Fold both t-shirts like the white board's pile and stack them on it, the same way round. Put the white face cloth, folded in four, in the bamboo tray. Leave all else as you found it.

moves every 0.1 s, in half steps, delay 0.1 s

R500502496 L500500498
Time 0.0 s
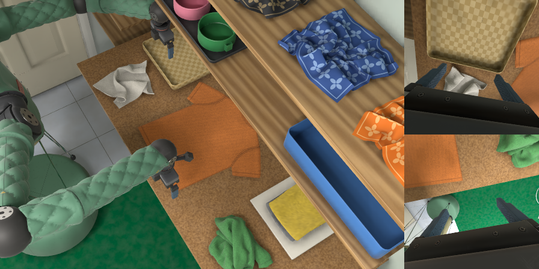C561 R481872411500600500554500416110e395771331 L472893577500600500554500416110e376888638

R500502498
R498502500 L498500500 B500499500
R496504502 L496500502 B500497500
R494504502 L494502504 B500496500
R494504504 L494502504 B500495500
R492502508 L492500508 B500494500
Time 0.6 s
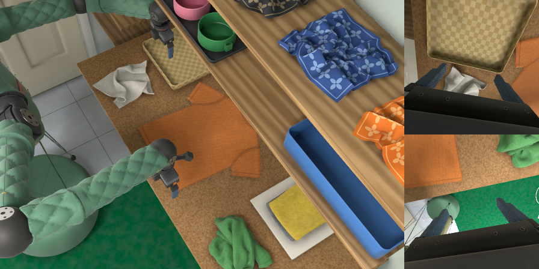C561 R481872412500600500554500416110e396771330 L472893577500600500554500416110e376888638

R490502510 L492500510 B499492500
R491502512 L491500514 B499491500
R489502513 L489500515 B500490500
R489502515 L489500517 B500489500
R489502519 L489502519 B499488500
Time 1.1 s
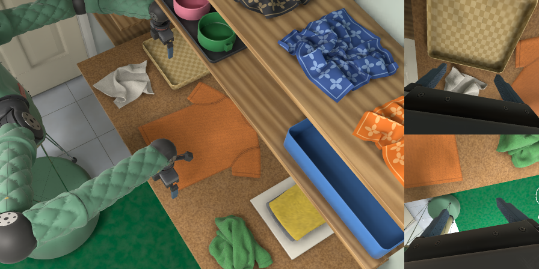C561 R481872412500600500554500416110e399771327 L471893577500600500554500416110e375888636

R487502521 L487500521 B499487500
R483502519 L485500521 B500486500
R483502521 L483500523 B500485500
R485504523 L483502523 B499484500
R483504525 L483502525 B499484500
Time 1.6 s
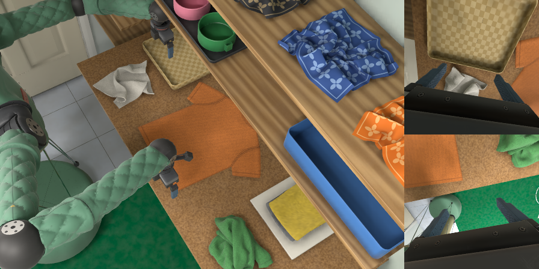C561 R481872412500600500554500416110e405771321 L472893577500600500554500416110e374889634

R481502525 L483500525 B499483500
R483500525 L483500525 B499483500
R483502525 L483500527 B499483500
R481504527e531498515 L481500529 B499483500
R481504527e533496517 L481500527 B500483500
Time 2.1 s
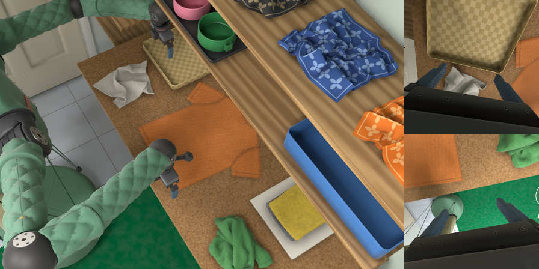C561 R481872412500600500554500416110e412772315 L472893577500600500554500416110e372889631

R483502525 L481502527 B500483500
R483502527 L483502527 B499482500
R481502525 L483500527 B499482500
R483502523 L483498525 B499483500
R483502525 L483500525 B499484500
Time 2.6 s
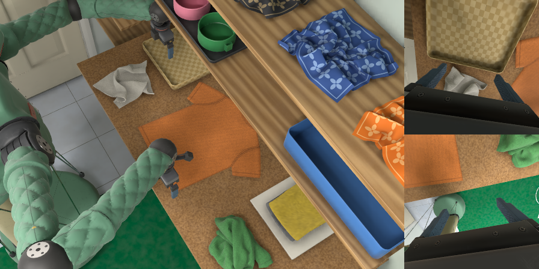C561 R481873412500600500554500416110e422772309 L472893577500600500554500416110e370888627

R483502525 L483502525 B499484501
R485502523 L483500525 B500485500
R485502521 L483500523 B500485500
R485502519 L487500519 B499486500
R485502517 L487500519 B499487500
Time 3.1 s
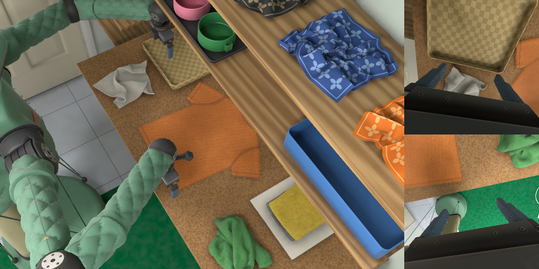C561 R481873412500600499554499416110e431772304 L471893577500600500554500416110e368888623

R485502517 L487500519e469494517 B500488500
R489502515 L489500517 B500489500
R491502512 L491500516 B499490500
R492502510 L491500512 B499491500
R490500508 L490500508 B500492500
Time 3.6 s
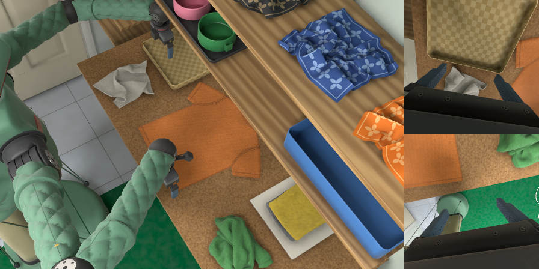C561 R481873412500600499554500416110e438773300 L472893577500600500554500416110e367887621

R492502506 L492500506 B500493500
R494502504 L494500506 B500494500
R496502500e521484523 L496500504 B500496500
R496500498 L496500502 B500498500
R498500498
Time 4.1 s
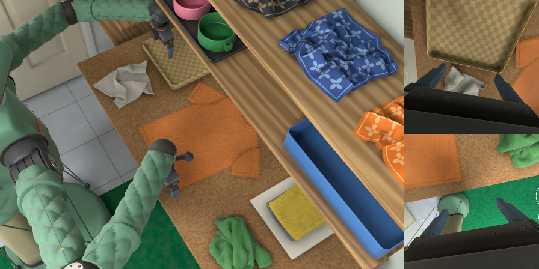C561 R481873412500600500554500416110e442772299 L472893577500600500554500416110e366886619

hold
hold
hold
R494510510500500500497 L506502492500500500497e494494504
R487518531500502500489e560494543 L513504485500502500490e498486506
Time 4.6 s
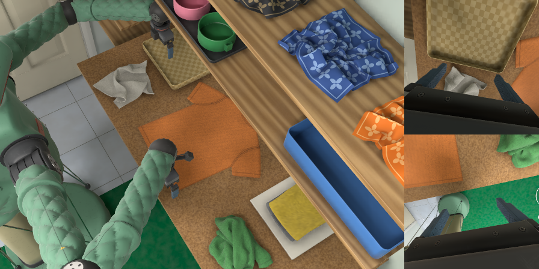C561 R481873412500600500554500416110e442772299 L472893577500600500554500416110e366886619

R482526547e580504553 L523508481e504478506
R480530555502502500500e578472579 L527510477500502500500e508474506
R481532561502502500493e575442605 L529510473500502500494e510472506
R479530567500504500500 L529508473500504498500e512472503
R477534571500504502493 L531510473500504500493e514470503
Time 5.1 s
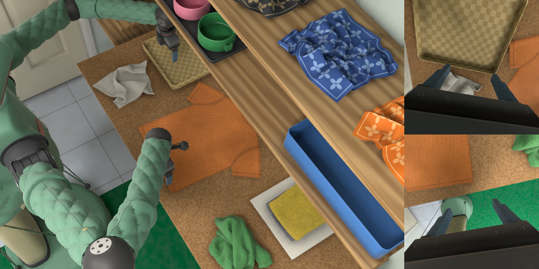C561 R477879425500600499553499415092e457769311 L477895572500600500553500415094e370880619

R475538575502502500500 L535512468e518468501
R471542577504502500492 L537512466500502500493e520464501
R466542582504504500500 L537512466500504498500e522462499
R468542583502504500493 L537512466500504498493e522464497
R470542585e577502655 L537512466500504498500e526480491
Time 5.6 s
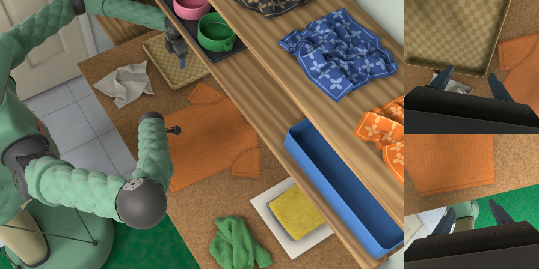C561 R470888446500600499550499413077e474758343 L486898565499600500550500414080e378870618

R472540581502502500491e587550616 L537512468500504500492e525498487
R473540577504504500500e583560608 L537514466500504500500
R473540577504504500492e573554621 L537512466500504498493
R472542581502504500500e570564625 L535518466
R472544585502502500495e564570625 L537522468500502500494
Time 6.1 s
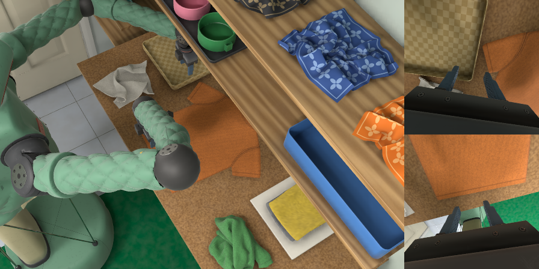C561 R462900470500600500547499412053e493767371 L497902556500600500547500412058e388867613

R472544581502502502500e550558630 L538528464
R475544571e541558618 L537534466
R475546563502500500494e548590596 L533542467502500498493
R478554555e553624576 L531554469
R486546537e540604556 L527558471
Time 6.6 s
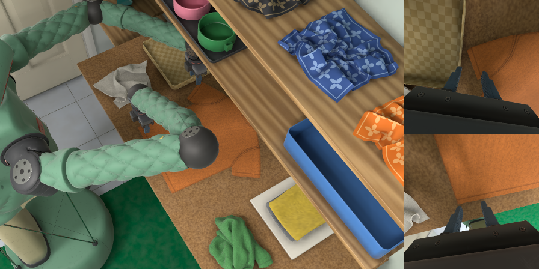C561 R455911491500600499546500411042e506786394 L507911548500600500546500411045e397870606

Re520554537 L515540481500500500500
R498504502
L498500498
hold
hold
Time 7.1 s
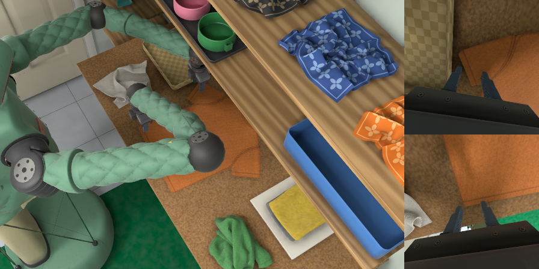C561 R453916494500600500546500411042e511799398 L510918546500600500546500411045e400874602

hold
R502504494 L500500496
L500500494
hold
R500502496
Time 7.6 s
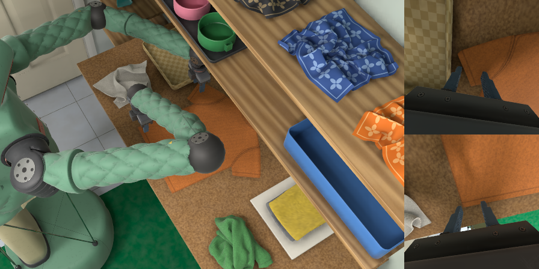C561 R454916494500600500546500411042e511799398 L510918545500600500546500411045e401874602

L500502498
hold
R500500498 L500500498
Re499502524 Le492508506
Re497506520 L500498496e492514506
R500500496e497510516 Le494518506
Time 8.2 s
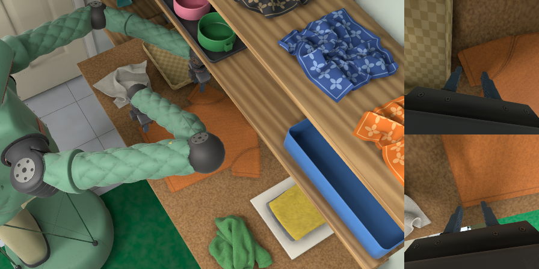C561 R454916494500600500546500411042e511799398 L510918545500600500546500411045e401874602

Re495512514 Le494520506
Re495516512 Le494524508
Re493520512 Le494526508
Re492518510 Le494526508
Re492520510 Le494528508
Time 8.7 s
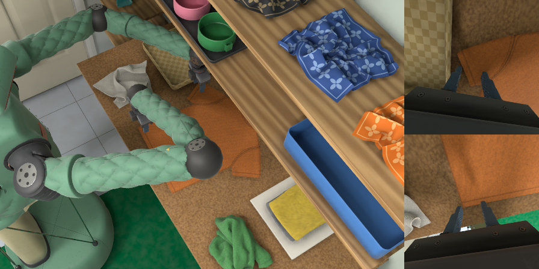C561 R454916494500600500546500411042e509802394 L510918545500600500546500411045e402879603

Re493520512 Le494528508
Re493518514 L500500498e494524506
Re495516516 Le494522506
R500502498e497516518 Le494520506
R500504498e499512522
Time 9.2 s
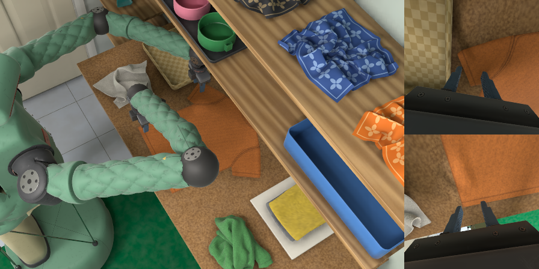C561 R454916494500600500546500411042e507807390 L510918545500600500546500411045e403884603

Re501506524 L500502498
hold
hold
hold
R500508498 L500506498
R500512500 L500510498
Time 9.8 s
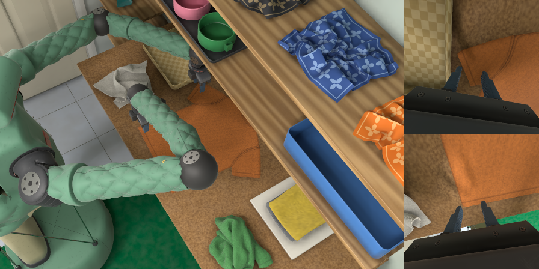C561 R454916494500600500546500411042e507809389 L510918545500600500546500411045e403885603

R500520504 L500516500
R500526506 L500520502
R500530506 L502522502
R500530504 L502522500
R500530502 L500524498
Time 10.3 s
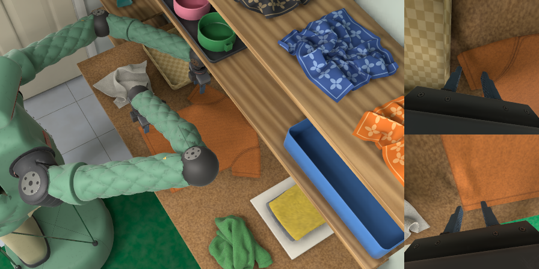C561 R454921495500600500546500411042e508810393 L510922546500600500546500411045e402887603

R500528500e508520540 L500524498
R500520500e508518536 L500520500
R500514498 L500514498
R500508498
hold
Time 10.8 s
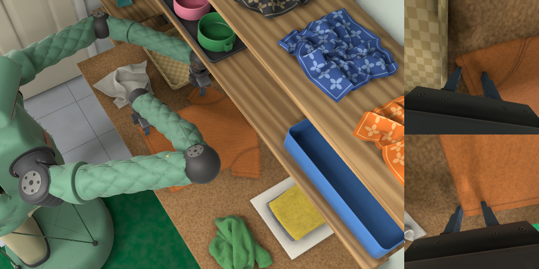C561 R454927496500600500546500411042e509814396 L511927546500600500546500411045e402889603

hold
R502506496500500500494 L500508498500500500494
R502506494500500500490 L502508496500500500490
R502506494 L502506494
R504506492502500500490 L502506492500500502492
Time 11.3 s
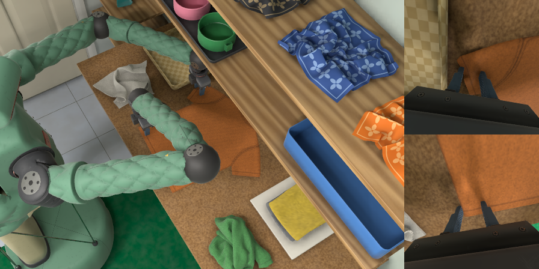C561 R454927496500600499546499411042e509813397 L511927546500600500546500411036e402889603

R502506492502500500493 L504506490
R502506492500500502490 L504506490500502500494
R502506494500500502500 L502506490
R502506494502500500493 L502506492500500500494
R502506492 L502506490
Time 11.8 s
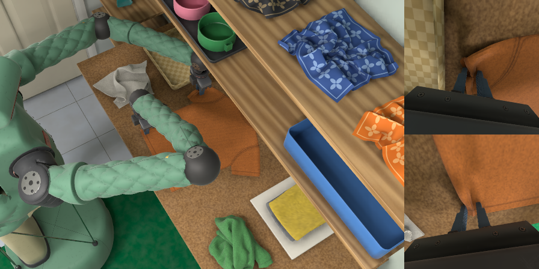C561 R455927495500600499546500411021e509814395 L511927545500600501546501411022e403889602

R502506492500500500495 L502506490498500500494
R502506492 L502506490
R502506492500500500497 L502506492500500500497
R504506492 L502506492
R504506492 L502506492500500500495
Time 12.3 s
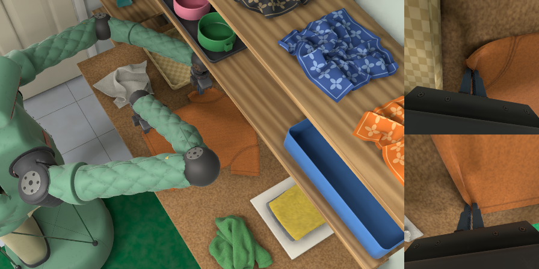C561 R455927494500600500546500411006e509813394 L512927544500600500546500411005e404889601

R502506492 L502506492
R502506492 L502506492
hold
hold
hold
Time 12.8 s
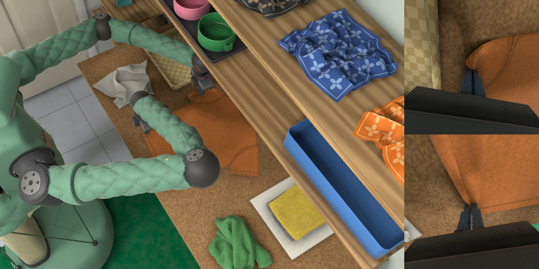C561 R456927493500600500546500411006e509813393 L512927543500600500546500411003e405890600

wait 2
R500502494 L500498494
R502498494502500502500 L502488494
R502494494 L502474492502500500500
R500488492504500502500 L503460488504500502500
R500484492504500502500e502504502 L505456484506500502500e512470497
R502486492506500502500 L507460480506500504500e514456497
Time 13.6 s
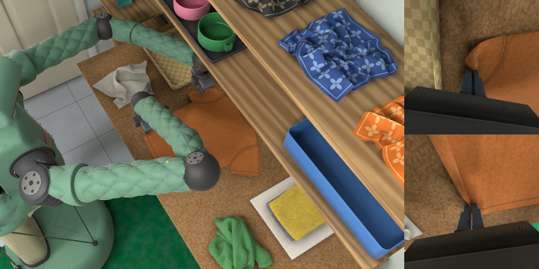C561 R456925493499600502546502411005e509813390 L513922542499600501546501411003e406887599

R504488490506500504500 L509464478506500504500e516442497
R506488490506500504500 L511466475506500504500e516452493
R505488488506500504500e496492496 L513468473506500504500e518450489
R503490488506500504500e494482500 L515472469506502504500e519446487
R505490488508500504500e492480498 L515472469508500504500e521450483
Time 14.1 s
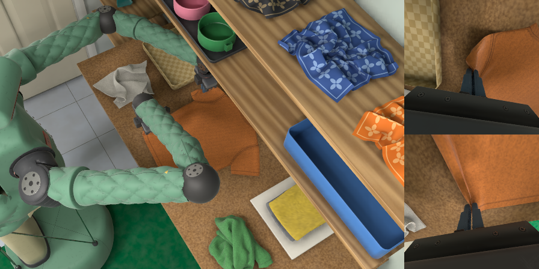C561 R457921491496600507546508412005e508814381 L516912536496600507546508411003e413873596

R505490486508500504500e492484494 L515476467508500504500e521454479
R505492486508500504500e496494490 L516480463508500504500e523450477
R505492486508502504500e499504488 L518480463508500504500e523460473
R507492486508500504500e497500488 L518482463508500504500e525474471
R507494486508500506500e494492494 L516488463508500504500e523470467
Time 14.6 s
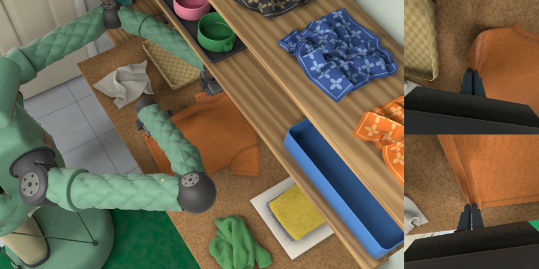C561 R458919488494599513546515412005e505812372 L520906529493599513545515412003e421858588

R505496486508500506500e494490492 L516490463510500504500e523458467
R505496484508500504500e494490492 L518492461510500504500e524468463
R505498484510500504500e493492488 L518496459510500506500e526482461
R507498484510500506500e493492488 L518498459510500506500e524476459
R507498484510500506500e494492490 L518502461510500506500e522466455
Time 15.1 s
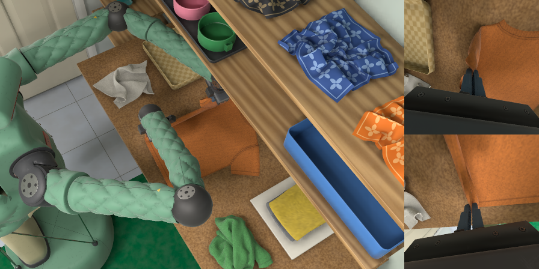C561 R460917485489597522545524414005e502811362 L525903518489597522545524414003e429849576

R507500486510500506500e496496490 L518504461510500504500e524476457
R505502486510500506500e496500490 L518508461510500504500e524496457
R507502486510500506500e495502488 L518512463510500506500e524502455
R505504486510500506500e496500490 L518514465512500505500e526490453
R505504486512500505500e497504486 L516516463512502505500e524480445
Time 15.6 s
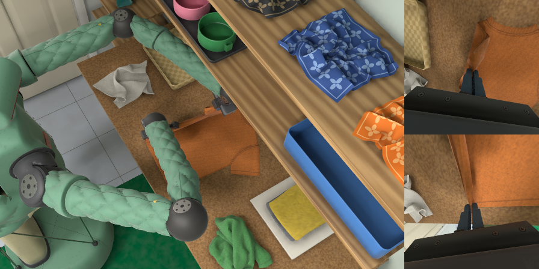C561 R462917481484594530543534417005e499811352 L530905509484594530543534417003e436843562

R505506486512500505500e501516480 L514520465512502505500e524490449
R505506486514500505500e501526480 L515526467514500507500e520508447
R505510488512500507500e501520484 L515528473514500507500
R506512490512500507500e502514490 L513530475514500505500
R504510492514500507500e500512492 L509532480514500505500
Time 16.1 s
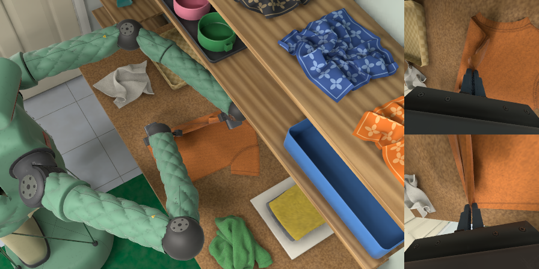C561 R463918478479589541541546421005e497817341 L534910500479589541540546421003e443842545

R502512492514500507500e502516490 L507536480514500507500
R502514492516500507500e503526486 L505540484514500507500
R502514494514500507500 L503538488514500507500
R500510496512500505500 L502530494512500505500
R500508496508500504500e506500510 L500522496508500504500
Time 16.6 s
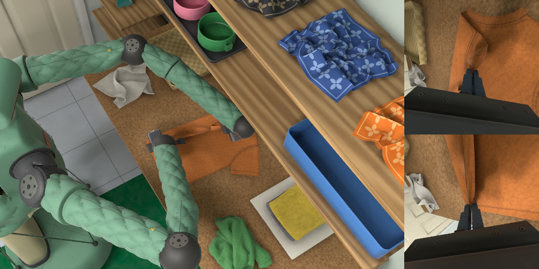C561 R464921477473581552538558428005e495825333 L536919497473581552537558428003e448848532

hold
R500502498
hold
hold
hold
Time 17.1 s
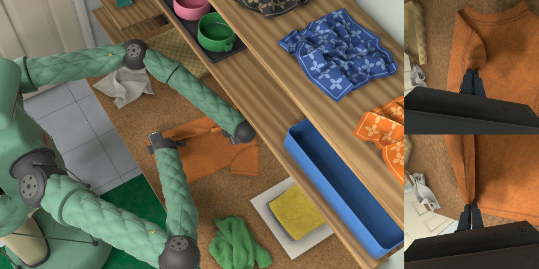C561 R464922477472579555537562430005e494826332 L536922496472579554536561430003e448850530

hold
R498500498 L498502498
hold
hold
hold
R500500496500500500509 L500500498502500500511
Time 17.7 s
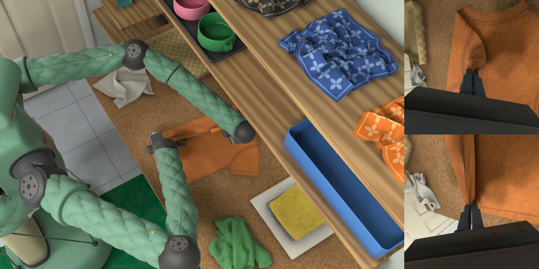C561 R464922477472579555537562430005e494826332 L536922496472579554536561430003e448850530

hold
hold
hold
R500502498500500500510 L500502498500500500510
R502502494 L500502494
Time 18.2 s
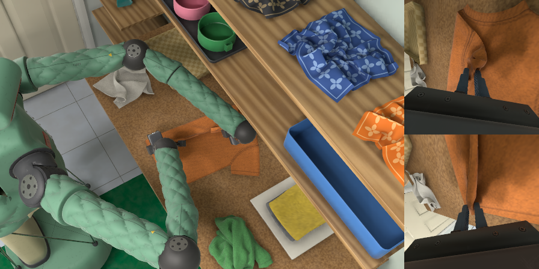C561 R464922477472579555537561430014e494826332 L536922496472579555536562430014e449849530

R504502490 L503500488
R507502482 L509500480
R511500475 L513500471
R513498469 L516498465
R515494469498500500500 L516494463498500500500
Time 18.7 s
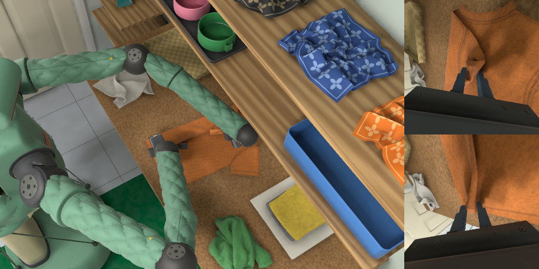C561 R466922473472579555537561430024e492828328 L538922492472579555536561430024e449851526

R513482471488500495500 L515486467488500495500
R511466475477500487510 L513474471477500487509e493482530
R507446484471500483500 L509456482471500483500
R505434486469500485521 L507446484471500485518
R503430488471500485500 L505444488473500487500
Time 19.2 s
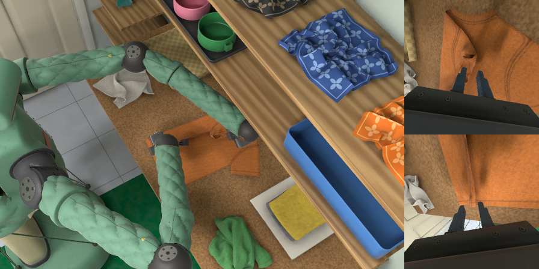C561 R469913468479589541541546421041e488821325 L542914485479589541541546421034e449848526

R504436490475500487500e494412556 L503452488475500487500
R502462494486500493500e500442546 L502470494484500491500
R500488496e505470534
Re509486528
R500502496500500500500 L500502496
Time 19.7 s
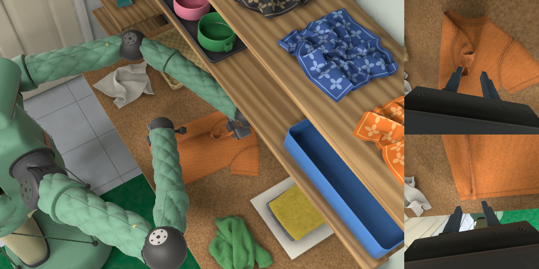C561 R469902466486595528544531416045e485806331 L543906484486595527544530415042e446844536

L498500498
R498502500498500498500 L494500502500506500500
R498506500496500498500 L492504508496512500500
R498510500494500496500 L489506515492520500500
R498514502492500496500 L485508519490530500500e481500559
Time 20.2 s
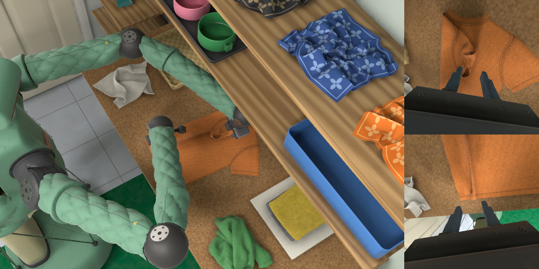C561 R469902467487596526544529415045e486805333 L542906485488596526539529412042e446844538

R496514504490500494500 L481508519490536500500
R494514502490500494500 L481508519488534501500
R494514502490500494500 L479510521488534501500
R496516502490500494500 L479510521488534501500
R496516502490500494500 L479510519488534501500
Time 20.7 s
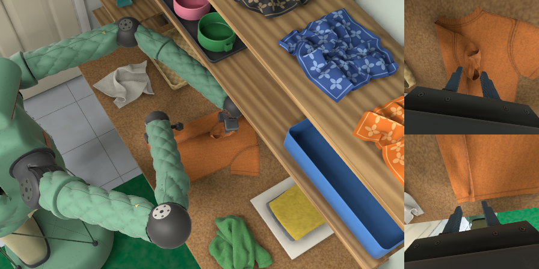C561 R468906469491598517545519413045e488797344 L537908491495598519509519402042e441844553

R496516502490500494500 L479510521488534501500e473512561
R496514502490500494500 L481508521488536501500
R496514502490500494500e513476571 L479508519488536501497
R496514504492500494500e517486567 L479510517488536501500
R496514504492500494500e519494563 L479508519488534501500
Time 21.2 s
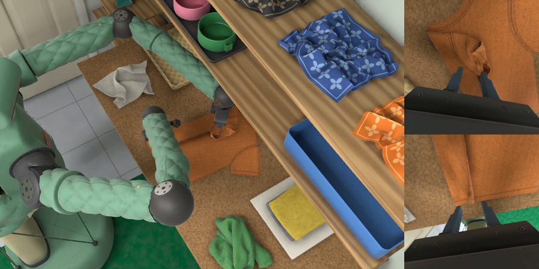C561 R467909470496600508546509412045e489790357 L532910496499599510480510402039e435847566

R496514502490500494500e521500563 L481510517488534501500
R496518500490500494500e523506559 L483514517488534501500
R496532500e532526553 L487528515492536500500
R496548500e542550544 L490546510498536500500
R498556496e540550540 L496558502500534500500
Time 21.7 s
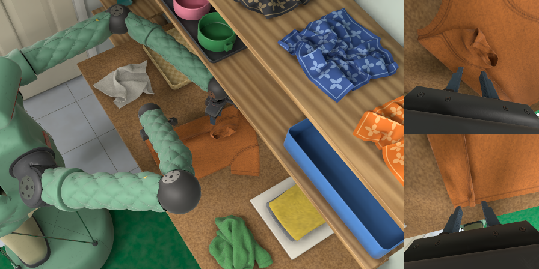C561 R466915472500600500546500411045e494793365 L527915502500600500447500415039e429853576

R500552494e530534543 L500554494500532500500
R505534486 L511534475500520500500
R511516474 L520516455500508500500
R514504465 L527504441
R516502465 L529500437
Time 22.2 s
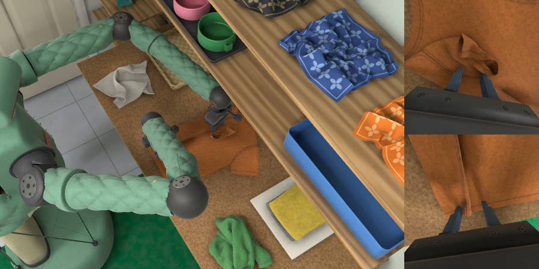C561 R467924469500600500546500411045e499802365 L529924498500600499432500426039e431859573

R517502467 L529502439
R517502467 L530504445e526504453
R517500467e491492488 L530502443
R516496465e487486489 L527496441
R514478465e483486479 L520486449502494500500
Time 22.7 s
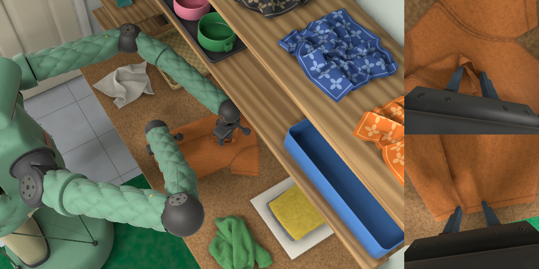C561 R471925461500600501546500411045e496804354 L537925483500600500432500426039e439860559

R515458467e479488467 L510474464502484500503
R515446471e476488465 L503464474500478498500
R513444473e477488467 L501464478500478498500
R515442475e475486469 L501464480500480500500
R515444473e477490473 L501466478500480500500
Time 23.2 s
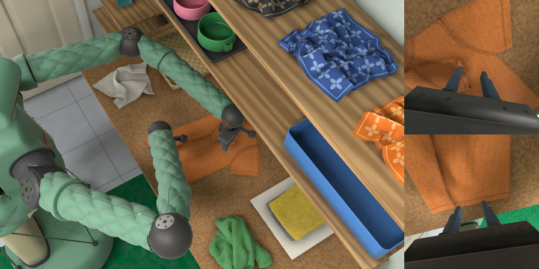C561 R475912453500600501546500411045e489803339 L540917473500600500444500417042e443856551

R511456477e483490485 L499472484500482500500
R507472484e492488500 L499482488500488500500
R504488492e503488516 L500494494
Re507488522 L500498496
hold
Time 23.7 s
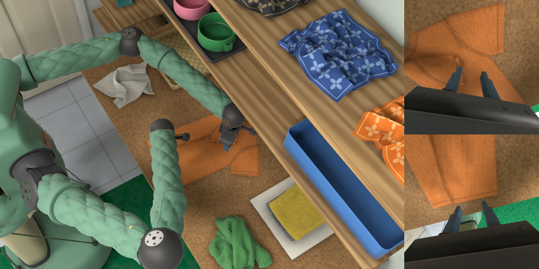C561 R478903449500600500546500411045e483803330 L540911470500600500454500411042e443853548

hold
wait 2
R500502496
R502500494
R504500492
R504500490500502500500
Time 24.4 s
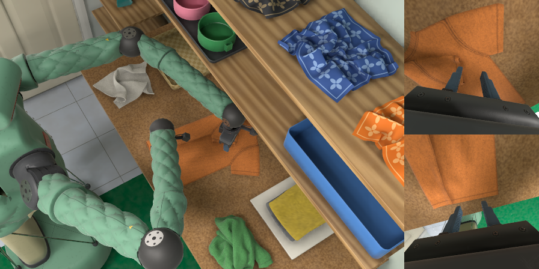C561 R478904449500600500546500411045e483804329 L540911470500600500453500412042e443853548

R504500490
R505498488500502498500e501478520
R507498486498502498500e501478518
R507496486498504498500e501480516
R509498484500504498500e497482512
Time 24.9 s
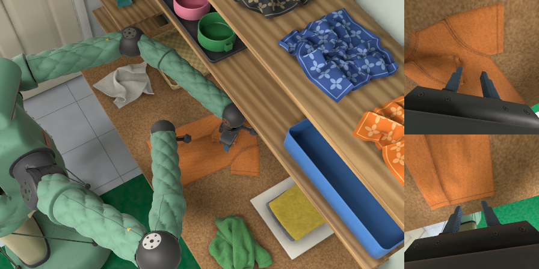C561 R479903447501600500545499411045e481803327 L540911470500600500453500412042e443852548

R509496482500504498500e494480508
R509496480500504498500e494482508
R511496479500504498500e496482508
R513496477500504498500e494482506
R511496475500504498500e492482504
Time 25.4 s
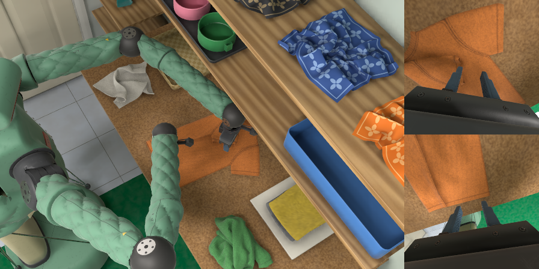C561 R482901443502600499541498409045e478803323 L540911470500600500453500412042e443852548

R511494475500504498500e490482504
R513494475500506498500e490482504
R513494473500506496500e490484502
R513494471500506498500e490484500
R513494469500506498500e488484501
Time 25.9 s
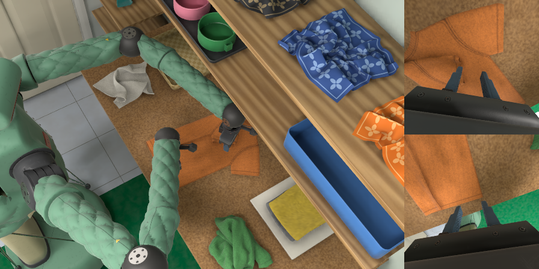C561 R485900438504600499537498407045e473803317 L540911470500600500453500412042e443853548

R513494469500506498500e488484499
R511496468500506498500e486486497
R511496468500506498500e488486499
R511496468500506498500e486486497
R511494468500508498500e486486497
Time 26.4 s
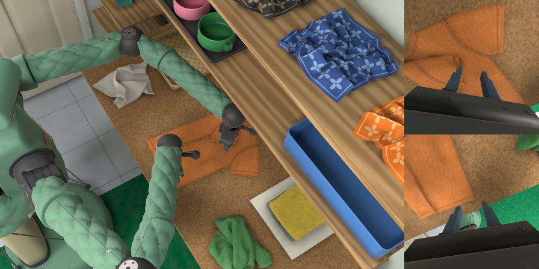C561 R488898430506600499532497405045e467805310 L540911470500600500453500412042e443853548

R511496468500508498500e486490495
R511496466500506500500e486492493
R509498466500506500500e488492493
R507498466502506498500e486492493
R507500468502506498500e486494491
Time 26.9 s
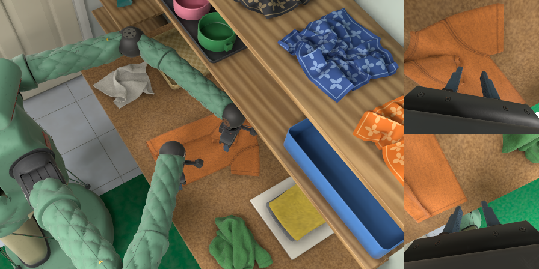C561 R491897423506600499527497404045e461808303 L540911470500600500453500412042e443853548

R507500468502506500500e488500491
R507502468502506500500e488502491
R505502468502506500500e488504491
R503504468502506502500e490508490
R503504470502506502500e491512486
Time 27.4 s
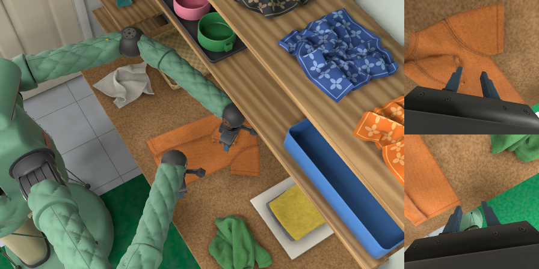C561 R492897415507600501521500402045e454812296 L540911470500600500453500412042e443853548

R503506472502506500500e495518488
R501506474502504500500e497524488
R501508476502504502500e499528486
R501508478502504502500e503534488
R499510480504504502500e503542486
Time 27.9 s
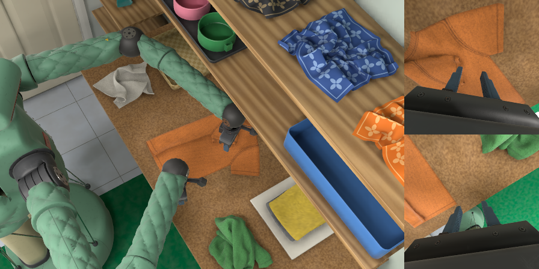C561 R493898409506600503516502401045e448817290 L540911470500600500453500412042e443853548

R499510482504502502500e505548486
R497512484504502502500e510552490
R497512486e514558489
R497512488502500504500e516558489
R498514490504500504500e516560493
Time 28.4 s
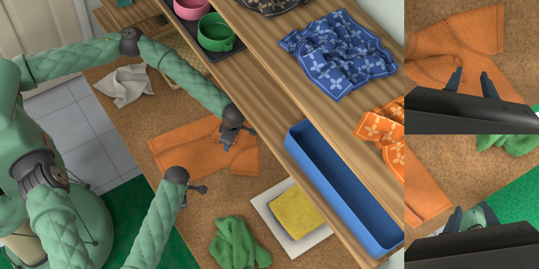C561 R493900406504600506514506401045e445825285 L540911470500600500453500412042e443853548

R498514494504500504500e518560493
R496512496504500502500e520562497
R496514498504500502500e522564499
R498514498502498502500e522560497
R498514500502498504500e526556503
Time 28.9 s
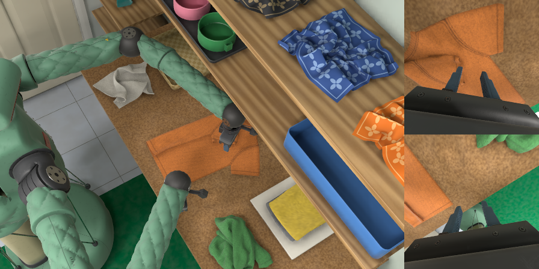C561 R493903405501600510513510401045e445835282 L540911470500600500453500412042e443853548

R496512502502498504500e526556503
R496512504502496502500e526552505
R496512506502496502500e528552507
R498512508502496502500e528546507
R498510510504496502500e531548513
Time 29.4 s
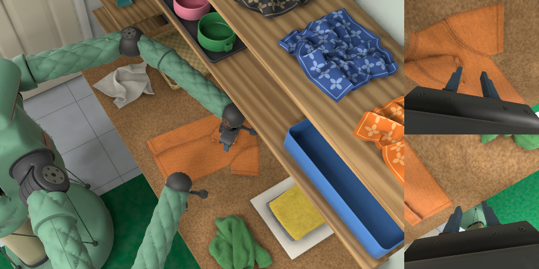C561 R492906406498599512516512402045e447845281 L540911470500600500453500412042e443853548

R496512510502496502500e530548511
R496510510502494502500e533540517
R497510512e535534518
R499508512500494500500e535532516
R497508512500494500500e535532518
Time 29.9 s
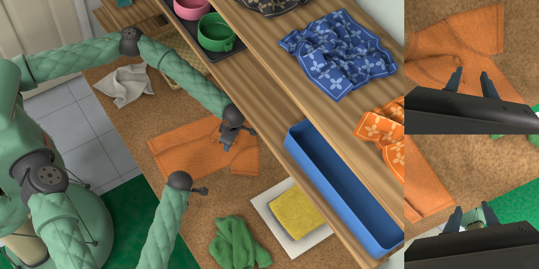C561 R491908410496599513520514403045e451853283 L540911470500600500453500412042e443853548

R497508512500494502500e537530520
R499506512500494502500e537526520
R499504514500494500500e537522522
R497506514500494500500e537520522
R499506512500494500500e535518522
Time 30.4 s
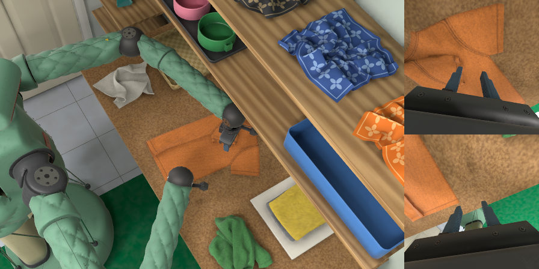C561 R491909414495599513525514404045e456858286 L540911470500600500453500412042e443853548

R499504512500494500500e535516524
R499502512500494498500
R499502512498494498500
R499502512498494500500
R501502512498494500500
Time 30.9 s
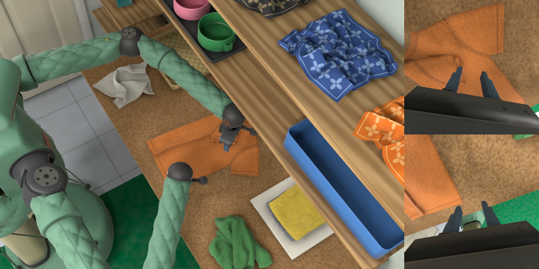C561 R491909418495599512530513406045e461860289 L540911470500600500453500412042e443853548

R500500508498494498500e531508523
R498500508498494498500
R498500508498494498500
R500500508498494498500
R500498506498496498500
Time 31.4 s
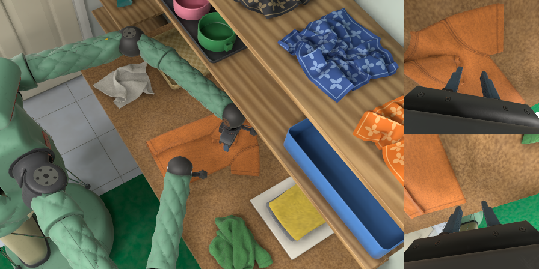C561 R490909421495599509536510407045e465861292 L540911470500600500453500412042e443852548

R500500506498496498500
R500500506498496498500
R500498506496496498500
R500498504496496498500
R500500504498496498500
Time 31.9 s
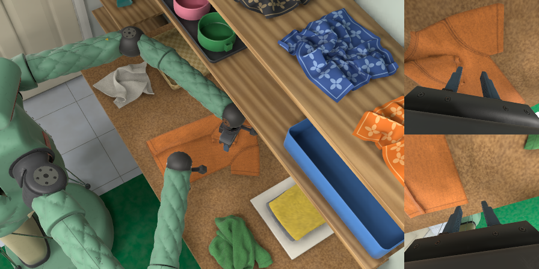C561 R491908424497600507539508408045e469863295 L540911470500600500453500412042e443852548

R500500502498496498500
R500498502498496498500
R502498502498496498500
R502500502
R502500500498498500500
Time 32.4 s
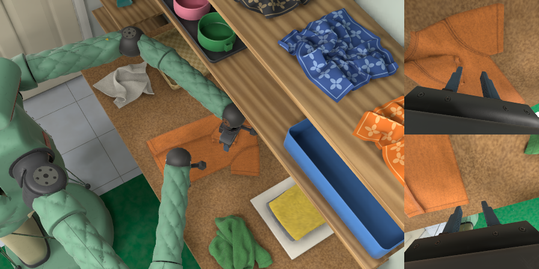C561 R491907425498600504543505410045e472864298 L540911470500600500453500412042e443852548

R500498500496498498500
R500498500
R500500500498498498500
R502500498
R500500498498498500500
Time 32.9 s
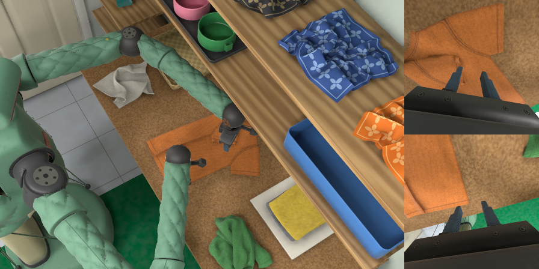C561 R491907426499600501544501410045e474865300 L540911470500600500453500412042e443852548

R500500498
R500500498500498498500
R500500498500498498500
R500500498
Re519482517
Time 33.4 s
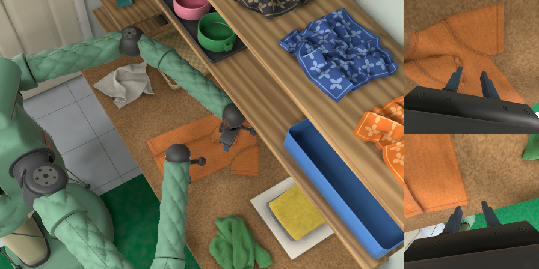C561 R492906426500600500546500411045e475865301 L540911470500600500453500412042e443852548

hold
Re517482515
Re517476515
Re515478515
Re515458513
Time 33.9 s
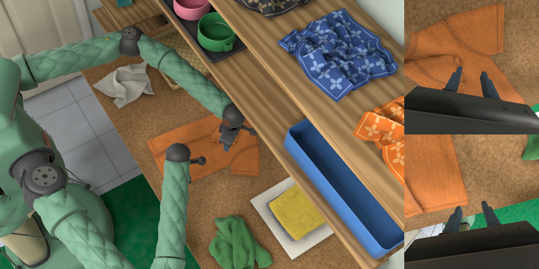C561 R492906426500600500546500411045e475864301 L540911470500600500453500412042e443852548

hold
hold
hold
R500502498 L498502498
R498502500 L498502500 B500498500
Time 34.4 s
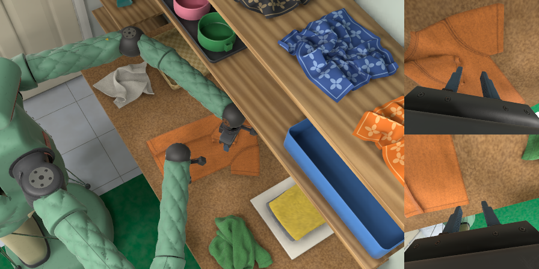C561 R492906426500600500546500411045e475862301 L540911470500600500453500412042e443852548

R496502502 L498502502 B500497500
R496502502 L496502504 B500497500
R494502504 L494500506 B500496500
R492502508 L492500508 B500494500
R492502510 L492500508 B500493500
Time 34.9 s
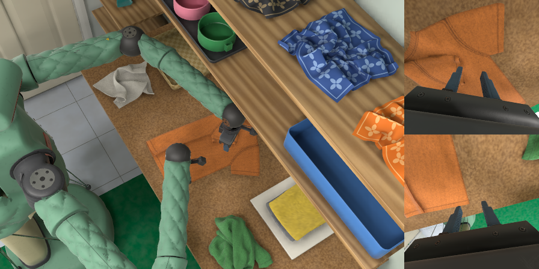C561 R492906427500600500546500411045e477862300 L540911470500600500453500412042e443852549

R493502512 L491502512 B499492500
R491500514 L489500515 B499491500
R487500517 L487500517 B500490500
R485500519 L487498519 B500490499
R485500521 L487500521 B500489499
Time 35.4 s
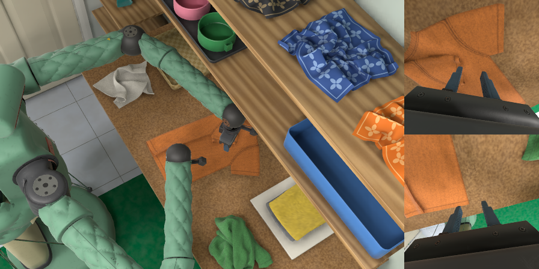C561 R492906426500600500546500411045e483863301 L540911470500600500453500411042e443852551

R485500523 L485500523 B499489500
R485500525 L485500525 B499489500
R483500523 L483500523 B500489500
R483500523 L483500525e493498516 B500488500
R483502525 L483502527e493498516 B499487500
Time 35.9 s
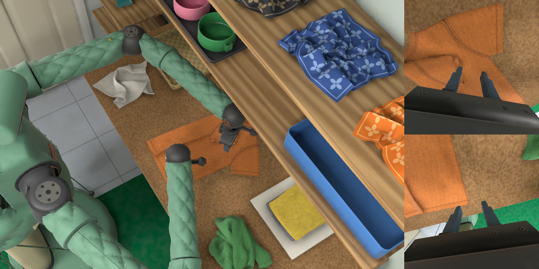C561 R492906426500600500546500411045e491863301 L540911470500600500453500412042e444853552

R483500525 L481500525e493502516 B499486500
R481500527 L481500525e491506518 B500485500
R481498529 L481498527e489502521 B500484500
R481502529 L481500529e489504521 B499484500
R481502527 L479500529e489506521 B499484500
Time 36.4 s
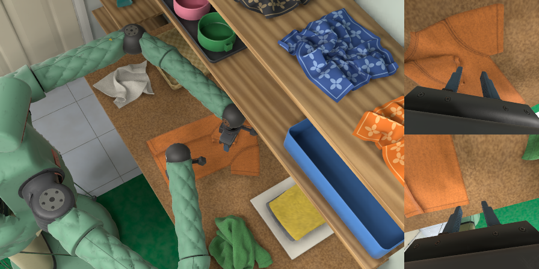C561 R492906427500600500546500411045e501864302 L540911470500600500453500412042e444852552

R479498529 L479498529e487500521 B500483500
R479500531e524502539 L481500531 B500483500
R479502531 L481502533e485504523 B499483500
R479500531e524502537 L479500529 B499483500
R477502531e524500539 L475504531 B499482500
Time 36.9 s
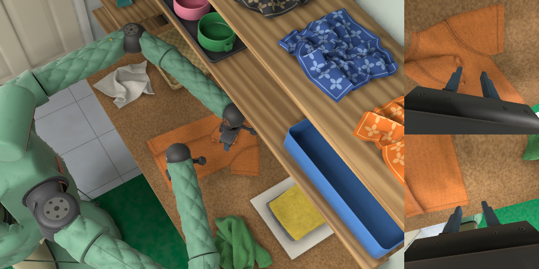C561 R491907427500600500546500411045e512865304 L540912470500600500453500412042e443850552

R481496533 L479492531 B500482500
R477504531 L479502533 B499482500
R479502531 L479502533 B499482500
R477500531 L477500531 B499482500
R479500531 L477500531 B500482500
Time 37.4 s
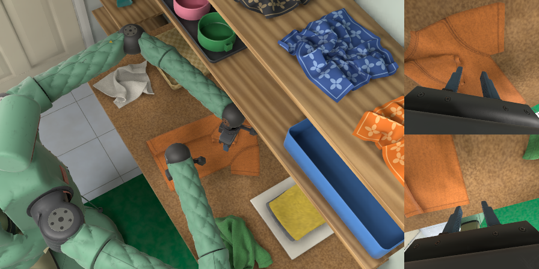C561 R491906427500600500546500411045e522865306 L540911471500600500453500412042e443851552

R479500533 L479500531 B500482500
R481500531 L481500531 B499483499
R479500531 L479500529 B499483500
R477500529 L479500529 B499483500
R479502529 L481500529e483500519 B500483500
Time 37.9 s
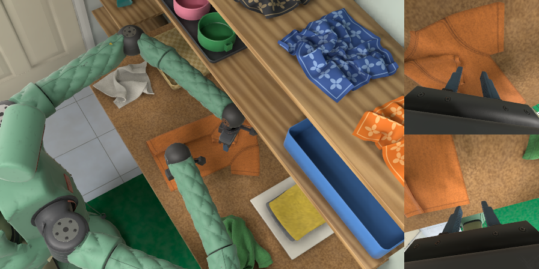C561 R491906427500600500546500411045e532866310 L539911470500600500453500412042e442852551

R481502529 L479502529e485498517 B500483500
R483500527 L481500529 B499484500
R481500527 L481500527 B499485500
R479500527 L481498525 B499486500
R483502525e509494534 L483500525 B500486500
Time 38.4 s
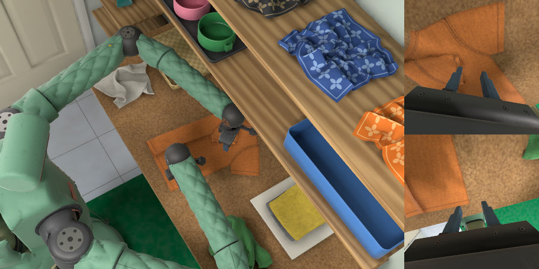C561 R491906427500600500546500411045e540867313 L539911470500600500453500412042e441851549

R483500523e509498530 L485502525 B500486500
R485500521e507500532 L487500523 B500487500
R485502521 L485500521 B499488500
R487500521 L485498519 B499489500
R487502519 L485502519 B500490500
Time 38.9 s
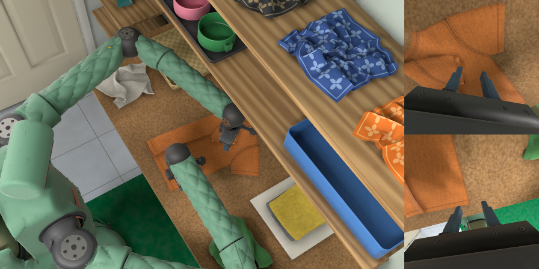C561 R491906427500600500546500411045e546866316 L540911470500600500453500412042e440851548

R489500517 L487500517 B500491500
R489500517 L489500517 B500491500
R489500515 L489500513 B499492500
R491500512 L491500512 B499493500
R490500510 L491500512 B500493500
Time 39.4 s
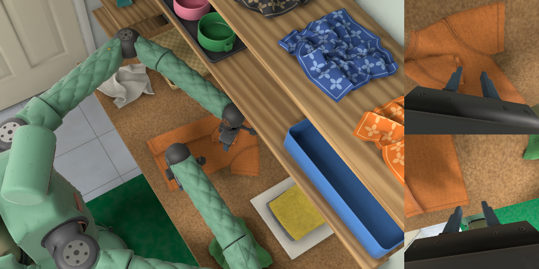C561 R491906427500600500546500411045e550866318 L539911470500600500453500412042e439852547

R490500510 L492500510 B500495500
R492502508 L494502506 B500496500
R492502506 L492500506 B500496499
hold
R496500502 L498500502
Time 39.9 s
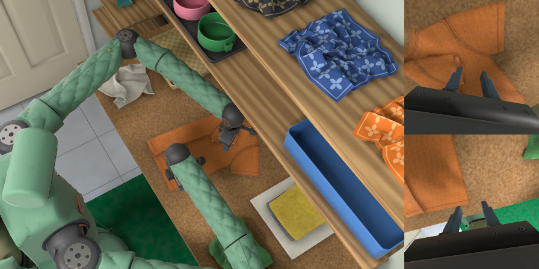C561 R491906427500600500546500411045e552867318 L539911470500600500453500412042e438852546

hold
L496502502
Le504494496
hold
hold
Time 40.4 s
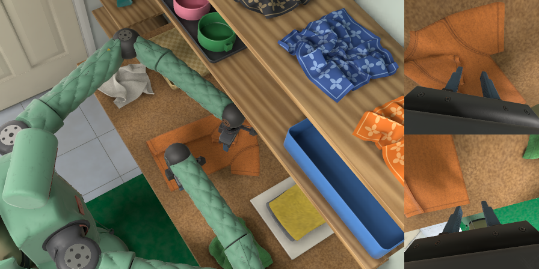C561 R491906427500600500546500411045e552867319 L539911470500600500453500412042e438851546

hold
hold
L502502496500494500500
R496506502500500500497 L508502490500486500500
R496510502 L513502483500478500500
R494512504 L519504479500470500500
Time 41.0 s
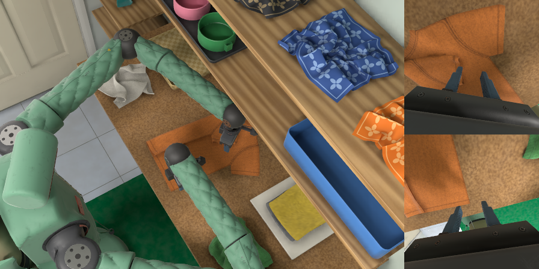C561 R491906427500600500546500411045e552867319 L540912469500600500457500410042e439851545

R494512504 L523504477500466500500
R494514504 L523504477500466498500
R494514504 L521504477500466498500e527500475
R492512506500500500497 L521506477500466500500
R494512504 L523504475500466500500
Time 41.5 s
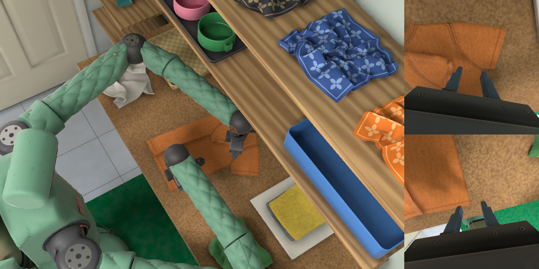C561 R490910428500600500546500411042e552869320 L546913464500600500486500401042e446851539

R494514504 L523504477500468500503
R494514504 L521504477500468498500
R494512504500500500497 L521504477500466498500
R494512504 L519504477500466500500e525504473
R494512504 L517506479500466500500e525502473
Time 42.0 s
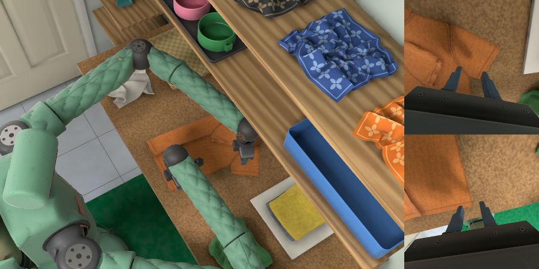C561 R489913429500600500546500411036e552871322 L553914457500600500517500401045e452851533

R494512504 L517506483500466498500e523502475
R494514504 L515510483500468498500
R494526506 L517522479500476500500
R494536506 L521536475500486500500
R494536504 L515538479
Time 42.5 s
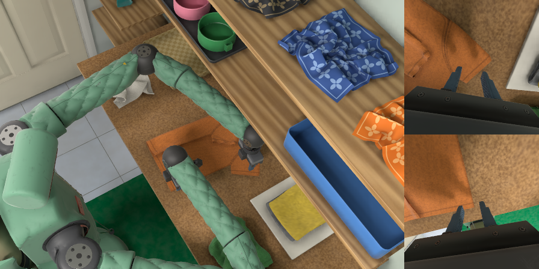C561 R489917430500600500546500411036e552873323 L558916452500600500544500410045e457852527

R496528502 L506530490
R496516502 L500516496
hold
hold
hold
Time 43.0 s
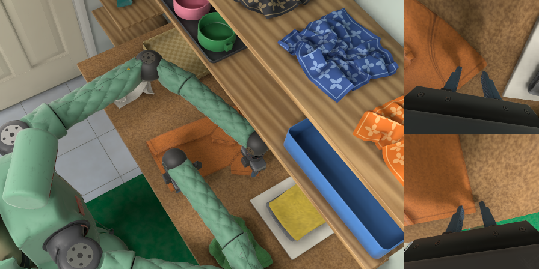C561 R488923431500600500546500411036e552877324 L561923449500600500546500411045e460856524

hold
hold
R496500504 L496498502
hold
L496500502
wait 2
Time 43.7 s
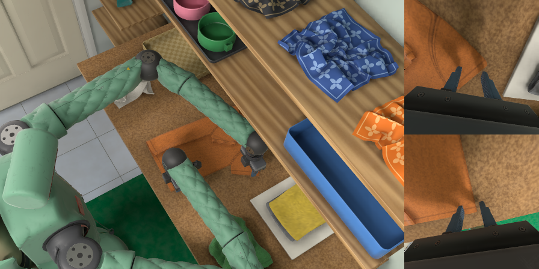C561 R488923431500600500546500411036e552877324 L561923449500600500546500411045e460856524

R496506502 L500506498
R496512502 L500510494
R498516502 L502514494
R498514500 L502514494
R498514500 L500514496e506506492
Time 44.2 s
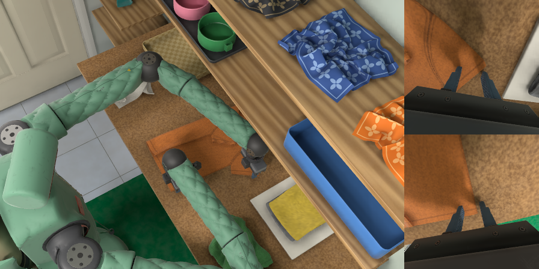C561 R488925431500600500546500411036e552878324 L561924448500600500546500411045e460857523

R496514500500500498497 L498514500500500500497
R496510502 L496508504
R496504504500498500493 L494504504500500500490
R496504504 L494504506
R496504504498500500496 L494502506500500500496
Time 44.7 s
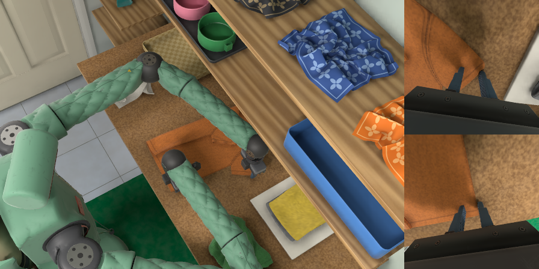C561 R488927432500600500546500411029e552880325 L561927448500600500546500411035e461857523

R496504504 L494504506
R496504504500500500495 L494504506498500500494
R494504504 L494502506
R494504504500500500496 L494504506500500500495
R494504506 L494504506
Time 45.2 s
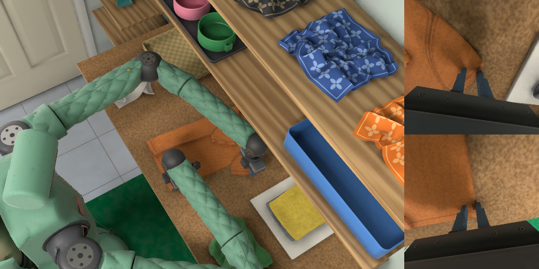C561 R487927433500600500546500411016e552880326 L560927449500600500546500411019e460857524

R496504506500500498495 L494502506500500498494
R496504506e500496508 L494504506
R494504504498500500497e502496504 L494504506500500500496
R494504504 L494504506
R494504504500500500497 L494504506500500500497
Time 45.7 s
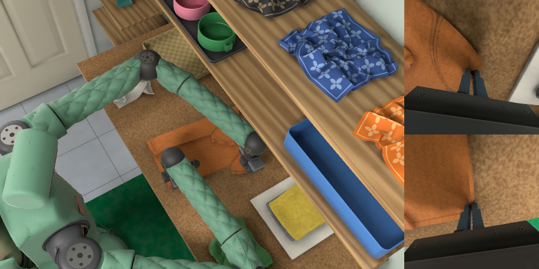C561 R487927434500600500546500411006e552879328 L560927451500600500546500411008e459857525

R494504504 L494504506
R494504504500500500504 L496504506
L496504504
R496504502500500500495
hold
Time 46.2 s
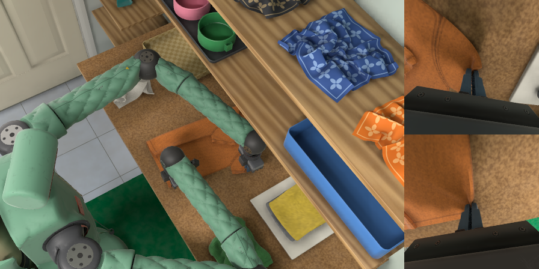C561 R486927435500600500546500411003e552879329 L559927452500600500546500411004e458857526

hold
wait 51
R496502502 L496496502
R496498502 L496486504498500500500
R496494502498500498500 L494472506496500498500
R496490502496500498500 L492462510496500498500
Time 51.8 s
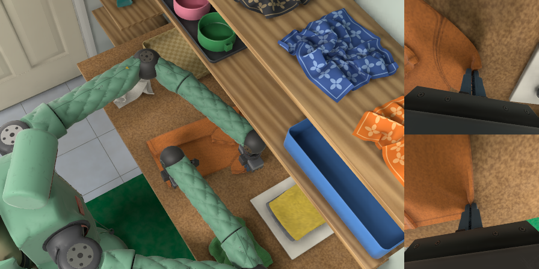C561 R486927435500600500546500411002e552879330 L559926452500600499546500411004e458857527

R494486504494500496500 L491458512496500496500
R494486506494500496500 L489460517494500496500
R492488508494500496500 L487462521492500496500e479492523
R494488508494500496500 L485466525492500496500e479492523
R492490510494500496500 L485470525492500496500
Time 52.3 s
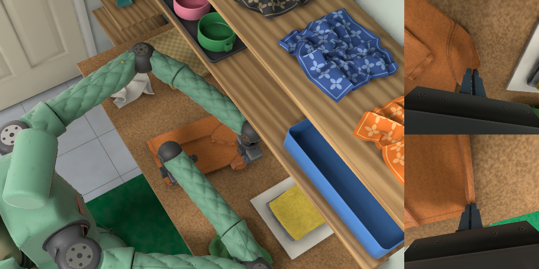C561 R485923436502600495546495411002e553876335 L557915456503600494546494411004e453854532

R492490510494500496500 L483472529492500496500
R492490510492500496500 L481474531492500494500
R492492510492500496500 L481478531492500494500
R491492512492500496500e501474534 L481480533490500496500
R491492512492500496500e501462534 L480482535490500496500
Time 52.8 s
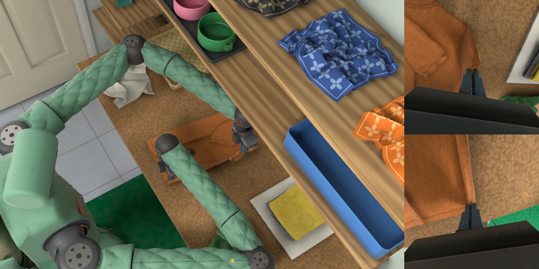C561 R484920439506599489546488412002e553873343 L553908463507599487545485412004e444853541

R491494512492500494500e500462538 L478486535490500494500
R493496512492500494500e499468534 L479490533490500494500
R494498506e499476520 L489494521
hold
hold
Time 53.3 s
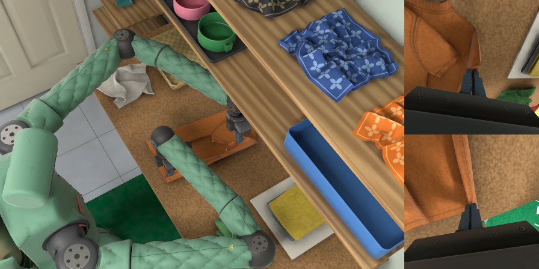C561 R483919442509598483545480413002e553864352 L549904472511597479545477414004e435855548

L498498498
hold
hold
hold
hold
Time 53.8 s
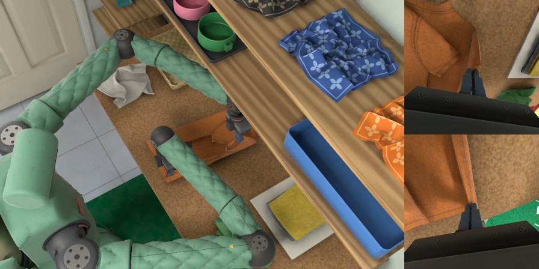C561 R482919442509598483545481413002e553864352 L549904472510597479545477414004e435855548

R498500500
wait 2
R496500504496500498500e501490516 L491498514496500496500
R492498510492500496500e495470532 L483496529492500494500
R489498515490500494500e496460540 L478498539488500495500
R491498514490500494500e494460540 L478502539488500495500
R493498512492500494500e492460538 L480504537488500495500
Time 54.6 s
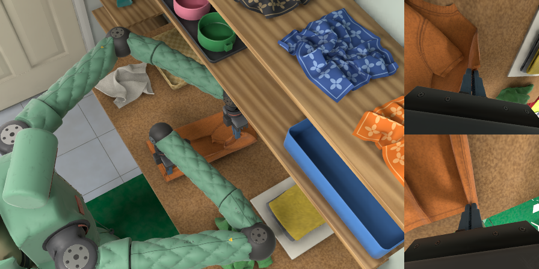C561 R481918443511597478544475414002e552858357 L546904477513596474544471415004e429857553

R492502510490500494500e492462538 L480508535488500493500
R492500510490500494500e490464540 L479510533488500493500
R490502510488500495500e488466545 L480516535486500493500
R492504510488500495500e486466545 L481516531486500493500
R494506510488500493500e488466541 L483522529486500493500
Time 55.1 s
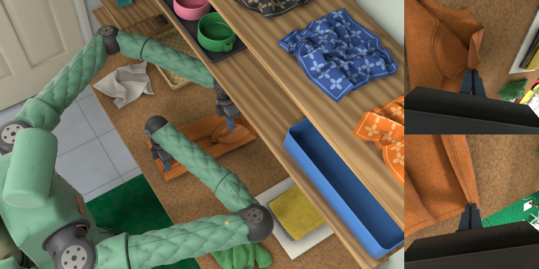C561 R480918447516594469543465417002e550848368 L541906486519591463542459419004e417864560

R492508508488498493500e486468543 L485524525486500493500
R494508508488500493500e482466545 L487528523484500493500
R494508506488500493500e482468543 L489532521484500491500
R494510504488500493500e480470543 L489536517484500491500
R496512502486500493500e478472545 L493538512484498491500
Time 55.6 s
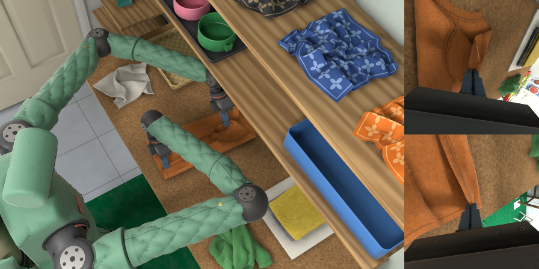C561 R478920449522588459540453421002e545838380 L538912493525583451538445426004e406874565

R498510502486500493500e480472541 L494536506484498491500
R498510500488500495500e482474535 L496530502486500493500
R500508498e485476523 L498518500
R500504496498500498500e492486510 L500510496496500498500
L500504496
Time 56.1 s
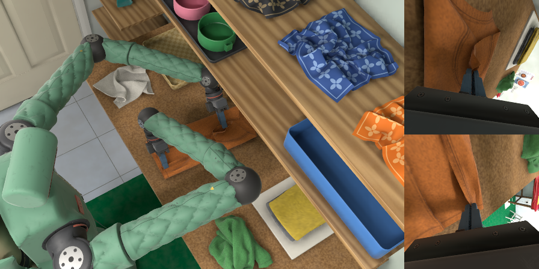C561 R478922450526582449538443427002e539830390 L536920496530575441535434434004e400884566

hold
hold
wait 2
R500502496 L500500496
L502500494
hold
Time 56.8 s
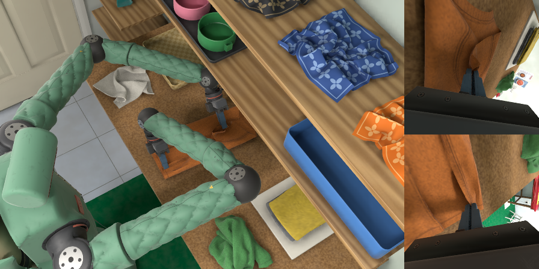C561 R478922450527582449537443427002e539829391 L536921496531574440534433434004e399885566

R500500496
hold
hold
R498502502e494492506 L498502498498500498500
R496502506e487480515 L498502500496500498500
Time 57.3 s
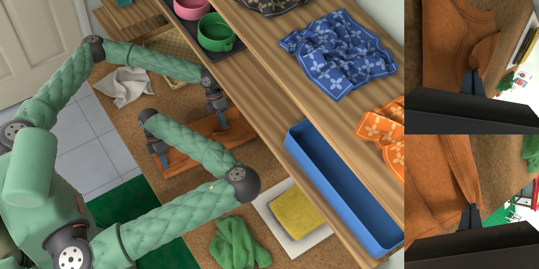C561 R478922450526582449537443427002e539829390 L537921495531574440534433435004e399885566

R491502512e483476523 L496504504494500496500
R489504515e483480525 L496502506492500494500
R493504512e487490521 L496504504492500494500
R496502508 L496502500494500496500
hold
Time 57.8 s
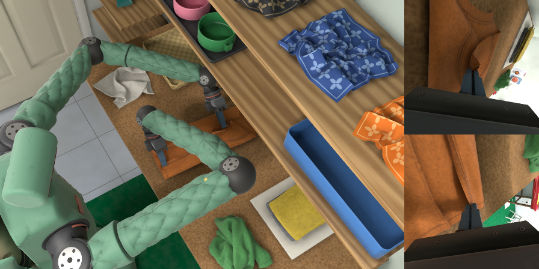C561 R476923453527582449537442427002e535824395 L536921497534569436531427439004e397889567

R498502498
L500500498
hold
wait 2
R500500498500500500510 L500500498500500500508
R500500498500500500509
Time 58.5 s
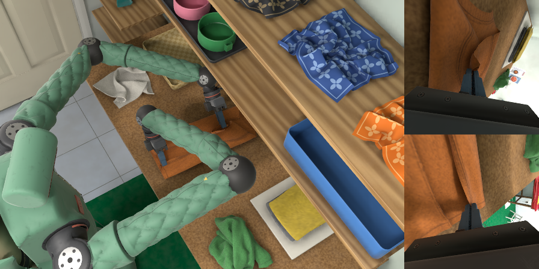C561 R476923454527582449537443427002e535824396 L536921497534568435531427440004e396889567

hold
hold
R498502498500500500507 L498500498500500500508
R496502502 L496500502
R494500508 L491502512
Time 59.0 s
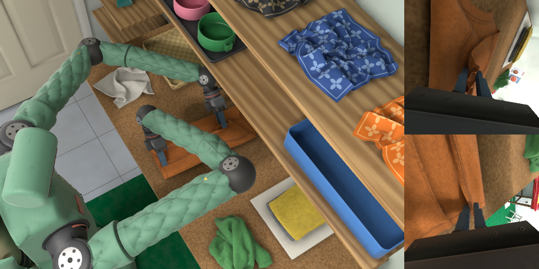C561 R476923454526582449538442427011e535824396 L536921497534568435531427440020e396889567

R491500514 L485502525
R487500521 L481498533
R485498523 L480494537e482496507
R487494521504500502500 L482494535506504500500e488486507
R491490514510500506500 L485492525514510499500
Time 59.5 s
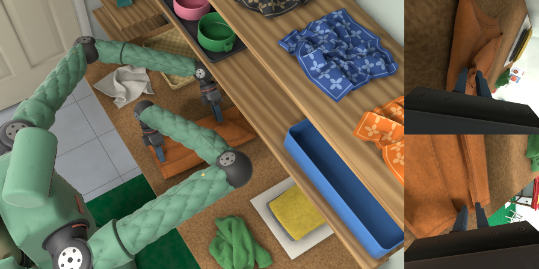C561 R473922459526582449538443427018e533824400 L531921505534568435531427439020e391889568

R494490508514500507500 L491490514520514499500
R496492506514500507500 L493490512522516497500
R494490506514500507505 L492488510522518497505
R494484506514500507500 L492484508522518497500
R498480502514500507510 L494480506522516497510
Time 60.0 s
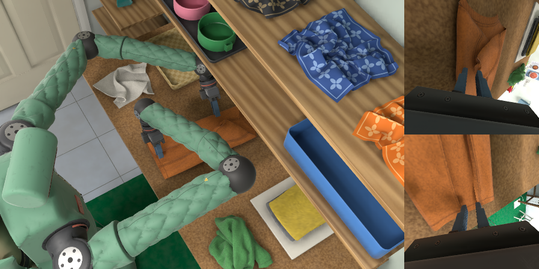C561 R472919462521589459541454421023e535824396 L529918510527578444520438424020e391883569

R498478502516500507500 L494478504522516499500
R498480500516500507505 L496478502522518499505
R498482500514500507500 L498480502522516497500
R498482500512500507506 L498482502520514497505
R498484500512500507500 L498484502518514499500
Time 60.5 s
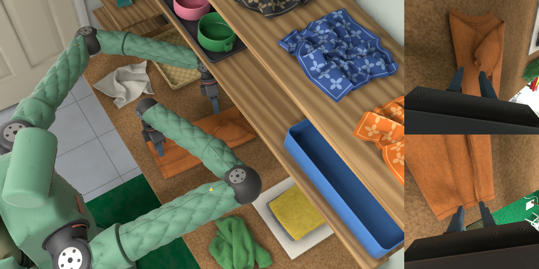C561 R472914463515595472543468416040e539823387 L528912511522587456506454411040e395876569

R498488500510500506500e507498478 L498486500514512499500
R498494498e503498488
hold
hold
hold
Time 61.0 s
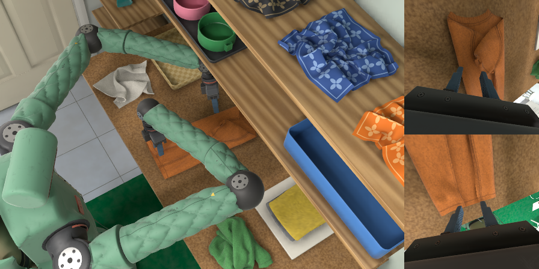C561 R471912463512597477544474414040e540823383 L528910512519590462500461408040e397872569

R514500499500494502500 L504500498504504500500e514494495
R530498503502486502500 L506498502506510500500e522490493
R552496504502476504500 L512498505510518500500
R566496507504468506500 L514498507512522501500
R574494509504464508500 L516498507514524501500
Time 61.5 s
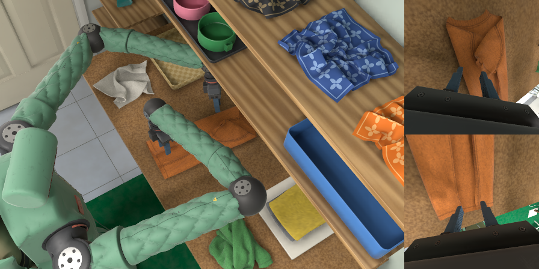C561 R479911465512597479556476420040e542824379 L530910513516592465491466406040e400870568

R576494509504464508500 L518498509514524499500
R574494509504464506500e516518455 L518498509514526499500
R570494509504464506500e512514461 L516496509514526501500
R572492509504464506500e512516459 L516496509514524501500
R572494509504466506500e512522461 L516498509514524499500
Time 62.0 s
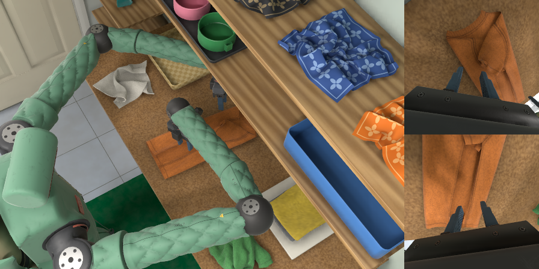C561 R497909467511598486578483440040e547828366 L534909516509596473472476407040e408867565

R571496511504466506500e512522463 L516498509514524499500
R567496511504464508500e511522470 L516498509514526499500
R563496511504464508500 L516498509514526501500
R563498511504464506500 L514500507514526501500
R558500509504466506500 L514502507514524501500
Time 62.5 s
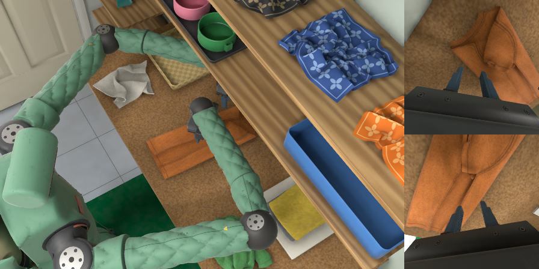C561 R515908470507599493594491468040e549833356 L539909519504598483451487414040e415863561

R555500512504466506497 L514502509514524499500
R555500514504464506497e505520488 L514500507514524499500
R553502514504464508500e504520496 L512500507514524499500
R555502514504466508500 L512502507512524501500
R559502515502468506500e504520502 L514504509510524502500e529490483
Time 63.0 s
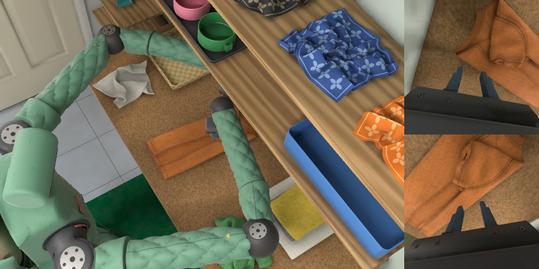C561 R532908474501600498600499503037e551838352 L543909521500600496431497427040e421861558

R571504523502472506500 L518506507504520502500
R583508530500476506500 L520506509500518504500
R588518536498476506500 L522514509496518506500
R584520540498474506500e495526560 L522516505496520506500
R580528547498472506500 L518522505496522506500
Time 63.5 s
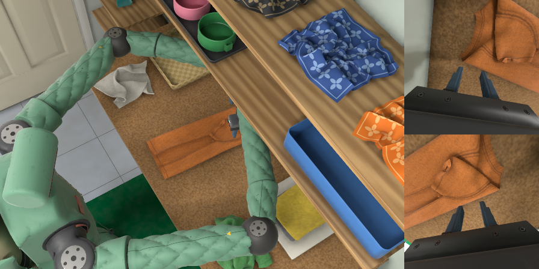C561 R551909481496600499597504525037e551844356 L548911524496600498420496440040e427860554

R570528551498472506500 L516524503496522506500
R552524542498478504500 L512518503496516504500
R533518527498486502500 L506514500498510502500e523504485
R514508509500494500500 L502506498
L500498498500502500500
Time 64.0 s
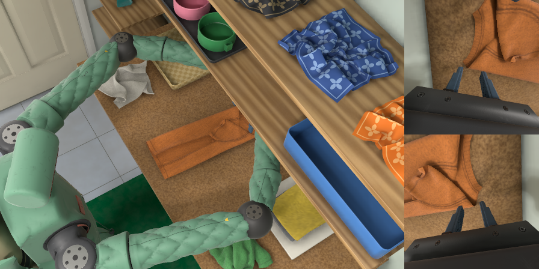C561 R568916492490599495588511545037e549850370 L553916525491599495412490454040e433862550

R498500500
hold
hold
hold
L498500500
hold
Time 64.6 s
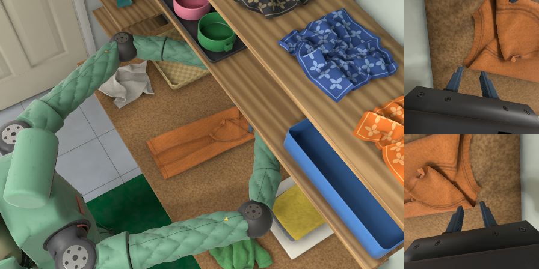C561 R568916492491599495588511545037e549851371 L553916525491599495412490454040e433862550

hold
hold
R498512496500500500503 L498512498
R498524496500500500505 L500526496
R498532496e499516512 L502532496
R498530496500500500506 L502528496500500500503
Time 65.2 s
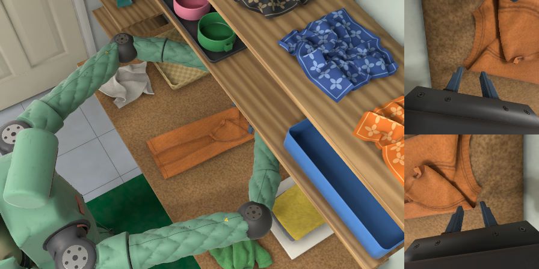C561 R568919492491599495588511545042e549852371 L553920525491599495412489454040e433863550

R498528494 L500528496
R498530494 L500530494
R498522498 L502524496
R498516498500498500497 L500516498500500500497
R496508498 L496508498
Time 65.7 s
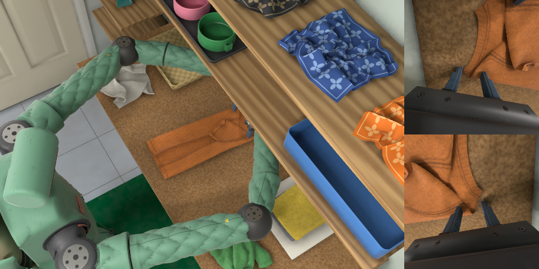C561 R568926491491599495588511546044e550855370 L554926524491599495412489454043e434867549

R494504496500500500491 L494504498500500500490
R494504496 L494504496
R494502496500500500494 L494502496500500500495
R494502496 L492502496
R494502496500500500494 L492502496500500500495
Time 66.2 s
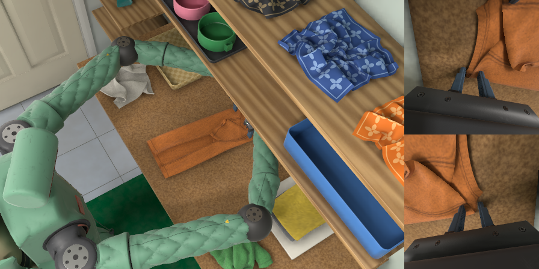C561 R567927491491599495588511546030e550855370 L553927523491599495412489454028e434867550

R494502496 L494502496
R494502496500500500495 L494502496500500500494
R494502494 L494502496
R494502494500500498494 L494502496500500500494
R494502496 L492502496
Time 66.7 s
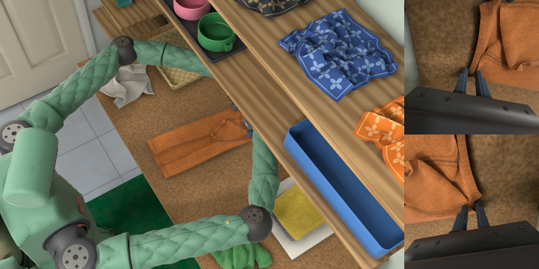C561 R565926490490599495588511546014e550855369 L552926523491599495412489454013e433867550

R494502496500500500495 L492502496500500500496
R494502496 L494502496
R494504494500500500497 L494502496500500500497
R494502494 L494502496
R494502494 L494502496
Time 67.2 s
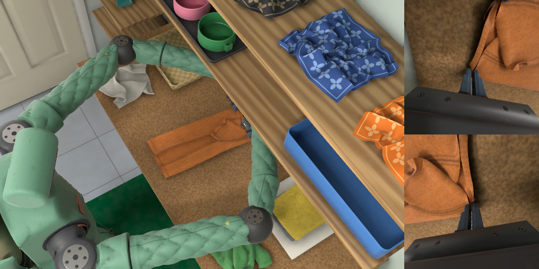C561 R564926489491599495588510546004e550855368 L550926522491599495412489454005e432867551

hold
hold
R498502498500500500490 L496502498500500500490
hold
L498502498
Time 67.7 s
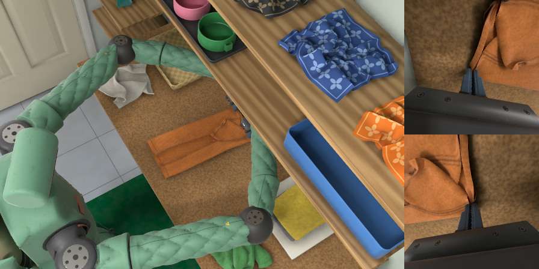C561 R563926489491599495588510546004e550855368 L550926522491599495412489454004e431868551

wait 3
R494494494 L492492496
R488484491e498488500 L486482493502500498500
R479468487502500498500e500480494 L477466487e488484507
R473456485502500496500 L469454485502500496500e486478511
R469450483502500496500 L467446483502500496500e481476513
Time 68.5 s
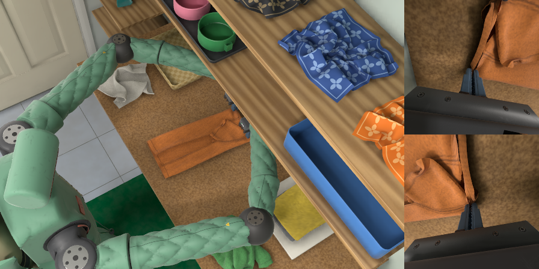C561 R562924488491599495588510546003e550852365 L548924521491600495412490454003e429866553

R467456483502500496500 L465456482502500496500e483484513
R469458483502500496500 L467456483502500496500e482482511
R469452483502500496500 L467448483502500496500
R467456481502502496500 L463452482502500496500
R467458483504500494500 L467456481502500496500
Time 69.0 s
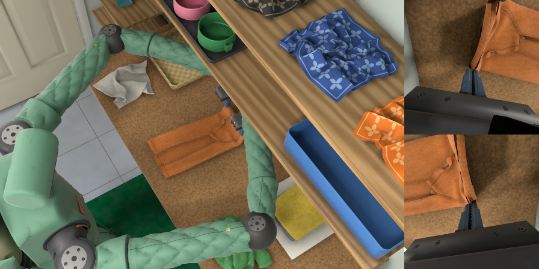C561 R553910484496600498589505546003e551845359 L539909516496600498411495454003e421859558

R473470487 L473468485502500496500
R484480491502500498500 L482480491502500498500
hold
R498498498 L498498498
hold
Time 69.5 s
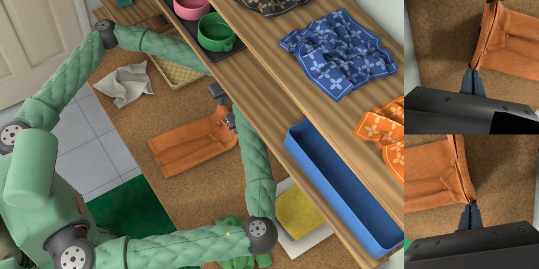C561 R548903481499600500589501546003e551841355 L533902514499600499411499454003e416856561

hold
hold
R498500498
R498500498
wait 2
R498500500
R502500502 L502500502 B498500500
R506500504 L506500504 B496500500
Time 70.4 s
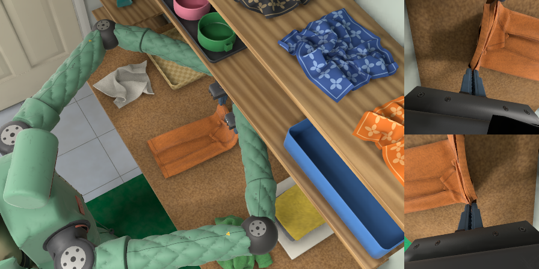C561 R548903481499600500589501546003e551841355 L533902514499600499411499454003e416856560

R508500506 L508498506 B494500500
R512500507 L512498507 B492500500
R516500509e499502520 L516500509 B489500500
R519500511e497498526 L519502511 B488500500
R519500513e497504526 L521500513 B487500500
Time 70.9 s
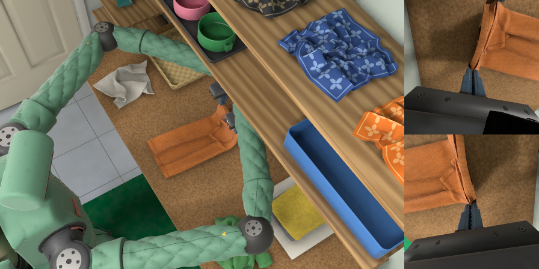C561 R548903481499600500589501546003e548841355 L533902514499600499411498454003e415856557

R525502515 L523504517 B485500500
R527500515 L525500515 B484500500
R525498515 L525498515 B484500500
R525500517 L527500515 B484500500
R525500517 L527502517 B484500500
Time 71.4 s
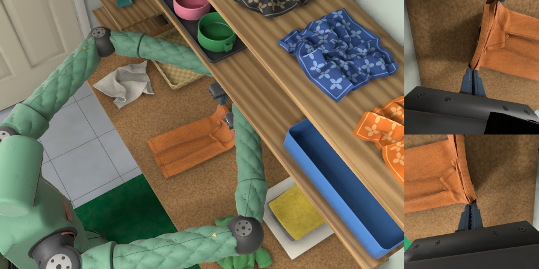C561 R548903481499600500589501546003e540842355 L533902514499600499411498454003e413856551

R527502515 L525502517 B484500500
R525500513 L523498515 B485500500
R521500513e493500530 L521500513e525498485 B486500500
R519502513e493500530 L521502513 B487500500
R517500511e495506528 L519500511 B488500500
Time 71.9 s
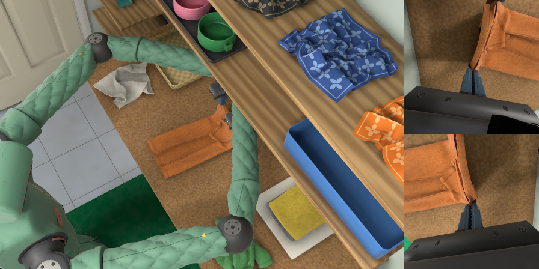C561 R548903481499600500589501546003e533842356 L533902514499600499411498454003e411855543

R516500509e497512524 L514498507 B490500500
R510498506 L508498506 B492500500
R506500504 L506500506 B494500500
R502500502 B496500500
L500498500
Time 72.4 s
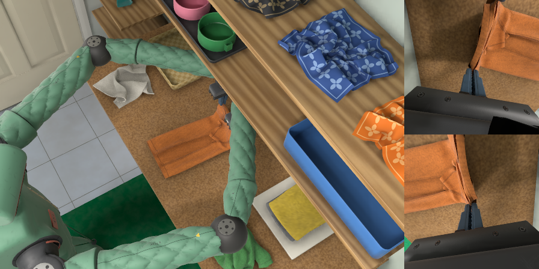C561 R548903481499600500589501546003e528842356 L533902514499600499411498454003e410855539

hold
hold
R492492490500500498500 L492490490502500498500
R483480483502500496500 L481478483502500496500
R471464477504500494500 L469462477504502494500
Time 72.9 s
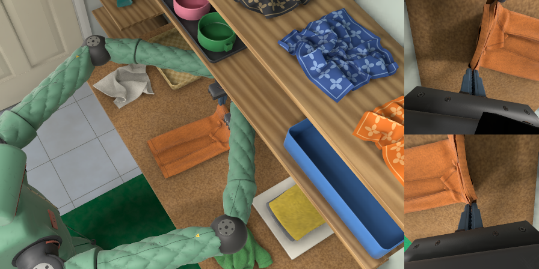C561 R547903481499600500589501546003e528842356 L533901513499600499411499454003e409854539

R463456476504500492500 L459454476506502492500
R457454476506500490500 L453452474506500490500
R453456476506500490500e499472478 L451454474504500490500e465482520
R451458474506500490500e497468478 L449456474506500490500
R449460472506500490500 L447458470506500490500
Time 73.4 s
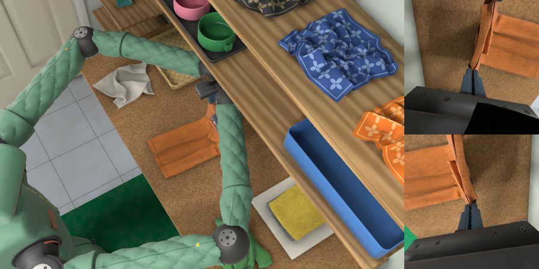C561 R536890475509600505588490546003e528835346 L521888506509600504412510454003e399849545

R449468470505502488500 L443468470505500488500
R445474470507502488500 L441472469507500486500
R441488469507500486500 L438486467507500486500
R440504467507500486500e499492478 L438504467507500486500e457504522
R443520470507500486500e499496484 L441520469507500486500e457508520
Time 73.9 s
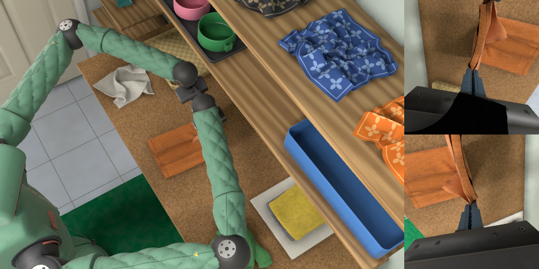C561 R522884467521597511587477544003e528828337 L506882499521597511414524455003e385846551

R445526470507500486500e501502486 L441528469507500486500
R449532472507500486500e504508490 L445536470507502486500
R449538472507500486500e504510494 L445540472507502486500
R451542474507500486500e504514498 L447544472507500488500
R453544474507500486500e504516500 L451546472505500488500
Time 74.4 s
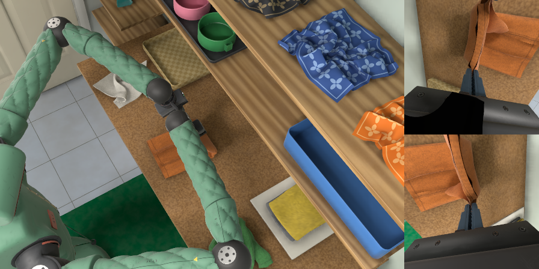C561 R508892460534593517582462542003e528827332 L491890492534592517418538458003e373849556

R455546474505500488500e504518506 L453548472505500488500
R455546476505500488500e504518510 L453550474507500486500
R457548478507500488500e505520512 L455552476507500486500
R457552476507500488500 L455554476507500488500
R459552478505500488500 L457554476507500488500
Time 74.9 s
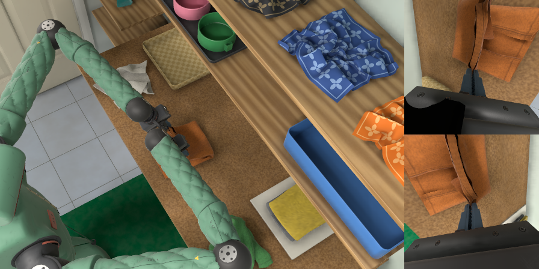C561 R496904454544587523577450539003e529830333 L479903485545587523423550461003e364856559

R461552478505500488500 L457556478505500488500
R461554480507500488500 L459558478505500488500
R463552480505500488500 L461554478506500490500
R471540483504500490500 L469544481506500492500
R481524489504500494500e501510514 L481526489504500494500
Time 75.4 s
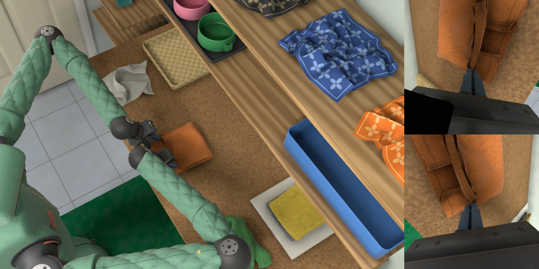C561 R487917450553581527572441537003e530838338 L469916480553581527428559463003e359866561

R492512492e500504504 L492514494
hold
hold
hold
R494502496 L494500494
R488504493 L490502492
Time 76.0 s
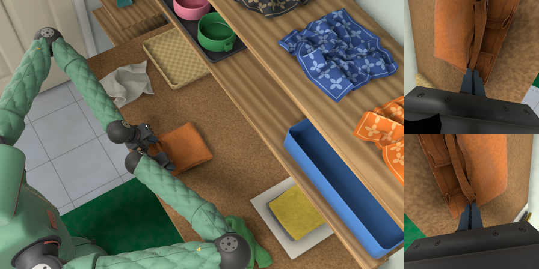C561 R485920449555579528570438536003e530839340 L467920479555579528430561464003e357869561

R485504489 L486504493
R485502489 L486504493
R492502492
hold
hold
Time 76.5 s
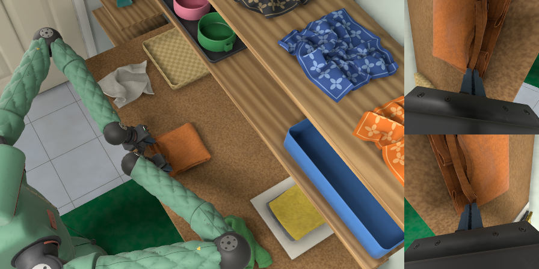C561 R482920447555579528570438536003e530840341 L464920478555579528430562464003e356869561

hold
R500500496500502500510 L498500498500500500510
R500500496500502500509 L498500498500500500508
hold
hold
hold
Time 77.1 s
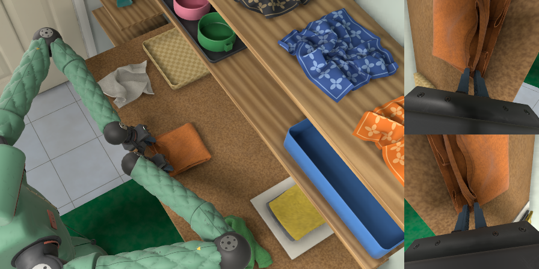C561 R482920447555579528571439535012e530840341 L464920478555579528430561464011e356869561

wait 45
R498500498500500500508 L500500496502500500508
R496502498 L498500496
R492502494 L494502494500500502500
R481502489496500506500 L481502489496500508500e500490502
R471500483493500514500 L471500483493500514500
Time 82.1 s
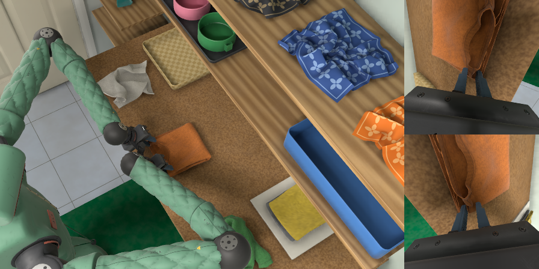C561 R481921446554579527571439536020e530840341 L463921477554580528429561464019e357869561

R463500480489500523500 L463498478489500521500
R461498478487500525500e503496486 L461498478487500525500
R467488481485500529500 L467488481485500529500
R477472485485500531510 L475474489485500531510
R491456478485500533500 L478454503483500533500
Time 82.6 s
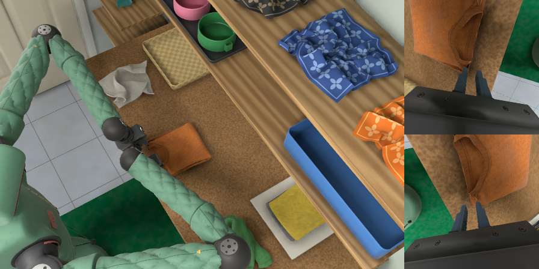C561 R472919442536592518582460541020e530839339 L454918473536592518418540458019e356865561

R505442466485500531520 L479442519483500533520
R518436451485500527500 L474434539487500527500
R526438445489500523500 L472438549489500521500
R518462461495500512500 L480460535495500512500
Le490488502
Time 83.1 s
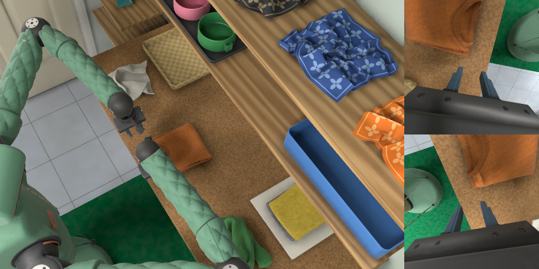C561 R476903432513599507588485544040e530835322 L448904482514599506412515455039e349857562

R502502496 L500500500500500502500
L500502500
hold
L500502496500498500504
R502500496 L506502496500494500500
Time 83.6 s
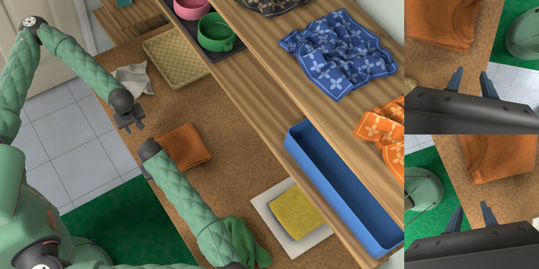C561 R476903431513599507588486545040e530835318 L448903482512599506412514455039e347855562

R508500492498500502500 L514502493500486500511
R515500485498500504500 L524502491498476502500
R521502483498500504500 L529502487496468502508
R521502481498500504500e499506472 L533502487496466502500
R521500481498500504500e497502474 L533504487496466502508
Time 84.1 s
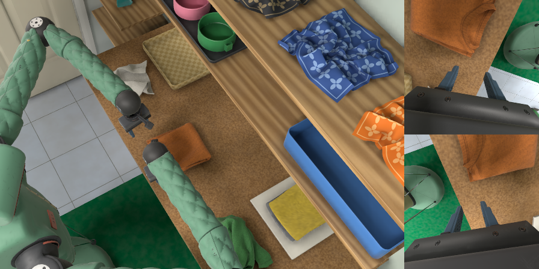C561 R480903428510599505589489545040e530836314 L453903480510599506422511438058e354855561

R521500481498500504500 L534504489496464502500
R523500481498500504503 L533502487496464502507
R523500481498500504500 L533502487496464502500e544496490
R521500481498500504500 L531504487496464502508
R521502481498500504500 L530504489496464502500
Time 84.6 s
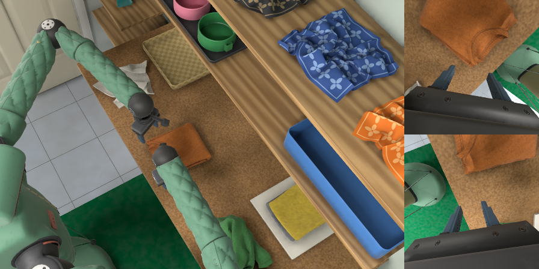C561 R486903424506600503589493545043e529837306 L462904478505600505446507416081e365855559

R521502483498500504500 L530506489496464502508
R521502483498500504500 L530506489496464502500
R519500483498500504500 L528506489496464502507
R521500483498500504500 L526506491496464502500
R521502485498500504503 L526506491496466502505
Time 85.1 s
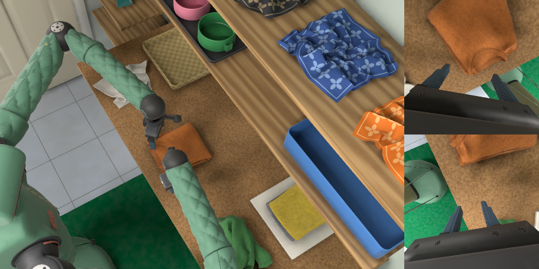C561 R492903419502600501589498545043e528839299 L470905475502600502477502403096e374855557

R525502483498500502500 L530510489496464502500
R529502481 L535512486498464502500e539504486
R535504478 L537514486500464500500e541502484
R539504476 L540516488500464500505e537506486
R539506478 L536522488500464500500e535512486
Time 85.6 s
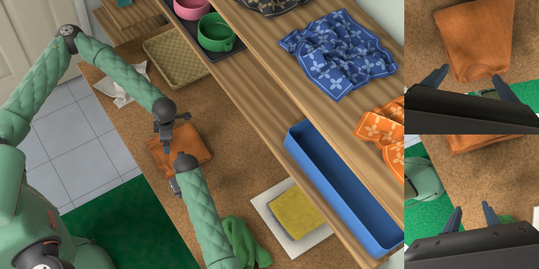C561 R500903415500600500589499545046e527841293 L479908472500600500510500400107e382856553

R539506480500500500503 L532522491500464498503
R539508480 L530524491500464498500
R537506482e495504486 L526522493500466500500
R527506487 L520520493500474500500
R516502491 L512512495500484498500
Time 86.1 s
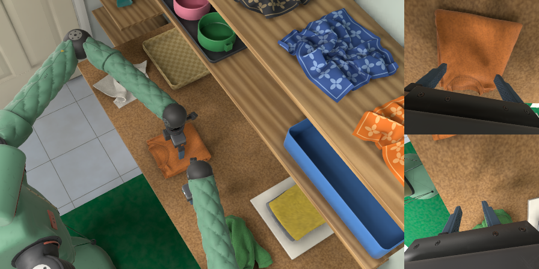C561 R510905410500600500589500545046e525843285 L487913470500600500538500408109e390859550

R506500496
L500502500500498500500
hold
hold
hold
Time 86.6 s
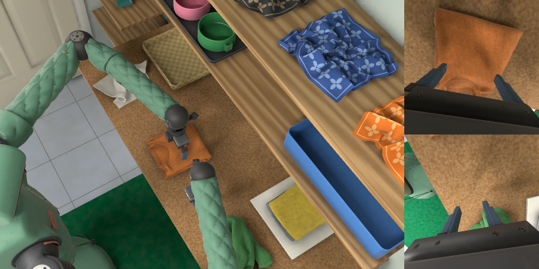C561 R512905409500600500589500545049e525843284 L489915470500600500545500411109e391860550

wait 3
R498502502
hold
hold
R498500498
hold
hold
L498506498
L498512498
L500518498
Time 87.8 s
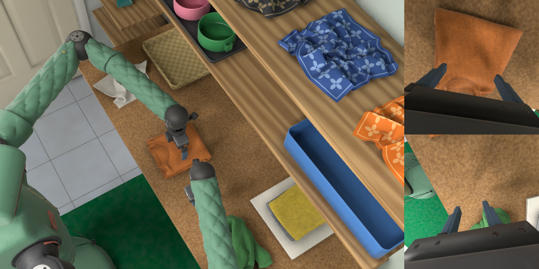C561 R512905409500600500589500545049e525843284 L489915470500600500545500411109e391860550

L500524498
L500528498
L500528500e508512496
L500526500
L498524498
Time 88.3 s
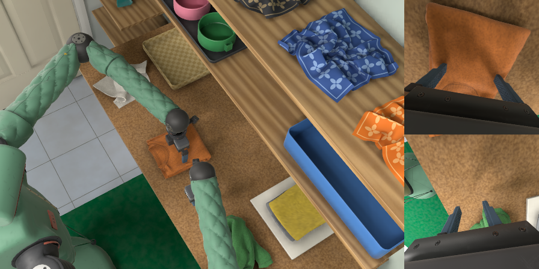C561 R512905409500600500589500545049e525843284 L489922470500600500545500411109e392863549

L498520498
L498514500
hold
hold
hold
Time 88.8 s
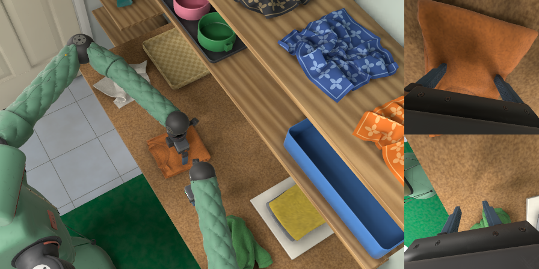C561 R512905409500600500589500545049e525843284 L489925470500600499545499411109e392865549

L498506500502504500500
L498506500502508500500
L498506498502512500500
L498506498500516502500
L496506498500520502500
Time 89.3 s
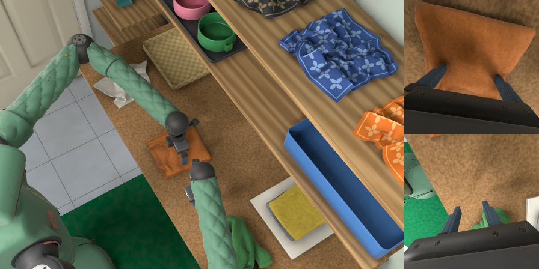C561 R512905409500600500589500545049e525843284 L490925470501600500539500408109e392865549

L496506500502520500500
L496506500502520500500
L498506500500520502500
L498506500500516502500
L496506498502510500500
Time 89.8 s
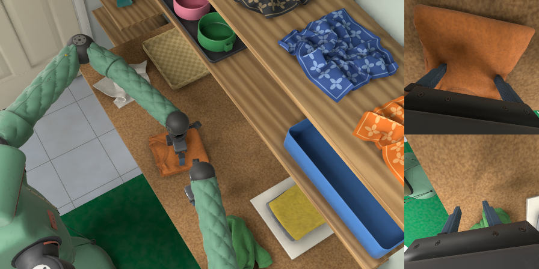C561 R512905409500600500589500545049e525843284 L490925470500600499524499403109e392865549

hold
hold
L498506500
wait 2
L496506500500506502500
L496506500500512502500e508498496
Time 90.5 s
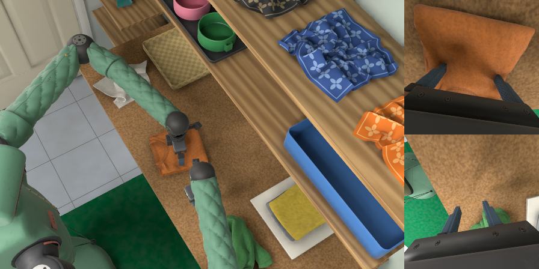C561 R512905409500600500589500545049e525843284 L490925470500600500521500402109e392865549

L498506500502518500500
L498506498502522500500
L496506498500526500500
L496506500500526502500
L496506500502526502500
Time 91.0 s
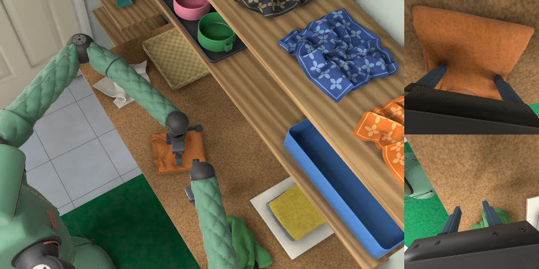C561 R512905409500600500589500545049e525843284 L490925470500600499504499400109e392864549

L498506500502526500500
L498506500502526500500
L496506500502526500500
L496506498500526500500
L496506500500526500500
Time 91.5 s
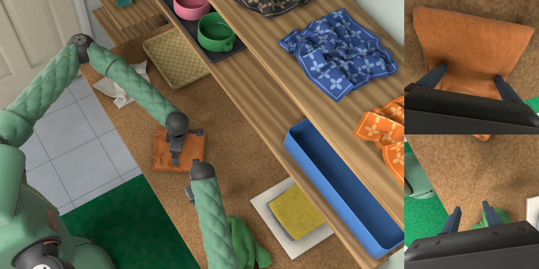C561 R512905409500600500589500545049e525843284 L490925470500600500484500401109e392864549

L496506500502526500500e508500496
L498506500502526500500
L498506500502526502500
L496506500502526502500
L496506500502526500500
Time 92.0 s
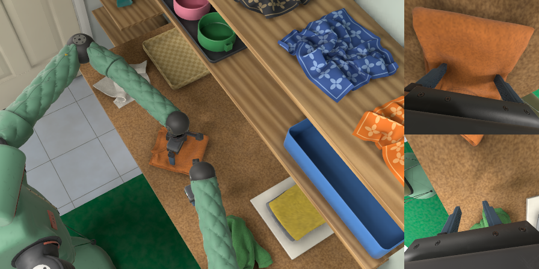C561 R512905409500600500589500545049e525843284 L490925470500600500463500407109e392864549

L496506500500526500500
L498506500500520500500
L498506500502514500500
hold
hold
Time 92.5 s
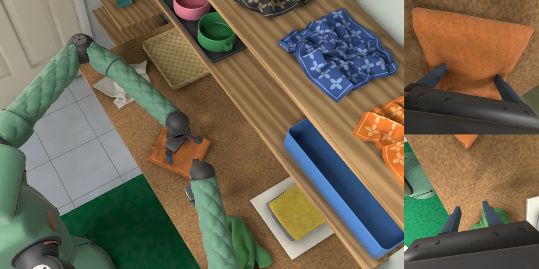C561 R512905409500600500589500545049e525843284 L490925470500600500446500416109e392864549

L496506500500508500500
L496506500500514500500
L498506500502520500500e506496498
L498506500502526500500
L498504500502530500500
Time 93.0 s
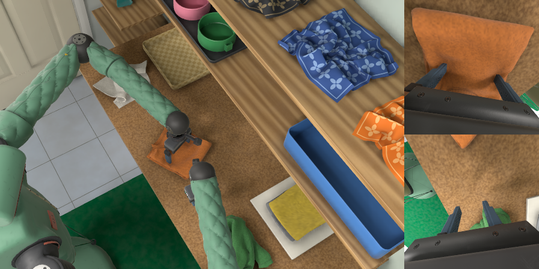C561 R512905409500600500589500545049e525843284 L490925470500600499439500420109e392864549

L496504500502532500500
L496506500500532500500
L498506500500530500500
L498506500502530500500
L498504498502532500500
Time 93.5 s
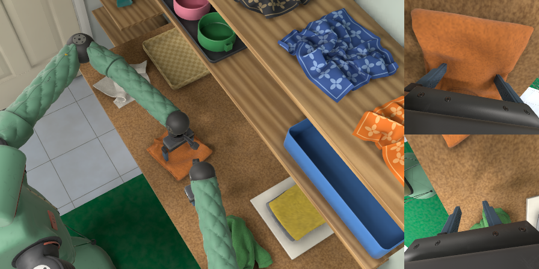C561 R512905409500600500589500545049e525844284 L489925470500600499421499439109e392864549

L496504498500530498500
L496506500500530498500e506500496
L498506500502530500500
L498504498502532500500
L496506498500532500500
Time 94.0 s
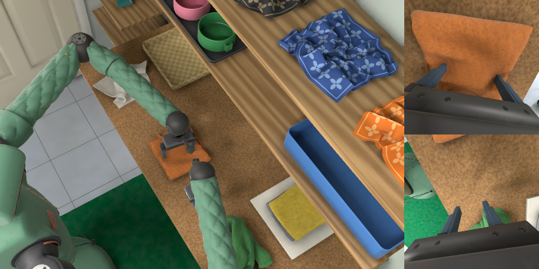C561 R512905409500600500589500545049e525843284 L489925469500600500407500464109e392863549

L496504498500532498500
L498506498500530498500
L498506498502530500500
L496504498502530500500
L496504498500530498500
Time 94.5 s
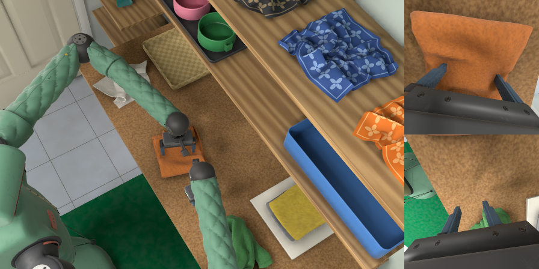C561 R512905409500600500589500545049e525843284 L489925469499600500401499490109e392863549

L496506498500532498500e504498498
L496506496500532500500
L496504496500532500500
L496506496500530498500
L496506496502530498500
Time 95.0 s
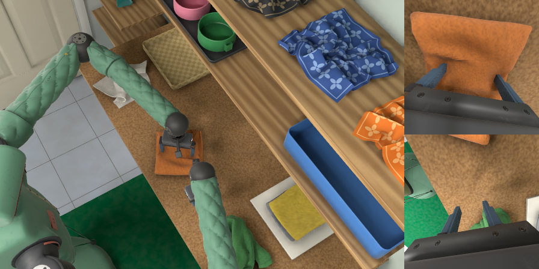C561 R512905409500600500589500545049e525843284 L489925468499600500401500517109e392862549

L496506494502532500500
L494506492500532500500
L494506492500530498500
L492506492500530498500
L492506490500530500500
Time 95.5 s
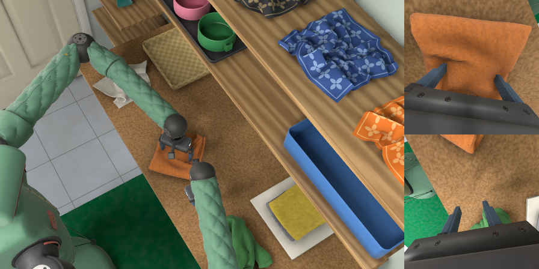C561 R512905409500600500589500545049e525843284 L488925467500600500408500540109e393862549

L492506490500532500500
L489504488500532500500e502500500
L487504487500530500500e502500500
L487506485500530498500e504506498
L487506485500530498500e504508498
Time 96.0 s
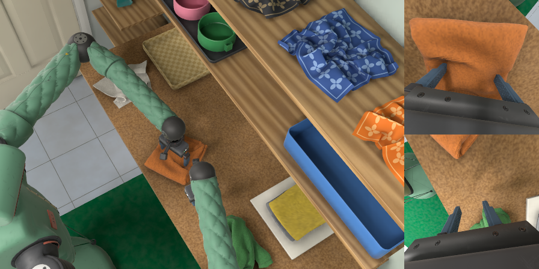C561 R512905409500600500589500545049e525843284 L486925464500600501422499562109e393862549

L487504485498530500500e502504500
L485506483498530500500
L483506479500528500500
L477506473500524500500
L473506467498518500500
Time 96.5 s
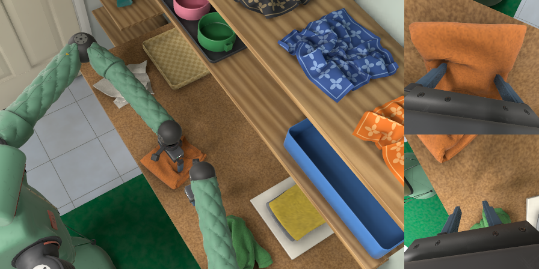C561 R512905409500600500589500545049e525843284 L483925460500600501441499580109e394862548

L468506465498514500500
L468506465498512500500
L469506467498512500500
L471506467498512500500
L477506475498510500500
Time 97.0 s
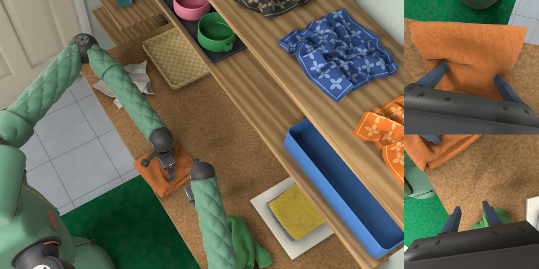C561 R512905409500600500589500545049e525843284 L475925452500600501453500588109e395862548

L483506483
hold
hold
hold
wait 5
L494506496500502500500
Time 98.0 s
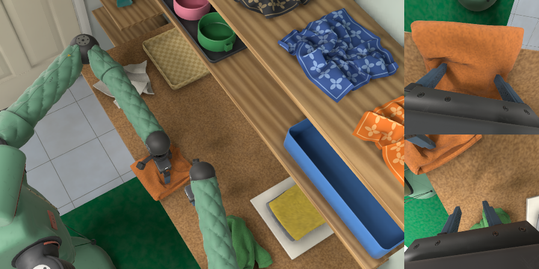C561 R512905409500600500589500545049e525843284 L473925449500600500456500590109e396862547

L494506494500504500500
L492506494498506500500
L490506492498506500500e500498500
L488506493498508500500
L488504493498508500500
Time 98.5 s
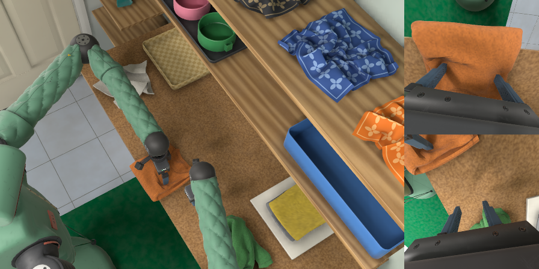C561 R512905409500600500589500545049e525843284 L472925448500600501460499592109e396862547

L492506494
L494506496498502500500
hold
hold
hold
R488500501500500498503 L496490498
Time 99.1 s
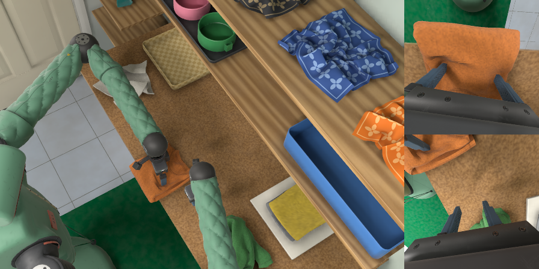C561 R512905409500600500589500545049e525843284 L471925448500600500463500593109e395861547

R476500501502498496507 L496474498
R462498500506496492500 L492454500
R452498498507494488504 L488442503500494498495
R444498498507494486500 L486448505504484492500
R444500500507494488504 L484466507503474488492
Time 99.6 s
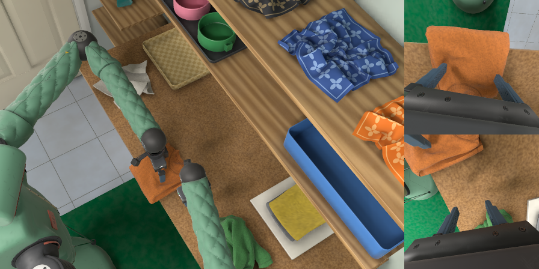C561 R505905409506600504588493547061e525843284 L470916448501600500462500592108e394857548

R446500502507494488500e505492512 L482476509503468486500
R444498500507494488504e503488518 L478476511505466484496
R444498500507494488500 L476474511505468484500
R446500498507494488500 L476474511505468484495
R460498500506496492500 L476474511505468486500
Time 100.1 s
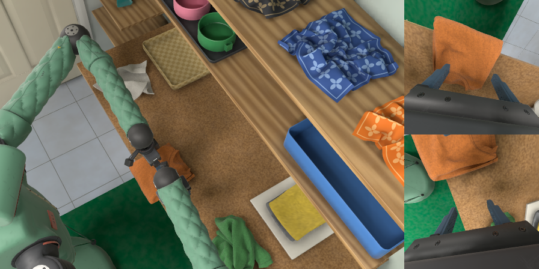C561 R491904410517598511583479551069e525840286 L465908450513599506438503579096e388852551

R474500499502498496500 L476476511505468486500e482478505
L482482509504476490500
R494502500500500498500 L488488505502484494500
hold
L496500500
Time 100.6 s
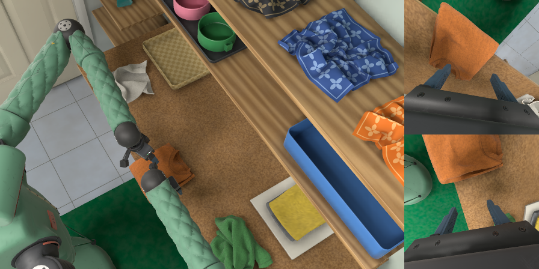C561 R485904410522597514581474552069e526840289 L460902453521597513422509562091e383847552

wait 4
R498500498 L498502498
hold
L498502498
hold
hold
B496500500
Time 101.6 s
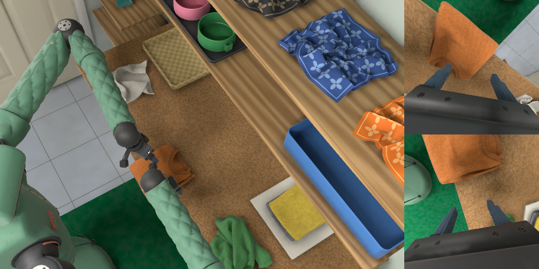C561 R485904410522597514581474552069e526839289 L460902453521597514422509561091e383847552

B485500500
B470500500
B456500500
B448500500
B442500499
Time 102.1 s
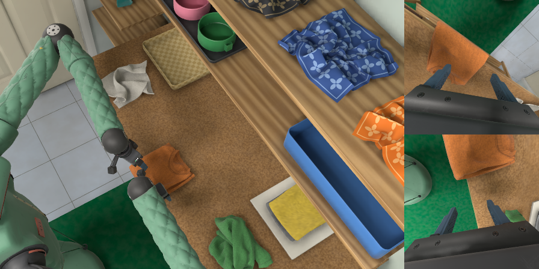C561 R475904403522597514581474552069e516839283 L450902447521597514422509561091e374847546

B444500499
B451500500
B462500500
B477500500
hold
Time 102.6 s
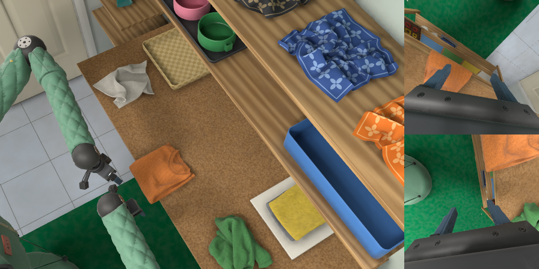C561 R453904389522597514581474552069e494840269 L428902432521597514422509562091e352848532

hold
hold
hold
hold
hold
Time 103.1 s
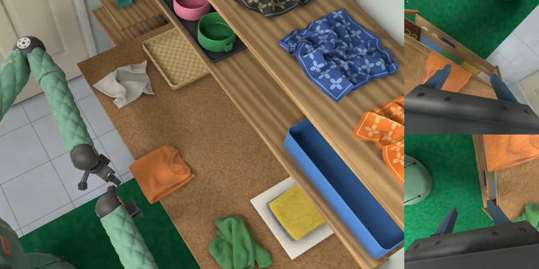C561 R451904388522597514581474552069e492840268 L426902431521597514422509561091e350847531

hold
R498506506502500498500 L500506502500494496497
R498512510504500494503 L502512504498488492500
R501520518506500492500 L504522506497478486500
R501526524508500490500 L506526510497472482500
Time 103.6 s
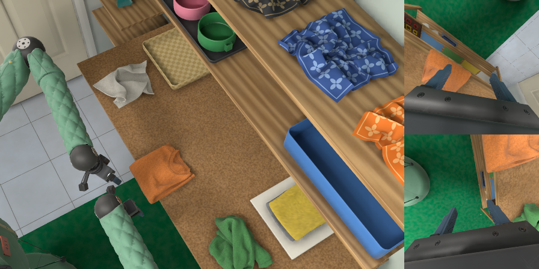C561 R452905390525596516581471551072e493840269 L427904432524596514418512556088e349848531

R501530528507500488500 L508528510495470480500
R501530528509500486500 L509530512495468478496
R501528526509500486500 L509530512495468478500
R501528526509498486500 L508530510497468480500
R503526526507498488500 L506526510497470480500
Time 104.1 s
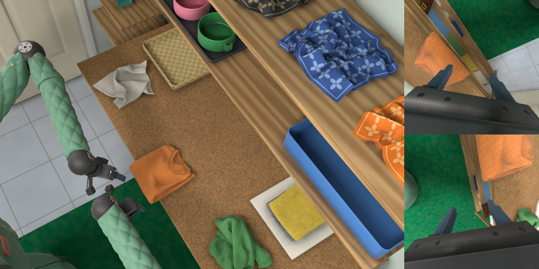C561 R453913397535591523577458549072e495844276 L430912435537591519410530530084e347856533

R503524522507500488500 L506524508497470480497
R503522520509500488500 L508522510495468478500
R503520520509500486500e505512526 L508522510495468478500e502528496
R505522520509500486500e505512526 L508522510497470478500
R505520520509500486500 L508520510497474476497
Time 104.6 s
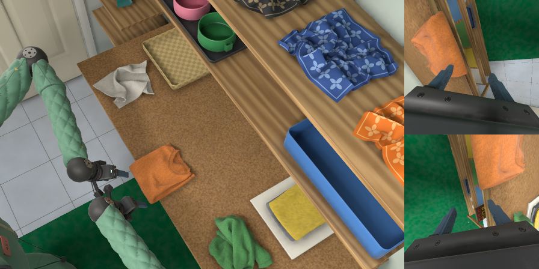C561 R454918402544585529571447546072e497848284 L432917437545585527411546505081e348864533

R505520520511500481500 L510522510497476472500
R505518522515500477500 L510520510499480468500
R507516522517500475500 L512518509499484466500
R507512518515500475500 L512516509499484466496
R507508514515500477500 L512512507499482466500
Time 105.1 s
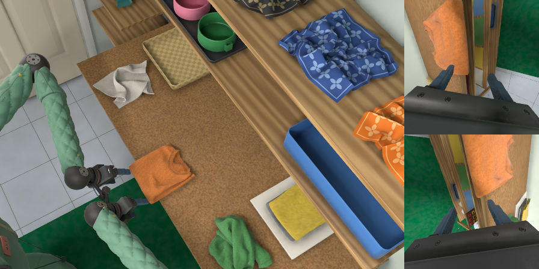C561 R456923408560570539559429538072e498854291 L436922440561570536429569486074e347874532

R509508512515500477500e503516520 L510510508499482466500
R509506512515500475500 L510508508501484466500
R507504512515500477500 L510508508501484468500
R504506508511500483500 L508508506499488476500
R504504504507500488500 L504504504499492484497
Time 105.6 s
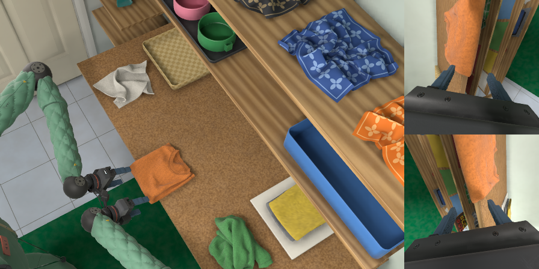C561 R458925412571553546544415529072e499860297 L439925442572552545453585476074e347885531

L500502502
hold
hold
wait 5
R500502498
hold
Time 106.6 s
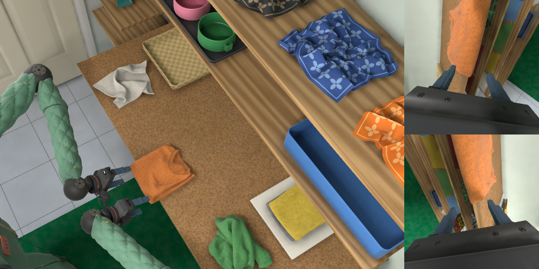C561 R459925412574547548540412526072e499861299 L440925443574547547460588475071e347888530

hold
hold
R504500504500500500512 L506502504500500498513
R512500509 L514502509e498494502
R523502517 L525502517e500486502
R531502523 L531502521
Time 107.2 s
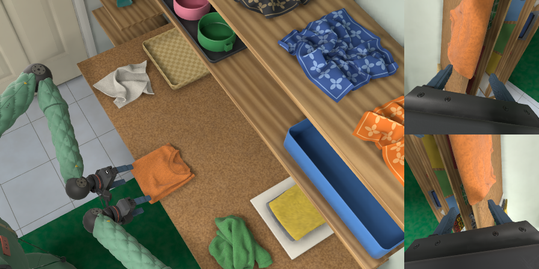C561 R461925413574547548540412526073e499861298 L441925444574547547461588474084e347887530

R535502524e500490498 L533504525
R533502525e500492500 L531504525
R523500519e500494502 L525502517500500500500
R515500511e500496500 L517502511
R506500504
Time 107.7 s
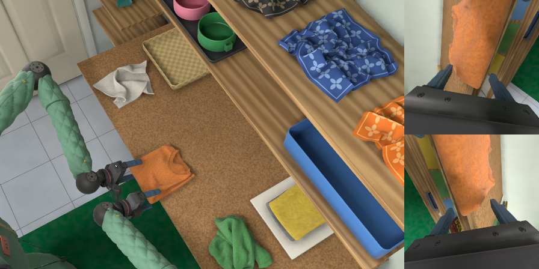C561 R469926419574547548540412526084e499860298 L450926450574547548460588474084e346885531

hold
hold
R498500500502500500479 L500502500500500500479
L500500500
hold
L498500498
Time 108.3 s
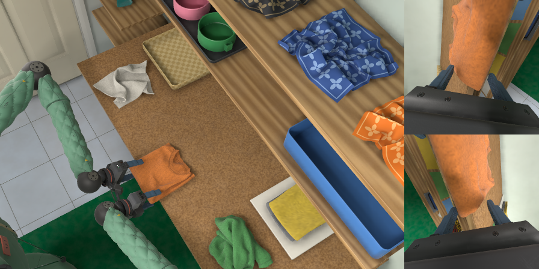C561 R470925420574547548540412525062e499860298 L451926451574547547460588474068e346885531

R500500498500500500479 L498502498500500500479
L498500498
R498500500
R498500500
hold
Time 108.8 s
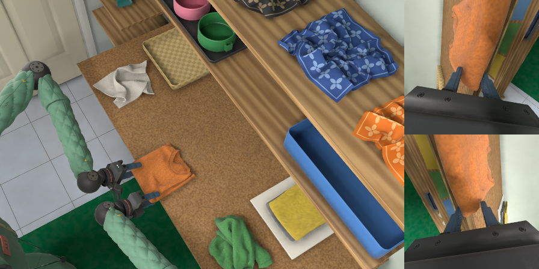C561 R470925420574547548540412525042e499859298 L451926451574547547460588474042e346884531

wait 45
R498500500500500498490 L500500500500500500490
R498500500500500498490 L500500500500500500490
R500500500500500500490 L498500500502500500490
R500500498500500500490 L498500498502500500490
L498500498500500500490
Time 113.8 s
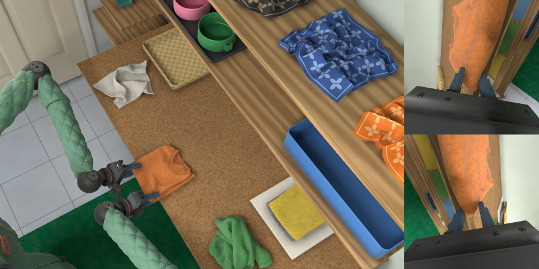C561 R470925420574547548539412525032e499859298 L451926451574547548460588475032e346884531

R498500500500500500497
R498500500 L500500500500500500497
hold
hold
R498502498500500500491 L498500498500500498490
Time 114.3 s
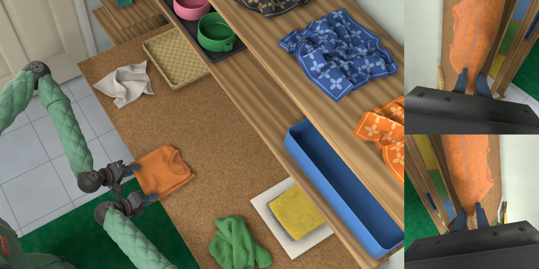C561 R470925420574547548539412525019e499859298 L451925451574547548460588475020e346884531

R498500500500500500491 L498500500500500498490
R500500500500500500495 L498500500500500500494
R500500500500500500495 L498500500500500500494
R500502498500500500495 L498502498500500500495
R498502498 L498502498500500500495
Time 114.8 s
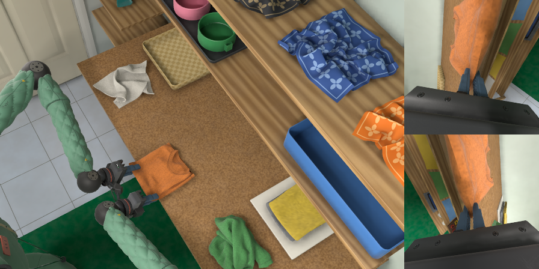C561 R470925420574547548539412525008e499859298 L451925451574547548461588475009e346884531

hold
hold
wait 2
R502490502 L504492502500500502500
R508478506498500502500 L508480506498500504500
R516462509496500504500e498468492 L514462509496500504500
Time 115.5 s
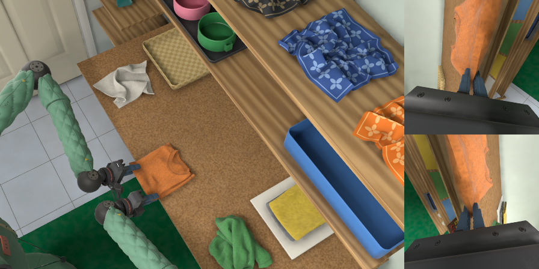C561 R470924420574547548539412525008e499859297 L451924451574547548461588475008e346884531

R521452511496500506500e497454488 L519450513496500504500
R523444513496500506500 L521442515496500506500
R521442515496500506500 L523440513496500506500
R523446515496500506500 L523444515496500506500e504462502
R525444517496500506500 L525446517496500506500e504462502
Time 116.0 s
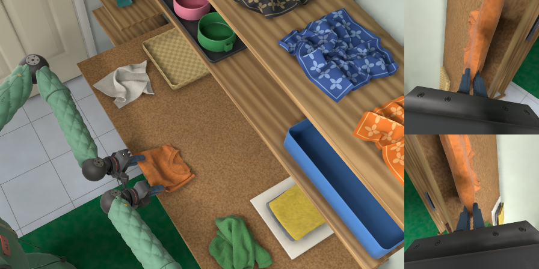C561 R476910424571553546544415528007e498849295 L457910455572553546456585471008e346876532

R527446515496500506500 L525446517496500506500e506462500
R527448517496500504500 L525448517496500506500e508466498
R529448517496500504500 L529446519496500504500e504468500
R529448519496500506500e496478502 L529450519496500504500e508470498
R533448521496500506500e494468502 L531448521496500504500
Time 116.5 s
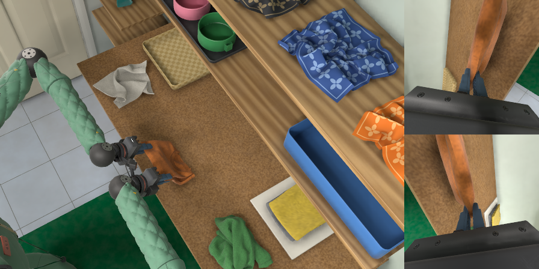C561 R484896429568558544549418532007e497839293 L464896460568558544451581468008e347866533

R533456521496500506500e492470506 L531454519496500506500
R533448523496500506500 L531448521496500506500
R531452521496500506500 L531450521496500506500
R531452521498500504500 L531452521496500504500
R533450521498500502500 L533452521498500502500
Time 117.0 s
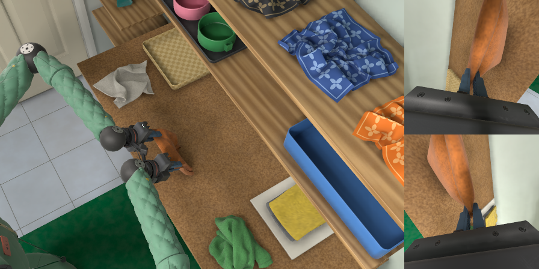C561 R492884434565563542553422534007e495831293 L472884465565563542447578466008e349858532

R533452521 L533452523
R533450523e495476516 L533450523
R533450523 L533450523500500500500
R531450521 L533452521e516474491
R525466515 L525464515
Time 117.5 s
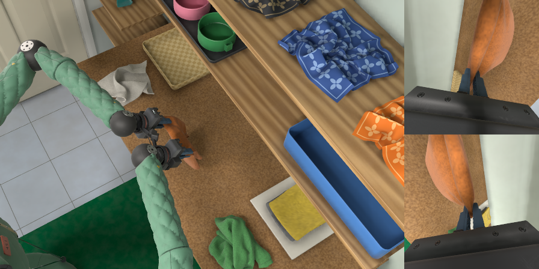C561 R502870441564564542554423535007e494825295 L483870471564564541446576465008e352852530

R516478509 L514476509
R506490504 L504490504
hold
hold
hold
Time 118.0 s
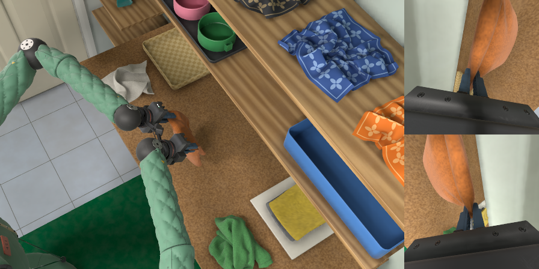C561 R506866443565564542554423535007e493823296 L486865473565564541446577465008e354849529

hold
hold
hold
hold
hold
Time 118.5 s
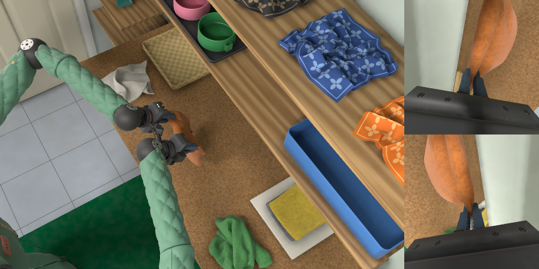C561 R506866443565564542554423535007e493823296 L486865473565564541446577465008e354849529

hold
hold
hold
hold
hold
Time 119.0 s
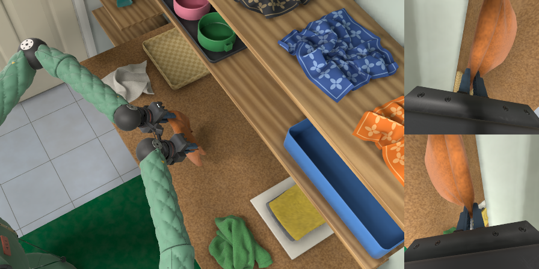C561 R505866443565564542554423535007e493823296 L486865473565564541446577465008e354849529

hold
hold
hold
B502498500
B505494500
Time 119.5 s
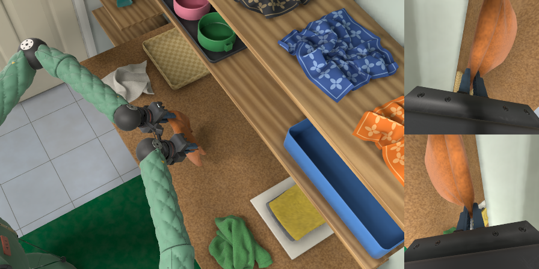C561 R506866443565564542554423535007e493823296 L486865473565564541446577465008e354849529

B509489500
R502502498500500502500 L502502498 B513485500
B516482500
B520478500
B523475500
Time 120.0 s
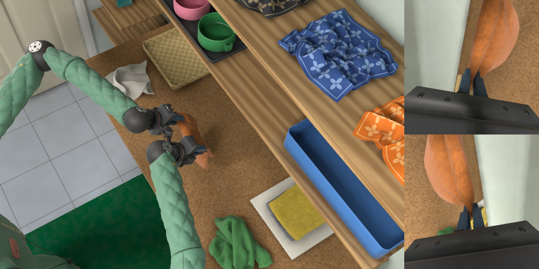C561 R513866440564564542554424535007e501824294 L494865471565564541446577465008e362849527

B525472500
B528468500
B530466500
B531465499
B531465499
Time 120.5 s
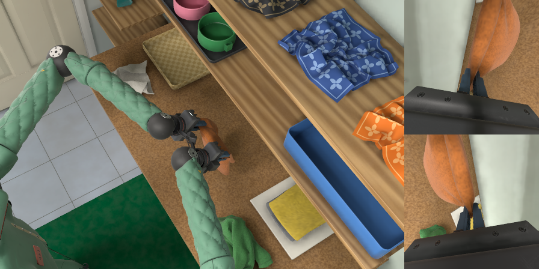C561 R536866434564564542554423535007e521824288 L516865465565564541446577465008e381849521

B532465500
B533463500
B531464500
B531465500
B530467500
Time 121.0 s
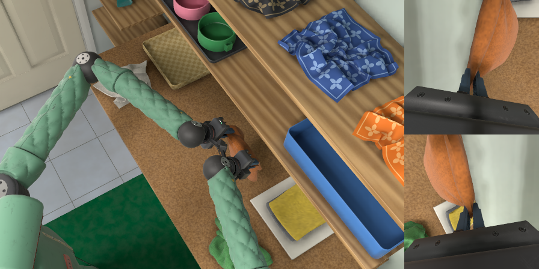C561 R560866427564564542554424535007e545824281 L540866458564564541446577465008e406849514

B529468500
B525471499
R496498498 B522474499
B521477500
B518481500
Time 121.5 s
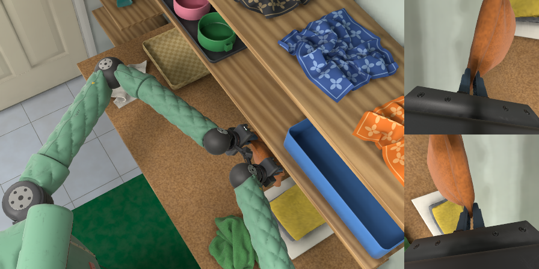C561 R580865421564564542554423535007e566823275 L560865451565564541446577465008e427848509

B513485500
B509489500
B506493500
hold
hold
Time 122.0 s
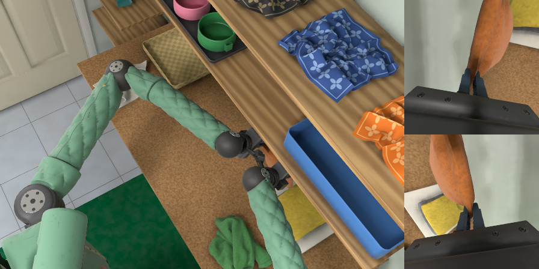C561 R588865419564564542554423535007e575823272 L568865449565564541446577465008e436848506

hold
hold
hold
hold
hold
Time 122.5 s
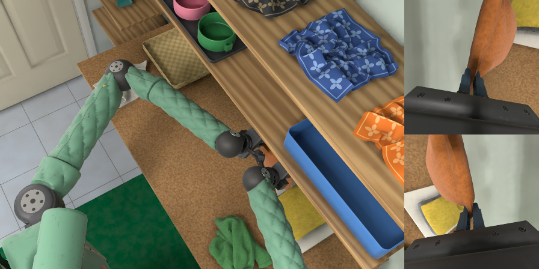C561 R588866419564564542554424535007e575824272 L568865450565564541446577465008e436849506

hold
hold
hold
hold
R508500494 L508500494
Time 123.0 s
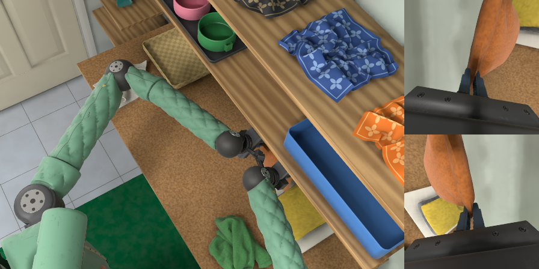C561 R588866419564564542554423535007e575824272 L568865450565564541446577465008e436849506

R521500485 L521500485
R539500476 L537500474
R549500470 L549500468
R555500468 L555500468
R557500465e499510468 L555500466
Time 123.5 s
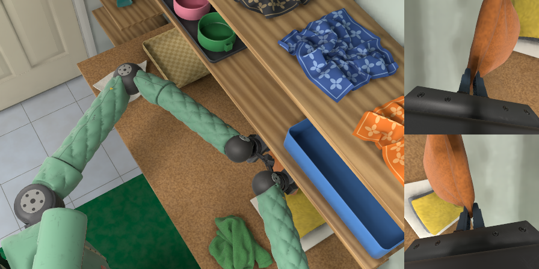C561 R597865414564564541554424535007e575826267 L577865444564564541446576465008e444848502

R555500468 L555500468
R557498469 L555500470e558494461
R557502471 L555500472500498500500
R557502473 L557500473
R557502479 L557500477
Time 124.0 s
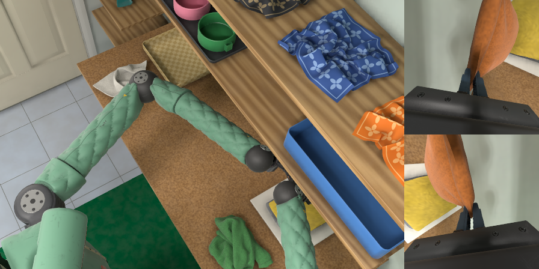C561 R612866406564564542554424535007e575828258 L592866437564565542446576465008e458847493

R559500483498500502500 L559500483498500502500
R560502487e502504504 L560500489
R560502493498500502500 L560502493498500502500
R558506501498500504500 L558508499498500502500
R554510508498500504500 L554512508498500502500
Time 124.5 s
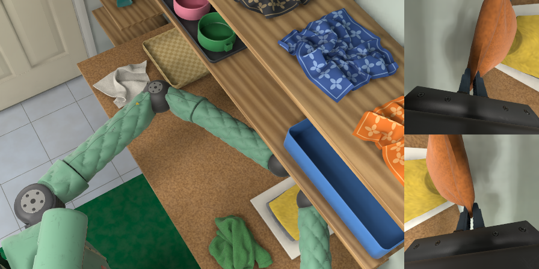C561 R629866402563566541556425536007e575830255 L609866433562567541444575464008e471847483

R540510510498500502500 L541512512498502502500
R521508511498500500500 L521508513
R504504508
L498500502
hold
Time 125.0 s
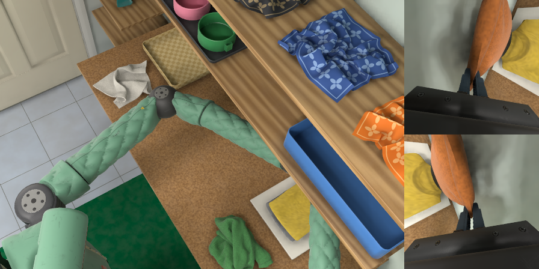C561 R637868404562568540557427537007e576832259 L617868435562568540443573463008e476849478

hold
hold
L496500500
R496498502 L496498500
R496498504
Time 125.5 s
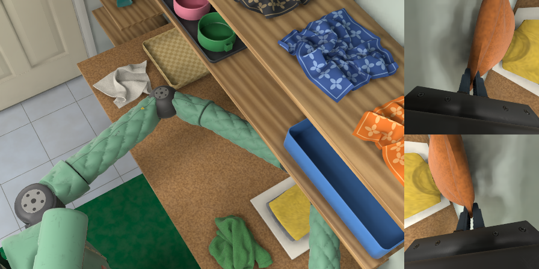C561 R637869404562568540557427537007e576832259 L617869435562568540443573463008e476849478

L496498502
hold
hold
hold
R494508496 L494508498
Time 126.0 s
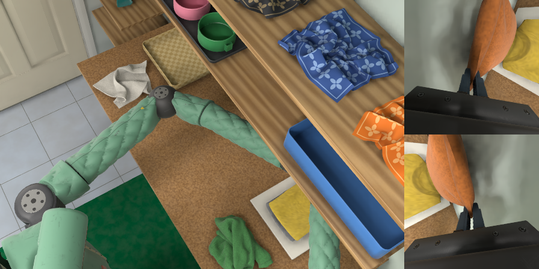C561 R637868405562568540557427537007e576832259 L617868435562568540443573463008e476849478

R490516494 L490518494e506506496
R481526489e502510498 L481528489
R473532485e500508490 L473530485
R465532482 L465534484
R465532480500500498500 L463532480500500498500
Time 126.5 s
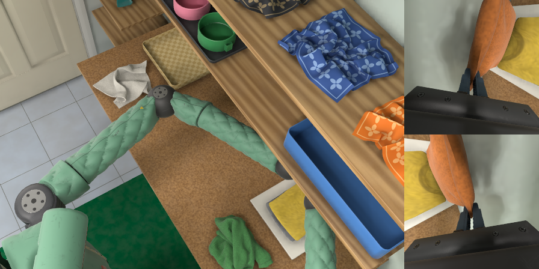C561 R633874402562568540557426537007e576833257 L613874433562568540443574463008e475850480

R465530480502500498500 L465530480
R465530482502500498500 L467530479502500498500
R465532480502500498500 L465532480
R467532479 L465532480502500498500
R467532481502500498500 L467532481502500496500
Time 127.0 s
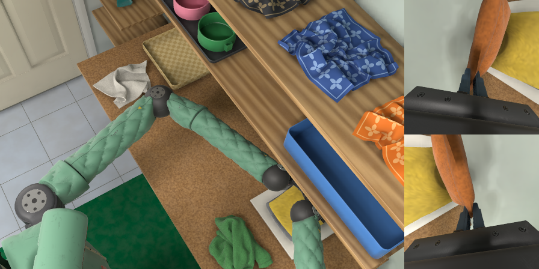C561 R624882397563566541555425535007e575838249 L604882427563566541445575464008e472855483

R467534481502500496500 L467536483e494518506
R469536483 L469536483502498498500
R471536483502500498500 L471536483502498498500
R473538483502500496500 L471540481502500498500
R473538483e500518490 L473538485502500496500
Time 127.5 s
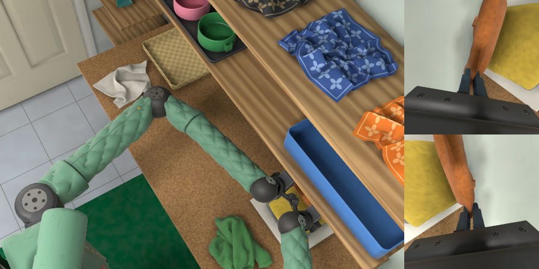C561 R617892392565563542553422534007e575843244 L597892422565563542447577465008e470859485

R471540485502500498500e500516492 L471538485502500496500
R471540485502500496500 L471540485502500496500
R471540483502500496500 L473538483502500496500
R475536485502500496500 L475538485502500496500
R481528489502500498500 L479530489502500498500e500512500
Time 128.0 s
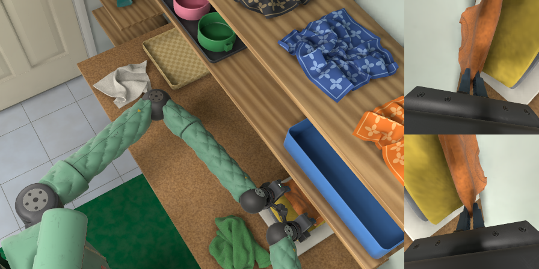C561 R610902387567560544550420533007e574848240 L590902418567560543450580467008e468866486

R486518495502500498500e502514500 L486520495502500498500
R492508496e502502504 Le504502498
hold
hold
L498498500
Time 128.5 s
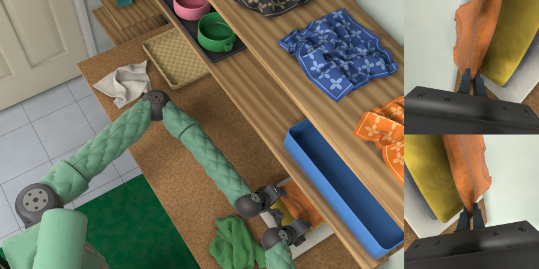C561 R608906386568559544549419532007e574850238 L588905417568559544451581468008e468867487

hold
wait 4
R498500496500502498500 L500500498500502500500
R498500490500504498500 L502498494500504498500
R495498484500508498500 L504498490502506498500
R495498480502510498500 L503498488502510498500
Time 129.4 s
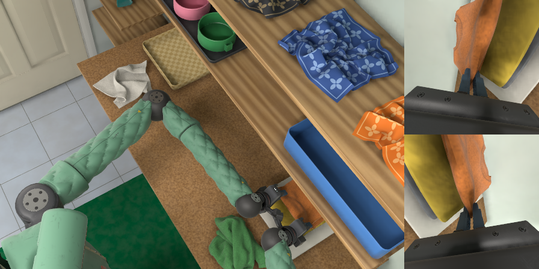C561 R608905385569558543549419531007e573850238 L589905416569559543450581469008e468867487

R493502480502508498500 L501502488502510498500
R489508484502506498500 L498508490
R485512489 L492512490500504496500
R486514493500504498500 L490514492
R486514495500502498500 L486516497502502498500
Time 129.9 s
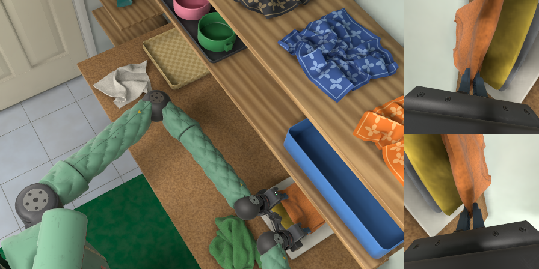C561 R606907381572557540550418527007e573852235 L589906413572557540450582473008e468868487

R486516499 L486518497502500500500
R490518500500496500500 L486518499500498500500
R490518504 L486518501500496500500
R492514504500496498500 L488514503500496500500
R494508504 L490508502500496500500
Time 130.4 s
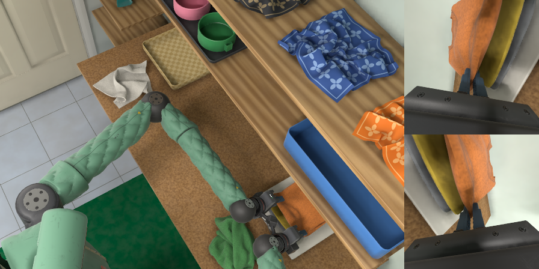C561 R604911380572556540549417527007e573855235 L586911412572556540451583473008e467871487

R496504502500498500500 L494506502
hold
hold
hold
R496496502500500500508 L496498500500500500510
R496492500500500500516 L494492500500500500516
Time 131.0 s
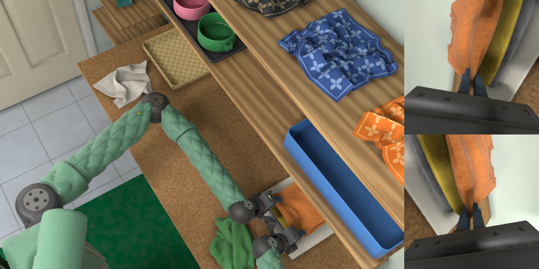C561 R604912381572556542548417528008e573855235 L585911412572556542452583472008e467872487

R496490498 L494490498
R494492496 L492496496
R484494493e500490498 L484492493
R475494487 L475492489
R469492483 L467492483
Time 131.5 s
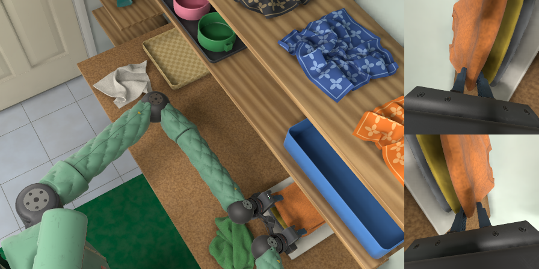C561 R602910380572556542548417528024e573854234 L584910412572556541452583472024e466871488

R463492480 L463494482500500502500
R463482478498500504503 L461484480498500504500
R459474474494500508510 L455474482496500508510e498484502
R461458468491498514500 L447458486491498514500e492470508
R462444464487496521520e483458469 L440446493487496521516
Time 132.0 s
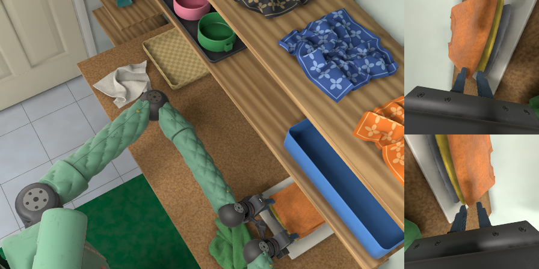C561 R593906374570558541551419529024e570852229 L574906407570558541449581471027e465869488

R464434464485494525500e481450469 L434434501485492525500
R468430461483492527507e479452471 L430432507483492529507
R472436463481494529500 L433436515481494529500
R474438465481498529500 L435440521481498529500
R479448473481500529500 L441450525481500527500
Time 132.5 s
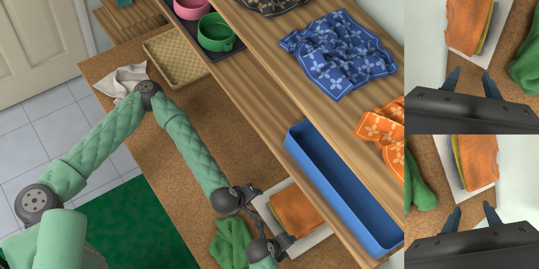C561 R585890364553577535565436542051e565841220 L558889407553577535435564458050e460859493

R481462481485500525500 L453462522485500525500
R490478490491500514500 L473478513491500516500
hold
hold
R498500500
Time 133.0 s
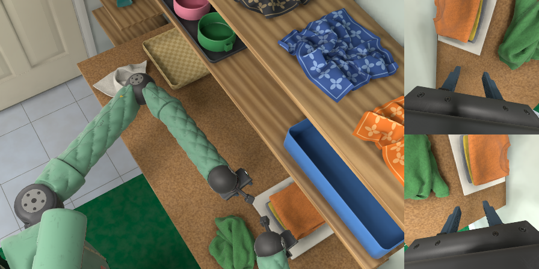C561 R581881359540588526574452548051e564836219 L548881411540588526426547453050e454856497

hold
hold
L498502502
hold
L498502502
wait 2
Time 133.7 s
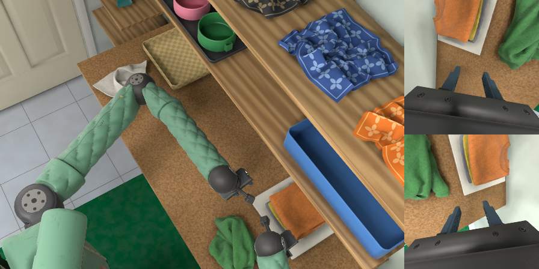C561 R581881359540588526574453548051e564836220 L549881411539588526426547452050e454856497

R492508506496500504500 L486500511496498498500
R486518511494500508497 L473500521490496498500
R479528519491500514500 L456502536484494497500
R473536523487500519500e522494551 L446502544480492497500
R471542527485500523500e525494559 L438502551478492497500
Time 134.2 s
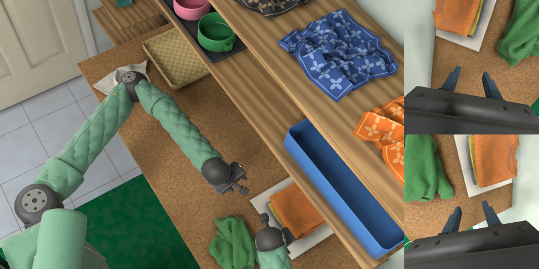C561 R579884361534591523576459550048e566836224 L544881415540589521428545448050e447859501

R471542525485500523500e523494559 L438500551476492497500
R473540521485500523500 L438502549476492497500
R475540519487500521500 L440502549476492497500
R475542519489500519500 L440506551476492499500
R477540519491500514500 L440506551476492501500
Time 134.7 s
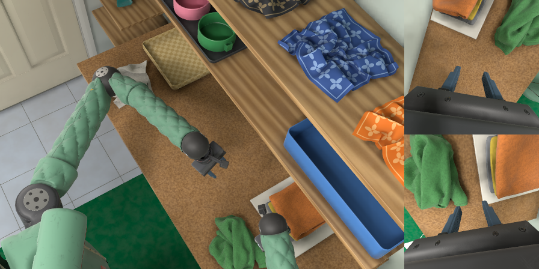C561 R573895368515598510582482554048e571835237 L528881429541591505433534434050e421867512

R477540519492500510500 L440506553476490503500e399516520
R479542517492500510500 L440506555476490505500e399508516
R481540513494500510500 L442506551476490505500
R480538511494500508500 L444508548476492505500
R484528509496500506500 L456506538482494505500
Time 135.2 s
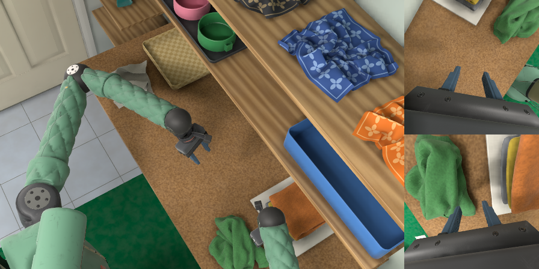C561 R567906372504600502584496554048e574839246 L513883443539591488439517423050e393871518

R490518504496500504500 L471504525488496503500
R496510500 L486504509
L496502500
hold
hold
hold
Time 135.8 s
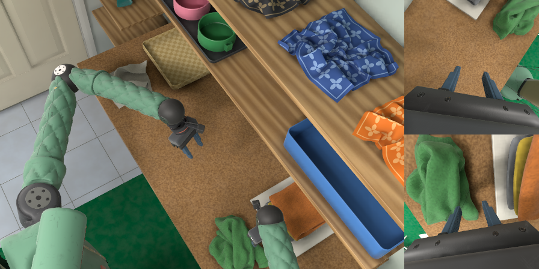C561 R565910374500600500584500554048e576840249 L507884449538590481441508420050e381872518

hold
R500502496 L500500498
R502502496 L502500496
hold
R500500498
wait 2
R498506500500500500497
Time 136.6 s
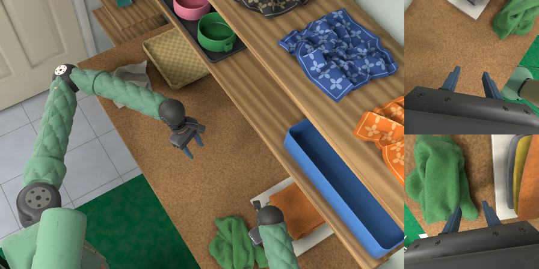C561 R565910374500600500584500554048e576840249 L507884448538590481441508420050e382872518

R496514500500500500493
R496526502e504508510
R496532502e504510510
R494534502e505512512
R494536502e505514514
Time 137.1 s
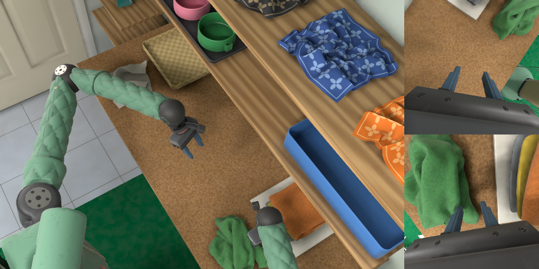C561 R565915374500600500584500554041e576842250 L507884448538590481441508420050e382872518

R496536502
R496534500500500500497
R496526498
R498518498
R498520498502500500500
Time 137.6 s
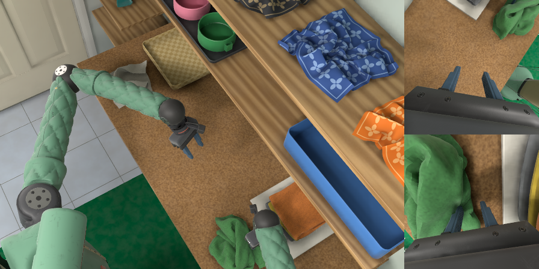C561 R564923375500600499584500554039e577845252 L507884448538590481441508420050e382873518

R498524498502500500494
R498520498
R498516498500500500493
R498516496
R498516496500500498493
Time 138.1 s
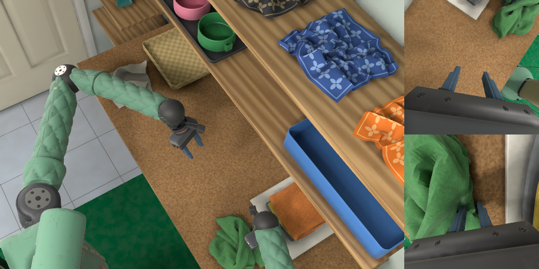C561 R563925374499600500584501555026e577847252 L507884448538590481441508420050e382873518

hold
R498516498502500498492
R498516496
R498516496502502496495
R498516496
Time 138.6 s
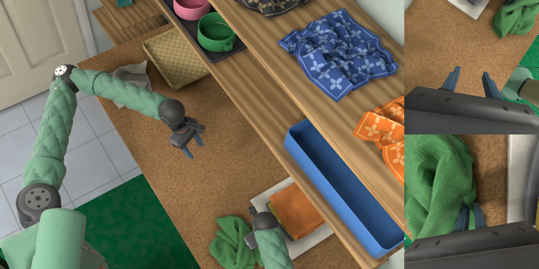C561 R563925374499600500584501555012e577847251 L507884448538590481441508420050e382873518

R498516496500500498500
R496516496
R496516496
hold
hold
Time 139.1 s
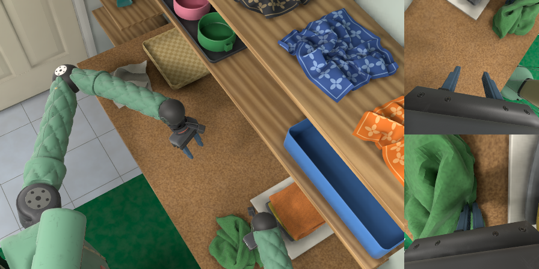C561 R562925374500600500584500554007e577847251 L507884448538590481441508420050e382873518

hold
R494500496500500498500
R492480498e500484502
R490452500502500496495e498472498
R488426503504500496500e494462500
R486414503504500496500
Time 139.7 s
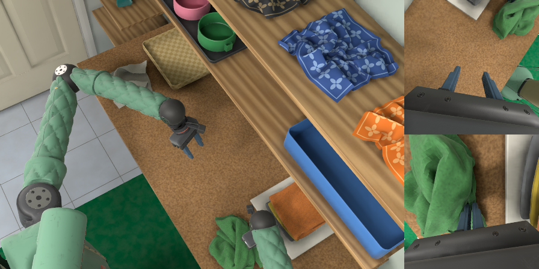C561 R561920374501600501584499554006e576844250 L507884448538590481441508420050e382872518

R482414503502500496500
R480414505504500492500
R480418507506500490500e494462502
R478418507509500488500e490456502
R476418507509500486500
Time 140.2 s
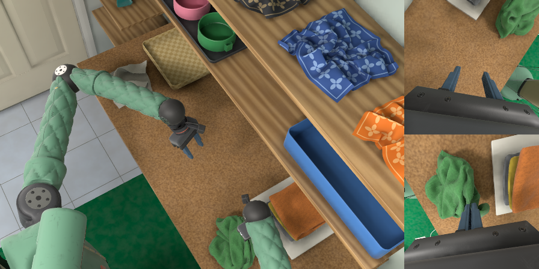C561 R557895376508600505584490554002e574834249 L507883448538590481441508420050e382873518

R474418507509500486500
R474420509509500486500
R472418509509500486500e488456509
R472416509509500486500e486452509
R472416511509500486500e488454507
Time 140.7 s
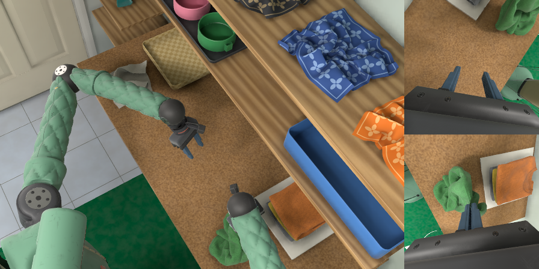C561 R550873378521597514581475553002e571822249 L507884448538590481441508420050e382873518

R474420511511500485500e488460509
R475418513511500483500e487456513
R475416513511500481500e485454515
R473418515513500479500e485454515
R475418515513500479500e483456515
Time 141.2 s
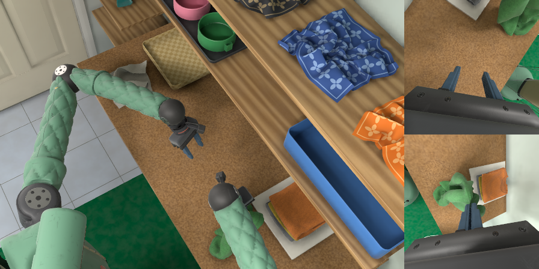C561 R544853381534592522577460550002e567809251 L507884448538590481441508420050e382873518

R475416515513500479500e483456515
R477416515513500481500e481456515
R479416517513500481500e481456515
R479416519513500481500e481458519
R481414519513500479500e479458519
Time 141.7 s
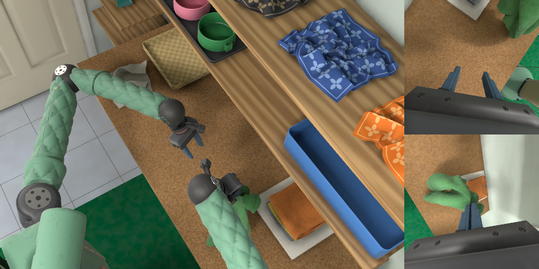C561 R537829387551580533567440543002e561797254 L507884448538590481441508420050e382873518

R483414519513500481500e479460517
R485416519511500481500e479460517
R487412519513500481500
R487412521513500479500
R487416521513500481500
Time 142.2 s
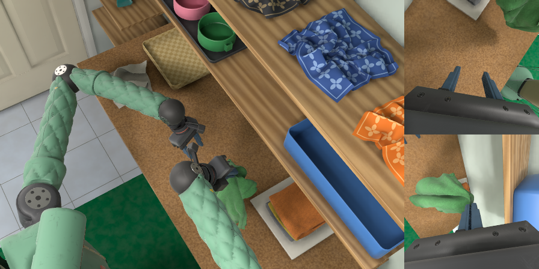C561 R533806393563566541556425536002e555785258 L507884448538590481441508420050e382873518

R491436514509500486500e483474513
R494460506506500490500e488484507
R498482500e496494504
hold
hold
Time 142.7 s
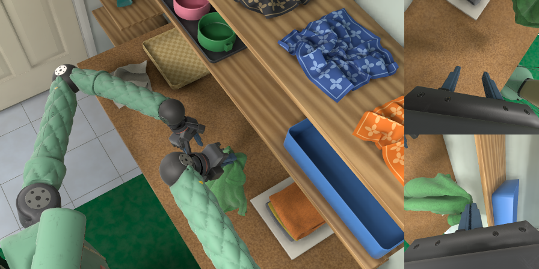C561 R532794396569558544548418532002e551779261 L507884448538590481441508420050e382873518

hold
R498500496
hold
hold
R498502496502500500500
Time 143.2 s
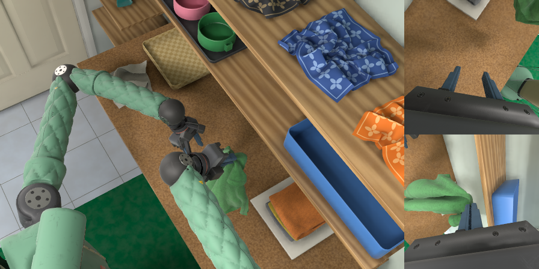C561 R532794396569558544548418532002e551779261 L507884448538590481441508420050e382873518

hold
hold
hold
hold
hold
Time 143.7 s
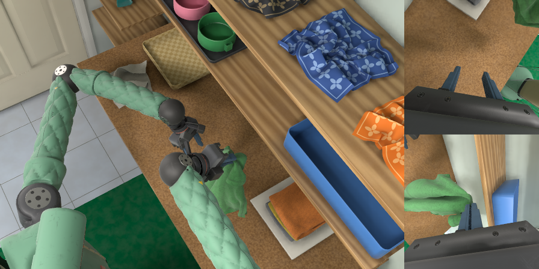C561 R532794396569557545548418531002e551779261 L507884448538590481441508420050e382873518

hold
hold
hold
hold
hold
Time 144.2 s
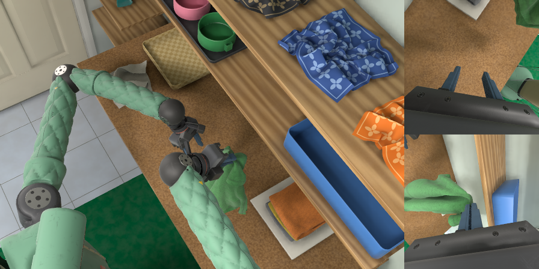C561 R532794396569557544548418531002e551779261 L507884448538590481441508420050e382873518

hold
hold
hold
hold
hold
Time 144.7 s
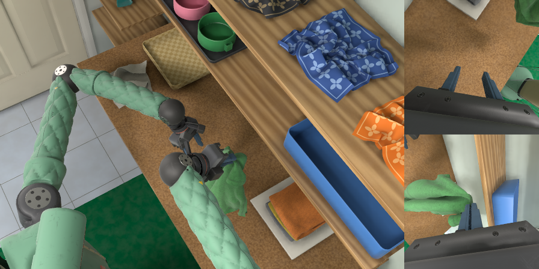C561 R532794396569557544548418531002e551779261 L507884448538590481441508420050e382873518

hold
hold
hold
hold
hold
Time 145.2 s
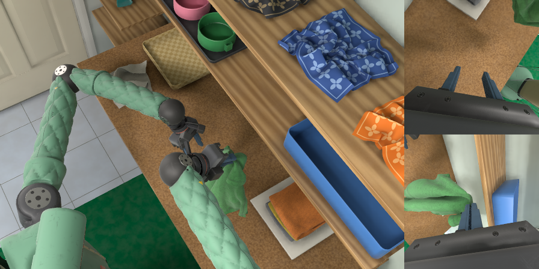C561 R532794396569557544548418531002e551779261 L507884448538590481441508420050e382873518

hold
hold
hold
hold
B500504500
B499513500
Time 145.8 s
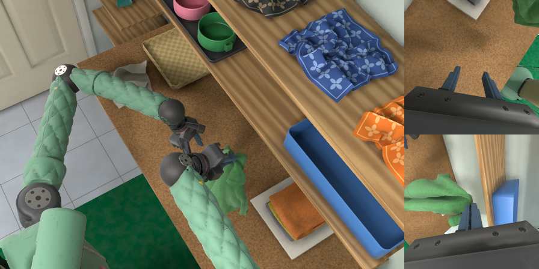C561 R532794396569557544548418531002e551779261 L507884448538590481441508420050e382873518

B497523500
B495532500
B494540500
R496500500 B494547500
B493553500
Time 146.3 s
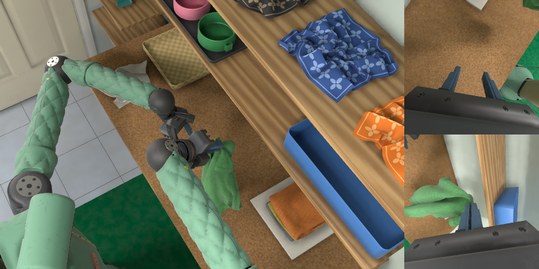C561 R521794408569557545548418531002e542779271 L496883460538590481441508420050e373873529

B493556500
B493557500
B492558501
B492555501
B494549500
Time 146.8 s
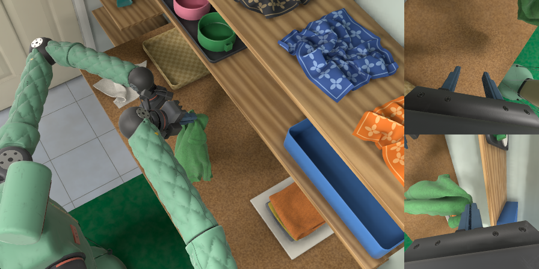C561 R504794429569557545548418531002e523779294 L479884481538590481441508420050e355873551

B495542500
L504500494500500502500 B495535501
B496527501
B498517500
hold
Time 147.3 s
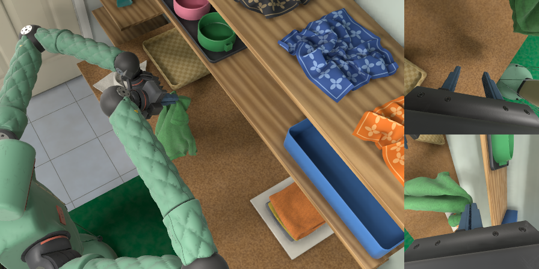C561 R490794446569557545548418531002e510779310 L465884498538591480441507419050e342873567

hold
hold
hold
hold
hold
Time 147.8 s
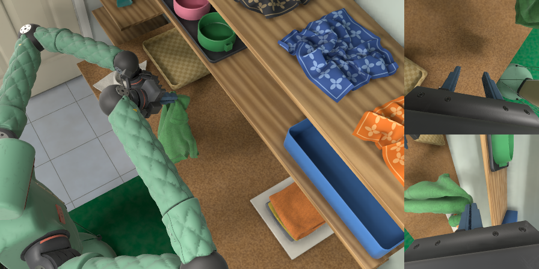C561 R489794446569557545548418531002e509779311 L465884499537591481441507419050e340873569

hold
L498496496496504496500
L494490494490506492500
L490484494483512487500
L488480493479516483500
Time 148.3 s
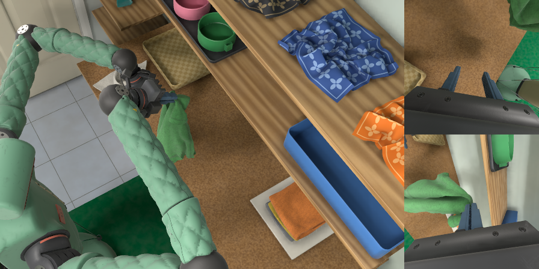C561 R490794446569557545548418531002e509779311 L464882498539589476439506421050e338873568

L488476493475518481500
L488476493475518481500
L488474491475518481500
L486474491475516481500
L486474493475516481500
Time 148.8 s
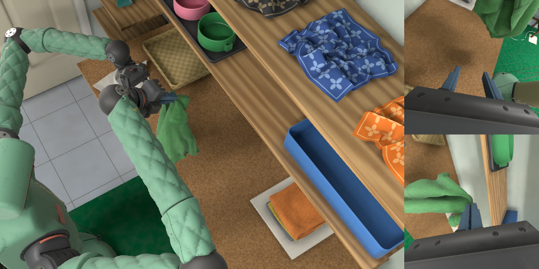C561 R489794446569557545548418531002e509779311 L461875497548572450427501431050e325877567

L486474493475518481500
L486474493475518481500
L486474493477516483500
L488480495481512487500e484510497
L492488494488508491500
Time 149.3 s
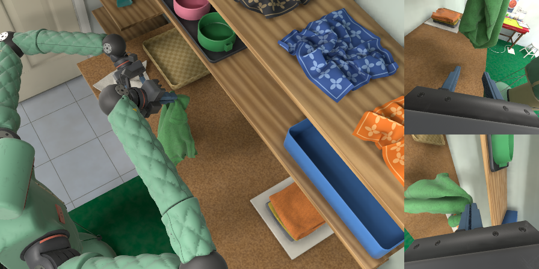C561 R489794446569557545548418531002e509779311 L457869496549553431418500442050e316881566

L496494496
L498498498498502498500
hold
hold
L500500496
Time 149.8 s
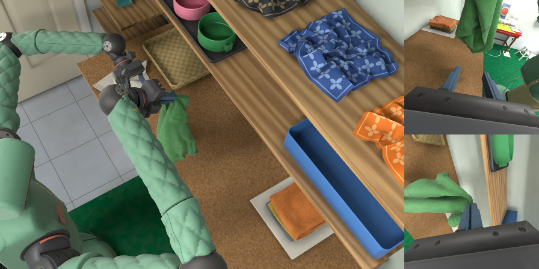C561 R489794446569557545548418531002e509779311 L456867496548547426416500445050e314882565

hold
hold
hold
hold
hold
hold
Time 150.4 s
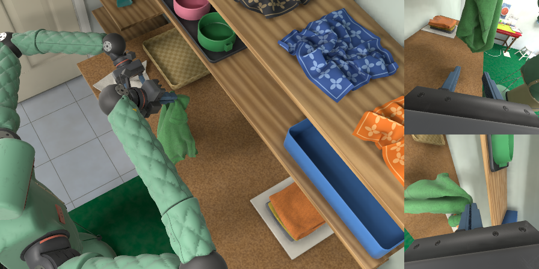C561 R489794446569557545548418531002e509779311 L456867496548547426416500445050e314882565

hold
hold
hold
hold
hold
hold
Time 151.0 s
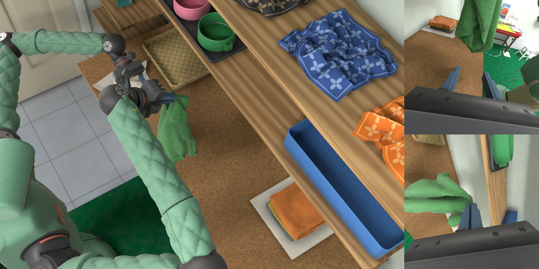C561 R489794446569557545548418531002e509779311 L456867496548547426416500445050e314882565

hold
hold
hold
hold
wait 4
L499498488500498500500
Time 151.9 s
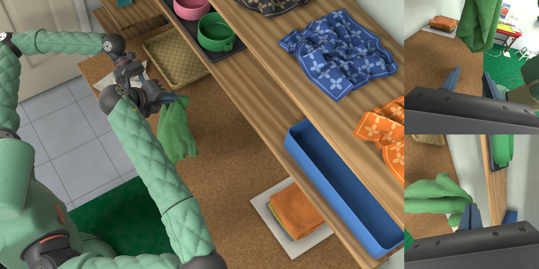C561 R489794446569557545548418531002e509779311 L456867496548547426416500445050e314882565

L499496474500496500500
L500492458498494498500
L502490448498492496500
L500488444498490496500
L500488444498490498500
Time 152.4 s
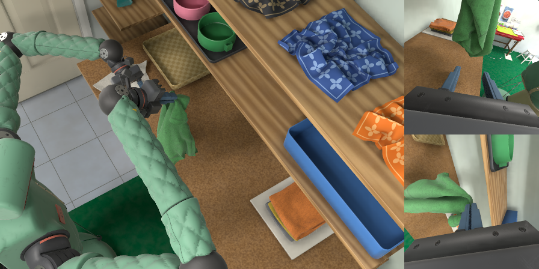C561 R489794446569557545548418531002e509779311 L457865487553545428419500441050e315882566

L502488444496490498500
L501488442496490498500
L499488442498490496500e522490503
L500488444498492496500e522490505
L500492458498494498500
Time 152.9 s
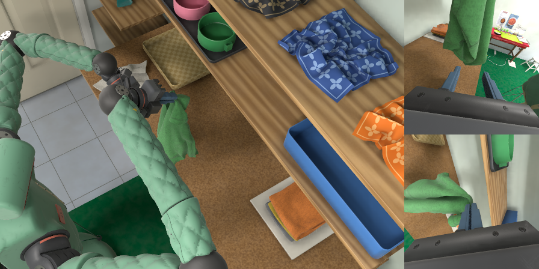C561 R489794446569557545548418531002e509779311 L457862472560542432425500434050e319880566

L501496472498496500500
hold
hold
hold
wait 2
L498502496
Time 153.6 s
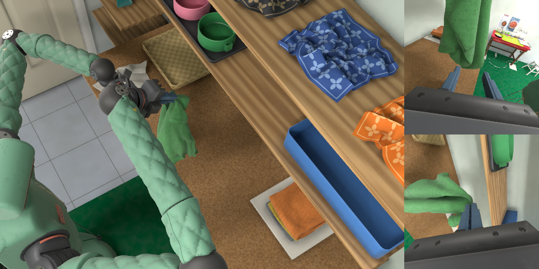C561 R489794446569557545548418531002e509779311 L457861468562541433427500432050e322879567

hold
hold
hold
L504498500498504498500
L510496502496512496497
L516496505494520496500
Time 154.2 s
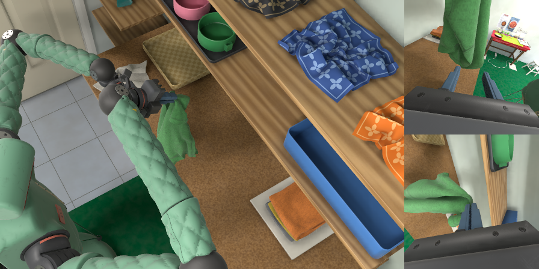C561 R489794446569557545548418531002e509779311 L457861468561540432426500433050e322880567

L522496507492526496500
L524494509492530494500
L524494509490532494500
L522492507490530494500
L522494505490530494497e566542491
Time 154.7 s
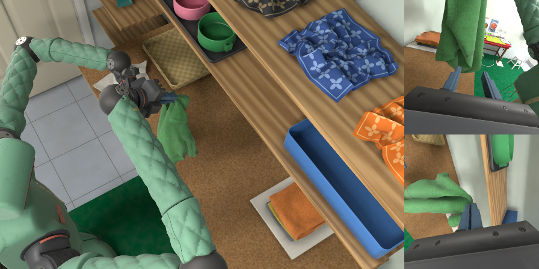C561 R490794446569557545548418531002e509779311 L463859471545532417412499452047e333890566

R498500496 L520494503492528494500
L518498497492526494500
L517502479496516496500
L518508465
L513508465
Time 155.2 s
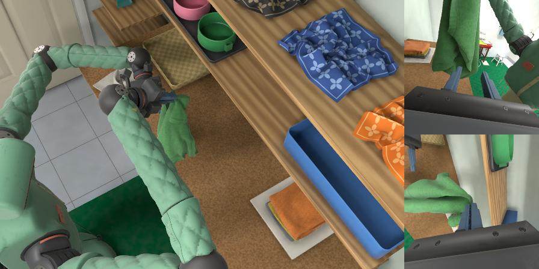C561 R489794446569557545548418531002e509779311 L468858472526524406404500473044e349900563

L507506476
L501504488500500500500
hold
hold
hold
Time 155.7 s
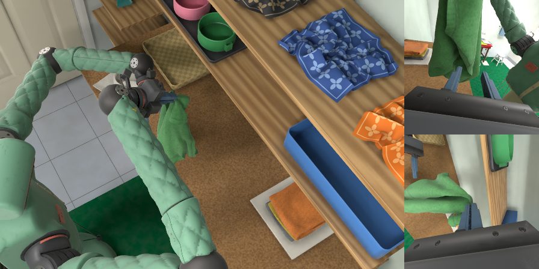C561 R489794446569557545548418531002e509779311 L470860466525524406403500474044e353901562

hold
L502502490
L505504482
L509508472e522500497
L510510464
L512510459
L512512461
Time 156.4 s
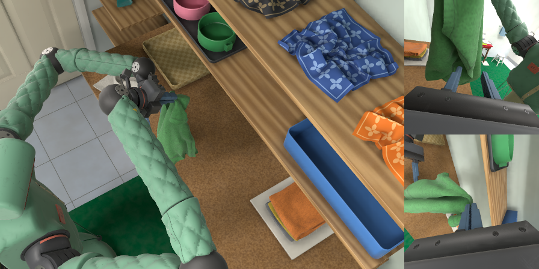C561 R489794446569557545548418531002e509779311 L472861462525524406403500474044e356901562

L509508472
L505506480
hold
hold
L498500498500500500484
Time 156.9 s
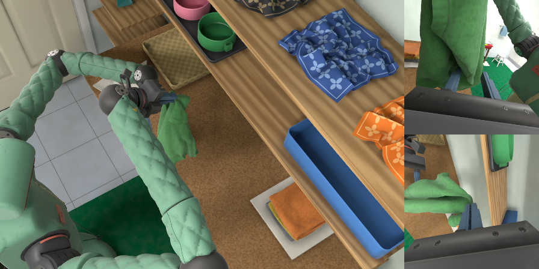C561 R489794446569557545548418531002e509779311 L474863455525524406403500474044e361903561

hold
hold
hold
hold
hold
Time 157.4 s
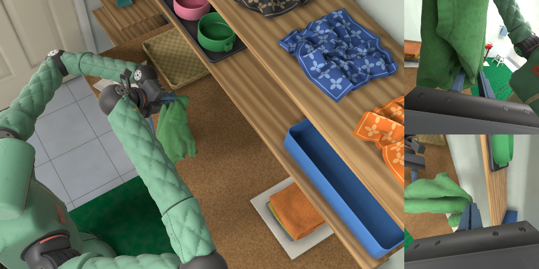C561 R489794446569557545548418531002e509779311 L474862455525524406403500474028e361903561

L500502498500500500483
hold
hold
L498500498
L498500498500500500494
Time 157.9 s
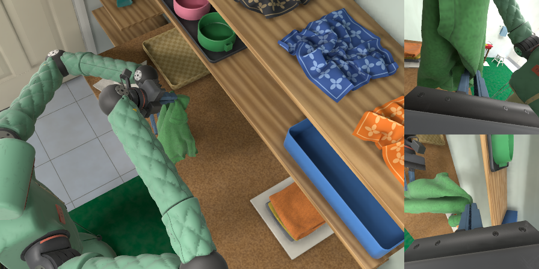C561 R489794446569557545548418531002e509779311 L474863455525524406403500474011e361903561

L498500496500500500494
hold
hold
hold
hold
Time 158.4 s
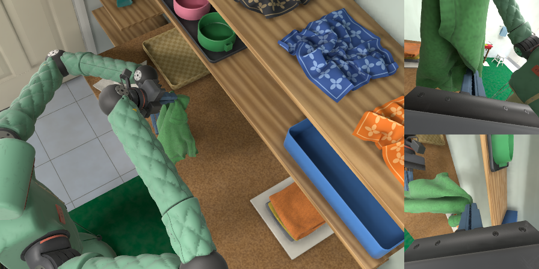C561 R489794446569557545548418531002e509779311 L474862454525524406403500474003e361903561

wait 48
R500502494 L498498502506498500500
R504502492500500500500 L494496508512494499500
R505502486498500502500 L491490514518490499500
R507502482498500504500 L489486519524488499500e481440519
R509504482498500504500 L489484521526486499500e479434519
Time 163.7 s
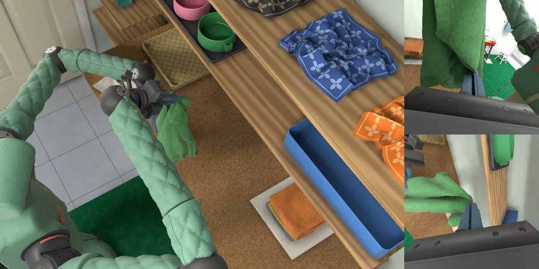C561 R490794445569558544548418531002e509780310 L474862456528529408404502471003e358898563

R511508481 L487482523528486499500
R511510479498500502500 L485482523528486499500
R511508479498500504500 L487480523526486499500
R511510479498500504500 L487478523526486499500
R509512480498500502500 L487476523526486499500
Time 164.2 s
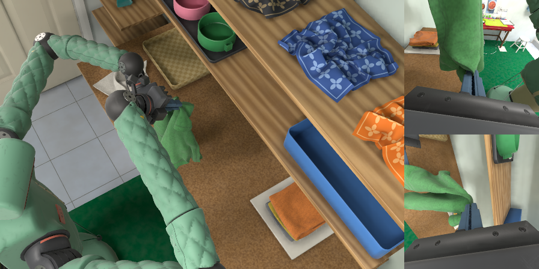C561 R493796440566561543551421533002e511783305 L470857463540551424409512460003e352881567

R511514477498500502500 L487476523526486501500
R511514477498500504500 L487474525528486501500
R511516479496500504500 L487474525528488499500
R509516480496500504500 L489472523526488499500
R509518480e503514482 L489470523526486499500
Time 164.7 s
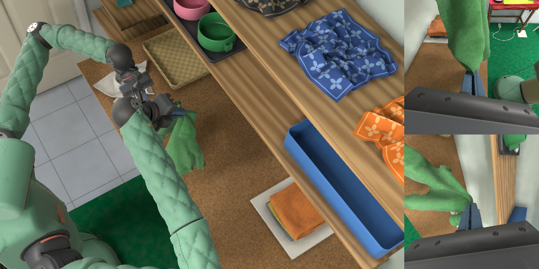C561 R496799436564564542554423535002e512787300 L467850470549566443414523453003e350868568

R509520480498500502500 L489470521526486499500
R507522480498500504500 L489468521528486499500e504448500
R507522482498500504500 L491468520528486499500
R505522484498500504500 L491466518526486499500
R503524486 L493466516526486499500
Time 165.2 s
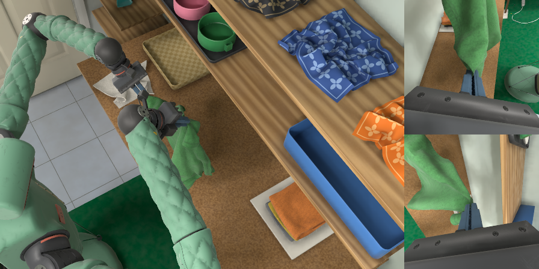C561 R499804431562567540556426537002e513791295 L465841476555577467421536450003e350855568

R503524488498500504500 L493464516526486499500
R503524488 L495466514528486501500
R502522490498500504500 L495466512528486501500
R502522492496500504500 L496464510526486499500
R500522494 L496466510526486499500
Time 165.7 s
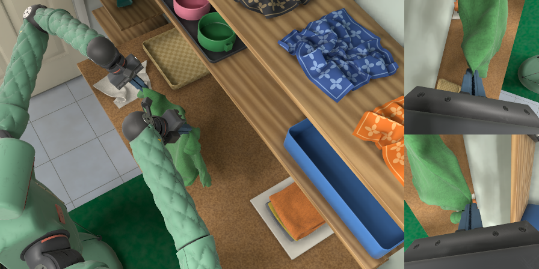C561 R500810428560569539558428538002e515795293 L463833480558581491427547450003e355843567

R498522496498500502500 L498468508526488499500
R498522496498500504500 L498468508528486499500
R498522496498500504500 L498470506528486499500
R498520498498500504500e502504504 L498472504526486499500e523450483
R496516498 L498472504524486499500e511440481
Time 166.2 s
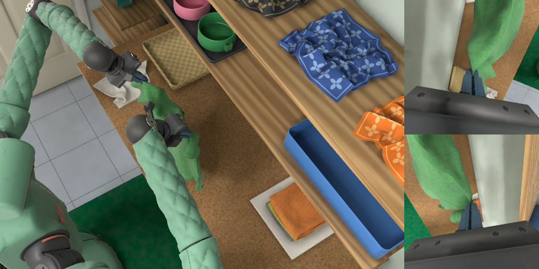C561 R501816428558573538561431540002e516797293 L463823483558579520434560455003e362831563

R496510498498500502500 L498478502520490499500e501446484
R496508498 L498486502514494499500e497460488
R498504500 Le498484494
hold
hold
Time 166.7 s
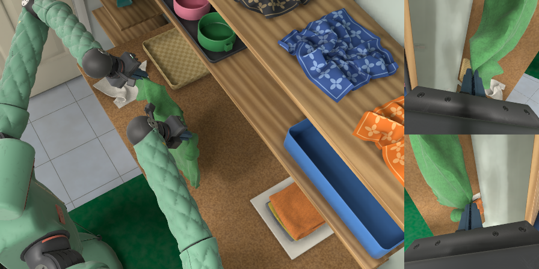C561 R500819428556574537562433540002e516797293 L463818484556574536438567460003e362819560

hold
hold
hold
R496502500
R496502502 L496500500
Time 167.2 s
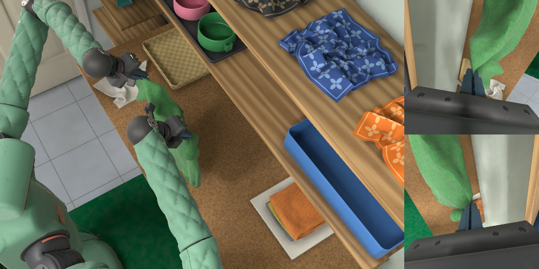C561 R500819428556574537562433540002e516797293 L463819485556575536437567459003e362819560

hold
R498500500
hold
hold
hold
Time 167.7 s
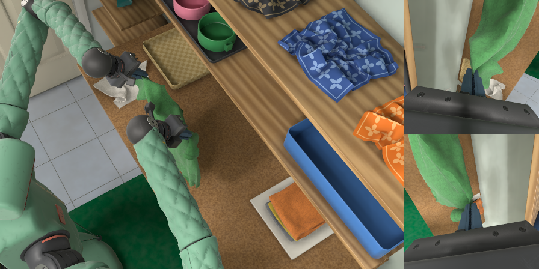C561 R500819428556574537562433540002e516797293 L463819485556575536437567459003e361819560

hold
hold
hold
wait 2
R488500493496500504500 L488500493498500504500e498492498
R477500483494500508500 L475500485494500508500e488480495
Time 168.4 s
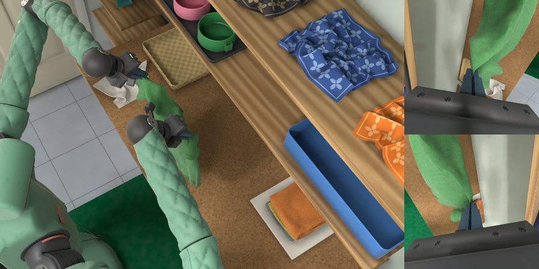C561 R500819428556574537562433540002e516797293 L463819485556575536437567459003e361819560

R463498474491500514500 L459498476491500512500e480468491
R452498464487500519500 L449498470489500519500e482470493
R448498462485500523500 L445496468487500521500e480468491
R446500462485500523500 L444500466485500523500e475466489
R446502460485500523500 L442500466485500523500e482474491
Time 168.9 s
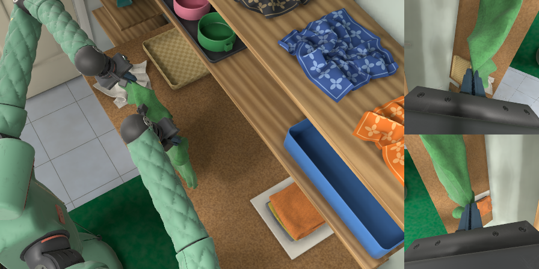C561 R491818421546584530570445546002e515795292 L453818479546584530430554454003e356811558

R444504460485500523500 L442504464485500523500e494486494
R446510460485500525500 L444510464485500525500e500494498
R446516464485500525500 L444516466485500525500
R446522464483500525500 L446522464485500525500
R448528466483500523500 L448528466485500523500
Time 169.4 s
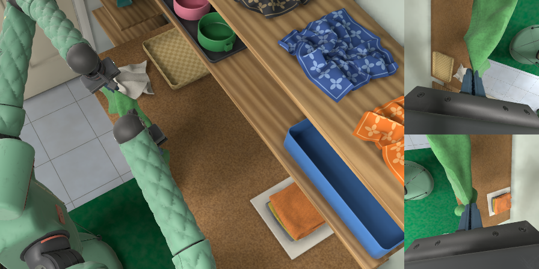C561 R477820412527595518579468552002e513794290 L438820470527595518421532448003e352806556

R457538472485500523500e508510502 L457538472485500521500
R467548477489502519500 L465546478487500519500
R477554485491500512500 L477554485493500514500
R486558491494500510500 L486558491494500510500e502526510
R492560494496500508500 L492560494496500506500e500526510
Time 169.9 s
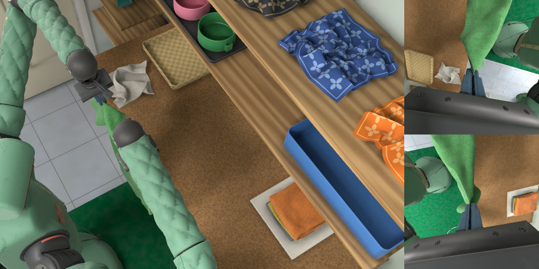C561 R467830405511599507583488554002e515797291 L429830464510599507417512446003e353810558

R494558494496500506500 L494558496496500506500e503530512
R494558496496500504500 L494558496496500506500e507532512
R496560498496500506500 L496560496496500506500e505530512
R498558498496500506500 L498558498496500504500
R498560498 L498560498496500504500
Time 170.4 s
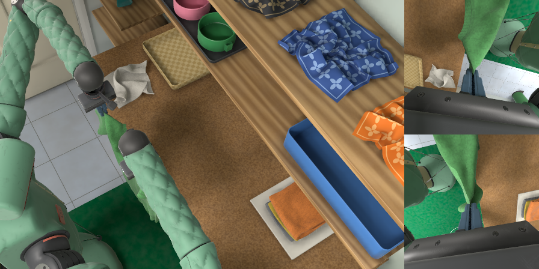C561 R466845405504600503584495554002e519803291 L427845463504600503416505446003e353817560

R498558500498500502500e514522505 L498558498
R498558498e512522505 L498558498
R500556498498500502500e514526505 L500558500500500502500
R500558500e514526507 L500560500498500502500
R500558500500500502500 L502558500498500502500
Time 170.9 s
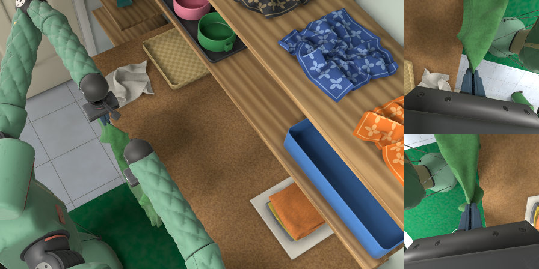C561 R466860404502600501584498555002e523810293 L427859463502600501416503446003e354825563

R500556500500500502500 L500554500
R500542500 L498542498
R500528498 L498528500500500500500
R498514498 L498514500
hold
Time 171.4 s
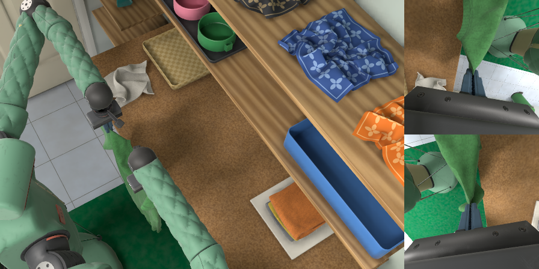C561 R466873405500600500584500555002e525816294 L428873463500600500416500445003e355832564

hold
hold
hold
L500500498
hold
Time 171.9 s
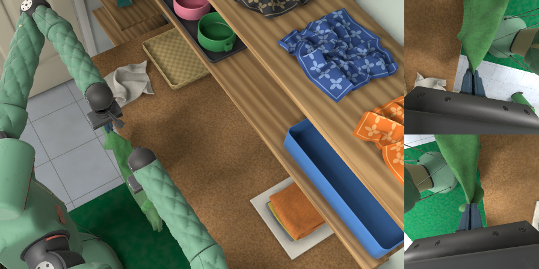C561 R466874405500600500584499554002e526816294 L428874463500600500416500446003e355832564

L500500500
hold
hold
hold
hold
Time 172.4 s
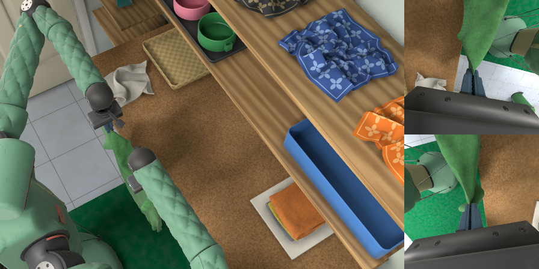C561 R466874405500600500584499554002e526816294 L428874464500600500416500446003e355832564

hold
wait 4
R506508504 L506508504
R514516509 L514514509
R527524519e509514512 L527524517e506514502
R537530524e511518514 L537532522e508518504
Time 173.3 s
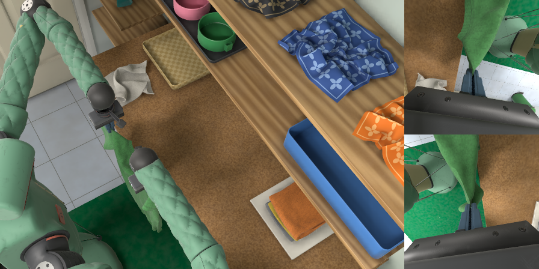C561 R468875406500600500584500554002e526817295 L430875465500600500416500446003e356833565

R541534526500500500500e511522514 L539534526500500500500e510524504
R541534526e513524515 L541534526e512526503
R539532526e511522516 L541534526e512524503
R541532526e511520518 L541532526
R541534526 L541532526
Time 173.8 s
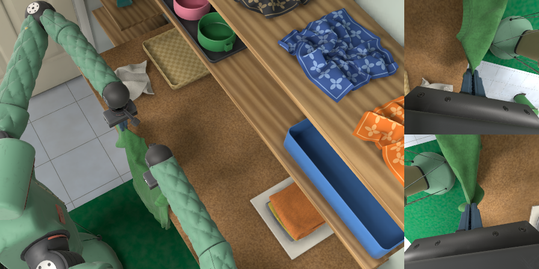C561 R478882412500600500584500554002e529822298 L439882471500600500416500445003e358838565

R541530526 L543528528
R543530528 L543530528
R543528528 L543530528
R545528528e507514522 L543528528
R543526528 L543526528
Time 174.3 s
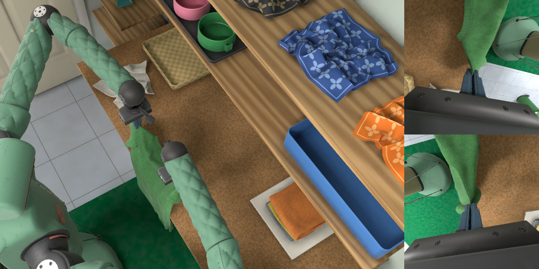C561 R491891421500600500584500554002e531828302 L452891479500600500416500445003e362844566

R543524528 L543526528
R543526530 L545524528e518510499
R545526530500500500500 L545524528500500500500e522508497
R545524528 L545524530e522510497
R545522528500500500500 L545524530500500500500
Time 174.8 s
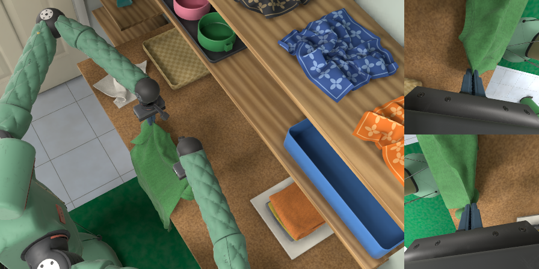C561 R503898429500600500584500554002e533831307 L464898487500600500416500446003e366847565

R545522530 L545520528
R545520530498500502500e507510532 L545520530498500500500
R545518530e505506534 L545520530498500502500
R545518530 L545520530
R547520530500500500500 L547520530
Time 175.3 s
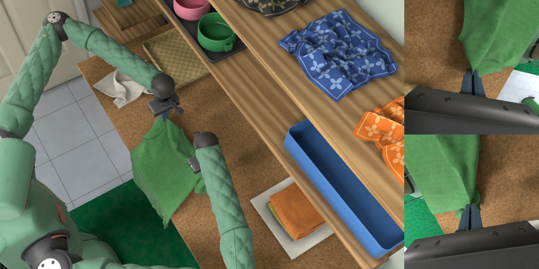C561 R515903437498600499584502554002e535834314 L477903495498600498416498446003e372850564

R547518530 L545518530500500500500e534506491
R547516530500500502500 L545516530
R545516530 L545516528500500500500
R545518530498500502500 L545516530498500502500
R547514530e504510542 L547514530
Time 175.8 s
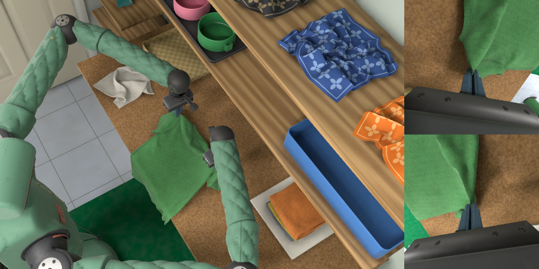C561 R527908444497600498584504554002e536838321 L488908503497600498416497446003e379852562

R547514532e504510540 L549514530500500502500
R547512530500500502500e504514542 L547514532500498502500
R547514530498500502500e502514546 L547512530
R545512530498500502500e502514546 L545512530498500500500e537508484
R547512532e502518548 L547512530498500502500
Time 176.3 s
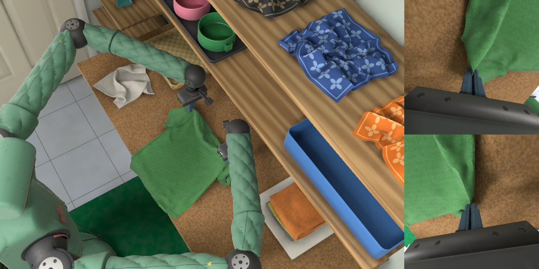C561 R540912453494600497584506555002e537840330 L502912511494600497417494445003e388855559

R547510532498500502500e500514550 L547510532
R547514530 L547514530500500502500
R545512530498500502500 L547512530498500502500
R547512528 L547512530498500502500
R547510530498500502500 L545512530500500502500e553504474
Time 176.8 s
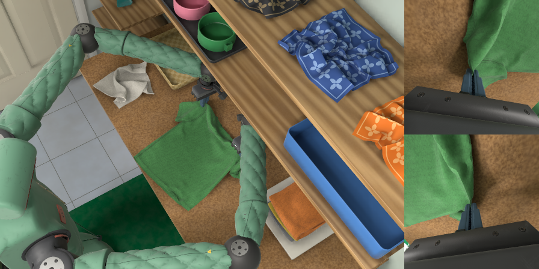C561 R554915462492600495583510554002e537843341 L516915520492600494417490446003e398856555

R547510530498500502500 L545510530500500502500
R545512530498500502500 L547508530498500502500
R543512528498500502500e493522564 L545512528498500502500
R535508522e492514554 L535508522498500502500
R519504513500500502500e494510538 L519506513
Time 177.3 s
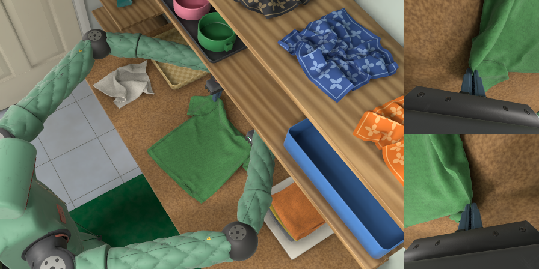C561 R567918470489599493583513554002e536847354 L529918529489599492417487446003e409858549

R508502506 L506502506
L502500500
hold
R498500498
hold
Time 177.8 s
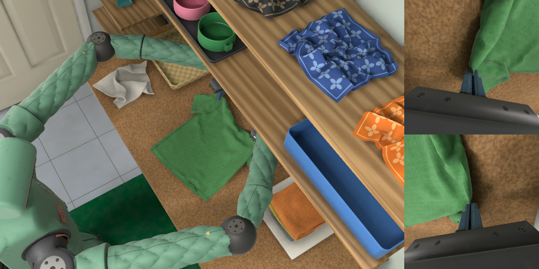C561 R570919472488599493583514554002e536848357 L532919531489599492417486446003e412858547

hold
R494492496500500498500 L492494496502500498500
R486482491502500494500 L486482491504500496500
R475466483506500490500 L475466483506500492500
R467454477509500488500 L467454477507500488500
R463446476511500487500 L463446476509500486500e463470520
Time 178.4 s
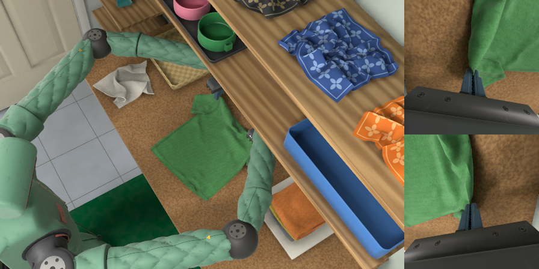C561 R567914470494600495584508554002e536845353 L528914529493600495417491446003e408857549

R461446474509500488500 L463442474509500486500
R463444474509500486500e498466458 L463444474509500486500
R463448476509500486500e496466462 L463448478509500486500
R463446476509500486500e496470462 L461448476509500486500
R461446474507500488500e494470462 L461446474509500486500
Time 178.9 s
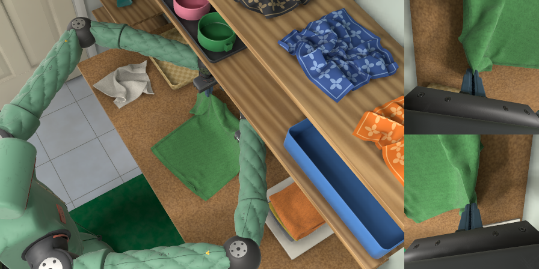C561 R557899464507600505584492554002e536835337 L519899522507600505417508445003e395848556

R461446474509500488500 L461446474509500486500
R461446474509500486500 L461444474507500488500
R461446474509500486500 L461446476507500488500
R461448474507500488500 L461448474509500488500
R461448474507500488500 L459448474509500486500
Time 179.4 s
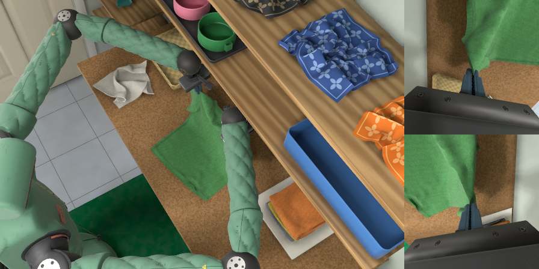C561 R547885457520597513581476553002e534827325 L508885516520597513419523447003e384842559

R461446474509500486500e489472468 L461446472509500486500e470476507
R459444474509500486500e489470466 L459444474509500486500e470472503
R457446474509500486500e489474470 L459446474507502488500e474476503
R459446472509500488500e489478470 L459446474507500488500e474480503
R459446472507500488500 L459448474507500488500e476480501
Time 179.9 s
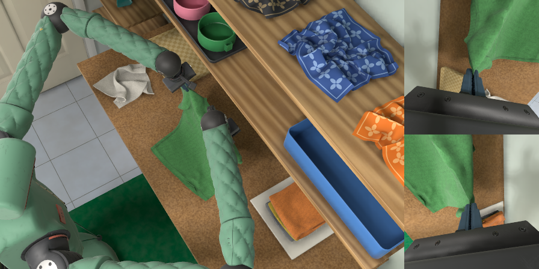C561 R536870450532592521578462550002e531819314 L498870509532593520422538450003e374835561

R459446472507500488500 L459446472507500488500
R459448474508500490500 L459446474508500490500
R459448474506500490500 L459446472508500490500
R459446472506500490500 L459448472508500490500
R459448472508500490500e485474477 L459448474508500490500
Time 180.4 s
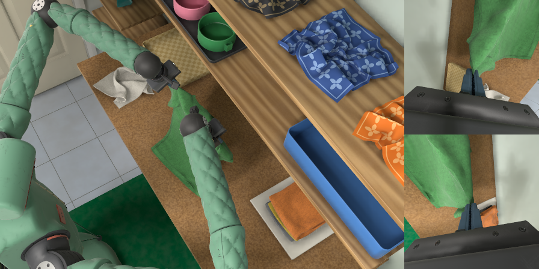C561 R526856443541587527573451547002e527813306 L487856502542587527427549453003e366829562

R457446472507500488500 L459446472508500490500
R457446474507500488500 L459446472508500490500
R459446474508500490500 L457446472506500490500e480474495
R461446472506500492500 L459446474506500492500e480470495
R459444472504500492500 L459444474506500492500
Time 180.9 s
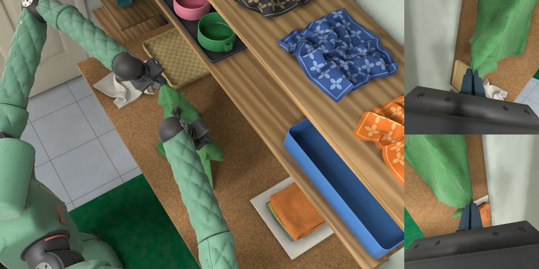C561 R516843437549581532568441544002e523807299 L478843496549581532432558456003e360822561

R459444474504500492500 L459442472506500492500
R459446476506500492500e481474485 L459444474504500492500
R461446476506500494500 L463446476504500494500
R463454476506498498500 L465448478506500494500
R473480483508494508500 L477456483506500494500
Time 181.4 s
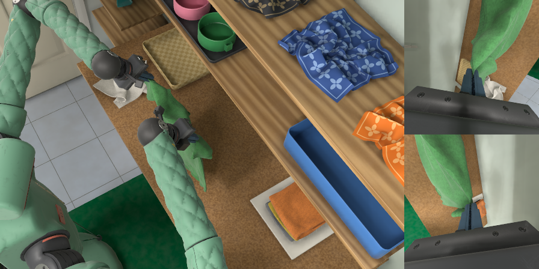C561 R505827430555576536564435541002e518800293 L467826489555575536437566459003e355815560

R486508493511490518500 L490468490504500494500e496484494
R492528500511488526500 L500474496e500486494
R490534502511488528500 L502474496502500496500
R488534503511488526500 L500474494502500496500
R486532503511486526500 L500472492504500496500
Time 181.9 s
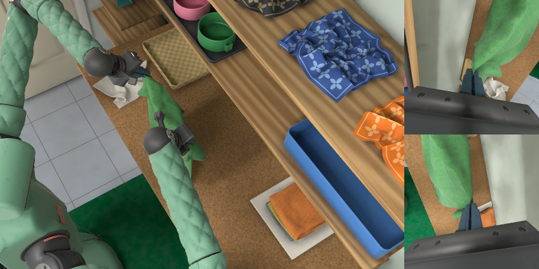C561 R501830429537580547571443541002e519807286 L465818487558572538440570461003e353810558

R484536505513486527500e511550475 L502470492504500496500
R484538507513486527500 L504470490504500496500
R484536509511488528500 L505470488502500496500
R482536511511488528500 L505470486502500494500
R481536515511486528500 L507470484504500494500
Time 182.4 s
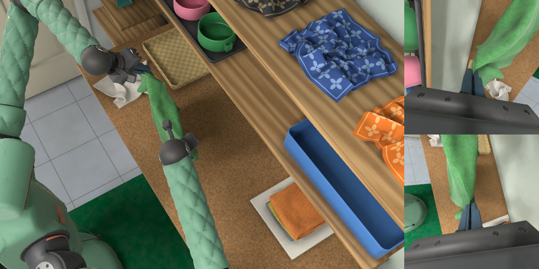C561 R498840431510580559578457545002e522820280 L466810484561569539442572463003e355806556

R479534515511486526500 L507470482504500496500
R479534515511488526500 L509472480504500496500
R479534517513488527500e512544499 L509474480502500496500e517478485
R477532521513486527500e512544503 L511476479502500496500
R477528523511486528500 L511476477504500494500
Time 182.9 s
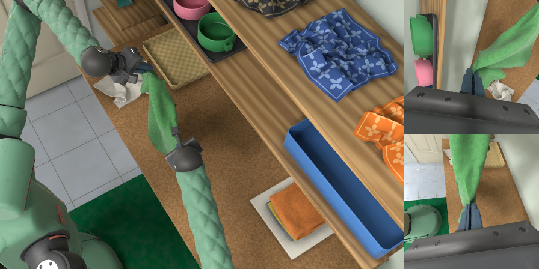C561 R493848436484573567581471551002e524832278 L469802479563566541445576464003e360801552

R477526523511486528500 L511480475
R477524523511488528500 L511482475502500496500
R475522521513488525500 L511484475502500496500
R475518523513486525500 L509486478504500494500
R475518523511486528500 L509488476504500494500
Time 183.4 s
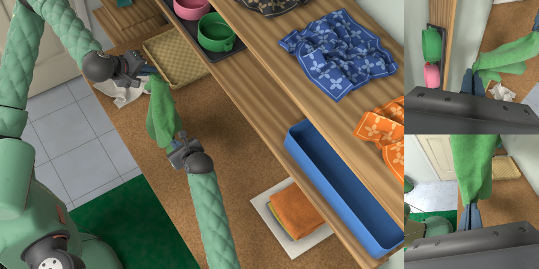C561 R487855442460558571580485558002e528844281 L473797473566562543448578466003e365796548

R477516523511488528500e515554523 L509492478
R477514521511488528500e513556527 L509494478502500496500
R479510521513486525500e513560525 L507494478504500494500
R483510517511488522500 L503496482
R489504513507492516500 L501496488
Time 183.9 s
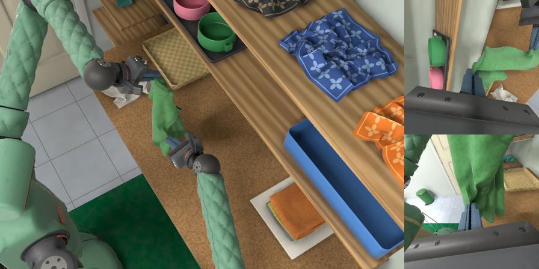C561 R482858447439539569575497567002e531858286 L476795467568558545452582469003e370792545

R490504506502496508500 L500500494
R494502502
hold
hold
hold
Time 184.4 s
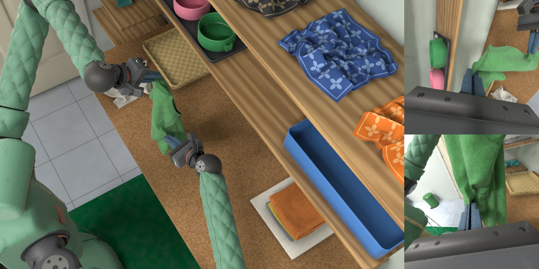C561 R481859449436534569573500568002e532863289 L477795466568558545452582469003e372791544

hold
hold
R496502500 L494502502
hold
hold
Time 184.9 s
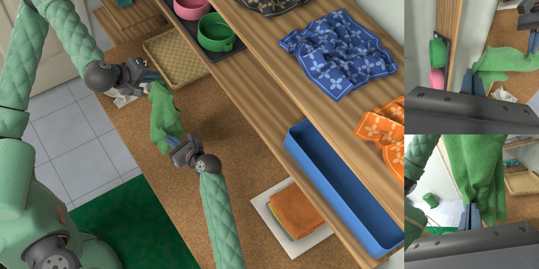C561 R481859449436534569573500568002e532863289 L476795466568558545452582469003e372791544

hold
hold
hold
hold
hold
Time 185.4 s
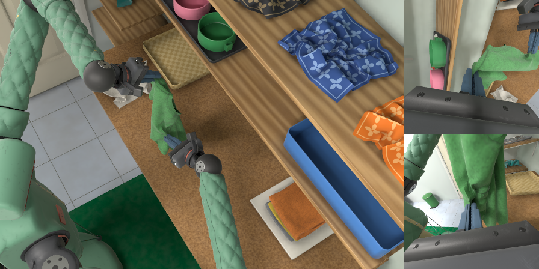C561 R481859449436534569573500568002e532863289 L476795466568558545452582469003e372791544

hold
hold
hold
hold
hold
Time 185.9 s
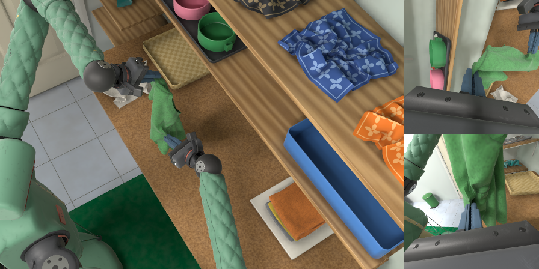C561 R481859449436534569573500568002e532863289 L476795466568558545452582469003e372791544

hold
hold
hold
hold
hold
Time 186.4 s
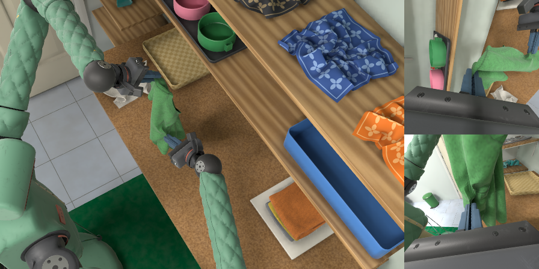C561 R481859449436534569573500568002e532863289 L476795466568558545452582469003e372791544

hold
hold
hold
hold
hold
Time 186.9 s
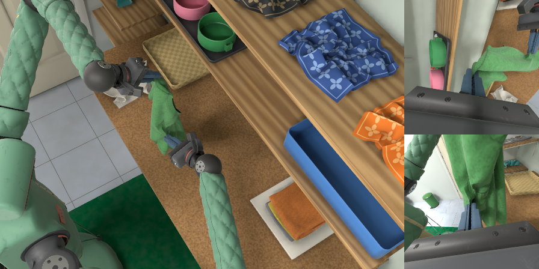C561 R481859449436534569573500568002e532863289 L476795466568558545452582469003e372791544

hold
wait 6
R496500500500500500510
R496500500500500500509
hold
hold
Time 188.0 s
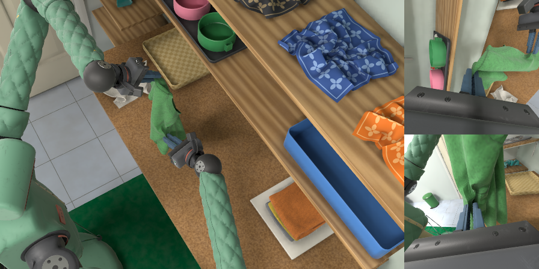C561 R481859449436534569573500568008e532863289 L476795466568558545452582469003e372791544

R500500500500500500521
R508496490
R519490477500500500527
R529484467
R534480462e488498464
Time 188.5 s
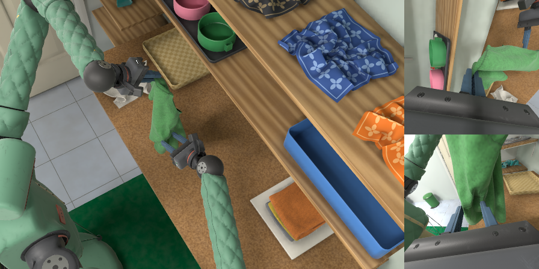C561 R483858446436534569573500568039e531864286 L476795466568558544452582469003e372791544

R536478462504502502500e486498463
R536474462506504506504 Le502498500
R536472462508504508500e484518463 Le502494500
R535474466508504508500e485520467
R527486475506502508500e489526480 Le504508502
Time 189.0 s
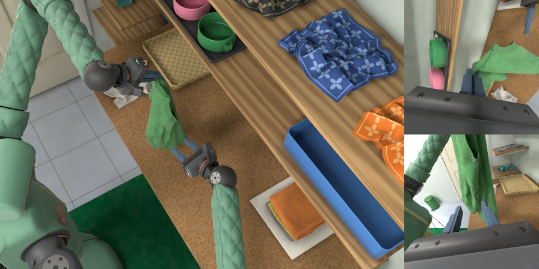C561 R493851436436529571575500567043e527864275 L476794466569558545452582469003e371790544

R515488485504502504500e496520492
R506496494502500502500
hold
hold
hold
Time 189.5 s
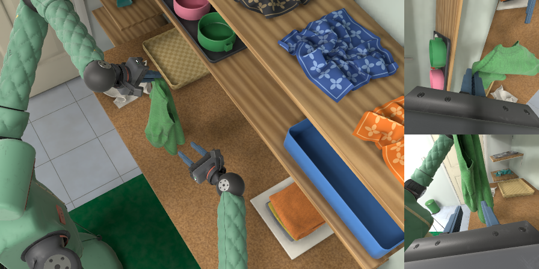C561 R498848432436524573575500566043e525868271 L477795466568558545452582469003e371791544

hold
hold
L496500500
hold
hold
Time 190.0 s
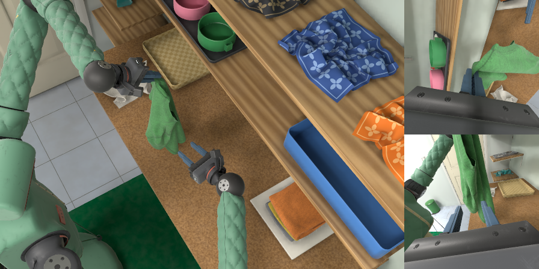C561 R498848432436524573575500566043e525868271 L477795466568558545452582469003e371791544

hold
hold
hold
hold
hold
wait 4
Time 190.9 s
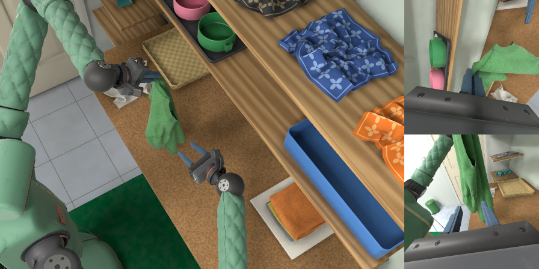C561 R498848432436524573575500566043e525868271 L476795466568558545452582469003e371791544

hold
hold
hold
hold
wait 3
R498502506500496500500
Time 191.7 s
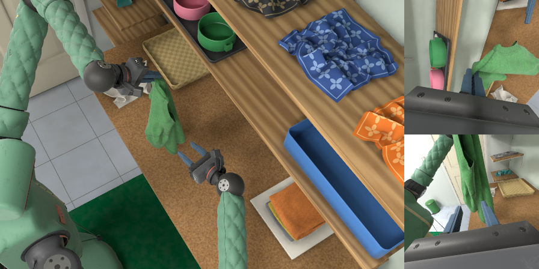C561 R498848432436524573575500566043e525868271 L476795466568558545452582469003e371791544

R501504512502488500500e516526537
R503506522502480502500e525546565
R507508528500474502500e530556585
R505508530500470502500e528564593
R501508530502470502500e524566599
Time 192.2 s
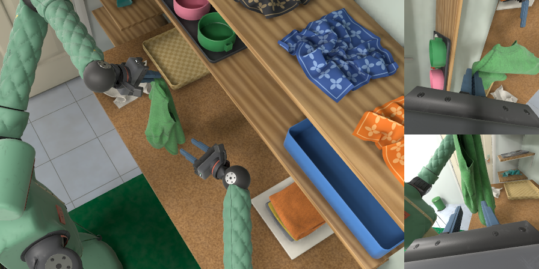C561 R499849435429523566568500573043e529875282 L476795466568558545452582469003e371791544

R495508530502470502500e520560601
R493508530502470502500e516558601
R495504524502478502500e510544584
R497504514500486500500e504532556
R496502506
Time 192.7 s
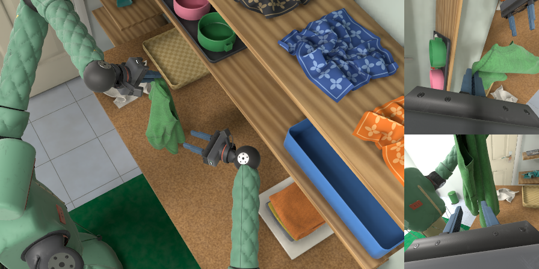C561 R500851444413521544545500589043e533890305 L477795466568558544452582469003e371791544

R496502502
hold
hold
hold
hold
R490500502500502500500
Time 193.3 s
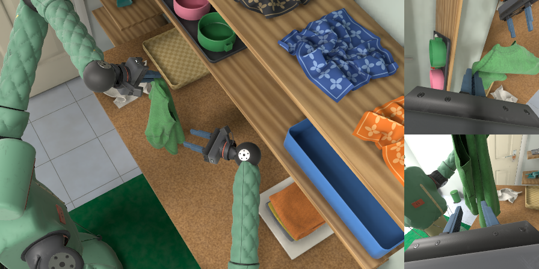C561 R499851444411521541542500591043e534892308 L476795466568558545452582469003e371791544

R482500505500506500497
R474502509500510500500
R468502511500514500500
R463502514500514500497
R463502514500514500500
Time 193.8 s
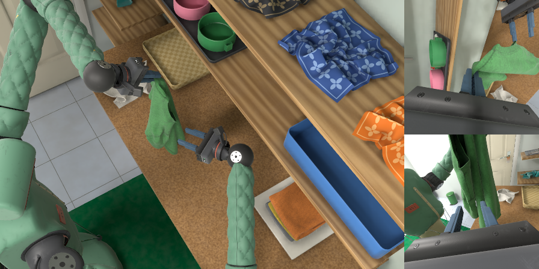C561 R494851447415521548549500587037e533892307 L476795466568558545452582469003e371791544

R465502518500512500500
R467502519500510500500e502494504
R467502521500508500500e503496512
R467502519e503500518
R465504520e505498520
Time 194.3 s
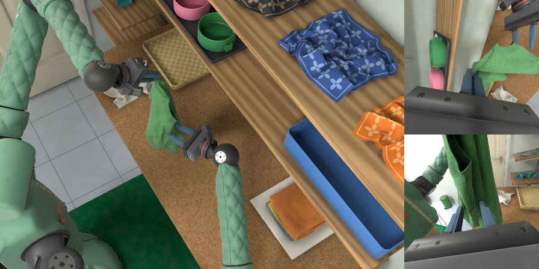C561 R485852452420521556557500582037e533891306 L476795466568558545452582469003e371791544

R469502519e505500524
R475502517e503504524
R482502511e503504514
hold
hold
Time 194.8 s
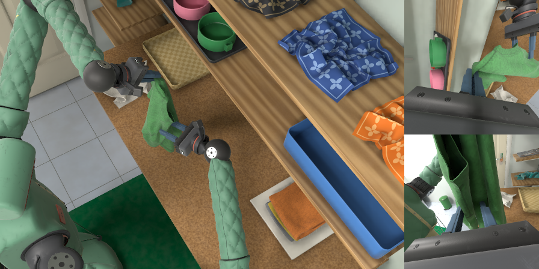C561 R479852456420521556557500582037e534891310 L476795466568558544452582469003e371791544

hold
hold
hold
hold
R492500502
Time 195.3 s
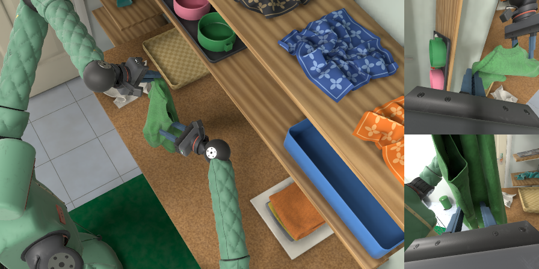C561 R479852456420521556557500582037e534891310 L476795466568558545452582469003e371791544

R488500505
R484502505
R486502505
R490500502
R494500500
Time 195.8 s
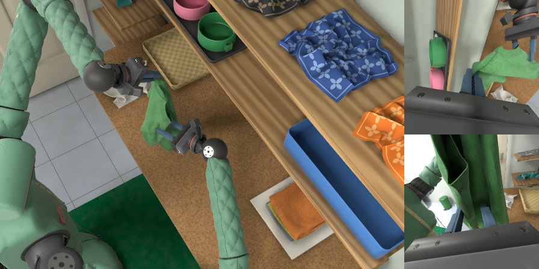C561 R477852457420521556557500582037e535891312 L476795466568558545452582469003e371791544

hold
R498500500500500500490
R498500500
hold
hold
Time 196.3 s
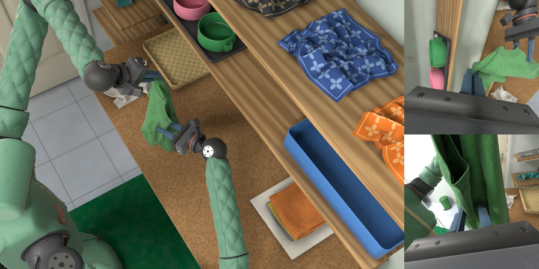C561 R477852457420521556557500582027e535891312 L476795466568558545452582469003e371791544

R498502500502500500490
R498502500502500500490
hold
hold
R496500498500500500492
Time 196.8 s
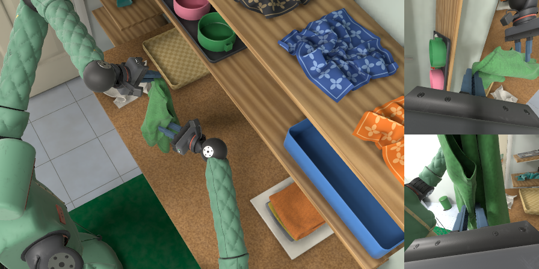C561 R477852457420520556557500582017e535891312 L476795466568558545452582469003e371791544

hold
hold
R498502500500500498495
R498502500500500498495
R498500500
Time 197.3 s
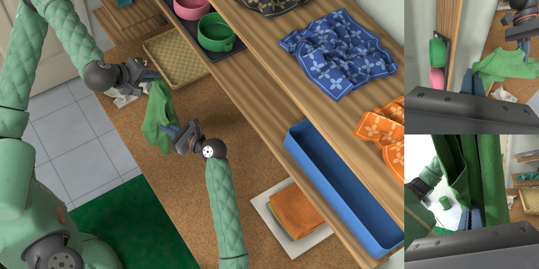C561 R477852457420521556557499582003e535891312 L476795466568558545452582469003e371791544

hold
hold
hold
hold
hold
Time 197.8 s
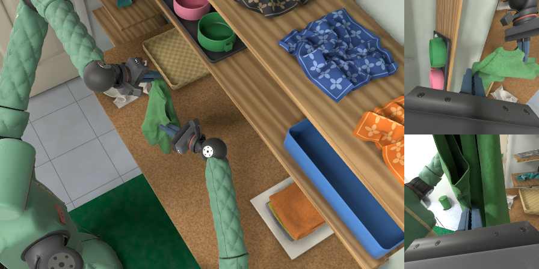C561 R477852457420521556557499582003e535891312 L476795466568558545452582469003e371791544

hold
hold
hold
hold
hold
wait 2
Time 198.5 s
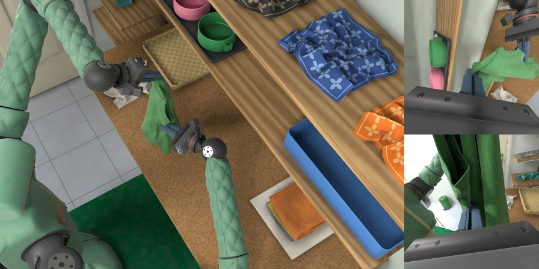C561 R477852457420521556557499582003e535891312 L476795466568558545452582469003e371791544

hold
hold
hold
hold
hold
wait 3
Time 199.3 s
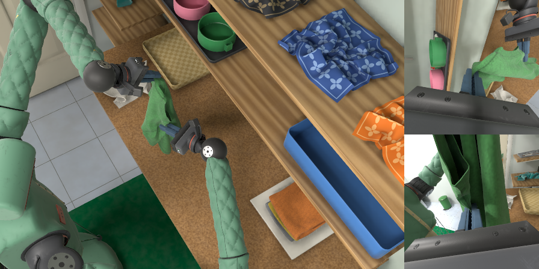C561 R477852457420521556557499582003e535891312 L476795466568558545452582469003e371791544

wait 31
R504498490498504496500 L492502504
R509494480496506490500 L486502511498500502500
R513488469491510484500 L479502515496500506500
R518486463489512478500e502438454 L473504519494500508500
R518482461489512476500e500432456 L473508519494500506500
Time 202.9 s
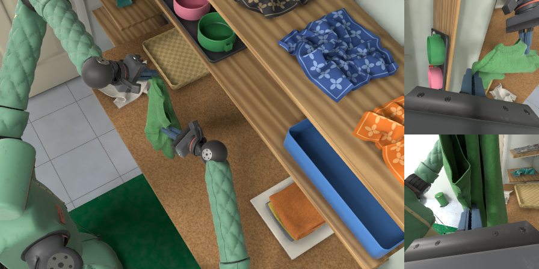C561 R479850452425530559561498579003e535886307 L474795469567561543449580467003e369792545

R516482465489514474500e498434464 L477510519496500506500
R515484471489514474500e499440468 L481510515496500506500
R513482473489514474500e499442474 L483512515496500506500
R511480474489514476500e497442478 L483512513496500506500e488514511
R511478475489514476500e497446482 L482512511496500506500
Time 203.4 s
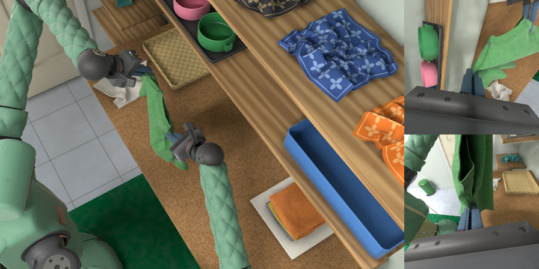C561 R484846444442551563570491571003e534868296 L469798473563566541445575464003e364796548

R509478478491512474500e495442488 L482510509496500504500
R507484478489512474500 L482518509496500504500
R509478480489514474500 L484516509498500504500
R509476480489514476500 L486514509498500506500
R507478482489514474500 L486516507496500506500
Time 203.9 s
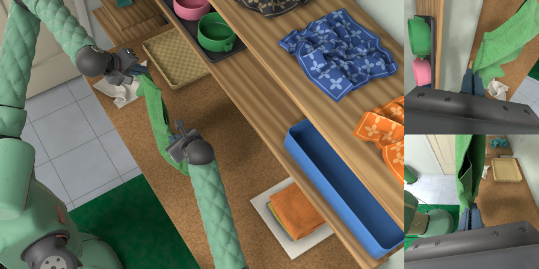C561 R487840438463568564575481564003e533854291 L465801476560570539441572462003e360798551

R505478482489514474500 L486516507496500504500
R505478484489514474500 L486518507496500504500
R505478484489514476500 L488518505496500504500
R505478486489514474500 L490518502498500504500
R503476486489514474500 L490518502498500504500
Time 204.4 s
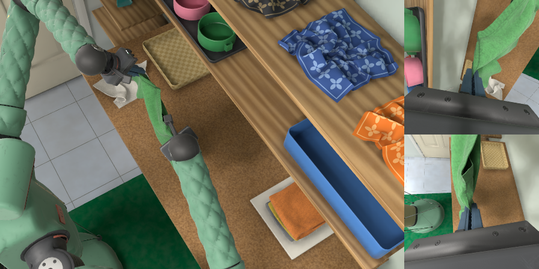C561 R489834434485579560577472557003e531841291 L463805478557573537438568460003e358801553

R503476486489514474500 L490518502496500504500
R501476488489514476500e493448516 L490518502496500504500
R502476490489514476500 L490518500498500504500
R502476490489514474500 L490518498498500504500
R502476490489514474500 L492520498496500504500
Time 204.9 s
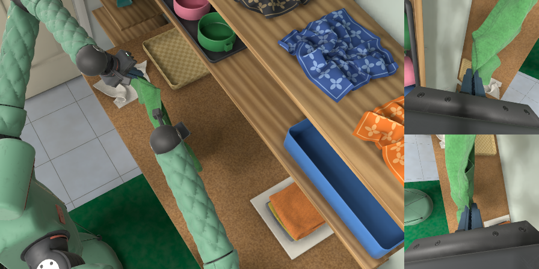C561 R490828431510585552576460551003e529828295 L461810478554576535436565459003e357803554

R502476490489514476500 L494520498496500504500
R502476492489514476500 L494518498498500504500
R500476492489514474500 L494518496498500504500
R500476492489512474500 L494518496498500504500
R500478492489512476500 L494518494498500504500e504502500
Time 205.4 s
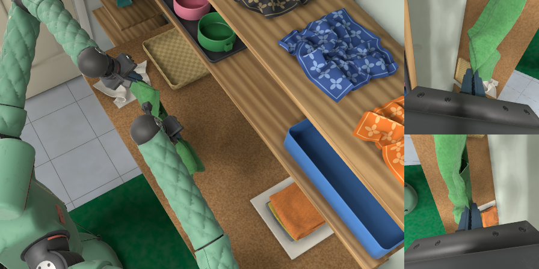C561 R491821429537584539572447546003e527815301 L459815478551579533433561457003e357806555

R500484494493510482500 L496514496498500504500
R498488496495508488500 L498510496
R500496496498504494500
R498500498 L498502498
R498502498500500498500
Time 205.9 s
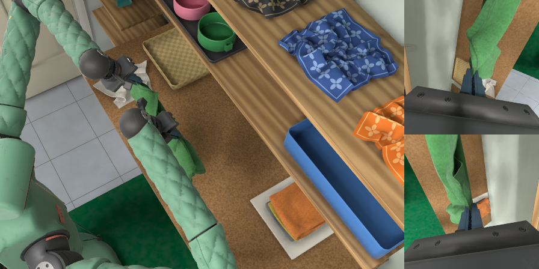C561 R492817428549581532568441544003e525807306 L459817478549581532432559456003e357806555

hold
hold
hold
hold
R498500498 L500500496
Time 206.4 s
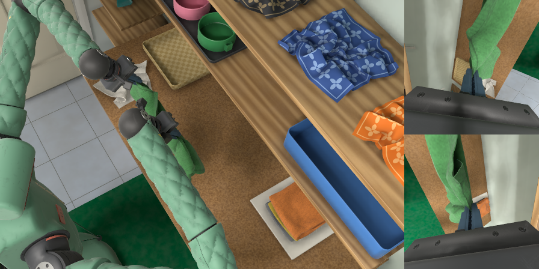C561 R492818428550581532568441544003e525807306 L459817478549581532432559456003e357806555

hold
hold
hold
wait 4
R487500489498500504500 L486502491496500504500
R473500479494500510500e496494496 L471502481492500510500
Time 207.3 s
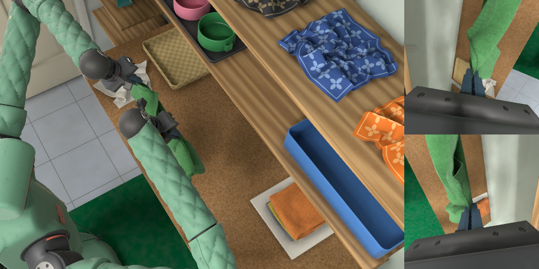C561 R491818428549581532568441544003e525807306 L459817477549581532432559456003e358806555

R455500468489500517500e496490496 L453500470491500516500
R442502458485500521500e485474489 L438500463487500521500
R438506457485500523500e479466479 L434506461485500525500
R436510457483500525500e485476483 L434512461483500527500
R440518457483500527500e496496494 L438518461481500527500
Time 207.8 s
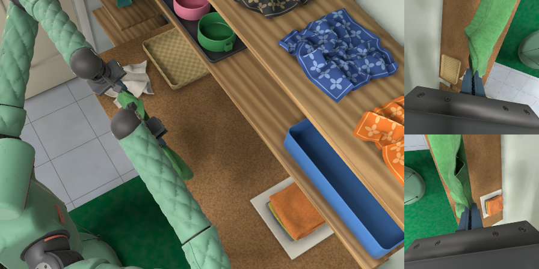C561 R479818418535591523576458550003e521801302 L445818469534591523423541451003e356803554

R444526460481500529500e504508500 L442526462481498529500
R450536464481500529500 L449536468483500529500
R457546468483500525500 L453546472483500525500
R469558477487500519500 L467558481487500519500
R479568485491500512500 L477568487491500512500e503530512
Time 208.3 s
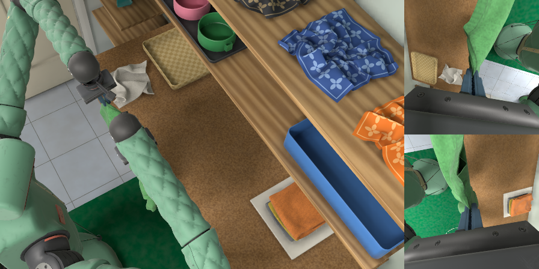C561 R467825410514599509583483554003e521802301 L433825461514599509417517446003e356806555

R490572492494500508500 L490572494494500510500e503530514
R494570494496500508500 L492570496496500508500
R496570494496500508500e514536499 L494570496496500506500
R498572496496500506500e514536499 L496572498496500506500
R498570496496500504500e514536501 L496572498496500506500
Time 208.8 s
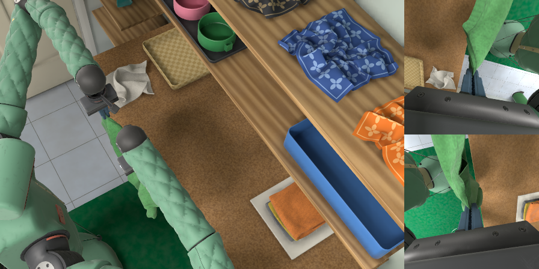C561 R464845408505600503584495554003e525811301 L430845460505600503416506446003e357813559

R498572498496500504500e518540503 L498572500496500504500
R500568500498500504500e514536503 L500568500
R500572500 L500570500498500502500
R500570500498500502500 L500570500
R500568500 L500568500498500502500
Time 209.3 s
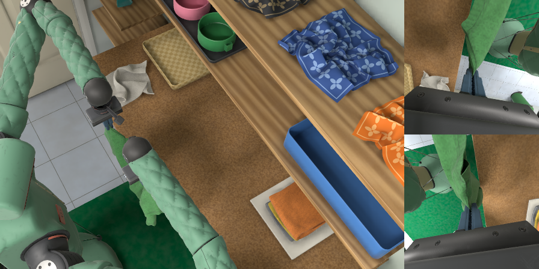C561 R464864408502600501584498555003e529820302 L430864460501600501416501446003e358823562

R500552500 L500550500e504526506
R500532498500500502500 L498534500e502514502
R498514498 L498516498500500500500
hold
hold
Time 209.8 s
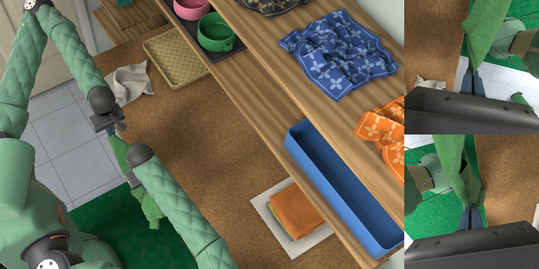C561 R464874408500600500584500555003e531827302 L430874460500600500416500446003e359829563

L498502500
hold
hold
R498502498 L498500498
hold
hold
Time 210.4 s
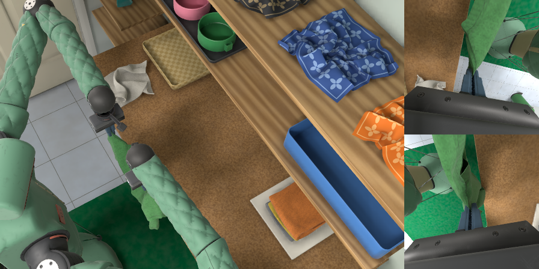C561 R464874408500600500584500555003e531827302 L430874460500600500416500446003e359829563

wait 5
R506506504 L506508504
R516514509 L517516511
R529524517 L527524519
R537532522 L535530524
R541534526e506522506 L539534526
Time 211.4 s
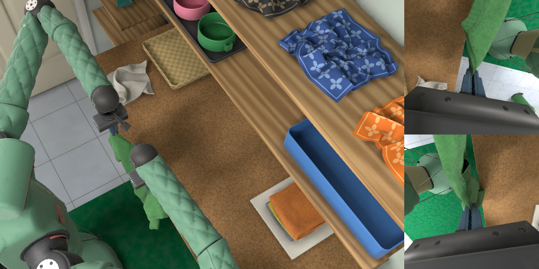C561 R467876409500600500584500555003e532829303 L433876462500600500416500446003e360831564

R541534524 L539536526
R541532524 L539534526
R541532526 L541532528e510516502
R543532526 L541530528
R543530526 L541530528
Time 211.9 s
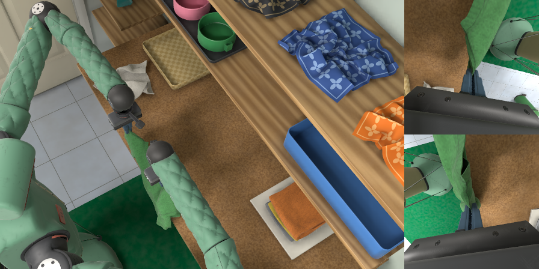C561 R479885417500600500584500555003e534835304 L445885470500600500416500446003e362838564

R543530528 L543530528
R543528528e505514516 L543528528
R543528528 L543528530
R543526528 L541528530
R545528528 L543526528
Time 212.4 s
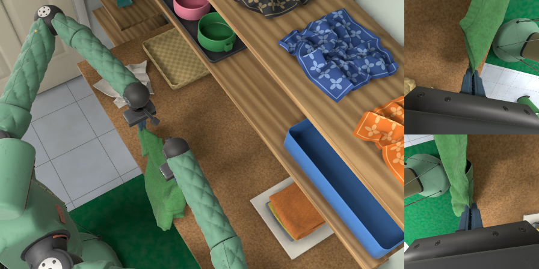C561 R491893425500600500584501555003e535840307 L456893478500600500416500446003e365843565

R545526526 L543526528e520510497
R545524528500500500500 L545524530500500502500
R545522528 L545522530
R545524530498500502500 L545524530498500502500
R545520528496500504500e505510528 L543522528498500504500
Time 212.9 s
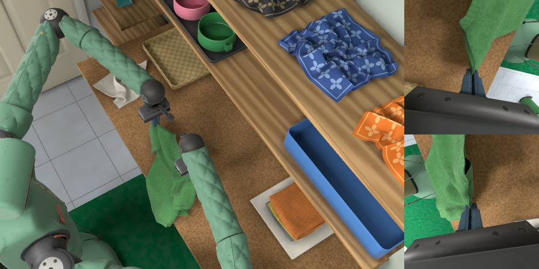C561 R502899432499600500584501555003e536845311 L467899485499600499416499446003e370846564

R543520528496500504500e505508526 L543520530498500504500
R545518528498500504500e503510532 L545518530498500504500
R545520530498500504500e505514532 L545518530496500504500e528510493
R545518528498500504500 L545518530496500504500
R545518528496500504500 L545518530498500504500
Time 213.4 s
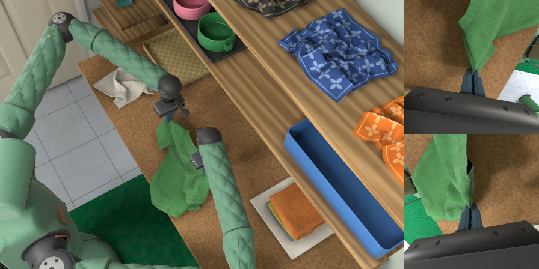C561 R516905441494600497584507555003e538847318 L481905494494600496416493446003e377849563

R545518530496500504500 L545522530498500504500
R545518530498500504500 L545518530498500504500
R545518528498500504500 L543516530496500504500
R545516528496500506500e502508544 L543516528496500506500e539510486
R545516530494500506500 L545518528496500506500e547506482
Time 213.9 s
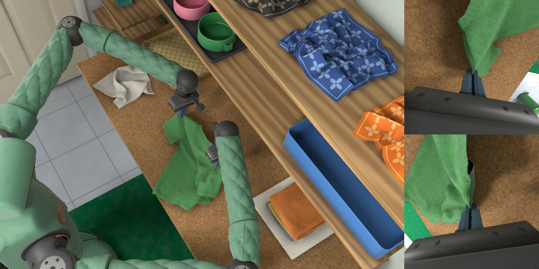C561 R529909449490599494583512554003e538851326 L493909503490599493417488446003e385852560

R545516530494500506500 L547516530496500506500
R545518528496500506500 L545516530496500506500
R545516528496500506500 L543514530496500506500
R545514528496500506500 L545516528496500508500
R545514530494500506500e497514562 L545516530496500508500
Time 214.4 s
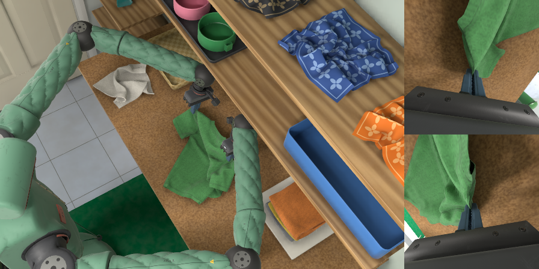C561 R541914457483598489582521554003e539854337 L506913511483598489418480447003e395855556

R545516530494500506500e495512562 L545516528494500508500
R543518530494500508500e493512562 L543516530494498508500e557510469
R543518528494500508500 L543518528496500508500
R545518528494500508500 L545516528496500508500
R543518528494500508500 L543520528494500510500
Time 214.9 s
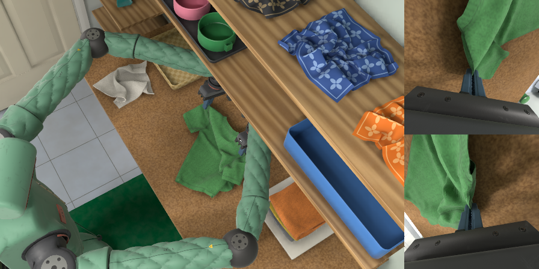C561 R554918465475595484580530552003e537856351 L518918519475595484420470448003e407857550

R543520528492500510500 L543520528492500510500
R541520526492500510500 L541518526494500508500
R531514519494500506500 L531514521496500506500
R519506511498500502500 L519510511498500504500
R506502504500500500500
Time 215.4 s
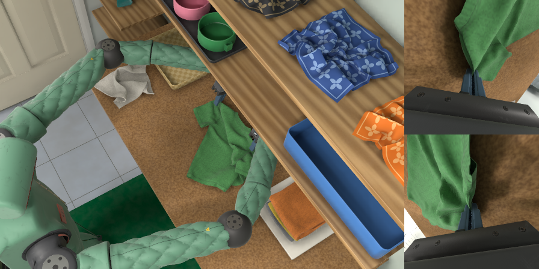C561 R565923472466592478577540550003e534861367 L530922526467592478423460450003e421862541

L500500500
hold
hold
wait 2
R498502500500500500513 L498500498
hold
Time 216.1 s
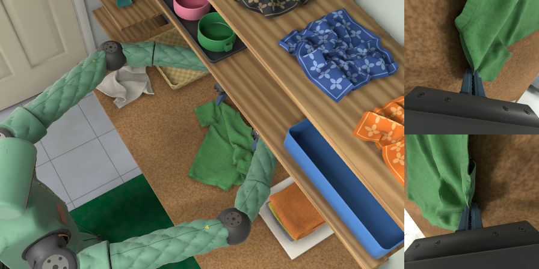C561 R566923473466592478577540550003e534862369 L531923527466592478423460450003e422863540

R498500498
hold
hold
hold
R500500498500500500512
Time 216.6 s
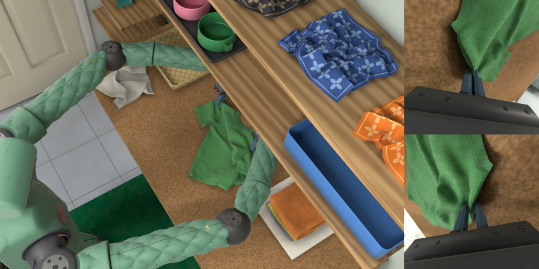C561 R566923473466591478577540550016e534862369 L531923527466592478423460450003e422863540

R502500496
R504498490500500500508
R507498484e498498508
R509498480
R509498480
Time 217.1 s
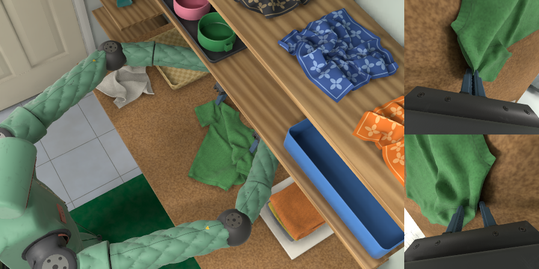C561 R568923471466591478577541550036e534861368 L531923527466592478423460450003e422862540

R507502482
R503500486
R500500492500500500503
R500500496500500500503
R500500498500500500503
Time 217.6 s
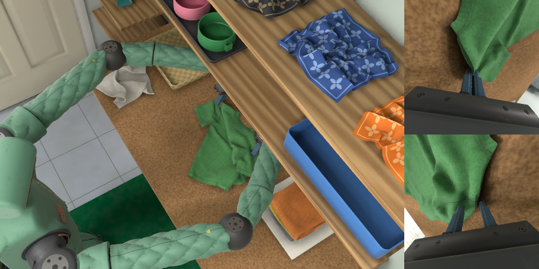C561 R569922467466591478577541550036e535861364 L531923527466592478423460450003e422862540

hold
R498500498
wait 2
R500500498504510492500
R500500498507520482500
R502500496507522478500
R502500498507522478500
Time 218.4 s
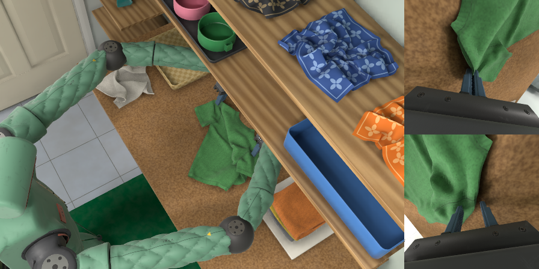C561 R570923467470594482582535545039e536860360 L531923527466592478423460450003e422862540

R504502498509524480500e505494478
R502502498509524480500
R502500498509524480500
R502498498509522478500
R504500496509522478500
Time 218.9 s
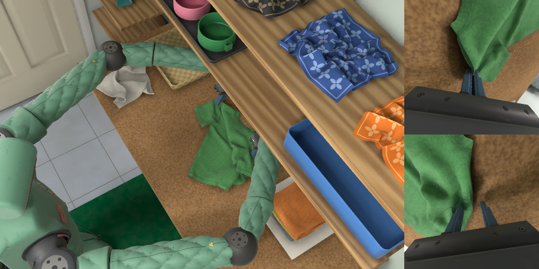C561 R570923467485599493594516530039e538857350 L531923527466592478423460450003e422863540

R502500498507522482500
R502506498505514488500
R500512500e498502508
R498516498e499506512 Le518498489
R498514500
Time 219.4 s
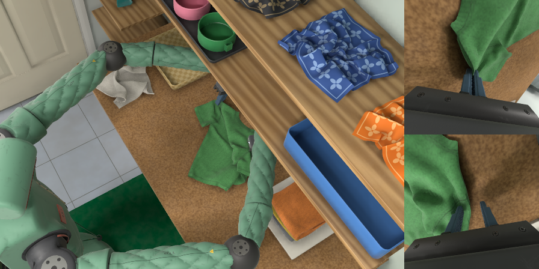C561 R572924466500600500599500514039e538855345 L531923527466592478423460450003e422863540

R498512500 L498496498500500500500
R498516498500500500496
R496510498
R494508498500500500494
R494508498
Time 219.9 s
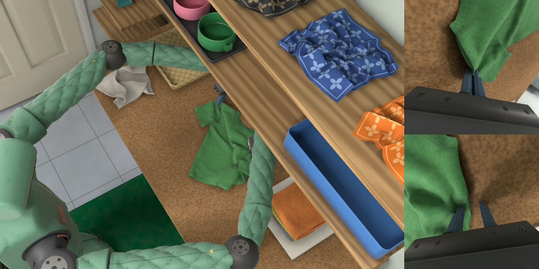C561 R571926466500600501599500514035e538856345 L531923527466591478423460450003e422861540

R494508498498500500495
R492508498 L498500500
R492508498500500498495
R490506496
R492508496500500498495
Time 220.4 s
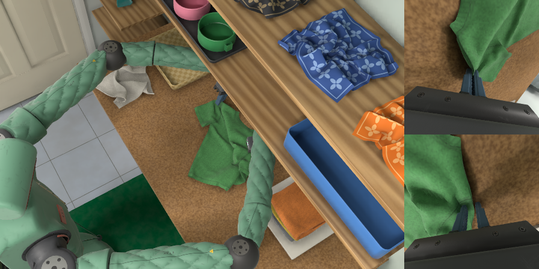C561 R570927466500600500599500514019e538856344 L531923527466591478423460450003e423861540

R490508498
R492506498500500500495
R490508496
R492508496500500500497
R490506496
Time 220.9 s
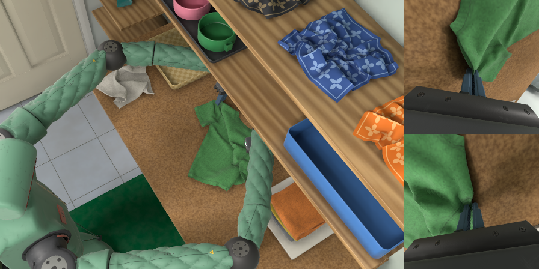C561 R569927466500600501599500514007e538856343 L531923527466591478423460450003e422861540

hold
R494506498
hold
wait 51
R492492498498498500500 L494490498502500496500
R488476497498494500500 L490478496506500492500
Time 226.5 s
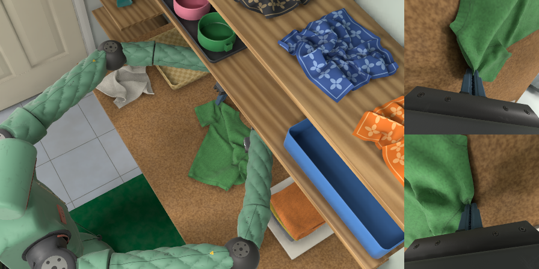C561 R568927466500600501599500514002e538856343 L531923527466591478423460450003e422861540

R480452495500490502500 L480462491509500488500
R476436491500490502500e498470496 L471450483511500483500
R467430485498488506500 L463446480511500481500
R459434480496484510500 L459446476511500481500
R457442474496484510500 L457450472511500481500
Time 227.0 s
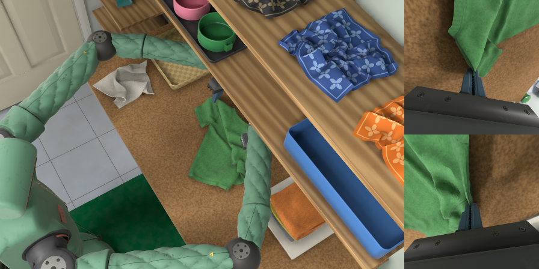C561 R562914464498600500598502522002e538850340 L525912524478596486419473447003e412854547

R457446474498486510500 L457448470511500483500
R455448472498488506500 L453448468509500486500e453472522
R453448470500488500500 L451452468507500488500e459472518
R451452468502490496500 L449454468506500490500e461474516
R450456466504490494500 L446458466506500490500
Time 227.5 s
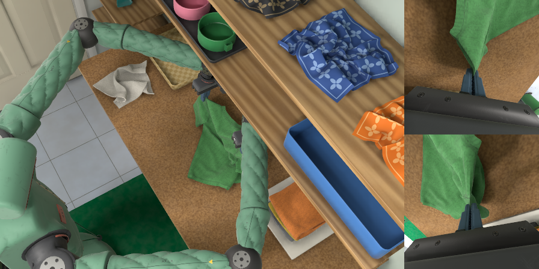C561 R551899457493600498594507534002e538844333 L514899516492600495417491445003e396846555

R449456468504490492500e495472470 L448456466506502492500
R449456468504490490500e495474470 L446458466506500492500
R447456468504490490500e495478472 L446454464504500492500
R449456468504492492500 L446454466504500492500
R448456466504492492500 L446456466506500494500
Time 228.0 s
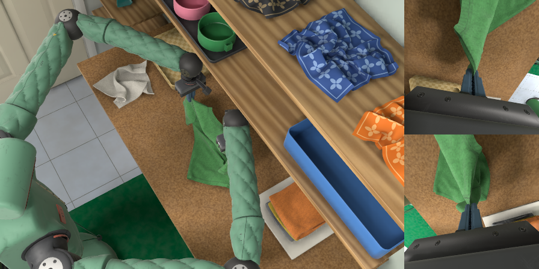C561 R539889450500600501591499542002e536837322 L501888508501600500416501445003e384840559

R450454466504492492500 L448454466506500494500
R451454468502492494500 L450454466504500494500e476476503
R449450468502494496500 L450452466502500494500
R449450468504496496500 L448450466502500496500
R453452468504496496500e491478476 L451450468504500496500
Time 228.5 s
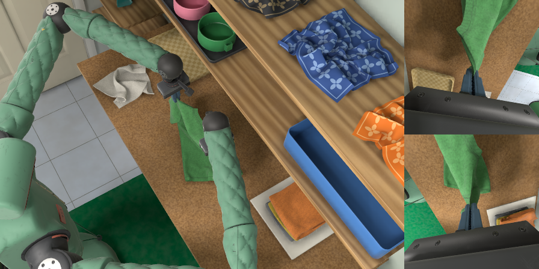C561 R524875441508600504587491548002e534831313 L486875499508600505417509446003e375834561

R453450468502494496500e489470480 L453448468504500496500
R451450468502494496500 L453450468502500496500
R449448468502494494500 L451448468502500496500
R451450468502496496500 L451450468504500496500e482474497
R451450468502496496500 L451450468e484470495
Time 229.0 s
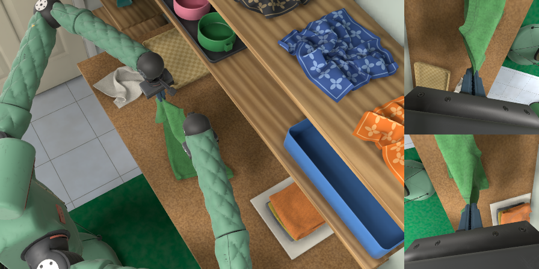C561 R512861432512599508584485552002e531824306 L474861490512599508417514446003e368828561

R450452466502496496500 L450452466502500498500e484472495
R448450466 L448452466e484474495
R448450466500500502500 L446450466e486474495
R446452466498500504500 L446452466498500502500e488476495
R446454466 L446452466498500504500e490474492
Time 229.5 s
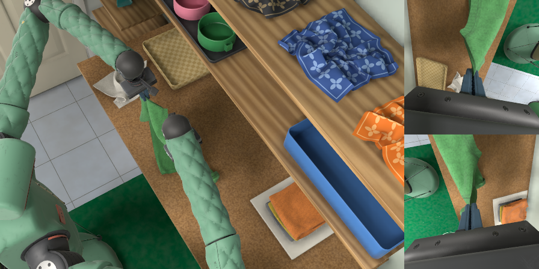C561 R499848424514598510583483553002e528818301 L461848482515598510418517446003e362820560

R446456464498500502500 L446454464e490476492
R444454462498500502500 L444454462498500502500e488474493
R442458462498500504500 L442460462498500502500e488476493
R438466461496500504500 L440468461496500504500e488478493
R438486459494500506500 L438486459494500506500e488486495
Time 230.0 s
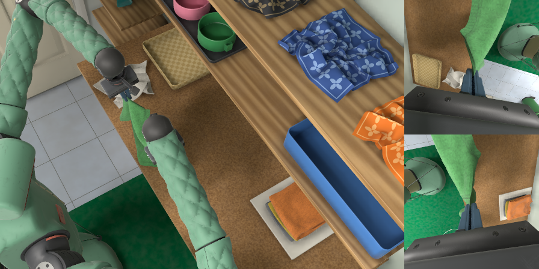C561 R486837415513599508583485554002e524810297 L448836474513599508417515446003e357812558

R436504459494500508500 L436502459494500508500
R436522459494500510500e495500488 L436522459494500510500
R442538462494500510500e499508488 L442538462494500510500
R461556474494500508500e506518494 L459556472494500508500
R477570485494500506500 L477568485494500508500
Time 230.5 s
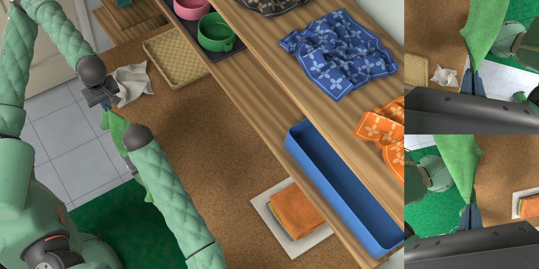C561 R468838404505600504584493554002e522808293 L430837462506600504416507445003e354810558

R490578492496500506500 L490578494
R494576496496500506500 L494578496496500506500
R496558496 L496558496e504524508
R494536496 L496536496e502514504
R496516498 L496516498
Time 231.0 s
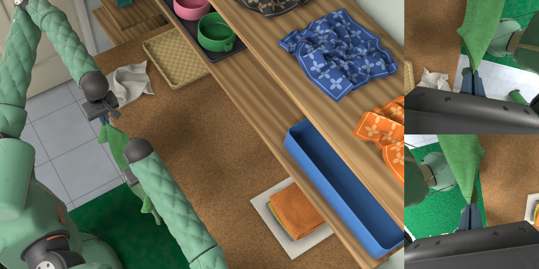C561 R466854402501600500584499554002e525816294 L427854460500600500416500445003e355818561

hold
R500502500500500502500
hold
hold
hold
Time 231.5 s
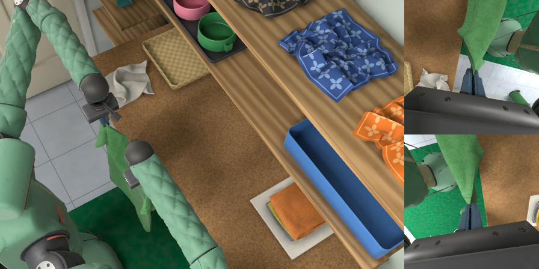C561 R465858402500600500584500554002e526818293 L427857460500600500416500445003e355819561

hold
hold
hold
R500512498e500502502 L500510500
R500526500e504508502 L502522500
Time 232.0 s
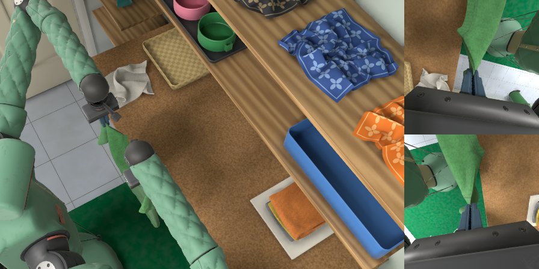C561 R465858402500600500584500554002e526818293 L427857460500600500416500445003e355819561

R504542502e506518504 L504538502
R506554504 L506550504
R508558502 L506554506
R508558504 L508552506
R514556507 L514550509
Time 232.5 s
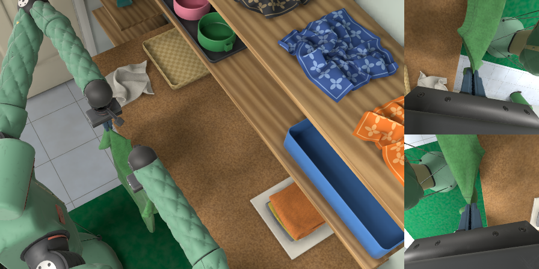C561 R467869403500600500584500554002e528823293 L429867461500600500416500445003e356824562

R523556513 L523550515
R531546519 L531544521e508526506
R533540521e508522510 L535540522e508522504
R537538522e506518508 L537536524
R539536524 L539534526500500500500
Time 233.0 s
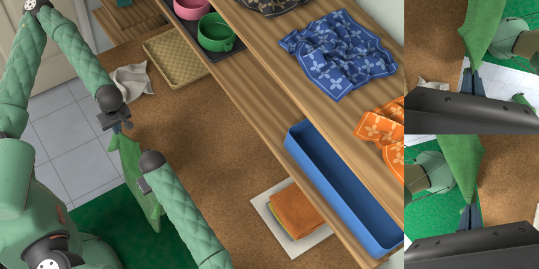C561 R474882407500600500584500554002e530831295 L436880466500600500416500445003e358831564

R539534526 L541534528
R539532526 L543532526
R539532524 L543530526
R541528524 L543528528
R541528526 L543528530e516516499
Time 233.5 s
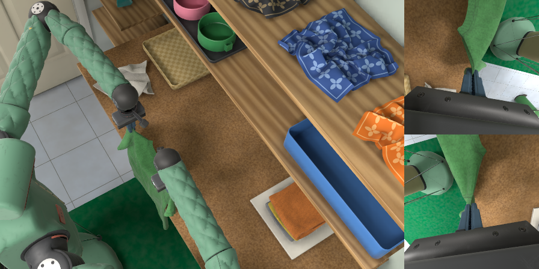C561 R485891414499600500584500554002e532836298 L447888473499600500416500445003e362838565

R541526528 L543528528e516512499
R541526526 L543526528e518514499
R541526526 L543526530e518516499
R541524526 L543526528e522516497
R541524526 L543526528e522516497
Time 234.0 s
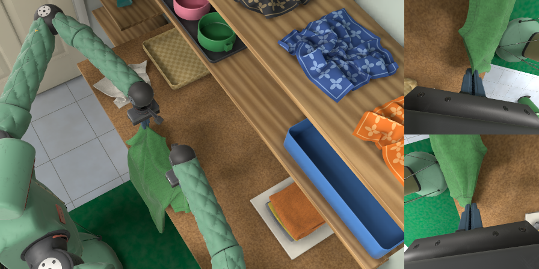C561 R496898421499600500584501554002e534841301 L459895481499600500416499445003e366841565

R543522528498500500500 L545524528500500500500e524516497
R543522528498500502500 L545522530498500502500e524514497
R543520528498500504500 L545522530496500504500
R543520528498500504500e507510526 L545520530
R543518528498500504500e505508534 L545518528498500504500
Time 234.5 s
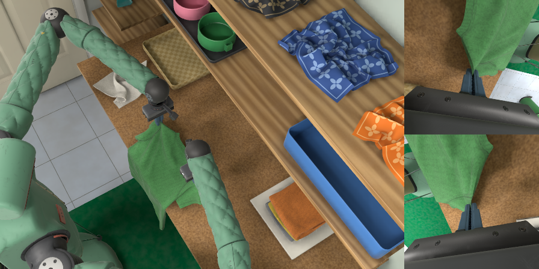C561 R508903429498600499584503554002e536844306 L472901489497600498416497445003e371845564

R543518528496500504500e507510532 L545518530498500504500
R545518528e507516532 L545520530496500504500
R545518530498498504500e506510538 L547520530496500504500
R543518530498500504500 L545520530498500504500
R545516530496500504500 L545518530498500504500
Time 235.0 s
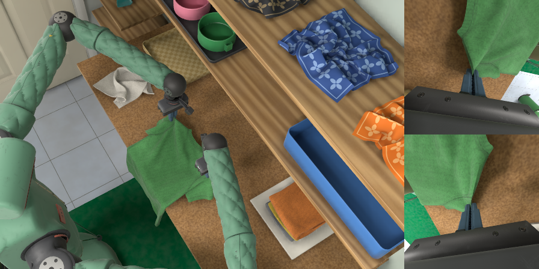C561 R520908436493600496583508555002e537846314 L484906497493600495416491446003e378848562

R543516528496500504500 L545516528498500504500
R545518528496500506500 L545518530496500506500e541510486
R545516530496500506500 L545518530496500506500e543506484
R545516528496500506500 L545516530496500506500
R545516528494500506500 L545516530494500506500
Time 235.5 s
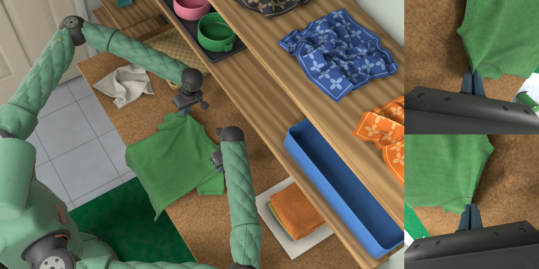C561 R533912444488599492583515554002e538849323 L497911505487599492417485446003e387850559

R545514528494500506500e502514552 L545514528494500506500
R545514530494500508500e500508554 L545516530496500506500
R545514530496500508500 L545516528496500508500
R545514530496500506500 L545516528496500508500
R545514528494500506500 L543514528494500508500
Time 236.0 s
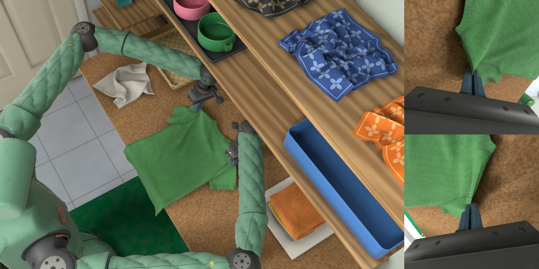C561 R545916453480597487581524553002e539852335 L509915514480597487418476447003e398854555

R543516530494500508500 L545516530494500508500e555516470
R545516530494500508500 L545518530496500508500e557510465
R545516528494500508500 L545516528496500506500
R543520526494500508500 L543518528494500508500
R545514528494500508500 L545514530494500508500
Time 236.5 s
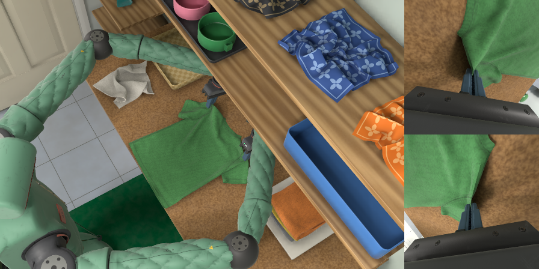C561 R558921460472594482579533552002e538856349 L522920521473595482421467449003e411857548

R541516526494500508500e486520583 L541516526494500508500
R531514521496500506500e487514573 L531512521496500506500
R519508513498500502500 L519506513498500504500
R506502504 L508502504
hold
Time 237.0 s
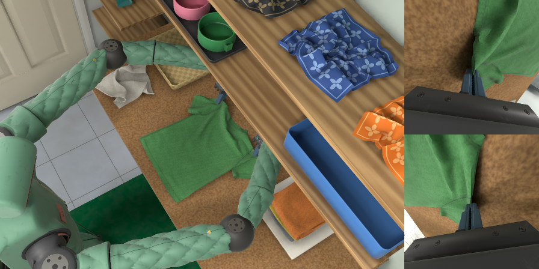C561 R568924467466591478577541550002e535859363 L532922528466591477423459450003e423860539

R500498498
hold
hold
hold
R500496500498500502500 L496494500500500502500
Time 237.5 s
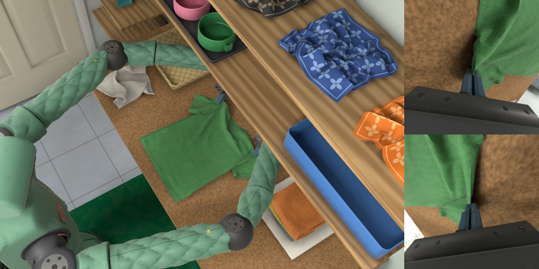C561 R568924467466592478577540550002e535859363 L532923528466591478423459450003e424860539

R500492502496500504500 L496488502498500504500
R502486504496500504500 L494482504496500506500
R502480504496500506500 L494478506496500506500
R502476504494500508500 L492474506494500508500
R504476504494500508500 L490472506494500508500
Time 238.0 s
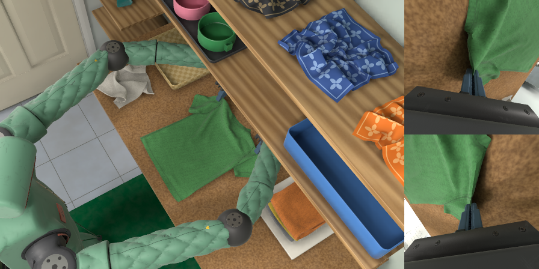C561 R569920468462589476575545549002e534859367 L531919529462589475425455451003e425859538

R504482502496500506500 L490480502496500506500
R500488500496500504500 L494488502498500504500
L496494500
hold
hold
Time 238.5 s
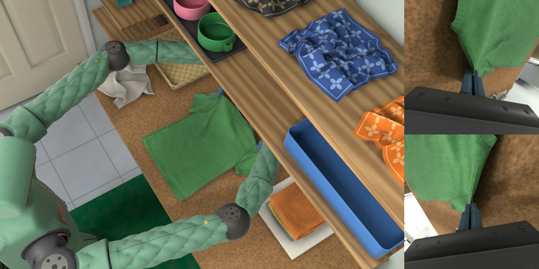C561 R570917468458587473573550547002e533858372 L530915530458587473427450453003e426859537

hold
R500506498502500498500 L498506500
R498512498 L498514500502500496500
R498520498504500496500 L498522498504500494500
R498524498506500492500 L498528498506500492500e504512498
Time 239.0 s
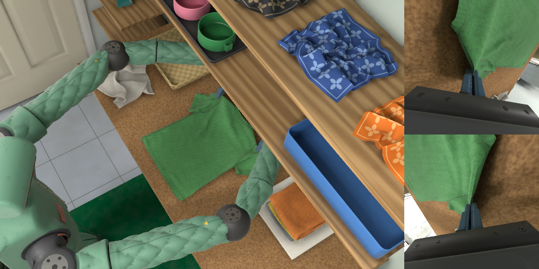C561 R570919468459587473573549547002e533859371 L530917531460588474427452452003e425859537

R498526498506500490500 L498532498506500492500e504510498
R498524498506500492500 L498530500506500492500
R500520498506500494500e500506506 L498522502504500494500
R500512498 L498514500502500496500
R498506498
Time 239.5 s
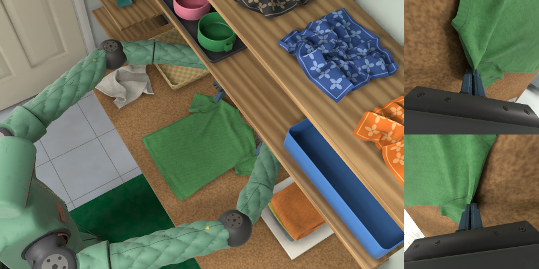C561 R570925468465591478576541550002e534860367 L530923531465591478424458451003e422860540

L498504498
hold
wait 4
R498498500
hold
hold
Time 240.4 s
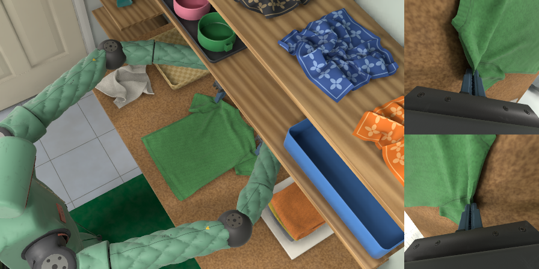C561 R570925468465591478576541550002e534860366 L530924531466591478423459450003e422861540

hold
R498498498500500498512 L498498498500500500511
R498496498500500498524 L498496500502500498523
R500496500502500498500 L500494500
R504496502502500496509 L504496502502500496500
R510496506506500492500 L512496505506500492500
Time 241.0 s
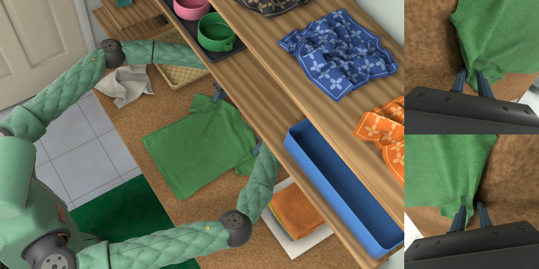C561 R570924469467592479577540550028e534859366 L530923531467592478423460450026e422860540

R517496511509500488500 L517496511509500486500
R521498513511500483500 L521496513511500481500
R523496515513500479500 L525496515513500481504
R523484515513500479500 L523484515513500481500
R519468511513500479508 L519466511513500479510
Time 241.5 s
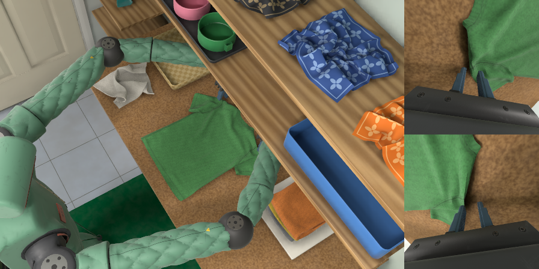C561 R575923472478597486581526553028e535857364 L535923534478597486419474447026e420859541

R508446506513500479500e503468484 L508444508513500477500e480470511
R498428496513500479516e505458472 L496430498513500479518e473462515
R483420487513500481500e504458462 L481420489511500481500e471458519
R475424483511500485500e504464458 L475424483509500484500e467464517
R479454487506500492500 L481452487506500492500
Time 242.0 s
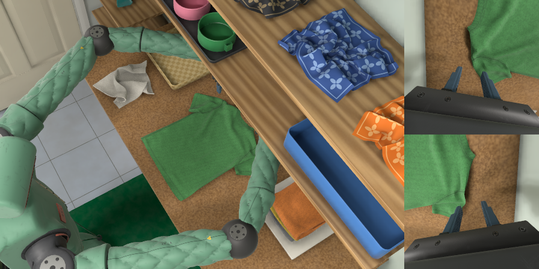C561 R575906472498600498584503554044e536847354 L536906535497600498416497446044e412849547

R492482496
R500502500 L498504500500500500500
hold
hold
hold
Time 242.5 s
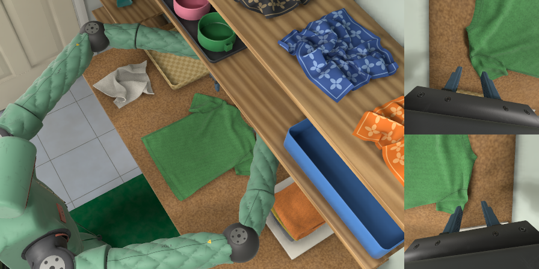C561 R574903471500600500584500554044e537844350 L534902534500600500416500446044e408846549

hold
hold
L498500500
hold
hold
hold
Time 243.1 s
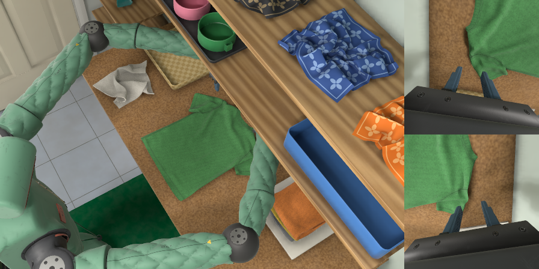C561 R574902471500600500584500554044e537844350 L534901534500600500416500446044e408845549

R486500499500504500500 L494502500500492500500
R470500499500510500500 L490502500500484500500
R450498498500516500500 L482502503500474500500
R438498499500520500500 L478504503500468500500
R432498499500522500500 L474506503500464500500
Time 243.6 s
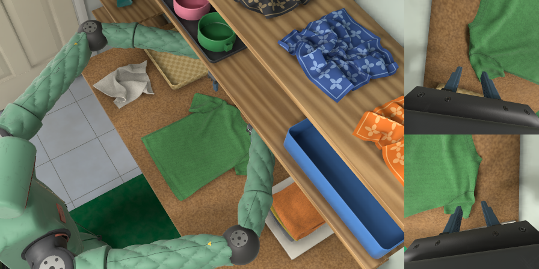C561 R567902471500600500588500547044e537843348 L531902534500600500425500434044e406846550

R430500499500524500497e500494500 L474506503500464500500e492502504
R430500499500524500497e498492502 L476504505500464500500e488498507
R430498499500524500500e498494504 L476502503500464500500
R430500501500524502500e498498506 L476506505500462500500
R428500501500524502500 L478508503500462500500
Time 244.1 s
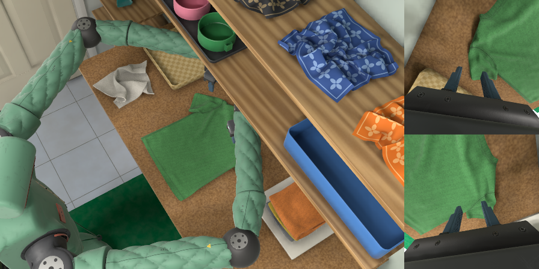C561 R548902471501600500596499527044e537841345 L525903536500600500451500413044e400845553

R428500503500522500500 L480506503500464500500
R428502503500522500500 L480506503500464500500
R426504503500524502500 L478506503500464500500
R426504505500524502500e497498518 L480508503500464500500e494502504
R424506505500526500500e497494522 L482510501500466500500e498500500
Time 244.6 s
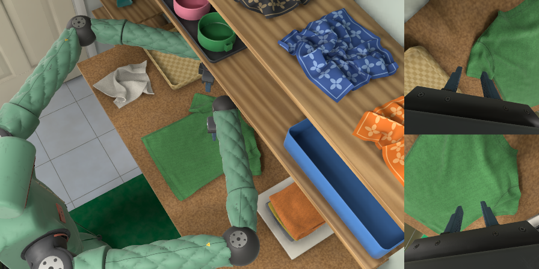C561 R529902472500600500600500505041e536839346 L520905537500600500483500402044e395846556

R420506507500528500497e495494528 L480508501500468500500
R414508510500532500500 L480510501500472500500
R410508512500536502500 L480510503500474500500
R412510512500536502500 L482514501500476500500
R412510512500536500500e492494540 L484512501500478500500
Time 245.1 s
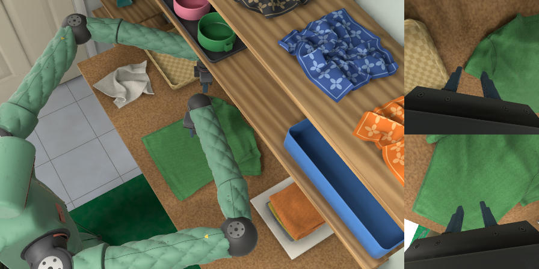C561 R508904475500600500597500476038e535837352 L515908538500600500510500401044e390846558

R412510512500536500500e490492544 L486514501500478500500
R415512514500536500500e490498546 L486514499500476500500
R421514513502538502500e490502544 L488516499500476500500
R425516513502538502500 L490514498500476500500
R430516511500536500500 L490514498500476500500
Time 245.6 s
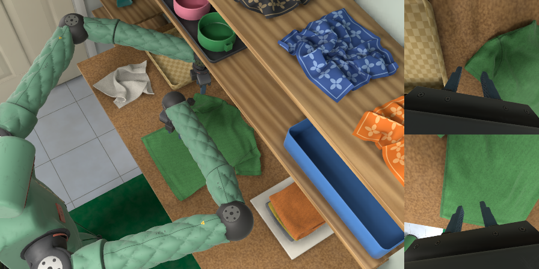C561 R485907480500600500583500444038e533834363 L512911538500600500531500405044e387847559

R434516511500534500500 L492514496500478500500
R433518513500532500500 L492516498500480500500
R429526513500528500500 L492520496500482500500
R421542513500524500500e482512557 L490528498500484500500
R426550511502520500500 L492532498500486500500e508510498
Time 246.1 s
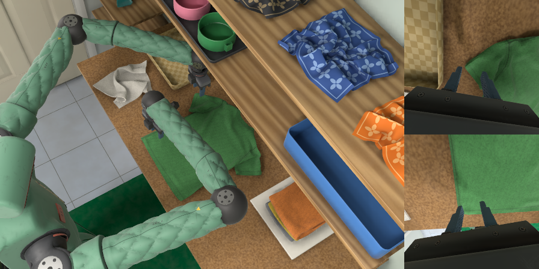C561 R469912483501600499565499424038e529835376 L510915538500600500548500412044e385849560

R446546506502514500500 L496528498500490500500
R468536501500510502500 L498520496500492500500
R490518498500506502500 L498510496
hold
L500500498
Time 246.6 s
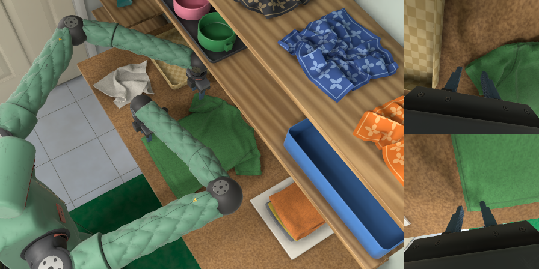C561 R457922485500600500555500416038e526838385 L509922538500600500555500417044e385851560

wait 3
R500502498
R502502496 L500500496
hold
hold
L500500498
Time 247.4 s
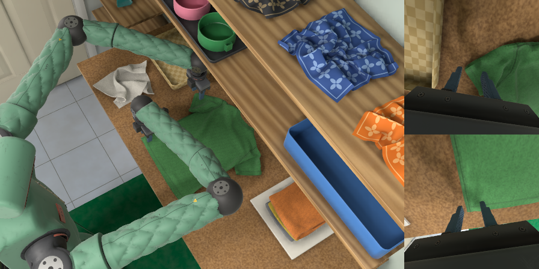C561 R457922485500600500555500417038e526839384 L509922538500600500555500416044e385851560

hold
R498504498 L500502498
R498508498 L500506498
R498512496 L500512498
R500512496 L500514496
R500512496 L500512496
R498512496 L500512496
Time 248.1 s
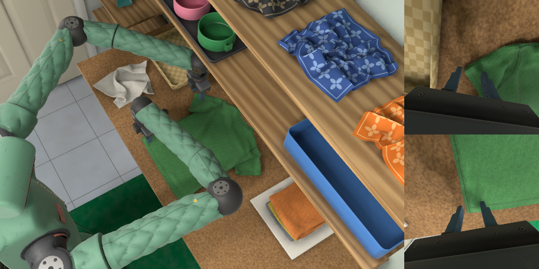C561 R457924485500600500555500417038e526840385 L509924538500600500555500416044e386852560

R498514496 L498512498
R498514498 L498514498
R500512498500500500497 L500510496500500500496
R500506496 L502506494
R502506494502500500495 L502504494502500500491
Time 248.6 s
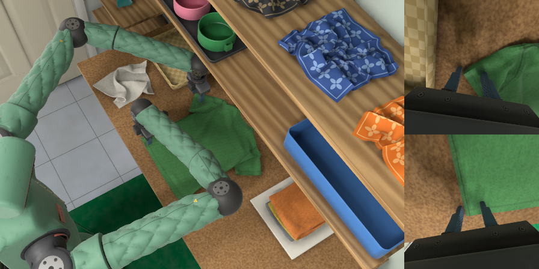C561 R457927485500600500555500417035e526841385 L509927538500600500555500416044e386853560

R502506494 L504504492
R502506494500500500496 L504504492500500500494
R504506492 L504504492
R504506492500500500495 L502504494500500500495
R504506492 L504504492
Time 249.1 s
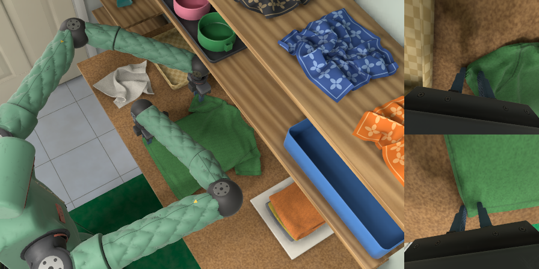C561 R457927484500600500555499417025e527841384 L510927537500600500555499417028e387854560

R502506494502500502496 L504504492502500502495
R504506492e502502496 L504504490
R504506492500500500495e502502498 L502504492500500500495
Re502504498 L502504492
R502506494500500500497 L502504492500500500496
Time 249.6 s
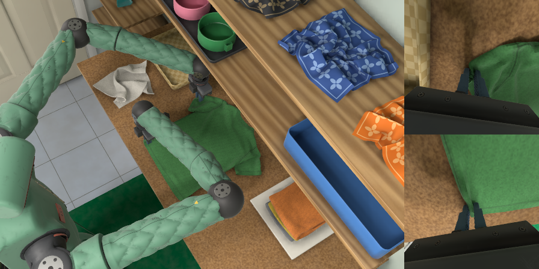C561 R458927483500600500555500417011e527840383 L511927535500600500555500417012e388853559

R504506492 L504504490
R504506492500500500497 L504504492500500500497
R504506492 L504504492
L502504492
R502506494
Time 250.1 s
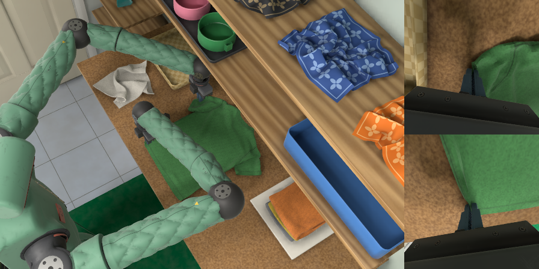C561 R459927482500600500555500417004e528840382 L512927534500600500555500417003e389854559

hold
R502506496500500500490 L500504496500500500490
R500506496
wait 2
R500504496 L500496496502502500500
R500500496502500502500 L500486494
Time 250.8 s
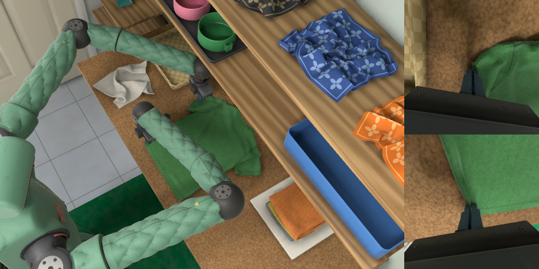C561 R459927481500600500555500417003e528840381 L512927534500600500555500417003e389854559

R502494494 L502472492504502502500
R502488492504500504500 L504460490504500504500e524476489
R502486492506500504500 L507458486506502504500
R504486492506500504500 L509460482508502504500
R504488492506500504500 L513464477508502504500
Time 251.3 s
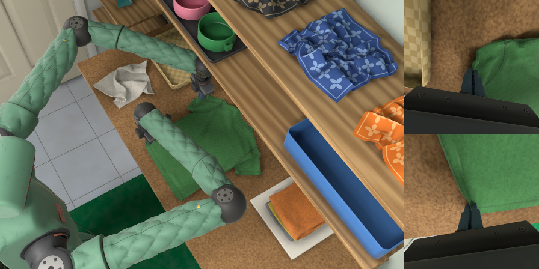C561 R460925480498600503555503417003e529840378 L513919532499600503554503416003e391849558

R504488492508500506500 L515466475508502504500
R506488490508500506500 L515468475510504506500
R505488488508500506500 L517470471510504506500
R505490488510500506500 L519474469510504506500
R508492490510500506500 L519478469510504504500e543480474
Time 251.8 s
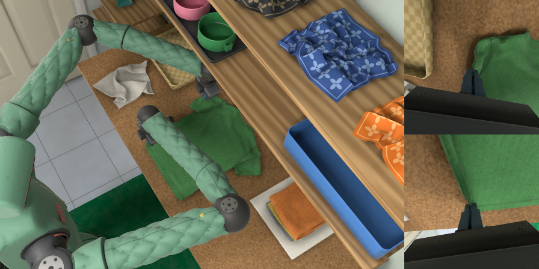C561 R461921479494599508555510417003e532841371 L516911527495599510552511415003e398843554

R505492488510500506500 L519480467510504506500
R505494488508500508500 L519482467510502506500
R507494486508500508500 L520486465512502505500
R507494488510500508500 L522488465512504505500
R505494486512500507500 L522490465512504505500
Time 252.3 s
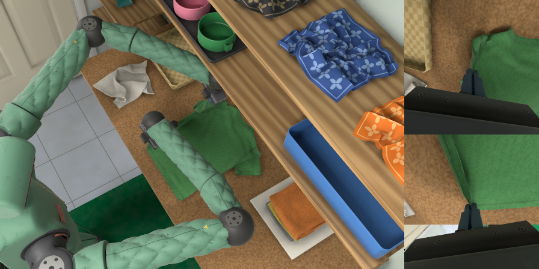C561 R463919476489598516554520418003e535844361 L521906519491598519549521415003e408838547

R505498486512500507500 L522494465512504505500
R507498488510500508500 L522498463512504505500e552488460
R507498488510500508500e506516464 L520500465514504505500
R505500488512500507500 L520504465514504505500
R507502488514500507500 L520508465514506507500
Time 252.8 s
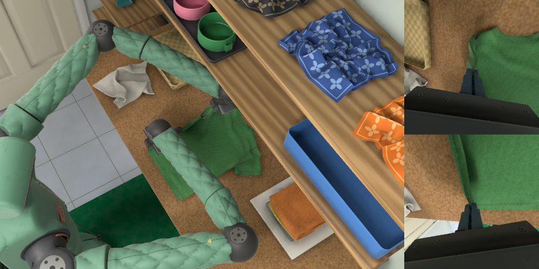C561 R465918473482595526552531421003e537848351 L528904510487594530545533417003e419833538

R507502488514500509500 L521512467514506507500
R505502488514500509500 L521514467516504507500
R504504490514500509500 L517518469516504507500
R504508490514500509500 L515522471516506507500
R504508490514500509500 L513524475516506507500
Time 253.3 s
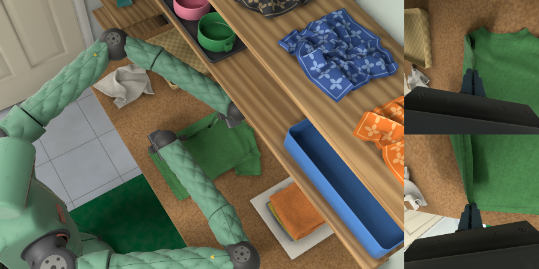C561 R467918470475589539549546426003e539855338 L534907501482588545538548421003e431833528

R504508492514500509500 L513528475518506507500
R502510494517500511500 L511532479518506509500e548512450
R502512496517500511500 L509534484518506509500
R502514496519500511500 L506536490518506509500
R500514498517500511500 L504538492518506509500
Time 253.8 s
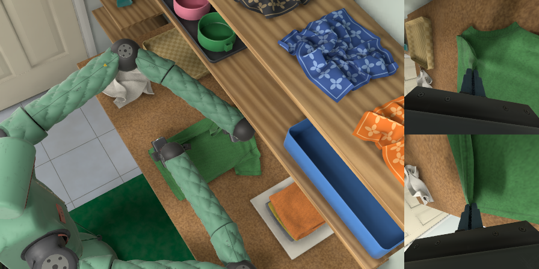C561 R468920468467581549545559433003e539865327 L538914496478579557530561427003e442835517

R498510500512500509500 L502526496514504505500
R496506500508500506500 L498518498510504504500
R496504500
R498502500502500500500 L496504500
hold
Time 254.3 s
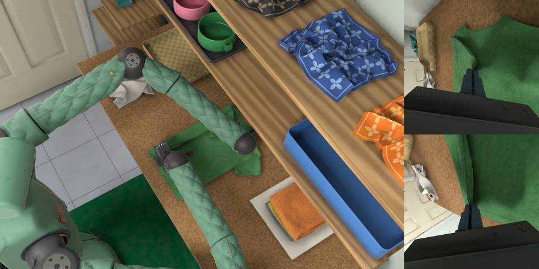C561 R469922467462572558540569440003e538872321 L539921494477569568523572435003e447838512

R498502500
hold
hold
R496500502 L496500502
R494502504
Re500498508 L496500502
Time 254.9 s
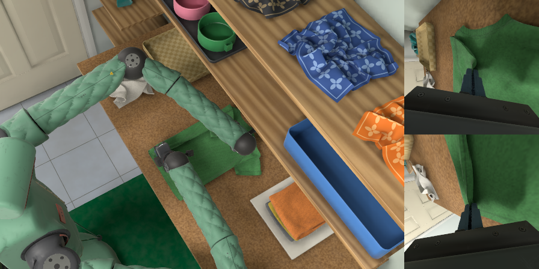C561 R469922467462572558540569440003e538872321 L539921494477570568523572434003e447838512

hold
hold
hold
R498500498502500502500 L500502498
R500502496504500504500 L502502494502500502500
R502502494508500506500 L503502486
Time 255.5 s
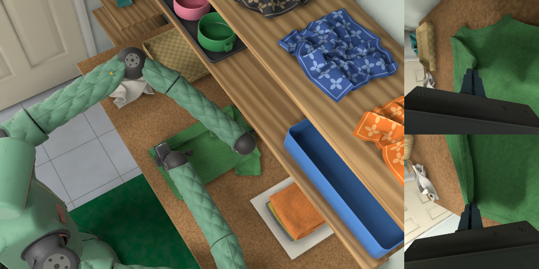C561 R468923467461572558540570440003e538872321 L539921494477570568523572434003e447838512

R502502492510500506500 L505502482504500500500
R502502490512502507500 L507504482504500500500e521506471
R502504490512502507500 L507504482
R502502492508500506500 L505502486502500502500
R500502496506498504500 L502500492
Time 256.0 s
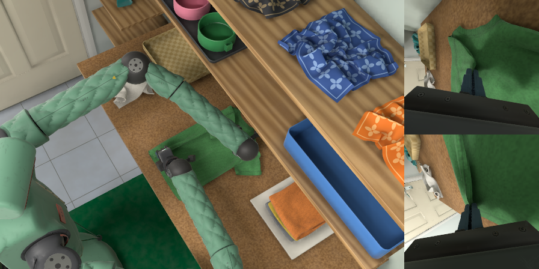C561 R470923465458564565535577447003e537877313 L541922490476567570523574436003e450838507

hold
L498500498
hold
hold
hold
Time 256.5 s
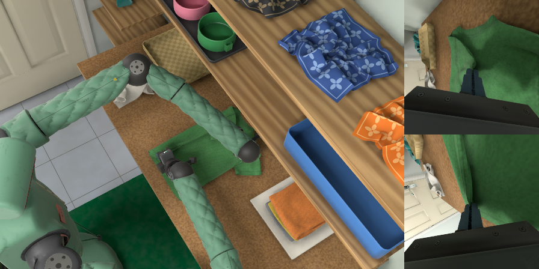C561 R470923465456561566534579449003e536879311 L541922488476567570522574437003e451839506

R496500500500500500510 L498500500500500500510
R496498500500500500515 L498500500500500500517
R500496498 L500498498
R502496494498500498500 L502498492500500498500
R505498488496500496500 L503498484496498496500
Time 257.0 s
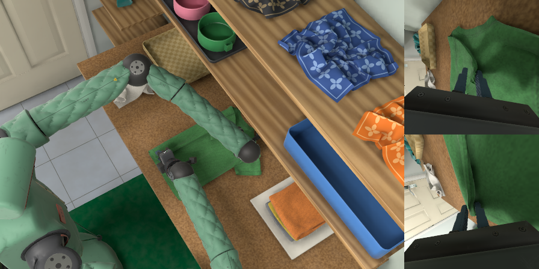C561 R470922464456561566534579449018e536878311 L542922488475567570522574437020e451839505

R509500482492500494500 L507500476492498496500
R513500477486500491500 L511500472486496493500
R513500475479500487500e506458504 L513500465482494491500
R513496477475500483500e507446520 L511494470475492487500
R511492479473500481500 L511488470473492487500
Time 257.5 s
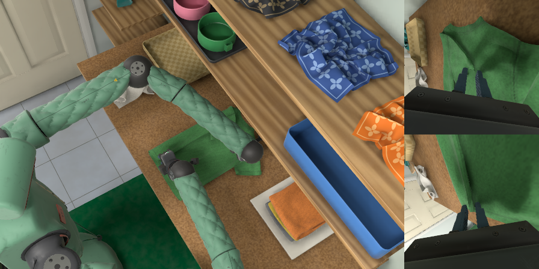C561 R473922459460570559539571442018e537872309 L544921482477574563528567431020e452841505

R505492488481500487500 L505490482482494491500
hold
R500502498
hold
R498500498498500500503 L498500500498500498503
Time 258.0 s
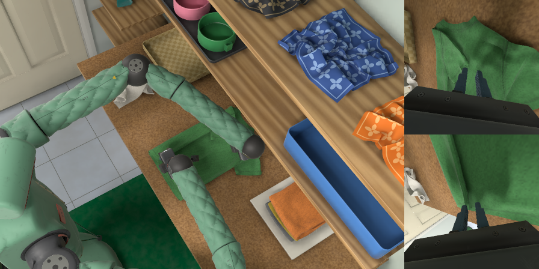C561 R476921456467580550544560433018e538864313 L546920477480583552534556424020e450842508

R504496490494500496500 L504494492494500496500
R511490479488500493509 L511488481488500495508
R520480461481502487500 L524478465480498493500e506506490
R528474449475502481505 L532474455474498489506
R533476440471500479500e497442488 L538474446469496487500
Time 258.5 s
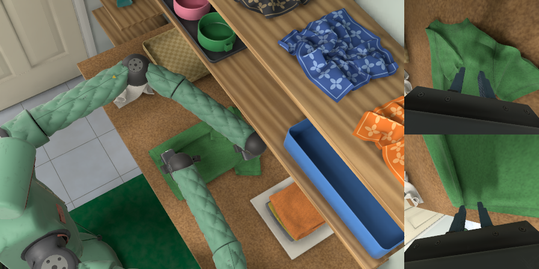C561 R479917450473587541547549427032e538860311 L550917472483589542537545419036e450842508

R535484438469500481500e496448492 L540482448469494487503
R537492436469500481500e494454494 L542492448471492485500
R537498436469500479505 L542500448471488485500
R535504436469498479500 L540506448471486485500
R533510440469498481500 L538510452471486485504
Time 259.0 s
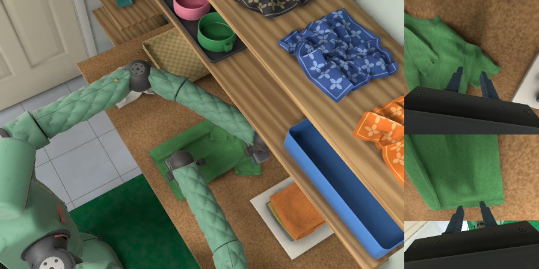C561 R489914434490598516554519418037e536846308 L562913458492599515548517414039e452847505

R532522445475500483500 L534524456477488487500e515542481
R526530455481500489500 L530532465484492491500e517536475
R517534469490500492500 L519534475492496494500e517530475
R505530486 L506528490
R498516496 L500514498
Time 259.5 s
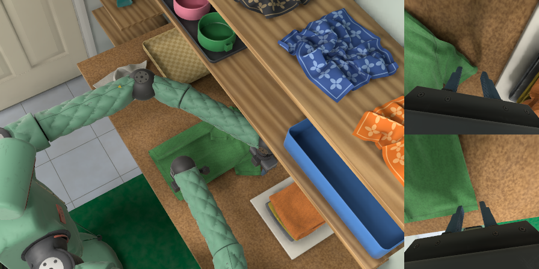C561 R496921422500600500555500416037e535844305 L570920448499600500555500416043e455856502

hold
hold
R498502500 L496502500
hold
hold
hold
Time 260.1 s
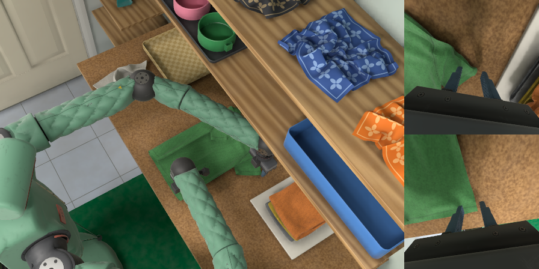C561 R496922422500600500555500416037e536845305 L570922448500600500555500416043e455857502

R500500502
Re500496506
hold
hold
hold
R496506498 L498504500
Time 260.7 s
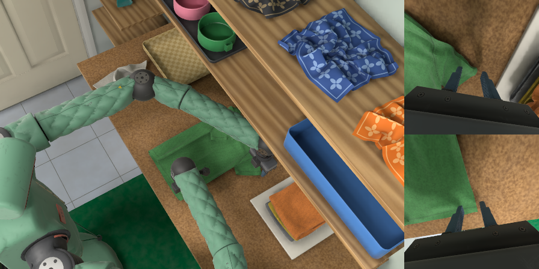C561 R496922422500600500555500416037e536844305 L570922448500600500555500416043e455857502

R496510498 L498510500
R498512498 L498514498
R498512498 L500514498
R498514498 L500514498
R496514498 L498514500
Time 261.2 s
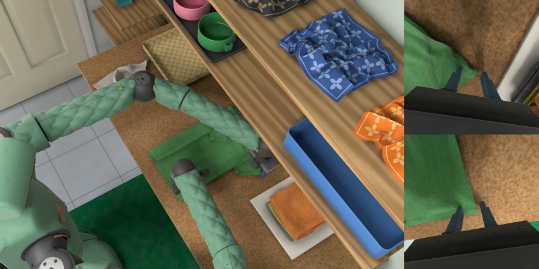C561 R496924421500600500555500416037e536845305 L570924448500600500555500416043e456858501

R498514500 L498512500
R498512500 L496512500500500500497
R496508502 L496508502
R494506504500500500494 L494504504500500500492
L494506506
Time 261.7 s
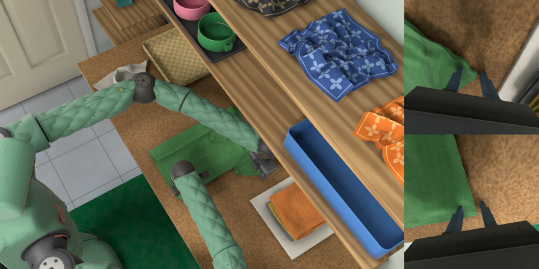C561 R496927421500600500555500416037e536847305 L570927448500600501555501416040e456860501

R494506504498500500491 L494504506498500498494
R494506504 L494504506
R494506504500500500494 L494506504500500500495
R494506504 L494504506
R496506502498500500496 L494504504500500500495
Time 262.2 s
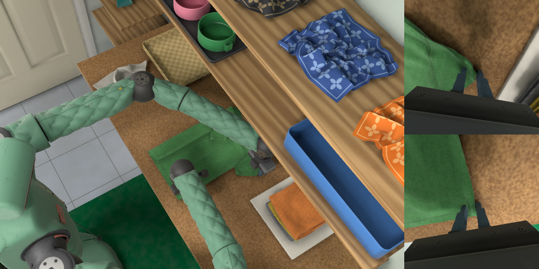C561 R495927422500600500555500416021e536847307 L569927449500600500555500416024e455860502

R494506504 L494504506
R494506504500500500496 L494504506500500500494
R494506506 L492504506
R494506504500500500497 L494504504500500500497
R494506506 L494504506
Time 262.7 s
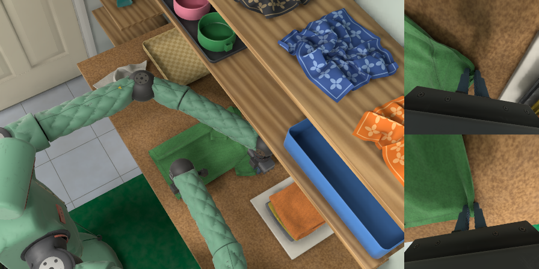C561 R495927423500600501555501416012e536847308 L568927450500600500555501416012e454860503

R494506504498500498497 L494504506500500500497
R494506504 L492504506
R494506504500500500500 L492504506
hold
hold
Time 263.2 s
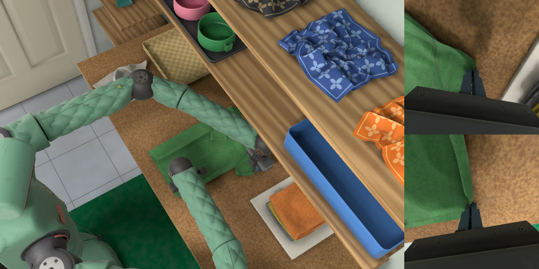C561 R494927424501600500555500416003e537847310 L568927451500600500555501416004e453860505

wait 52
R496504502 L496496502498500498500
R496500502498500500500 L496486504
R496494504496500498500 L494472508496500498500e496490504
R494488504496500496500 L490462508496500496500e496482508
R494486506494500496500 L487458515494500494500
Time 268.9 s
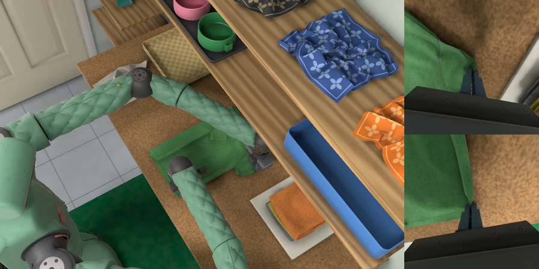C561 R494927425500600499555499417003e537846311 L567925452500600499555499416004e452859507

R494486506494500496500 L485460517492500496500
R494486508494500494500e501480528 L485464523492500496500
R490488508492500494500 L483466523492500494500
R490490508492500494500 L479470527492500494500
R490492510492500494500 L477472529490500494500
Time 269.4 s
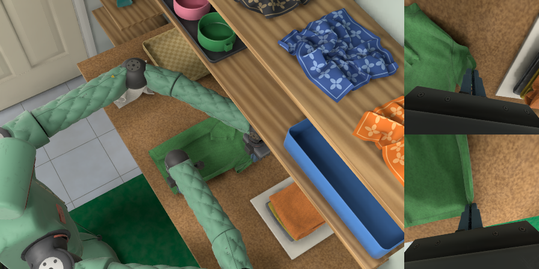C561 R493922427505600493555492417003e537841317 L564914457505600493555491417004e446855515

R490490510492500494500 L477476529490500494500
R490490510492500494500 L477478531490500492500
R490492510492500494500 L477480529490500492500e471506533
R490494510490500494500 L475482533490500494500e469506533
R491496512490500494500 L475484533490500494500e469508531
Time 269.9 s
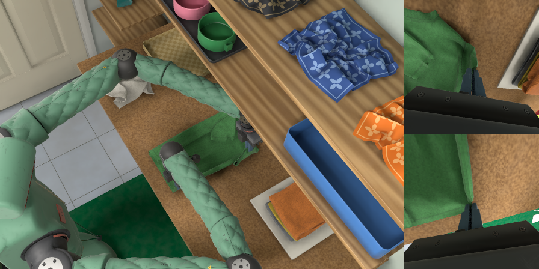C561 R491920429509599486554483418003e537838326 L559907465511598484554480418004e437855526

R491496512492500492500 L474488535490500492500
R489494515492500492500 L474488535490500492500
R489492515490500492500 L474488535490500492500
R489498513490500494500 L474494535488500493500
R491500512490500492500 L476496535488500493500
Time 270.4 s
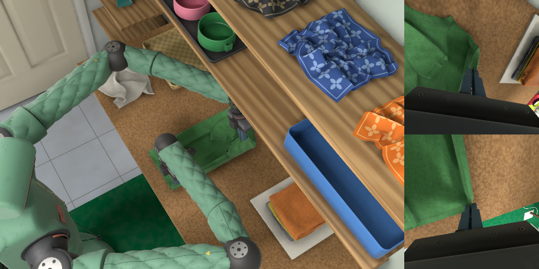C561 R489918432514597479553474419003e536834338 L553904473516596476552471420004e426858536

R491500512490500492500 L474500535488500493500
R491500512490500492500 L475502533488500493500e461526528
R490500510490500492500 L475506533488500493500e463526526
R490500510488500493500 L475508533486500491500e461532526
R490504510488500493500 L475512533486500491500e457536526
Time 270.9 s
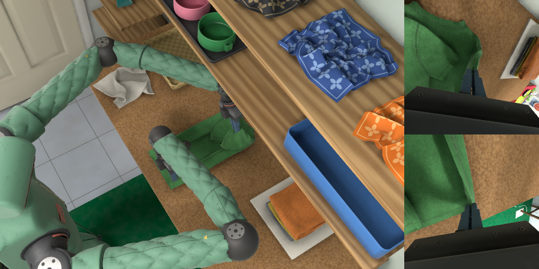C561 R487918436520593469551463422003e535831349 L547903482523591466550459424004e415863545

R491502512488500491500e486488555 L477512533486500491500
R490504510486500491500e483478559 L477518529486500491500
R490504510486500491500e479472561 L477520529483500489500
R490508508486500491500e477472561 L479524527481500489500
R492510506485500489500e475474563 L481526523481500489500
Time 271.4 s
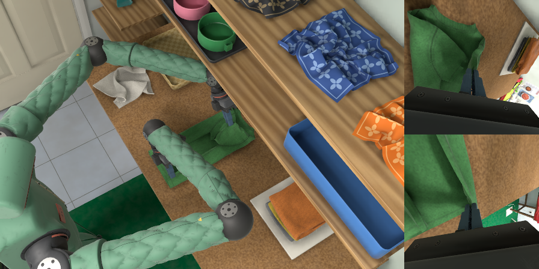C561 R484918439528586457547449428003e531826363 L541907492531582453545443431004e402872552

R496510506483500489500e475484563 L485528519481500487500
R496512504483500489500e469478565 L487534515481500487500
R496512502483500489500e461464568 L491538512481500487500
R496510502483500489500e467472560 L494536508481500487500
R498510500488500491500 L496528504484500491500
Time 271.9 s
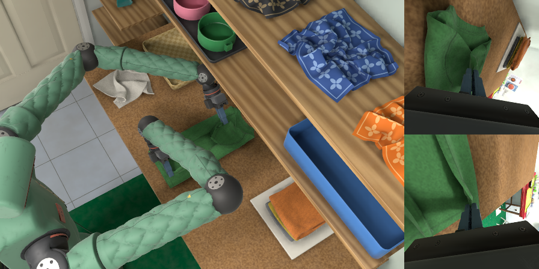C561 R483921441536575445541434437003e522818380 L537915497540569439538428442004e391886555

R500508498492500494500 L498518500490500494500
L500508496496500496500
hold
hold
hold
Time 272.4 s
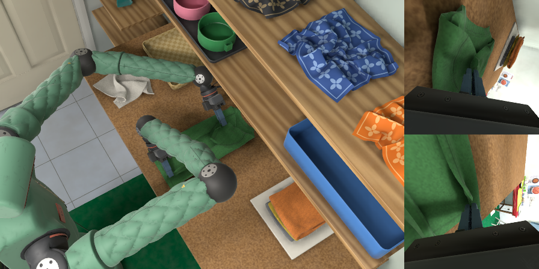C561 R483923441539570440538428442003e519817386 L536920498543561434534421449004e388893555

hold
hold
R500502496 L500500494
R500502494 L502498492
hold
hold
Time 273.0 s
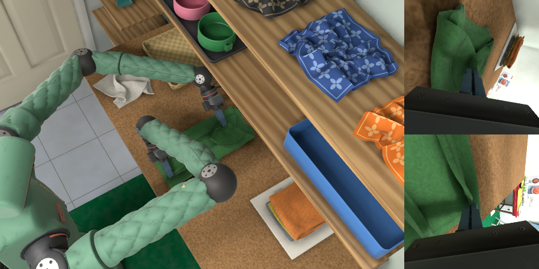C561 R483923441540570440538428442003e520817386 L537919498543561434534421449004e388893555

hold
R498500500
R496502502498500498500 L498502500
R494502506496500498500
R492504508496500498500 L496504502
R494502504498500498500
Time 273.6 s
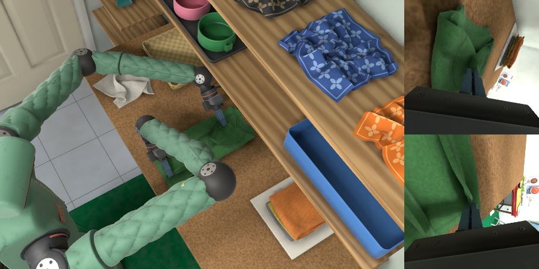C561 R483923442540569439538427443003e519817388 L536920498543561434534421449004e388893555

R496502502498500498500
hold
L500500498
hold
hold
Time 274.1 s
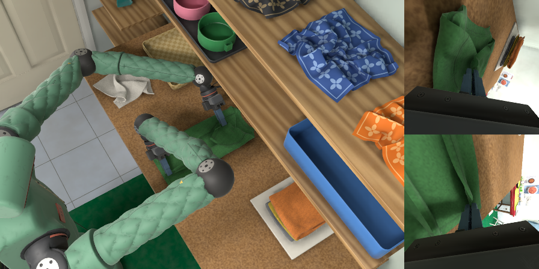C561 R482923443541567438537426444003e518817390 L536920498543561434534421449004e388893555

R500500498500500500508 L498498498500500500508
R500498498500500500515 L498498498500500500516
R498496500 L498496500
R494496504 L494496504502500500500
R490498510504500502500 L489498515506500502500
R489498515508500506500 L483500523508500506500
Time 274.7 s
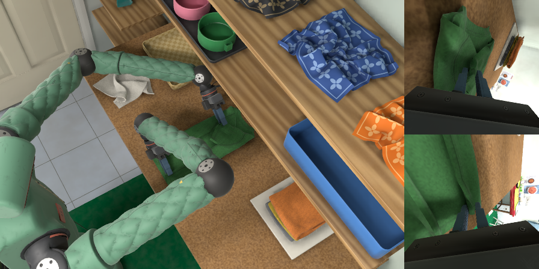C561 R481922444541567438537426444018e517817390 L536919499543562434534421449020e387893555

R487500517514500509500 L479500527514500509500
R485500519519500511500 L479500529519500513500
R483496521523500515500 L479494529525500517500
R485492519525500515500 L479490527527500519500
R490492510519500511500 L487490517521500513500
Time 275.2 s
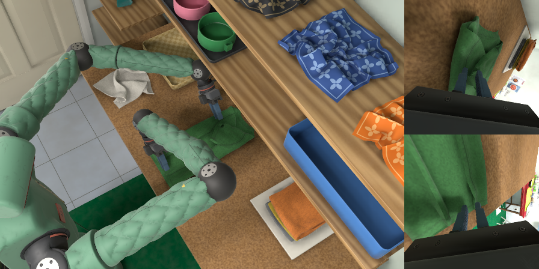C561 R478921449534578447543437435018e520818386 L531919507537574444541433438020e386885558

hold
hold
hold
R502496498502496502500 L500494500504504500500
R506490500504494506505 L500488504510510498505e520484495
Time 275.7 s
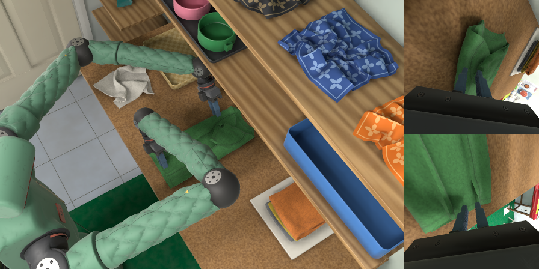C561 R477920451531583454546445431018e522819382 L529918509532581450544441433020e387881558

R512482503509490512500 L502482508516520497500
R516476505511486516508 L503478512520524497508
R524474509513484517500e518504451 L505478514524526497500
R535474513513484517503e518504449 L507476514524528497503
R549476520511484518500 L509480514524528497500
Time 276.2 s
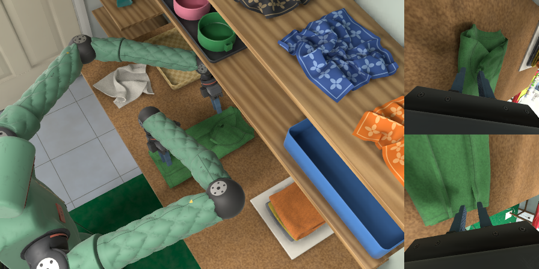C561 R480915453525589463558455432026e525818373 L530913512527587458530451418028e391874557

R563478523511484518500 L511482514522526497500
R565484523511480516500 L511488512520526499500
R563488521509476514503 L512490507516526499503
R557492520507472512500e511518475 L508492506512526501500
R551492520504468510500e509518482 L506496506510524502500
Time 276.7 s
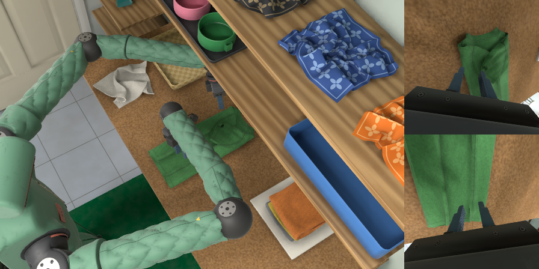C561 R496910459516595475576472441032e530822360 L533909516519593468507467406034e398868555

R551492520504466510500e507518486 L506496504510524502500
R553496520505466512503e509522486 L506496502508526502500
R557496520505466512500 L508496504508526502500
R557496522504468510500 L510498504508524502503
R561494521504466510500 L510500504510524502500
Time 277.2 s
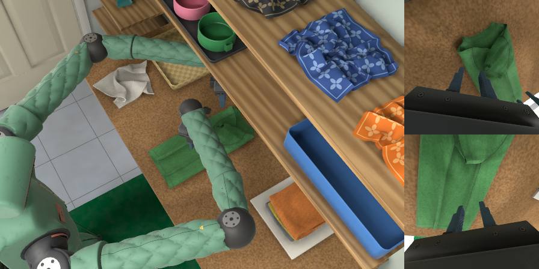C561 R510908465512598483592483466035e533826354 L535908517511595472485474405034e404866552

R561496523505466512500e506522498 L508498504510526502504e533488481
R561498521505466512500e506528502 L508498504508526502500e533486483
R559498523504466510504e506532504 L508498504508524502505
R559500523504468510500e504530510 L508502504508524502500
R559500523505468512504e503526516 L510502504510526502500
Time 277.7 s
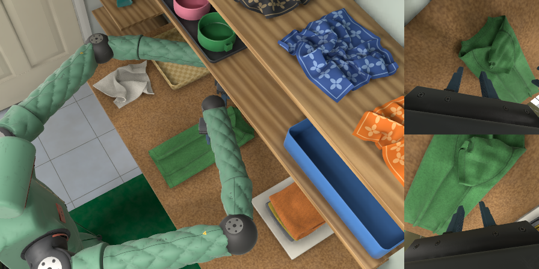C561 R525907470506599489599493493035e534832352 L538907519504597477466480408038e411862548

R557500522505466512500 L510504504510526502500
R555500522504466510500 L508502504510526502500
R549502520504466510500 L508502502508526502500
R549504520504466510500 L508502504508526502503
R551506522504470510500 L508506504508524502500
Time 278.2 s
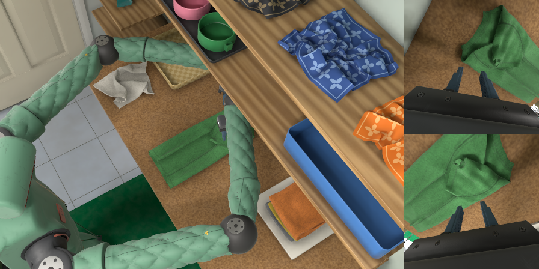C561 R542907477498600494596504526040e535838355 L541908520498599486443487419039e416860544

R555506526504474508503e496528542 L510508502506522502500
R563510529502482504500e490520552 L514512501504520502500
R574518535500486502500e487528569 L518516501504520500500
R566532539500486502500e483534575 L520526499504524502500
R554540538502484500500 L520532497502528502500
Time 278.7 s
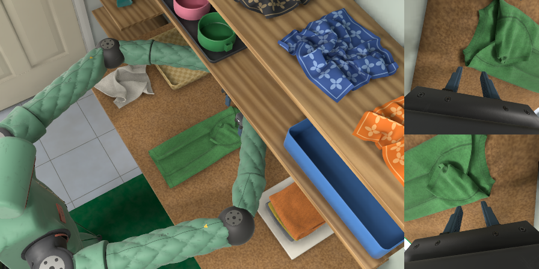C561 R559910485492600495588510546043e534844365 L545911521494599492428490432042e422860540

R533536529502486500500 L516530495502524502500
R517524517500492500500 L508518498502516500500
R506512506500496498500 L502506498
hold
R498500498 L498500498500500500500
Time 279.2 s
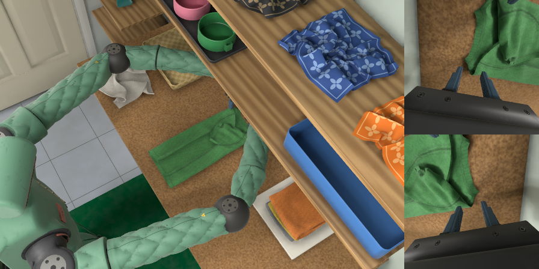C561 R567917491491599494583511555043e531850375 L548917521491599494417489445042e426862536

R498500500
hold
hold
hold
R498500500 L498500500
hold
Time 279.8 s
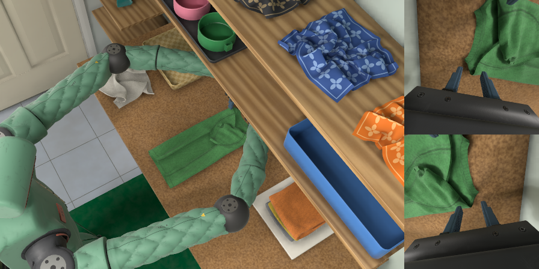C561 R567917491492599494583510555043e531850375 L548917521491599494417489445042e427862536

hold
R498500498
hold
R498506498 L496506498
R496516496 L494518498
R496524494 L494526496
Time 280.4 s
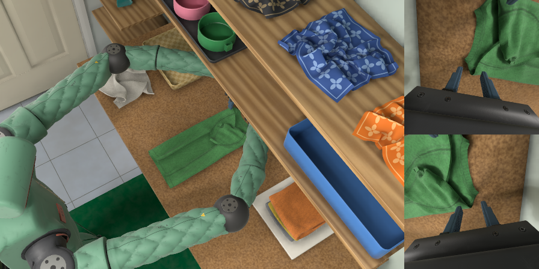C561 R567918492492599494583510555043e531850375 L548917521491599494417490445042e426862536

R498528494 L494528496
R498526494 L494526496e510514492
R496526494 L492528496e506510494
R496524496 L494522496e510516492
R496522496 L496518498e514516489
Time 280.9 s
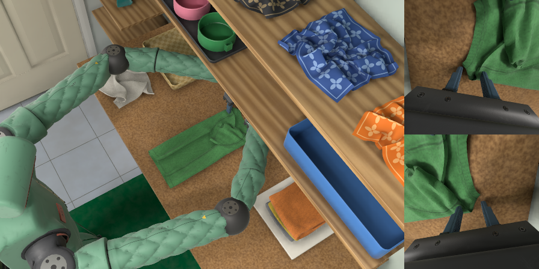C561 R567925490492599494583510555043e532853374 L547925520491599494417489445042e425865537

R496512498500500500497 L498512498500500500497
R496504496 L496506496
R494504496 L494504494
R492504494500500500493 L494502494500500500495
R492504494500500500490 L494502494500500500490
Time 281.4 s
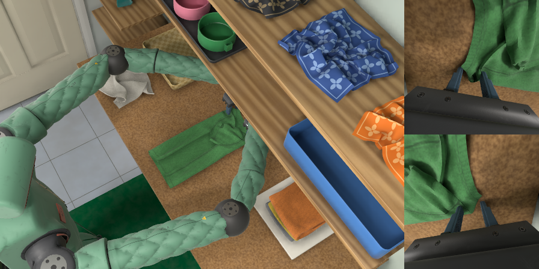C561 R566926490492599494583510555040e532855373 L546926520491599494417490445039e425866538

L494502496
R496504496500500500494 L494502496500500500494
R494502494 L494502496
R494504494500500500494 L494502496500500500494
R494504494 L494502494
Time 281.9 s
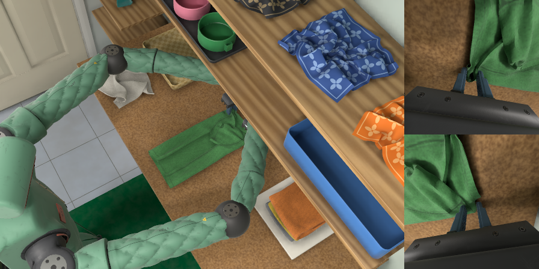C561 R565926489492599494583510555019e533854372 L545927519491599494417490445018e424866538

R494504494500500500494 L494502494500500500495
R494504494 L494502496
R494504496500500500495 L494502496500500500495
R494504494 L494502496
R492504494500500500497 L494502496500500500497
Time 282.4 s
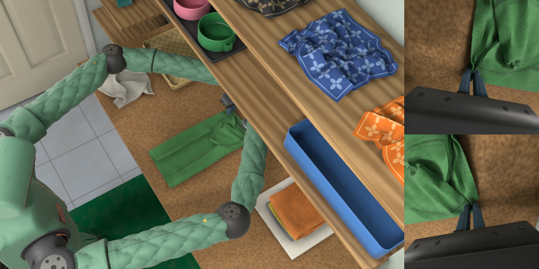C561 R564926489492599494583510555008e533854371 L544926518491599494417490445008e423867539

Re496504508 L494502496
R494506496 L494502498
hold
hold
L498502498500500500490
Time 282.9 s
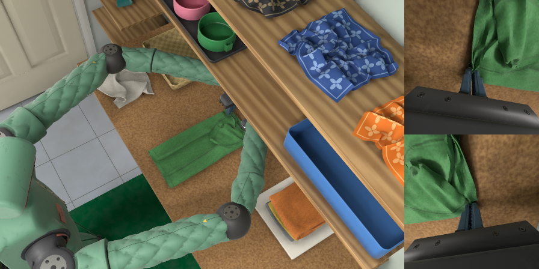C561 R563926488492600494583510555004e533853370 L543926518491599494417490445005e422867540

hold
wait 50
R490494492 L492492496
R483482489500500500500 L484480491502500498500
R475466483502500498500 L475462483
R469450479504500496500e505474476 L469450479502500496500
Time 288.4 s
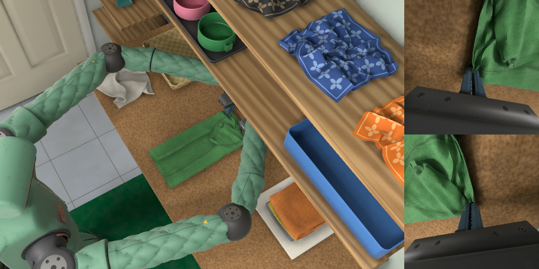C561 R562925487492599494583510555003e533852369 L542925517491599494417490445004e421866541

R467442475504500496500e505468472 L465444478504500496500
R463444476504500496500e503468474 L463446476504500496500
R465450476504500494500e503474474 L465450476504500494500e481478515
R463450476504500494500 L465448476504500494500e475474515
R463448476504500494500 L463448476504500494500
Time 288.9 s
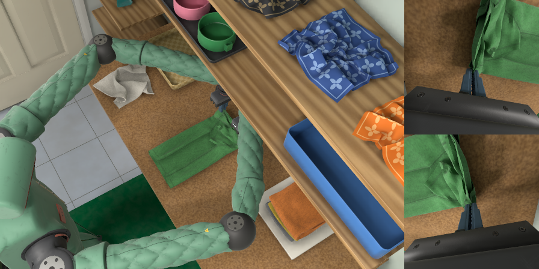C561 R553911481497600498583504555003e535843358 L533911511496600498417496445004e413859546

R463454474504500494500 L461452476504500494500
R463452474506500492500 L461452474506500492500
R459452474506500492500 L459454472506500492500
R459454472506500492500e499472472 L459456472506500492500
R457456472506500492500e499472468 L457456474506500490500
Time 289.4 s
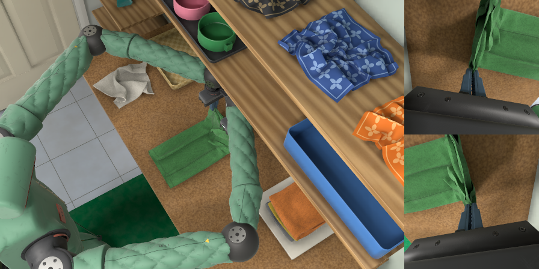C561 R543898475504600502583496555003e536835348 L523898505503600503417504445004e405853551

R457460470508500490500e499476466 L457458470506500490500
R455464470508500490500e497478472 L455462470508500490500
R455466468508500490500 L453466468508500490500
R453470468507500488500 L453472468507500488500
R448480466507500488500 L450480466509500488500e472486511
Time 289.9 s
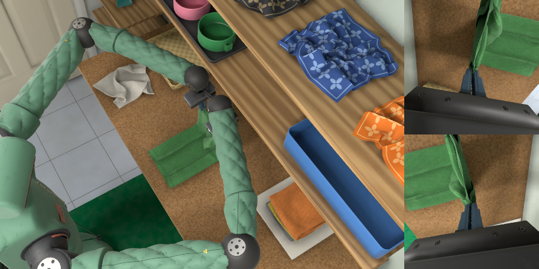C561 R532887467513599509583484554003e535827337 L512887497513599509418516445004e396847555

R448490466509500486500 L446488464509500486500e474488509
R448504464509500486500 L446502464509500486500e472496511
R448514464509500486500 L448516464509500486500
R451524468509500488500 L451526468509500488500
R453530468509500488500 L451532468509500488500
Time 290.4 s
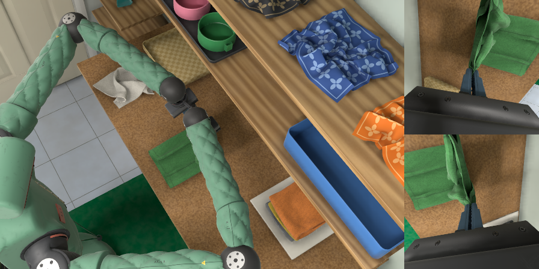C561 R519885459526595517579469552003e534824327 L498885488526595517421531447004e388845559

R453536468507500486500e501506488 L453536468509500486500
R455538470507500486500e502506492 L455536470509500486500
R457538472507500488500e504514494 L457538472507500488500
R457542472509500488500e506520494 L459542472507500488500
R461544474509500488500e506520498 L461544474507500488500
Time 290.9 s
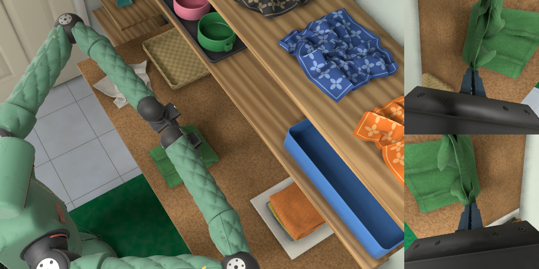C561 R507894451538589524575455549003e534826323 L486894481537589525426545450004e383849561

R459548474507500488500 L459546472509500488500
R461548474507500488500 L459546474509500488500
R461548474507500488500 L461548476507500488500
R463548474507500488500 L463552476507500488500
R463550476508500490500 L465550476509500488500
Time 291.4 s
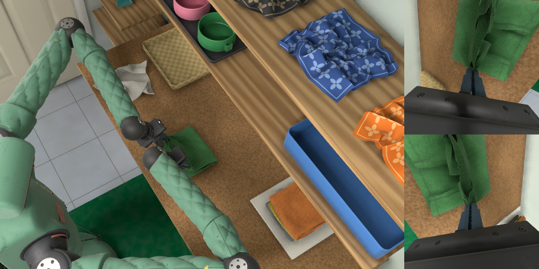C561 R498905445547583531569444545003e536832324 L477905474546583531431556454004e382856562

R465552478507500488500 L465552476510500490500
R467550477508500490500e507532522 L467548477508500490500e512528497
R473538483506500492500 L473538481506500492500
R481524489504500494500 L481522489504500494500
R492512494 L490512492
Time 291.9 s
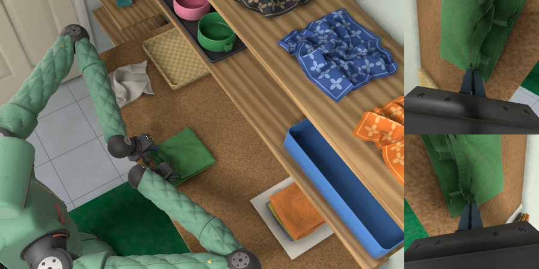C561 R488918439555575536563434541003e538840330 L468918468555575537438566458004e385864561

hold
hold
R498502498
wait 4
R500502498
hold
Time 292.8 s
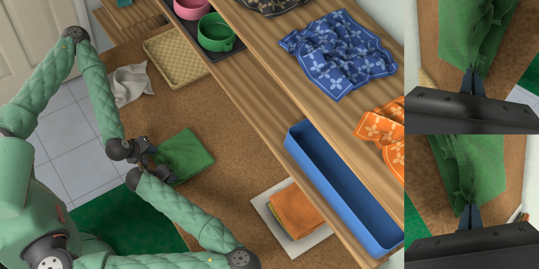C561 R487920438556574537562433541003e538842331 L467920468556574537438567459004e385865560

hold
hold
R494502496
R490502492
R488502491
R490502492
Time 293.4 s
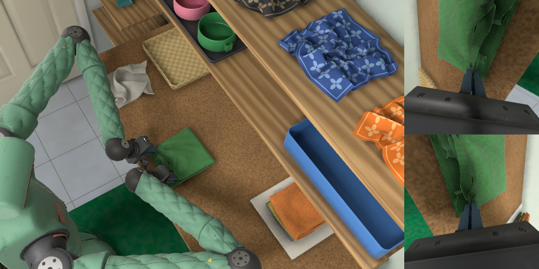C561 R487920437556574537562433541003e538842331 L467920468556574537438567459004e385865560

R494502494
hold
hold
hold
R498496500500500500517 L498500500500500500516
R498494500 L498496500
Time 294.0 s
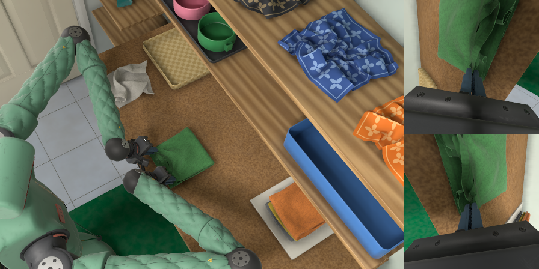C561 R485920436556574537562433541003e538843331 L467920468556574537438567459004e385865560

hold
R500500498
R500500498 L500502498
hold
hold
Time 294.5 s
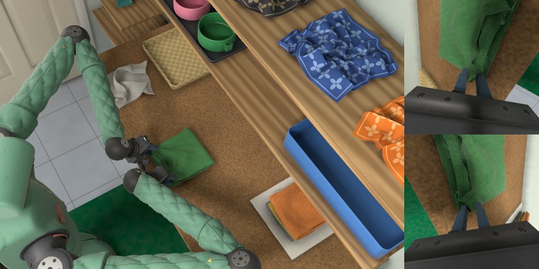C561 R485919436556574537562433541020e538842330 L467919468556574537438567459020e385865561

hold
B496500500
B486500500
B472500500
B459500500
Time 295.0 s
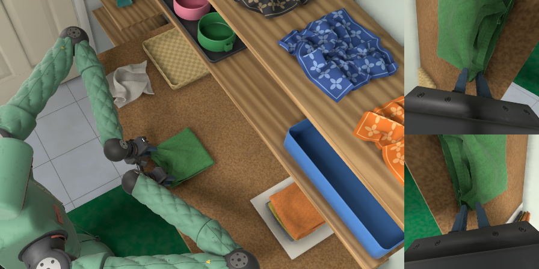C561 R483920434556574537562433541020e536842329 L464919466555575537438567459020e383865559

B448500500
B443500501
B440500501
B443500500
B448500500
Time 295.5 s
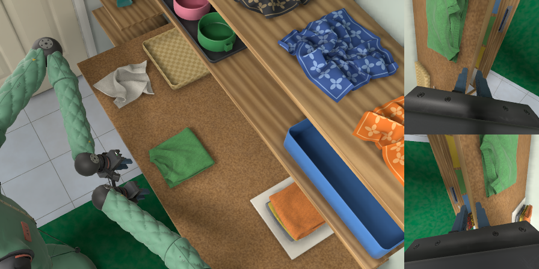C561 R458919419556574537562433541020e514842315 L439919450556574537438567459020e360865545

B459500500
B473500500
B487500500
hold
hold
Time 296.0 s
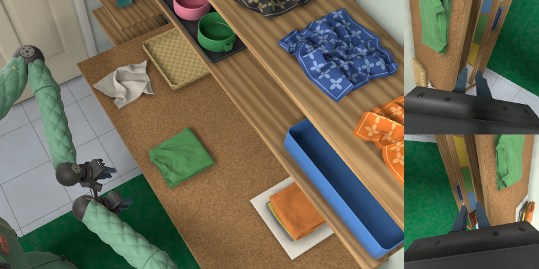C561 R446919411556574537562433541020e498842305 L427919442556574537438567459020e345865535

hold
hold
hold
hold
hold
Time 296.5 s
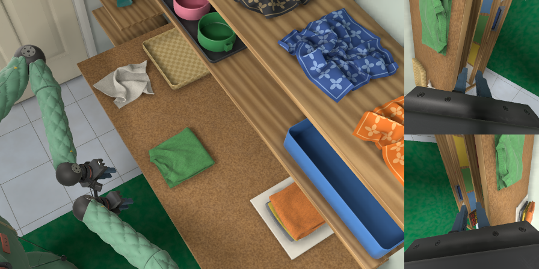C561 R445919411556574537562433541020e498842305 L427919442556574537438567459020e345865535

L508496504496494500504
R498500498 L518490509490488502512
L531482515484482505500
L539478520478476505516
L547474524476474505500
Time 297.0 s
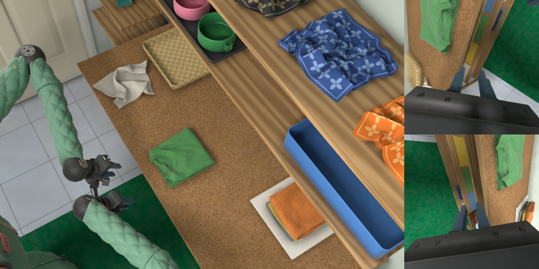C561 R446919411556574537562433541020e498842305 L432916445550579536441561447039e345865535

L547474524476472505508
L549476520476472505500e510498498
L549480520474472505508e514498493
L553482520474472505500e512500497
L553484520476472505508
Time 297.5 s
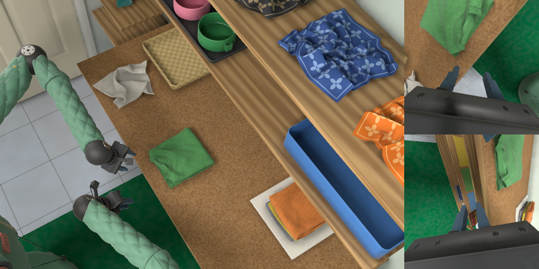C561 R446919411556574537562433541020e498842305 L445910451537589527456543421055e347864534

L553482518478472505500
L549488516480472505508
L547490514484468505500
L547492514486466505508
L547494512486466507500
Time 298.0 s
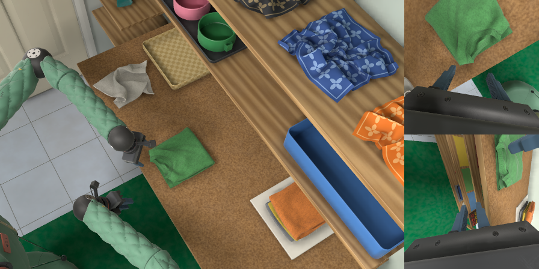C561 R446919411556574537562433541020e498842305 L458907455527594520475527407071e353866532

L547496514486466507508
L544496510488466507500
L544498510488466507508e535502482
L542500508488468507500
L540502510486466507508
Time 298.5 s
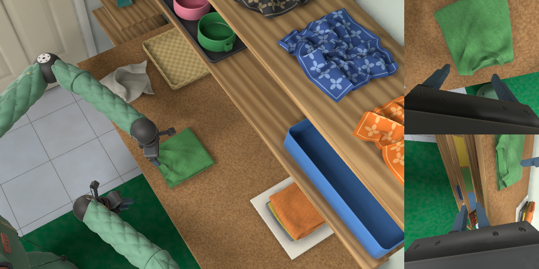C561 R446919411556574537562433541020e498842305 L472905459514598514508513401095e363867527

L538504506486466507500
L536506506486466505507
L534506505488466505500
L534512507488468507500
L548530506490472506500
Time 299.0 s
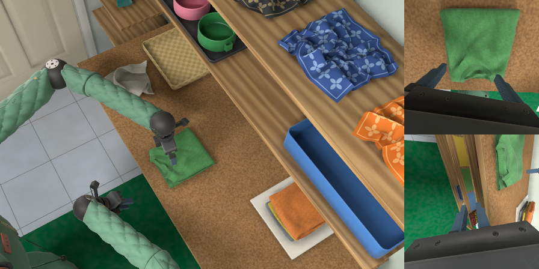C561 R446919411556574537562433541020e498842305 L481906461506600506535503406110e371870522

L558546509494474506500
L544544506496480504500e535520472
L520534501498486502500e521512483
L504518500
L500508500500498500500
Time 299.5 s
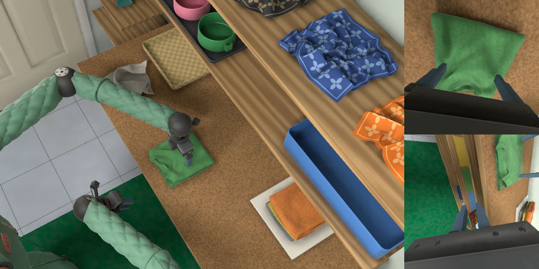C561 R446919411556574537562433541020e498842305 L492916462500600500554500416110e379874516

L498500500
hold
hold
hold
L498506500
L500514500
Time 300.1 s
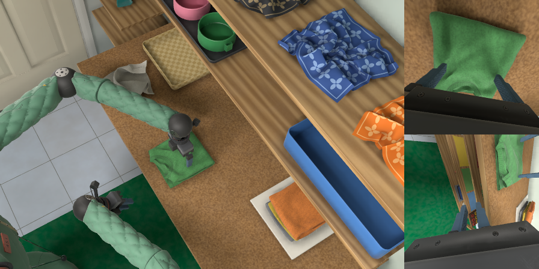C561 R446919411556574537562433541020e498842305 L492916462500600500555500416110e379875516

L500522500
L500528500
L500530502
L500530502
L498524500
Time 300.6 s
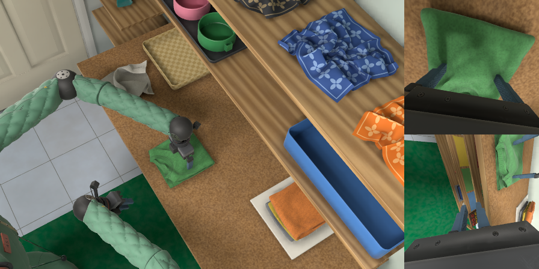C561 R446919411556574537562433541020e498842305 L493922463500600500555500416110e379878516

L498518498
hold
hold
hold
L498506500500506500500
L498506500500512500500
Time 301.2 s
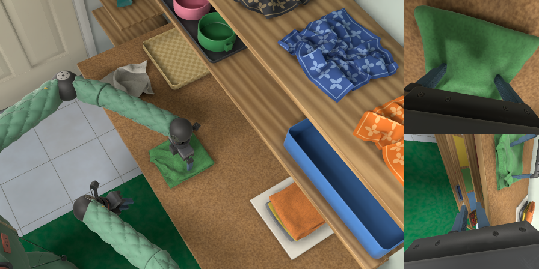C561 R446919411556574537562433541020e498842305 L493925463500600500555500416110e379879516

L498506500500520502500
L498506498502526502500
L496506498502530500500
L496506500500530500500e504494498
L496506500500530500500
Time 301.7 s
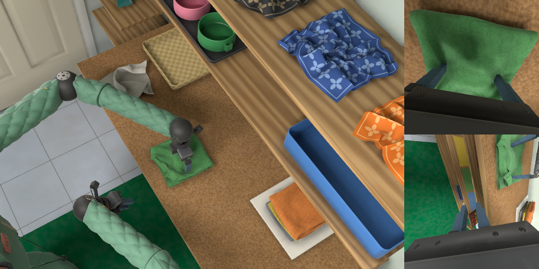C561 R446919411556574537562433541020e498842305 L493925462500600500539500408110e379879516

L498504500500530500500
L498506500500532502500
L498506500500532502500
L496506500500530500500
L496506500500530500500
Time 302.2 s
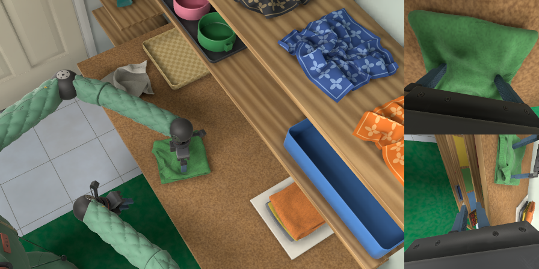C561 R446919411556574537562433541020e498842305 L493925463500600500513500401110e379878516

L498506500502530500500
L498506500502532500500
L498506500500532500500
L496506500500532500500
L496506500500530500500e504498498
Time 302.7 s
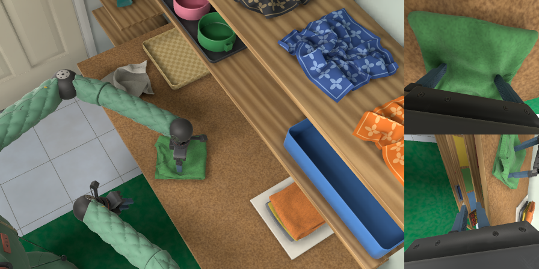C561 R446919411556574537562433541020e498842305 L493925463500600500489500401110e379877516

L498504500500530500500
L498504500500530500500
L498506500500530500500
L498506500500532500500
L498504500502532500500
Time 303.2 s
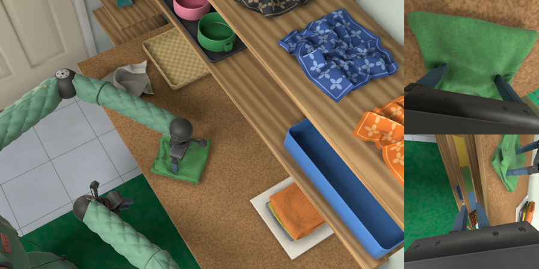C561 R446919411556574537562433541020e498842305 L493925463500600500461500408110e379876516

L498504500502532500500
L496506500500532500500
L496506500500530500500e504496498
L498504500500530500500
L498504500500532500500
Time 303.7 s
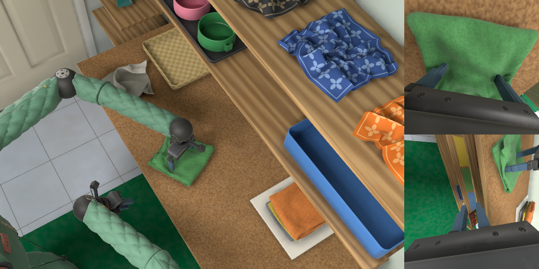C561 R446919411556574537562433541020e498842305 L493925463500600500438500422110e379876516

L496506500500530500500
L496506500500518500500
hold
hold
L498504498500514500500
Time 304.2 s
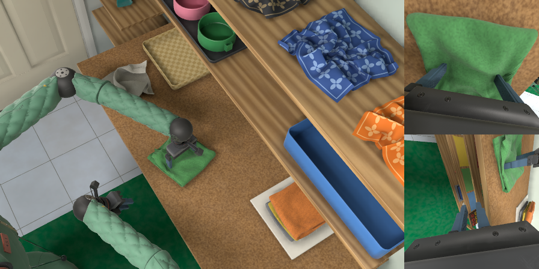C561 R446919411556574537562433541020e498842305 L493925463500600500425500434110e379875516

L498504498500526500500
L496506500500530500500
L496506500502530500500
L496506500502532500500
L498504498500532500500e506498496
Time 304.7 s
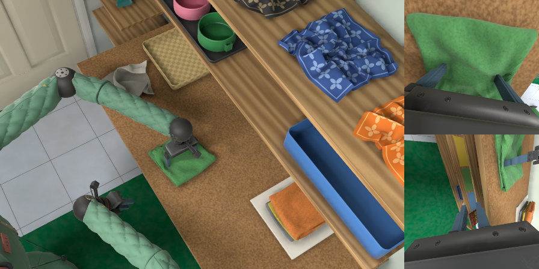C561 R446919411556574537562433541020e498842305 L493925463500600500414500449110e379875516

L496506498500532500500
L496506500500532500500
L496506500500530500500
L496504498500530500500
L494506498500532500500
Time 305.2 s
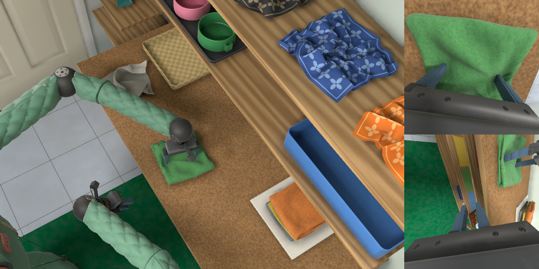C561 R446919411556574537562433541020e498842305 L493925462500600500404500472110e379874516

L494506498500532500500
L494506498500530500500
L494506498500530500500e504496498
L494506498500530500500
L494504496500532500500
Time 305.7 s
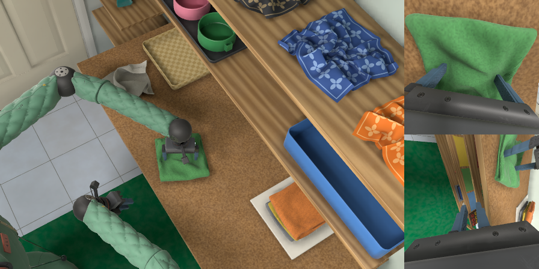C561 R446919411556574537562433541020e498842305 L492925462500600500400500501110e378873517

L494504494500532500500
L494504496500530500500
L492506496500532500500
L492506494500532500500
L490504494500530500500
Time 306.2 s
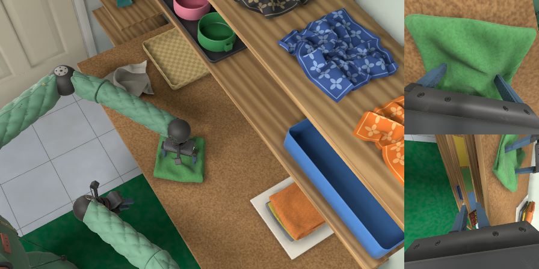C561 R446919411556574537562433541020e498842305 L491925461500600500403500524110e378873517

L490504494500530500500
L488506493500532500500
L488506491500532500500e500498500
L486504491500530500500
L486504493500530500500
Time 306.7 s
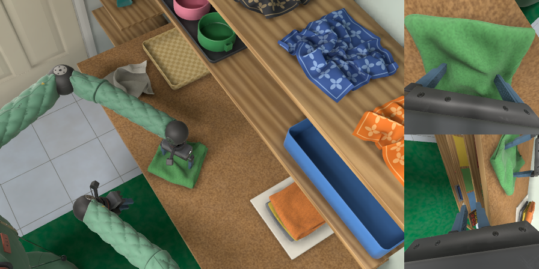C561 R446919411556574537562433541020e498842305 L489925460500600500415500552110e377872518

L484506493500532500500
L484504491500530500500
L479504489500528500500
L475506485500528500500
L469506481500526500500
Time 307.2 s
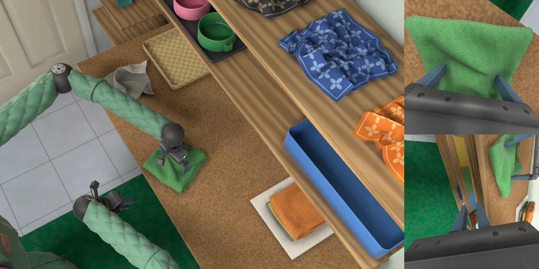C561 R446919411556574537562433541020e498842305 L485925458500600500431500572110e375872519

L463504478500522502500
L461504476500520502500
L463506476498518500500e490500506
L471506481498514500500
L479504487500510502500
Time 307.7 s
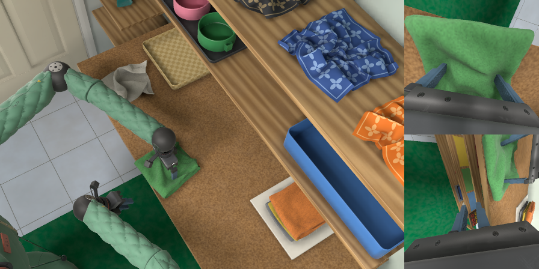C561 R446919411556574537562433541020e498842305 L477925452501600500446500584110e372872522

L488506493
hold
hold
hold
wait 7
L492504494500502500500
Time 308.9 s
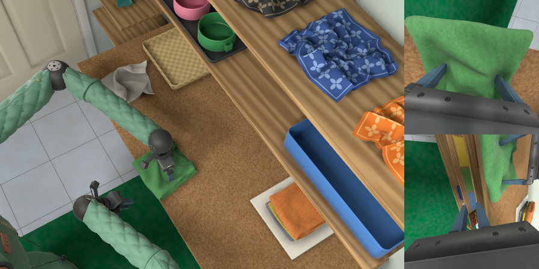C561 R446919411556574537562433541020e498842305 L475925451500600500450500587110e371871522

L488504493500504500500
L484506491500508500500
L481506489498510502500
L479504487498510502500
L479504487500510500500
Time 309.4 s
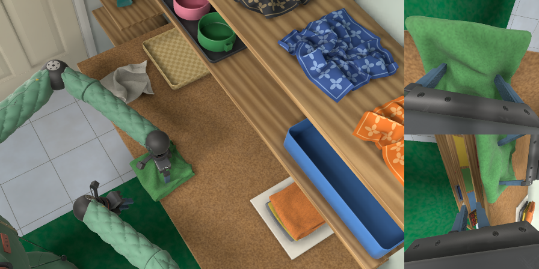C561 R446919411556574537562433541020e498842305 L472925449500600500455500589110e370872523

L483506489500508500500
L488506493
hold
hold
hold
L496492496
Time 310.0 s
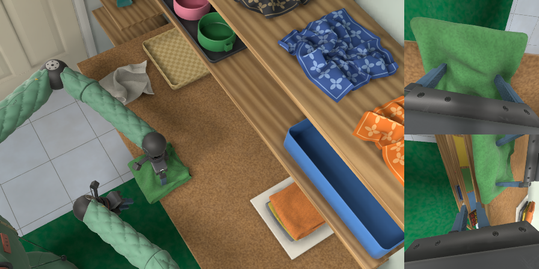C561 R446919411556574537562433541020e498842305 L470925448500600500459500591110e369872523

L496476498
L494456500
L490444502500500500495
L484446503502488496500
L480460505504474490491
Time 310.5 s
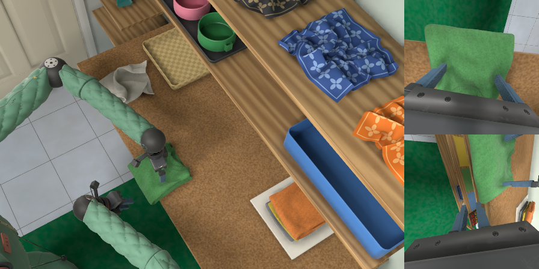C561 R446919411556574537562433541020e498842305 L469917448500600500459500591110e369868524

L476468509505468488500e473480517
L470470511505466486496
L469468513505466486500
L470472511505468488500
L478476509504474492500
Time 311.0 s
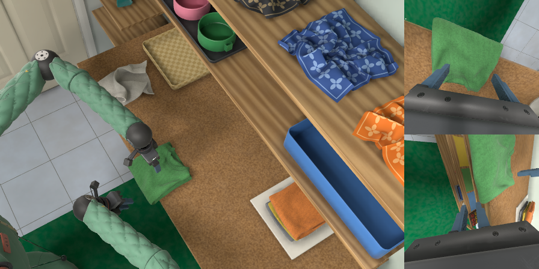C561 R446919411556574537562433541020e498842305 L463907450511599506435503576097e361863528

L484486505502484494500
L492494500
L496498500500498500497
L498500498500498500497
hold
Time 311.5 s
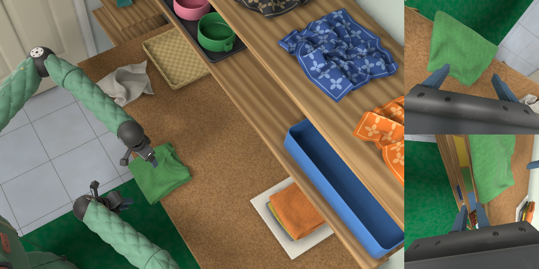C561 R446919411556574537562433541020e498842305 L459904452514599509426505567094e358861530

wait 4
L500502498
hold
hold
hold
R500502500500500498503 L492500496500496496500
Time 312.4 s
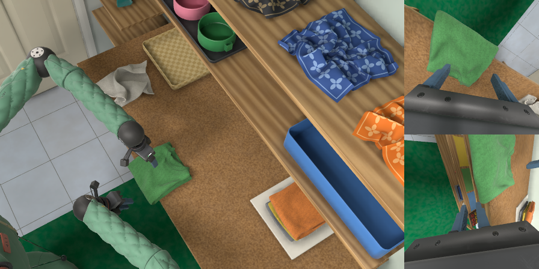C561 R446919411556574537562433541020e498842305 L459904451515599509426505567094e358861530

R502502498502500498507 L484502495500488492500
R504502498502500498500 L474504493499478488500
R506504498502500496506 L466506491499472484497
R506504498502500496500 L462506490499470480500
R506504498504500496505 L464506490499470480500
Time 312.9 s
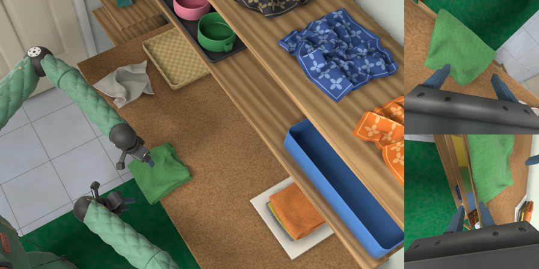C561 R447920411557573538561431540033e498842305 L455904450521597511418512556094e354863532

R508504496504502496500 L464504490499468480500e476506509
R508504496502502496505 L464506490499468482496
R506504498502500496500 L464508492499470482500
R506506498504500496505 L466512489499470480500
R508504498504500496500 L470508491501468480500
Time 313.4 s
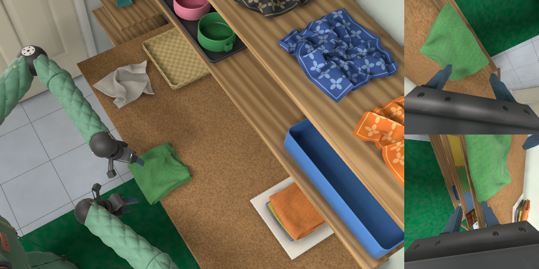C561 R449920410560570539559429538043e499843304 L446905448533593518409526533087e347865534

R506504498502500494506 L472512491501468480500
R506506500502500494500 L472516489499472478500
R506506502504500494506 L472520489497476476497
R506506500504500494500 L475524487499478472500
R506506500504500494506 L477528487499478472500e494536500
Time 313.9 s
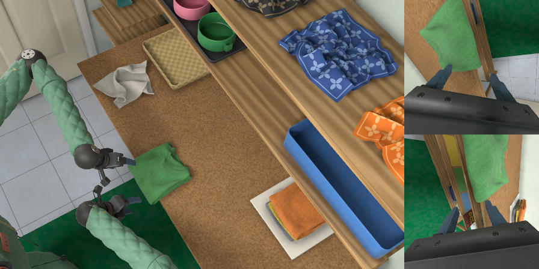C561 R451922410563566541555425536060e499845303 L438909446546584528412547506087e345872535

R506506502506500494500 L481530487499480470500e498536496
R506506502506500494506 L485530489499480470500
R506504502506500494500 L489528488499480470500
R506508502504500492505 L492530490499478470500
R506508504506500490500 L496530494497480468500
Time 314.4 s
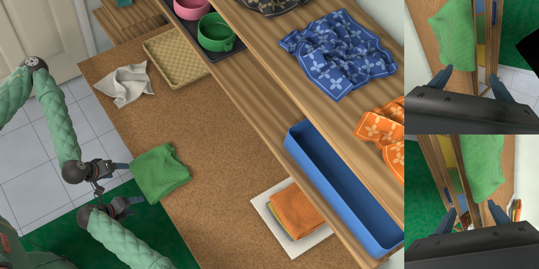C561 R453923411566561544551421533072e499848303 L434915443560572536426566490084e344882534

R508506508508500490505e500508510 L500530498497482468500
R512506509507500488500e501504512 L508530502497484466500
R514506509507500486500 L518526507497486468500
R510506508508500490500 L518518509497490476500
R506504506506500494500 L512510505499494484500
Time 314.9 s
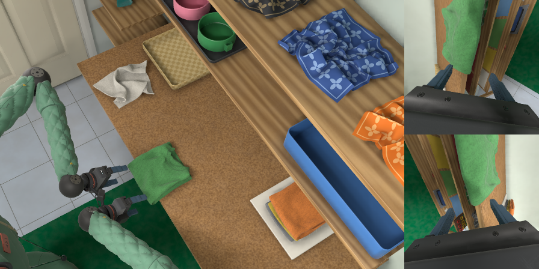C561 R456924413572552547543414529082e499850306 L435923443571554546451584477084e343896531

L504504502
L500502500
hold
hold
R506502504 L506502504
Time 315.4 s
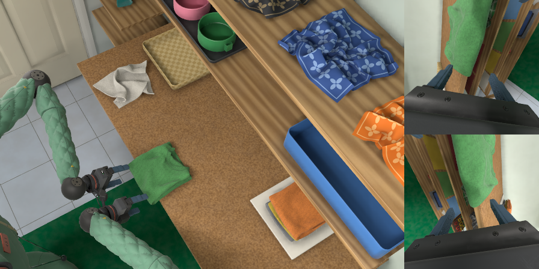C561 R457925414574547548540412526082e499851307 L437925444574547548460588475084e343898530

R515502511 L515502511
R525504519 L527504519
R531504525e500492498 L535506526e496488504
R535504524e500490500 L537506528e498486504
R535502524e500492498 L535504528e496488504
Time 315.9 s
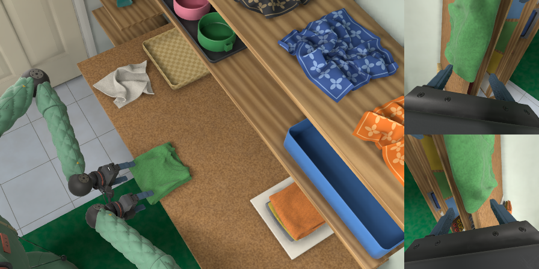C561 R463925418574547548540412526082e499851306 L444926449574547548460588475084e342897531

R527502519e500498498 L527504521e496494502
R517500511e500498500 L519502513e500496500
R506502506 Le500498500
hold
L498502500
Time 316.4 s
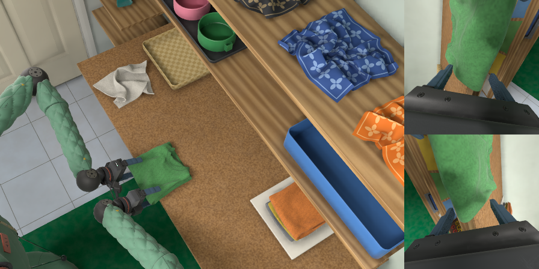C561 R469926422574547548540412526082e499849306 L449926453574547548460588475084e341895532

R498500498500500498481 L500502500500498500479
hold
L498498498
hold
hold
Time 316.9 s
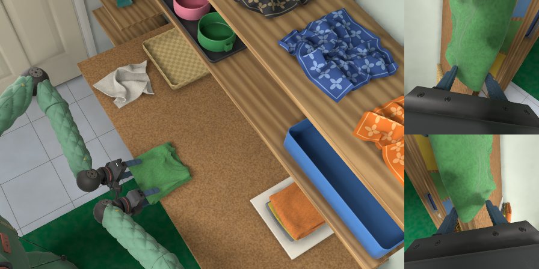C561 R469926422574547548539412526063e499849306 L449926453574547548460588474063e342895532

hold
R498500500500500500479 L500502498500500498479
L500500498
hold
R500500498500500500461 L498498500500500500490
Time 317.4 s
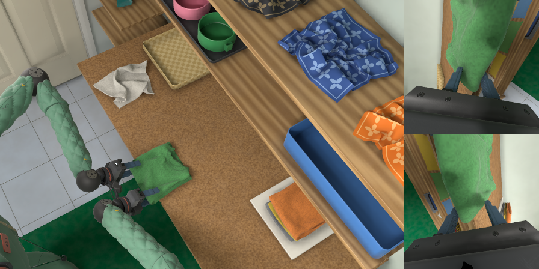C561 R469926422574547548539412526049e499849306 L449926453574547548461588474042e342896532

L498498500500500500490
L500498500500500500490
R498500500
L498500498500500500497
hold
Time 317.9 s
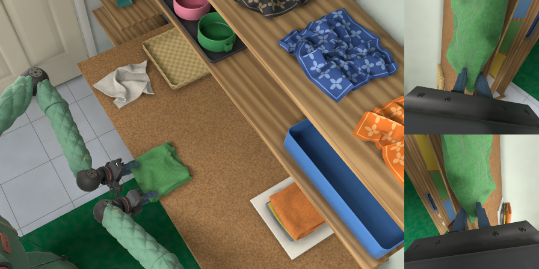C561 R469925422574547548539412526021e499849306 L450926453574547548461588474019e342895532

R500500498502500500490 L498502498500500500490
R500500498502500500490 L500500500500500500490
R500500500500500500491 L500500500500500500494
R498500500500500500494 L500500500500500500494
R498502500500500500495
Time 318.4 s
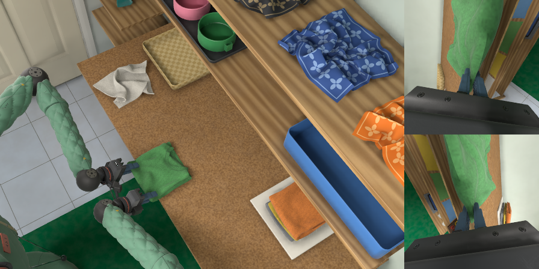C561 R469925422574547548539412526009e499849306 L449925453574547548461588474009e342895532

hold
hold
hold
R504490502498500502500 L504490502
R508476506 L508476506500500502500
R516458509498500504500 L517458511498500504500e506466508
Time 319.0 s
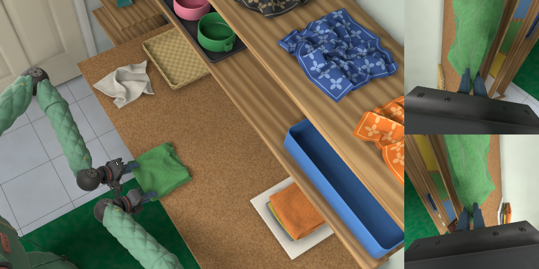C561 R469924423574548548540412526008e499849305 L450924453574547548460588474008e342895532

R521448513496500504500 L521448513496500504500
R523440515496500504500e493450484 L523438515496500504500
R523438515496500504500e491452486 L523440515496500506500
R525438515498500506500e491456482 L525438515
R527440517498500506500e491460484 L525440515496500504500
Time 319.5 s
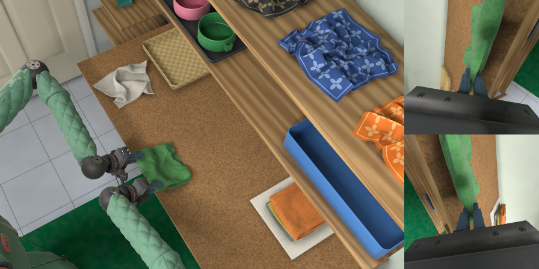C561 R475911426572551547543414528008e497838302 L455911457572552547457586472008e344886533

R527444517496500504500e492462490 L527442517496500504500
R527442519496500504500 L529442519498500504500
R531440519498500504500 L529442519498500504500
R531446519498500504500 L529444519496500504500
R531446521498500504500e492470498 L531446519498500504500
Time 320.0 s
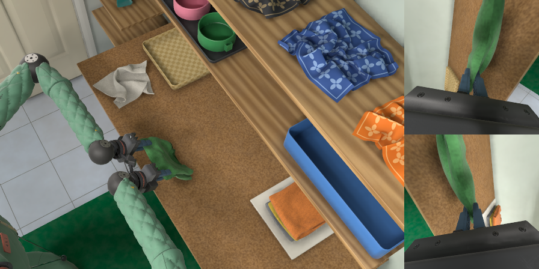C561 R483894431569556545547417531008e495828298 L464894462569556545453583469008e347876534

R531444523498500504500e490466500 L533444521498500504500
R533444521498500502500 L531444521498500504500e512464499
R533444521498500502500 L531444521496500504500e510466500
R531444521498500502500 L531444521e512470497
R531446521 L531448521
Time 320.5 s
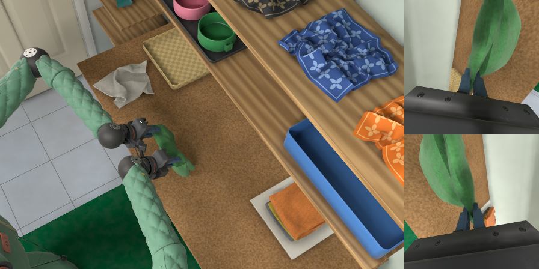C561 R492879437567559544550420532008e493819297 L473879468567560544450580467008e350867533

R533446521 L531444521
R531440521 L531442521
R529442521 L531442519
R529446519500500500500 L529444519
R523458515 L521458515
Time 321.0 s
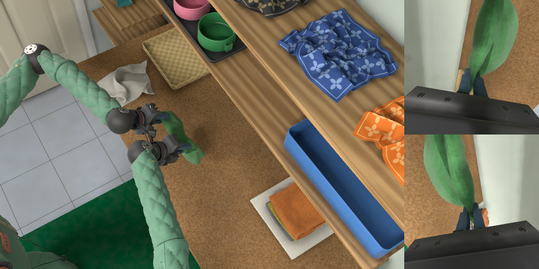C561 R501864443567560544550420533008e491813297 L482864473567560544450580467008e354860532

R514474509 L512474509
R506486504 L506486504
hold
R498500498
hold
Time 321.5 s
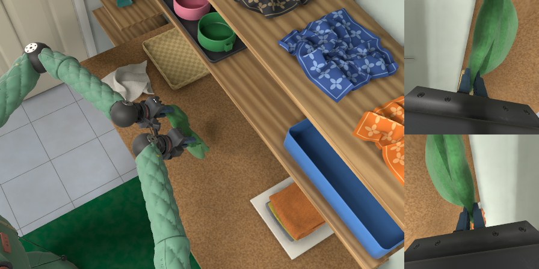C561 R504859445567560544550420533008e490811298 L484859475567560544450580467008e355857531

hold
hold
R498500498
hold
hold
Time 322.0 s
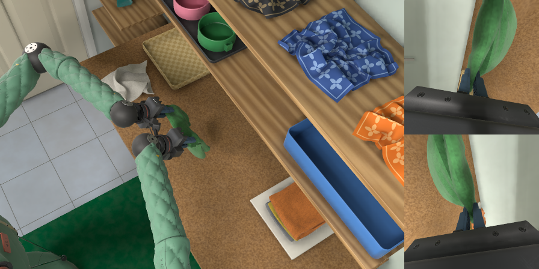C561 R504859445567560544550420533008e490811298 L484859475567560544450580467008e355857531

R498500498
hold
hold
hold
hold
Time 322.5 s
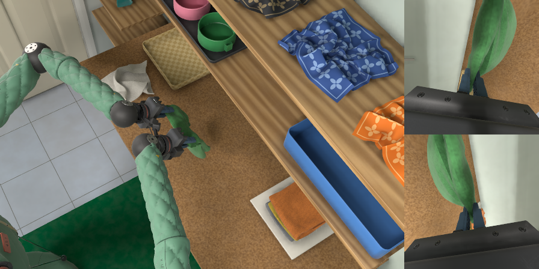C561 R504859445567560544550420533008e490811298 L484859475567560544450580467008e355857531

hold
hold
hold
hold
hold
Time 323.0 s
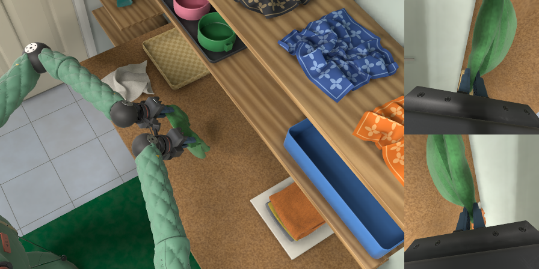C561 R504859445567560544550420533008e490811298 L484859475567560544450580467008e355857531

hold
hold
hold
hold
hold
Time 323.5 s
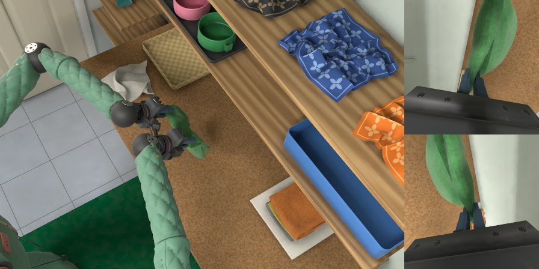C561 R504859445567560544550420533008e490811298 L484859475567560544450580467008e355857531

hold
hold
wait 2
B501499500
B504495500
B508491500
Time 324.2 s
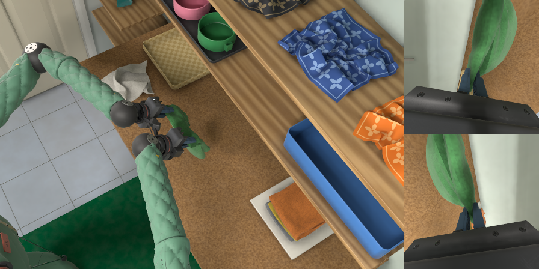C561 R504859445567560544550420533008e490811298 L485859475567560544450580467008e355857531

B512486500
B515482500
B518478500
B522475500
B525471500
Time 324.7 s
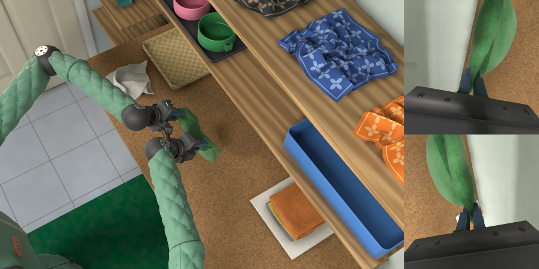C561 R516859441567560543550420533008e500812295 L496859472567560544450580467008e365857528

L500502498 B527469500
B530466500
B531465500
B531464500
B532463500
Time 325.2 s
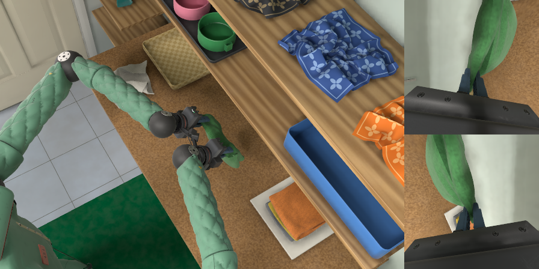C561 R536859436567560544550420533008e522812289 L516859466567560544450580467008e387857522

B532463500
B533463500
B531464500
B530465500
B528468500
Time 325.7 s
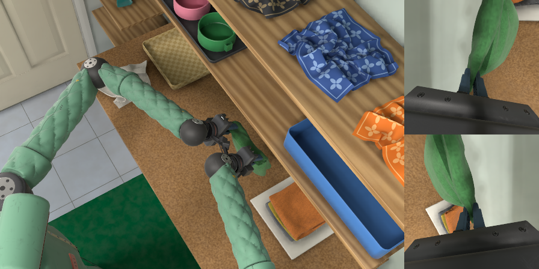C561 R560859429567560544550420533008e546811281 L541859459567560544450580467008e411857514

B526470499
B523474500
B520478500
B516481500
B513485500
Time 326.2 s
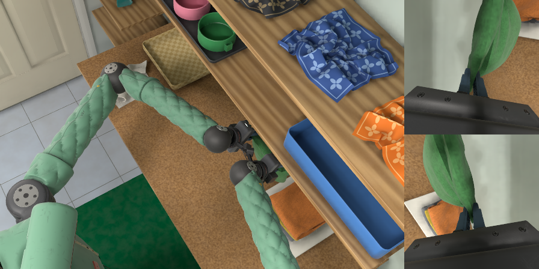C561 R581859422567560544550420533008e565811276 L561859453567560544450580467008e430857509

B509490500
B505494500
hold
hold
hold
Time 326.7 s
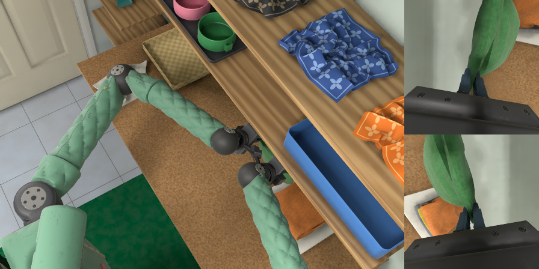C561 R585859421567560544550420533008e572811274 L566859451567560544450580467008e437857507

hold
hold
hold
hold
hold
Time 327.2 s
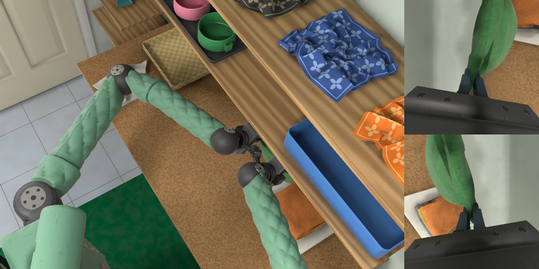C561 R585859421567560544550420533008e572811274 L566859452567560544450580467008e437857507

hold
hold
hold
R508500494 L508500494
R519500487 L519500487
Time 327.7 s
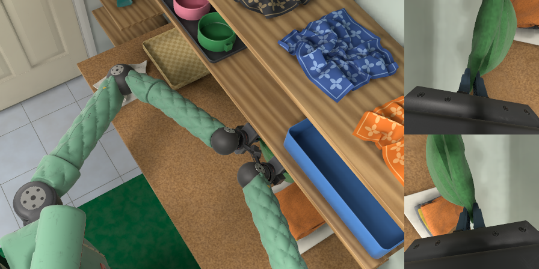C561 R585859421567560544550420533008e572811274 L566859452567560544450580467008e436857507

R535500476 L533500477
R545502472 L545500472
R549502468 L551500470
R549500468e501512470 L549500470
R551500470e501512470 L549500468
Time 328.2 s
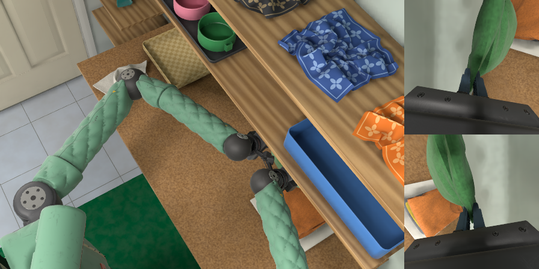C561 R596859415567560544550420533008e572815267 L577859445567560544450580467008e446856502

R551500472e501512474 L549500470
R551502472 L549500474
R549500472 L549500474
R549500476 L551502474
R553502478 L553502476500502500500
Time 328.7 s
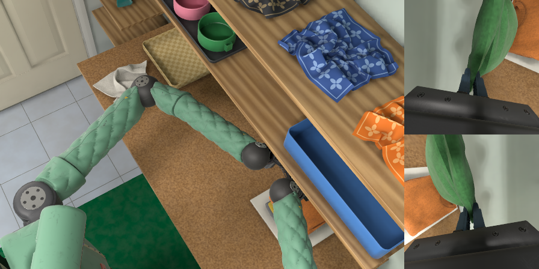C561 R610859407567560544550420533008e572817258 L590859438567560544450580467008e459855494

R553504480500500502500 L553502482e544496464
R553504482e502508496 L551502484498500500500e542494464
R553504484498500500500 L553504486
R554504490498500500500 L554506488498500502500
R552516494498500502500 L552516494
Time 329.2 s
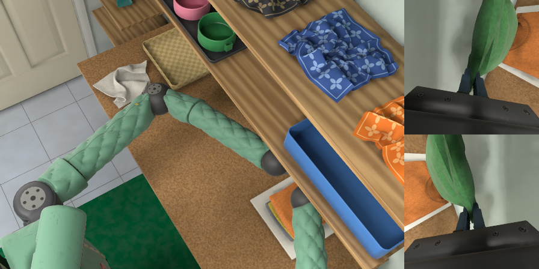C561 R625860402566561543551421534008e572820254 L606860433566561543449579467008e470854485

R548520500498500502500 L548520500498500502500
R534520505 L534520505
R516514507500500502500 L516514505
R504506504 L504506506
L498502502
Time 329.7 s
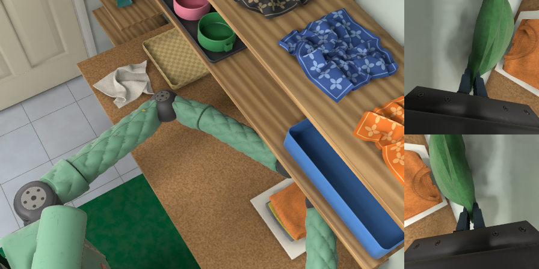C561 R635865403565563543553422534008e573823255 L615864433565563543447578466008e477856479

hold
R498500500
hold
hold
L496500502
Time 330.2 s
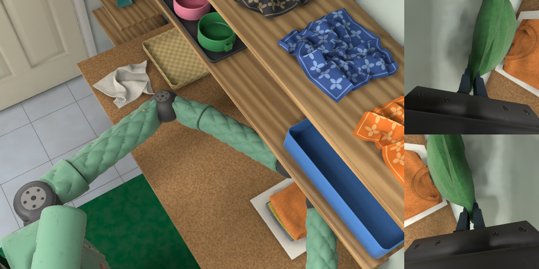C561 R635865403565563543553422534008e573823256 L616865433565563543448578466008e477856479

R496498502 L496498502
hold
hold
R498500500
hold
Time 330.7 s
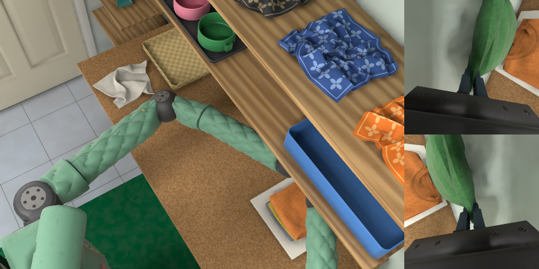C561 R635864403565563543553422534008e573823256 L615864433565563543448578466008e477856479

hold
hold
hold
hold
hold
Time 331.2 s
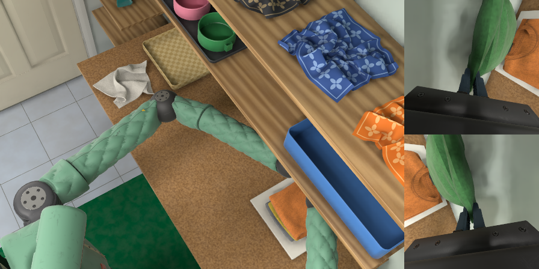C561 R635865403565563543553422534008e573823256 L615864433565563543448578466008e477856479

hold
hold
hold
hold
hold
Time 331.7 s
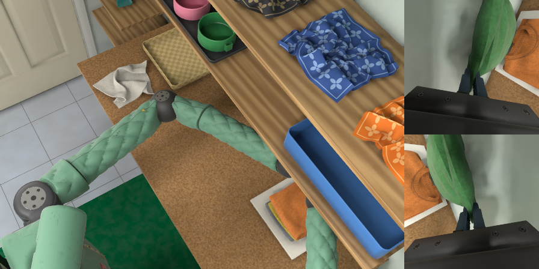C561 R635865403565563543553422534008e573823256 L615864433565563543448578466008e477856479

R496508500 L496508500
R492518498 L494518498
R488528495e502506506 L488530495
R482534491e502510502 L482536491
R475534487 L475534487
R471532483 L471528483
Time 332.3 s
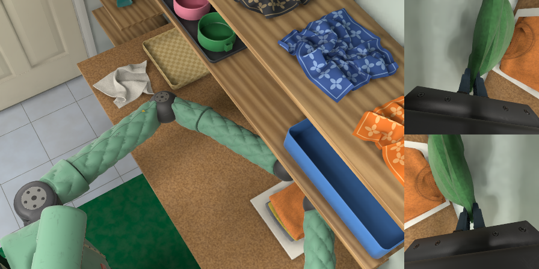C561 R634869402565563543553422534008e573825255 L614869432565563543448578466008e476859480

R469528481 L467528481e496514504
R467530479e502512498 L467530481e494514506
R467530481e502512490 L469530483
R467528483500500498500 L469530483500500500500
R467532481 L467532481
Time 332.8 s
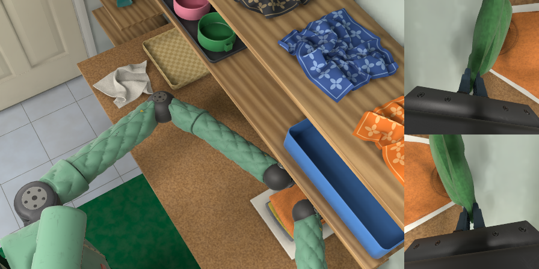C561 R627877397565563543553422534008e573828249 L607877428566562543448578466008e473863482

R471528481 L469528481500500498500
R471530483502500498500 L469530481502500498500
R469534483 L471534483502500498500
R471534483502500496500 L473534485502500498500
R473532483 L473534485502500498500
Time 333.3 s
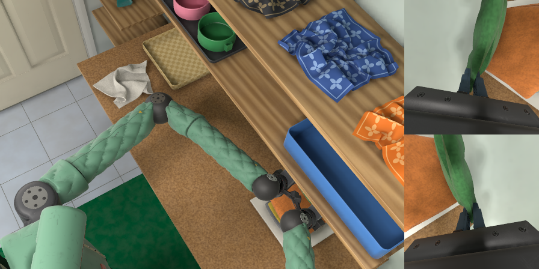C561 R619885393566561543551421533008e572833244 L599885423566561543449579467008e471868484

R473532485502500496500e502516494 L471532483502500498500
R473534485e502516494 L471534483502500496500
R471534485502500498500e502520494 L473534485
R473532485502500498500e502522494 L475534485502500498500
R479524489e502516498 L479524489
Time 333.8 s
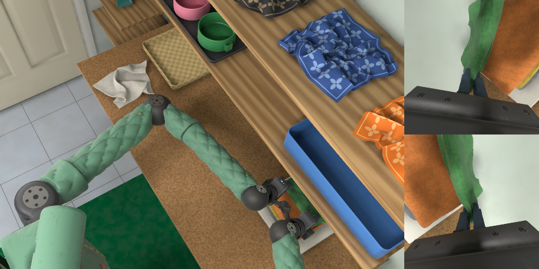C561 R612895388568558544549419532008e572838240 L592895418568558544451581468008e469874485

R486518493e502512502 L486516493
Re502506504 L492508498
hold
hold
hold
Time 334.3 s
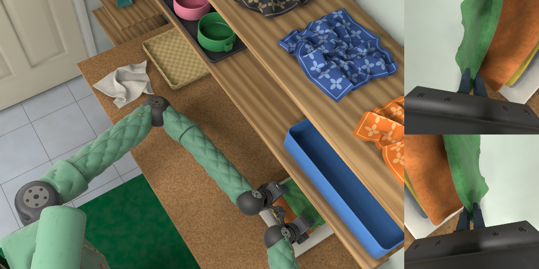C561 R609898386568558545549418531008e572840239 L589899417568558545451582469008e468876486

R496502498500500498500 L496502498500500498500
R492506496 L494504496
R490510494 L490510494
R488512493502500498500 L488512493502500498500
R488514491 L486514493
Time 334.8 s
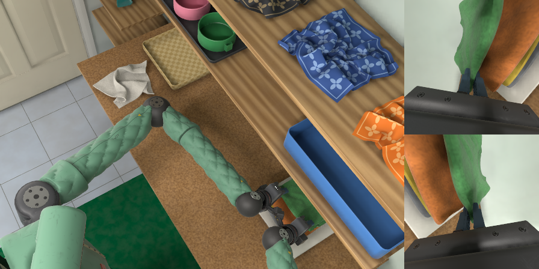C561 R608900385569557545548418531008e572841238 L588900416569557545452582469008e468877486

R488514491502500498500 L486514493502500498500
R486514493 L486514493
R486512495502500498500 L488514493500500498500
R490510494 L490510494500500498500
R494506496500500498500 L492508496
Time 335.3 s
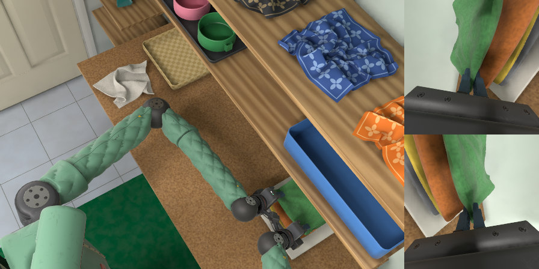C561 R606903383570555546547417530008e572844236 L586903414570555545453583470008e467879486

R494504498
hold
hold
hold
R498496500500500500508 L498496500500500498510
R498494500500500500518 L498494500500500498517e504492498
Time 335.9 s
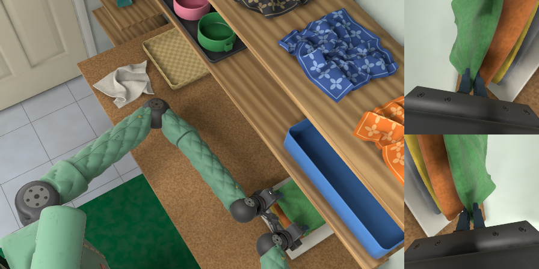C561 R605904383570555546546416530008e572844235 L585904413570555545454584470008e467880486

R496492500e500490506 L496492498
R492492498500500500513 L492492496
R486492493 L484496493
R477492487 L477492489
R469490481 L469492481500500502500
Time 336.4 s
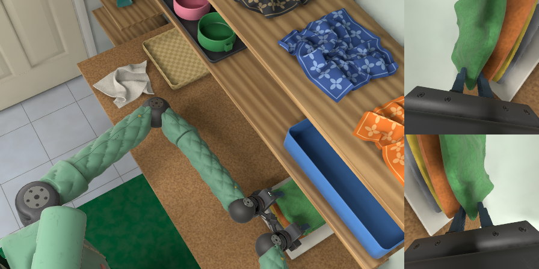C561 R603902381570555546546416530028e571843234 L583902412571554545454584470025e467878486

R463488478498500502500 L463488478498500504503
R457484472496500504500 L455484472496500506500
R449476470494500508503e489480482 L449478470494498508500e504488498
R439464471491500514500e489468482 L439466471491498514500
R429454475485500521503e490454494 L431454473487500521505
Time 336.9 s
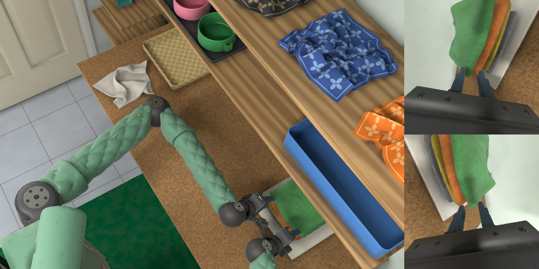C561 R592897374567559544550420532031e568841228 L572898405567560544450580467028e467877486

R417448480481500527500 L419446478483500527500e496476506
R417448484481500529500 L417446484481500529500e487444519
R446464490487500521500 L446464492487500519500e489444515
L478486497
R498502500 L498502500
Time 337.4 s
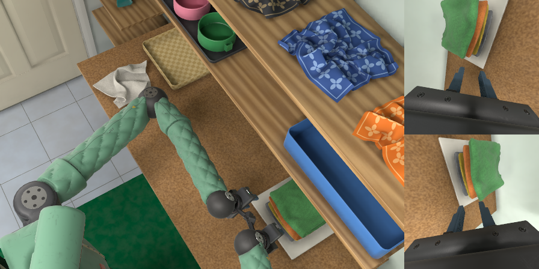C561 R575886370554576536564435542033e565829227 L556886401555576535436565459033e465866489

hold
R496500502
hold
L496500500
R496500500
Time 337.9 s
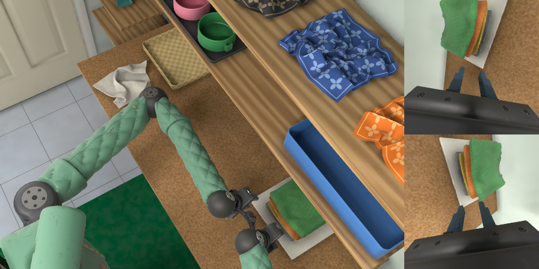C561 R576886370554577535564436542033e565829228 L556886401554576535436565458033e465866489

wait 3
B500502500
B500507500
B499515500
R496500504 B498524500
L494500504500500500500 B498533499
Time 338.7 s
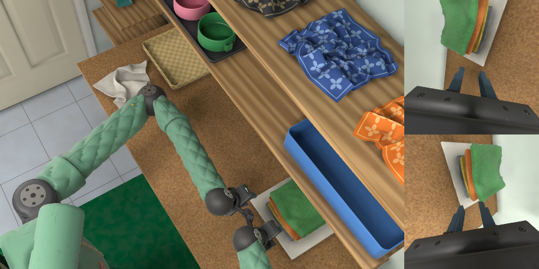C561 R573886373553577535564436542033e564829230 L554886404554576535436564458033e463866492

L496500502 B497540499
B497547500
B496554500
B496560500
B496565500
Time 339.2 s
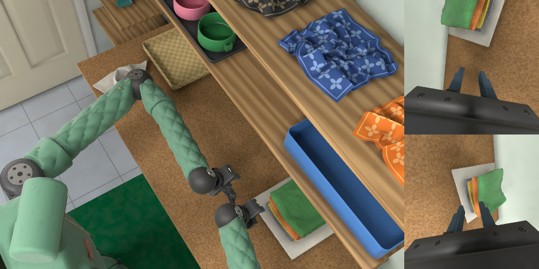C561 R559886393554577535565436542033e551829248 L539886423554577535436564459033e450866509

B495568500
B495569500
B495573500
B495573500
B495573500
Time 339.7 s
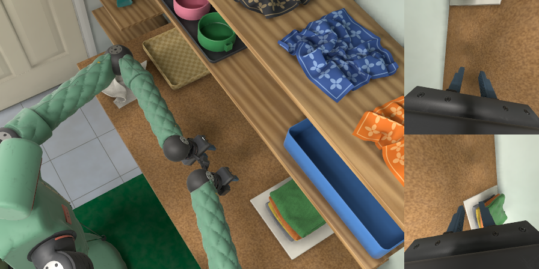C561 R540886419554577535564436542033e529829277 L520886449554576535436564459033e429866538

B495571500
B495569499
B496563500
B496559500
B496555500
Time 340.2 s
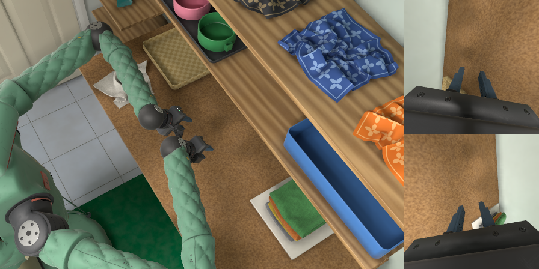C561 R516886451554577535564436542033e507829306 L496886482554576535436564459033e408866567

B496548500
B497541500
B498534500
B498526500
B499518500
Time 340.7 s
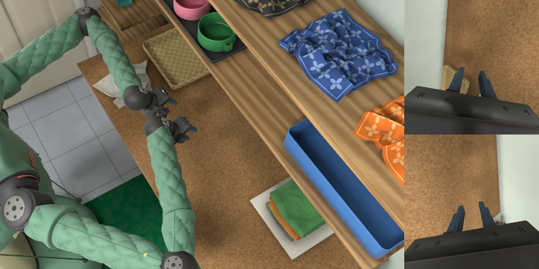C561 R502886469554577535565436542033e493829325 L483886500554576535436564459033e393866587

B500508500
hold
hold
hold
hold
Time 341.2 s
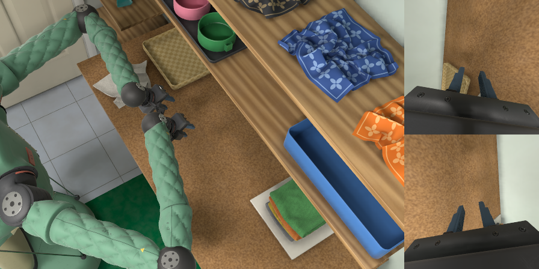C561 R501886471554577535565436541033e490829329 L481886502554576535436564459033e391866591

R484500511498500502500 L483500513498500502500
R473500519496500506500 L467500523496500506500e471486523
R455500530492500508500 L446500540492500508500e446484542
R442500539491500512500e519474567 L430500551491500512500
R434500545491500514500e519468577 L423502559491500514500
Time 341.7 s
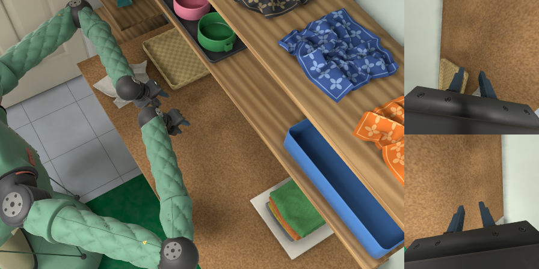C561 R494886476550581532568441544033e492827335 L473886508550580532433560456033e384864596

R436498545491500514503 L425498559491500514500
R434504543491500514500 L422504557491498516500
R432506545491500514500 L422504557491498516500
R430506547489498515500e512476590 L420506556491500516500
R430508547489498517500e508476590 L418508556489500517503
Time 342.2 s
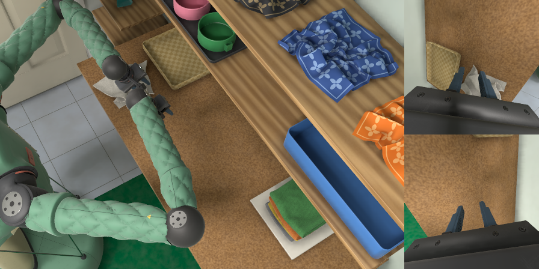C561 R477887488538589525575454548036e496820354 L453887523539589525426546452033e363865608

R428508547489500517500 L418510554489498517500
R426512549491500516500 L420512550489500517500
R424514551491500516500 L420514548489500517500
R426516549489500517500e502498596 L420516546489500519500
R422518549489500519500e498500600 L416518546489500519500
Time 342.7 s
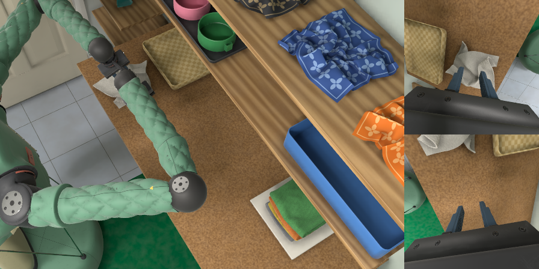C561 R458889501525596516580471552036e498816378 L432889537525596515420529448036e338868617

R420520552489500519503e498508598 L418520544489500519503
R422524551489500519500e496516598 L422522537489500519500
R424526549489500519500e494520596 L423526533489500519500
R424526549489500519500e492524594 L423526533489500519500
R426524547491500516500e490528591 L427526531491500518500
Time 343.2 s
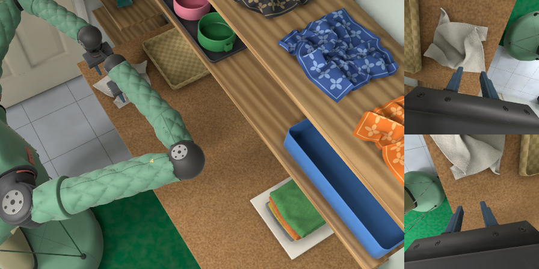C561 R438895515508600505583490554039e496816404 L411895548509599505417510446039e313869621

R445520534493500512500e493524564 L445518520493500514500
R465514522494500508500 L464512512494500508500
R484506507498500504500 L484506503
R494502500 L496502498500500502500
hold
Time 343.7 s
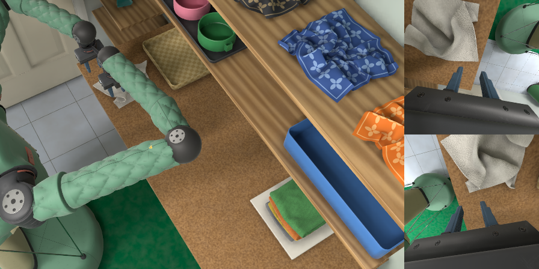C561 R427899522500600499584500554039e494820419 L401899553501600500416500446039e298870621

L500500498
hold
hold
R500500496
R502502494
hold
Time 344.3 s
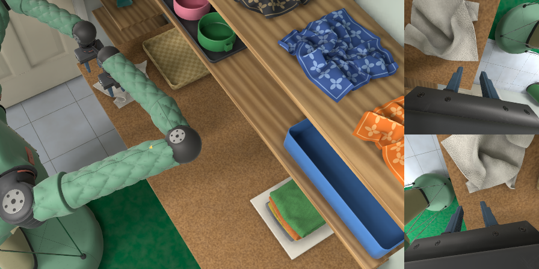C561 R427899523500600499584500555039e494821419 L401899553500600500416500446039e299870621

hold
hold
R498504496500494500500 L498504496500504500500
R498510496502486500500 L496510496500508498500
R498518496502476500500 L494518494500514498500
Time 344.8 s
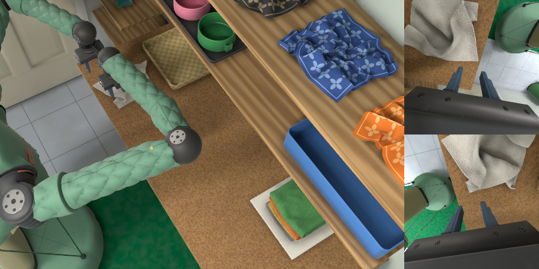C561 R428899522500600499583500556039e495821419 L401899553500600500416500446039e299870621

R498522496502468500497 L492524492502520498497
R498524494502466500500 L492526490502522498500
R496524494502466500500e504518504 L492526490500522498500
R496524494502466498500 L492524490500522498500
R496524496502466498500 L492524492502522498500
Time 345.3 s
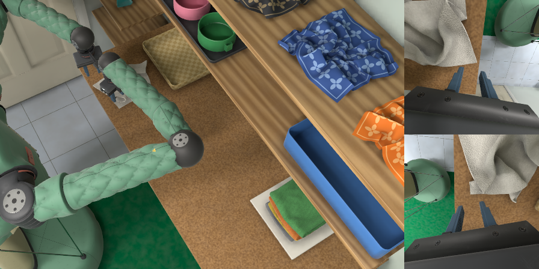C561 R427905521500600501565499576036e496826419 L399905551502600500408502462036e296872621

R496526494502466500500 L494526492502522498500
R498526496502466500497 L494524492500520498500
R498528496502466500500 L494526492500520498500
R496532496502466498500 L494532492500520498497
R498544496504468498500e502526506 L496540494502520498500
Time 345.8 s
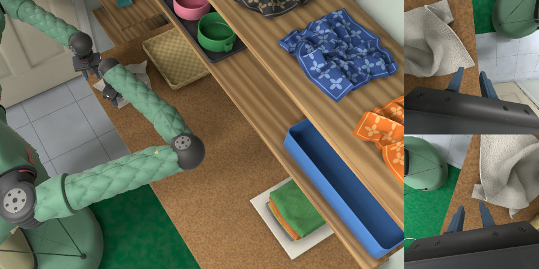C561 R426912521500600503535497594033e498832419 L397912550504600500402504482036e293874620

R498552496504468498500 L498544496502518498500
R500544498502476500500 L498538498502512498500
R500526498502486500500 L498522498500508498500e496498498
R500512498 L500510498e498496500
R500504498500498498500
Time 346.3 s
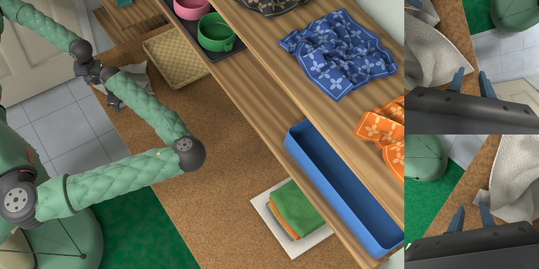C561 R426922521500600505514495599033e498838420 L396921549505600500400505495033e290877620

hold
R498500498500500500500
hold
hold
R500502498 L500500496
hold
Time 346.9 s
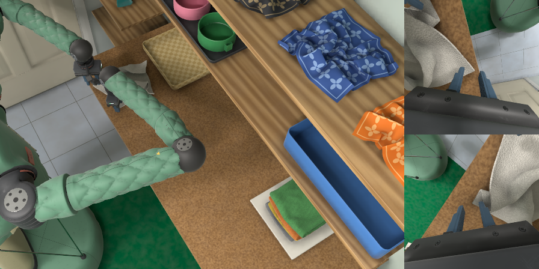C561 R426922521501600505514495599033e498838420 L397921549505600500400505495033e290877620

L500500496
hold
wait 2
R500508500 L498506498
R500516502 L500512498
R500516508 L500516498
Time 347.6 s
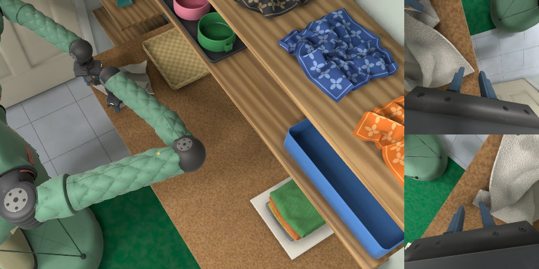C561 R426923521501600505514495599033e498838421 L396922549505600500400505495033e290877620

R501510514 L502516498
R500508510 L500516498
R500510502 L500516496
R500512498 L500516496
R500512498500500500497 L500514496502500500497
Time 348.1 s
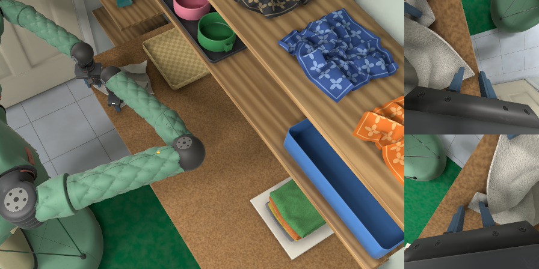C561 R426926524501600505514495599033e498841423 L397925549505600500400505495033e290879619

R500510500 L502510498
R500508502500500500493 L504504498500500500493
R500508502 L504504498
R500508500500500500495 L504504498500500500495
R500508502 L504504500
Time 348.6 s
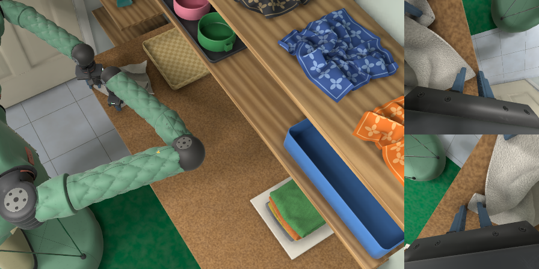C561 R426926524501600505514495599026e498841423 L397927549506600500400506495026e291880619

R500506502498500500495 L504504500500500500496
R500508504 L506504498
R500508502500500500496 L506504498500500502495
R500508502500500500500
R500508502498500500497 L504504500500500500497
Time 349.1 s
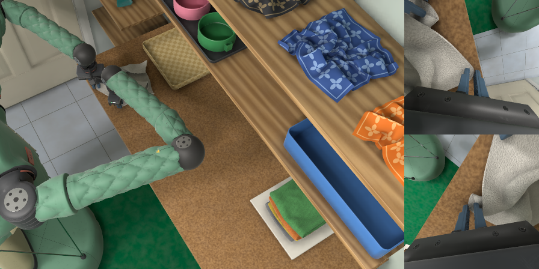C561 R427926526501600506514494599012e498842424 L399927549505600500400505495011e292880619

R500506504 L506504500
R500506502500500500497 L506504500500500500497
R502508504 L506504498
L506504498
R500508502
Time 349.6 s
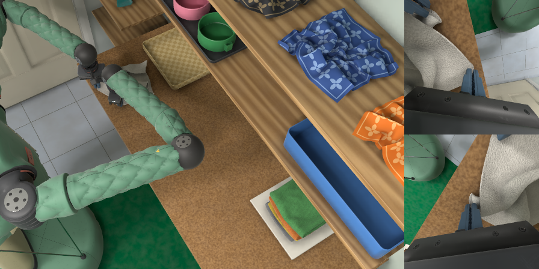C561 R427926527501600505514495599003e498842425 L400927549505600500400505495003e293880619

hold
hold
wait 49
R502500494502504500500 L500496500500496498500
R503490488504510502500e505496482 L498486500498494496500
R507476478508518504500e510490462 L496472500494490492500
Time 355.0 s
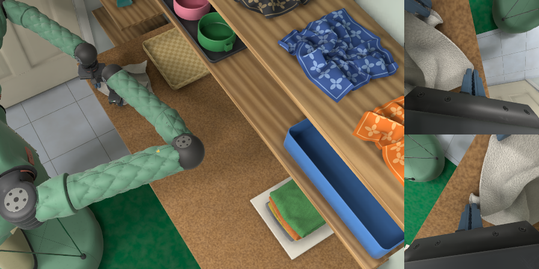C561 R427926526501600506516494599003e498842425 L400926550506600500400506493003e294880619

R509462470512522505500e514484443 L496462500491488488500
R508456464512524505500 L494456500491486488500
R511458466512524505500 L496458498492486490500
R511460466510524510500 L500460496490486492500
R511464466509522512500 L502464490488488495500
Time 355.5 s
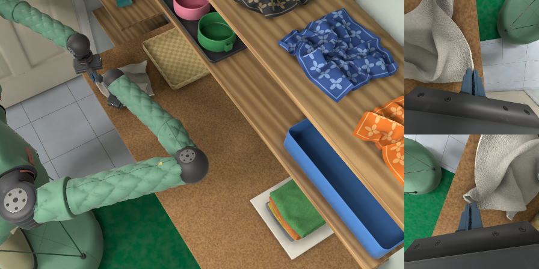C561 R430916519498599516536485592003e501838410 L399915550515599493403514481003e286876619

R510464464507522514500 L503464488486488497500
R508464462507522514500 L503464484486486497500
R508464460509522514500 L505464484486486497500
R510464460509522514500 L505464482484488497500
R510464460507522514500e503500428 L507464482484488497500
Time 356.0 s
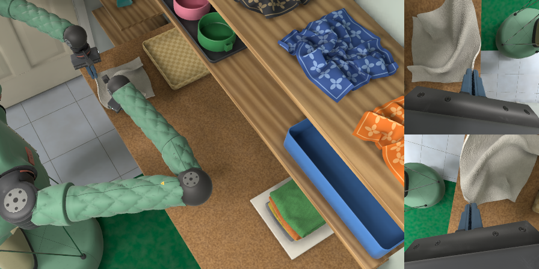C561 R432905509490596525556485582003e503838392 L401906547520596483406514468003e283873619

R510468460507522514500e499496430 L505466480486488499500
R510468458507520514500 L507468478486488499500
R512468455505516512500 L509468474488490499500e516492503
R512470455503514512500 L509470472488492501500
R512470453501512512500 L509470470488492503500
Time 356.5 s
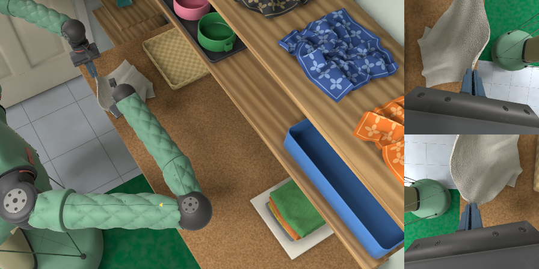C561 R435896499484593532571488570003e503838372 L403896541524593473410511457003e284872619

R510472454501512512500 L509474468488492503500
R510472452501512512500 L509472466490492502500
R510474452503512512500 L509472468490492502500
R512474455502512510500 L509472468490492502500
R509482466500508508500 L509480474492494500500
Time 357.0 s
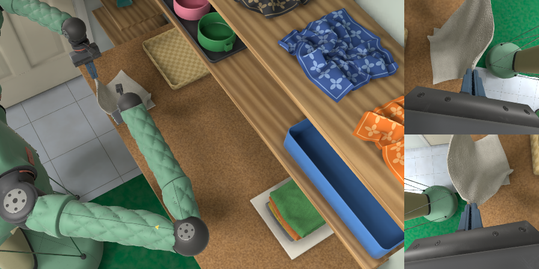C561 R438888487478591536579495561003e500839354 L405889533524591466414504450003e291871620

R505488478500504506500 L505488484494498500500
R502496490e495496488 L502496494
Re498494498
R498500498
hold
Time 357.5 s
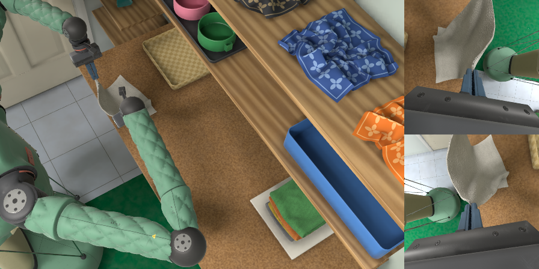C561 R440886483476590537581498559003e498839346 L406886531524590463414502448003e294871621

hold
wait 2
R500494490500502500500 L500492490500498500500
R503484480 L501484482
R507470468500502500500 L507472472500498502500
R508462458498504502500 L508462464e554482504
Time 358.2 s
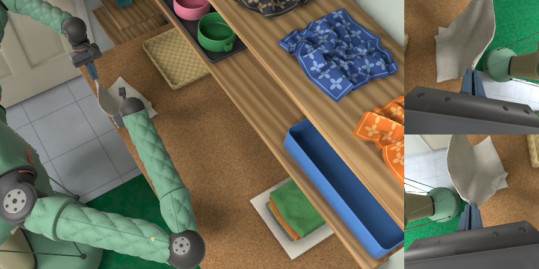C561 R440884480476590537581498558003e497839344 L407884528524590463415502448003e296870621

R510456454 L510456460500498502500
R508458454500504502500 L510456460500498500500
R508458454 L510458460500498500500
R510458452498502502500 L510458458498498500500
R510460452498502502500e476490453 L510458458498498500500
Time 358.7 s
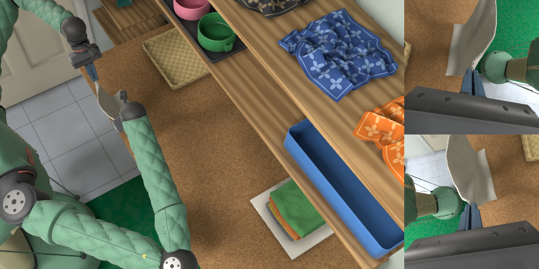C561 R442873470476590537583499556003e492837330 L409873519524590463416501446003e310865621

R508462454 L508460456
R508462452502502500500 L508460454
R510464452502502502500 L508464454498500500500
R510464450502500502500 L508464454496500498500
R510466450 L508468452
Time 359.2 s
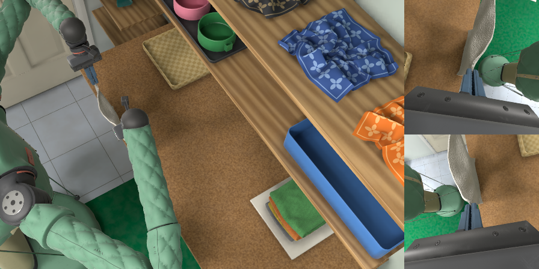C561 R446862456476589538584500554003e485837316 L412862506524589462416500446003e326859620

R510472446502500502500 L508472448496500498500
R510484446502500504500 L510484446496500498500
R510506448504500504500 L508506450496500496500e544494488
R508528456504500502500 L506530456496500496500
R507548468502500502500 L505548470
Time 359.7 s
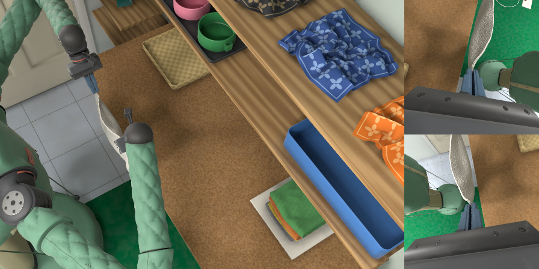C561 R449857443474588540584500555003e475842301 L415857494526588460416500446003e341855616

R505558480502500502500 L505558480496500498500
R504562490 L504562490
R502562494 L502564496
R500564498e494512492 L500564500
R500560500 L500560500
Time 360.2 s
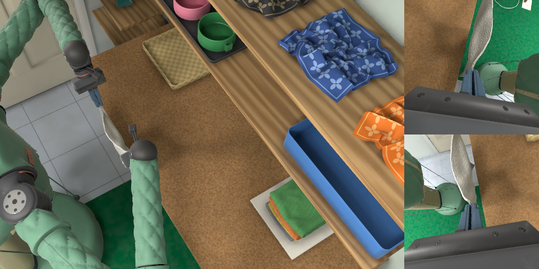C561 R451874438472587542584500555003e469850292 L417874489527587458416500446003e343864616

R500546500 L500548500
R500530500 L500532500
R500514500
R498506500 L496504502
hold
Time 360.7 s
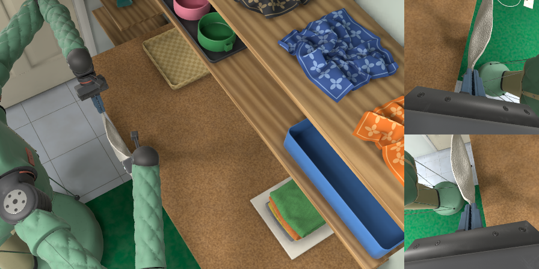C561 R451882438472587542584500555003e468852290 L418882489527587458416500446003e342870616

R496500500
hold
hold
R496500502
R496500504 L496502502
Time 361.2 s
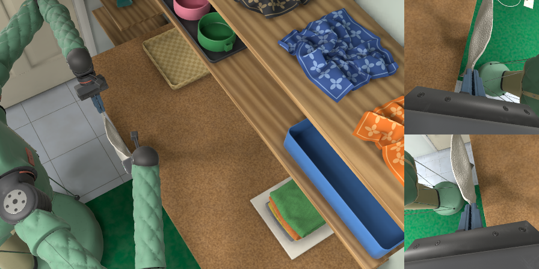C561 R451882438472587542584500555003e468852290 L417882489527587458416500446003e341870616

hold
hold
hold
hold
hold
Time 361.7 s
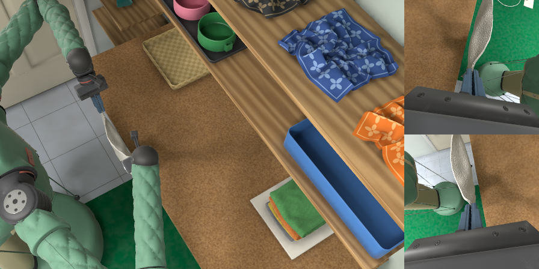C561 R451882438473587542584500555003e468852291 L417882489527587458416500446003e341870616

hold
hold
hold
hold
R502506506 L502506506
R510514510498500502500 L511514512498500502500
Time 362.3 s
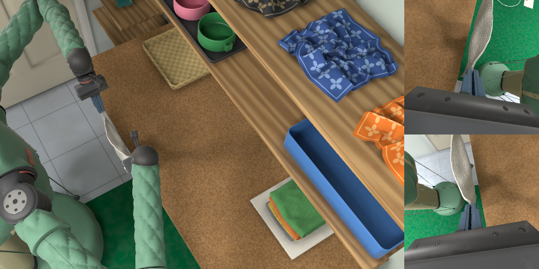C561 R451882438472587542584500555003e468852291 L417882489527587458416500446003e341870616

R523524515496500504500 L521524517496498504500e492514500
R531530521496500504500 L529532523496498506500
R533532523496500504500 L531534525496500506500
R533532523496500506500 L531532525496500506500
R533528523496500506500 L533530525496500504500
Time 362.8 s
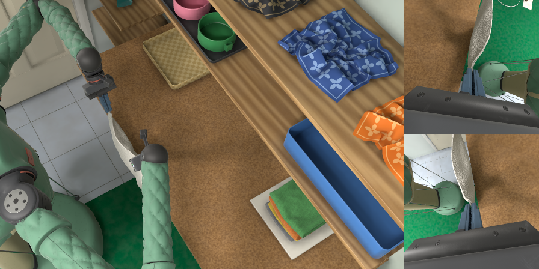C561 R457887442470587540584504555003e472853295 L423888493524586456417496445003e339874616

R535528522496500506500e525496531 L533528527496500504500
R535526524494500506500e530496539 L535526526494500508500
R535522524492502508500 L535524526494500510500
R535522526493502512500 L535522526493500512500
R537520524493500512500 L535520526493500512500
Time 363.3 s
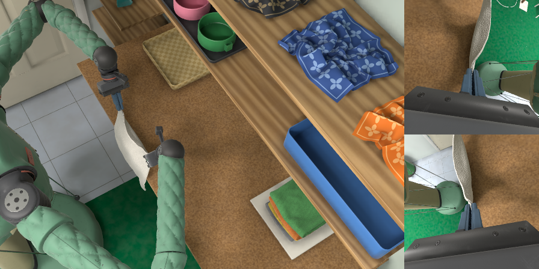C561 R467895448463586535583513554003e479853304 L433895501518586452417487446003e340879615

R537518524492500510500 L535518524492500510500
R537518524492500510500 L535518524492498510500
R537518526492500510500e530502551 L537518526492498510500
R537518526492500510500e528500547 L537518528494500510500
R537516526492500510500e526500549 L537518526494500510500e524512491
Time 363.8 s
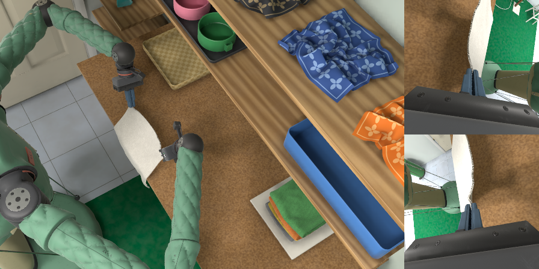C561 R478900455453584529581526553003e486855314 L444900507509583446419474447003e343884614

R537516526492500510500e526504549 L537518526492500510500e524508491
R539516526494500508500e526506551 L537516528492500510500
R537516526494502508500e524506551 L537516526494500510500
R537516526494502508500 L537516526494500508500
R539516526492500508500 L537518526494500508500
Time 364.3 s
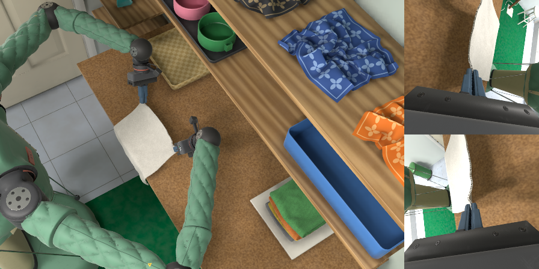C561 R489904462446580524578537551003e492855325 L454904515500580440422463449003e349885611

R539512526492500508500 L539512528494498510500
R539514528492500510500 L539516526494500510500
R539516526494500510500e523506557 L539516526492500510500e524510489
R539514526494500510500 L539514528492500508500e533508485
R539514526494500506500 L539512528494500508500
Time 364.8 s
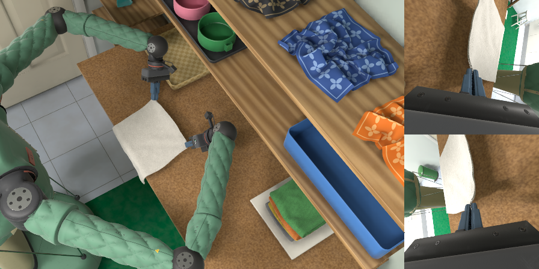C561 R500909469438576519574547548003e497857338 L465909522493576436426453452003e355889608

R539514528494500506500 L539514528496500506500
R539514528496500504500 L539512528498500504500
R539514528496500504500e517510557 L539512526498500504500
R539512528496500504500e515506559 L539512528496498506500
R539512528496502504500e513508558 L541514528496498506500
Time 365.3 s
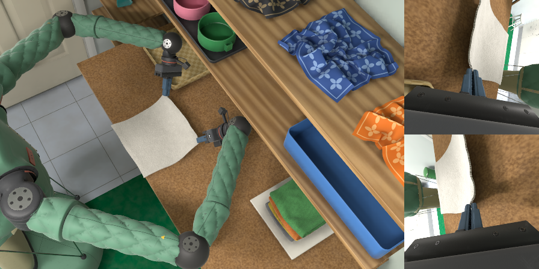C561 R511912476434573516571554546003e501860350 L476912529488573433429447454003e363890604

R539512528496502504500e513510562 L539514528498500504500
R537512526496500504500e513510566 L537512524498500504500
R529510521498500504500 L529508521498500504500
R517506513 L517506513498500502500
R506500504500500500500 L506502506
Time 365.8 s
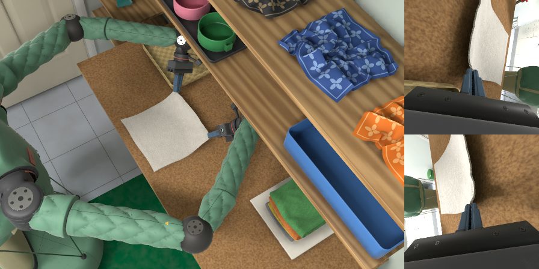C561 R521915483430570514568558544003e504861362 L487915536485570431432442456003e372891600

hold
R498500500
hold
hold
hold
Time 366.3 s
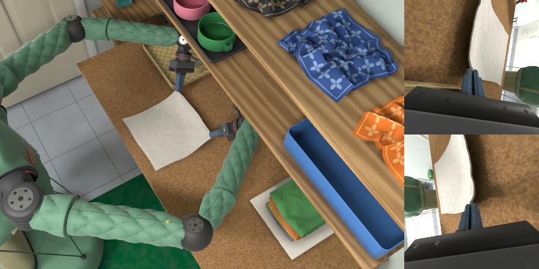C561 R523915484430570514568559544003e504861364 L488915537485570430432441456003e373891599

L498500502
R500500502 L500500502 B499501500
R504500504 L504500504 B497501500
R506500508 L506500506 B495500500
R508498508 L508500508 B493500500
R512500507 L512500509e523494487 B491500500
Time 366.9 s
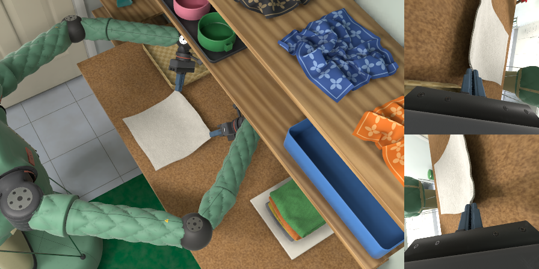C561 R523915484430570514568559544003e503862364 L488915537485570430432441456003e372891598

R516500509 L517500511e525494485 B489500500
R519500513 L519500513e525492485 B488500500
R519500515 L519500513 B487500500
R519498517 L519498515 B485500500
R521498515 L521498513 B484500500
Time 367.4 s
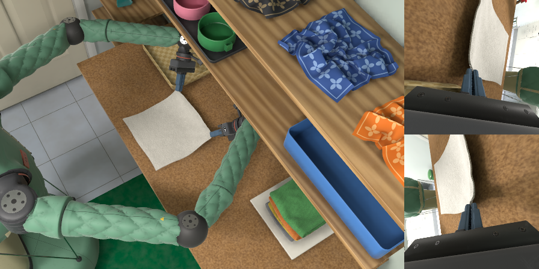C561 R523916484430570514568559544003e499862367 L488916538485570430432441456003e371889593

R525500515 L525500515 B484500499
R529504519 L529504519 B484500499
R527504519e502504552 L529504521 B484500500
R525500519e502498556 L525500519 B483500500
R525496517 L523498517 B484500500
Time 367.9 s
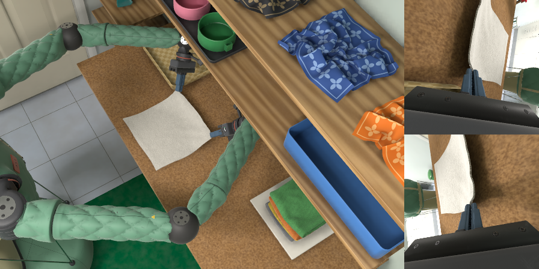C561 R523916484430570514568559544003e492862371 L488916537485570430432441456003e371888585

R523498517 L523498515 B484500500
R521504515 L523504515 B485500500
R521502515 L521502515 B486500500
R519500513 L519498513 B488500500
R515500511 L517500511 B489500499
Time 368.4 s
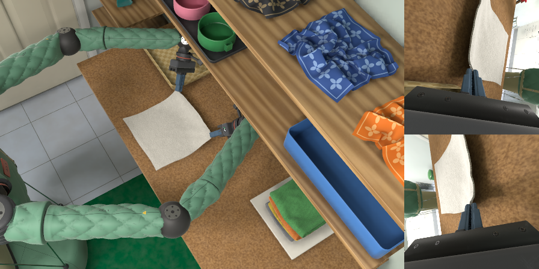C561 R523915484430570514568559544003e485862375 L488915537485570430432441456003e370885576

R512500509 L512500509 B490500499
R508500508 L508500508 B492500500
R506500506 L506500506 B494500500
R504500506 L504500504 B496500500
hold
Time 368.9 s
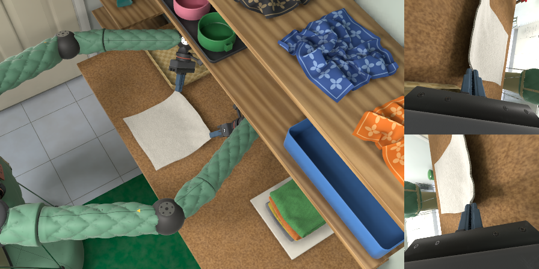C561 R523915483430570514568559544003e481863377 L488915537485570430432441456003e370884570

L498500502
hold
hold
hold
R490492496502500496500 L492494496502500496500
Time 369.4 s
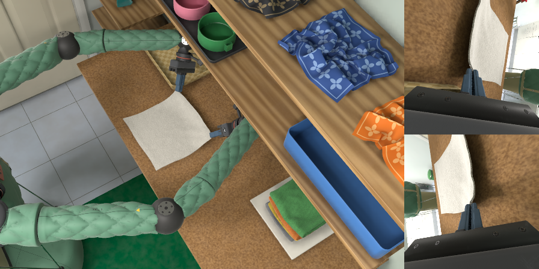C561 R523915483430570514568559544003e480863378 L488915537485570430432441456003e370884570

R484486493506500492500 L484486493506500492500
R475476487511500483500 L474476489509500486500
R469470483513500479500 L469468483513500479500
R467466481515500477500 L465468482515500477500
R465468482515500477500e497480438 L465470482515500475500
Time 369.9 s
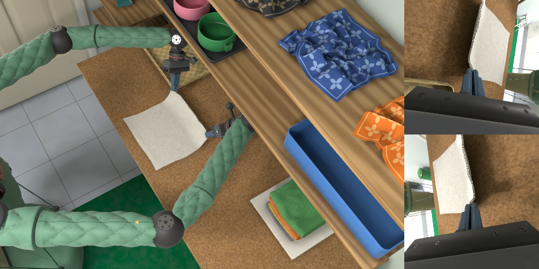C561 R518910481440577520575546548003e481860366 L483910534494577437426454452003e362883576

R465470480515500477500e493480432 L465472482515500475500
R463470480517500475500e493482436 L463472482515500475500
R463472480517500475500 L461472482515500475500e455488530
R461476480517500475500 L461476482515500475500
R463476482517500475500 L465478482515500475500
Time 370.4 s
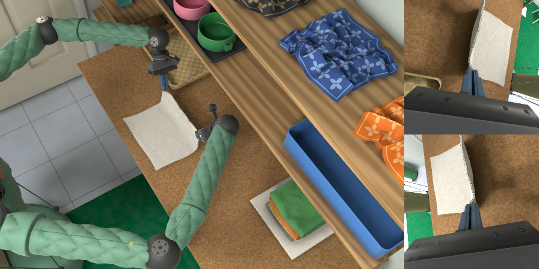C561 R509903476456584531582523553003e479854345 L475903529510584447419477447002e348880587

R463484480517500475500 L463484480517500475500
R463484482515500477500 L463484480515500475500
R463488480515500477500 L463488482515500475500
R463492480517500475500 L463494482517500475500
R463498480517500475500 L463498480517500475500
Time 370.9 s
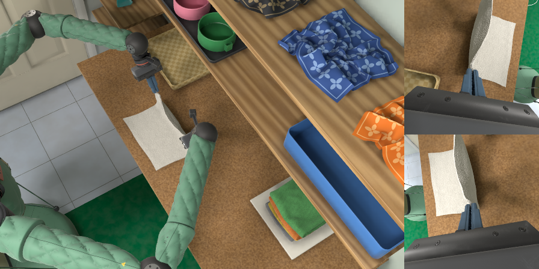C561 R499898470477587545584494554003e474852327 L465898524532586461417506445002e335879593

R463506482515500475500 L463508482515500475500e461500516
R463514482515500475500 L463516484515500475500e461506514
R463520480517498475500 L463518482515500475500
R465522480517498475500 L463522480515500477500
R463526480517500477500 L465526480517500475500
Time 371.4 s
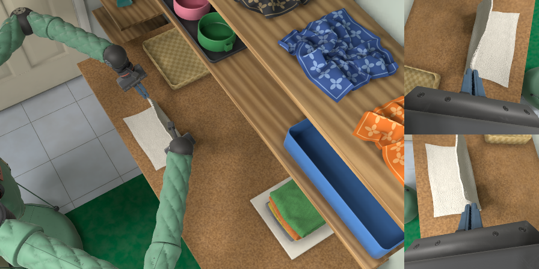C561 R491900466495583556580470552003e468855311 L457900519550582473420530447002e323880598

R463528482517500475500e478512455 L463530482517500475500
R463530482515500475500e480510463 L463532482515500475500
R465530482515500477500 L465532484515500477500
R465536482515500477500 L465536482515502477500
R467534483515500477500 L467532481515500477500
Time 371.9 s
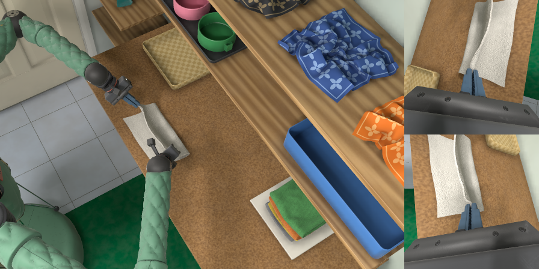C561 R481909460513572568569444545003e461859298 L447909513568572485431556455002e313886600

R465536484515500477500 L467536481515500477500
R467538483515500479500 L469538483513500477500
R467538483513500479500 L469538485513500479500
R469538483513500479500 L469538485513500479500
R475528487511500483500 L475530487509500484500
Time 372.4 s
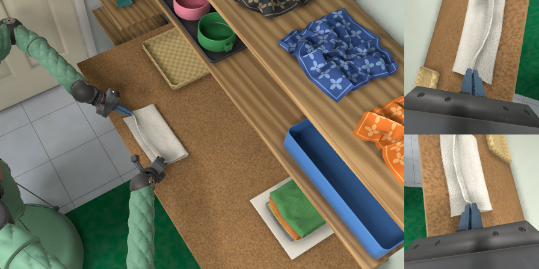C561 R473918455526559577556426537003e456866290 L439918509581559493443574463002e304896599

R484516493508500490500 L486518491506500490500
R492508498 L492508496504500494500
hold
R498500500
hold
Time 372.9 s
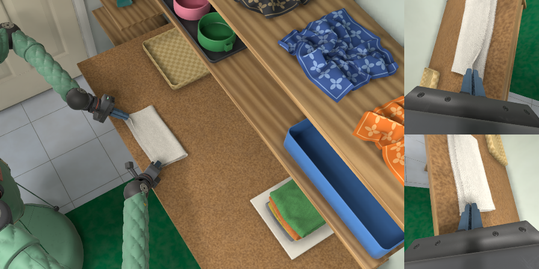C561 R471921454530553579552421534003e453871287 L436921507585553495449579466002e300902598

hold
hold
L500502500
R500502498
hold
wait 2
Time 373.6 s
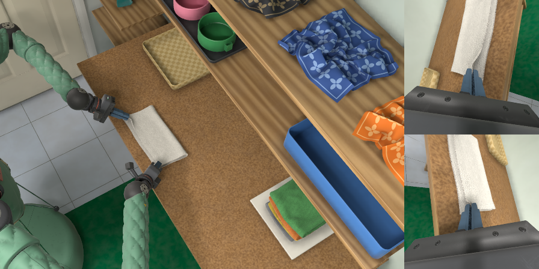C561 R471922454530553579552421534003e453870286 L437922507585553495449579466002e301903597

R496500498 L496502498
R492502496 L492502496
R490502494 L486504493
R488504493 L484504493e498494502
R488504493 L486504495e500496500
L492502496
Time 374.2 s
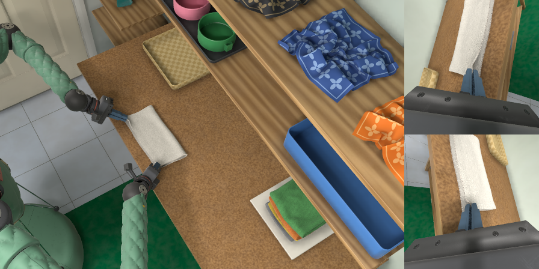C561 R470922453530553579552421534003e452871285 L435922506585553495449579466002e300903598

R496502498 L494504498
hold
hold
hold
R498496500500500500511 L498496500500500500511
R496492500500500500512 L496492500500500500512
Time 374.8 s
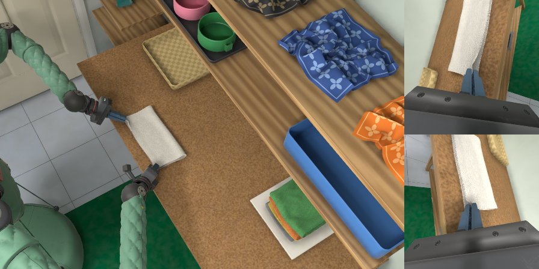C561 R468922452530553579552421534003e451871285 L434922505585553495449579466002e300903598

R494494494 L490494500
R491498484 L482498501
R489498474 L472498501
R487496469 L464496502
R484492465 L458492502
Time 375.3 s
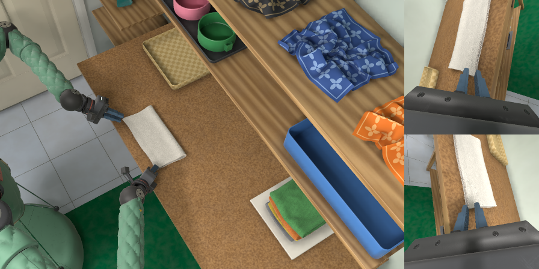C561 R467921448530553579552421534015e449869281 L430921506585553495449579466014e297902598

R486488463 L458488504
R489490476 L474490503
L490496500
hold
hold
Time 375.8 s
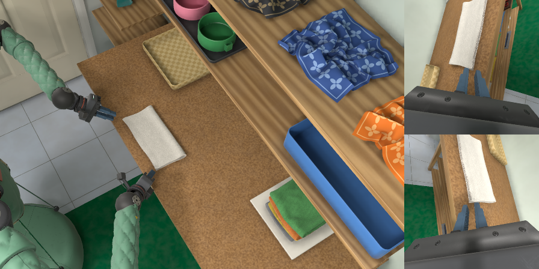C561 R465919442530553579552421534015e443867275 L423919506585553495449579466014e291900600

R500494490498500498503 L502496498498494504503
R501488480494500496504 L508488496496490510506
R507482466490500496500 L516478489495484516500
R510480458488502497507 L521474487491478522504
R512476453486502495500 L523472485491476524500
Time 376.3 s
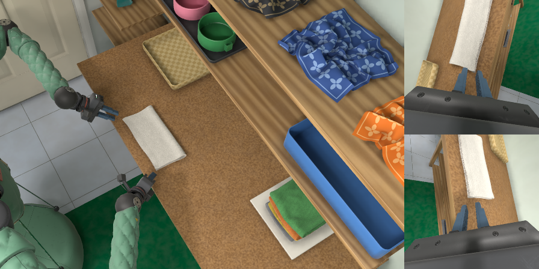C561 R466916437531557576550422538022e440865272 L426916505580560501445573459025e298899599

R512476453486500495500 L523472483491476524503e601476484
R512474451486500495500 L527472481491474524500
R512474451486502495504 L531474477491474524503
R514476453486504497500 L537480472491474524500
R514478457486504499500 L541484470491474522500
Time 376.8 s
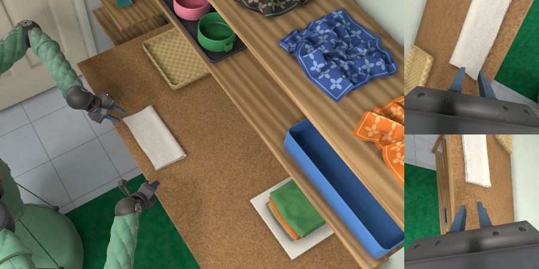C561 R470909424535565568548425547026e432861264 L434908499563577511442556440030e325894594

R513484465488504501500 L537488474489472519500
R509488474490506500500 L529494479489470513500
R507488478490508502500 L525496481488468511500
R507488478492508504504 L527496481488468511504e561498465
R509488476492508504500 L531496479488468511500e561482467
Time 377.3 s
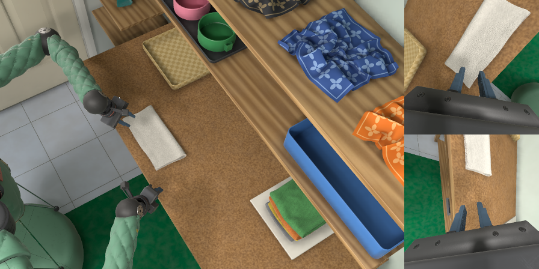C561 R473905416537571559551431551026e427860260 L443906493547587517454540421030e347894584

R507492476490508502505 L531498477488468509505e557466471
R507490478490508502500 L531500475488466509500e557452473
R507490478492508504500 L533500475488468511500e555450474
R509488478492508504500 L535500472488468511500e553452472
R509490478490508502503 L537500472488468511500e551454470
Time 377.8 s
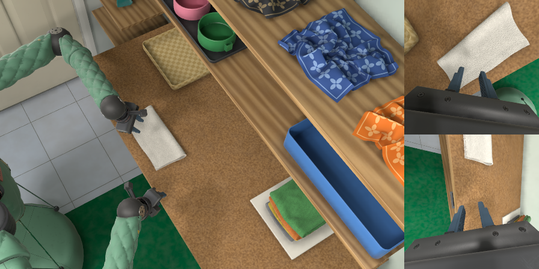C561 R476903409538577551558437552031e425859259 L452906486533592520477528407035e362885576

R509490478490508502500 L537502472486468511500e547452470
R507492478490508504500 L533502473486468509504e543454470
R507490480490508504500 L531500475488468509500e541456470
R507490480490508502503 L529502475488468511505e539462468
R507490482492508502500 L529502475486468511500e537476466
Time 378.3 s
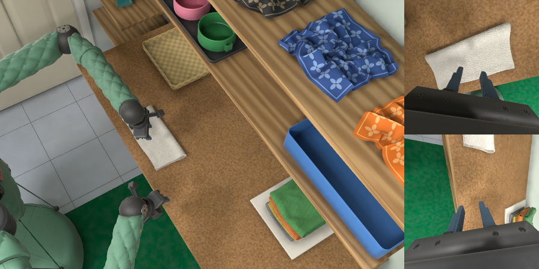C561 R479900403539582541563444553037e425859259 L462906479518597517504517401040e374872568

R505492482492508504500 L527502477488470509500e533480469
R505494484490508504500 L525504477488470509500e531494469
R505492484490508502500 L527502475488468509500
R507490478492508502500 L539506466492470508500
R511488470494508504503 L550510456496472508500e553490436
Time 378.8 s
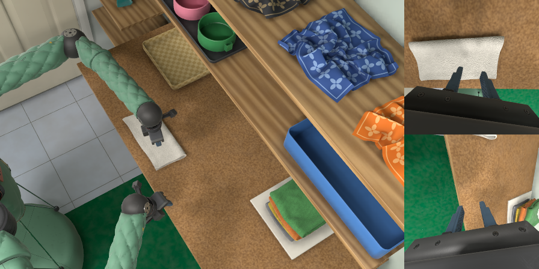C561 R481898399539586533568449553037e426858260 L469907473506599511529508405040e382869560

R513488469494506506500 L550516452498472508500e553488432
R509488476494506506500 L540522458498470508500e545500438
R505492482494506504500 L529542469500474506500e534522448
R503494486494506504500 L521554479500482504500e524532459
R502496490 L509546488e513526475
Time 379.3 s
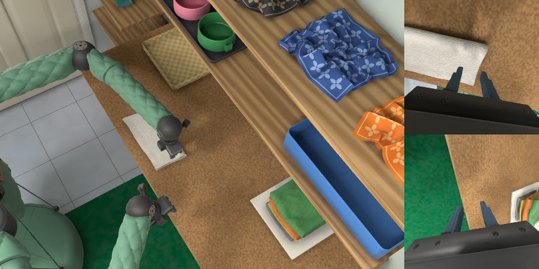C561 R484895392536590525574456551040e425858259 L482914462495599509553510416040e393869545

R498500494498504502500 L502536496
L498518498
R498498500
hold
hold
L496508500
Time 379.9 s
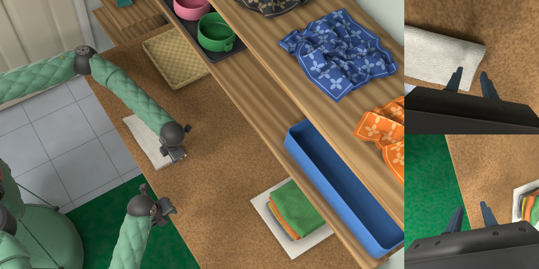C561 R484895390535591523576458549040e425857259 L483920460495599509555510417040e394873543

L496514500
L496516500
L498516498
L498516498
L496516498
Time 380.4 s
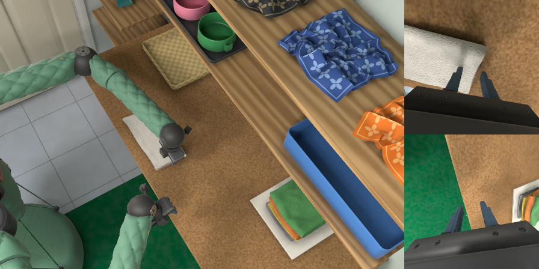C561 R484895390535591523576458549040e425857259 L482923460495599509554510417040e394875543

L496516500
L498514500500500500497
L498508502
L496504504500500500493
L494504504
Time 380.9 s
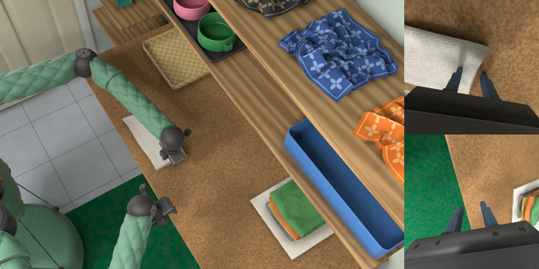C561 R484895390535591523576458549040e425857259 L482926460494599509554511417038e394877542

L494504504500500500494
L494504506
L494504506498500498495
L494504506
L494504506500500500495
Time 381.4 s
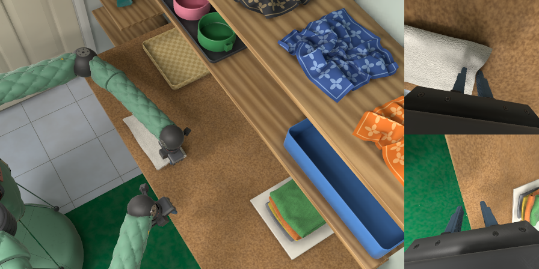C561 R484895390535591523576458549040e425857259 L482926461494599509554511417023e393877544

L494504506
L494504506500500500494
hold
L494504506500500500496
L494504508
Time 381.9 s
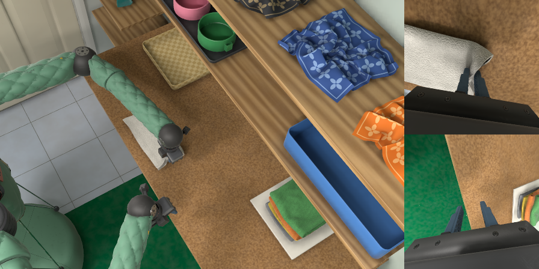C561 R484895390535591523576458549040e425857259 L481926462494599509554511417013e393877545

L494504508500500500496
L494504506
L494506504
L494506504
hold
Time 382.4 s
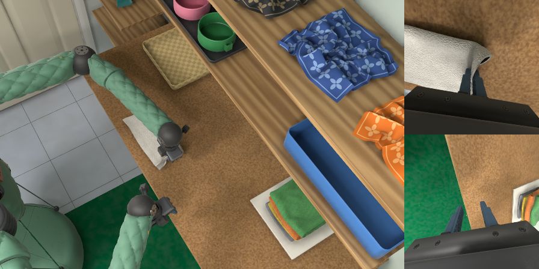C561 R484895390535591523576458549040e425857259 L480926463494599509554511417006e392877546

hold
hold
hold
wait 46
L492498506498500498500
L488490511496500498500
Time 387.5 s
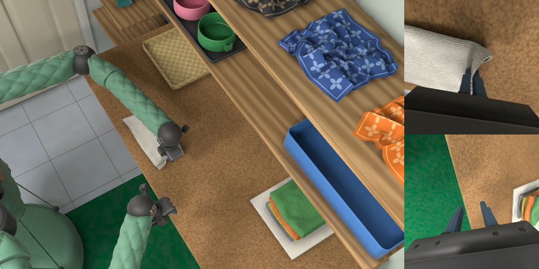C561 R484895390535591523576458549040e425857259 L480926464494599509554511417006e392877546

L485478519492500496490
L483468525490500494500e477492533
L481462527490500492500
L481462525488498493500
L481464525488500491500
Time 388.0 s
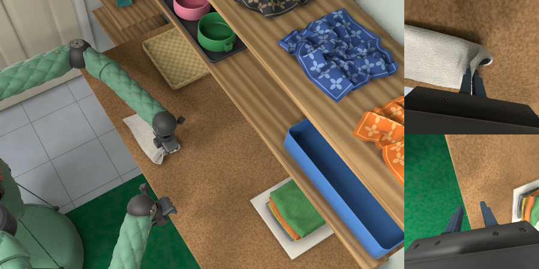C561 R484895390535591523576458549040e425857259 L477919469499600502555503416005e386876554

L479466527488500491500
L479466529486500491500
L479468529484500491500
L477470529484500491500
L477470531484500491500
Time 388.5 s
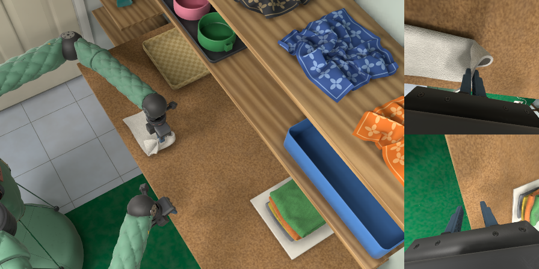C561 R484895390535591523576458549040e425857259 L472910475507599490554488417005e376877565

L477472531483500489500
L477474531481500489500
L475478533481500487500e450516538
L476482535481500487500
L474490537479500487500
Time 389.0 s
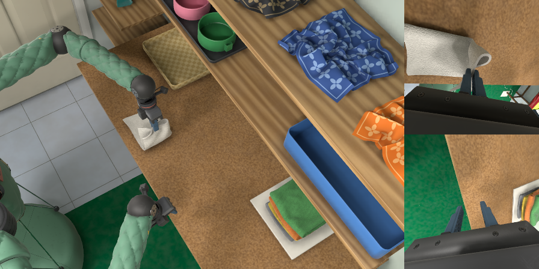C561 R484895390535591523576458549040e425858259 L467903483515596476553472420005e363881576

L474500537477500487500
L474510535479500487500
L476514535479500487500
L475520533479500487500
L477522533481500487500
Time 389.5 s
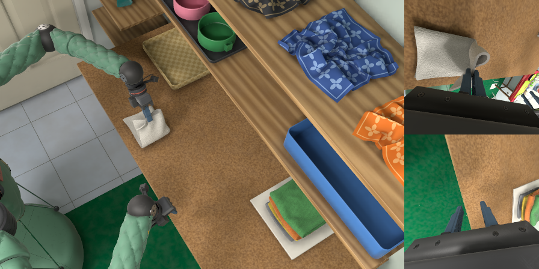C561 R484895390535591523576458549040e425858259 L460903493528587458548450428005e346891585

L477526531481500487500
L477528531481500487500
L477530531481500489500
L477530529481500489500
L479530527481500489500
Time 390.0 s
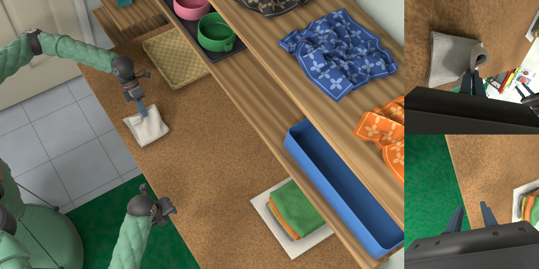C561 R484895390535591523576458549040e425858259 L455909502537575445541434437005e328903590

L479532527483500489500
L479534529483500489500
L481534525483500489500e448532500
L485526521488500493500e462524500
L491516512492500494500
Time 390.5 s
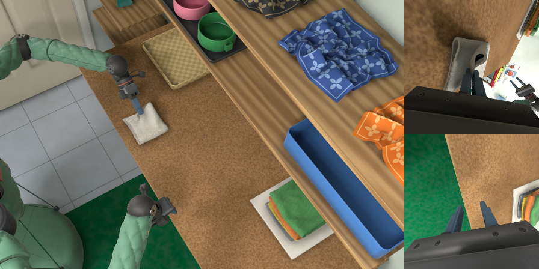C561 R484895390535591523576458549040e425857259 L450918509543562435534422448005e313913591

hold
hold
L496500500
hold
hold
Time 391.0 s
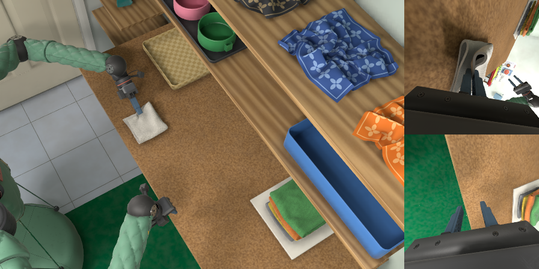C561 R485895390535591523576458549040e425858259 L449920510545559433532419451005e309915591

hold
L496502502
L494502502
L494502502
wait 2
L498498500500500500510
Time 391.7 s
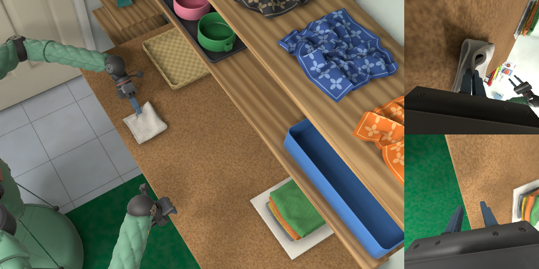C561 R484895390535591523576458549040e425858259 L448920511544559433532419451005e309915591

L496496500500500500515
L494494502
L492494508
L489496517504500502500
L485500523508500506500
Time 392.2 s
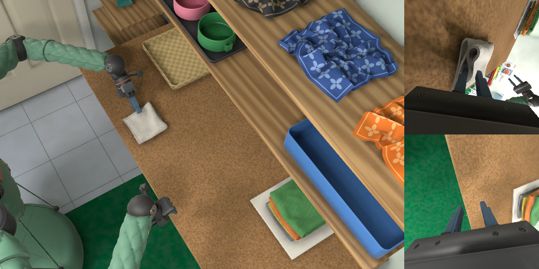C561 R484895390535591523576458549040e425858259 L448919511544559433533419451020e308915591

L479500527514500509500
L477500533521500513500
L477494533527500517500
L479490527527500519500
L487492517519500511500
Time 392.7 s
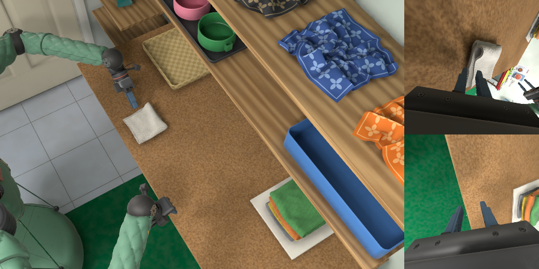C561 R484895390535591523576458549040e425858259 L443918519538572443540431439020e308907595

hold
L496502502
hold
L498500500502500502505
L500494498506500504500
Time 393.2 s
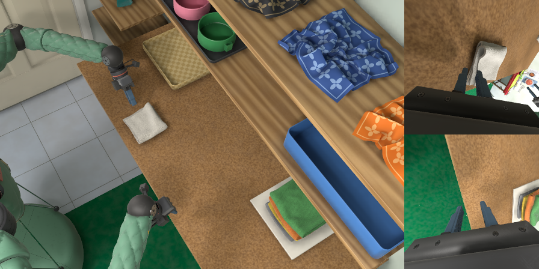C561 R484895390535591523576458549040e425858259 L442917521534579449543438434020e309903596

L500486498510500508515
L500476498517500511500
L500468500525500515511
L504464498527500517500
L506468492527500519512e574442491
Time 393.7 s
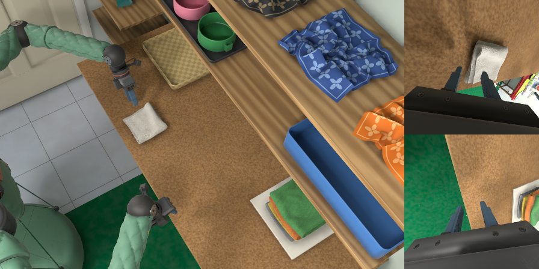C561 R484895390535591523576458549040e425858259 L442913521527587459548451427046e317896596

L511474483527500519500
L519478471529500519510
L526488459527500517500
L530496455523500515512
L530502453523500515500
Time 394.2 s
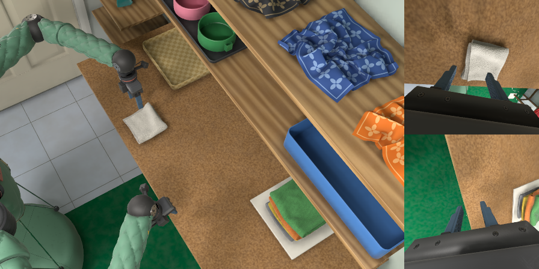C561 R485895390535591523576458549040e425857259 L447906515512598482554478419068e338883591

L528508457523500515500
L524520459519502511500
L520532465510500506500
L513534475506500502500
L507524486
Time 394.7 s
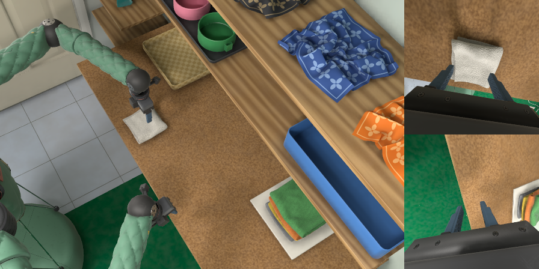C561 R485895390535591523576458549040e425857259 L455910503501600499555498416080e357879581

L502512494
L500504498500500500500
hold
hold
L496506500e504496498
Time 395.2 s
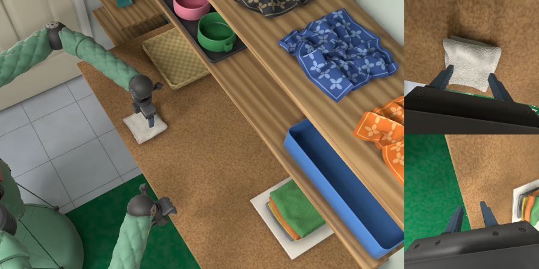C561 R484895390535591523576458549040e425857259 L456913501500600500555500416080e359880579

L496512500
L498520500
L498526500
L498530500
L498528500
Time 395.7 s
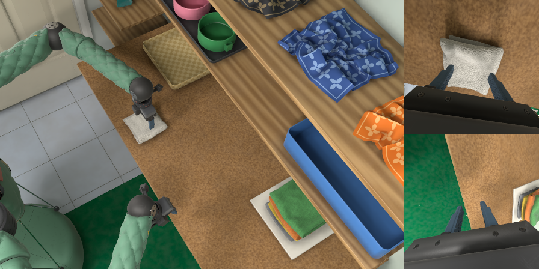C561 R484895390535591523576458549040e425857259 L456917501500600500555500416080e359881579

L498528500
L498526500
L498520500
L498514500
hold
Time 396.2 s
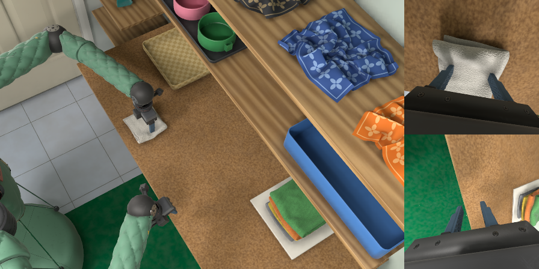C561 R484895390535591523576458549040e425857259 L456924501500600500555500416080e358884579

hold
hold
L492506496
L486506493
L477506487
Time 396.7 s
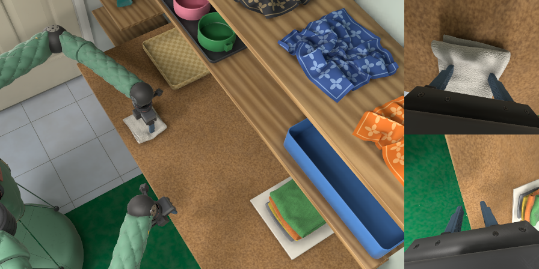C561 R485895390535591523576458549040e425857259 L456924501500600500555500416079e358885579

L471506483
L467506481
L467506481
L467506481
L467506481e496502502
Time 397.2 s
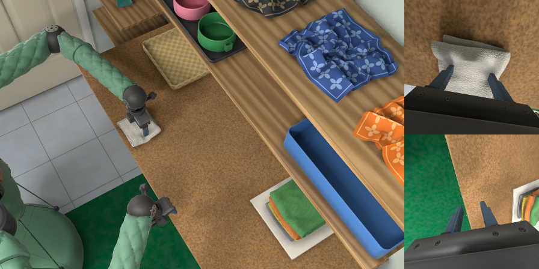C561 R484895390535591523576458549040e425857259 L449924497501600500555500416079e356886580

L467506481
L467506479
L467506481
L467506481
L473506485
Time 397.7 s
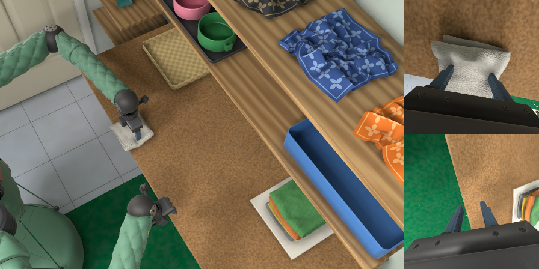C561 R484895390535591523576458549040e425857259 L442924492501600500555500416079e355886581

L481506489
hold
hold
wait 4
L494506496
L490506496
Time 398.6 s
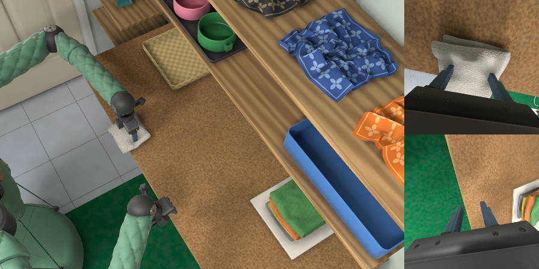C561 R484895390535591523576458549040e425857259 L439924490501600500555500416079e354887581

L488508495
L486508493
L488506493
L490506494
hold
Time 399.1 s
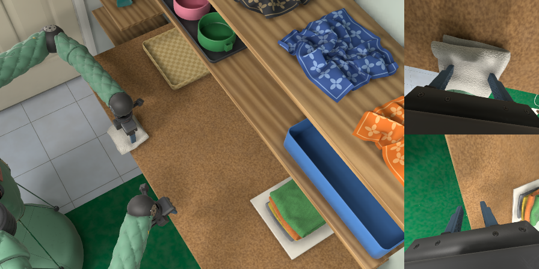C561 R484895390535591523576458549040e425857259 L438924489501600500555500416079e354887581

hold
hold
L494492498
L494478498
L492460498500502500500
L490448496502506500500
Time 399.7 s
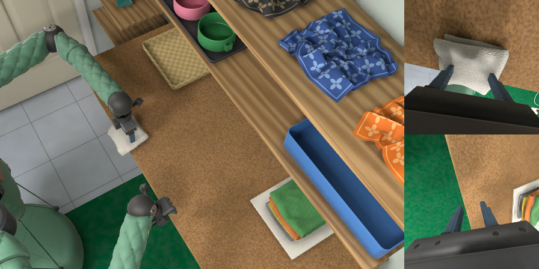C561 R484895390535591523576458549040e425858259 L437922489500600500555500416080e354886581

L490456494506518496500e510464502
L490474494508530494500
L488484495510534494500
L486486495510534494500
L484486493510536492500
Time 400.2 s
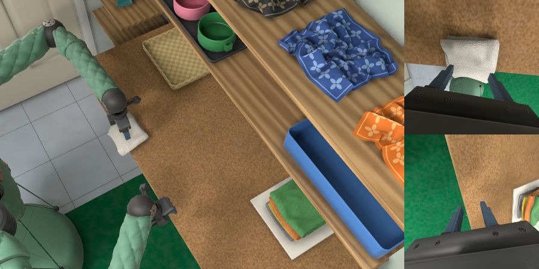C561 R484895390535591523576458549040e425857259 L435913488504600504541502409080e355879582

L484486493510536492500
L484486491510536492500
L484488491510534492500
L481490489510534494500
L479492489512534493500
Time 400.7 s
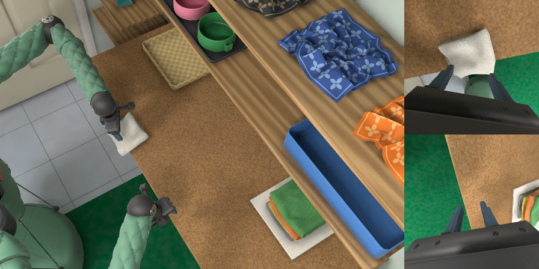C561 R484895390535591523576458549040e425857259 L431909485515598511507510401080e355874583

L479494489516532491500
L477498489518530491500
L477502487522528491500e512472495
L477504487524528491500e516446493
L475504487524528491500e516428491
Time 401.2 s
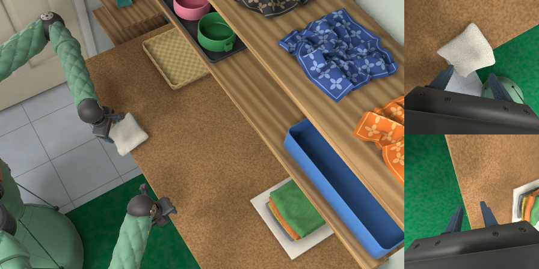C561 R484895390535591523576458549040e425857259 L427907482524595518482523404080e356869583

L473506485522528491500e514444491
L473506485522528491500e514466491
L473510487522528491500e514478489
Re506502504 L475508487524528491500
L475510485524528491500
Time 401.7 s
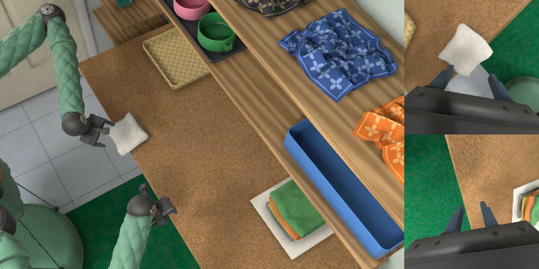C561 R484895390535591523576458549040e425856259 L421909478539587530462544419080e360856581

L479510485524526491500
L481510489524526489500
L479524489525520487500e529482477
L479534489527516485500e544464460
L483540489529514483500e556452448
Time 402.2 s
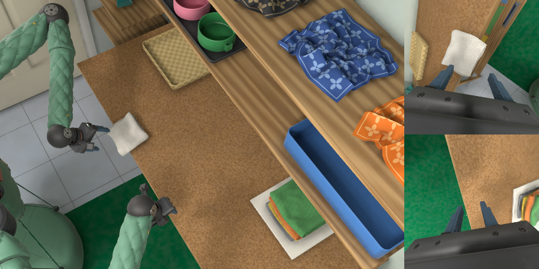C561 R484895390535591523576458549040e425857259 L415912475556574537450567445080e366851576

L490540494531512481500e558464445
L502542504527510481500e544492458
L515542513523508483500e533502467
L517534515517504487500
L515522511510502492500
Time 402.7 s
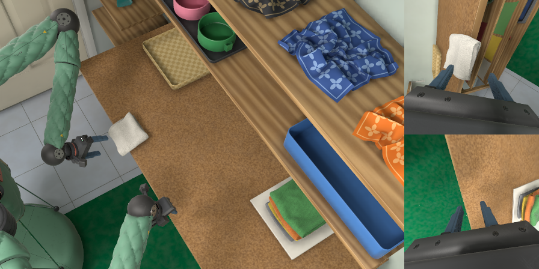C561 R484895390535591523576458549040e425857259 L415923474571552547458585469080e378845564

L506510508504502496500
L500504504
hold
hold
L502506504500500500512
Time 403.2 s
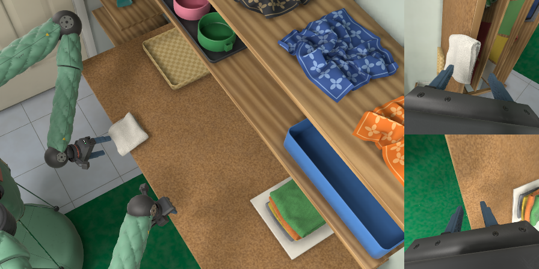C561 R484895390535591523576458549040e425857259 L417926476574547548461588474080e380846562

L509510512500500500516
L523510521
L535506526
L541502528e483480513
L541500528
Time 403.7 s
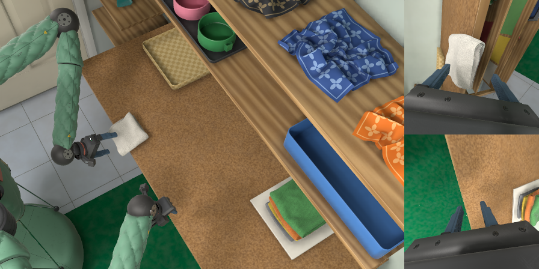C561 R484895390535591523576458549040e425857259 L423927481574547548461588474096e377845565

L539500528
L533500525
L523498517
L512496509500500500486
L502496504
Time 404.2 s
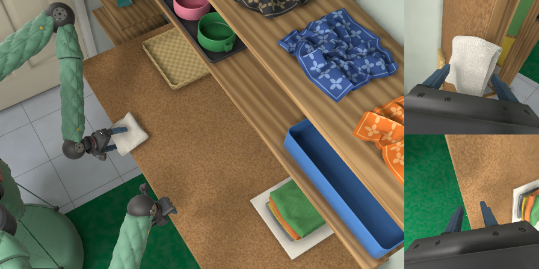C561 R484895390535591523576458549040e425857259 L432927486574547548461588474096e373842568

L496496500500500500468
L492496496e502492498
L492496496500500500482e504492494
L490496494
L490496496500500500485
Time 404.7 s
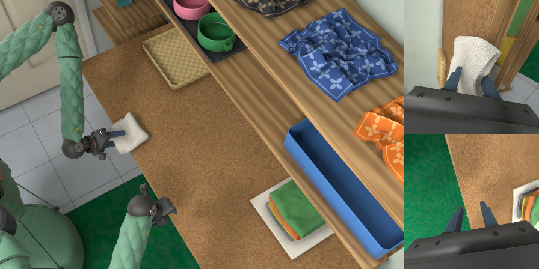C561 R484895390535591523576458549040e425857259 L432926486574547548461588474045e373840568

L490496496
L490498496500500498490
L490500494500500498490
L492502494500500500490
L494504496500500500490
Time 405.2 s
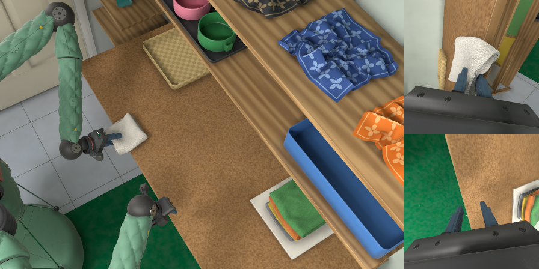C561 R484895390535591523576458549040e425857259 L429925485574547548461588474021e374840568

L496504498500500500490
L496504500500500500492
L496502500500500500493
L498502500500500500493
L498502500500500500493
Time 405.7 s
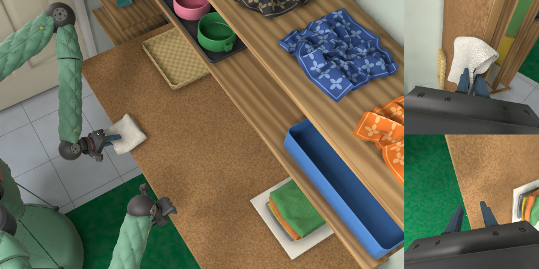C561 R484895390535591523576458549040e425857259 L429925484574547548461588475013e374841567

L496502500500500500493
L496502500500500500493
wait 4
L502490504
L506474508
L513454513e478460511
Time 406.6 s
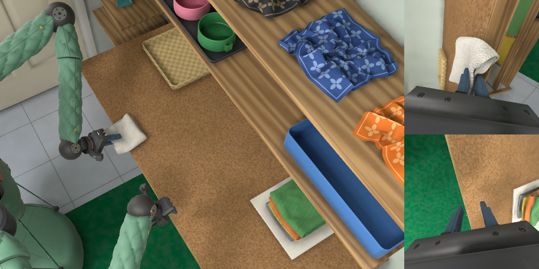C561 R484895390535591523576458549040e425857259 L430924485574547548461588475012e374840567

L519440519e472448511
L523436525e465448518
L525438531e459452522
L526442537e455456526
L526446541e455460524
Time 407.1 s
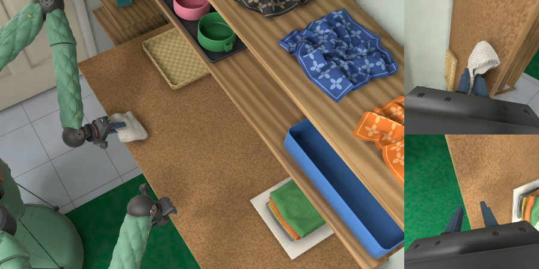C561 R484895390535591523576458549040e425858259 L436909491574547548460588475012e366828572

L528448545e453464524
L528452549e453470522
L528458553e451476526
L527466557500500498500e453482524
L529472561
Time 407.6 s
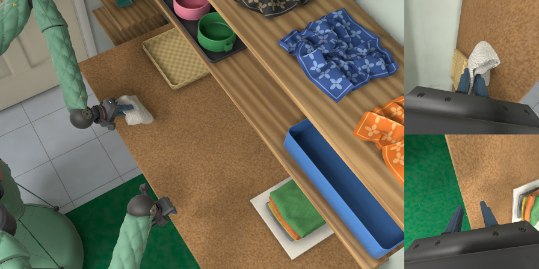C561 R484895390535591523576458549040e425857259 L444896504574547548460588474012e353819579

L529476563
L529478565
L527482565e461494520
L527486567500500500500
L527488567
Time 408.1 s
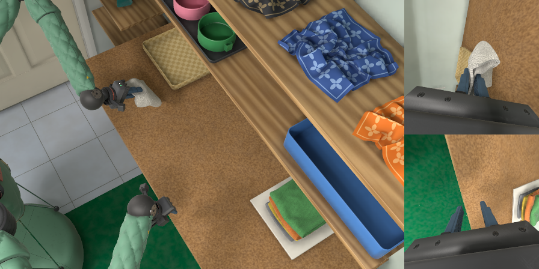C561 R484895390535591523576458549040e425857259 L452890520574547548461588474012e340817585

L529490569
L527492567498500500500e473502513
L525492567e474500511
L525492569e476504511
L527496569500500500500
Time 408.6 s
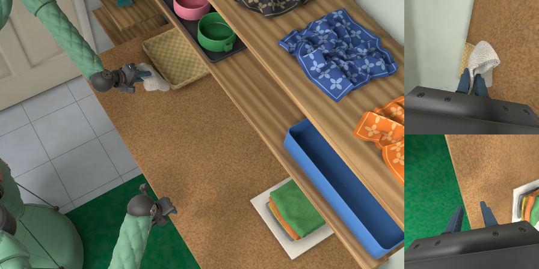C561 R484895390535591523576458549040e425857259 L460887538573548548460588473012e331817589

L527498567
L525500569
L525500567500500500500e490506506
L527498569e494502502
L527498567498500500500
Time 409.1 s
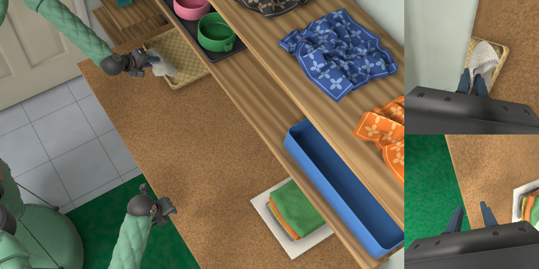C561 R484895390535591523576458549040e425857259 L467887555573549548459587473012e326819592

L527500567
L527500567
L529500567500500500500e508506500
L529502565498500502500e514500495
L531502563
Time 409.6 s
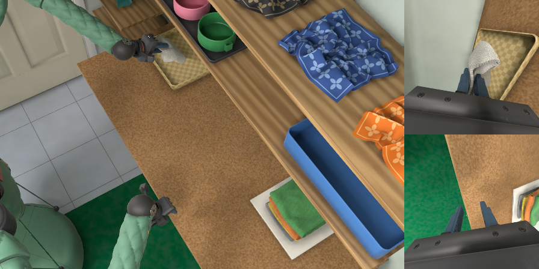C561 R484895390535591523576458549040e425857259 L476887575573550547458587473012e325821593

L531506565
L533510563498500502500
L535512561e530508491
L526510545498500502500
L515506527
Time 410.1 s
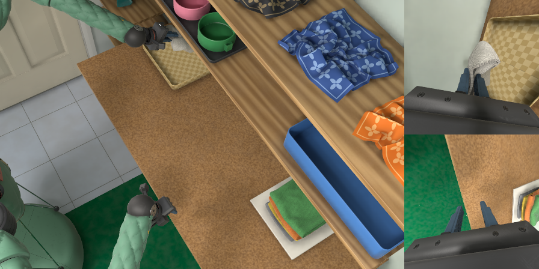C561 R484895390535591523576458549040e425857259 L485889589572552547457585471012e328822592

L505502512
hold
hold
hold
hold
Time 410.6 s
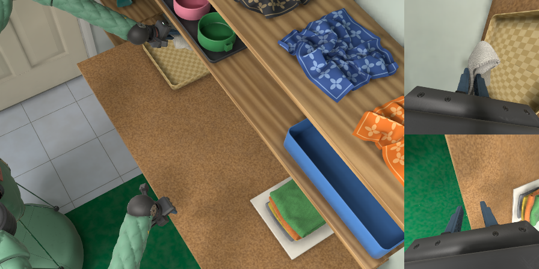C561 R484895390535591523576458549040e425857259 L487890593571552546456585471012e330823592

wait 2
L504502506
L513506511
L523512519
L529516523
L531520525
L529524521
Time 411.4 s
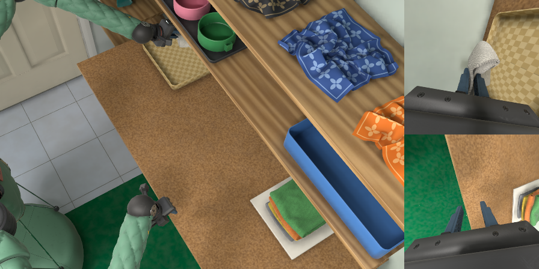C561 R484895390535591523576458549040e425857259 L492892597571553546456585471012e334825591

L519532515500500502500e536518488
L506542508e528516491
L492542496498500502500
L479542489
L473538485496500504500
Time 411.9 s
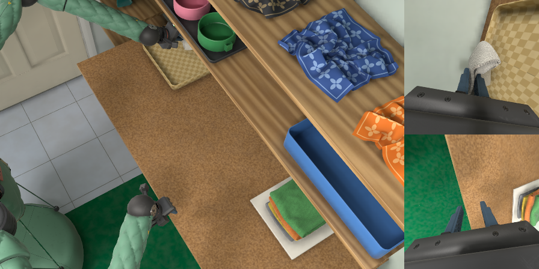C561 R484895390535591523576458549040e425857259 L497901600571554546455584471012e339829590

L471538483494500506500
L469538481494500508500
L467538481494498508500
L467538481492500510500e500500500
L467538481491500512500e508494496
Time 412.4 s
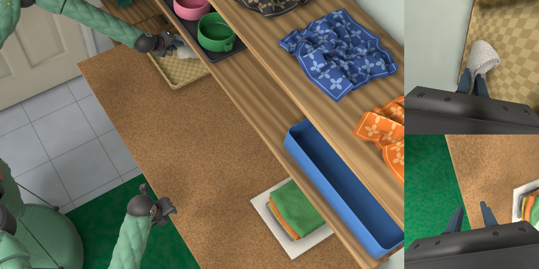C561 R484895390535591523576458549040e425857259 L490911595568559544451581468012e336833592

L469538481491500514500
L471538479491500514500
L475530485492500510500
L482520493496500506500
L490510496498500504500
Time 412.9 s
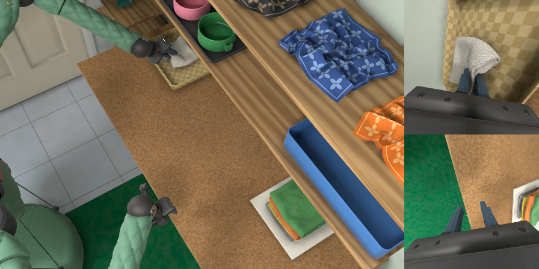C561 R484895390535591523576458549040e425857259 L483919590562568540443573463012e335832592

hold
hold
L498500500
L498500500500500500510
hold
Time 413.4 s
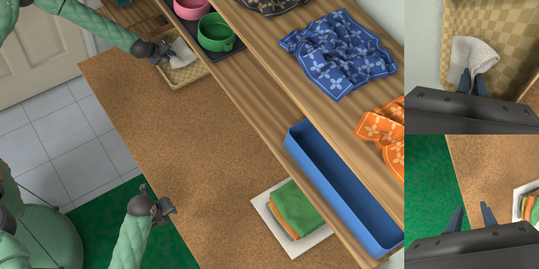C561 R484895390535591523576458549040e425857259 L482921590560569540442572462012e335832592

L496498500498500500518
L488494495
L479488489
L471488483500500502500
L467488481
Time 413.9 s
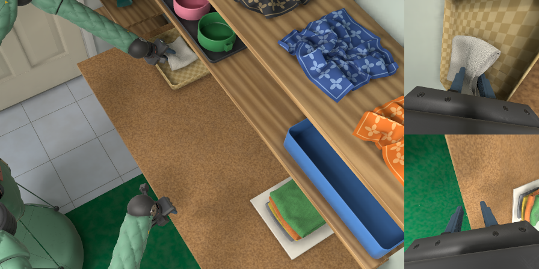C561 R484895390535591523576458549040e425857259 L479919588560569539442572462030e333831593

L465484480498500504500e488480501
L469478481494500506503
L475470485494500508500
L479470487494500508505
L484464491494500508500
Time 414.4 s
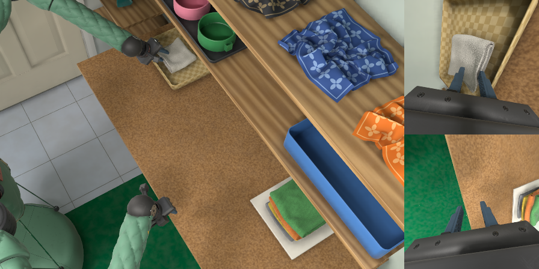C561 R484895390535591523576458549040e425857259 L472913583557574537438568460035e328826593

L484464493492500510500
L484462493492500510500
L484464491494500510503e498474492
L484466491494500510500e500472490
L482464491492500510500
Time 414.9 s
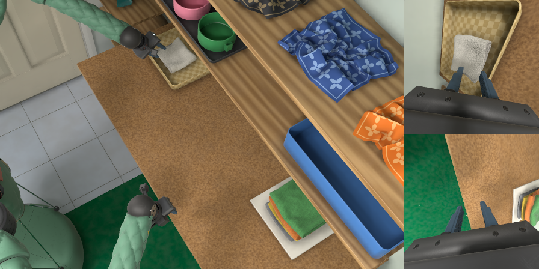C561 R484895390535591523576458549040e425857259 L468904581550580533433560456038e325819593

L482464491492500510500
L482466491492500510500
L486474493494500508500
L492484496496500506503
L494492498
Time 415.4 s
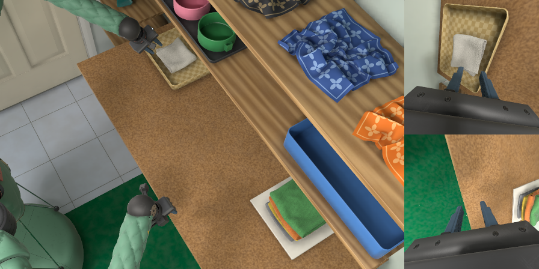C561 R484895390535591523576458549040e425858259 L464895578543586528428551453038e323814592

hold
hold
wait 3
L484494495
L467488487498500502500e484488501
L447478476e468482503
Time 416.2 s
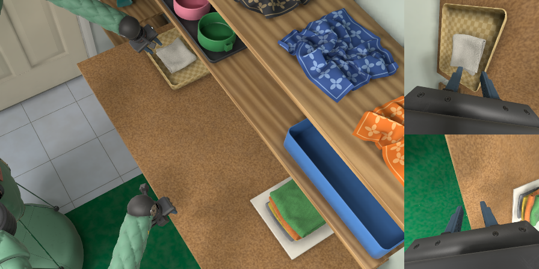C561 R485895390535591523576458549040e425858259 L463894578542587528428550453041e322813592

L433472469496500504500e458482506
L424470465496500504500e450484508
L422474463496500504500e450486506
L422484463498500504500e452490506
L420488461498500504500e450492506
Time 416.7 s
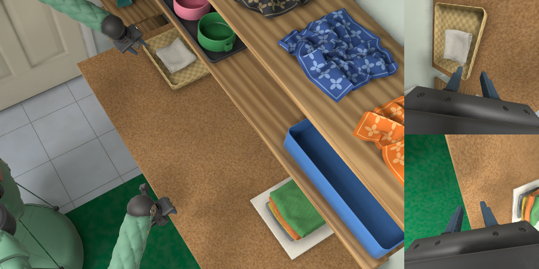C561 R484895390535591523576458549040e425857259 L447888570539588525426547451041e308808593

L420494461498500504500e452498508
L418496460e450500508
L420498459498500502500e452500506
L422500459498500502500e454500504
L422500461498500504500e454506506
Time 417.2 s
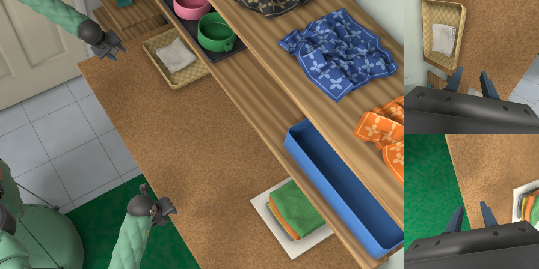C561 R484895390535591523576458549040e425857259 L428885560538589525425545451041e293807595

L424498461e456504504
L441500471498500502500e468502501
L461502482
L482502493
hold
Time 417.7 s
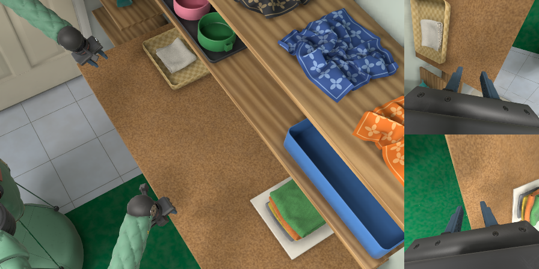C561 R484895390535591523576458549040e425857259 L410885551536590523425543450041e282808596

hold
hold
hold
hold
hold
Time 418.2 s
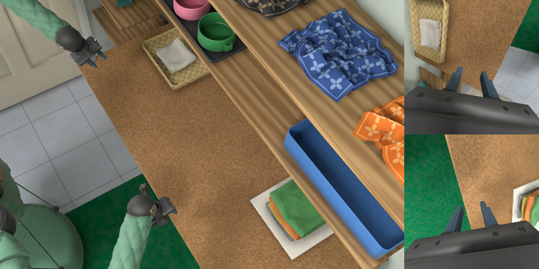C561 R484895390535591523576458549040e425857259 L409885550536591523424543450041e282808596

hold
hold
hold
hold
hold
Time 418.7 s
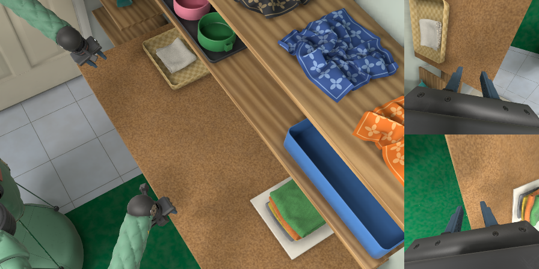C561 R484895390535591523576458549040e425857259 L409885550536591523424543450041e282808596

done
